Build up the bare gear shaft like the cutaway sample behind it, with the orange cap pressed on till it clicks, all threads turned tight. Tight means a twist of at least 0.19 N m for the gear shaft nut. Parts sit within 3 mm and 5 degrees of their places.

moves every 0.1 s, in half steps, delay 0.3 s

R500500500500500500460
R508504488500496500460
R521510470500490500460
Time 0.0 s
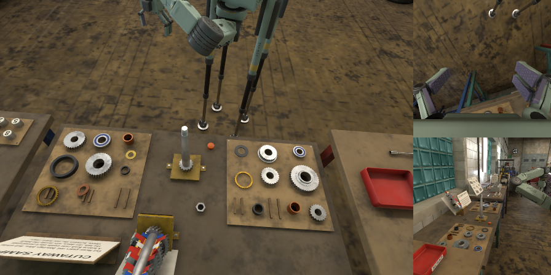C556 R451637492500600500589500454120e505601423

R538516449500484500460
R549522433500478500462e590520470
R557526421500472500500e622504477
R560526415500470500500e631508483
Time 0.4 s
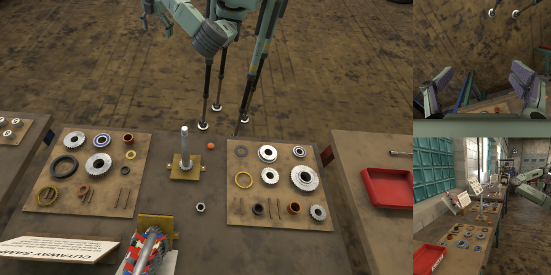C556 R455639486500600500592500460101e512603420

R564526412500470498500e630516490
R564528412500472498500e633510504
R562528412500472498500e628510512
R562526414500470500500e619518520
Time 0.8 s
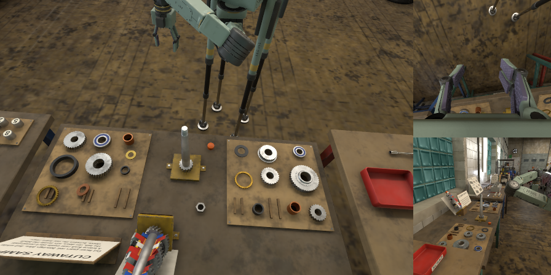C556 R467644469499600500598501479071e537606416

R564528412500470500500e620506534
R562528414498472498500e608506536
R562528412498470498500e596508540
R562528412498470500500e589502548
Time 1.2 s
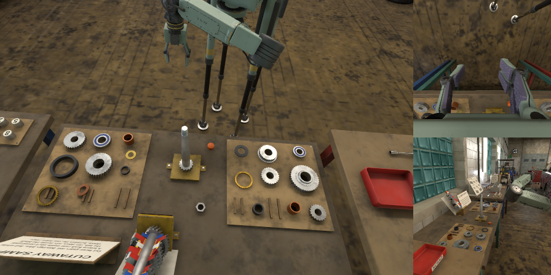C556 R480650451499600501600501499071e563609420

R562526412498470500500e581500549
R564526412500470498500e568510541
R560528415500472498500
R562528412498472498500
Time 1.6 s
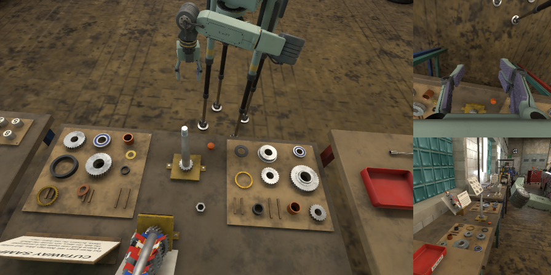C556 R493655434500600500598500520071e582610430

R562528412498470500500
R562526412498470500500
R560528415498470500500
R562530412498470498500
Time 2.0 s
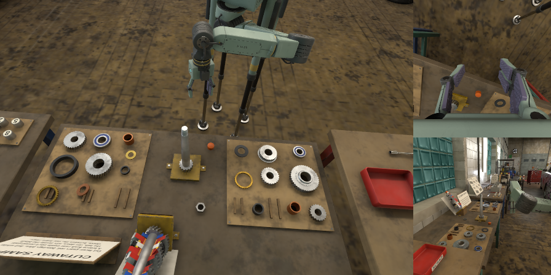C556 R506661416500600501592500540071e593615436

R557534417500472498500
R555540421500472500500
R544544436498478500500
R532546452498484498500
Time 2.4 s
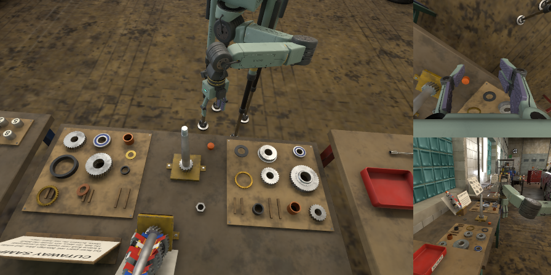C556 R519667398500600501581500558071e598620439

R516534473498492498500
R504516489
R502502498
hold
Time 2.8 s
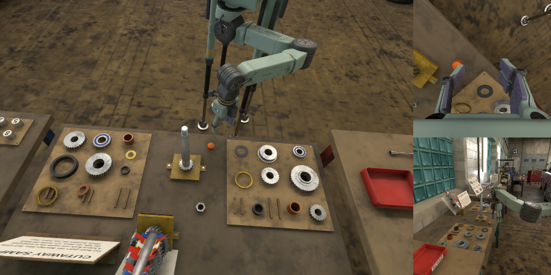C556 R526676388500600501574499568071e599624440

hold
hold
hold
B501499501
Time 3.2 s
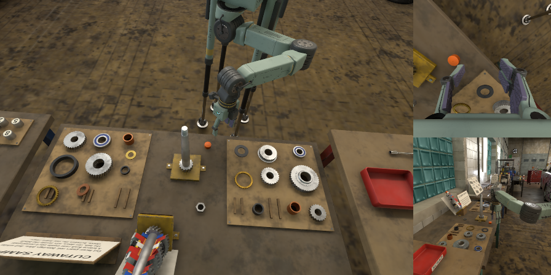C556 R526676388500600500574500568071e599624440

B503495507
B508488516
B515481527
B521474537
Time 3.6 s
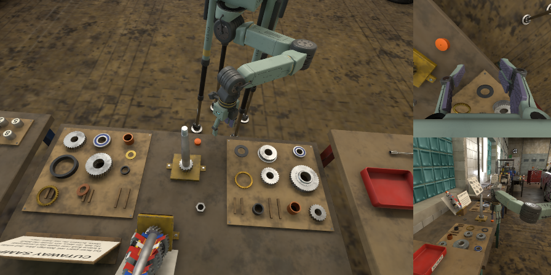C556 R526676387500600500573500568071e599624440

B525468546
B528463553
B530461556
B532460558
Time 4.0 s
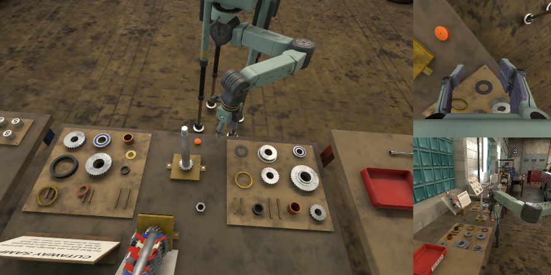C556 R531676382500600500566500575071e598624442

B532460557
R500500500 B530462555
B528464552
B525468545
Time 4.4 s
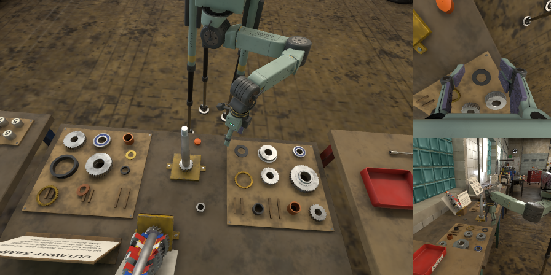C556 R538676375500600500553500585071e595624445

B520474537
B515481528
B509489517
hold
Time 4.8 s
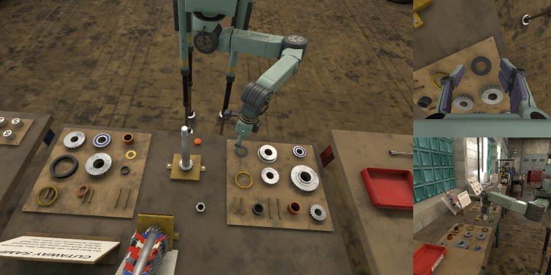C556 R545676370500600500542500591071e592624447

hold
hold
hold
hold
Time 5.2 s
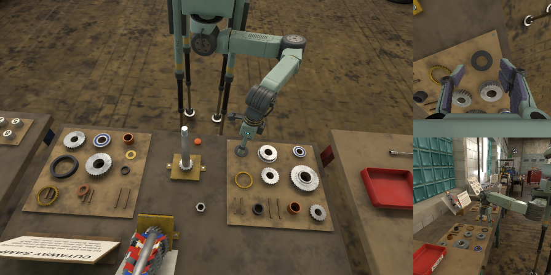C556 R547676369500600500539500592071e592624447

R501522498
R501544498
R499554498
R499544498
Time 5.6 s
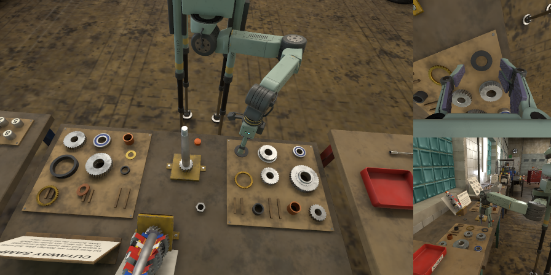C556 R547678369500600500539500592071e592625447

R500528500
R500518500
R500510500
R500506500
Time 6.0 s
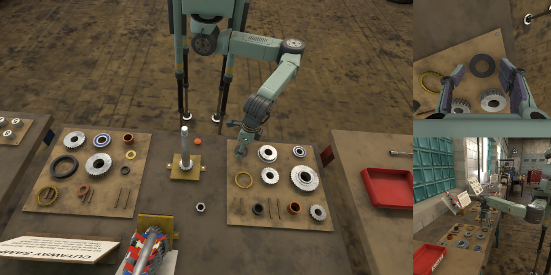C556 R547687369500600500539500592071e592629447

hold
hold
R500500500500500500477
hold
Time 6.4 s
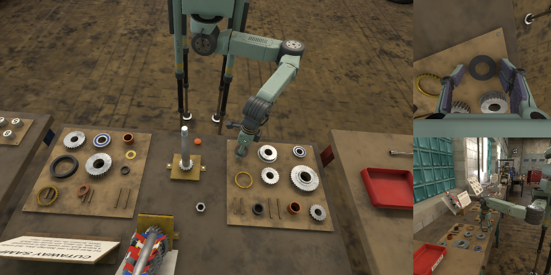C556 R547688369500600500539500592071e592630447

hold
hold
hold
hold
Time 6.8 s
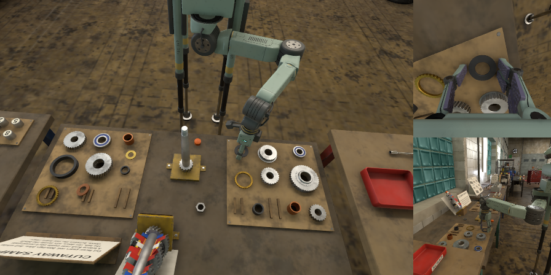C556 R547688369500600500539500592057e592630447

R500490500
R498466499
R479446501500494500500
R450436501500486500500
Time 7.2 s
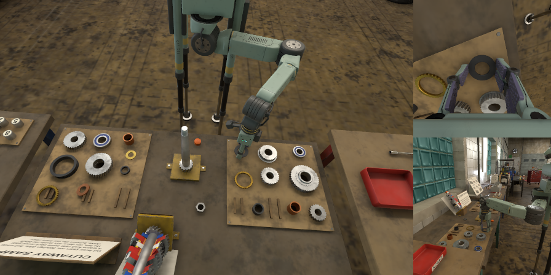C556 R547688369500600500539500592056e592630447

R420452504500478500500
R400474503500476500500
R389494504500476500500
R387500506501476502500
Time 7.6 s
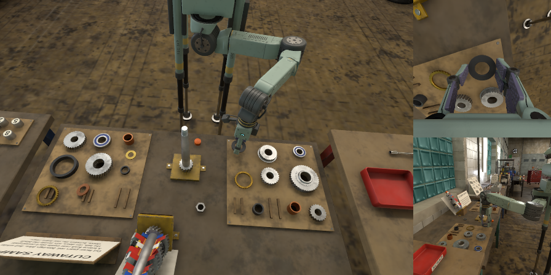C556 R538676369500600500531500595056e590623443

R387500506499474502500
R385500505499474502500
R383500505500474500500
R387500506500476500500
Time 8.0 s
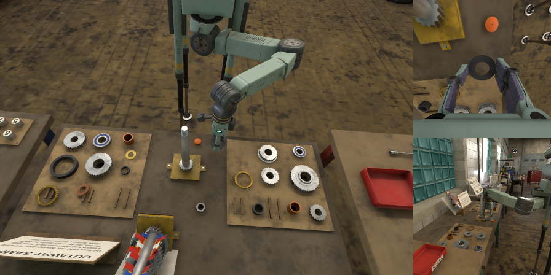C556 R515676370500600500513500599056e583619430

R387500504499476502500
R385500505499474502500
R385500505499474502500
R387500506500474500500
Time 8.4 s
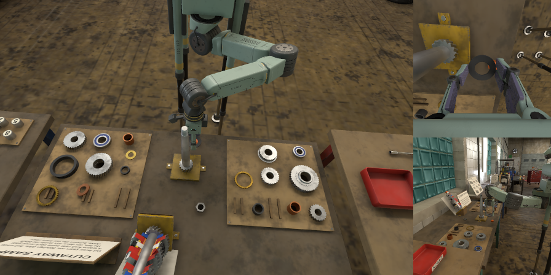C556 R492676371501600500496500600056e570616415

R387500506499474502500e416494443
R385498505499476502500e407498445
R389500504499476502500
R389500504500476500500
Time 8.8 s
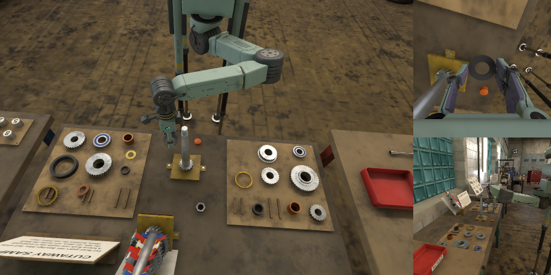C556 R468676373501600500477500597056e553613402

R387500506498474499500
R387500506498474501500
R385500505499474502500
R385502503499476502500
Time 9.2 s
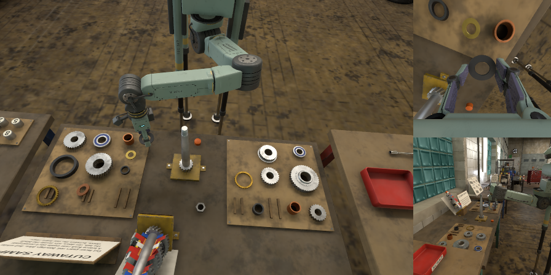C556 R445676373501600501461500592056e533612393

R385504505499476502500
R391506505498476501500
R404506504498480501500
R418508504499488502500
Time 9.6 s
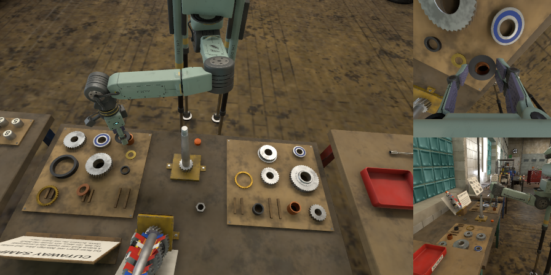C556 R422676375500600501445500583056e510612390

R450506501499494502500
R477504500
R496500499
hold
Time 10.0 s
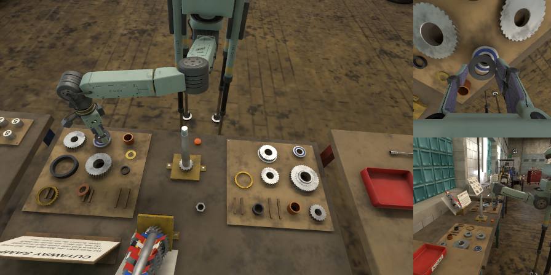C556 R405678375500600501436500577056e494614390

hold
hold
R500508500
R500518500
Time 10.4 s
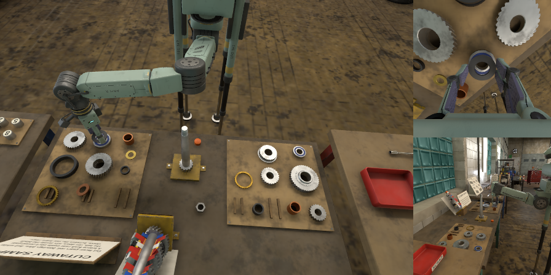C556 R405678375500600500436500577056e494614390

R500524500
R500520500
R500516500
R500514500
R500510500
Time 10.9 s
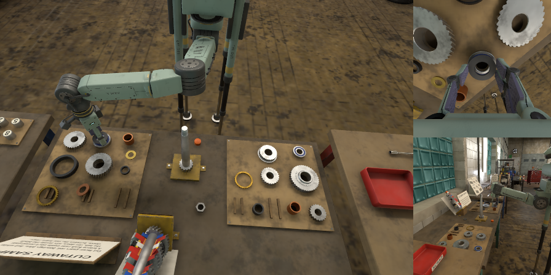C556 R405681375500600500436500577056e494616390

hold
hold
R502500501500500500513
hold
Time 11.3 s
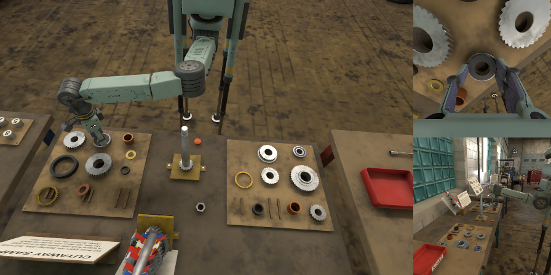C556 R405684375500600500436500577056e494617389

R500500500
hold
R500500500500500500514
R500498500496500507500
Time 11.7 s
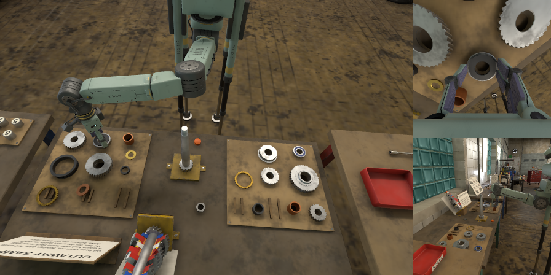C556 R405684375500600500436500577068e494617389

R500496500490500514500
R500494500484498521500
R500492500481498524500
R501490498480498530500
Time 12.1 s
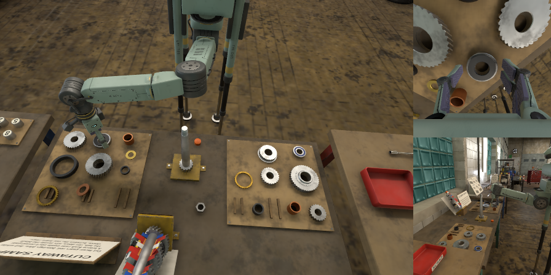C556 R405684375495600497436499577082e497616389

R501490498479500532500
R500490500479500532500
R500490500479500532500
R500490500479498532500
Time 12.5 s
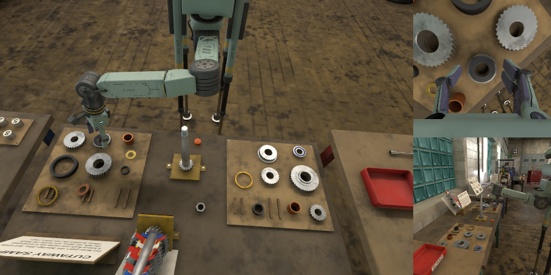C556 R405682375476596483436498576082e509614389

R500492500479498532500
R499492502479498532500
R502490501480500528500
R505482503486500521500
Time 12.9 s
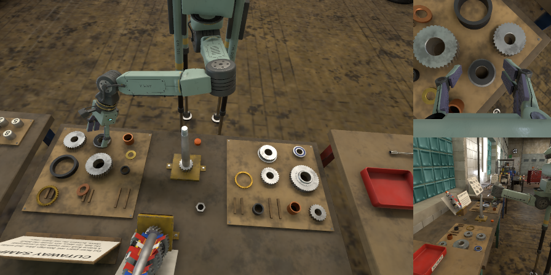C556 R405680375456585469436495576082e521615390

R507478504490500514500
R505484503
hold
R500500500
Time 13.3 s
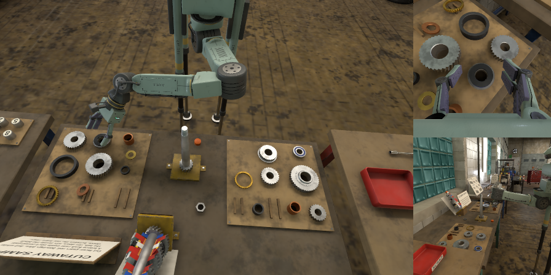C556 R405676376444573460436493577082e529618391

hold
R500504500
R500522500
R500542500
R500546500
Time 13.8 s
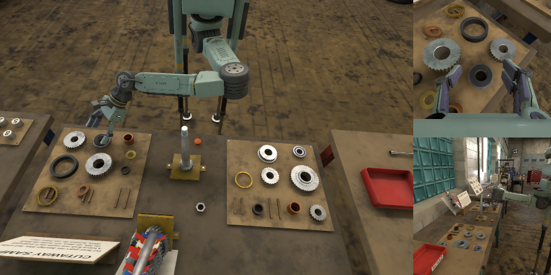C556 R406676376443572460436493577082e529618391

R500538500499500502500
R500524500
R500514500
hold
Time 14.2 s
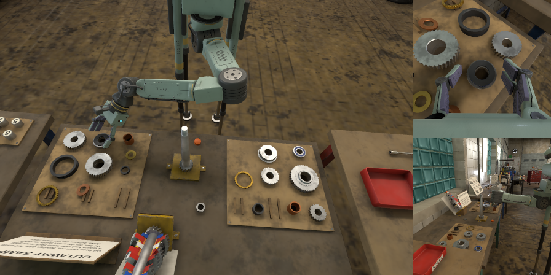C556 R406684376443572460437493577082e529624390

R500502500
hold
R500500500500500500475
hold
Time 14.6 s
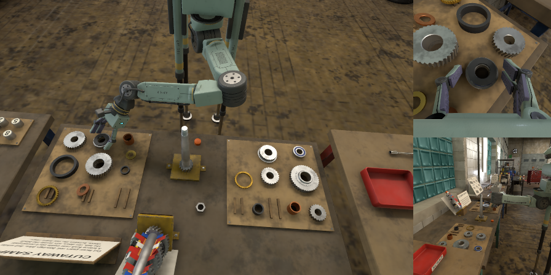C556 R406686376443572460437493577082e529626390

hold
hold
hold
hold
hold
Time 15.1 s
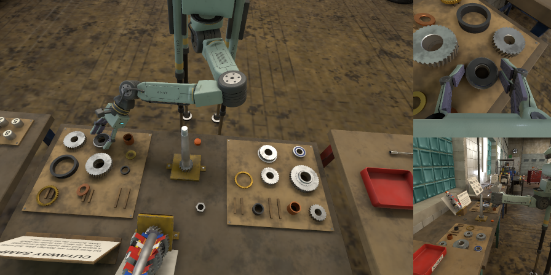C556 R406686376443572460437493577067e529626390

hold
R502488501
R502464499
R511434497500492500500e510452509
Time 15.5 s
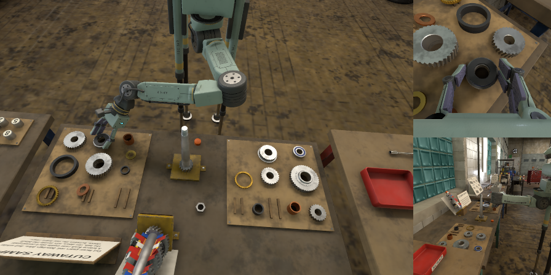C556 R406686376443572460437493577066e529626390

R529410491500480500500e512434516
R550406484500470500500
R568410478500464500500
R581422476500462500500
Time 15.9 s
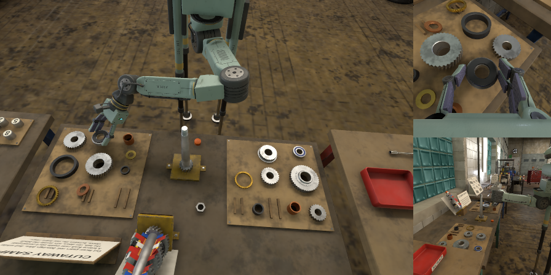C556 R408675375446572457432493573066e531618391

R586422473500462500500
R588424471500462500500e547484525
R586424473498464499500e542492521
R590424472498462499500e540480527
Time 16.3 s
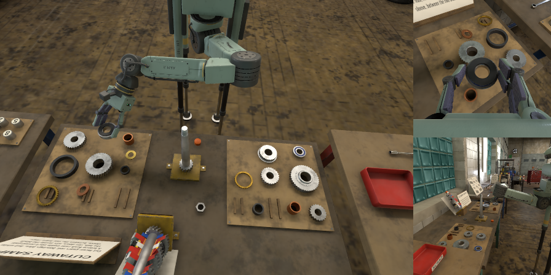C556 R424658370458572444416492553066e539607397

R588422471498462499500e535480526
R588424473500462500500e530494520
R588426473500462500500e527488522
R588426471500462500500
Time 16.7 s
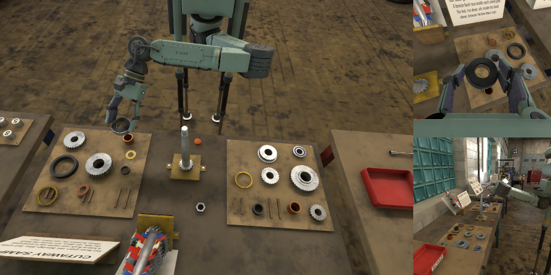C556 R442643365474572435405493530066e548604402

R588424473500462500500
R592426472500462500500
R596434471498462499500
R601452470498464499500
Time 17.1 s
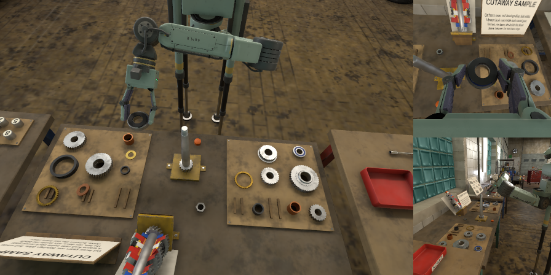C556 R459628360491572431400492505066e553600408

R605472470498464499500
R596494471500470500500
R576508477501480498500
R550512484501490498500
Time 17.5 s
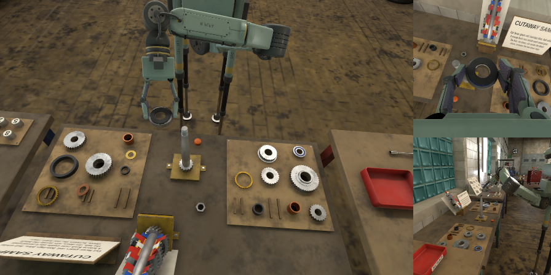C556 R479618354508572431402492480066e560595415

R522506493
hold
hold
hold
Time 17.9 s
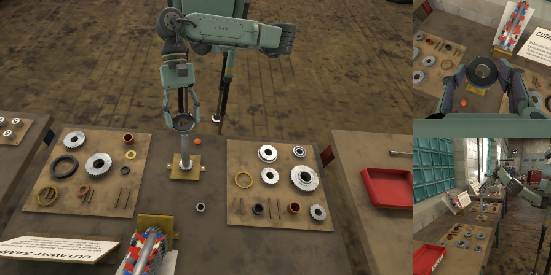C556 R491620350515572433405493471066e564597419

hold
R500508500
R501520498
R501536498
R500546500
R499562502
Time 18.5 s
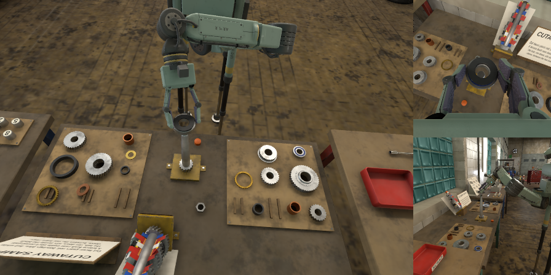C556 R491620350515572432405493471066e565597419

R499578502
R500584500
R500584500
R499586502
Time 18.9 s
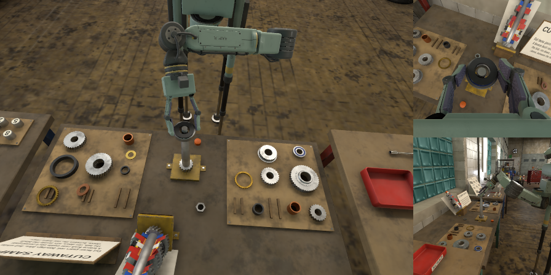C556 R491632350516572432405493471066e567603418

R499586502
R499586502
R501584502
R497586503
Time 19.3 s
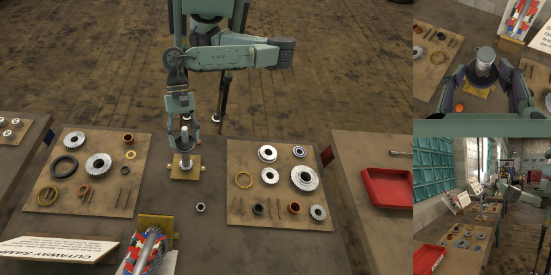C556 R491650350516572432405493471066e568610415

R500582500
R499568502
R499554502
R498542501
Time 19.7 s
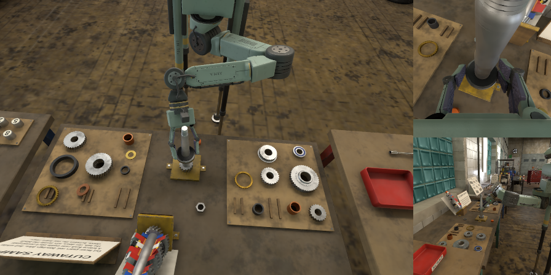C556 R491668350516572432405493471066e569618413

R499526502
hold
R499502502
hold
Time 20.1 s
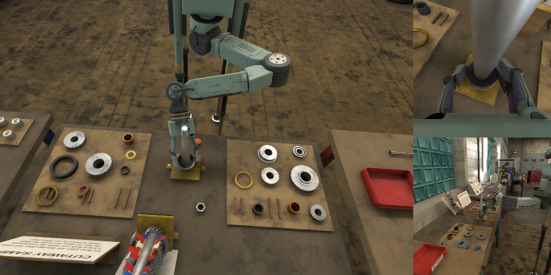C556 R491679350516572432405493471066e569623412

hold
R500504500499498502513
hold
hold
hold
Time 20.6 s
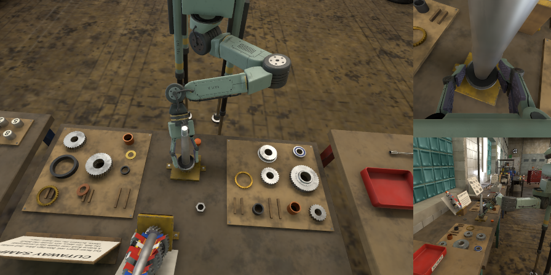C556 R491679350516572432405493471066e568623412

hold
hold
R497496512
R490488530
R481482549500506500500
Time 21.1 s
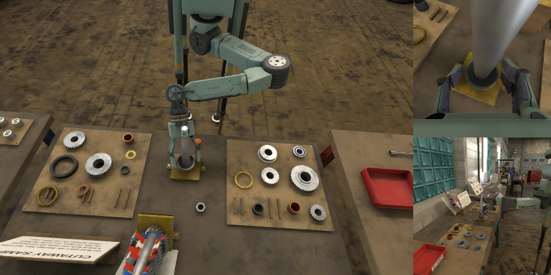C556 R491680350516572432405492470079e569624412

R470478558501512498500
R461478556501522498500
R451480545501530498500
R446484533502536499474
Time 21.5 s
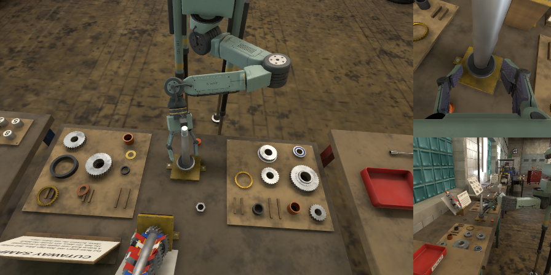C556 R488677357514572432404492473079e568623412

R441488522501538498500
R438490517501538498500
R436488514501538498500
R436488514501538498500
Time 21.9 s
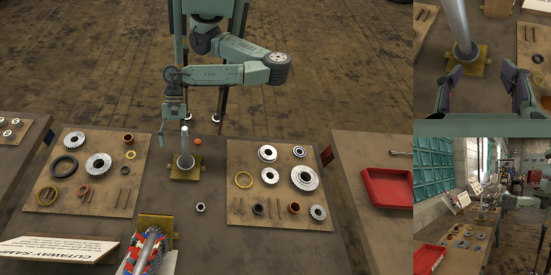C556 R476673366498572430400494497073e568620412

R436490514501538498500
R439490513501538498500
R436488514499538498500e486492490
R436488514498538499500e486494490
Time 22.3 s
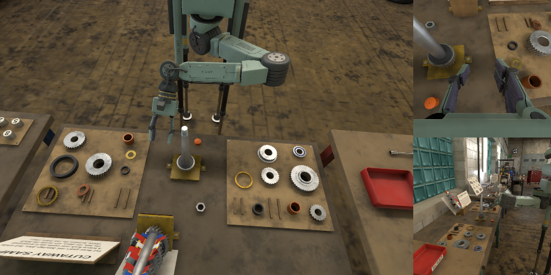C556 R463671369481572433403496523053e565620409

R436490514498538499500e487500488
R438494515500538500500e487504488
R438498517500538500500
R440504517498538499500
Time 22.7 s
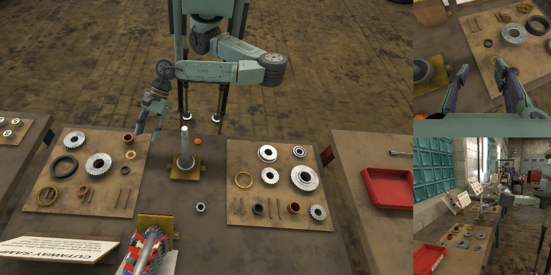C556 R450669372465572440413498548053e562619407

R442512516498536499500
R450522516498532499500
R459528514500522500500
R474524512500512500500
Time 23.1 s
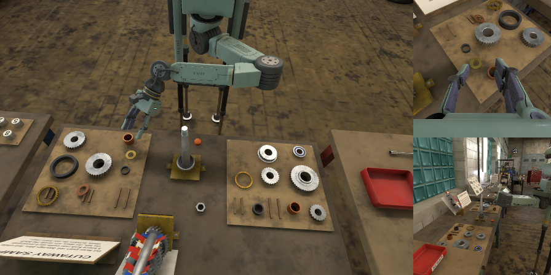C556 R438669376451572450428500569053e558620404

R488512505
R499502502500502500500
R502500501
hold
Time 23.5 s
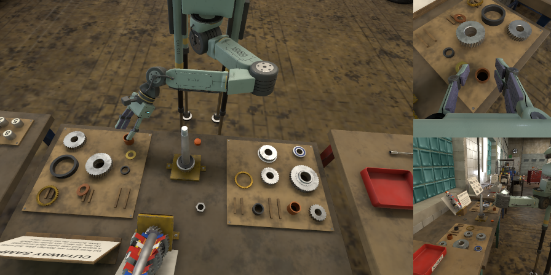C556 R432674378447572455436500577053e555623401

hold
R500522500
R500542500
R499548502e499526496
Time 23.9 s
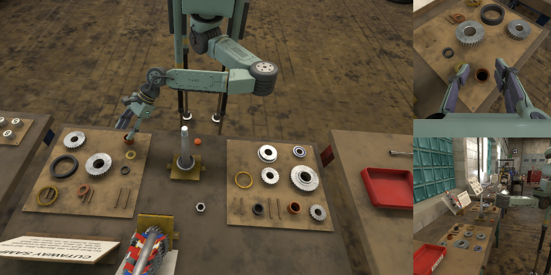C556 R432674378446572456436500577053e555623401

R499538502
R499524502
R500514500
hold
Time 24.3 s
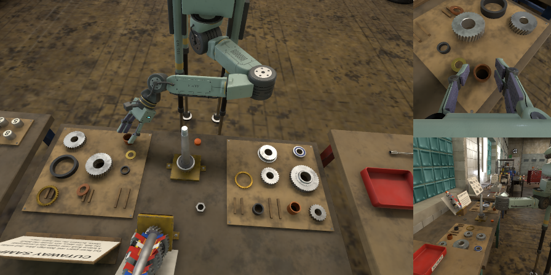C556 R432682378446572456436500577053e555628401

hold
R500500500500500500475
hold
hold
hold
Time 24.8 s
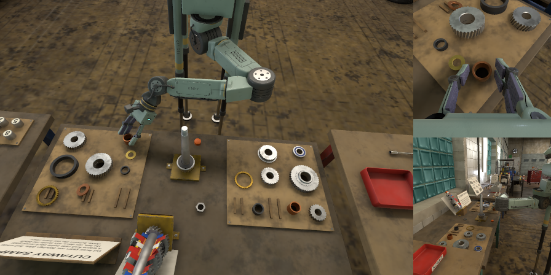C556 R432684378446572456436500577053e555630400

hold
hold
R500494500
R502474501
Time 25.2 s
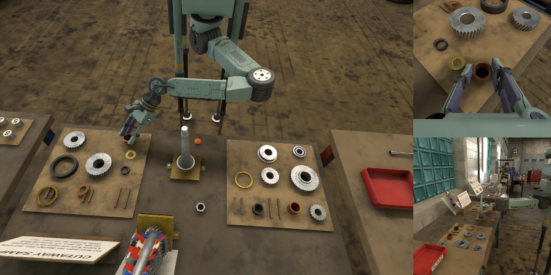C556 R432684378446572456436500577038e555630400

R505446497500496500500
R517420492500486500500
R533402484500476500500e510432519
R552402476500470500500
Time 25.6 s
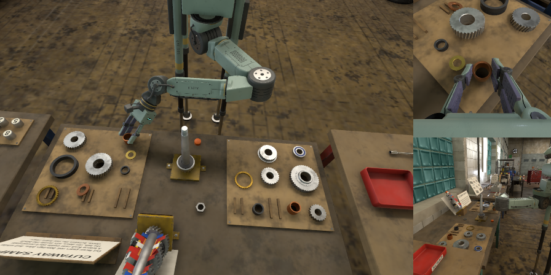C556 R432681378446572456436500577038e555626401

R564402469500468500500
R569410466500468500500
R571410465498468499500
R574410463498466499500
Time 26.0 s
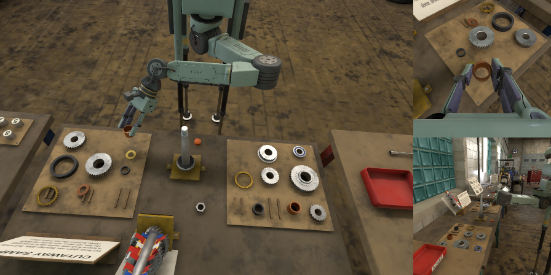C556 R440661374455572448424499565038e559614406

R574410463500466500500
R573410465500466500500e515472529
R573410465500466500500e512488518
R578412462500466500500e511484520
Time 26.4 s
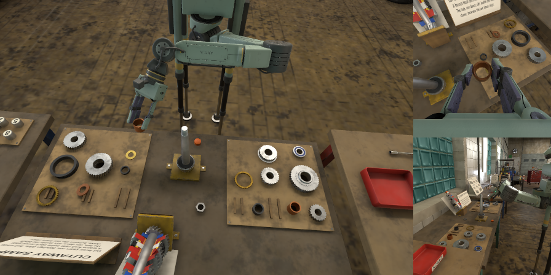C556 R455643368468572439411500546038e565604415

R583420460500466500500e511472528
R592436456499468498500e517480529
R594456456499470498500e517512513
R583478460500478500500e521530506
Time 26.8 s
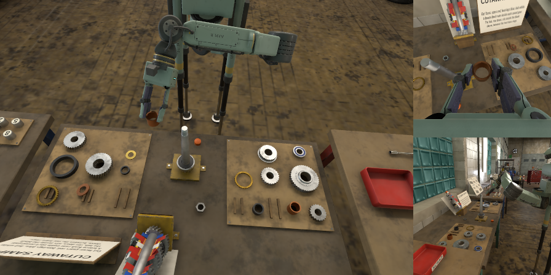C556 R470625361482572433403499525038e568601419

R566494470500486500500e520526509
R538500483
hold
R501500498
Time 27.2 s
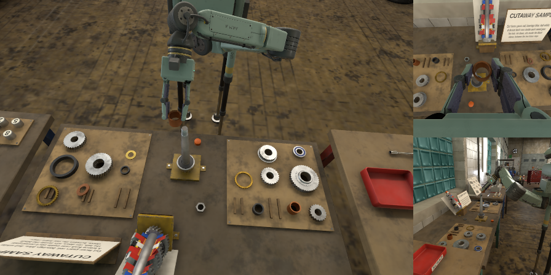C556 R488617352495573431400499507038e572604422

hold
R500500500
R500510500
R498524499
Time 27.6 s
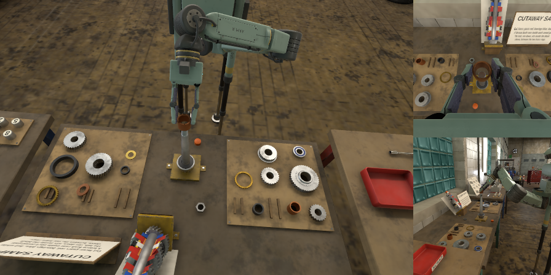C556 R491617351496572431400500506038e573605423

R500540500
R500554500
R502570501
R500586500
R500594500
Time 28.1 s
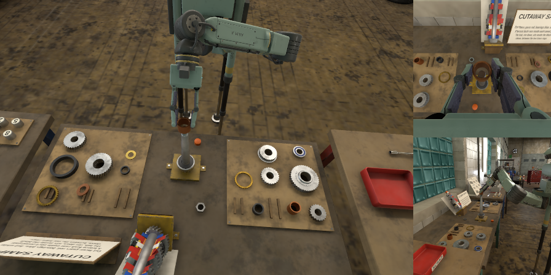C556 R491623351496572431400500506038e574608423

R500592500
R499592502
R499590502
R499590502
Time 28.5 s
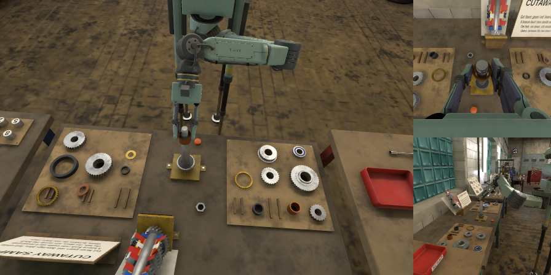C556 R491641350496572431400500506038e577616423

R499586502
R500576500
R500564500
R499544502
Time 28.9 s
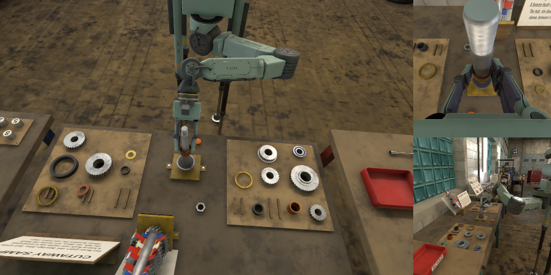C556 R491659351496572431400500505038e578625422

R499530502
R500516500
hold
hold
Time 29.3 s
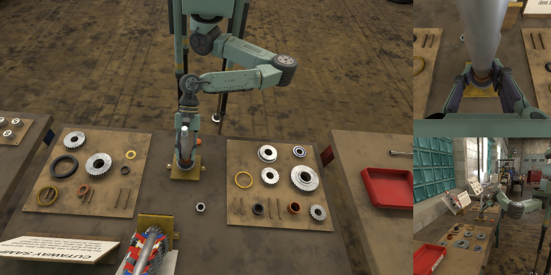C556 R491671351496572431400500506038e579631422

R500502500500500500512
hold
hold
hold
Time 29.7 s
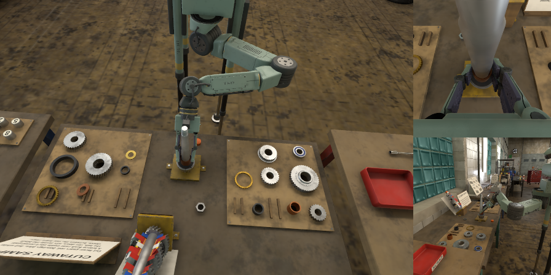C556 R491672351496572431400500506038e579632422

hold
hold
R501496513500498500534
R502488533
R503480561504500499500
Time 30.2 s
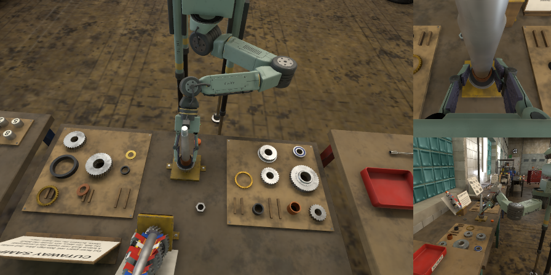C556 R491673351496572431400500506050e579632422

R505474582511504499500
R518474581519504499500
R539480556525506498500
R561490518532506498500
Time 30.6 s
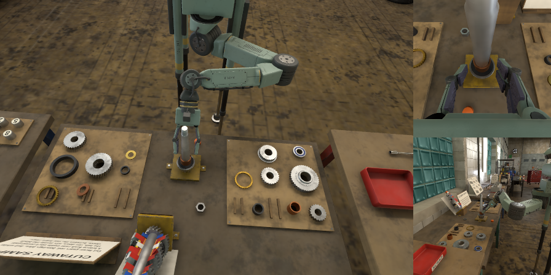C556 R491669362496574433400500506068e581629426

R581500476534508496500
R588508447534508496500
R591510435534506496500
R589510434532506496500
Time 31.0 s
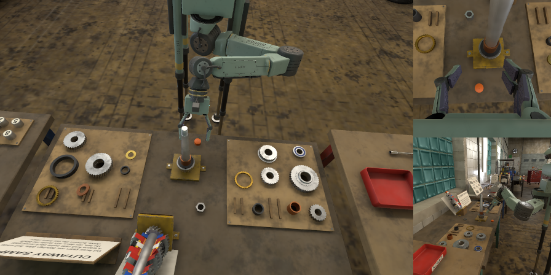C556 R502666367495586449401500511084e587628435

R585510435530506495500
R586510433531506494500
R588512434531508494500
R586516438529508493500
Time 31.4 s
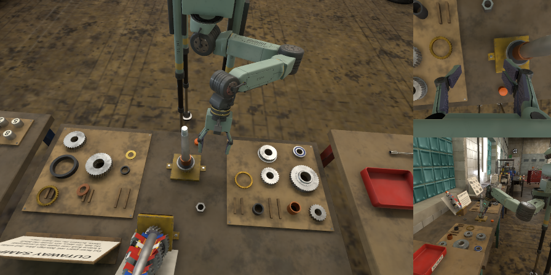C556 R520669354495595470401499515084e587627435

R583526443529506493500
R574536453525504492500
R555542471516504494500
R535534484508502494500
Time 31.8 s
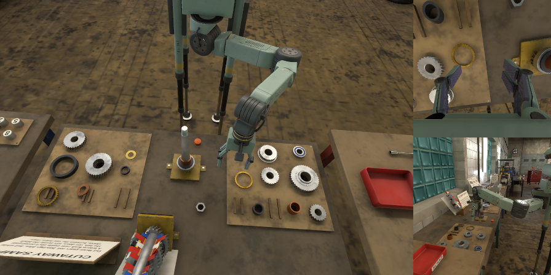C556 R536671342497599489402499520084e583626428

R514516493
hold
R500500500
R500500500500500500500
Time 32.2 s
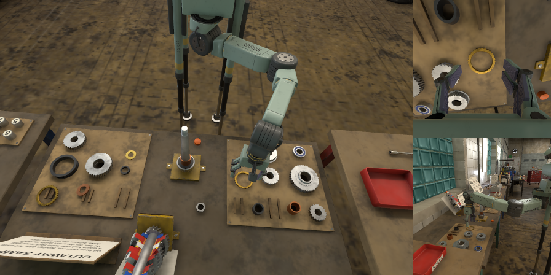C556 R546678337500600501403500522084e577627421

R500500500
hold
R500510500
R500528500
R500542500
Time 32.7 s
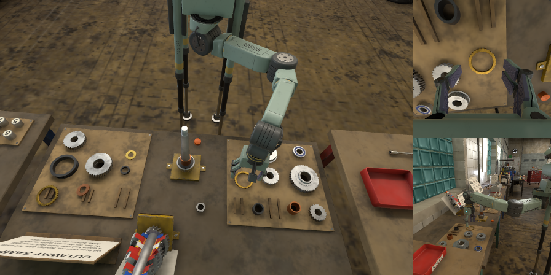C556 R546678337500600500403500522084e577627421

R500542500
R500532500
R500522500
R500512500
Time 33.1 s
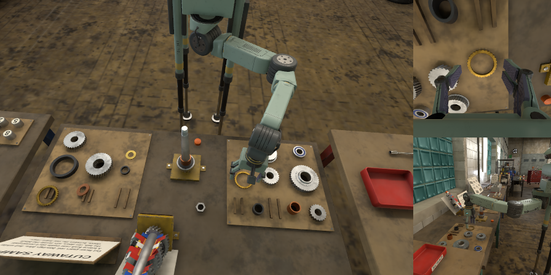C556 R546684337500600500403500522084e578630421

R500506500
hold
R500502500500500500475
hold
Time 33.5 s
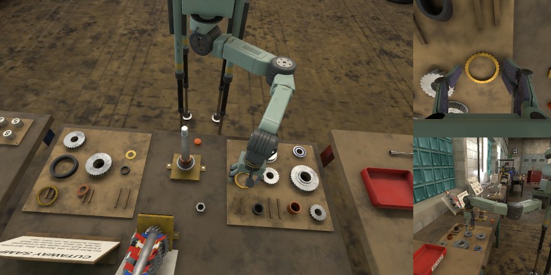C556 R546688337500600500403500522084e578632421

hold
hold
hold
hold
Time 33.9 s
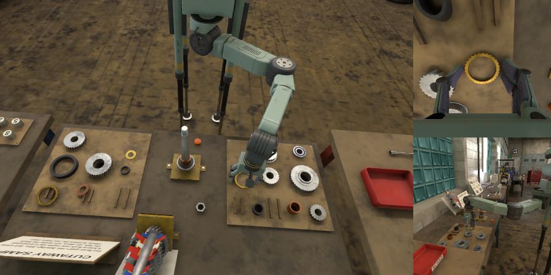C556 R546688337500600500403500522074e578632421

R500498500
R502478501
R508454500
R531436502500502500500
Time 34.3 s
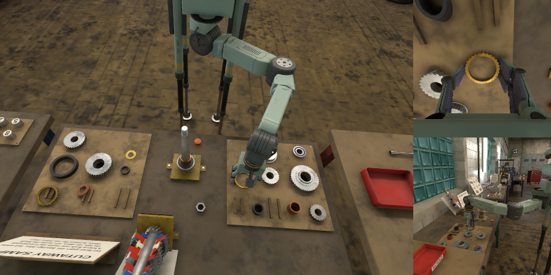C556 R546688337500600500403500522069e578632421

R557438503500506500500
R586460504500506500500
R602482504500506500500
R609494504500508500500
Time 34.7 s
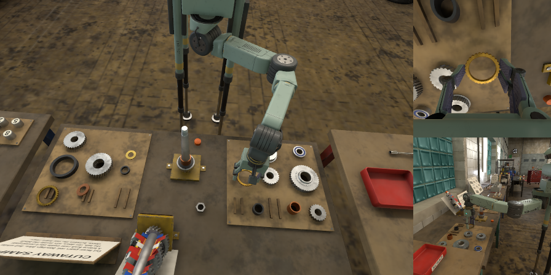C556 R550679337500600500403500524069e579626423

R611496504500508500500
R611498502501508498500
R613500503499506498500
R609502504499506498500
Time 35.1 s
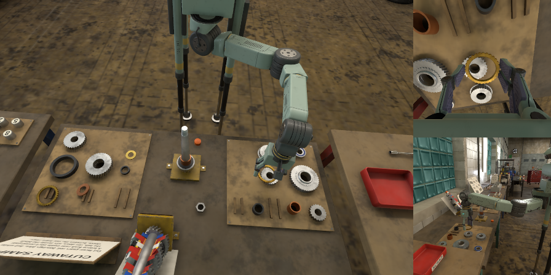C556 R571675337499600500404499529069e581625427

R604504504499506498500
R586506504
R565508503501502498500
R535504501500502500500
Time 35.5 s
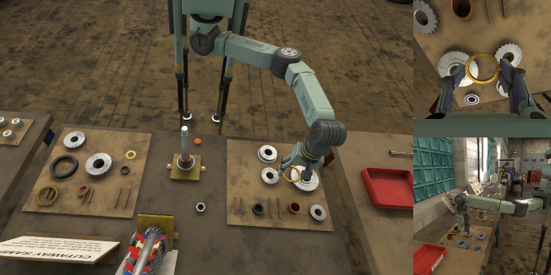C556 R593675338499600500406499533069e582625427

R511502499
hold
hold
R501510498
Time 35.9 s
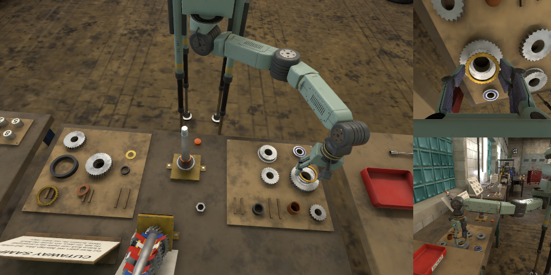C556 R604676339499600500406499535069e580626425

R501518498
R499524498
R499520498
R500518500
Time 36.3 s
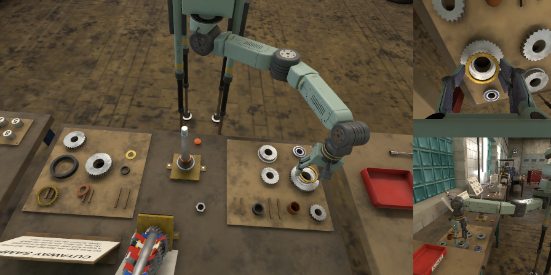C556 R605678339500600500406500535069e580627425

R500514500
R500510500
hold
R500500500
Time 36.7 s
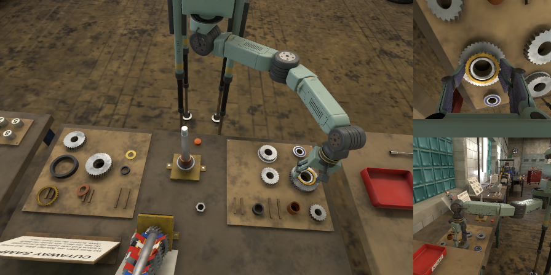C556 R604682338500600500406500535069e581628425

hold
R500500500500500500511
hold
hold
hold
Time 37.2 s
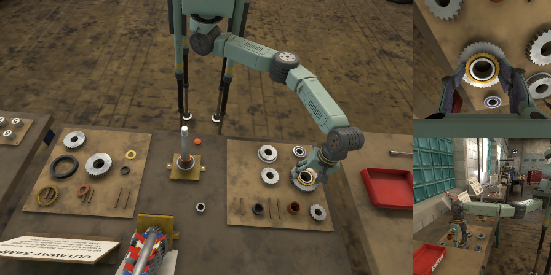C556 R604682338500600500406500535069e581629425

R500500500498500499540
R500500500491500502500
R500498500484500506500
R501498498475500510500e533526554
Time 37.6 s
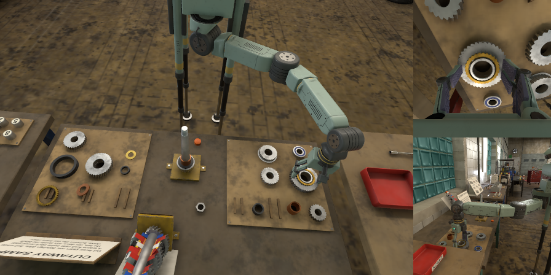C556 R604683338500600500406500535081e581629425

R499498498468500512500
R501496498465500514500
R499494498463500515500
R499494498463500515500
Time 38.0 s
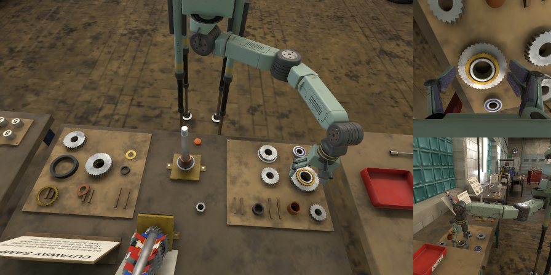C556 R604682338496599487406500535111e587633435

R501496498461500515500
R501494498461500515500
R498494499461500517500
R499494498463500515500
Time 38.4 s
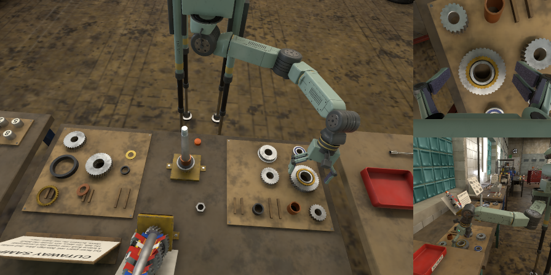C556 R604681338486592463406500535120e593641449

R501494498468500512500
R499486502475500510500
R501480504481502508500
R501484504489500503500
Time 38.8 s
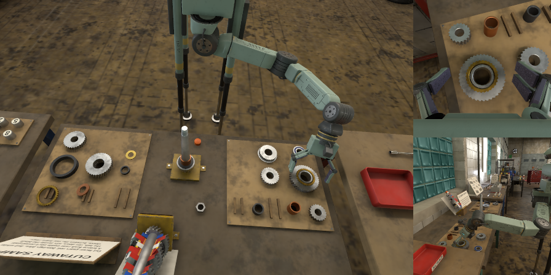C556 R604680337478577440406500535120e594653460

hold
hold
hold
R500522500
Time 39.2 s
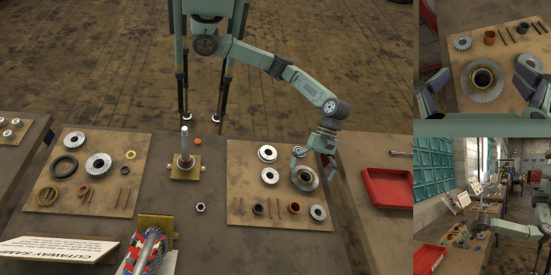C556 R604677338475568431406500535120e594657464

R500542500
R500548500
R500538500
R500524500
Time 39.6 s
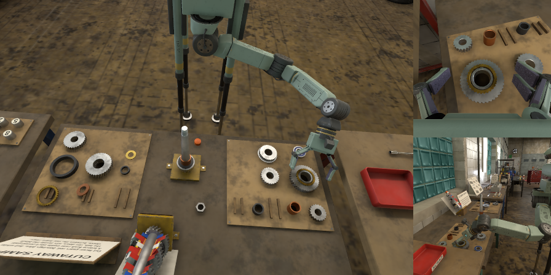C556 R604678338475568431406500535120e594657464

R500514500
R500506500
hold
R500500500500500500475
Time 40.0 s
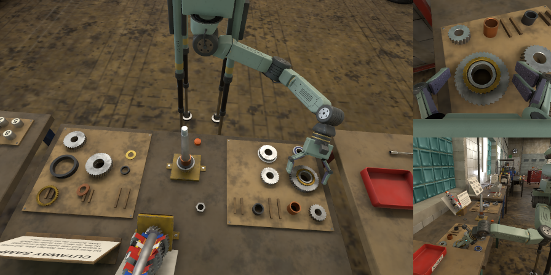C556 R604686338475568431406500535120e593662464

hold
hold
hold
hold
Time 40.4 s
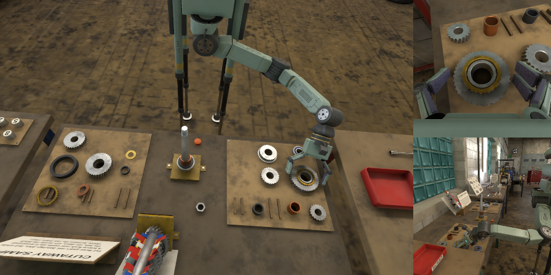C556 R604687338475568431406500535117e593662465

hold
R500496500
R500476500
R494450500
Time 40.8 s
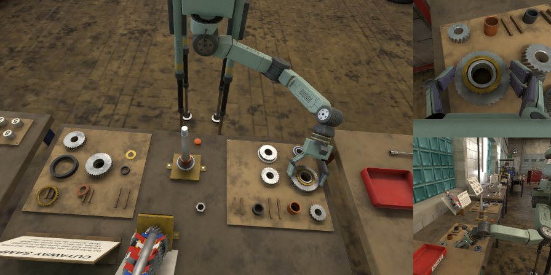C556 R604687338475568431406500535104e593662465

R477416502498504501500
R456394509498506499500
R431400511498508499500
R415418511500508500500
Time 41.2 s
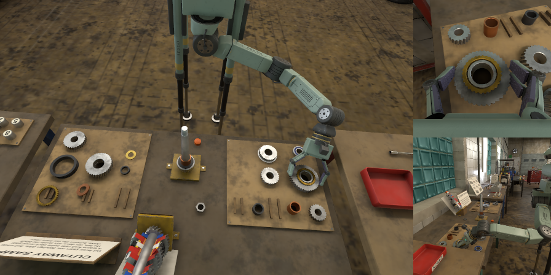C556 R603682338475569432406500535104e594658464

R402432510499508502500
R400430509498508501500
R400430511498508501500
R404432512498508499500
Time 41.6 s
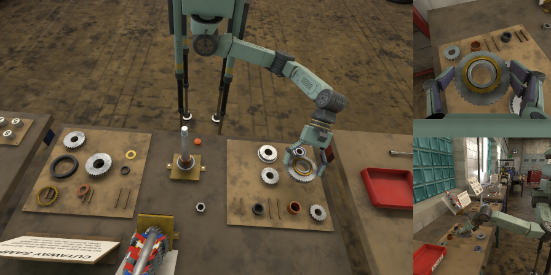C556 R589665339471569434408500539104e595651465

R402434512500508500500
R404434512500508500500
R402432512499510502500
R404434512498508501500
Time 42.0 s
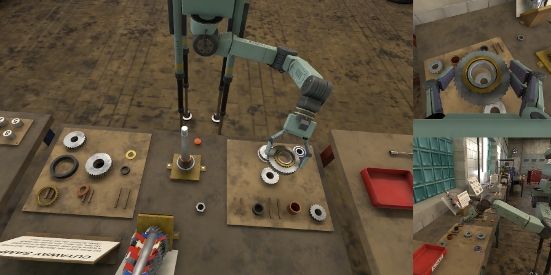C556 R568653341468569435410500544104e596645464

R404432510498508501500
R406434511500508500500
R404434510500508500500
R402434512500508500500
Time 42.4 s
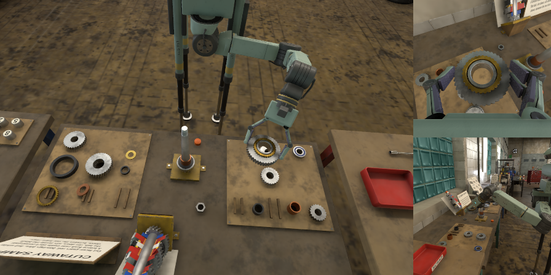C556 R551642343464568436413500549104e596638461

R402432512498508499500e484454457
R402434512498508501500
R399442513498508501500
R396452512500508500500
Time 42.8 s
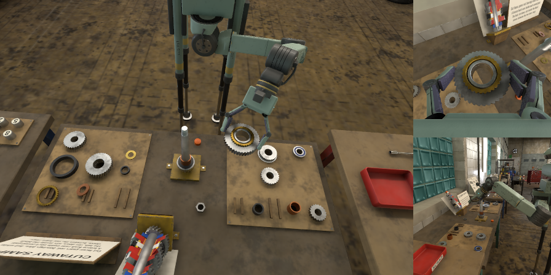C556 R528629345461569439416500554104e593626451

R393470513500508500500
R399488513499508502500
R416504511
R436508508
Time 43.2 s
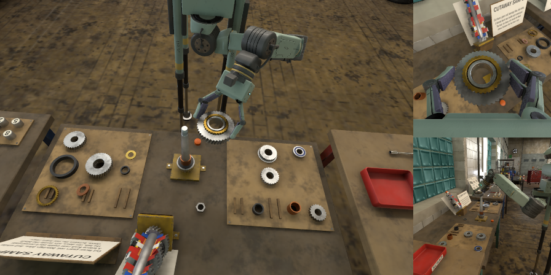C556 R507619347458569441419500558104e588616441

R467504506498502499500
hold
hold
hold
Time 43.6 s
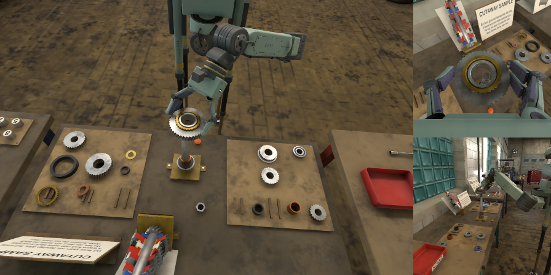C556 R492620348456568442420499560104e584613436

hold
hold
R503492503
hold
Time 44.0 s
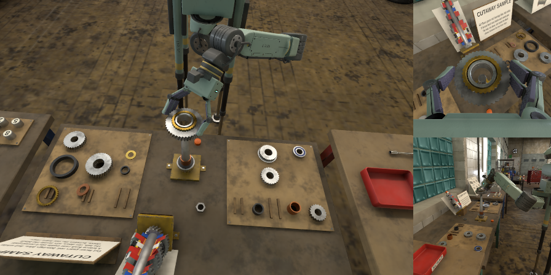C556 R490621349455568442421500561104e584613435

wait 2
R499504502
R499516502
R499534502
R501546502
R503566503
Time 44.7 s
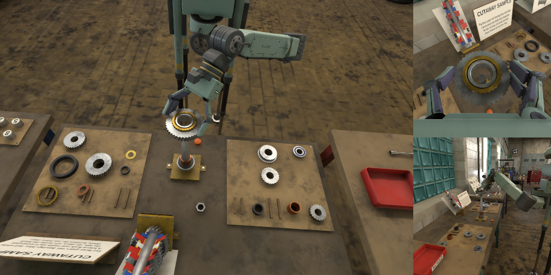C556 R490623349456568442421500561104e584614435

R501578502
R501584504
R501584504
R503586505
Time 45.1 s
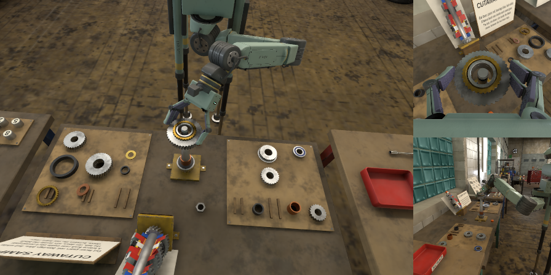C556 R490637348456568442421500561104e587621437

R501586504
R501582504
R501580504
R503570505
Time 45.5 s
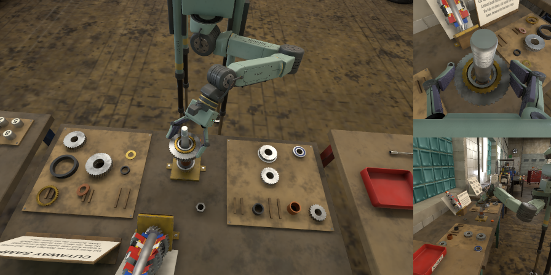C556 R490653348455568442421500561104e588628438

R501556504
R501538504
R501524502
hold
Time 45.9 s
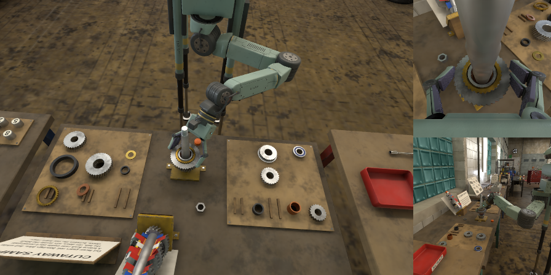C556 R490672349455568442421500561104e589640439

R501496502
hold
hold
R499500502500500500513
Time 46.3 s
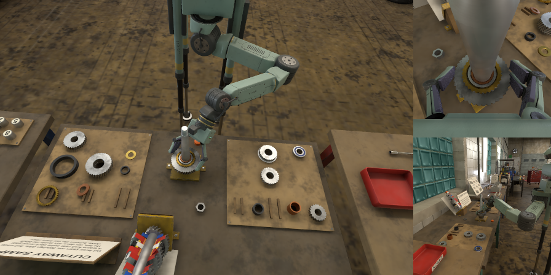C556 R490675349456568442421500561104e589642439

hold
hold
hold
hold
hold
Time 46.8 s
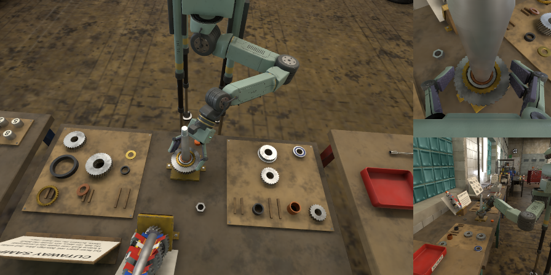C556 R490675349455568442421500561113e589642439

R508498510
R522490526
R542480544500498500500
R563474554502496501500
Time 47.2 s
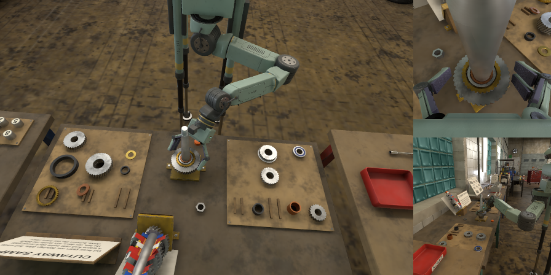C556 R491675349456568442421500561117e589642440

R582478550502492501468
R598484536502490499500
R606490521502490499500
R610494512502488499500
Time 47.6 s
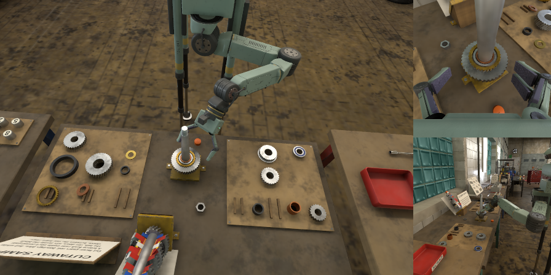C556 R503671359457568441419500558117e595640456

R611494508502488499500
R614494507502488499500
R614494507502488499500
R613496509502486499500
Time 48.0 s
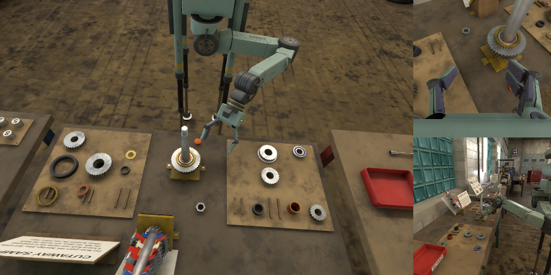C556 R522669362462569439415500552093e597640471

R611496508502488499500
R611496508502488499500
R613504509502488499500
R607514509502488499500
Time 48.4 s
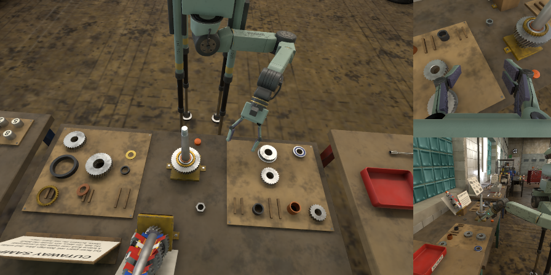C556 R547668364468570436410500544085e597642487

R591528509502488499500
R568536507
R540530504501496498500
R516516502
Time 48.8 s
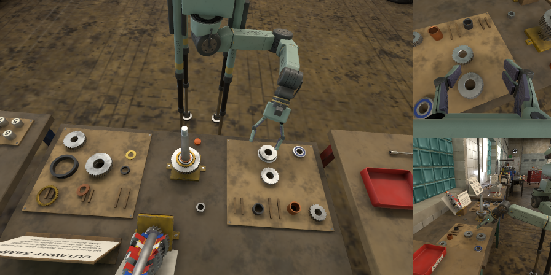C556 R569671366474572435407500537085e595644494

hold
hold
hold
R500500500
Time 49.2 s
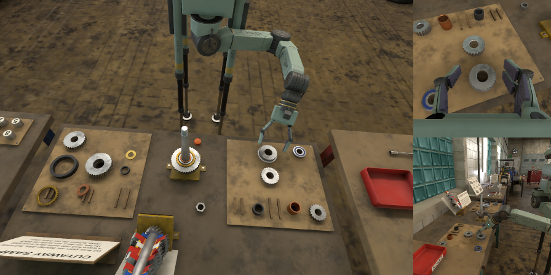C556 R574675367475572435406500535085e595647496

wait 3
R501522498
R501542498
R500548500
R498538501
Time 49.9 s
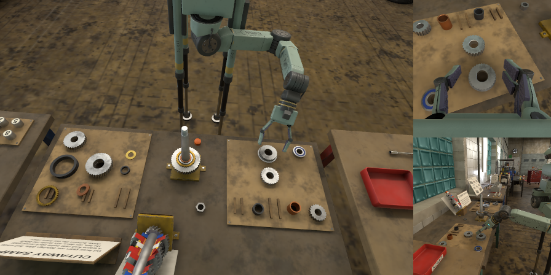C556 R574676367476572435406500535085e595647496

R499524502
R500514500
hold
R500502500
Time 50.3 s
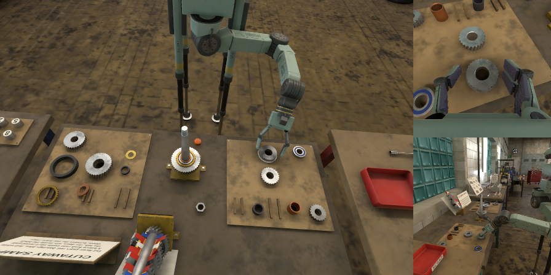C556 R574684367476572435406500535085e594651496

R500500500500500500475
hold
R500500500
hold
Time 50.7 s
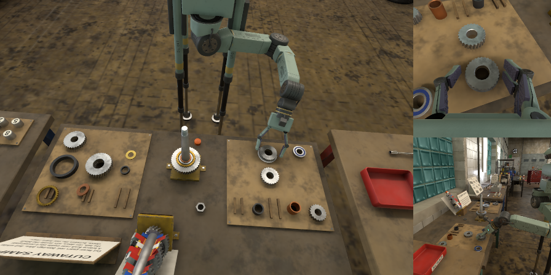C556 R574685367476572435406500535085e594652496

hold
hold
R500496500
R500478500
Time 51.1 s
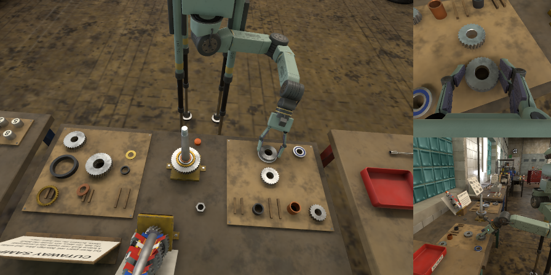C556 R574685367476572435406500535070e594652496

R500450500500498500500
R498418499500492500500
R494398498500486500500
R485392496500484500500
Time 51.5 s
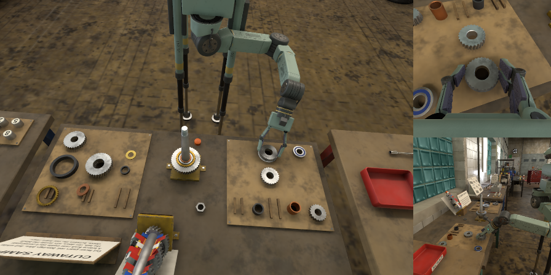C556 R574681367476572435406500535069e594650496

R472392495498484499500
R459396491498482499500
R449402491498482499500
R433410487499482502500
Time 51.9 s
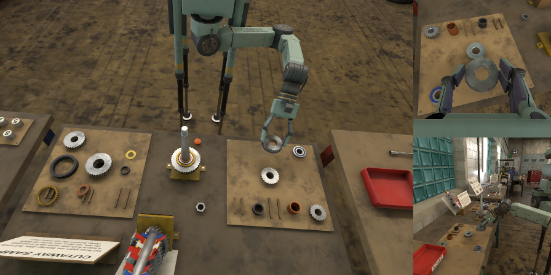C556 R572663366482573434403500526069e595639495

R424420484499482502500
R414432482498482499500
R409440483498482499500
R403448483500482500500
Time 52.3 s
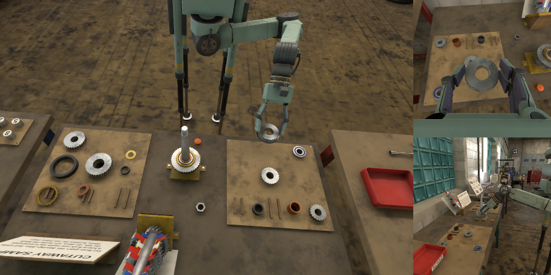C556 R558642363492572432401500512069e595618488

R402452481499482502500e481444414
R402454481498484499500e483470398
R402452481498484501500e480490379
R402452481500482500500e469494364
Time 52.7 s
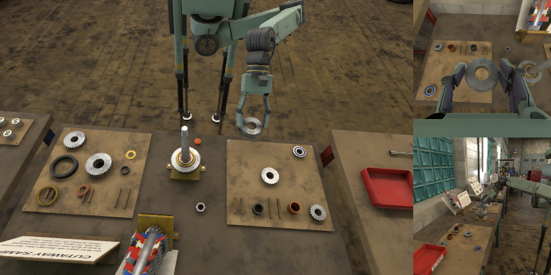C556 R539631360501572431400500498069e591602474

R402452481500482500500e457500356
R402456481500482500500e440488365
R399458482498482501500e426482373
R397470481498482499500e416466393
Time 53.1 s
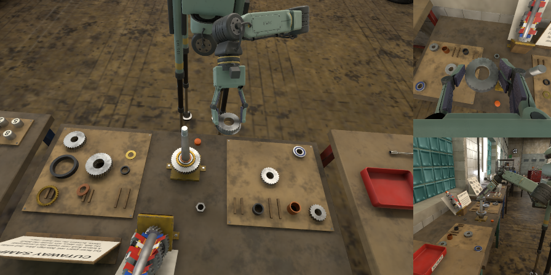C556 R519622356510572432401500486069e585600447

R404486481498484499500
R419504485500488500500
R440514491e451494452
R468514496e478514467
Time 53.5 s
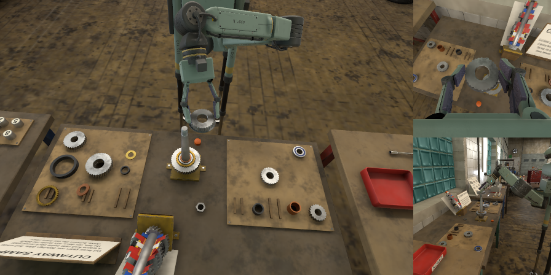C556 R499616352519572433404500473069e569594425

hold
hold
hold
R500510500
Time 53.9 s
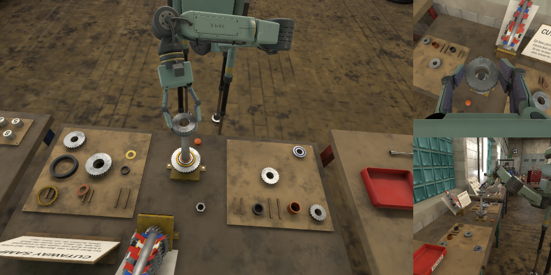C556 R490619350520572434404500471069e562594418

R501524498
R501540498498498499500
R502554501
R499572502500500500500
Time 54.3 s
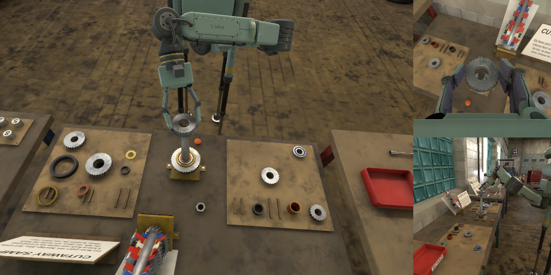C556 R490621350520572434404500471069e562595418

R499586502
R499592502
R499590502
R499590502
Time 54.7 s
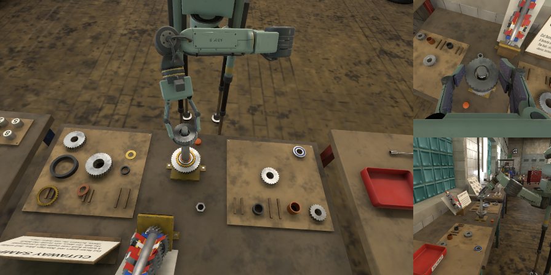C556 R491635350521572433404500470069e564600416

R499586502
R499574502
R499562504
R499546502
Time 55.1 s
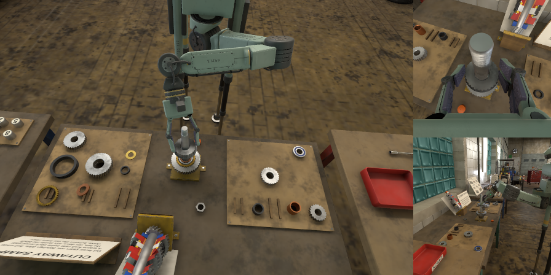C556 R491654350521572433404500470069e565608414

R499532502
hold
R499502502
R500500500
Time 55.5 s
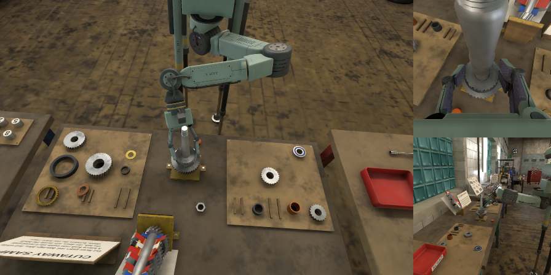C556 R491665350520572434404500471069e566612412

hold
R500502500500500500513
hold
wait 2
R499498502501500498524
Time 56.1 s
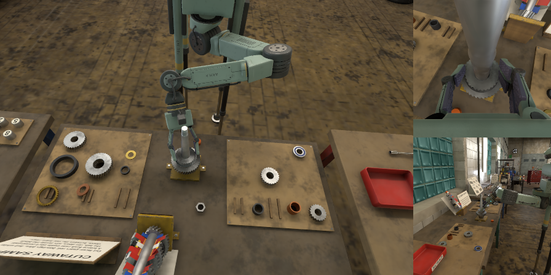C556 R491665350520572433404499471072e566613412

R495492519
R483486541
R462480558500504500500
R441480561500508500500
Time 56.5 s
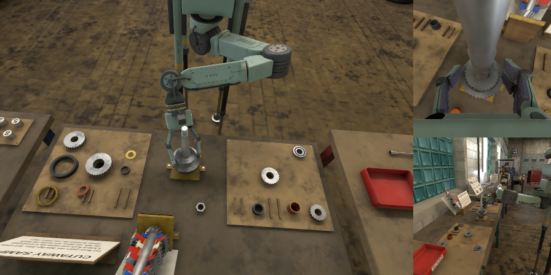C556 R491665350521572433404500471088e565612412

R416488536500512500500
R399498509500516500500
R389506490502520501500
R389508481500520500500
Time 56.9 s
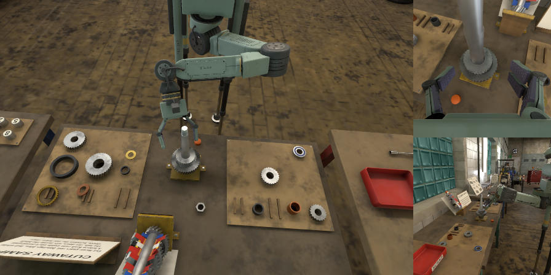C556 R482661361518571432403500474106e559609407

R392508480500518500500
R390508479499520502500
R389508481499520502500
R392508480499520502500
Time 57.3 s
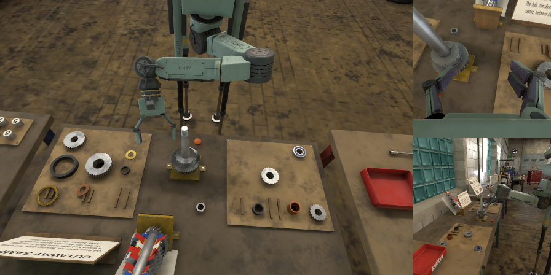C556 R460662359510572431401501487106e541610397

R390506479498520501500
R388508479498520501500
R389508481499520502500
R387508481499520502500
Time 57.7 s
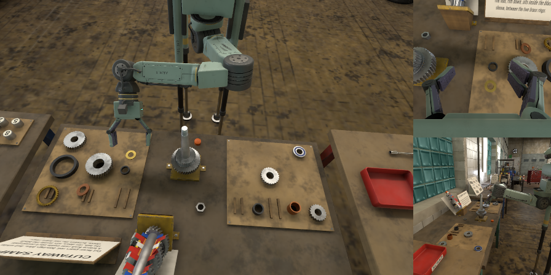C556 R440664356502572430400500498106e529611392

R392508480499520502500
R392508480498520501500
R392508480498520501500
R390512479498522501500
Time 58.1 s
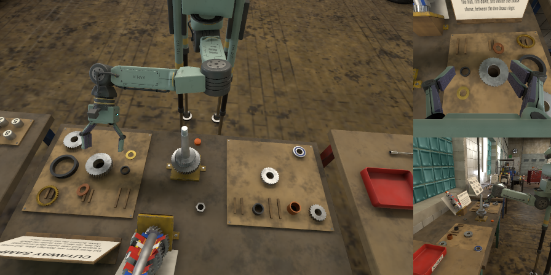C556 R417666352492572431401500511106e512614389

R395520481499520502500
R403530483499518502500
R426538489498514501500
R448538493498510501500
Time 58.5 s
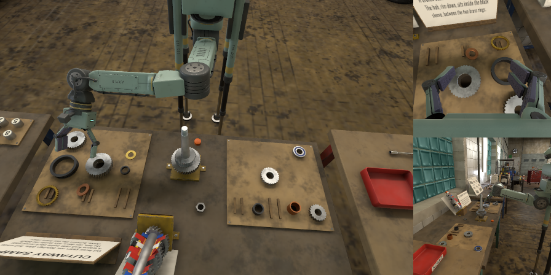C556 R392668348482571432404500526106e492620389

R474524497499506502500
hold
R501500498
hold
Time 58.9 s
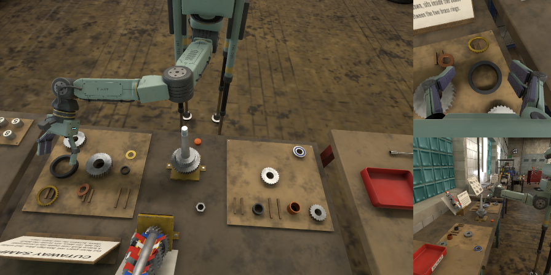C556 R378675346476571434406500534106e483625390

hold
hold
R500522500
R500542500
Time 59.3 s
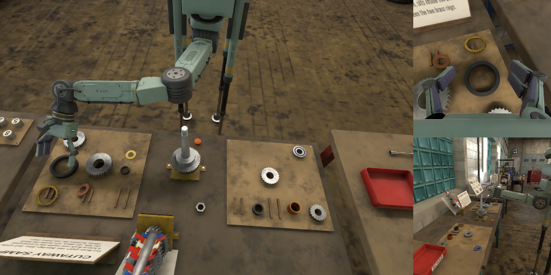C556 R378676346475571434406500535106e483625390

R500550500
R500538500
R500524500
R500514500
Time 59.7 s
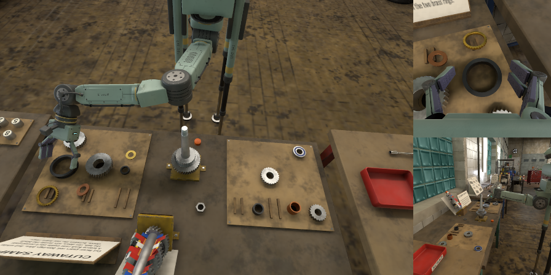C556 R378682346475571434406500535106e483628390

hold
hold
hold
R500500500500500500475
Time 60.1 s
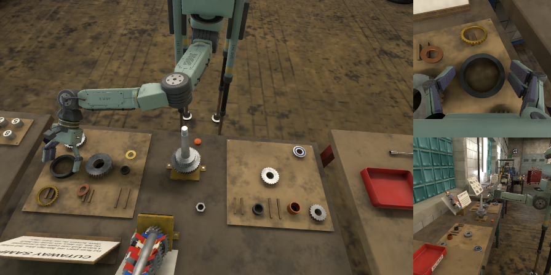C556 R378686346475571434406500535106e483630390

hold
hold
hold
hold
hold
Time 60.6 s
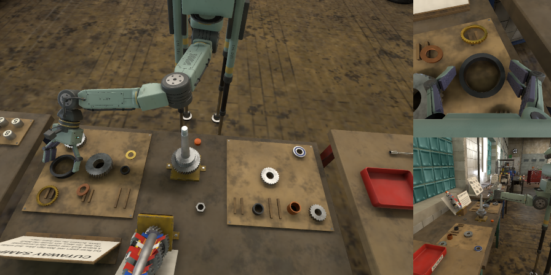C556 R378686346475571434406500535097e483630390

hold
hold
R502488501
R502464501e504476501
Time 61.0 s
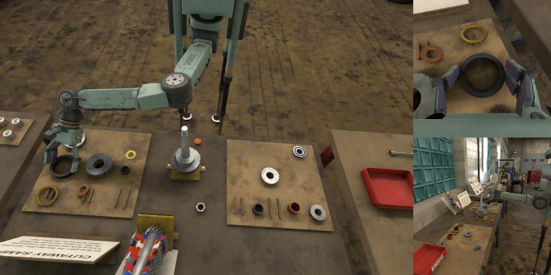C556 R378686346475571434406500535091e483630390

R513436499500496500500e512458501
R531414500500492500500
R557416503500486500500
R580426502500484500500
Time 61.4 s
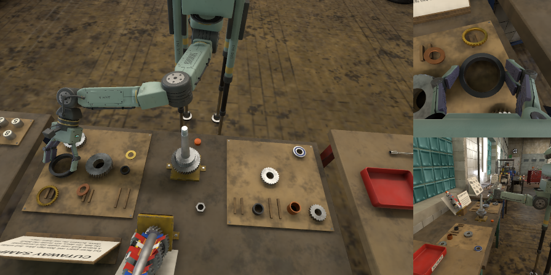C556 R379679346476571434406500534091e484626390

R594436504500482500500
R601440502498482499500
R598444503501482498500
R598444503501482498500
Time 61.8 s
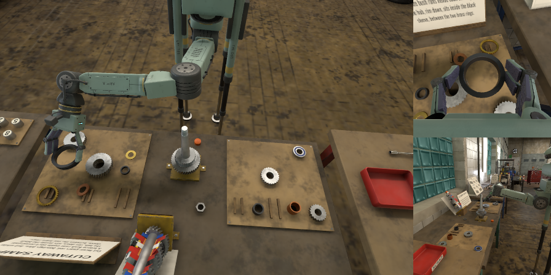C556 R394664346482571432403499524091e495617389

R600440503500482500500
R601440502500482500500
R601442502500482500500
R600444503501482498500
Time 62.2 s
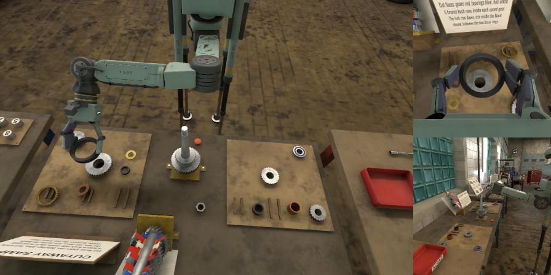C556 R413653347491571430401500513091e510609390

R600442503501482498500
R600442503500482500500
R601442502500482500500
R603442502500482500500
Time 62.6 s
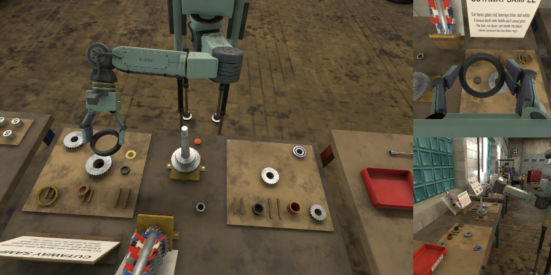C556 R434641348499571429400500501091e525603394

R598442503501482498500
R600440503501482498500
R600442503500482500500
R603444502500482500500
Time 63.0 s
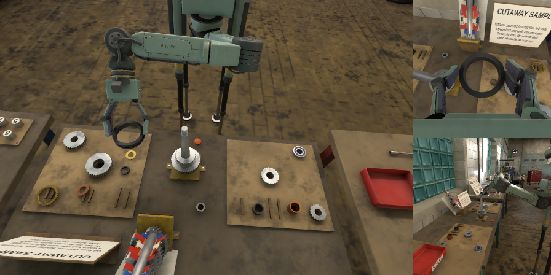C556 R454630348507571430401500489091e539598401

R605452503500482500500
R607466503501482498500
R596486504501486498500
R574506503500490500500
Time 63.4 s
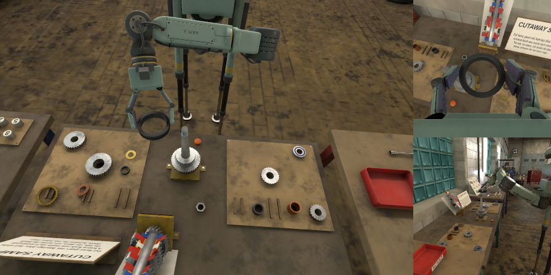C556 R474619349515571431402500478091e551594410

R549514501
R523510500
hold
hold
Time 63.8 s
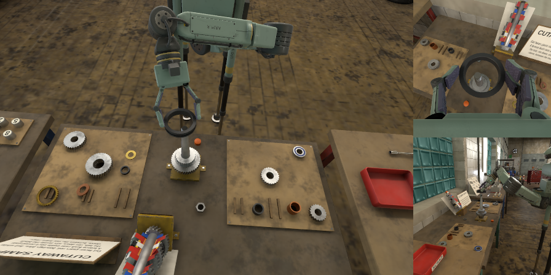C556 R490619349520571433404499471091e562596417

hold
R500510500
R500524500
R500540500
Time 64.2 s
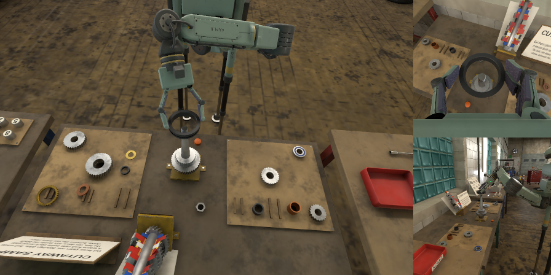C556 R491619349520571433404500471091e562596417

R499554502
R499572502
R500586500e509540488
R500592500e510546486
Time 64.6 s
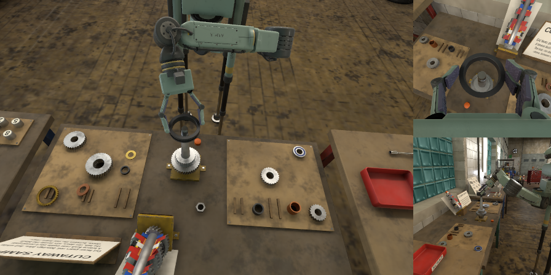C556 R491627349521571433404500471091e564599416

R499590502
R499590504
R499586502
R499576502
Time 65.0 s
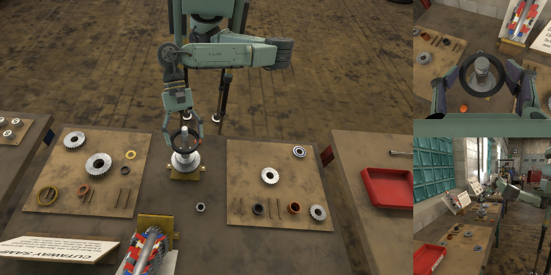C556 R491646349521571433404500470091e566608414

R499562502
R499546502
R499530502
R500514500
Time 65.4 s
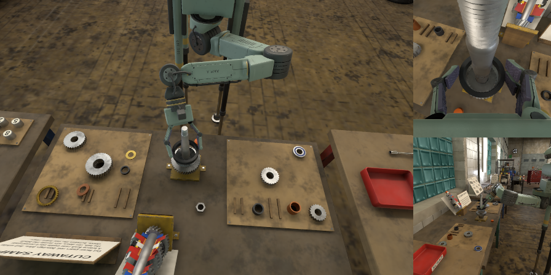C556 R491662349521571433404500471091e566615412

R500504500
hold
hold
R500500500501500498512
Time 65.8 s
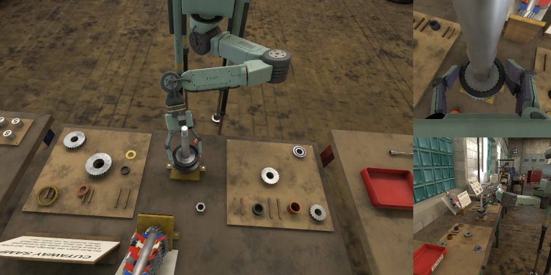C556 R491666349520571433404500471090e566617411

hold
hold
hold
hold
hold
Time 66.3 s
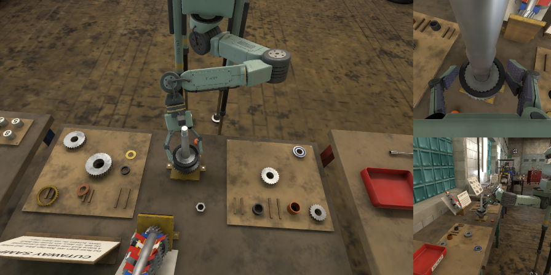C556 R491666349521571433404500471102e566617411

R497492510
R493476527
R480458544499502502500
R466446557499506502500
R441452545501510502500
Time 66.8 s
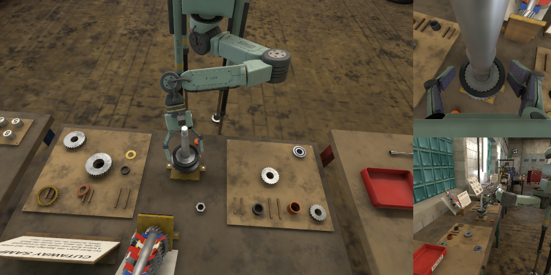C556 R490665351521571433404501471103e566616411

R415474511503514503500
R394496479505516503481
R394510462503516505500
R392514455503518505500
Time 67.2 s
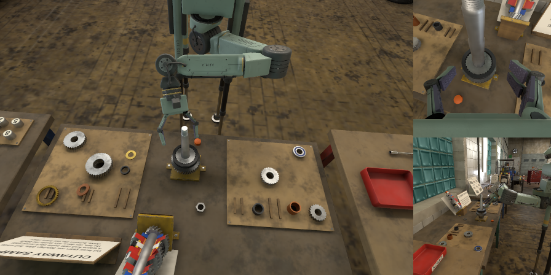C556 R482656360516571432403499476103e560611407

R394516454503518505500
R394516454503518505500
R394514456503518505500
R394514456503518505500
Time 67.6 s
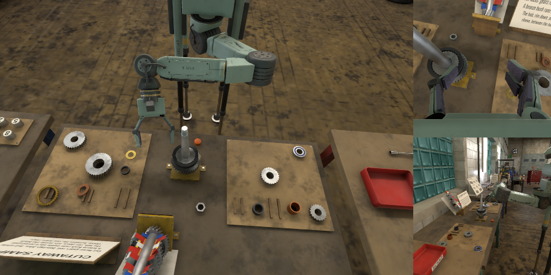C556 R460657352507574433401497487089e544613397

R394514456503518505500
R394516454503518505500
R396514454503518505500
R394514454503518505500
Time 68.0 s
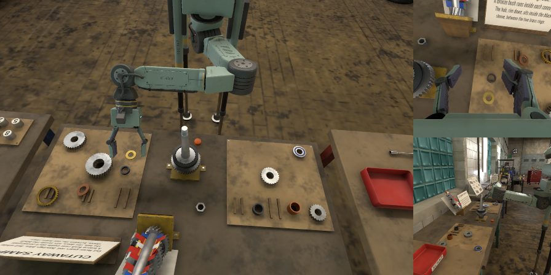C556 R438660343497576435400495498084e528617391

R396514454503518505500
R394516454503518505500
R396516456503518505500
R396514456503518505500
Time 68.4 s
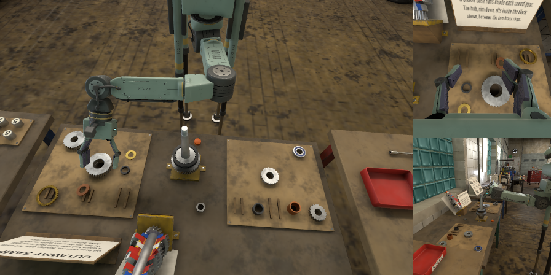C556 R417663334488578438401492510084e511621388

R394516454503518505500
R396522454501518504500
R401530460501518504500
R415538468501514502500
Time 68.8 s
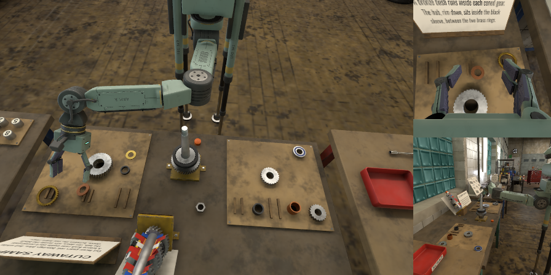C556 R395666325479579443403489521084e491625388

R438542476501510502500
R463536484
R486518492
hold
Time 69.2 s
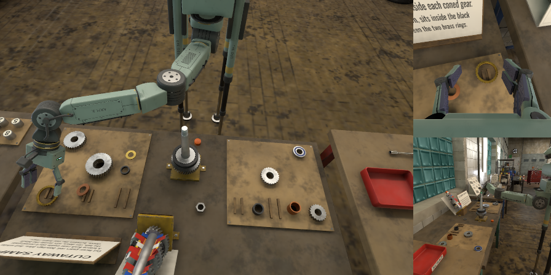C556 R378672318472580447406487530084e475629392

hold
hold
R500520500
R500538500
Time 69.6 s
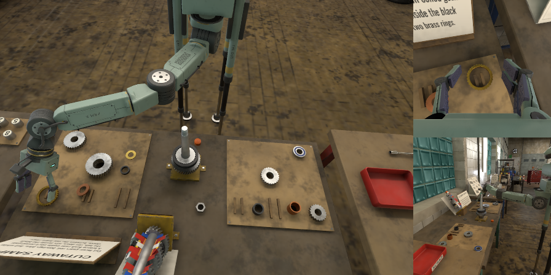C556 R373676316470580448406486532084e469632395

R500546500
R500536500
R500526500
R500516500
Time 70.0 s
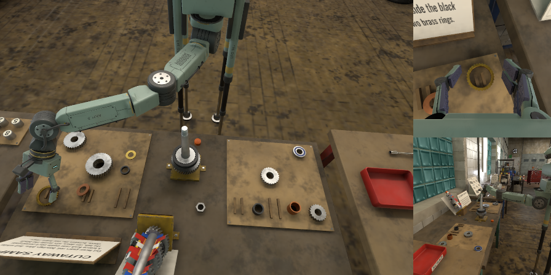C556 R373681316470580448406486533084e469635395

R500508500
R500504500
hold
R500500500500502500475
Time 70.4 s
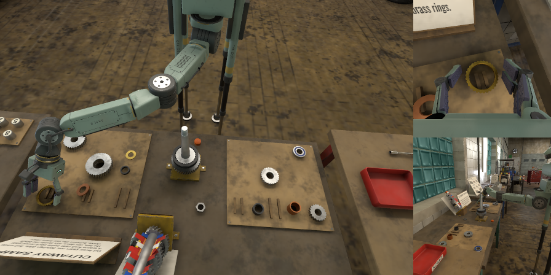C556 R373686316470580448406486532084e469637395

hold
R500500500500500500500
hold
hold
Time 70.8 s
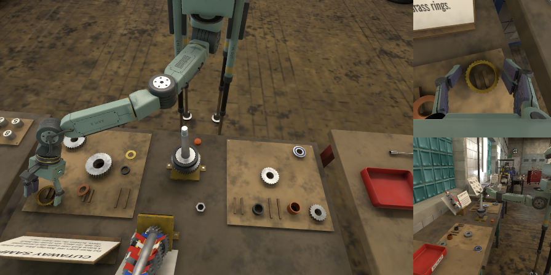C556 R373686316470580448407486533080e470637394

hold
hold
hold
R502486501
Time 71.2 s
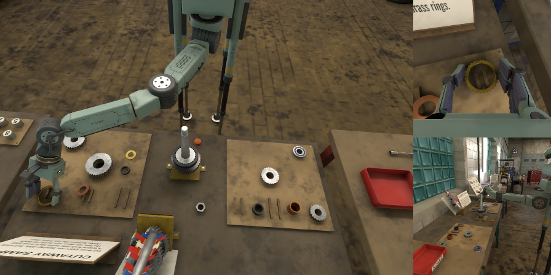C556 R373686316470580448407486533068e470637395

R502462501
R515434504500498500500
R538418512498496501500
R566418517498494501500
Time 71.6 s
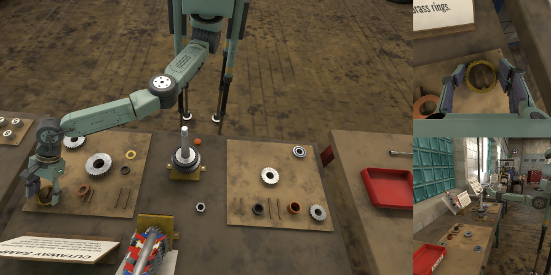C556 R374683316470580448407486533068e470635394

R588430521498492501500
R599440526498492499500
R601446526498492499500
R603446527500492500500
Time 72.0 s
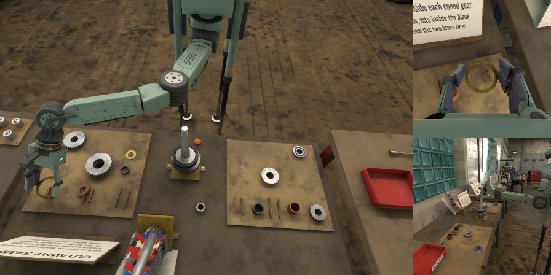C556 R385667320471578445405486529068e486627389

R605444527500492500500
R606444528498492499500
R602446529498492499500
R603446527498492499500
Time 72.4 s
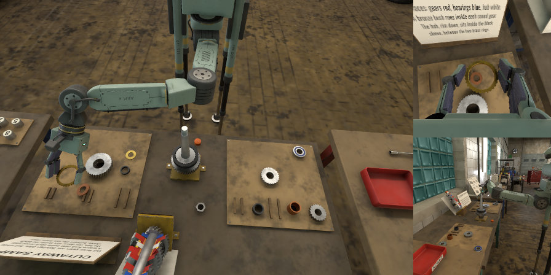C556 R406656325474577442404486525068e508620388

R603446527498492499500
R605446527498492499500
R604444529498490499500
R602446529498490499500
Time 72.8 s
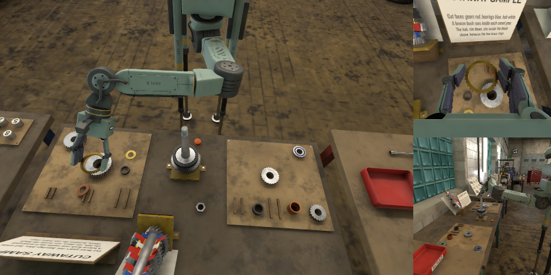C556 R427645331477575439403486520068e527614391

R603446527498492499500
R603446527498492499500
R603444527498492499500
R603446527498492499500
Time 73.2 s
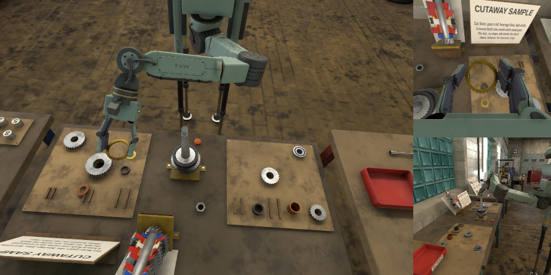C556 R448634337480574436402487515068e545609399

R603448527498492499500
R606454528498492499500
R608466528498492499500
R597486525498492499500
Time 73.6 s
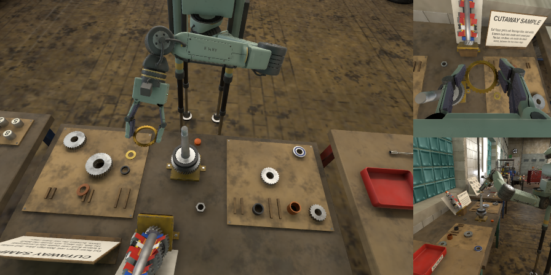C556 R469623342484573433401487510068e561607410

R577508520e552530545
R550516513
R525512507
hold
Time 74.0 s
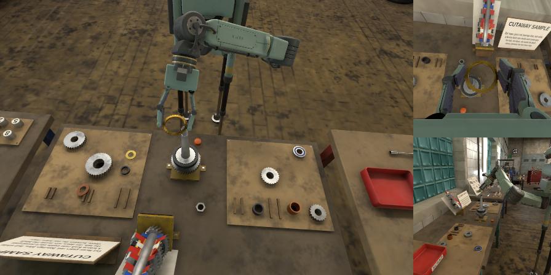C556 R488619348487571431401487505068e574610421

hold
hold
R500510500
R498522499
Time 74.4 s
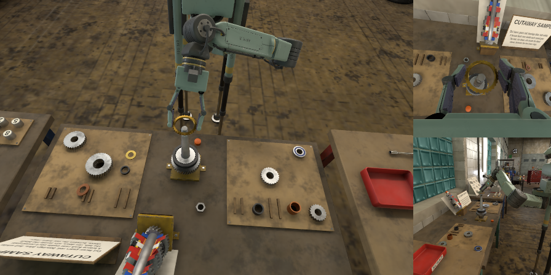C556 R491621349487572432401487505068e576612423

R498536499
R500548500
R502564501
R500578500
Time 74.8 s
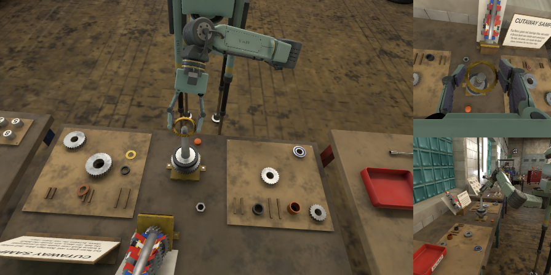C556 R491625348487572432401487505068e577614423

R500584500
R500586500
R501584502
R499580502
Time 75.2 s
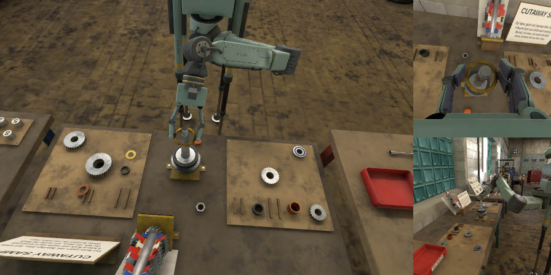C556 R491640348487572431401487505068e579621424

R499568502
R500556500
R500542500
R500526500
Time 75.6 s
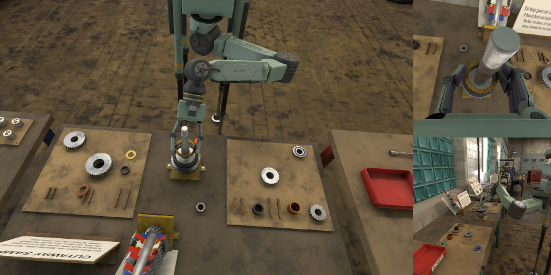C556 R491656348487572431401487505068e581630425

R499512502
hold
hold
hold
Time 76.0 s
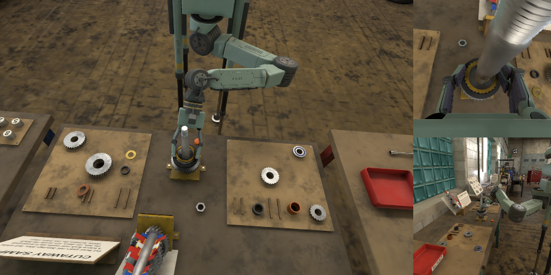C556 R491662348487572432401487505068e581634425

R500502500500500500513
hold
hold
hold
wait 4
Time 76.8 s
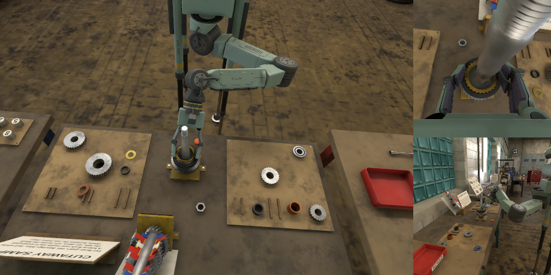C556 R491662349487572431401487505069e581634425

R501498502
R502494523
R504488549
R514482574
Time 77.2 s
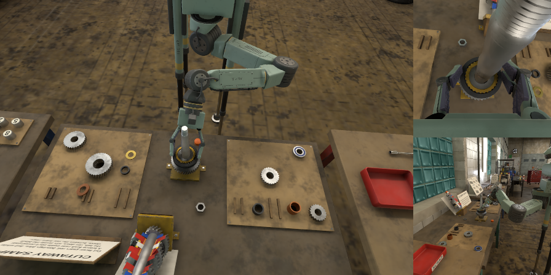C556 R491663349487572432401487505081e581634425

R531480580500500500472
R562486549501504498500
R590494505501508496500
R605502463499510496500
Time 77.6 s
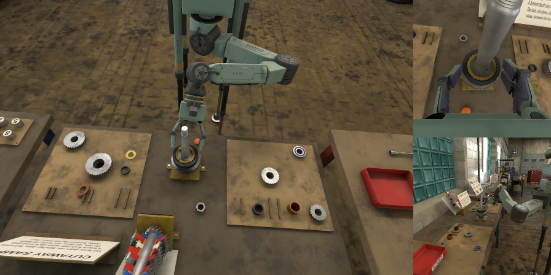C556 R493660360487572431401487505081e586633433

R603506446499510496500
R599508437499508496500
R597508436501508496500
R597508438499508496500
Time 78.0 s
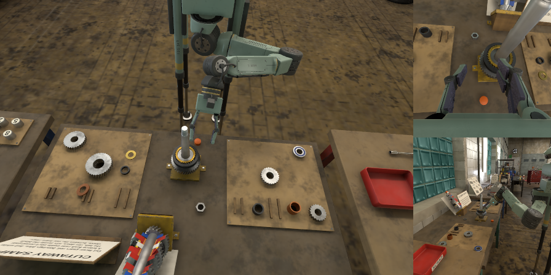C556 R511659359485571432401489511054e593639451

R596508440499508496500
R599510439499508496500
R597508438499510498500
R597508438497510497500
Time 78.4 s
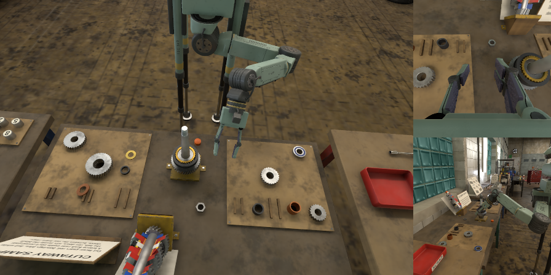C556 R530661346483572433402492517053e595642456

R597508436497508495500
R597508438497508495500
R597508438499508496500
R597508438499508496500
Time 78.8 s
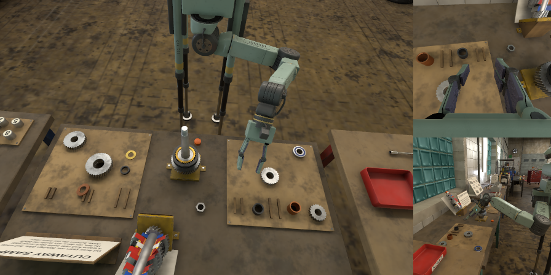C556 R550662334479572434403494524053e594644455

R595510438497508495500
R594518442497508495500
R588530449497508495500
R568538460
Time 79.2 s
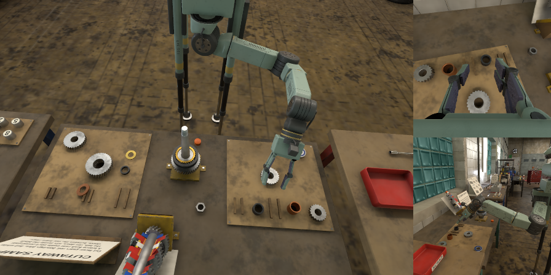C556 R570664321477572435405497530053e592645447

R548538473499502498500
R522524487
R507510496499500498500
hold
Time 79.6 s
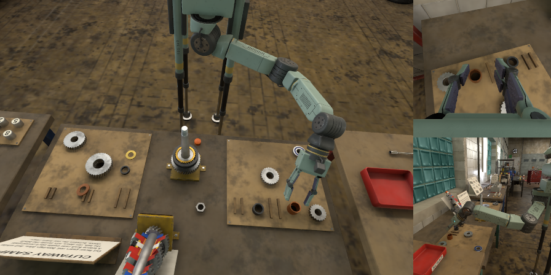C556 R586671312475572435406499535053e588646438

hold
R500520500
R500542500
R499550502
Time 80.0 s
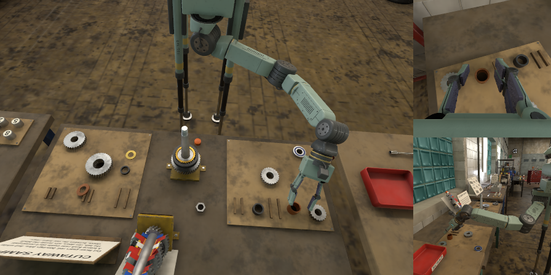C556 R588673311475572435406500535053e588647438

R498538501
R498524499
R500512500
R502506501
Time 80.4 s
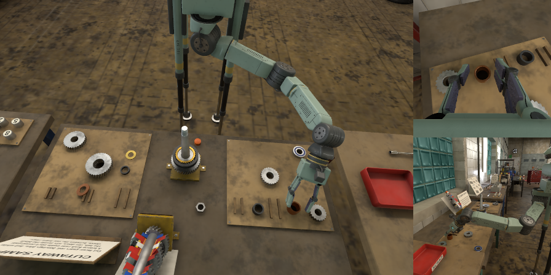C556 R588680311476572435406500535053e587651439

hold
R500500500500500500475
hold
hold
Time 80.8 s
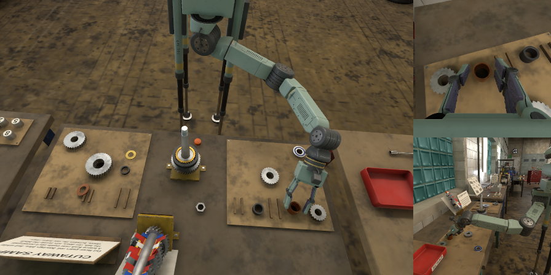C556 R588683311476572435406500535053e587652439

hold
hold
hold
hold
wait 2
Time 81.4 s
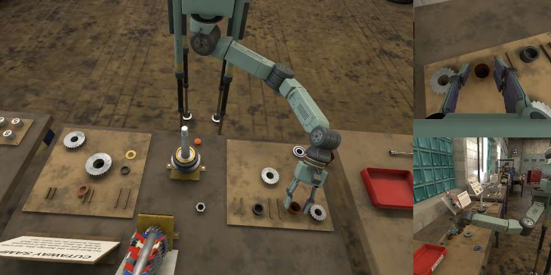C556 R588683311476572435406500535048e587652439

hold
R500496500
R498476499
R493450502500498500500
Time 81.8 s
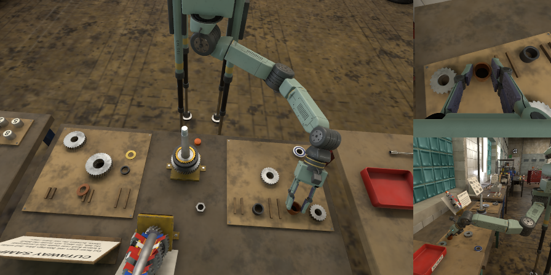C556 R588683311476572435406500535037e587652439

R477426510500494500500
R458414518500486500500
R435420527500484500500
R415430534500482500500
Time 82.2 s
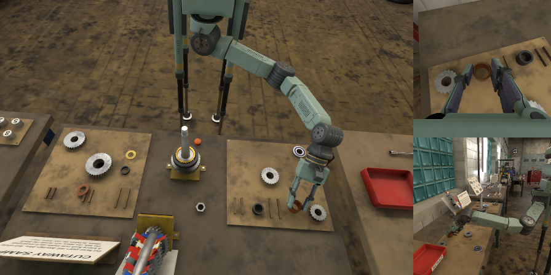C556 R586674312477572434406500533037e588648440

R407442538502482501500
R406442537502482501500
R407442538501484502500
R408444536499484502500e499458498
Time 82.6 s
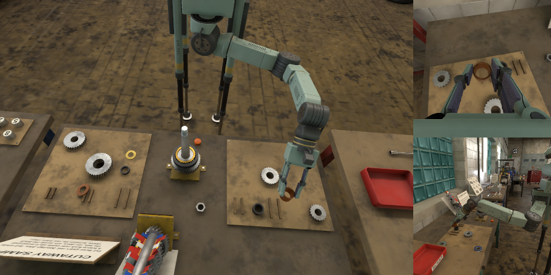C556 R570659318486572432402501521037e592639446

R410444536500482500500e494456490
R406442537500482500500e490448483
R407442538502482501500e485442478
R406440537500482500500e479438470
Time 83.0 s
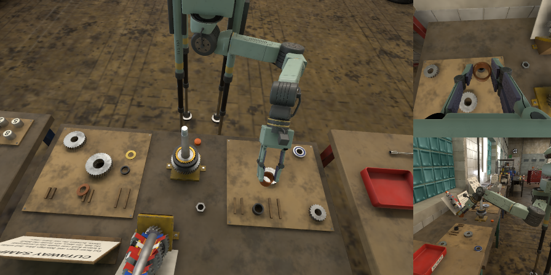C556 R554649325493572431401500510037e592632447

R408444536500482500500e474436466
R408444536499484502500e466430464
R407442538501484502500e459426460
R407442538502482501500e451426456
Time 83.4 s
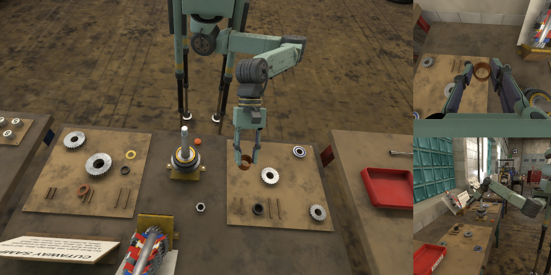C556 R532636334504572430400501495037e588617441

R407442538500482500500e445446442
R406446537500482500500e439462432
R406452537500482500500e432454437
R406460537500482500500
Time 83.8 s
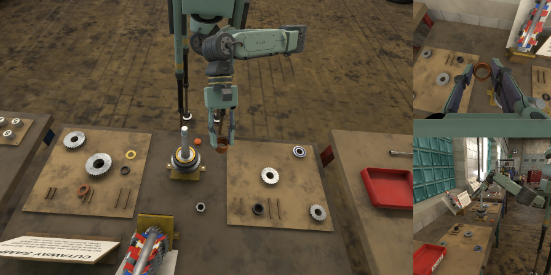C556 R513624341512572432401500483037e579603432

R417476534500488500500
R435492527500494500500
R468502512
R489500503
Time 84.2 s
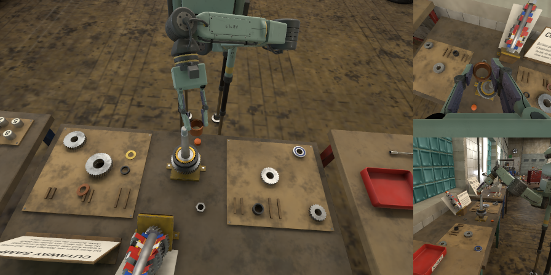C556 R495616349520572433404500472037e565593421

R500500500
hold
R500502500
R500510500
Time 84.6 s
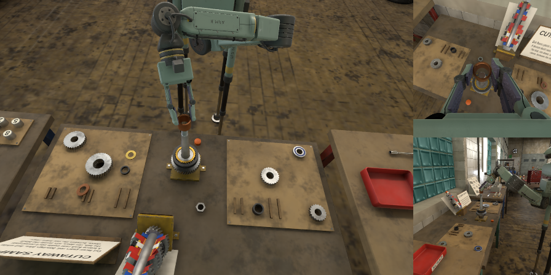C556 R490616351520572433404500471037e562592420

R500522500
R502536501
R500548500
R500566500
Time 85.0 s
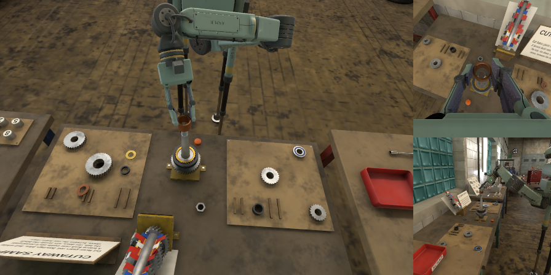C556 R490618351520572433404500471037e562592419

R500580500
R500588500
R499588502
R499584502
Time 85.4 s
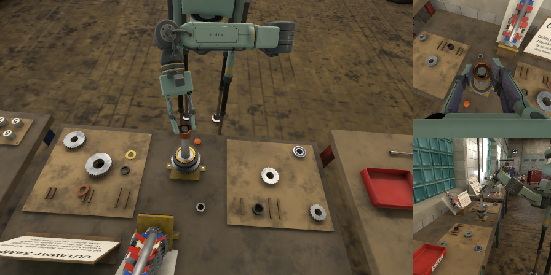C556 R491631351520572433404500471037e564597418

R499582502
R500570500
R499558502
R499542502
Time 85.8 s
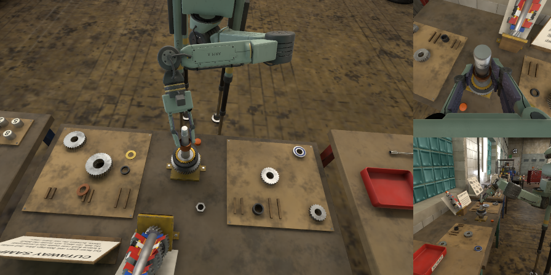C556 R491647351520572433404500471037e565602416

R500528500
R500514500
hold
hold
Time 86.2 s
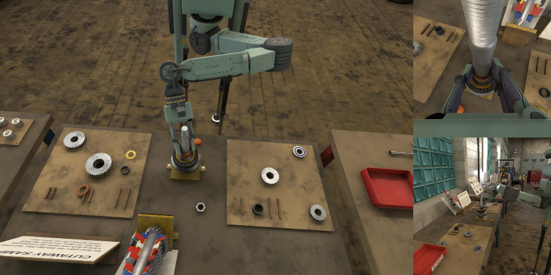C556 R490658351520572433404500471037e566608414

R500500500502500501513
hold
hold
hold
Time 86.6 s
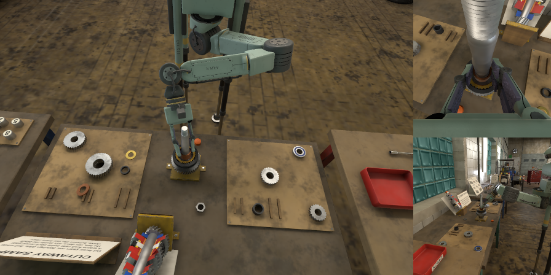C556 R490659351520572433404500471037e566608414

hold
hold
R497496512500500500540
R491490533500500500540
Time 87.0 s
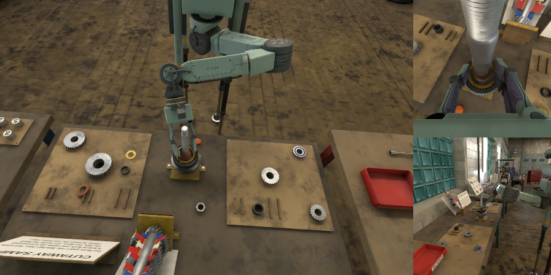C556 R490659351520572434404500471050e566608414

R472482551498502499540
R447480559498508499540
R422490544501516498540
R401502515500522500534
R394514487500524500500
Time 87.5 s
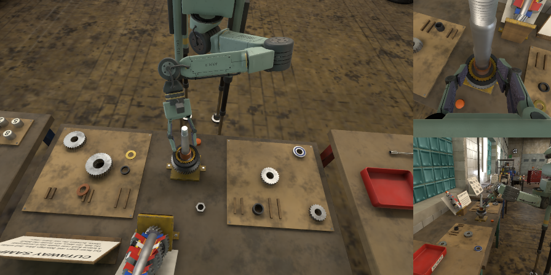C556 R487656358519572433404499472069e563606413

R389518475500526500500
R391518474500528500500
R387518473500530500500
R388518471499528502500
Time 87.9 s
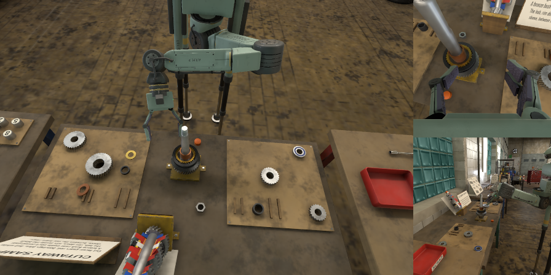C556 R467657360509572431401500487104e550606403

R390518471498528501500
R392518472498528501500
R390518471499528502500
R391526474499528502500
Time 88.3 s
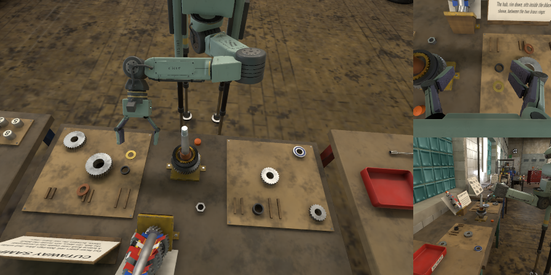C556 R447661355498572430400501504107e538608396

R396534477498528501500
R413540484498524501500
R437542488499518502500
R460536494499510502500
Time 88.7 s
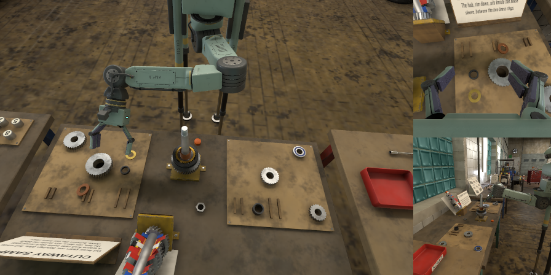C556 R422666349483571432403501525107e521615390

hold
R496504499499502502500
hold
hold
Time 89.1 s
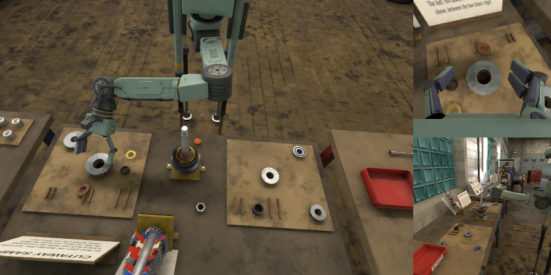C556 R410673347476571434406500534107e515619388

R501522498
R502542501
R500548500
R500538500
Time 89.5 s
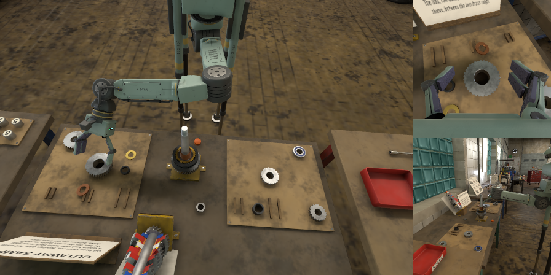C556 R410673347475571434406500535107e515620388

R500524500
R500514500
R500506500
hold
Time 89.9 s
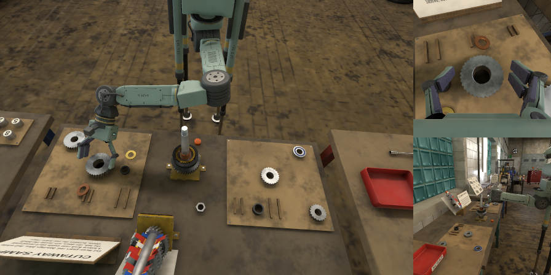C556 R410682347475571434406500535107e515625387

R500500500500500500475
hold
hold
hold
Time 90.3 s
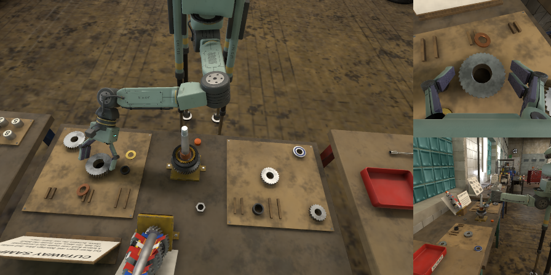C556 R410683347475571434406500535107e515625387

hold
hold
R500496500
R502478501
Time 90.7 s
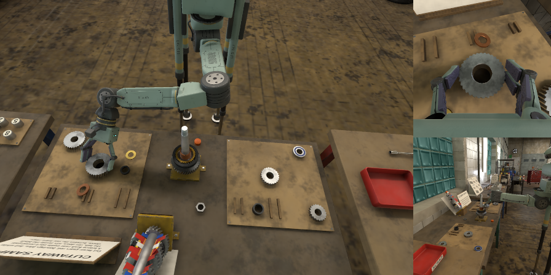C556 R410683347475571434406500535091e515625387

R504452501e505466505
R516420500498492499500
R532398502498486499500
R555398502498480501500
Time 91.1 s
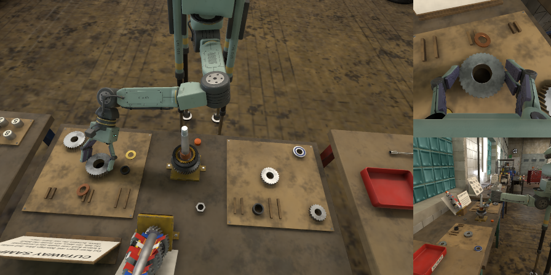C556 R411682347475571434406500535091e515623388

R569410504499480502500
R580418502500478500500
R584418503500478500500
R584418501498478499500
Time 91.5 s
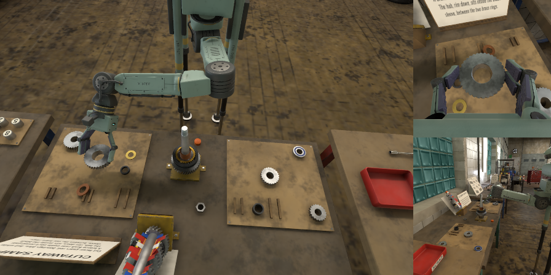C556 R417666347481571432404500527091e519614390

R582420503498480499500e549488517
R582420503498480499500e547494516
R584420503500478500500
R584418501498478499500
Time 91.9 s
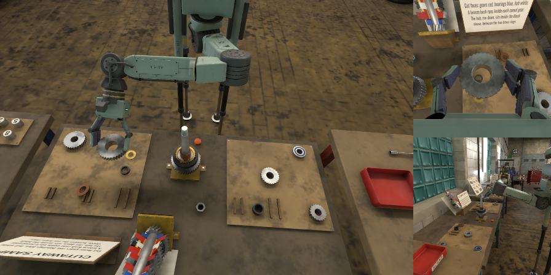C556 R435648348492571430401500511091e532606395

R584416501498478499500
R586418502498478499500
R586420502498478499500
R590428503498478499500
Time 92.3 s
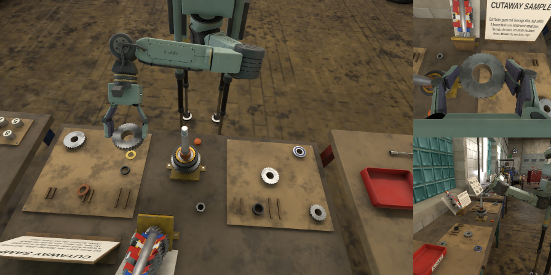C556 R452633348502571430400500497091e541601400

R594438504498478499500
R602460504500480500500
R602480504500480500500
R588498504500486500500
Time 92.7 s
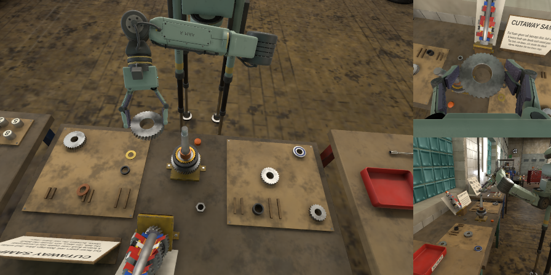C556 R469619349512571431402500483091e550595408

R563506504498492499500e543506532
R534506503e527500524
hold
hold
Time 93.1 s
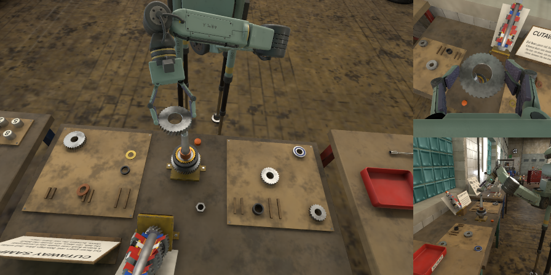C556 R488616349519571433404500472091e561597415

R499494502
R499496502
R499506502
R499518502
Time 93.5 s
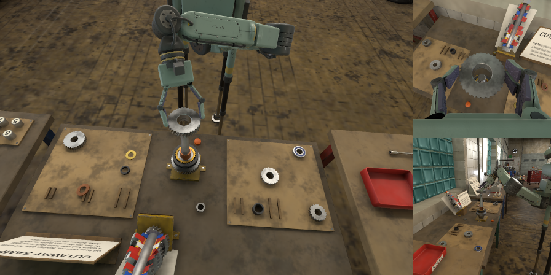C556 R491617349520571432404500471091e562596417

R500532500
R500544500
R499562502
R501574504
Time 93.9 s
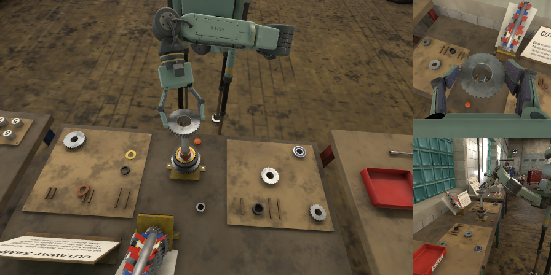C556 R491619349520571432404500471091e563597417

R501582504
R499582502
R499580502
R499578504
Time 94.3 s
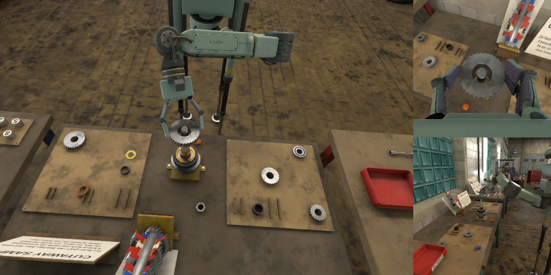C556 R491634349520570432404500471091e565604415

R499566504
R499552504
R499536502
R499522502
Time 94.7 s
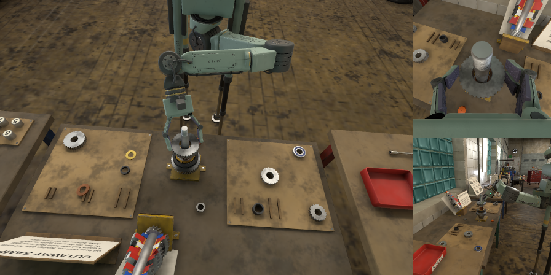C556 R491652349520571432404500471091e566611413

R499508502
hold
hold
R499500502502500501513
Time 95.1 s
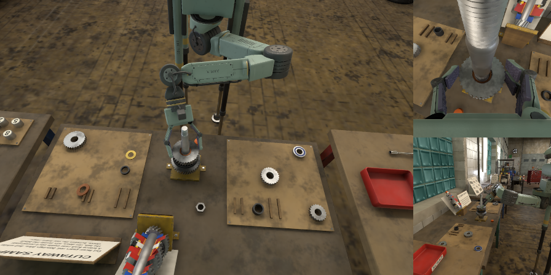C556 R491659349520571432404500471091e566614412

hold
hold
hold
hold
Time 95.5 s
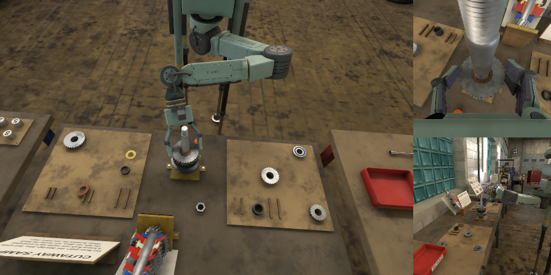C556 R491659349520571432404500471092e566614412

hold
R497498512
R492490531
R476482554500504500500
R456478567501510498500
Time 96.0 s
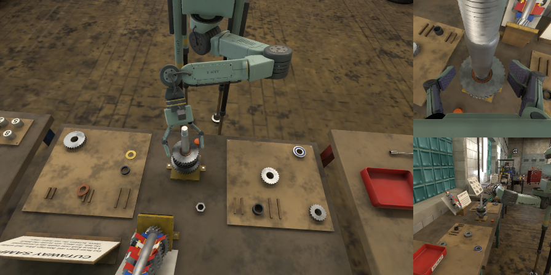C556 R491660350520571433404500471104e566614412

R432486561501518498491
R410498543500526500500
R394508526500532500500
R390512517502534501500
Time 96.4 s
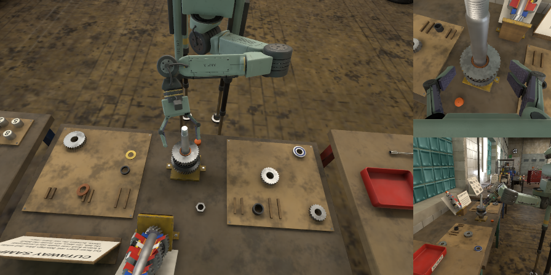C556 R484656361517571432403500475104e563611410

R389514512502534501500
R390514511502534501500
R390514511500534500500
R388514510499536502500
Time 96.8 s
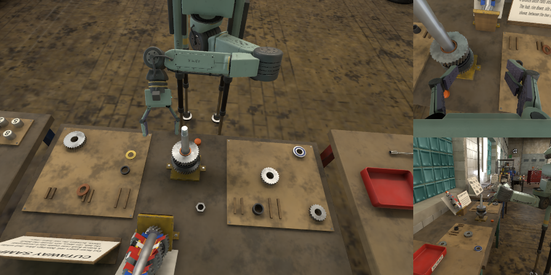C556 R463658366502571430400500497095e550611401

R390516511501536502500
R390514511501536502500
R392514511500534500500
R387514512500536500500
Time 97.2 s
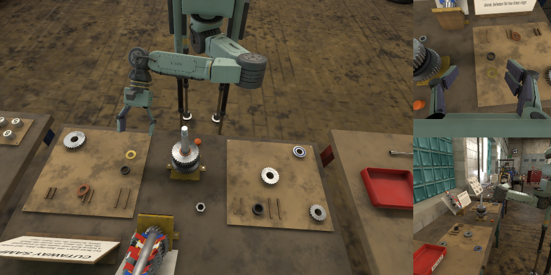C556 R440661368485571431402500521095e537613394

R387514512500536500500
R390514511501534502500
R392514511499534502500
R392516511499534502500
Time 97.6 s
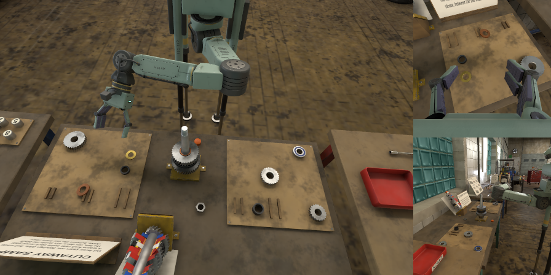C556 R418663371470572437410501544095e523616390

R394522512500536500500
R398530511501534502500
R415538511499528502500e453526496
R438542509499520502500
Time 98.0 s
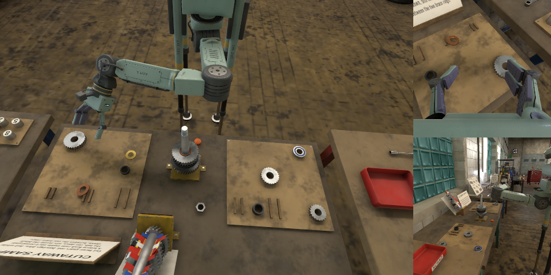C556 R395667373456572446423500564095e509621388

R463532507500512500500
R487518503
hold
hold
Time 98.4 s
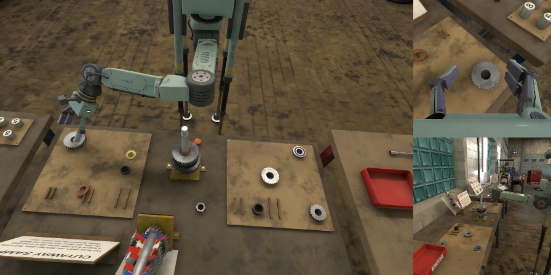C556 R379674375447572455436500576095e500626387

R501500498
R501512498
R500532500
R500546500
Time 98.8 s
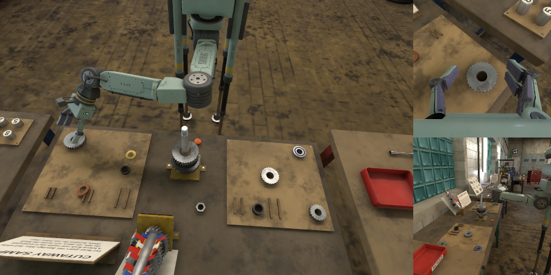C556 R379676375447572456436500577095e500626387

R499544502
R500530500
R500520500
hold
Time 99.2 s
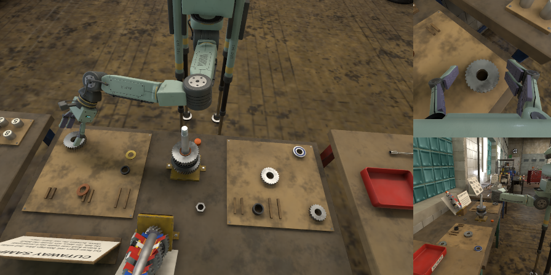C556 R379682375447572456436500577095e500630387

R500502500
hold
R500500500500500500475
hold
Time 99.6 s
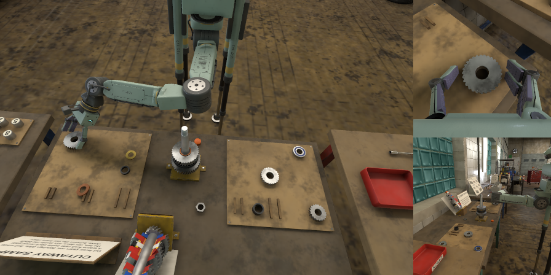C556 R378685375447572456436500577095e500632387

hold
hold
hold
hold
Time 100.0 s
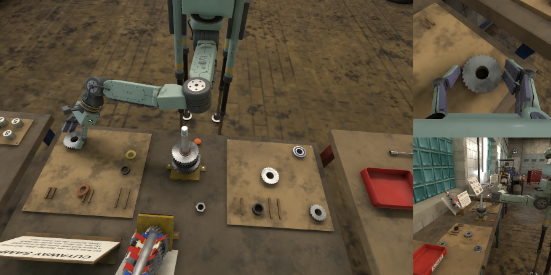C556 R378685375447572456436500577081e500632387

hold
hold
R502488501
R502464499
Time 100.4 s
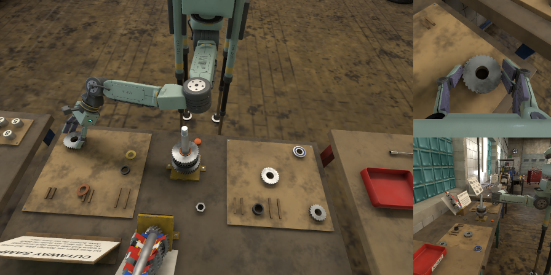C556 R378685375447572456436500577079e500632387

R514434495499496502500
R533412492499488502500e526448503
R559410488499482502500e542444505
R581420482500480500500e558450507
R592436479500480500500e572460509
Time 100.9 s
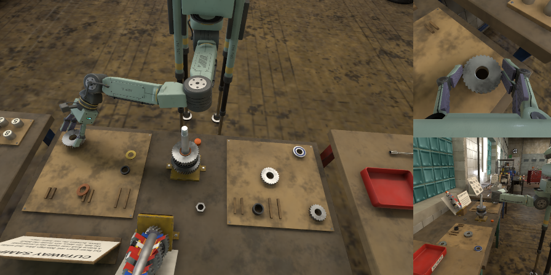C556 R380678375447572455435500576079e502626387

R599440476498478499500
R601440477498478499500
R601440477500478500500
R597442476500478500500
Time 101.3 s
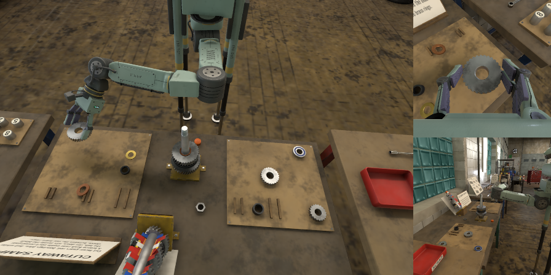C556 R396663371454572448425499566079e516617389

R599440476500478500500
R601438477500478500500
R599440478500478500500
R602440475498476499500
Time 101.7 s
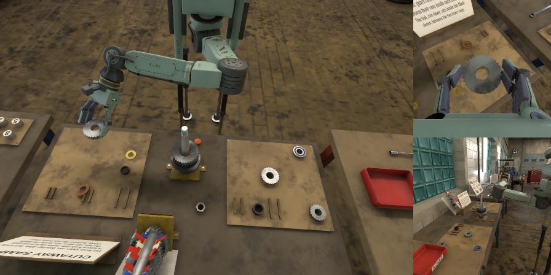C556 R417651367462572442416500554079e532611393

R601440477498478499500
R599440476500478500500
R601440477500478500500
R601440477500478500500
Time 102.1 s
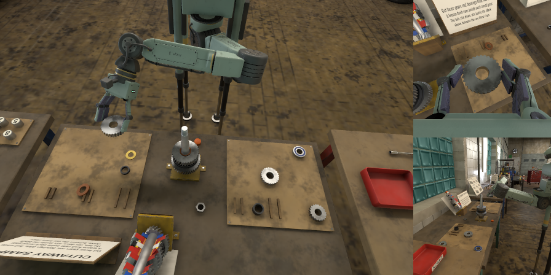C556 R437640362471572437409500541079e546606400

R601440477498478499500
R602438475498476499500
R601442477500476500500
R604450475500478500500
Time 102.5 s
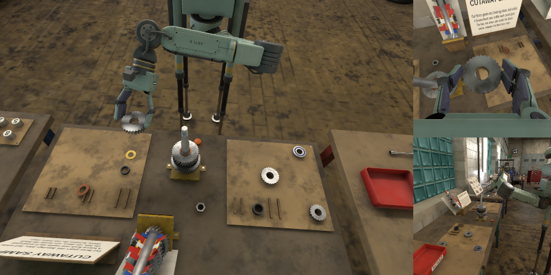C556 R457628358481572434404500528079e558603409

R603464477498480499500
R597484478498482499500
R577504483500488500500
R550514490500494500500
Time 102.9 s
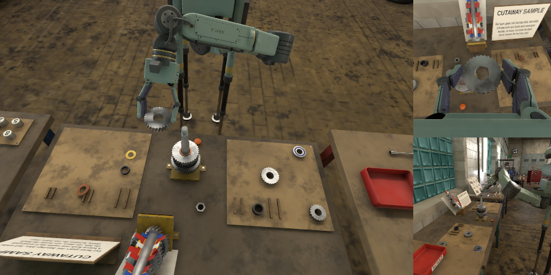C556 R477618353491572432401500513079e567602418

hold
R504498501
hold
hold
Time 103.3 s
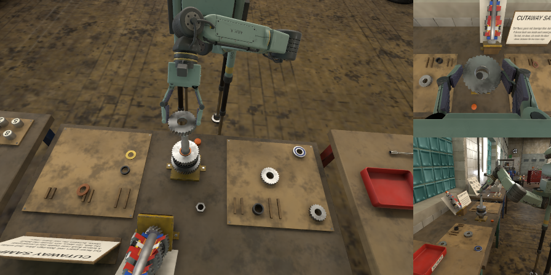C556 R491619350496572431400500506079e573605423

R500508500
R500520500
R500538500
R501548502
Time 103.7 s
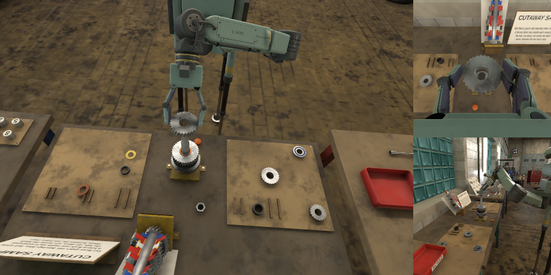C556 R491619350496572431400500506079e573605423

R501566502
R499578502
R499586502
R499582502
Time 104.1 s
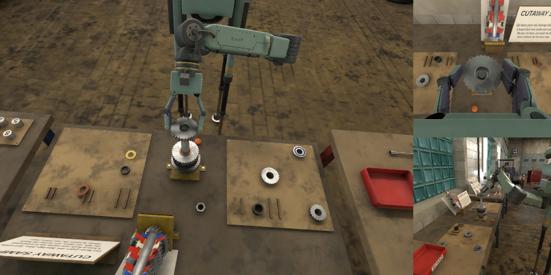C556 R491628350496572431400500506079e575610423

R501572504
R499560502
R500544500
R499526502
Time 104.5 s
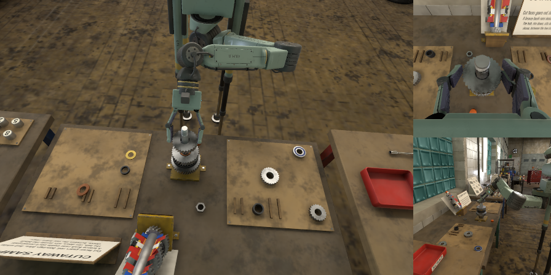C556 R491645350496572430400500505079e577618423

hold
R500502500
hold
hold
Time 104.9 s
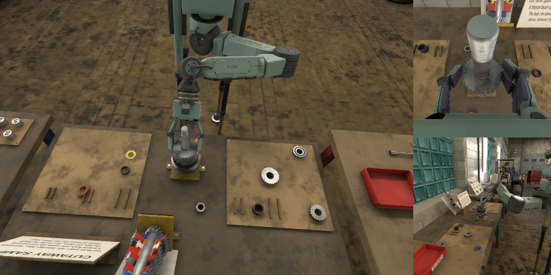C556 R491654350496572431400500506079e578621423

R500502500500500500512
hold
hold
hold
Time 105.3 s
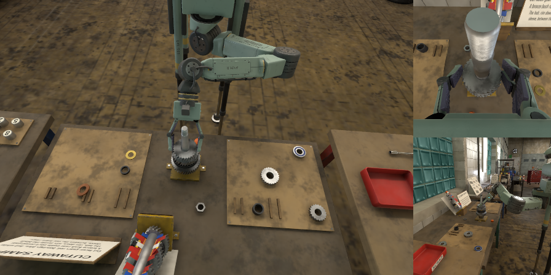C556 R491654350496572431400500506079e578621423

R501498504
R501486519
R502470540
R504452563
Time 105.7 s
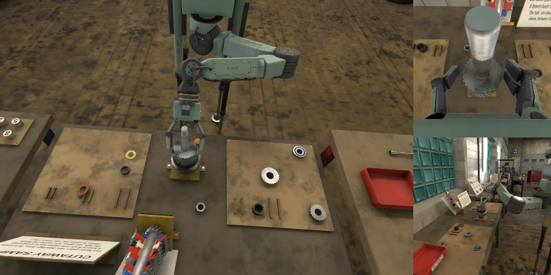C556 R491654350496572431400500506091e578621423

R507442576500500500461
R516434583502504499500
R529440572502510499500
R553468526504516499500e540536560
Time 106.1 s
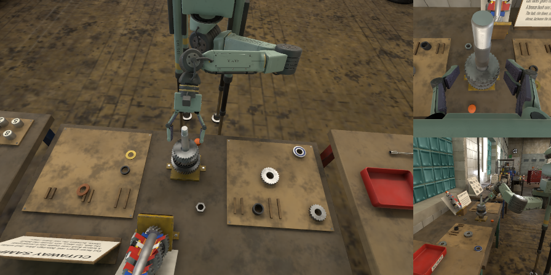C556 R491647359496572431400500506091e580617428

R576498477506520500500
R582526439506520500500
R575536427504520499500
R570540421504520499500
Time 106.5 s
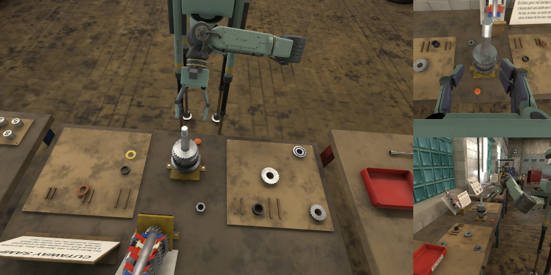C556 R499638369491573432401500514065e588622439

R570540421504520499500
R570542421502520499500
R570542421502520499500
R571542419503520497500
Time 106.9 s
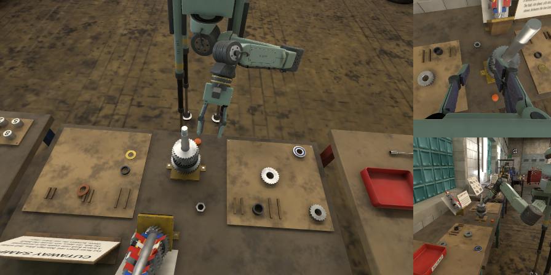C556 R515645354481576438404499528052e591635444

R568540423503520497500
R570542421503520497500
R571542419502520499500
R568542421502520499500
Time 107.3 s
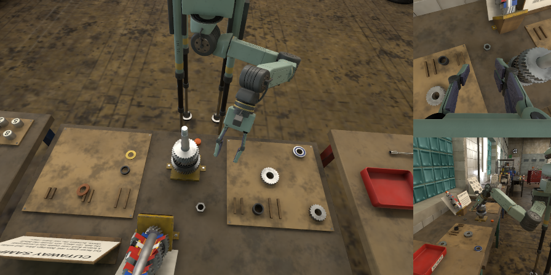C556 R529653338473578443409500542052e590642442

R568544423503520497500
R566548428503518497500
R565554434501518496500
R551552453501514496500
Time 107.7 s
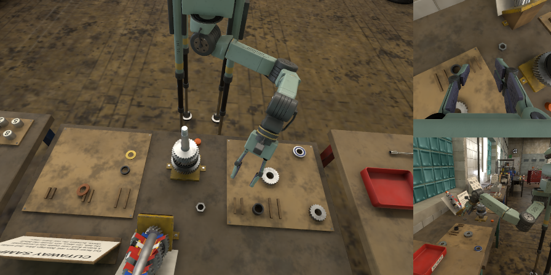C556 R543662322466579450416499555052e586645434

R535544470501508498500
R519528484
R506510493
hold
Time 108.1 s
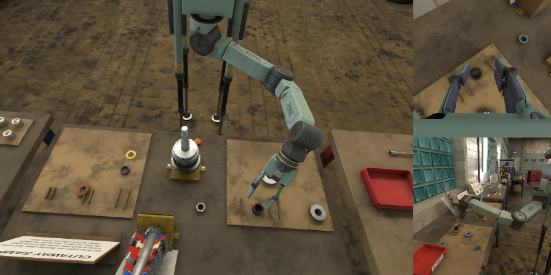C556 R555672311462581456424499565052e580646425

hold
R500500500
hold
R500512500
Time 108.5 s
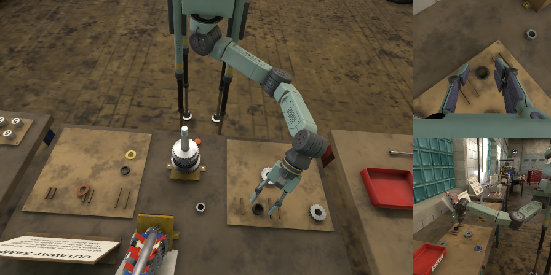C556 R556675309461581456424499565052e580647424

R500532500
R500546500
R500544500
R500530500
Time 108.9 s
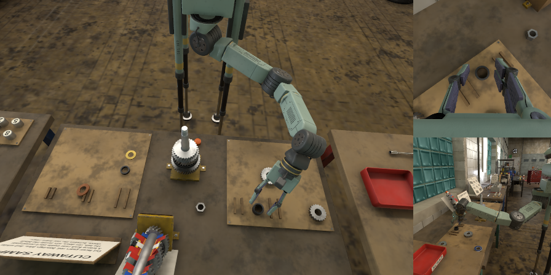C556 R556676309462581455424500565052e580647425

R500518500
R500510500
hold
hold
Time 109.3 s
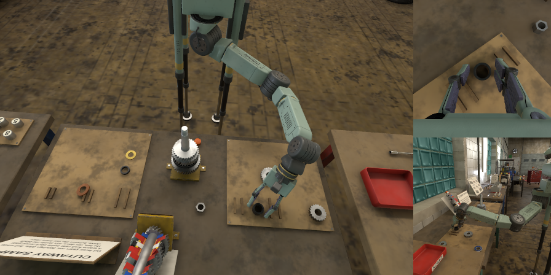C556 R556684309462581455424500565052e580652425

R500500500500500500475
hold
hold
hold
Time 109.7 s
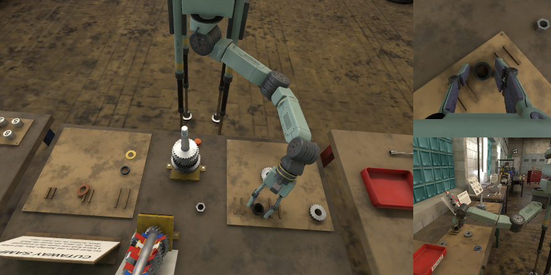C556 R556685309462581455424500565052e579652425

hold
hold
R500496500
R499474502
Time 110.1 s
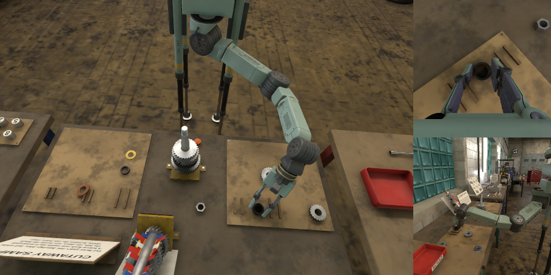C556 R556685309462581455424500565036e579652425

R495446503
R482418512500496500500
R465406522500492500500
R446408533500488500500
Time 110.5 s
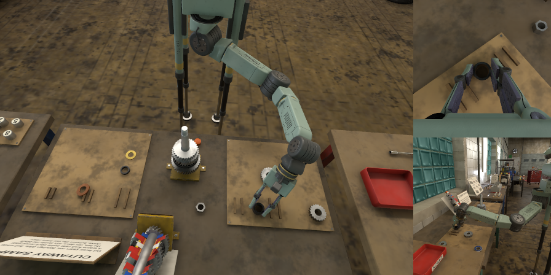C556 R556680310462581455424500565036e580650425

R431414542500488500500e516468519
R426424547500488500500e512472516
R426424547500490500500
R423420548502490501500
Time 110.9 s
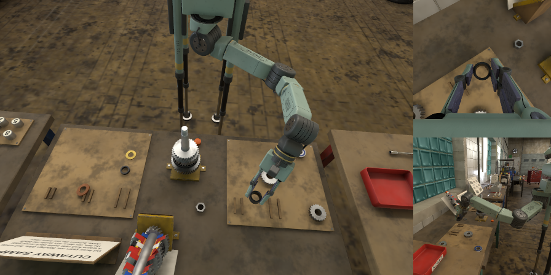C556 R548664315465581453420500559036e582643428

R425422549502490501500
R421422548499488502500
R423422548499488502500
R424422546502488501500
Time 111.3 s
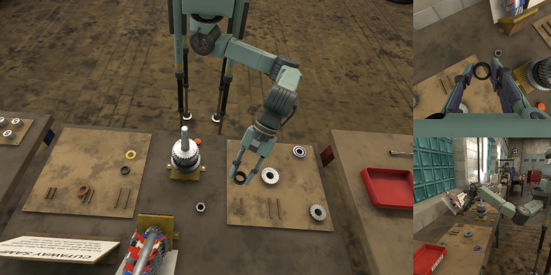C556 R531646326470581450415500552036e585633431

R421420548502488501500
R421422548500488500500
R425428549499490502500
R418438551500490500500
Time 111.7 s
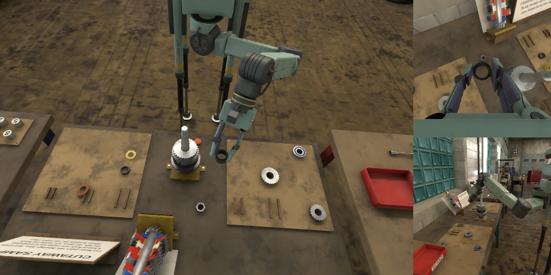C556 R515630335475581447410500544036e583621429

R418454551500490500500
R424482544500492500500
R443506535
R470514519
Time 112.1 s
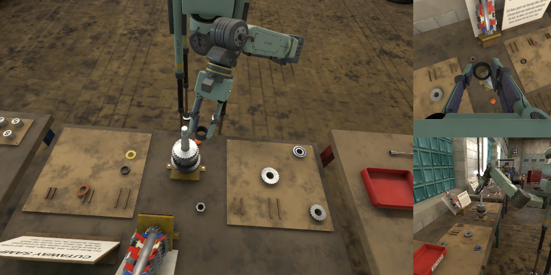C556 R499617346479581445407500537036e577608427

R490506508
hold
hold
R500510500500498500500
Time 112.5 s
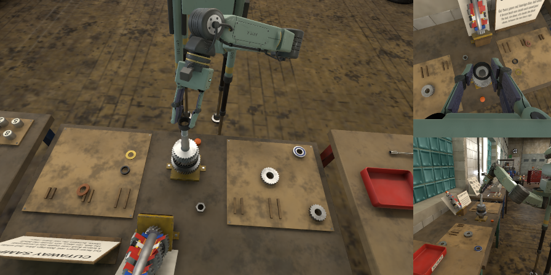C556 R491618350480581445406500535036e575605426

R500522500
R500534500
R500542500e509526498
R500560500e511538497
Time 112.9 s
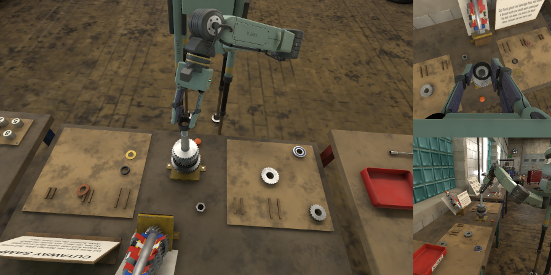C556 R491620350480581445406500534036e576606426

R500574500
R500580500
R500576500
R502566501
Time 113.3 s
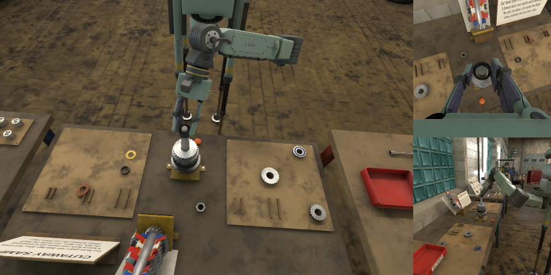C556 R491632350480581445406500534036e578613426

R502554501
R500538500
R500526500
hold
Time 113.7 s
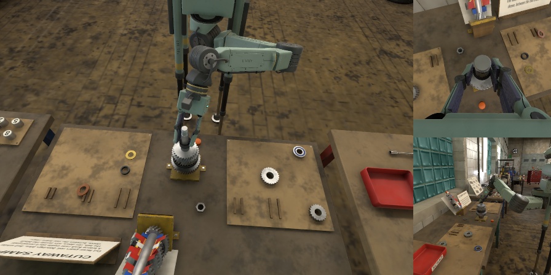C556 R491646350480581445406500534036e580619426

R500504500
hold
hold
R500500500500500500513
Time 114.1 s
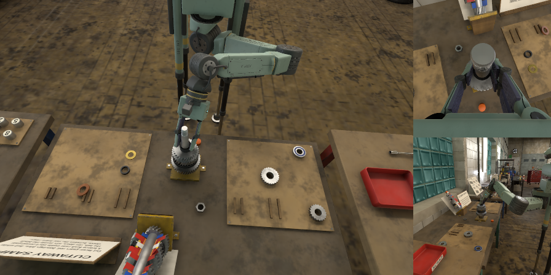C556 R491649350480581445406500534036e581621427

hold
hold
hold
hold
hold
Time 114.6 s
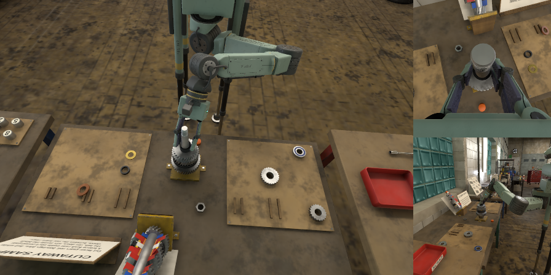C556 R491649350480581445406500534048e581621427

R505496514500500500534
R514488535
R534484552
R560488555502500499500
R585502537
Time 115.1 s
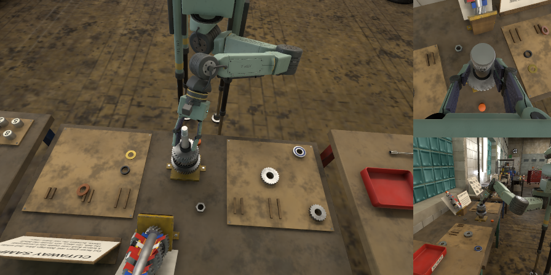C556 R492649352480581445406500534053e582621429

R600518503504500499500
R607532476506500500500
R609536464
R607536464505500497500
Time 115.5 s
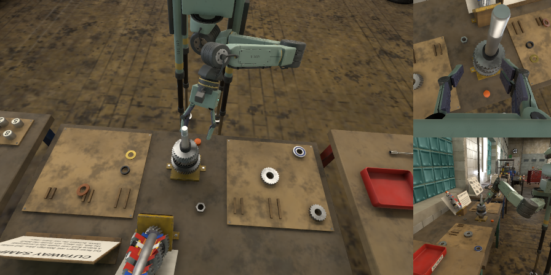C556 R505648361480581445406500534083e590626443

R609538464
R607536464505500497500
R606536466
R607536464503500497500
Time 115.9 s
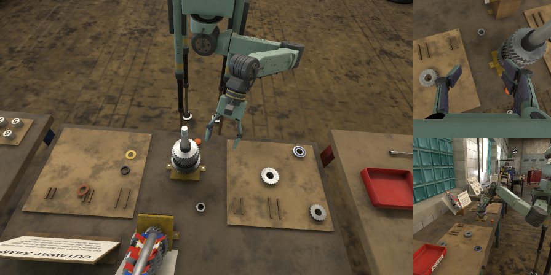C556 R524654355480583448406499535083e593632451

R607538464503500497500
R606540466505500497500
R603548471
R585550477502498499500
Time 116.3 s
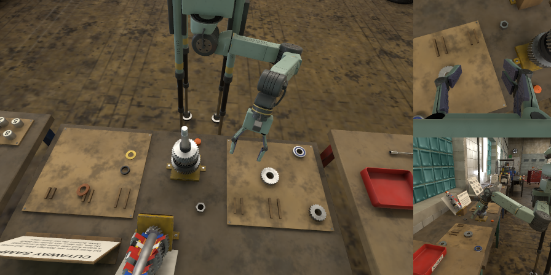C556 R549662347481585451407500535083e595639456

R564550484
R538540489
hold
R502504499501500498500
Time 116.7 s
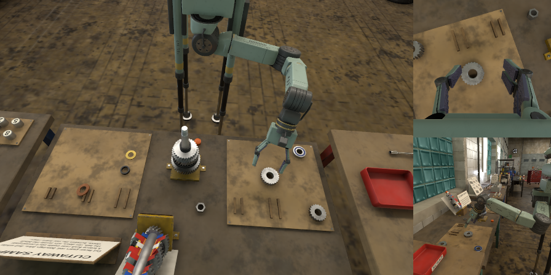C556 R568672341482586453406499535083e595643456

hold
R500500500
R499512502
R499532502
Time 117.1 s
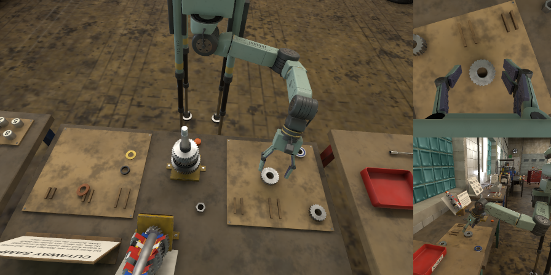C556 R571676340482587453406500535083e594644456

R500546500e497534505
R500542500e497532505
R500532500
R500518500
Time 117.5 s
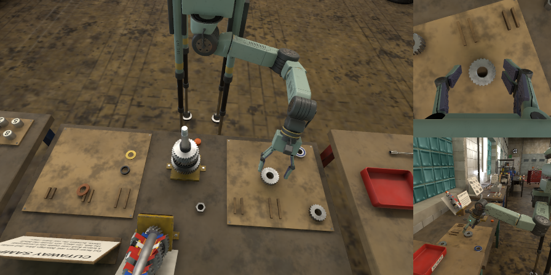C556 R571680341482587454406500535083e594648456

R500510500
hold
hold
R500500500500500500475
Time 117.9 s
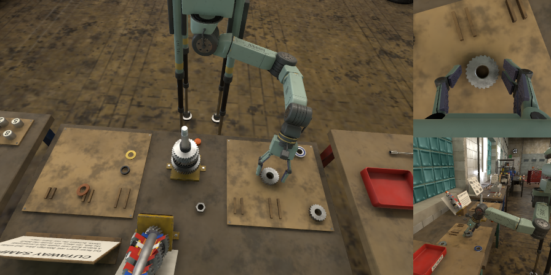C556 R571685340482587453406500535083e594651457

hold
hold
hold
hold
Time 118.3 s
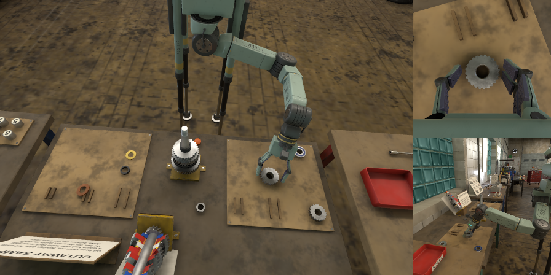C556 R571686340482587453406500535080e594651457

hold
R500496500
R500474500
R498448499500498500500
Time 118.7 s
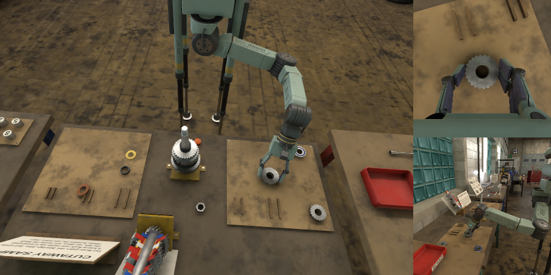C556 R571686340482587453406500535068e594651457

R492416500500492500500
R483398502500486500500
R466390504498482499500
R450398508498480499500
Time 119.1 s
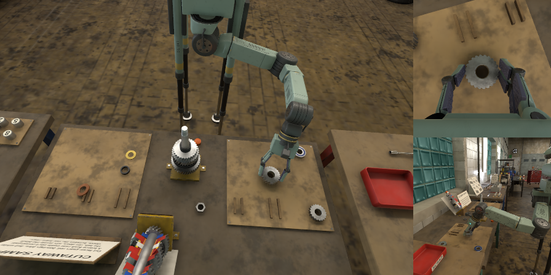C556 R571680340483587454406500534068e594646456

R432410509500480500500
R421416508500480500500
R413424508500480500500
R411426510500480500500
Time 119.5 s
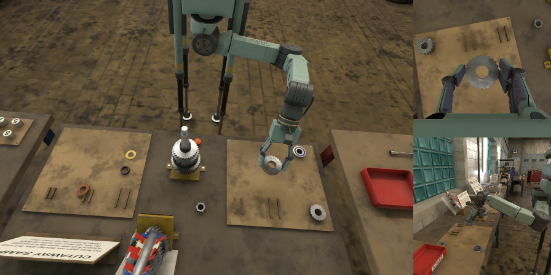C556 R563659341490587451402500521068e594633453

R408428511500480500500
R410430512499480502500
R411430510499480502500
R411430510500480500500
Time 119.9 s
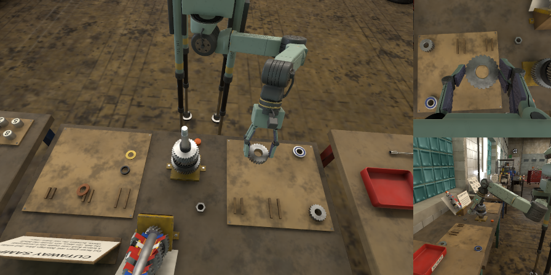C556 R546644343497587450400500507068e590619446

R409428509500482500500
R408430511500482500500
R406438511500480500500e441442447
R399448513500480500500e435466431
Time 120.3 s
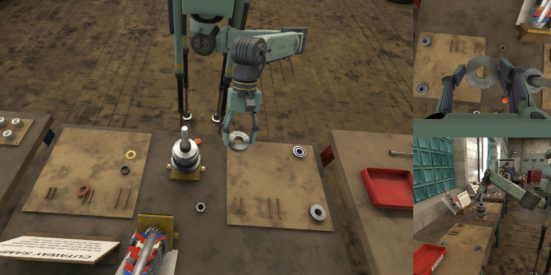C556 R527630345504587450400500493068e582604437

R396468512498480499500e431474430
R398486513498482499500
R412502512500486500500
R433510510
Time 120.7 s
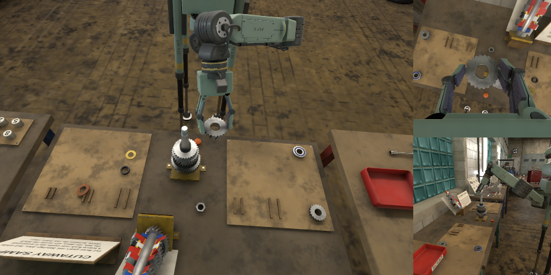C556 R508618348510587452402500479068e569595425

R466510504499498502500
hold
hold
hold
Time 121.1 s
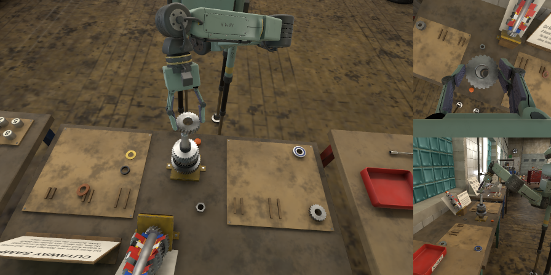C556 R491619350515587453404500471068e559591418

R500508500
R500522500
R500538500
R499550502
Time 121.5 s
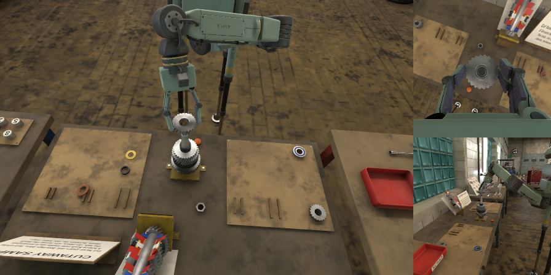C556 R491620350514587452404500471068e560591418

R499566502
R499574502
R500570500
R501558502
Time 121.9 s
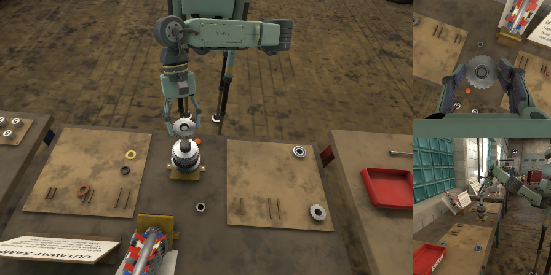C556 R491629350514587452404500471068e562595417

R501542502
R499528502
R500512500
hold
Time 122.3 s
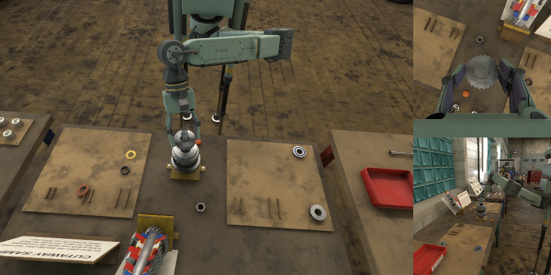C556 R491641350514587452404500471068e564599416

hold
R500500500501500498512
hold
hold
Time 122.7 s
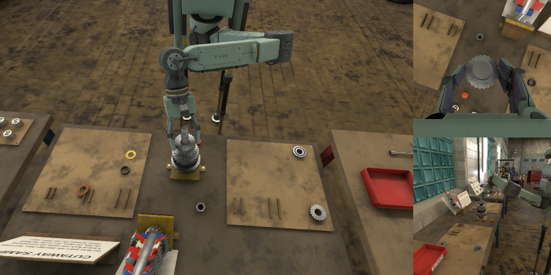C556 R491645350514587452404500471068e564601416

hold
hold
hold
R496498514e502504501
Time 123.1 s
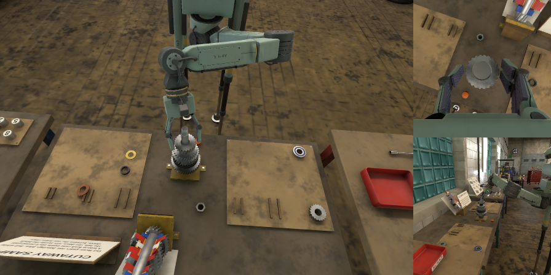C556 R491645350515587452404500471080e564601416

R488492536
R477488558
R464484573502504501500
R456490567506514502500
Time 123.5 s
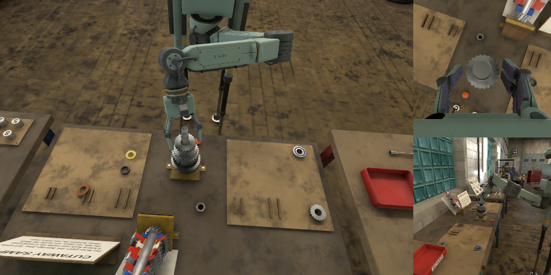C556 R490645351515587452404500471080e564601416

R453498546510526503500
R456508518512536503479
R454514501514540504500
R455516490514540502500
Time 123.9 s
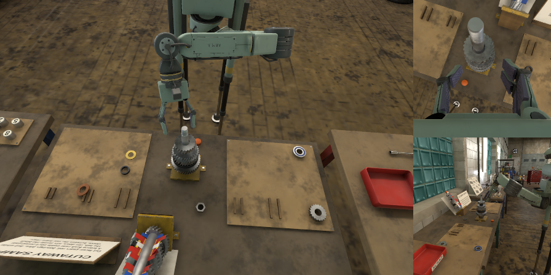C556 R483642365511588453403500477080e563599416

R457516485514538502500
R459516481515538500500
R462518478515540500500
R460518477513540499500
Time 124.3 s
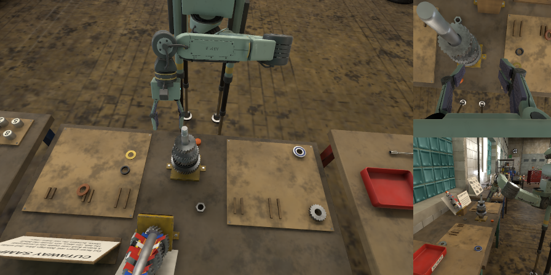C556 R474645365498592460400500504062e561605411

R462516478511538499500
R462516478511538497500
R462516478512538495500
R462518478512538495500
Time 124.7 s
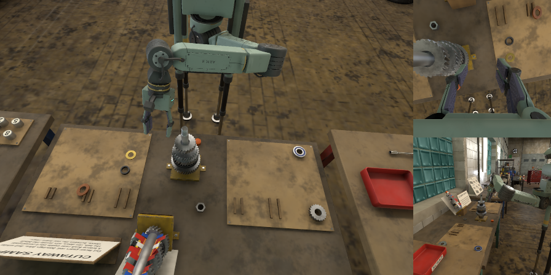C556 R466649360489595471405499531059e556610405

R462518478510538494500
R464516478510538492500
R462516478510540492500
R462516478508538492500
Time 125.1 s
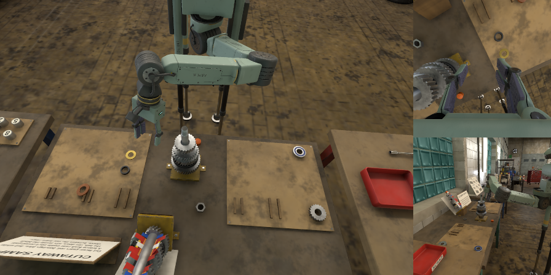C556 R458652356486598483417498556059e547614399

R464518478506538491500
R464518478507538489500
R462516478507540489500
R462516478507538489500
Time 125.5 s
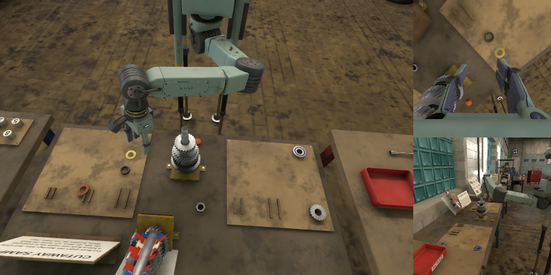C556 R451655351489599494435498576059e535616393

R464516478505538489500
R465518476503538488500
R463518476503538488500
R465518476501538488500
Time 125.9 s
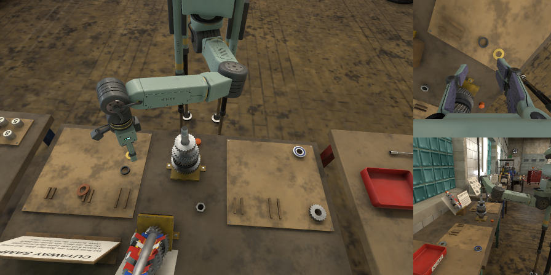C556 R443659347496600502458497591059e521617389

R464516478501538488500e426494499
R464518478500538485500e424488505
R464518478499538487500e424494505
R464520478499538487500
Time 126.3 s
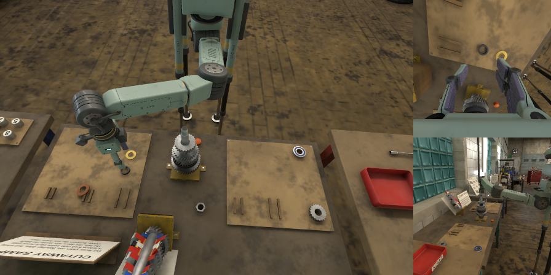C556 R436663342505600504484497599059e505617388

R466522479497538487500
R466526481495538486500
R469526484495538488500
R471530486496534491500
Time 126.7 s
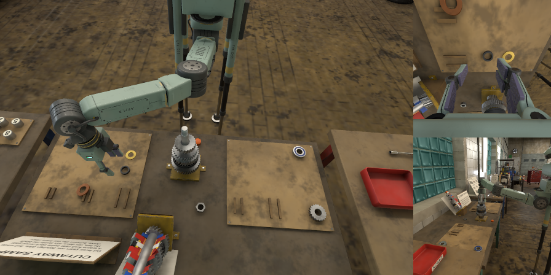C556 R429667337515599502511496599059e489617390

R474532489498524493500
R479526493497514495500
R489512495
hold
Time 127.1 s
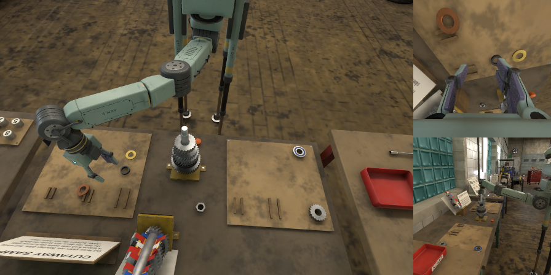C556 R423672334523597495535496594059e479620392

hold
hold
B501498500
B505491500
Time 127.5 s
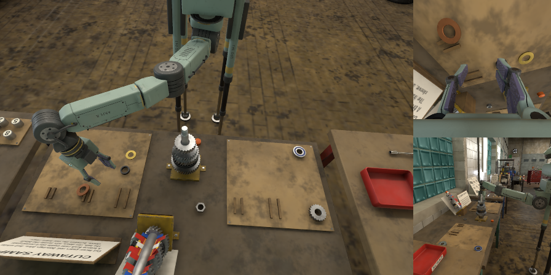C556 R420675333524597493539497592059e477621393

R500502500 B510480500
B515471500
R498504499 B518466500
B519466500
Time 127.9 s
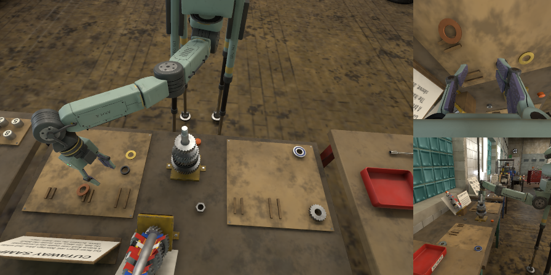C556 R419674333524597493539497592059e474621391

B516471500
B511479500
B505490500
hold
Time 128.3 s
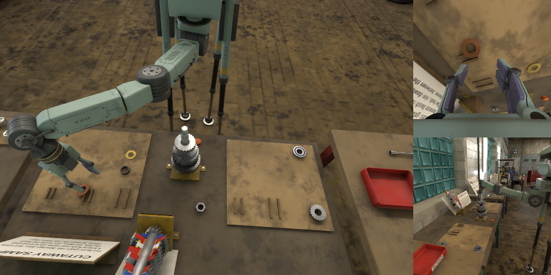C556 R406675327524597493539497592059e463621386

hold
hold
hold
hold
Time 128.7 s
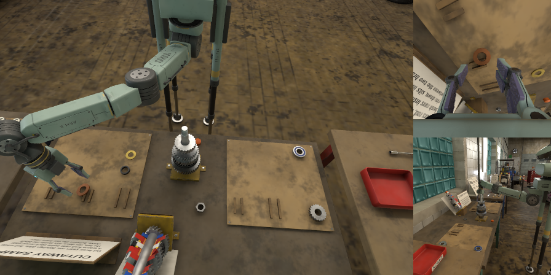C556 R400675324524597493539497592059e457621383

hold
R498524499
R498546499
R498556499
R498542499
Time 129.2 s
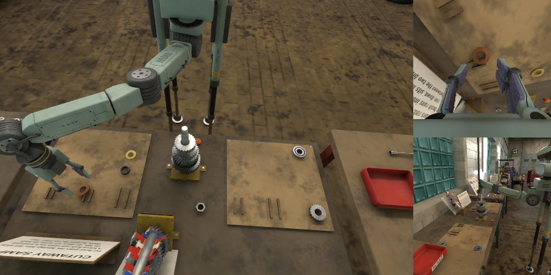C556 R401675324524597493539497592059e458621383

R498528499
R498520499
R500512500
hold
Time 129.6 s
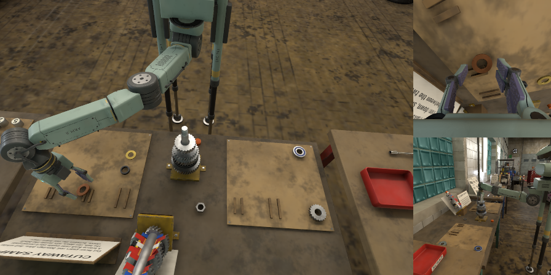C556 R400685324524597493539497592059e458626383

hold
R500500500
R500500500500500500477
hold
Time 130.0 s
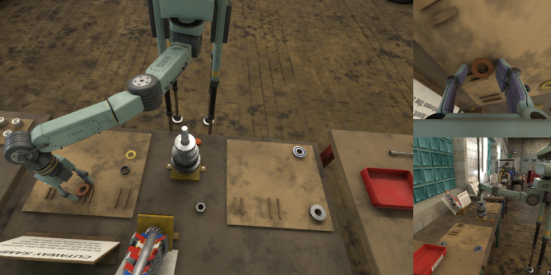C556 R400687324524597493539497592059e458627382

hold
hold
hold
hold
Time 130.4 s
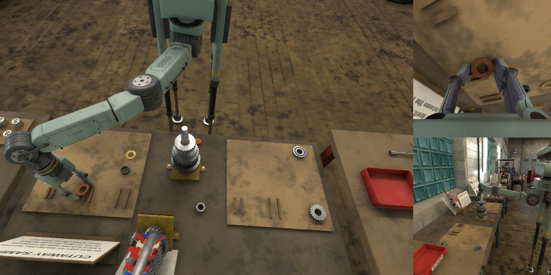C556 R400687324524597493539497592045e458627382

R500488500
R502462501500500500493
R514434504501494502504
R533414509501484504500
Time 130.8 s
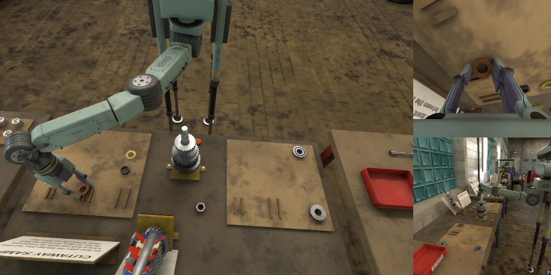C556 R400686324524597493539497592042e458626383

R558412515502474507500
R577422522502472507500
R590430526502472507500
R594432527502472507500
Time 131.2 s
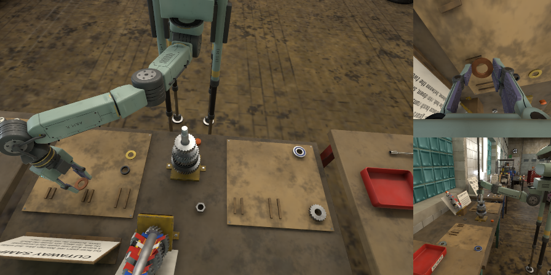C556 R406671326522597495530498595042e466618381

R594434527502470507500
R594432527502470509500
R594434527502472509500
R594434527502472507500
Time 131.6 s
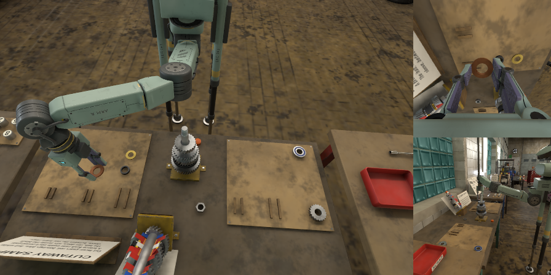C556 R425656331517599499510499599042e489610381

R596432527500470506500
R594432527500470506500
R592434526500472506500
R595432525500472508500
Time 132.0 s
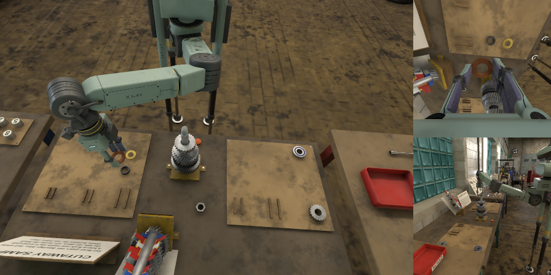C556 R444643337511599502490499600042e509603386

R597434525498472508500
R599440526498472506500
R604450529498470506500
R604466529498472506500
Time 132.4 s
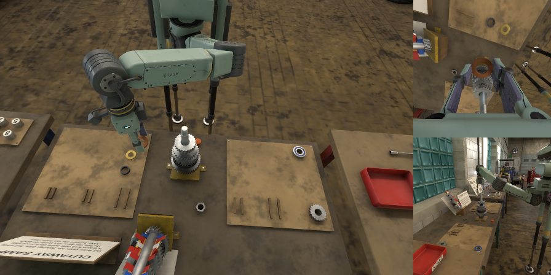C556 R463629342505600502471500596042e526597395

R599480526497476505500
R577494520499486504500
R552502514
R525502507501498498500
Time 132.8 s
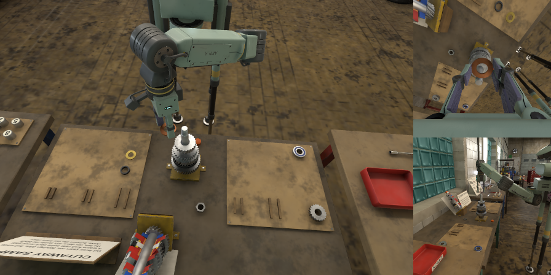C556 R484621348500600500453500588042e542595408

R506500502501498498500
R498500499
hold
hold
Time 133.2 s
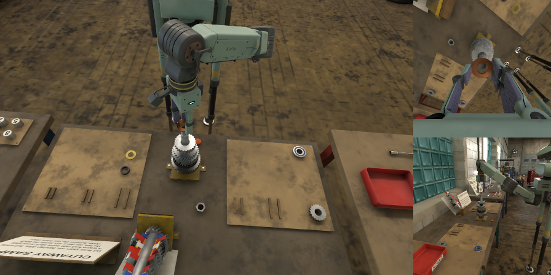C556 R491622350500600500451500587042e546596411

R500510500
R500520500
R500532500
R500538500
R500552500
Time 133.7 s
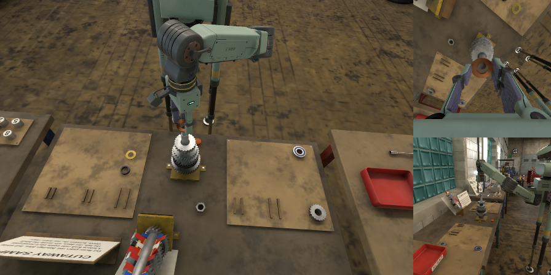C556 R491622349500600500450500587042e546596411

R500564500
R500562500e518538496
R500552500
R500536500
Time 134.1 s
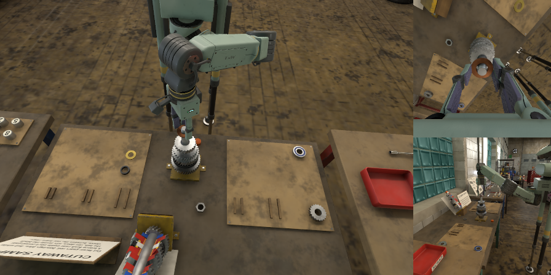C556 R491632349500600500450500587042e550602411

R500524500
R500512500
hold
hold
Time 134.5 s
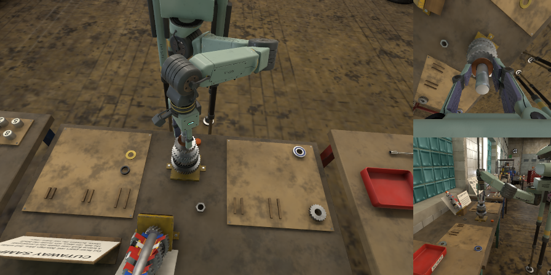C556 R491642349500600500450500587042e552607411

R500500500500500500514
hold
hold
hold
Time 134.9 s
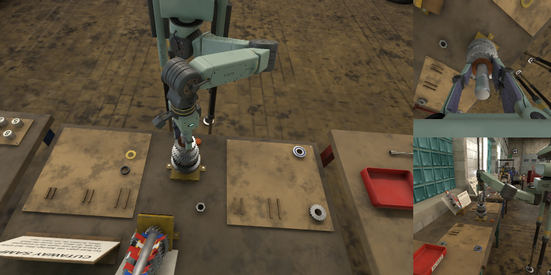C556 R491643349500600500450500587042e552607411

R504498501500500500511
R520492511
R541486523
R568484532499494504500e540476568
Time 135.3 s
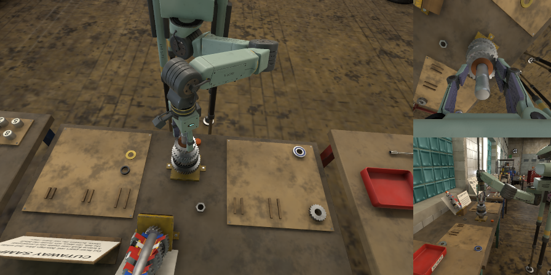C556 R491643349500600500450500587057e552607411

R586488535497488505500e550478587
R600500530496482507500
R606514523494478509500
R608528516493476511500
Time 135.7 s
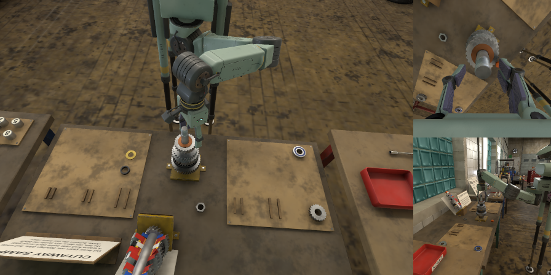C556 R501640354499600499448500585067e560604423

R606532513493476511500
R607534511494476509500
R609534512492474508500
R609532512490474508500
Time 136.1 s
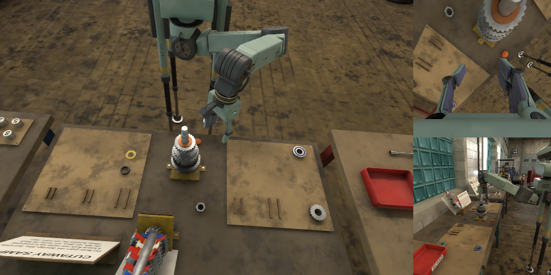C556 R522643359492600494436500577067e570611440

R610532514490474508500
R609534512490476506500
R605534511490476506500
R609534512490474506500
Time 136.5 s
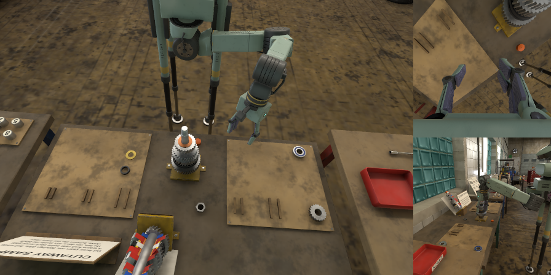C556 R541649361488598487425500566067e574618451

R609532512490474506500
R607532511488476505500
R609534512489476503500
R607534511489474503500
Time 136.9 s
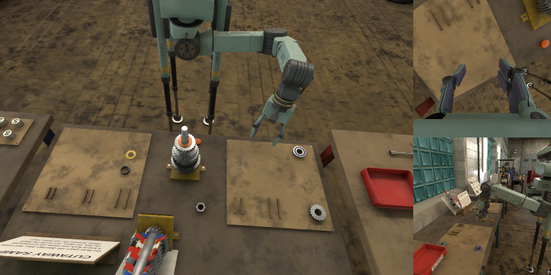C556 R566657364486596477413499549067e577627464

R607536511489474503500
R600540512487476503500
R592546512487478501500
R572548508492482500500
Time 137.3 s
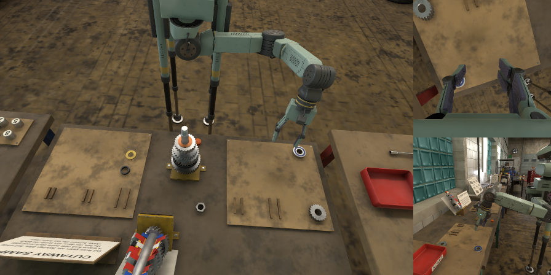C556 R588664366488594467406499533067e578634471

R550544507494488498500
R526528503498494499500
hold
hold
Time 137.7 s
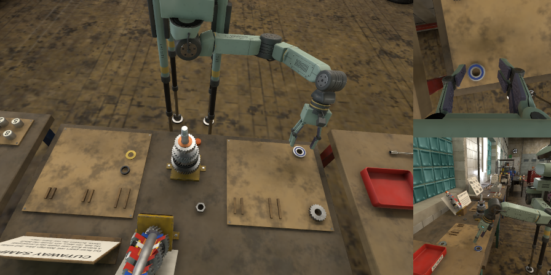C556 R605673368491591460402499520067e577641474

hold
R498522499
R498542499
R498548499
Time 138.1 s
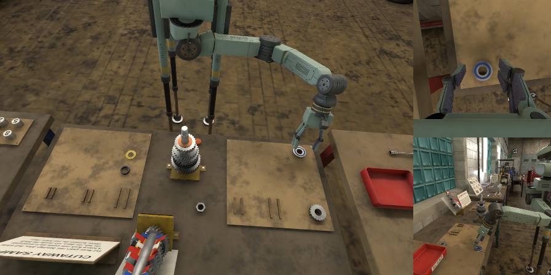C556 R607676368492591459402500518067e577641474

R500536500
R499524502
R500514500
hold
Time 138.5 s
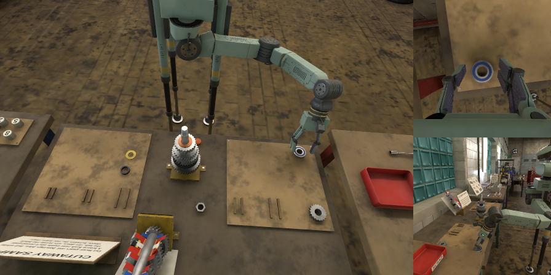C556 R607683368492591459402500518067e577645475

hold
R500500500500500500475
hold
hold
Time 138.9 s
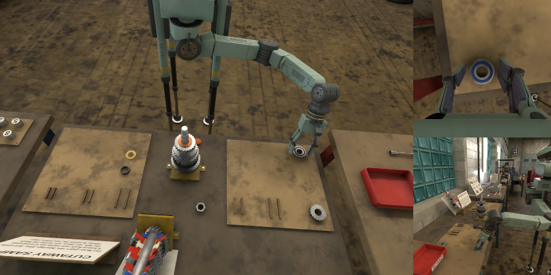C556 R607686368492591459402500518067e577646475

hold
hold
hold
hold
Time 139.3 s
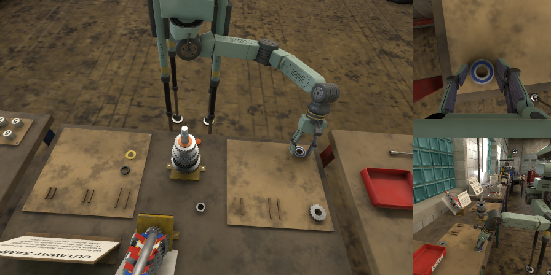C556 R607686368492591459402500518053e577646475

hold
R500496500
R498474499
R494448498498498499500
R474424495498496499500
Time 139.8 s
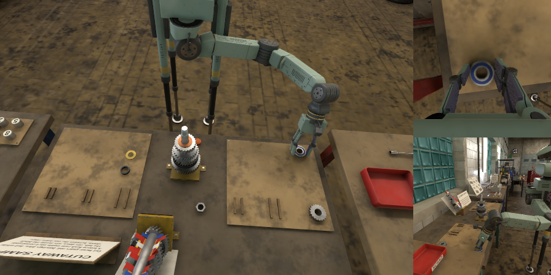C556 R607685368492591459402500518050e577646475

R452416494500492500500
R426420489500488500500
R409434485500488500500
R399442484499488502500
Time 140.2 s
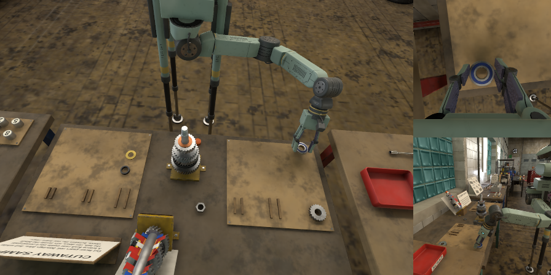C556 R604675368493590458401500516050e577640476

R397442483501488502500e501468490
R401446484501488502500
R399444482500490500500
R397444481500490500500
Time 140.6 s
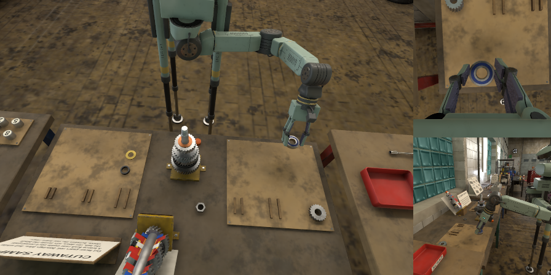C556 R588662365497590457400501508050e577634477

R401444484499488502500
R401446484499488502500
R399444484500488500500
R397442483500488500500
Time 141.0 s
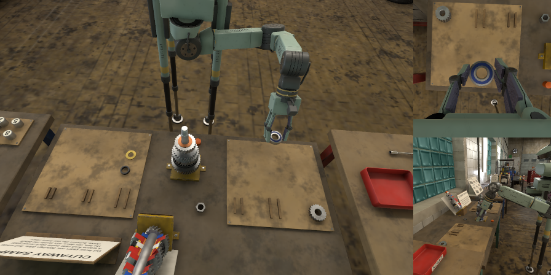C556 R565650361501591458400501499050e577623471

R399442482500488500500
R397444483499490502500
R397444483499490502500
R397444483500488500500e466440433
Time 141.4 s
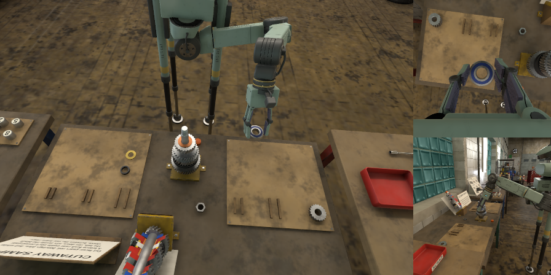C556 R544638358505591458401501490050e574611461

R397442481500488500500e465458419
R399446482500488500500e462464418
R399448482499488502500e456468414
R395460483500488500500e450470413
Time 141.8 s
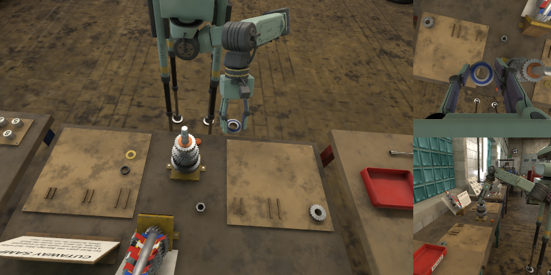C556 R523627355508591459402501482050e568599447

R397476483500490500500e446470422
R413498486500492500500e455482435
R436512492e472512441
R466514495e489522462
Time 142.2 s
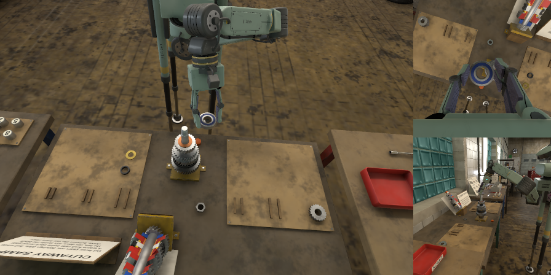C556 R502618351511591460404500473050e557592430

Re498512485
hold
hold
R501510496
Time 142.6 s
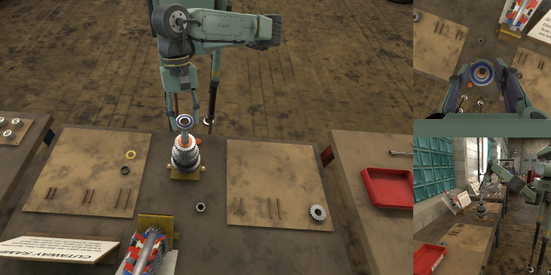C556 R491619349512591460404500471050e554594422

R500518492
R500526494
R501534498
R502550501
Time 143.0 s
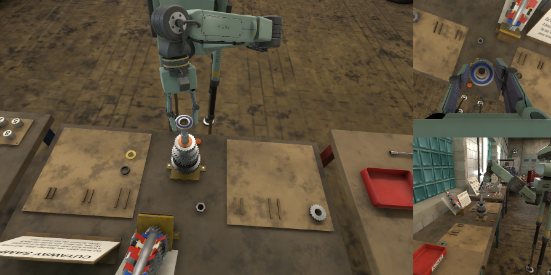C556 R491621349512591460404500471050e554595422

R500562500
R500560500
R499550502
R500534500
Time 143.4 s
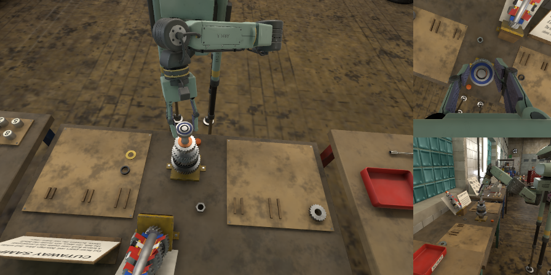C556 R491629348512591460404500471050e556599421

R500524500
R500512500
hold
hold
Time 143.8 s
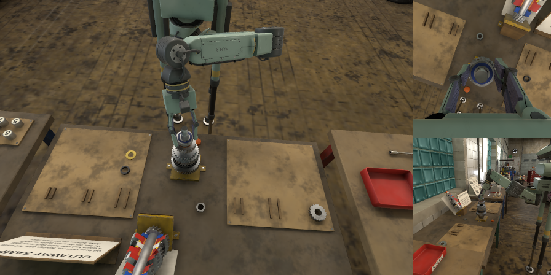C556 R491638348512591460404500471050e558602421

R500500500500500500514
hold
hold
hold
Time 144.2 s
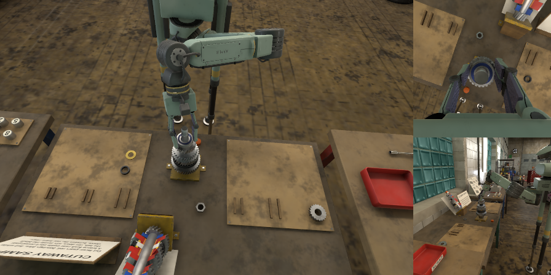C556 R491640348512591460404500471051e558602421

hold
hold
R497498512
R492492531
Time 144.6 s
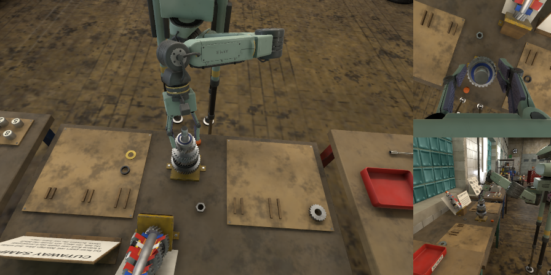C556 R491640348512591460404500471064e558602421

R480488555
R469488572
R451500570502502501484e491488496
R430518548506508502500
R415538515510514503500
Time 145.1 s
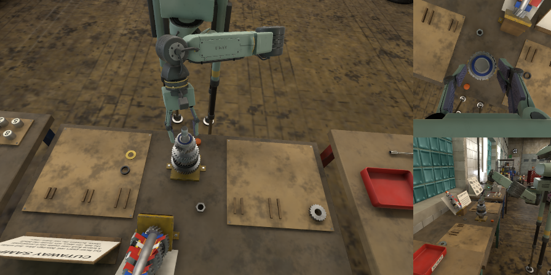C556 R488638356512591459404500471064e558600424

R416552482512516501500
R421556463512516501500
R420558457512516503500
R420558456510516503500
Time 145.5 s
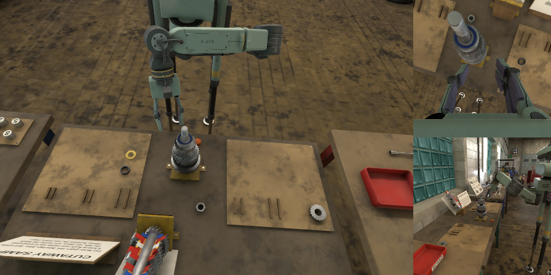C556 R474643364509592462403500477049e551599415

R423558455510516503500
R423558455510516503500
R421562455510516503500e437544440
R424562459508516502500
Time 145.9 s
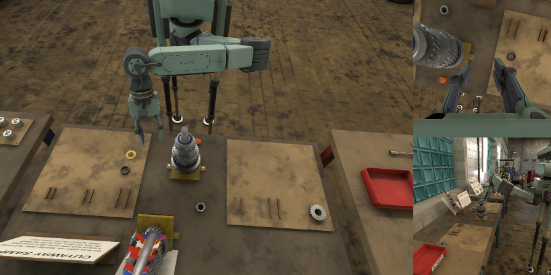C556 R460653356505595469401501487048e542602404

R429566465508516502500
R439560474506514502500
R453552484504510501500
R469536492502506501500
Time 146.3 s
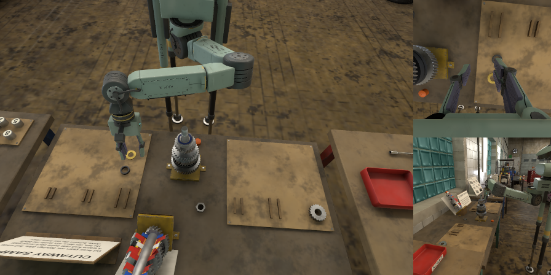C556 R442667346501597476400501499048e526612389

R488518497
R498504499
hold
hold
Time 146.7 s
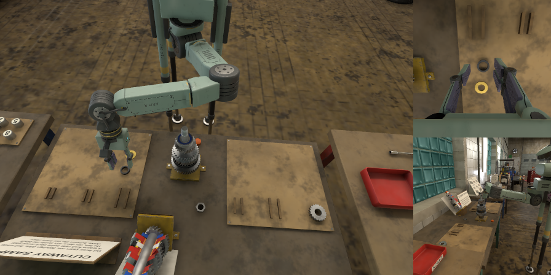C556 R433676343500598480400501505048e519616385

R500522500
R500542500
R500548500
R500538500
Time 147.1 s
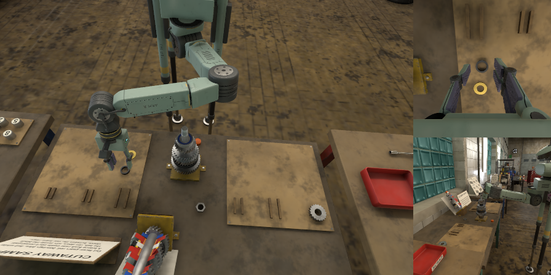C556 R433677343499598479400500505048e520617385

R502524501
R500512500
R500504500
hold
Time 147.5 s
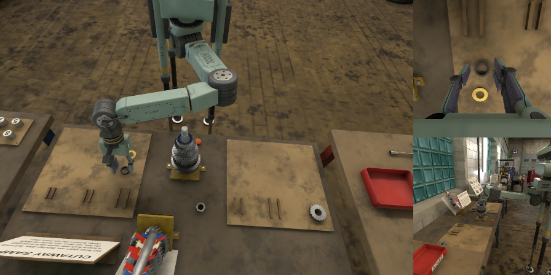C556 R434685343499598479400500505048e520621385

R500500500500500500475
hold
hold
hold
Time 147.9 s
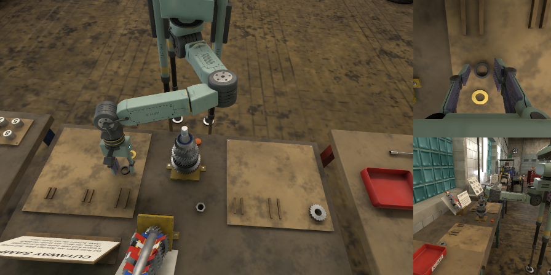C556 R434686343499598479400500505048e520621384

hold
hold
R500496500
R502476501
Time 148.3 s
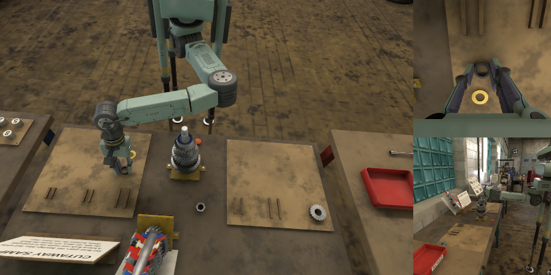C556 R434686343499598479400500505033e520621384

R504448501
R516420502
R532406502
R551402503
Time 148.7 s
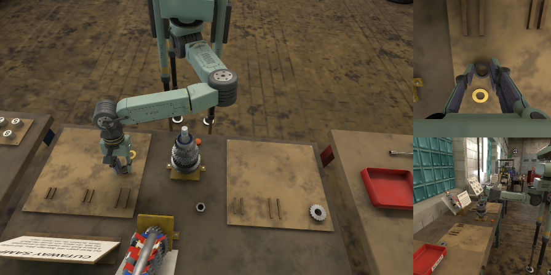C556 R434682344499598479400500505033e520619385

R564406506
R571412506e551472536
R573412507e550474538
R575412505e547470541
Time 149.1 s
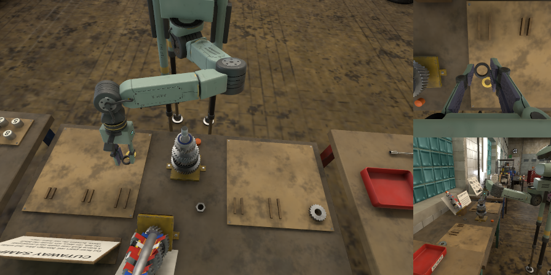C556 R443662344499598479400500506033e528609391

R577410508
R575412507
R575410507
R575412507
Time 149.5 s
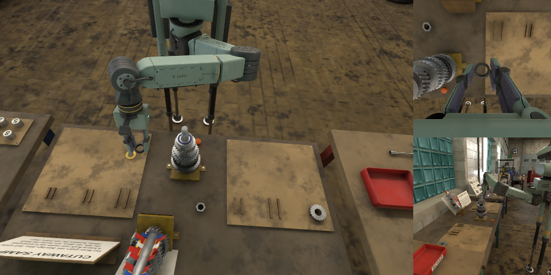C556 R458644346499598479400500506033e537604399

R577414506
R581426507
R587442508
R579476508
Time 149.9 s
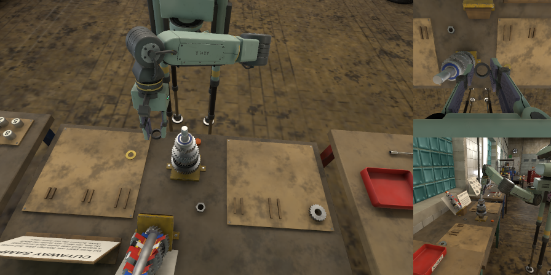C556 R473626347499598479400500506033e544598408

R563502506
R537512501
hold
hold
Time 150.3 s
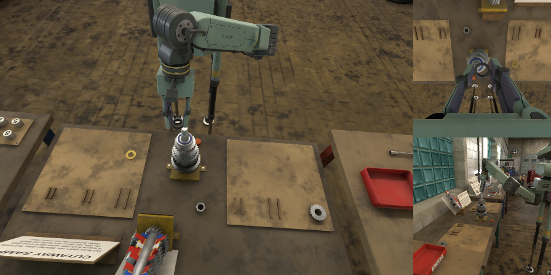C556 R489619349499598479400500506032e551598416

hold
R500512500
R500524500
R500538500e511526497
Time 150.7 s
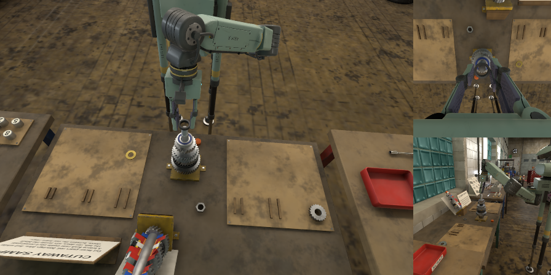C556 R491620349499598479400500505032e552598417

R500546500
R500554500
R500556500
R500544500
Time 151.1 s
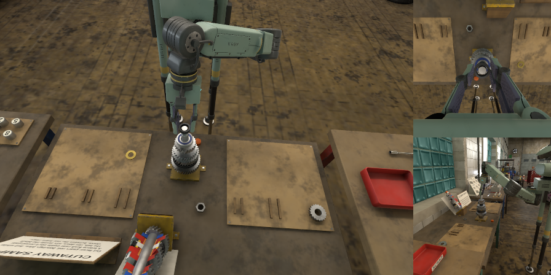C556 R491627349499598479400500506032e554602416

R500530500
R500514500
hold
hold
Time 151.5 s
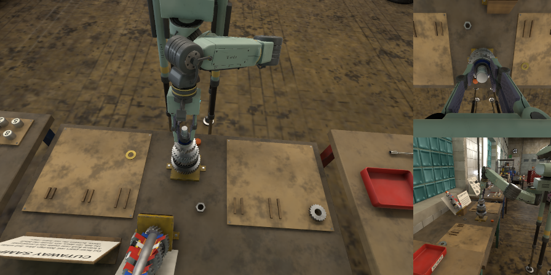C556 R491636349499598479400500505032e556607417

R500500500500500500512
hold
hold
hold
R499500504500500500526
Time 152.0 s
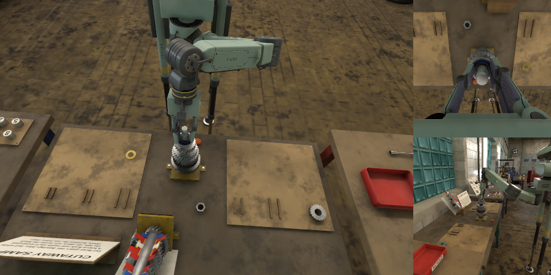C556 R491637349499598479400500505035e557607417

R502494525
R506490549
R516484574500498500500
R532486585
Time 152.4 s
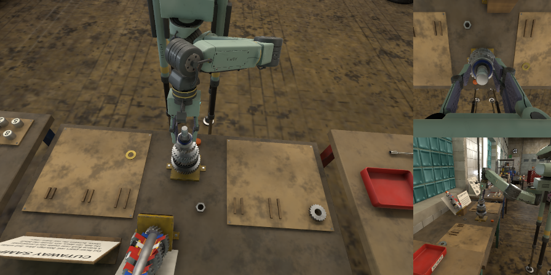C556 R491637350499598479400500505051e557607418

R563500552498494501500e542496583
R591516509496488501500e540502583
R605526471496486501500
R601530454494486500500
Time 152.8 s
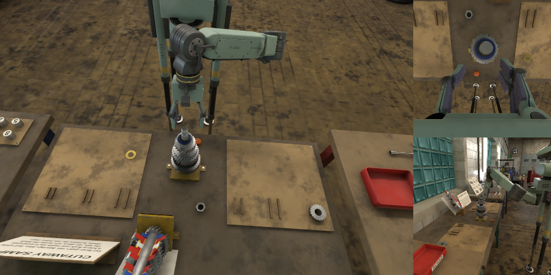C556 R495634364499598478400500505071e564606430

R597532445494486498500
R597532445492486498500
R600532443492486498500
R598532443492486498500
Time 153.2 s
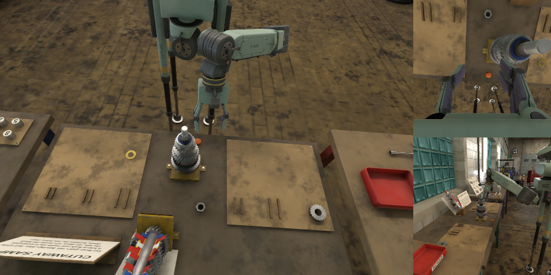C556 R515639358501597474400499495071e570611440

R600532443492486498500
R597532445492486498500
R599532445492486498500
R598530443493486496500
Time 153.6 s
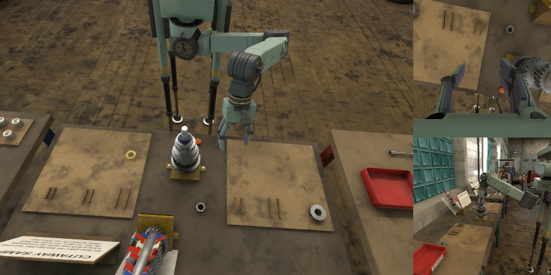C556 R535646347504595470401500485071e572617441

R598530443491484496500
R598532443491484496500
R598532443490486497500
R598532443493486496500
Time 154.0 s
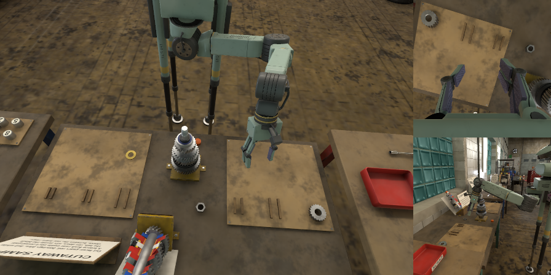C556 R556652336508594467403500475071e572621439

R598530443493486496500
R595530444491486496500
R600532443491486496500
R600536443493486496500
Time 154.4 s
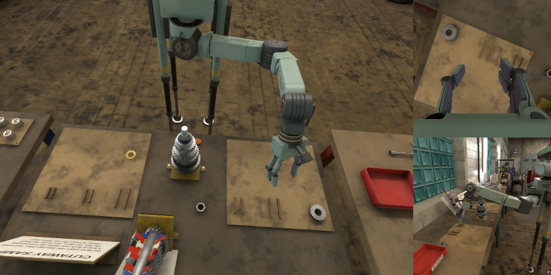C556 R575659324513592464406500466071e570624433

R595540446493486494500
R587546450491486494500
R570548462493488494500
R548544475
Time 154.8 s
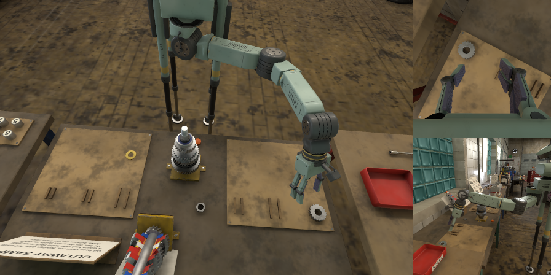C556 R595666313518590461410499457071e565628422

R524526486497496497500
R508510494
hold
hold
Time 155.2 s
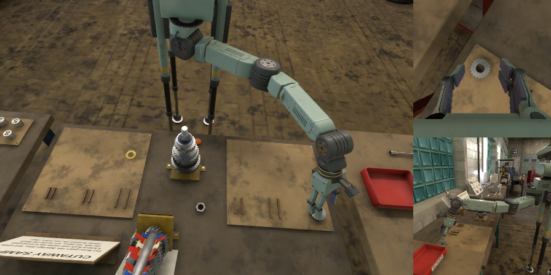C556 R608675307522589460413500451071e560631415

R500522500
R500542500
R500550500
R501538498
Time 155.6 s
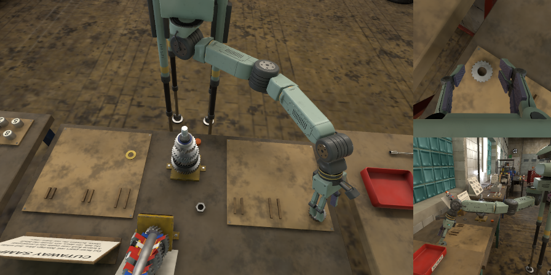C556 R608676306523588459413500451071e561632415

R500524500
R500512500
R500506500
hold
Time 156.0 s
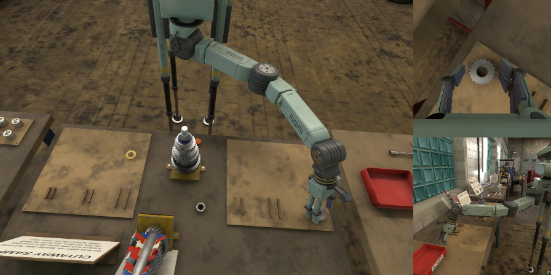C556 R609685306523588459413500450071e561636415

R498500499500500500475
hold
hold
hold
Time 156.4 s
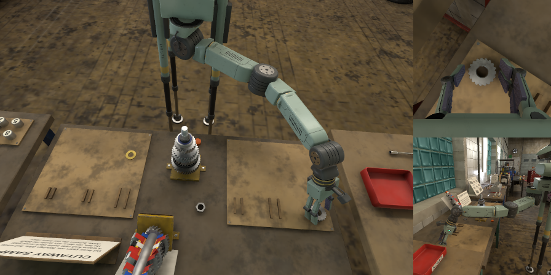C556 R609686306523588459413500450071e561637416

R500500500
hold
R500498500
R500478500
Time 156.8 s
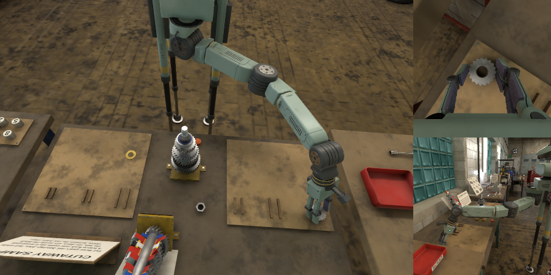C556 R608686307523588459413500450056e561637416

R495452503
R478424507500502500500
R457412516500504500500
R434422524500506500500e526472542
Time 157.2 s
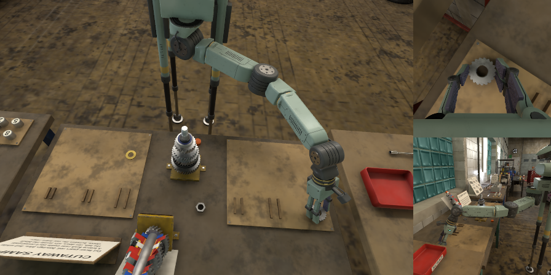C556 R608683307523588459413500450054e561635416

R417436532500506500500
R406446535500506500500
R404446535501506502500
R404448535
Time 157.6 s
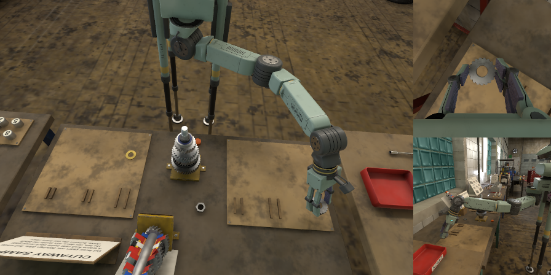C556 R598668310523588458412500453054e566629424

R404446535501504502500
R402446536500506500500
R406448535500506500500
R404448535501506502500
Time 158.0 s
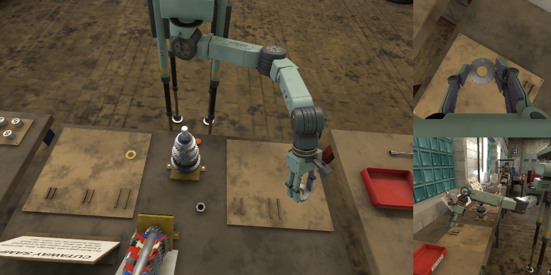C556 R579657317521588458410500456054e569623432

R404446535501506502500
R402446534
R404448535502504501500
R404448535502506501500
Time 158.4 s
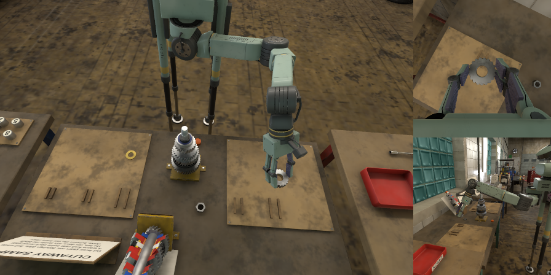C556 R562648324520588457409500459054e570618435

R404446535500506500500
R404446535500506500500e485468488
R402446534
R402448534501504502500
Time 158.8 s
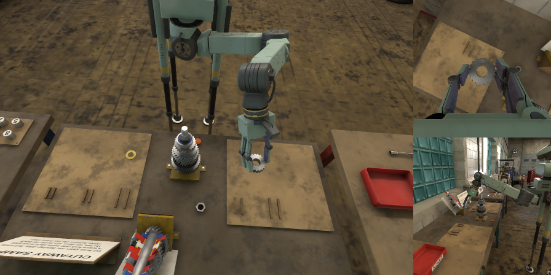C556 R540636332518588457407501463054e567609435

R404448535499506502500
R404448535500506500500
R402452534500506500500
R400464534
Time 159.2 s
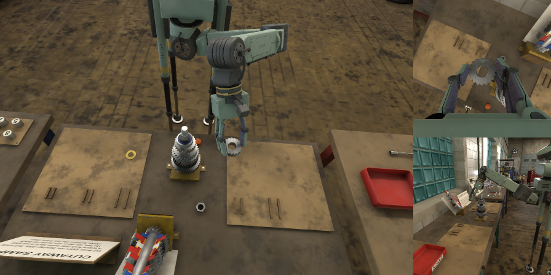C556 R521626339516588456406500466054e563602432

R404480535501504502500
R422500529502504501500
R441514522
R468516512
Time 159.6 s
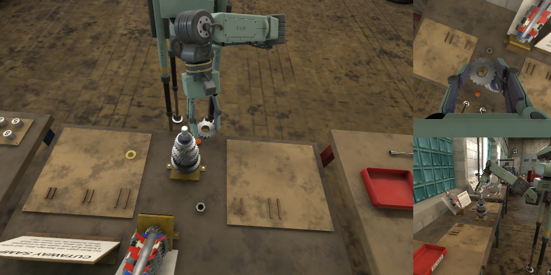C556 R501617346515588455405500469054e557593427

R488506505499500502500
hold
hold
R501508498
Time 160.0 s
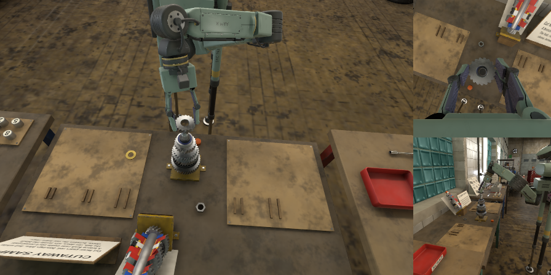C556 R491619350514588456404501470054e554592425

R500520500
R500530500e509518496
R500538500
R500544500
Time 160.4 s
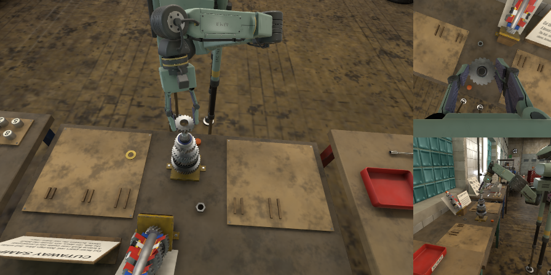C556 R491621350514588455404500470054e555593425

R500546500
R499538502
R499524502
R499512502
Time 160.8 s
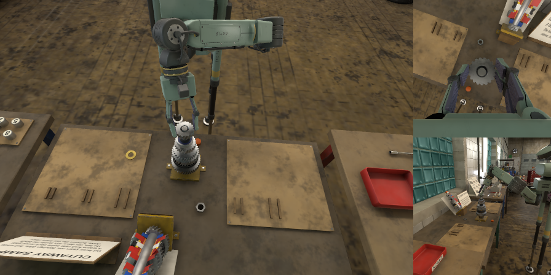C556 R491629350514588455404500470054e557597424

hold
hold
hold
R500502500500500500514
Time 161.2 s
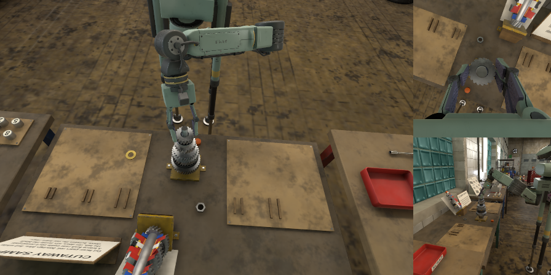C556 R491634350514588455404500471054e557598424

hold
hold
hold
hold
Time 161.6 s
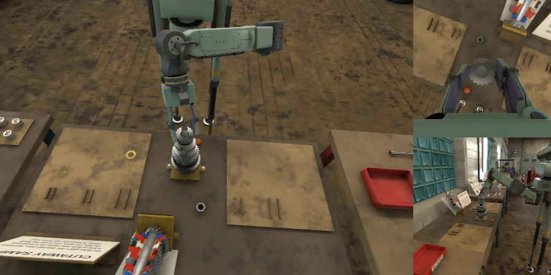C556 R491634350513588455404500471058e558598424

hold
R497496512
R489488532
R474488553502502501500
R451498568508506502500
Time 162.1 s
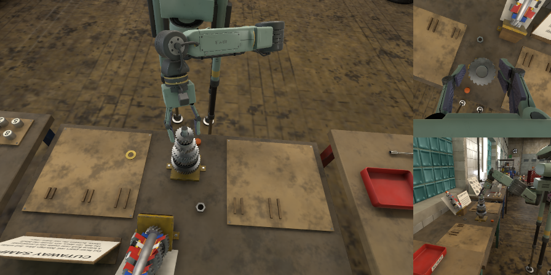C556 R491634350514588455404500470068e558598424

R433522557515510504486
R420550529522514504500
R414572504524516504500
R413578494523518506500e454530422
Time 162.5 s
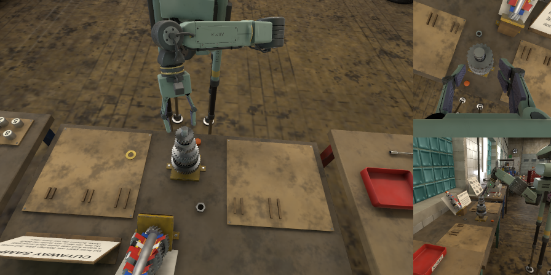C556 R486632359512589456404500472068e557596426

R413578492523518506500e450538421
R415576492524518504500e445540424
R415578492522516504500
R415576492522516504500
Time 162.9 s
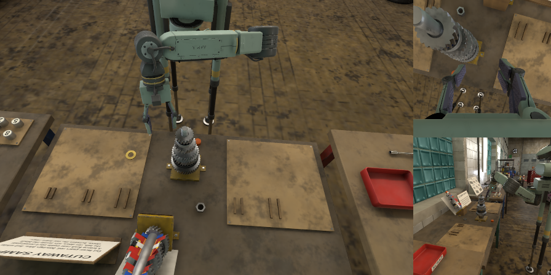C556 R469645362506595470402501482067e549598413

R415578492522518504500
R420578496522518502500
R434574499518514501500
R448562503512510501500
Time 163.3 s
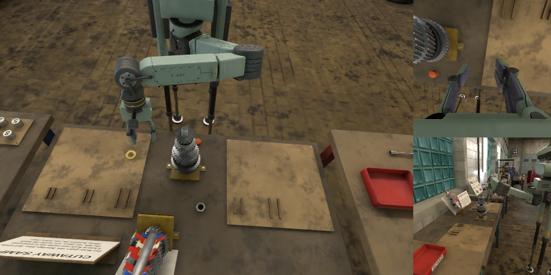C556 R449663361501599488400501496054e533609394

R468542502506506502500
R485518502
hold
R500498500
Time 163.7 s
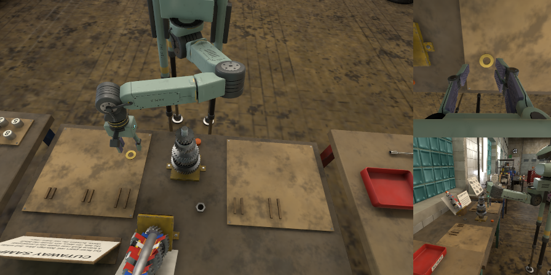C556 R437677361500600500400500505054e522616387

hold
R500510500
R500528500
R500540500
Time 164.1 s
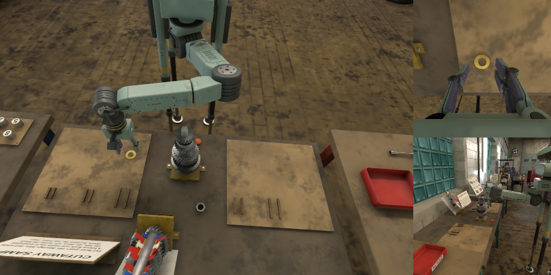C556 R436678361500600500400500506054e522616386

R500540500
R500532500
R500522500
R500512500
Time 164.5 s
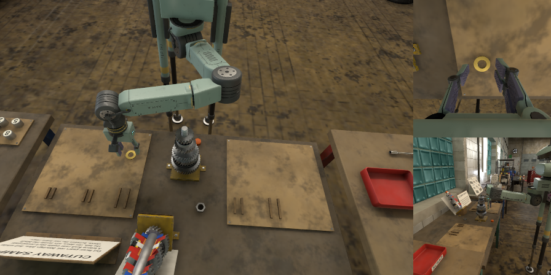C556 R436684361500600500400500505054e522619386

hold
R500502500
R500500500500500500476
hold
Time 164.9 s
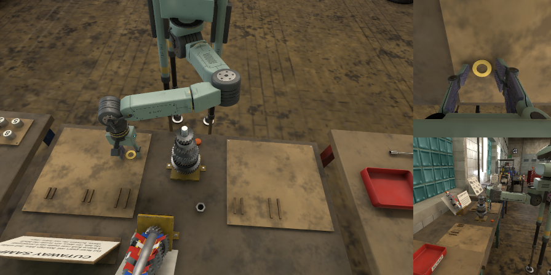C556 R436688361500600500400500506054e522621386

R500500500
hold
hold
hold
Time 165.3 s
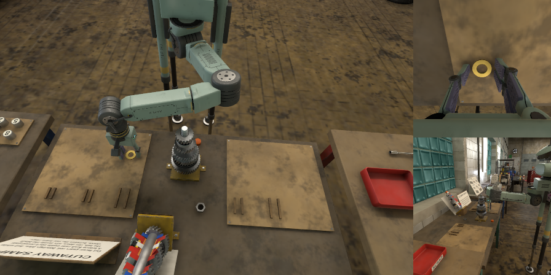C556 R436688361500600500400500506044e522621386

R500498500
R500478500
R500452500
R502426499500496500500e502470507
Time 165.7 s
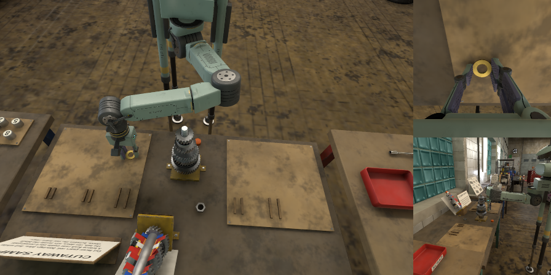C556 R436688361500600500400500506036e522621386

R506408500500494500500e502464509
R513398497500494500504
R522394495500494500500
R531398494502492499500
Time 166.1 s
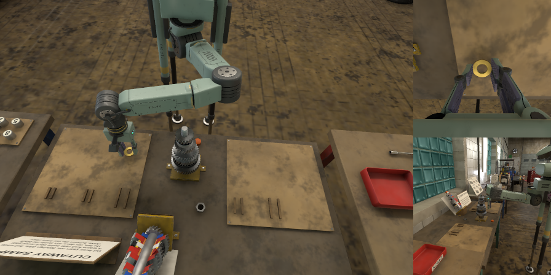C556 R436679361500600500400500505036e523617386

R541400492502492499500
R553406489500494500500
R561410487500494500500
R570418485501494498500
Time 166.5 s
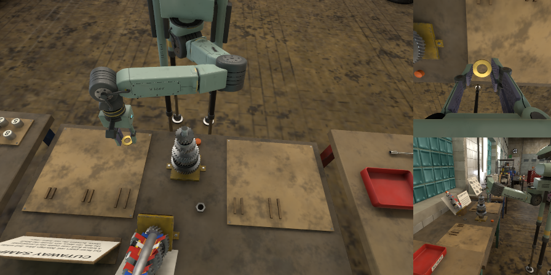C556 R441656360500600500400500499037e526605391

R575426482501492498500
R581432482500492500500
R586436481500492500500
R588440481501494498500
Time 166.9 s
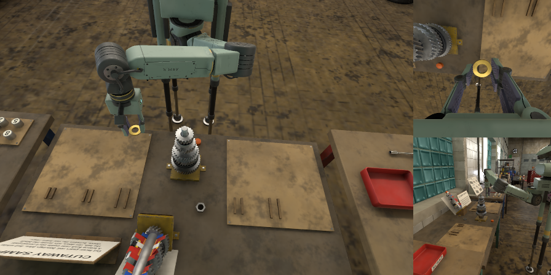C556 R454638357500600500400500495037e533599398

R588444481501494498500e528490528
R594454481501494498500
R592472481501494498500
R579496483501494498500
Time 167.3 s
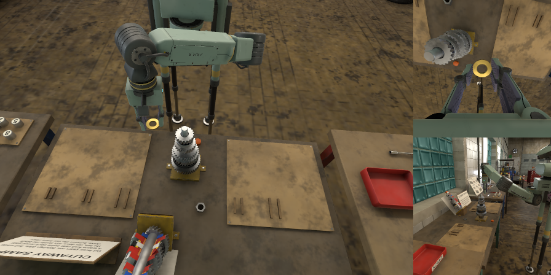C556 R471625353500600500401500490037e539595405

R557514488
R531514494
R511506497
hold
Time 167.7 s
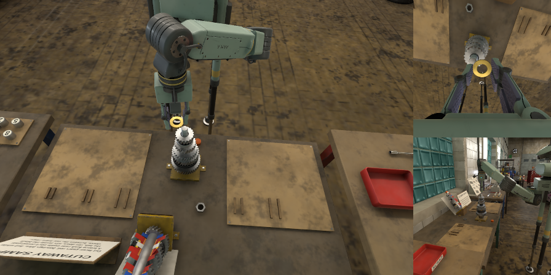C556 R488620350500600501401500486037e545597410

hold
R498508499
R498518499
R500524500
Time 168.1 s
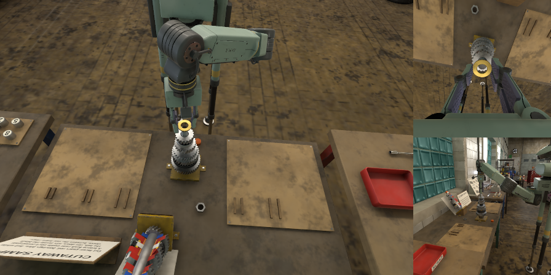C556 R491622349500600500401500485037e546597410

R500526500
R500528500
R501530498
R500526500
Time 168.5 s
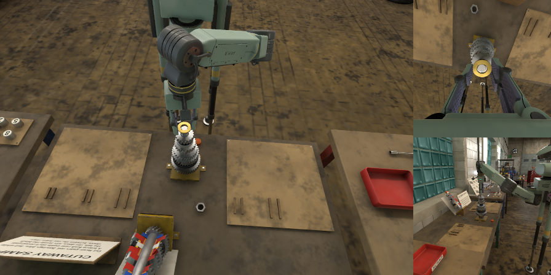C556 R491625349500600500401500486037e547599410

R500520500
hold
hold
hold
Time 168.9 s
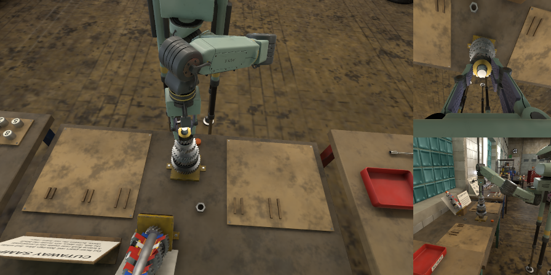C556 R491631349500600500401500486037e549602410

hold
hold
R500500500500500500514
hold
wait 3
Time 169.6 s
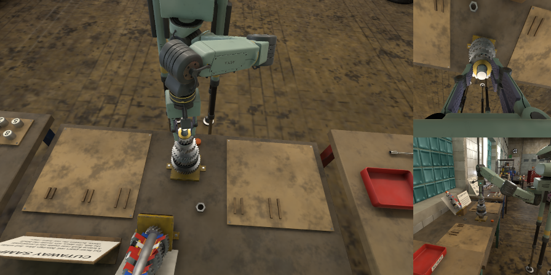C556 R491632349500600500401500485037e549602410

hold
hold
hold
R500488500
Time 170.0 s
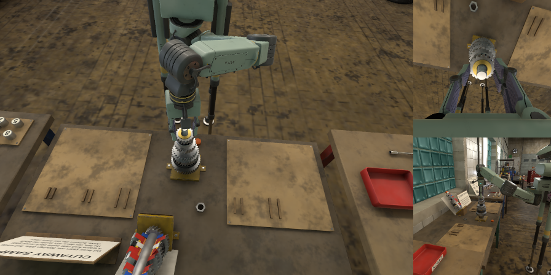C556 R491632349500600500401500485051e549602410

R500464500
R505438489500506500500
R511420472500514500500
R517444451500522500500
R525492428498528499500
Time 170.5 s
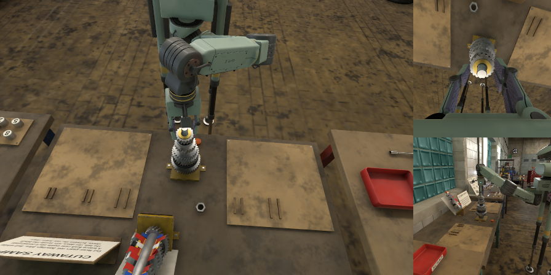C556 R491627349500600501401500486051e547599410

R528546423500528500493
R526580430500528500500e495530480
R523598444498530499500e506538485
R518604453498530499500e510546486
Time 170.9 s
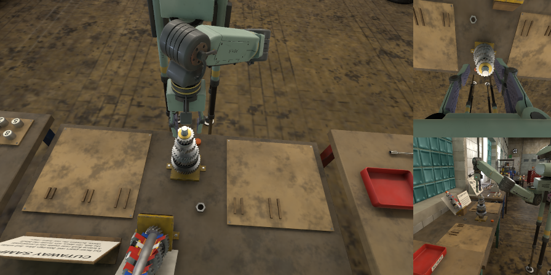C556 R495619338500600500400500502051e540598404

R515608456498530499500
R515610458498530499500
R514606460498530499500
R514608460498528499500
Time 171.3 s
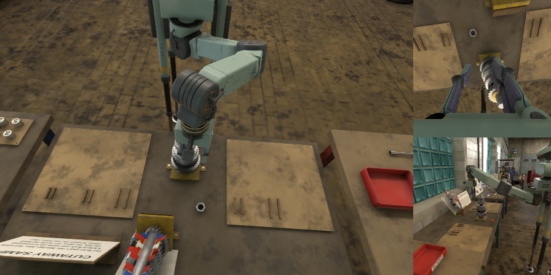C556 R499639327500600501403500522044e541607401

R514606460498528499500
R517602459498528499500
R516590461500524500500
R513572466500516500500
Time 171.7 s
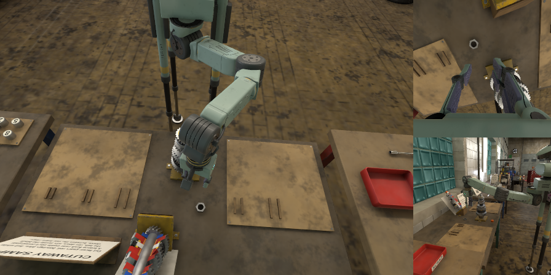C556 R502661318500600501409500542044e541618397

R508546475498510499500
R503520488
hold
hold
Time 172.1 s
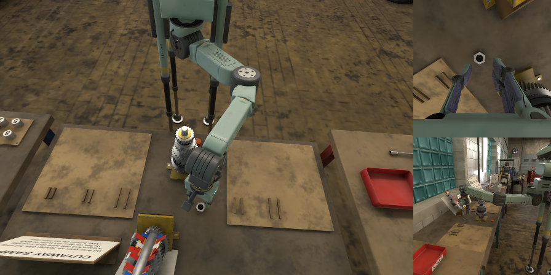C556 R505676312500600501416500554044e539625394

R500522500
R500542500
R500548500
R500536500
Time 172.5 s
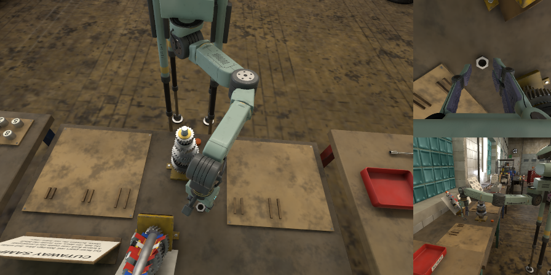C556 R505679310500600500417500556044e539627394

R499524502
R500514500
hold
hold
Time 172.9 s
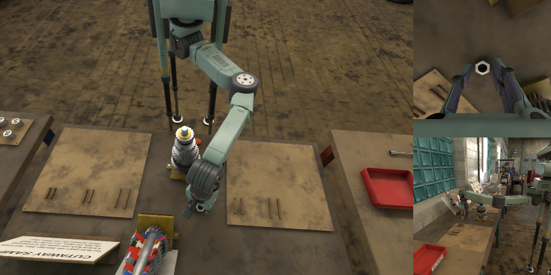C556 R505688310500600500417500556044e539631394

R500500500500500500477
hold
hold
hold
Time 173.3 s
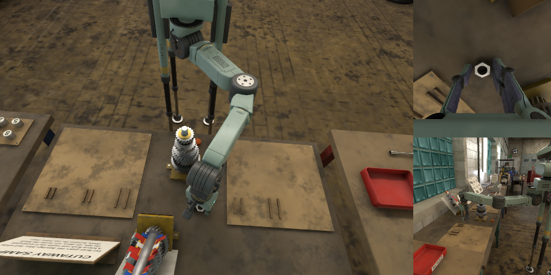C556 R505689310500600500417500556044e539631394

hold
hold
R500496500
R499474502500498500500
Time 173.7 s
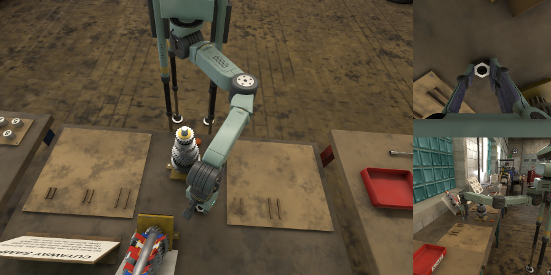C556 R505689310500600500417500556030e539631394

R499450502500496500500
R497436505500484500500
R496436509500472500500
R494438515500464500500
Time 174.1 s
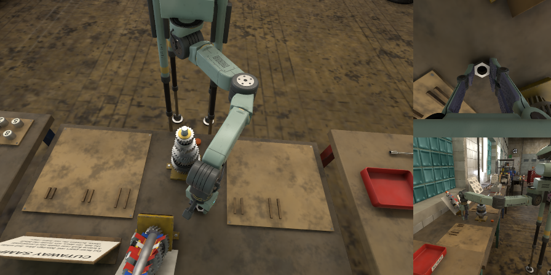C556 R505687310500600500417500555029e539630394

R493436521500460500500
R489438526501460502500
R490442529502460501500
R490442529502460501500
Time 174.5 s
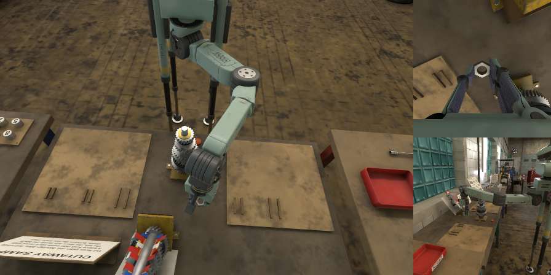C556 R504673313500600500407500537029e540622395

R488440530500460500500
R490442530500460500500
R489440532500460500500e509476515
R488440532502460501500e503474511
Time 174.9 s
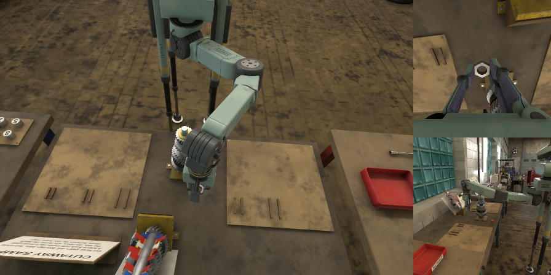C556 R502660318500600500400500509029e542615398

R488442530502462501500
R488442530502460501500
R490440530500460500500
R490442530500460500500
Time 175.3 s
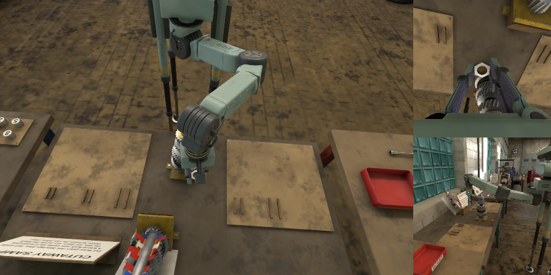C556 R500648325500600500402500481029e543609401

R488440530500460500500
R488442530502462501500
R490442530502462501500
R487444534500460500500
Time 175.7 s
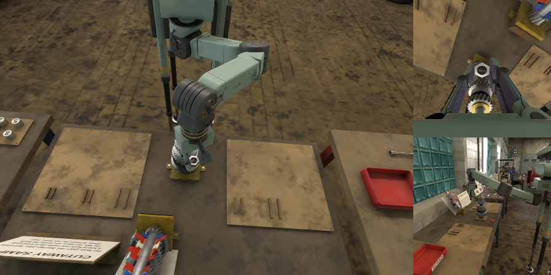C556 R498636331500600499411500454029e543601405

R486446538500460500500
R485456544502462501500
R484468547502464501500
R482488547500474500500
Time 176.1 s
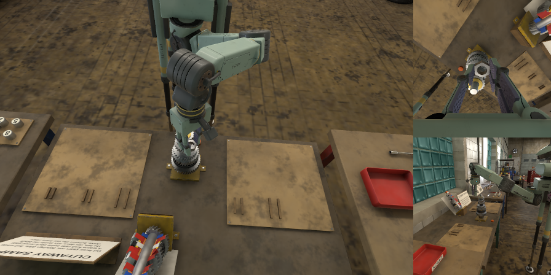C556 R495625338500600499427500431029e542594409

R483506543500484500500
R490512529
hold
R500500500502500501500
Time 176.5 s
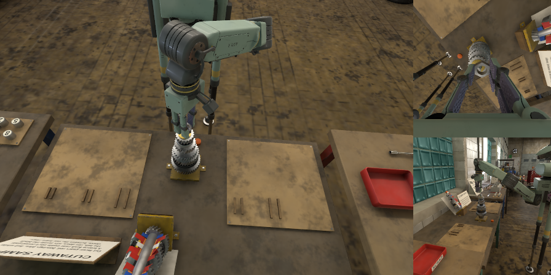C556 R492620347500600499444500417029e545589415

hold
hold
R500510500
R500522500
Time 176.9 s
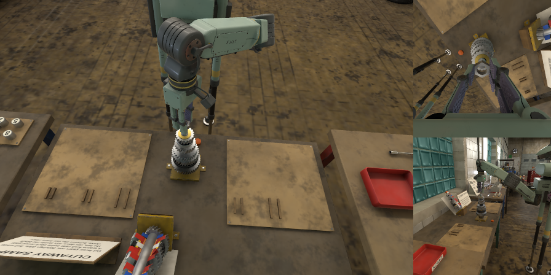C556 R491621349500600500446500416029e545590415

R500530500
R500528500
R500524500
R500524500
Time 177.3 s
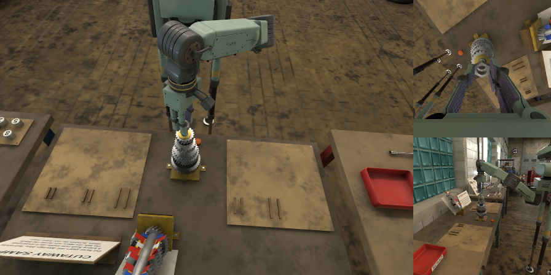C556 R491624349500600500445500416029e546591415

R500516500
hold
hold
R498502499
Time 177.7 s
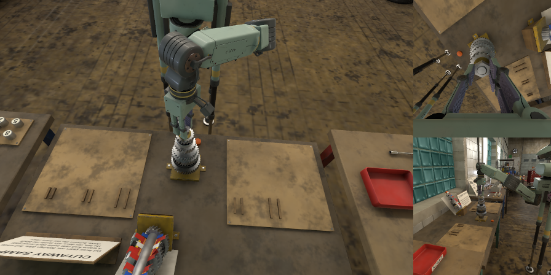C556 R491628349500600500446500416029e547593415

R498500499500508500500
R498500499500546500500
R498500499499590502500
R498500499499614502500
R498500499500618500500
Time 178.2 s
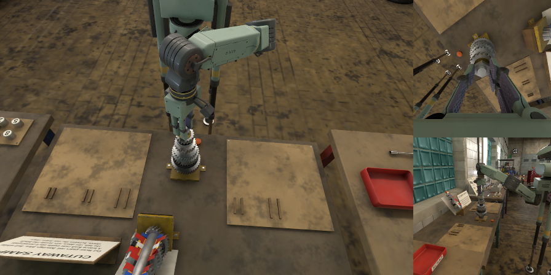C556 R491628349500600500442500419029e548594414

R498500499500620500500e501520488
R500500500499620502500
R500500500500618500500e499498502
R500500500500616500500
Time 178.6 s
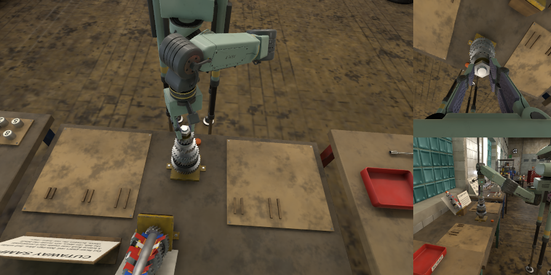C556 R491629349500600500401500483029e548600411

R500500500500620500500e499492504
R500500500500618500500e500500500
R501500498500616500500e500490506
R502500499500618500500
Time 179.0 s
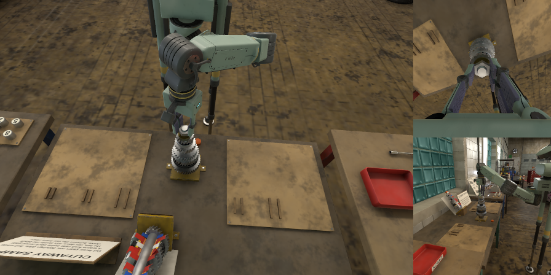C556 R491629349500600500421500562029e548601410

R502500499500618500500e500500500
R502500499500618500500e499502498
R501500498500620500500e499494504
R501500496500618500500e500500500
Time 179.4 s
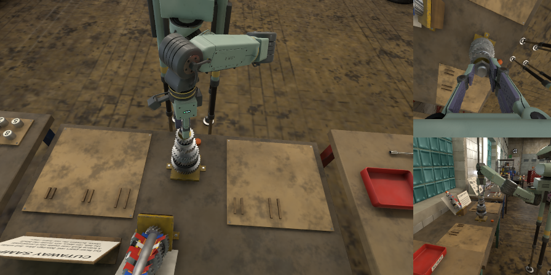C556 R491629350500600500492500600029e548601410

R501500496500620500500e499496502
R501500496500620500500e500500500
R501500496500620500500e499496502
R501500496500614500500e500500500
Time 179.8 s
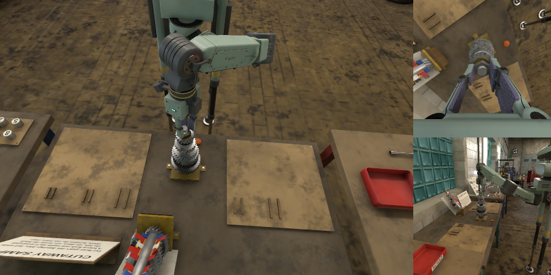C556 R491629350500600500568500573029e548601411

R501500496498610501500
R501500496498598501500
R499500496499562502500
hold
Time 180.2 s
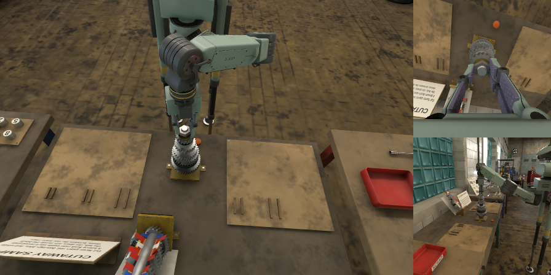C556 R491629350500600501600500499029e548601410

hold
hold
R499500496498500499512
hold
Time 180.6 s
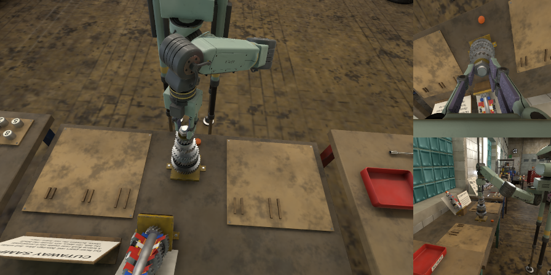C556 R491629350500600501593500463029e548604409

hold
hold
hold
hold
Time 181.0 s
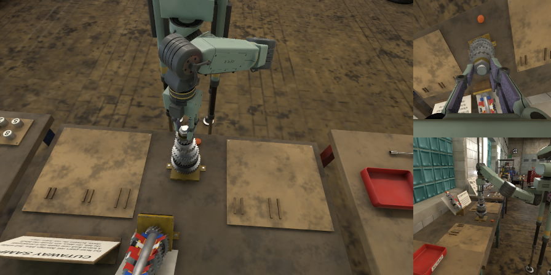C556 R491629349501600500593500463040e548604409

R500500500500474500500
R500500500500430500500e500476515
R500500500500396500500
R500500500500384500500
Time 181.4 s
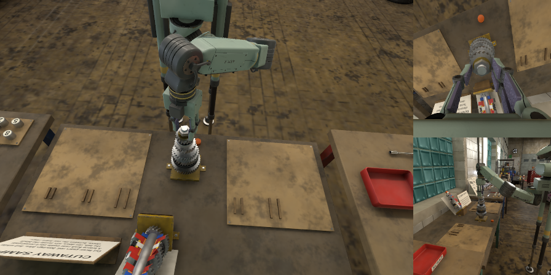C556 R491629349500600500595500468042e548603409

R500500500500382500500
R502500501500380500500e495458526
R500498500499382502500e496466522
R500498500498382499500e499484512
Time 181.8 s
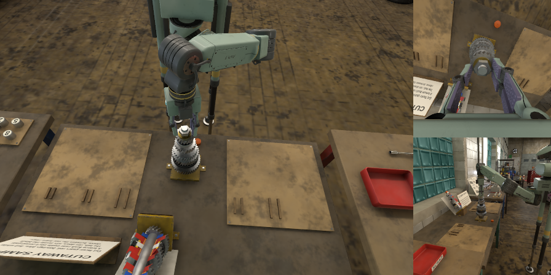C556 R491629349500600500590499544042e548596413

R500500500500384500500e501496504
R500500500500382500500e499498502
R500500500500380500500e502504499
R500500500500380500500e502502501
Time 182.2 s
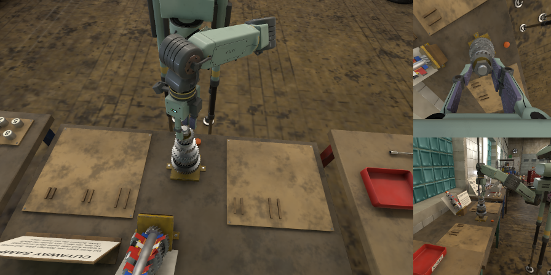C556 R491629349500600500529500596042e547592416

R500500500500384500500e503506497
R500500500500382500500e499496504
R500500500500380500500e500500500
R500500500500382500500e500500500
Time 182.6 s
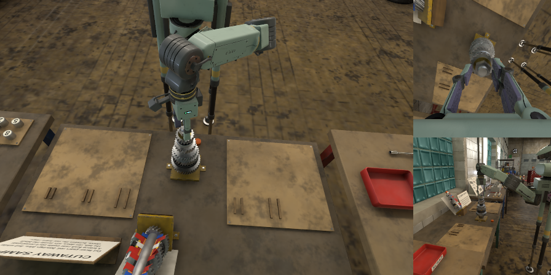C556 R491629349500600500449500586042e547592415

R500500500500382500500e501502498
R500500500500380500500e499498502
R500500500500382500500e499498502
R500500500500384500500e501504496
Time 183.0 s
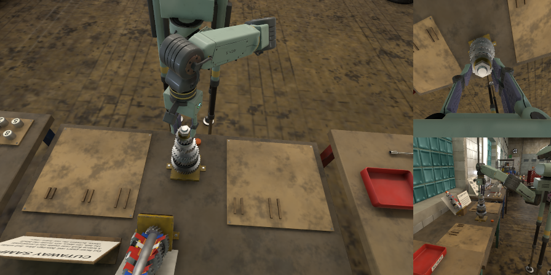C556 R491629349500600500404500529042e547592416

R500500500501382498500e498496499
R500500500500382500500e500500500
R500500500500380500500e498496501
R500500500500380500500e501504498
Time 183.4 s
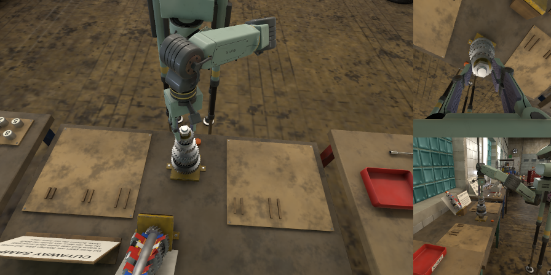C556 R491629349500600500420500441042e547592416

R500500500500392500500
R500500500500412500500e497490505
R500500500500442500500e500498500
R500500500500472500500
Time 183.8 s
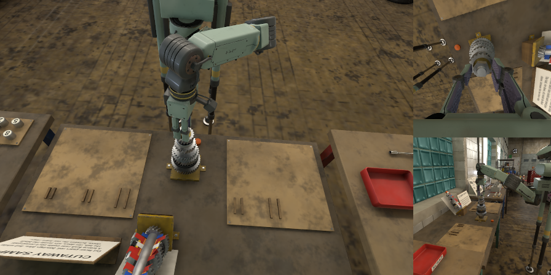C556 R491629349500600500480500402042e547592416

hold
hold
R500500500500502500479
hold
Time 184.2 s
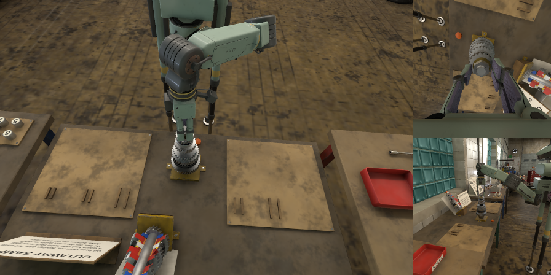C556 R491629349500600500515500401042e547591416

hold
hold
hold
hold
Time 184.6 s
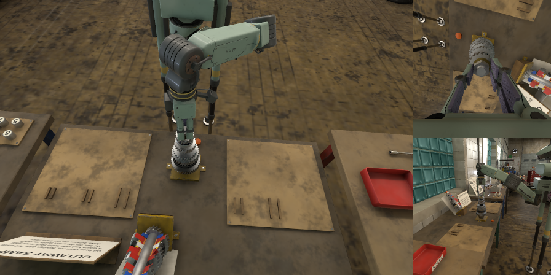C556 R491629350500600500514500401030e547591416

R501500498500524500500
R501500498500568500500
R501500498500602500500
R501500498500618500500
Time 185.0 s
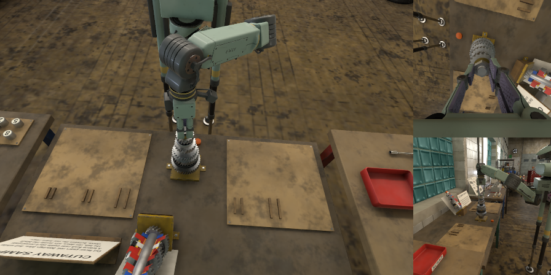C556 R491629350500600500509500400029e547591416

R501500498500618500500e503544474
R501500498500620500500e501532482
R501500498500620500500e500514492
R501500498500618500500e499500498
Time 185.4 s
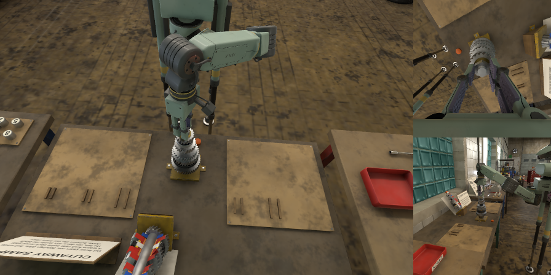C556 R491629350500600500438500422029e548599412

R501500498500618500500e500498500
R501500498500620500500e498498499
R501500498500618500500e499498502
R501500498500620500500
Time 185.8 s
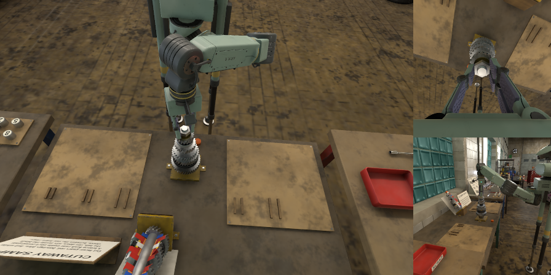C556 R491629350500600500400500494029e549600411

R501500498500618500500e500500500
R501500498500620500500e499500498
R501500498500618500500e499492504
R501500498500618500500e499502498
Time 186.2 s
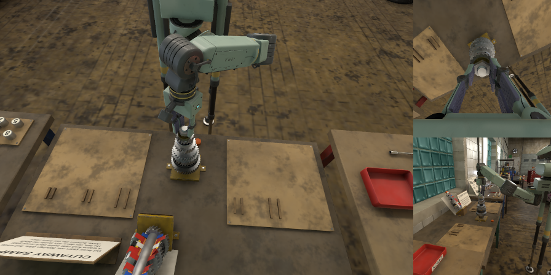C556 R491629350500600500429500570029e549601411

R501500498500620500500e499494502
R501500498500620500500e499500498
R501500498500618500500e499494502
R501500498500618500500
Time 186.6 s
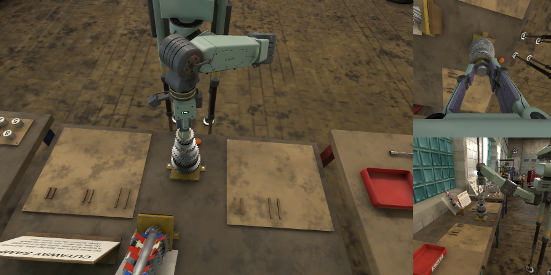C556 R491629350500600500504500600029e549601411

R501500498500618500500e498498499
R501500498500620500500e498500499
R501500498500618500500e499492504
R501500498500620500500e499502498
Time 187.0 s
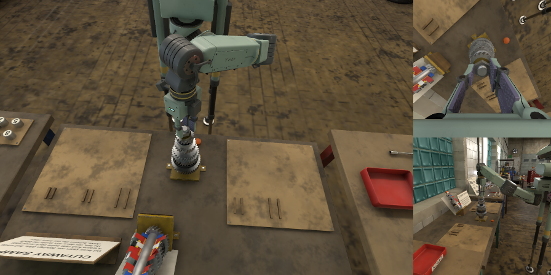C556 R491629350500600500569500572029e549601411

R501500498500612500500
R501500498500600500500e499520487
R501500498500572500500e499504496
R501500498500534500500
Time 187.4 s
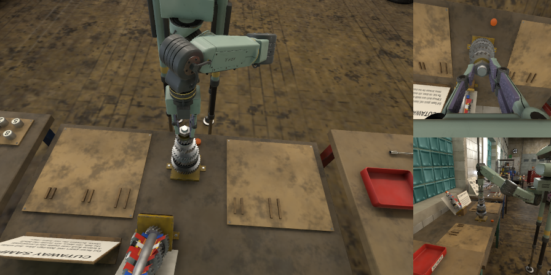C556 R491629350500600500599500488029e548602410

hold
hold
R501500498500500500511
hold
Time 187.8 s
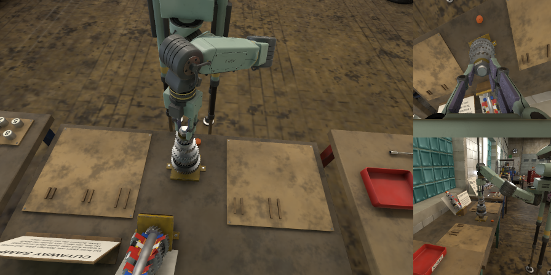C556 R491629350500600501590500457029e548603409

hold
hold
hold
hold
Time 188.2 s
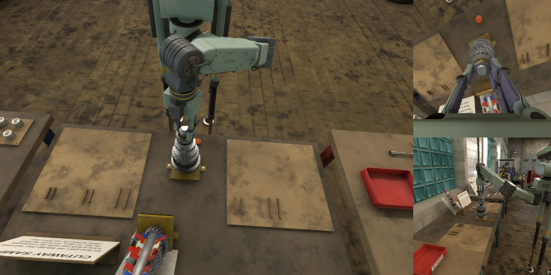C556 R491629349500600500590500456036e548603409

R500500500500492500500
R500500500500452500500
R500500500500410500500
R500500500498388499500
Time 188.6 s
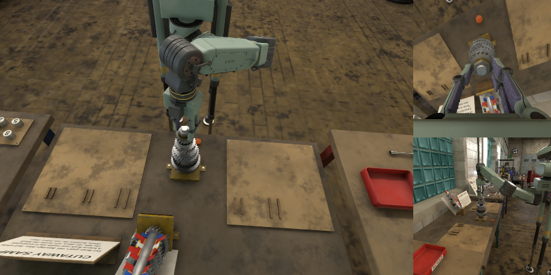C556 R491629349500600501591500458041e548603409

R500500500498384499500e497458526
R500500500500382500500
R500498500499382502500
R500498500499380502500e497484510
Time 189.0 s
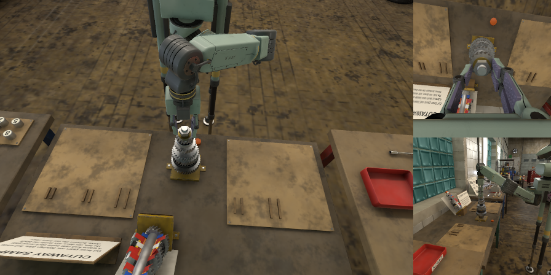C556 R491629349500600500599500517041e548599412

R500500500500380500500e502502501
R500502500500382500500e501502498
R500500500500382500500e500500500
R500498500500382500500e499496502
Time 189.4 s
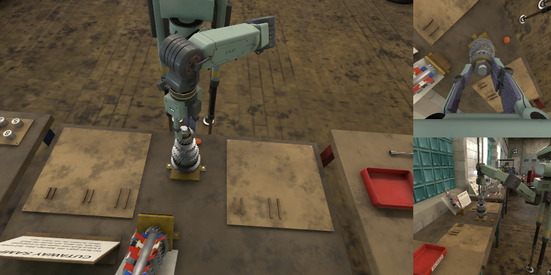C556 R491629349500600500544500590041e547592416

R500500500500382500500e501504496
R500500500500384500500e501502498
R500500500500384500500e501506498
R500500500500382500500e498496501
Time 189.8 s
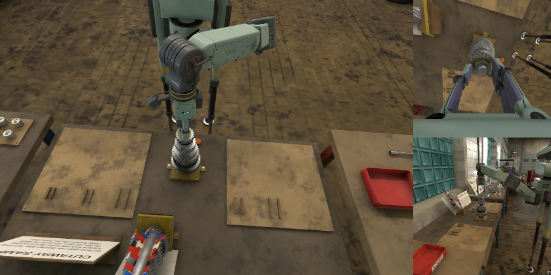C556 R491629349500600500463500593041e547592416

R500500500500382500500e500498500
R500500500500382500500e501502498
R500500500500382500500e500500500
R500502500500382500500e500500500
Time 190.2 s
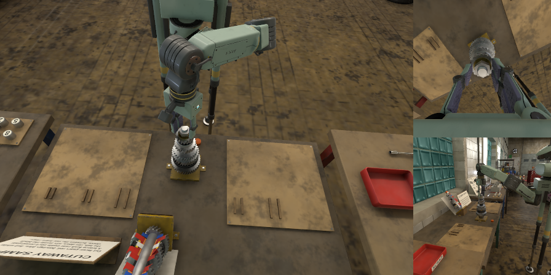C556 R491629349500600500406500535041e547592416

R500500500500382500500e499496502
R500500500500382500500e501506496
R500500500500382500500e499502498
R500500500500382500500e499502498
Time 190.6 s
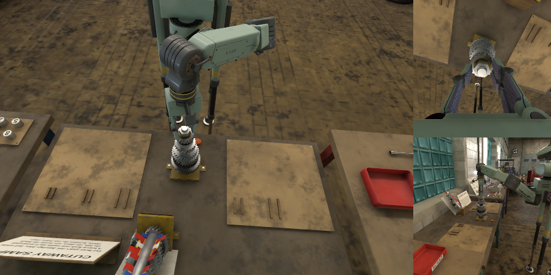C556 R491629349500600500411500454041e547592416

R500500500500384500500e497492503
R500500500500404500500e501504496
R500500500500426500500
R500500500500458500500
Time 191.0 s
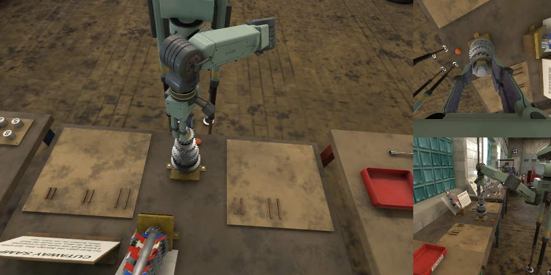C556 R491629349500600500473500404041e547592416

hold
hold
R500500500502500501480
hold
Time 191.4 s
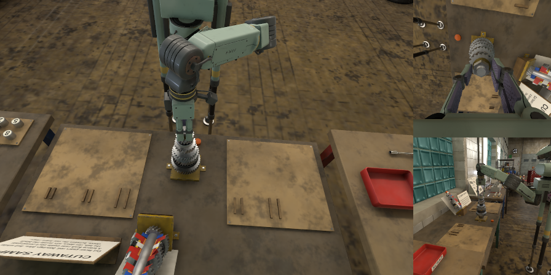C556 R491629349500600500508500400041e547591416

R500500500500500500500
hold
hold
hold
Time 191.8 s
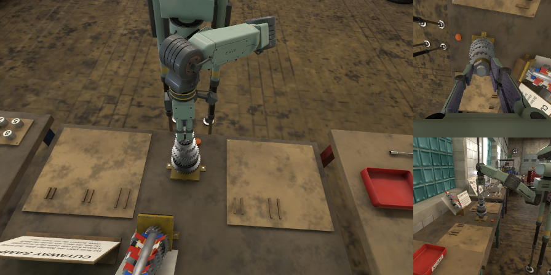C556 R491629350500600501508501400030e547591416

R501500498500508500500
R501500498500546500500e504522486
R501500498500590500500
R501500498500612500500
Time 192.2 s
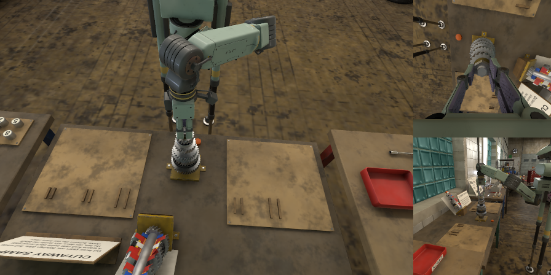C556 R491629350500600501506501400029e547592416

R501500498500620500500
R501500498499618502500
R501500498499620502500e502514492
R501500498500618500500e501504498
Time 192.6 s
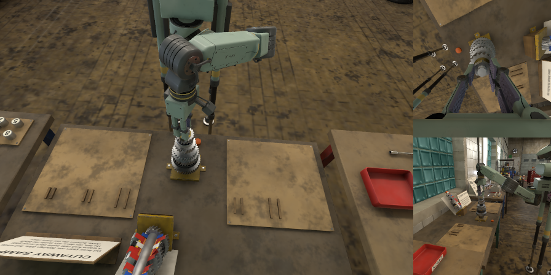C556 R491629350500600501440501420029e548599412

R501500498498618499500e499496502
R501500498499620502500e500502500
R501500498499620502500e501496504
R501500498500620500500e500500500
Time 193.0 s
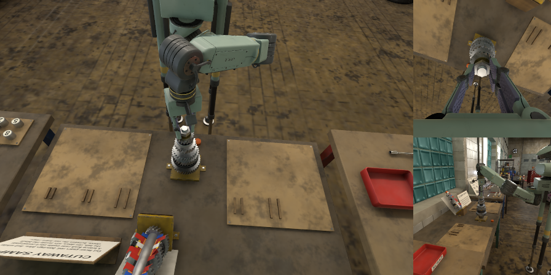C556 R491629350500600500401500490029e548601411

R501500498499620502500e501496502
R501500498499618502500
R501500498499616502500e500500500
R501500498500618500500e500502500
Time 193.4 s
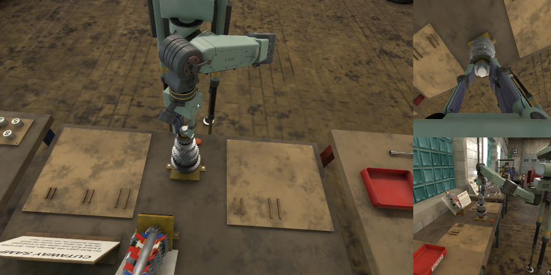C556 R491629350500600501427500568029e549600411

R501500498498618499500e499492504
R501500498500620500500e499502498
R501500498499618502500e499492504
R501500498499620502500
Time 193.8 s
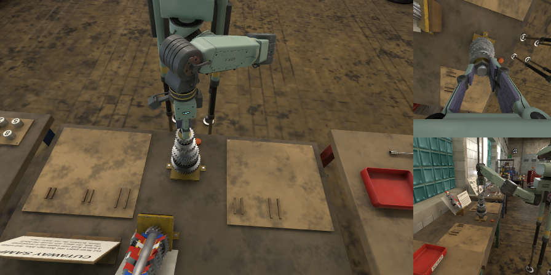C556 R491629350500600500501500600029e549601411

R501500498500616500500e499494502
R501500498500616500500e500500500
R501500498499618502500e501498502
R501500498500620500500e501504498
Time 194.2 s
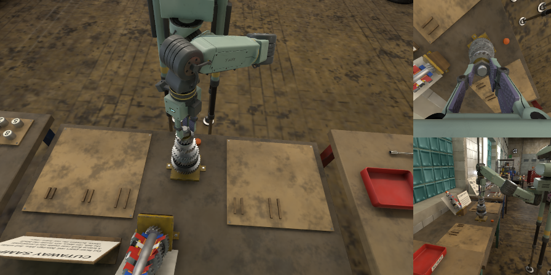C556 R491629350500600501575499567029e548601411

R501500498498614499500
R501500498498598501500e502518492
R501500498499574502500e501494504
R501500498500542500500
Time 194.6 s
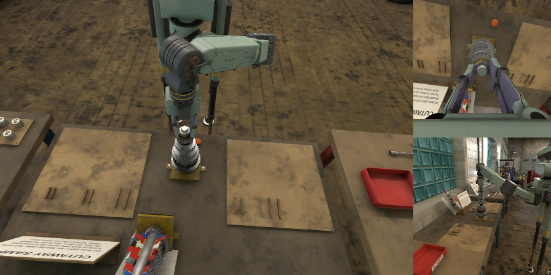C556 R491629350500600500600500491029e549602410

R501500498500516500500
hold
hold
R501500498500498500511
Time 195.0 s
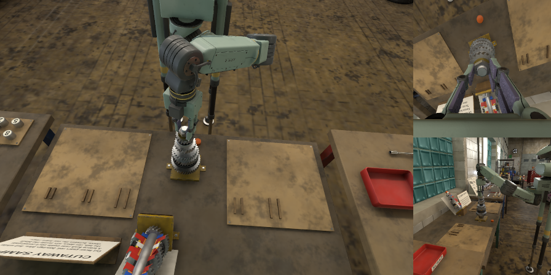C556 R491629350500600500590500457029e549601410

hold
hold
hold
R500500500500492500500
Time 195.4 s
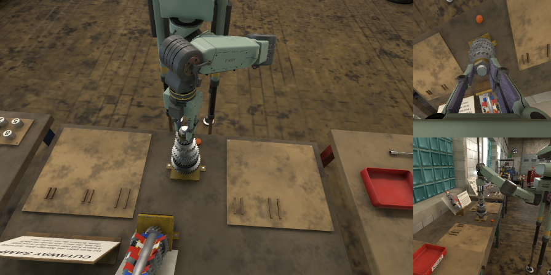C556 R491629349500600500591500458036e549601410

R500500500500454500500e500480515
R500500500500412500500
R500498500498388499500
R500500500500380500500
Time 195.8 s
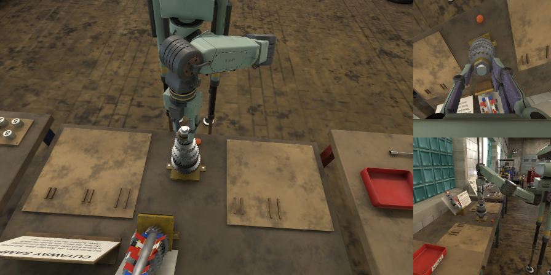C556 R491630349500600501595500469041e548600411

R500500500500380500500
R500500500500382500500e497484510
R500498500498384499500e502502501
R500502500500382500500e502504499
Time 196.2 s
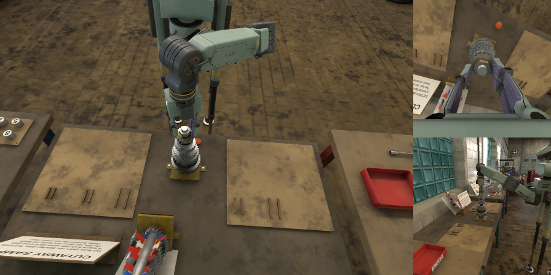C556 R491630349500600501588500548041e547592415

R500500500500380500500e502506499
R500500500500384500500
R500500500500382500500e500502500
R500500500500380500500e502502501
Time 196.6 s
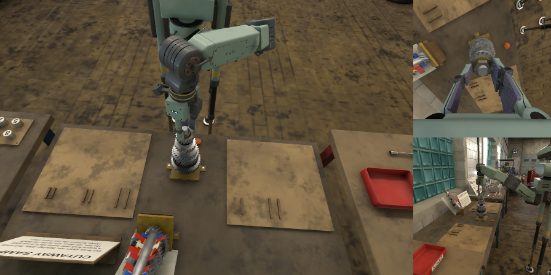C556 R491629349500600500524500597041e547592415

R500500500500384500500e503508497
R500500500500384500500e499496502
R500500500500382500500e500498500
R500500500500380500500e501502498
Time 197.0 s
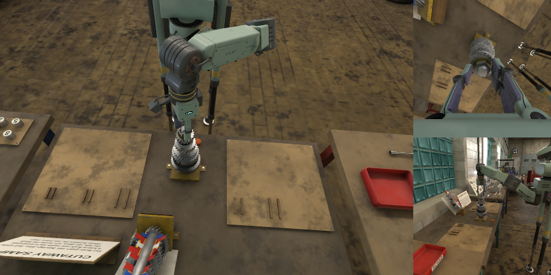C556 R491629349500600500445500583041e547592415

R500500500500382500500e500500500
R500500500500380500500e500500500
R500500500501382498500e498494501
R500500500500382500500e501504498
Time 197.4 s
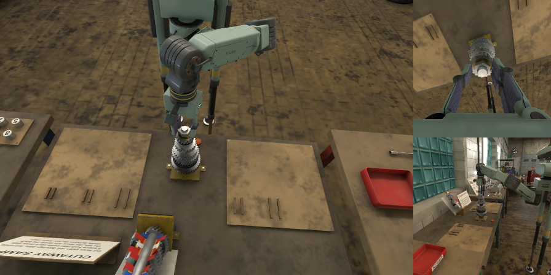C556 R491630349500600500401500515041e548592416

R500500500500382500500e499496504
R500500500500382500500e500502500
R500500500500382500500e498498499
R500500500500384500500e501504496
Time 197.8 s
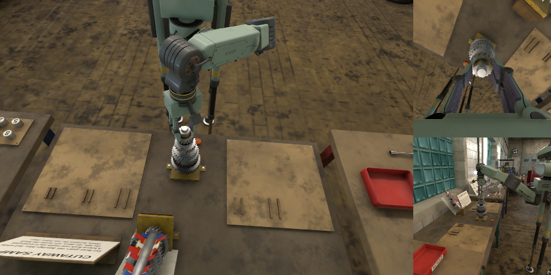C556 R491630349500600500422500437041e547592416

R500500500500400500500
R499500502500426500500
R500500500500458500500
hold
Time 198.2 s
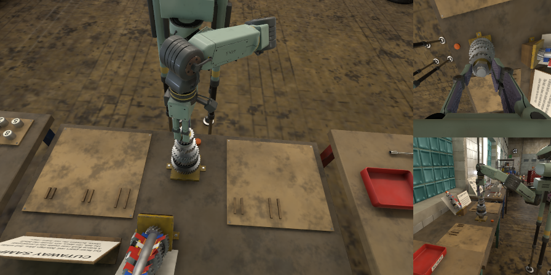C556 R491629349500600500490500401041e547592416

hold
R500500500500500500480
hold
hold
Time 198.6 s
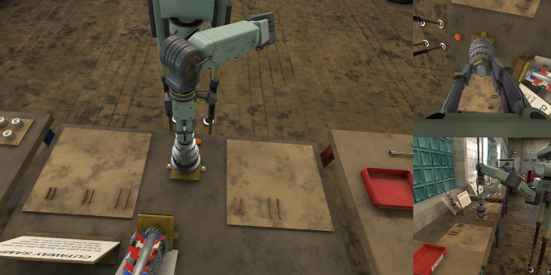C556 R491629349500600500509500400041e547589417

hold
R501500498
hold
R501500498500508500500
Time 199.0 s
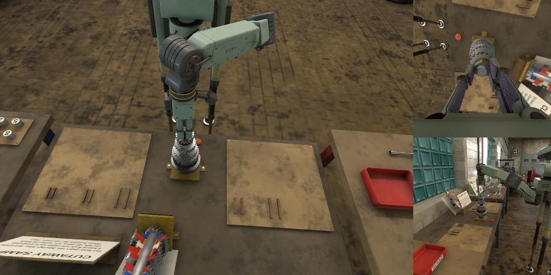C556 R491629350500600500509500400030e547589417

R501500498500546500500e505524487
R501500498500590500500
R501500498500616500500
R501500498500618500500
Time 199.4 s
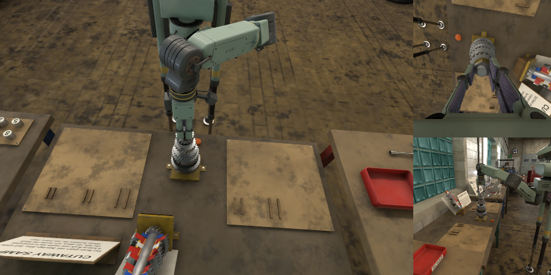C556 R491629350500600500498500400029e547591416

R501500498500620500500
R501500498500620500500
R501500498500620500500e500514492
R501500498500620500500e501504498
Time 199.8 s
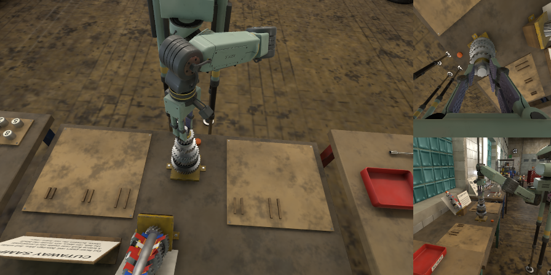C556 R491629350500600500426500433029e548599412

R501500496500620500500e499496502
R501500496500620500500e500500500
R501500496499620502500e499496502
R501500498499618502500e500500500
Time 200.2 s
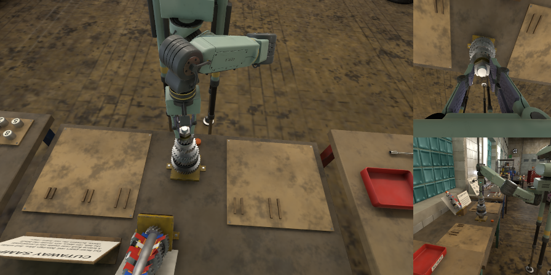C556 R491630350500600500401500510029e549601411

R499500498500618500500e499496502
R499500498500620500500
R499500498499618502500e500500500
R499500498499618502500
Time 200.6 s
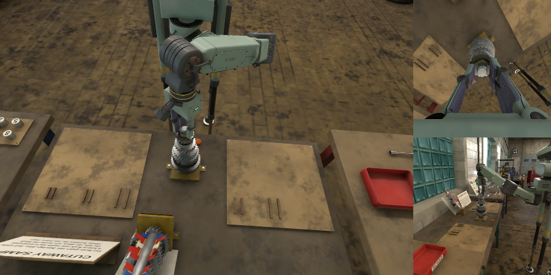C556 R491630350500600500441500581029e549600411

R499500498499620502500e501494504
R499500498500620500500e500500500
R499500498500618500500e499492504
R499500498500616500500e500502500
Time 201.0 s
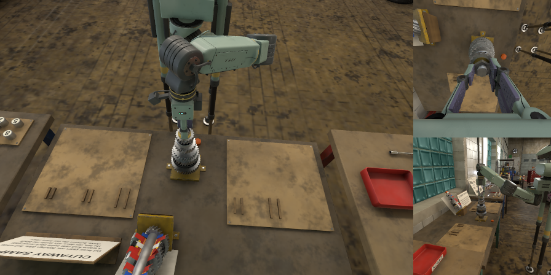C556 R491630350500600500520500598029e549601410

R499500498499616502500e501494504
R499500498499618502500e501502498
R501500498500618500500e500500500
R501500498500616500500e499502498
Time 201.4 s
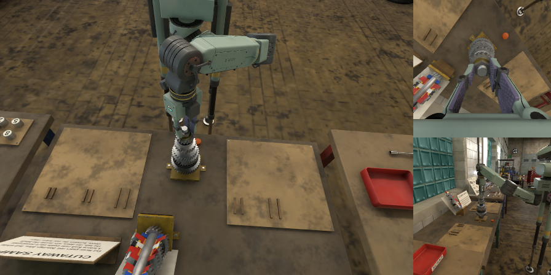C556 R491630349500600500586500550029e549601411

R501500498500596500500
R501500498500572500500
R501500498499540502500
hold
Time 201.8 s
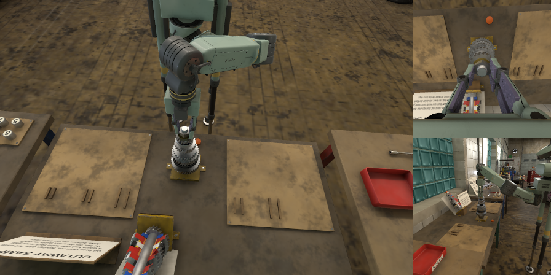C556 R491630349500600500597500475029e549602410

hold
hold
R501500498500500500512
hold
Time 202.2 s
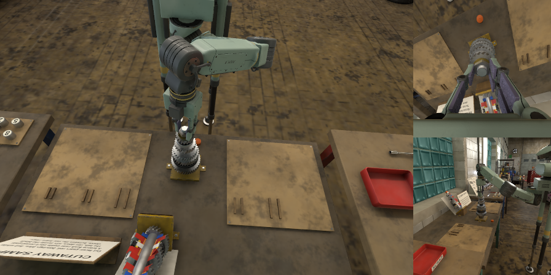C556 R491630349500600500591500458029e549603409

hold
hold
hold
hold
R500500500500474500500
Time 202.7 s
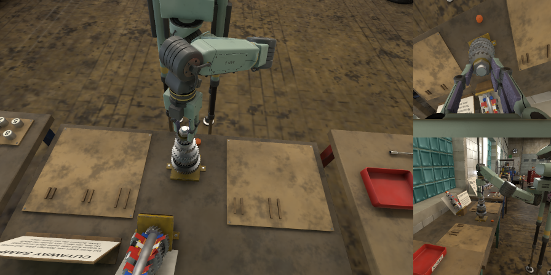C556 R491630349500600500591500458042e549603409

R500500500500430500500
R500500500500394500500e499464520
R499500502500382500500
R500498500500382500500
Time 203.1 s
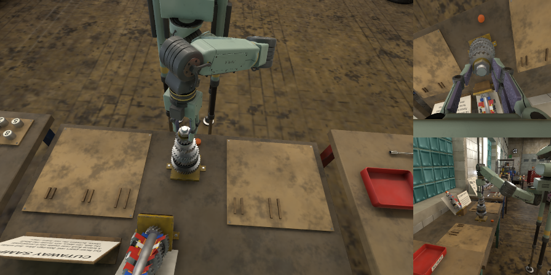C556 R491630349500600500597500478042e549602410

R500498500500382500500
R500500500500384500500e496478514
R500500500500382500500e500490508
R500500500498382499500e502502501
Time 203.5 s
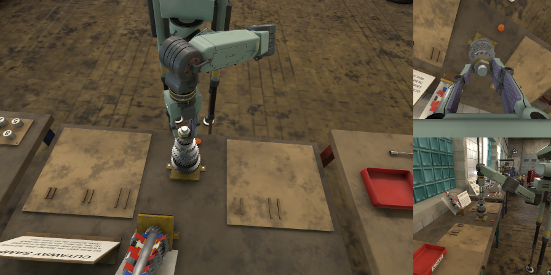C556 R491630349500600500582500557042e548594415

R500500500498380499500
R500500500500382500500e500500500
R500498500500382500500e501504496
R500502500500382500500e501508496
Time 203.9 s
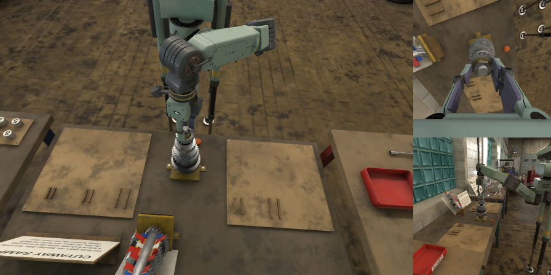C556 R491630349500600500513500599042e548592416

R500502500500384500500e499498502
R500500500500382500500e499498502
R500498500500382500500e502504499
R500500500500380500500e499498502
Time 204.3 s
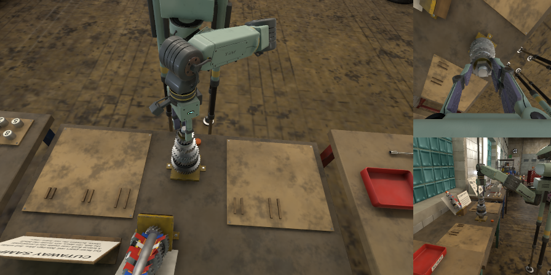C556 R491630349500600500444500583042e548592415

R500500500500384500500e500500500
R500500500500384500500e499496502
R500500500500380500500e501504496
R500500500500382500500e499496502
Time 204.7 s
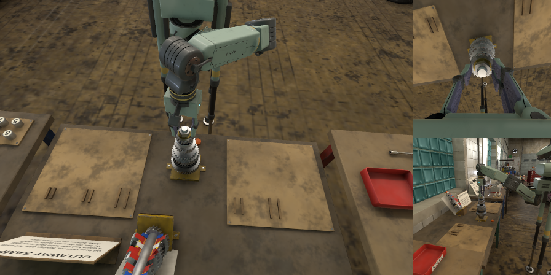C556 R491630349500600500400500504042e547592416

R500500500500382500500e500502500
R500500500500382500500e500502500
R500500500500380500500e501502498
R500500500500392500500e497492503
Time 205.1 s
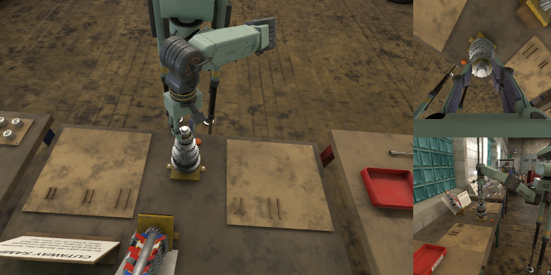C556 R491630349500600500430500429042e547592416

R500500500500412500500e501504498
R500500500500442500500
R500500500500472500500e502506494
hold
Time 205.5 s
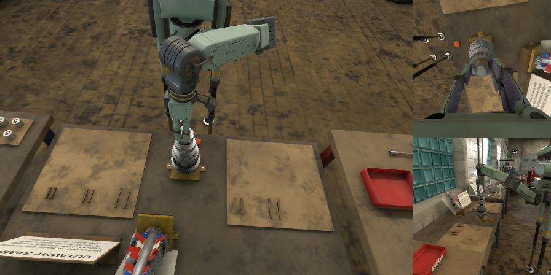C556 R491630349500600500497500400042e547592416

hold
R500500500500502500479
hold
hold
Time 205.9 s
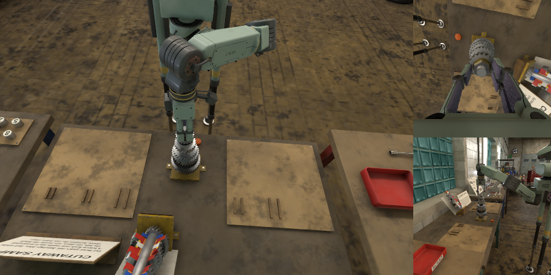C556 R491630349500600500510500400042e548593415

hold
hold
hold
hold
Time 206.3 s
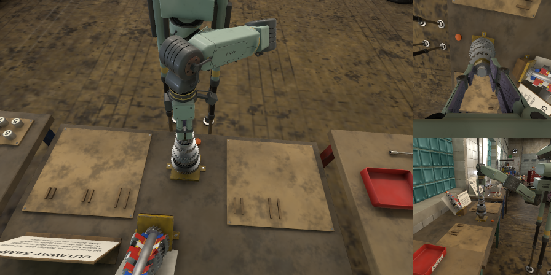C556 R491630350500600500509500400030e548593415

hold
R501500498500524500500
R501500498500568500500
R501500498500604500500
R501500498500616500500
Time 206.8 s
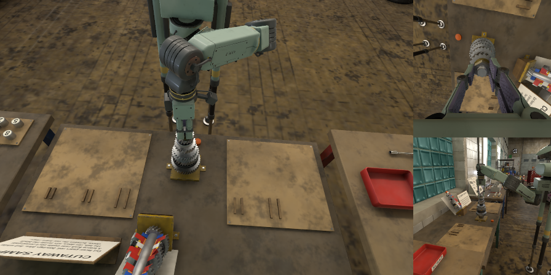C556 R491630350500600500508500400029e548593415

R501500498500620500500
R501500498500620500500e501516490
R501500498500620500500e500510494
R501500498500620500500e499496502
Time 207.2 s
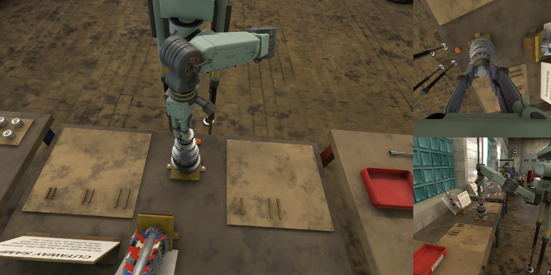C556 R491630350500600500442500419029e549600411

R501500498500622500500
R501500498500620500500e498498499
R501500498500618500500e499502498
R501500498500618500500e499494504
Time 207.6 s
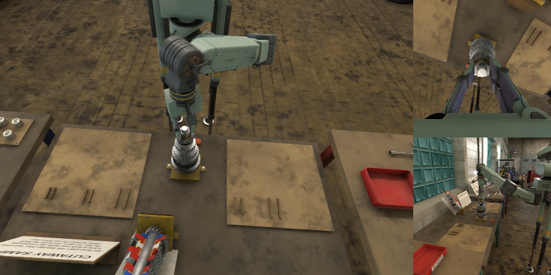C556 R491630350500600500401500489029e549601411

R501500498500620500500e501504498
R501500498500620500500e499494504
R501500498500620500500e500500500
R501500498500620500500e499492504
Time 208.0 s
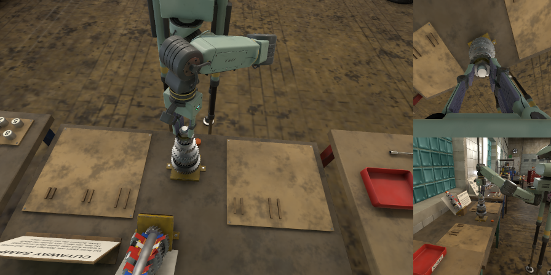C556 R491630350500600500425500566029e549601411

R501500498500620500500e501502498
R501500498500618500500e501504498
R501500498500620500500e499502498
R501500498500618500500e500500500
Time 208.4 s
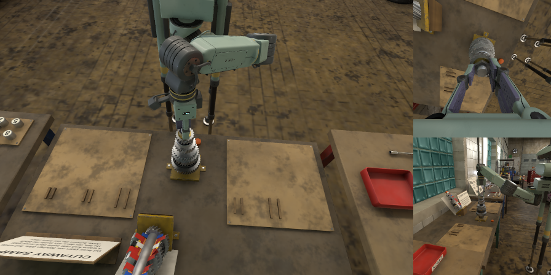C556 R491630350500600500488500599029e549601411

R501500498500618500500e500498500
R501500498500618500500e500498500
R501500498500612500500e498494501
R501500498500598500500
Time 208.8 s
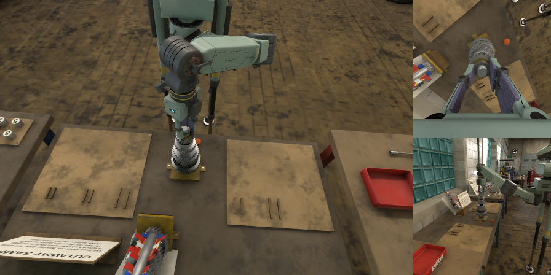C556 R491630350500600500573500568029e549601411

R501500498500572500500
R501500498500538500500
hold
hold
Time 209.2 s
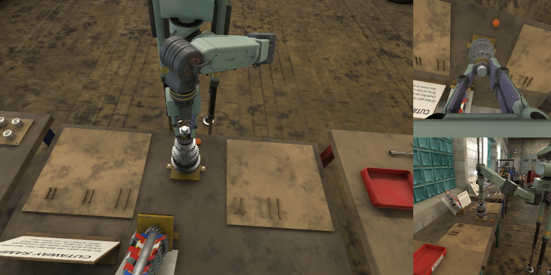C556 R491630350500600500600500502029e549602410

R501500498500502500511
hold
hold
R500500500500502500500
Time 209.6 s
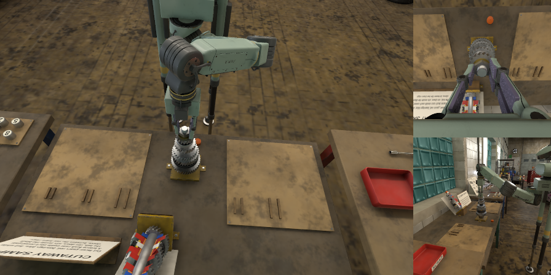C556 R491630350500600500600500493030e549603410

R499500496
R498492477
R496484460
R496474476500496500500
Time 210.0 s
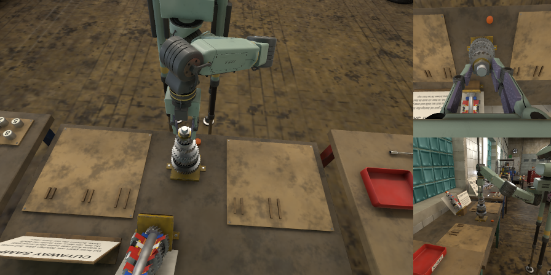C556 R491630349500600500600500492041e549603409

R498470514500492500500
R504476563498488499500e529480541
R508488597498486499500e550486563
R511508615500484500500e560498571
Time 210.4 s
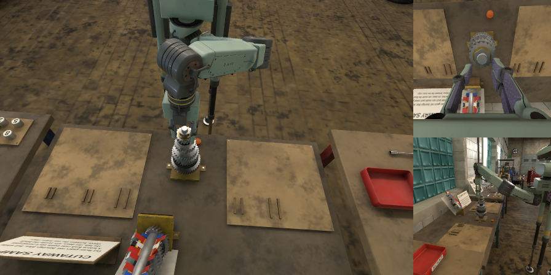C556 R490626344500600501600500493041e545600407

R514530611502484501500e558512569
R516560589502484501500
R518588567502484501500
R518606536502484501500e541532548
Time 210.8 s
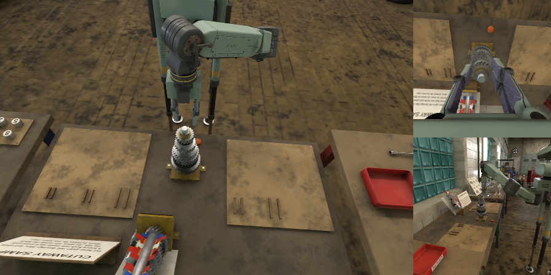C556 R492625363500600499600500503041e556599421

R519612513504484501500e528516542
R520614503502484501500e523526529
R519616499501486502500e523544516
R518614503499486502500
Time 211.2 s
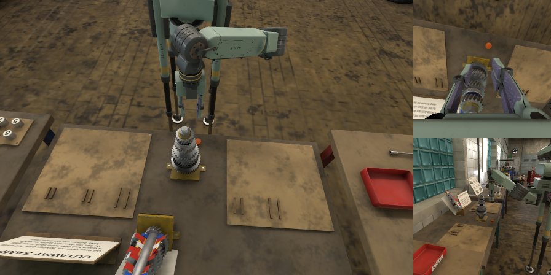C556 R495644375501600499599500514041e564605431

R518608511500486500500
R516586519498488499500
R513564522500492500500
R509534515
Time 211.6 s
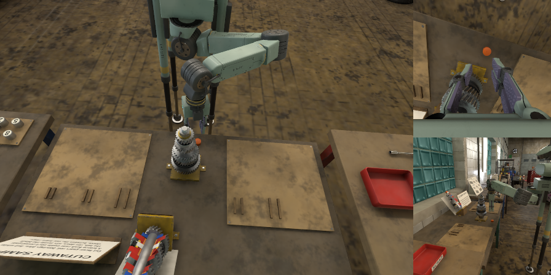C556 R499667375500600500597500525041e569615434

R503512505
hold
hold
R499520502
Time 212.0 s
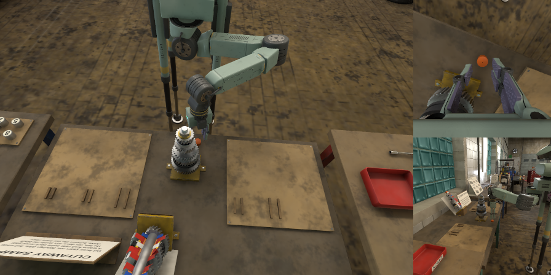C556 R502678379500600500596500529041e571619437

R499540502
R499546502
R499538502
R499524502
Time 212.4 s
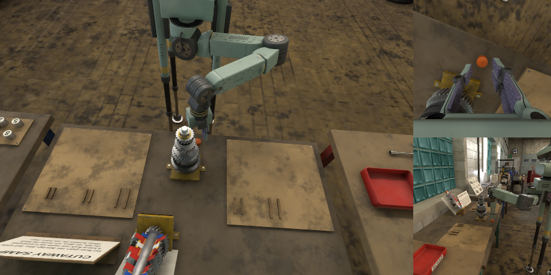C556 R502681379500600500596500529041e571621437

R500514500
hold
hold
hold
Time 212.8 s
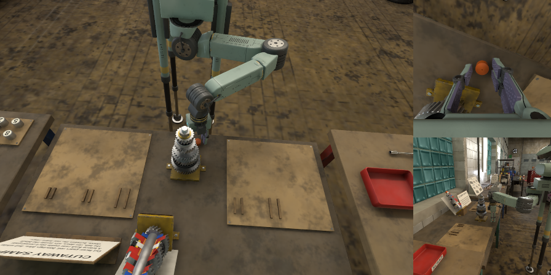C556 R501688379500600501596500529041e571623436

R500500500498500499476
hold
R500500500500500500500
hold
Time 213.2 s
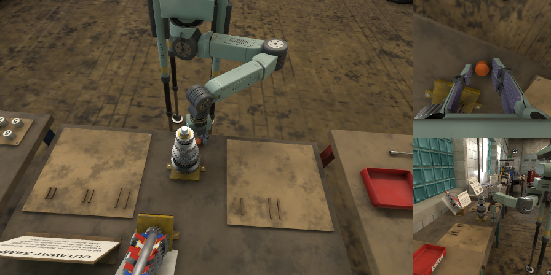C556 R501688379500600500596500529041e571623436

hold
hold
hold
hold
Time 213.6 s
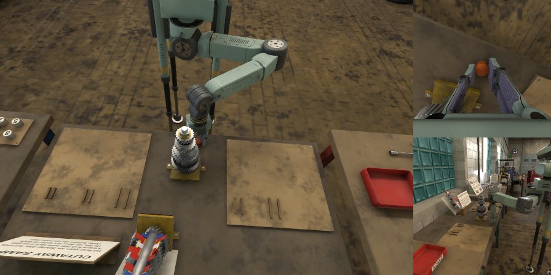C556 R501688379500600500596500529027e571623436

R500486500
R500462500
R500432500
R501406498
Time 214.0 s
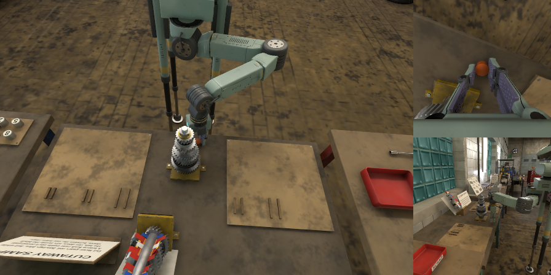C556 R501688379500600500596500529026e571623436

R499390496
R498384493
R495384488
R492382481
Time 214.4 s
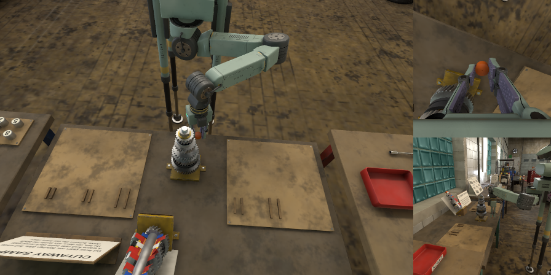C556 R501670379500600500596500529026e570615437

R490388475
R488386466
R484392457e457442466
R481398445e450442460
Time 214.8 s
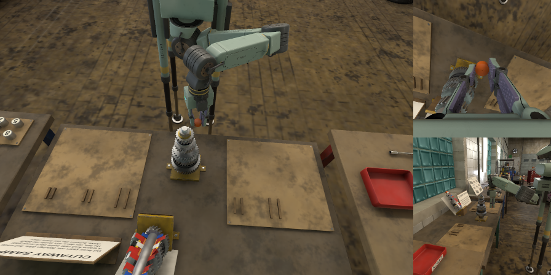C556 R500646375500600500596500529026e566604435

R476412434
R472430418
R470458416
R473484423
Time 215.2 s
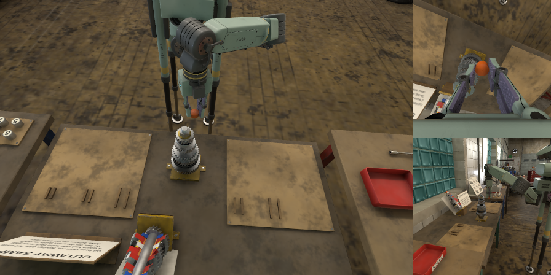C556 R496626365500600501596500529026e556593426

R481498445
R493502473
hold
hold
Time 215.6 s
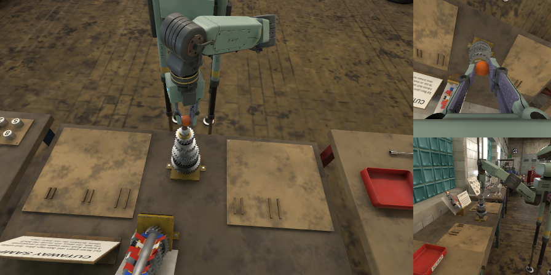C556 R491620351500600501596500529026e547591416

hold
R499504498
R498510499
R500516500
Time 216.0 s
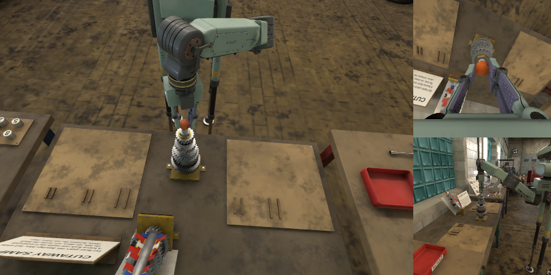C556 R491620350500600500596500529026e545591414

R502520501
R500520500
R500518500
R500516500
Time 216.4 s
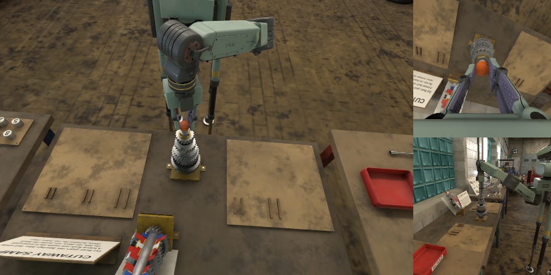C556 R491623349500600500596500529026e546592414

R500516500
R500516500
R501518498
R501518498
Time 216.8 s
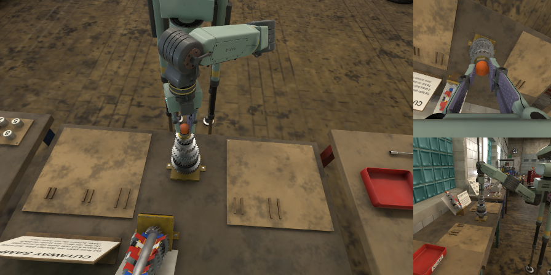C556 R491625350500600500596500529026e547593414

R501516498
R501508498
R501498498
R501492498
R501486498
hold
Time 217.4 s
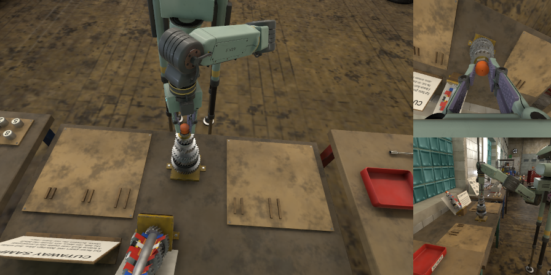C556 R491626350500600500596500529026e547593414

hold
R500492500
R500498500498500499513
R500500500
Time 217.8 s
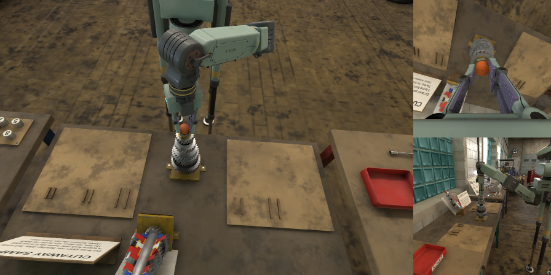C556 R491626350500600501596500529026e547593414

hold
hold
R500498500
R500480500
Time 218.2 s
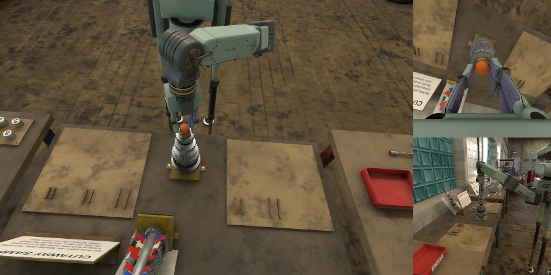C556 R491626349500600500596500529039e547593414

R499458502e486476505
R497438518
R499432537
R498444564
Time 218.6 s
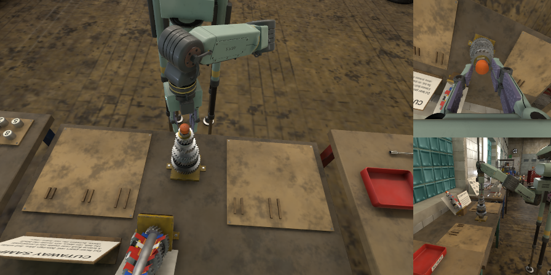C556 R491622350500600500596500529039e546591414

R499464584
R497480592
R498486586e528490553
R499492568e520492542
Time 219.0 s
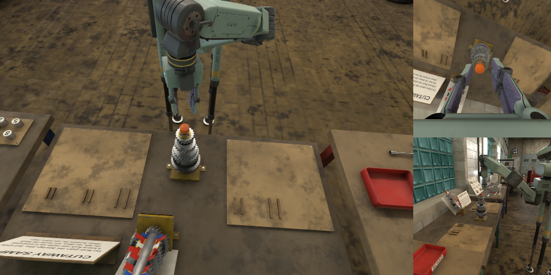C556 R490611359500600500596500529039e546587419

R499494549
R499498527
hold
hold
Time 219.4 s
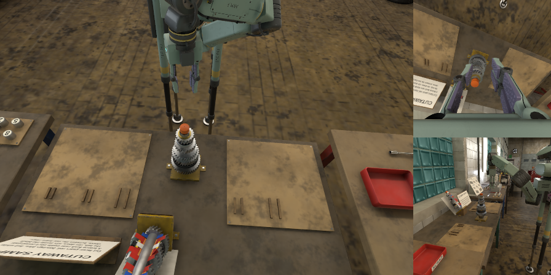C556 R490608376500600499596500529039e552584430

hold
hold
hold
hold
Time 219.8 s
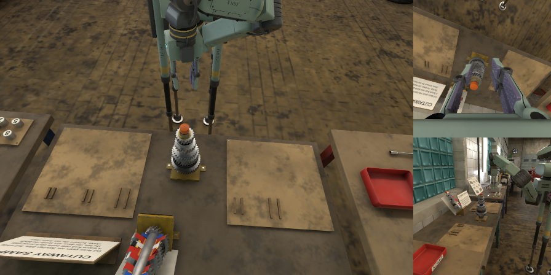C556 R490608377500600500596500529039e552584431

hold
hold
hold
hold
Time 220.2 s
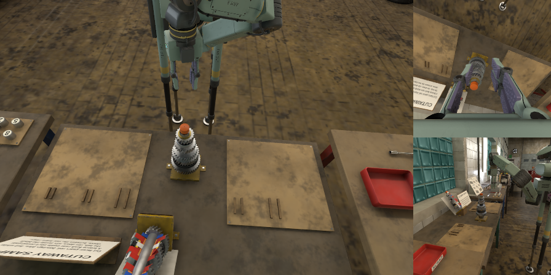C556 R490608377500600500596500529039e552584431

hold
hold
hold
hold
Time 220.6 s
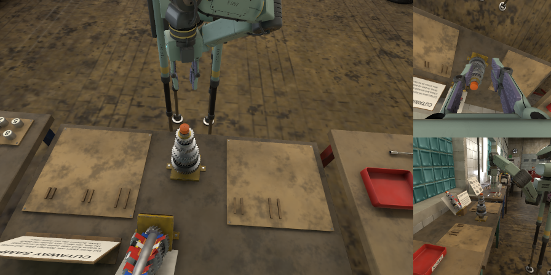C556 R490608377500600500596500529039e552584431

done
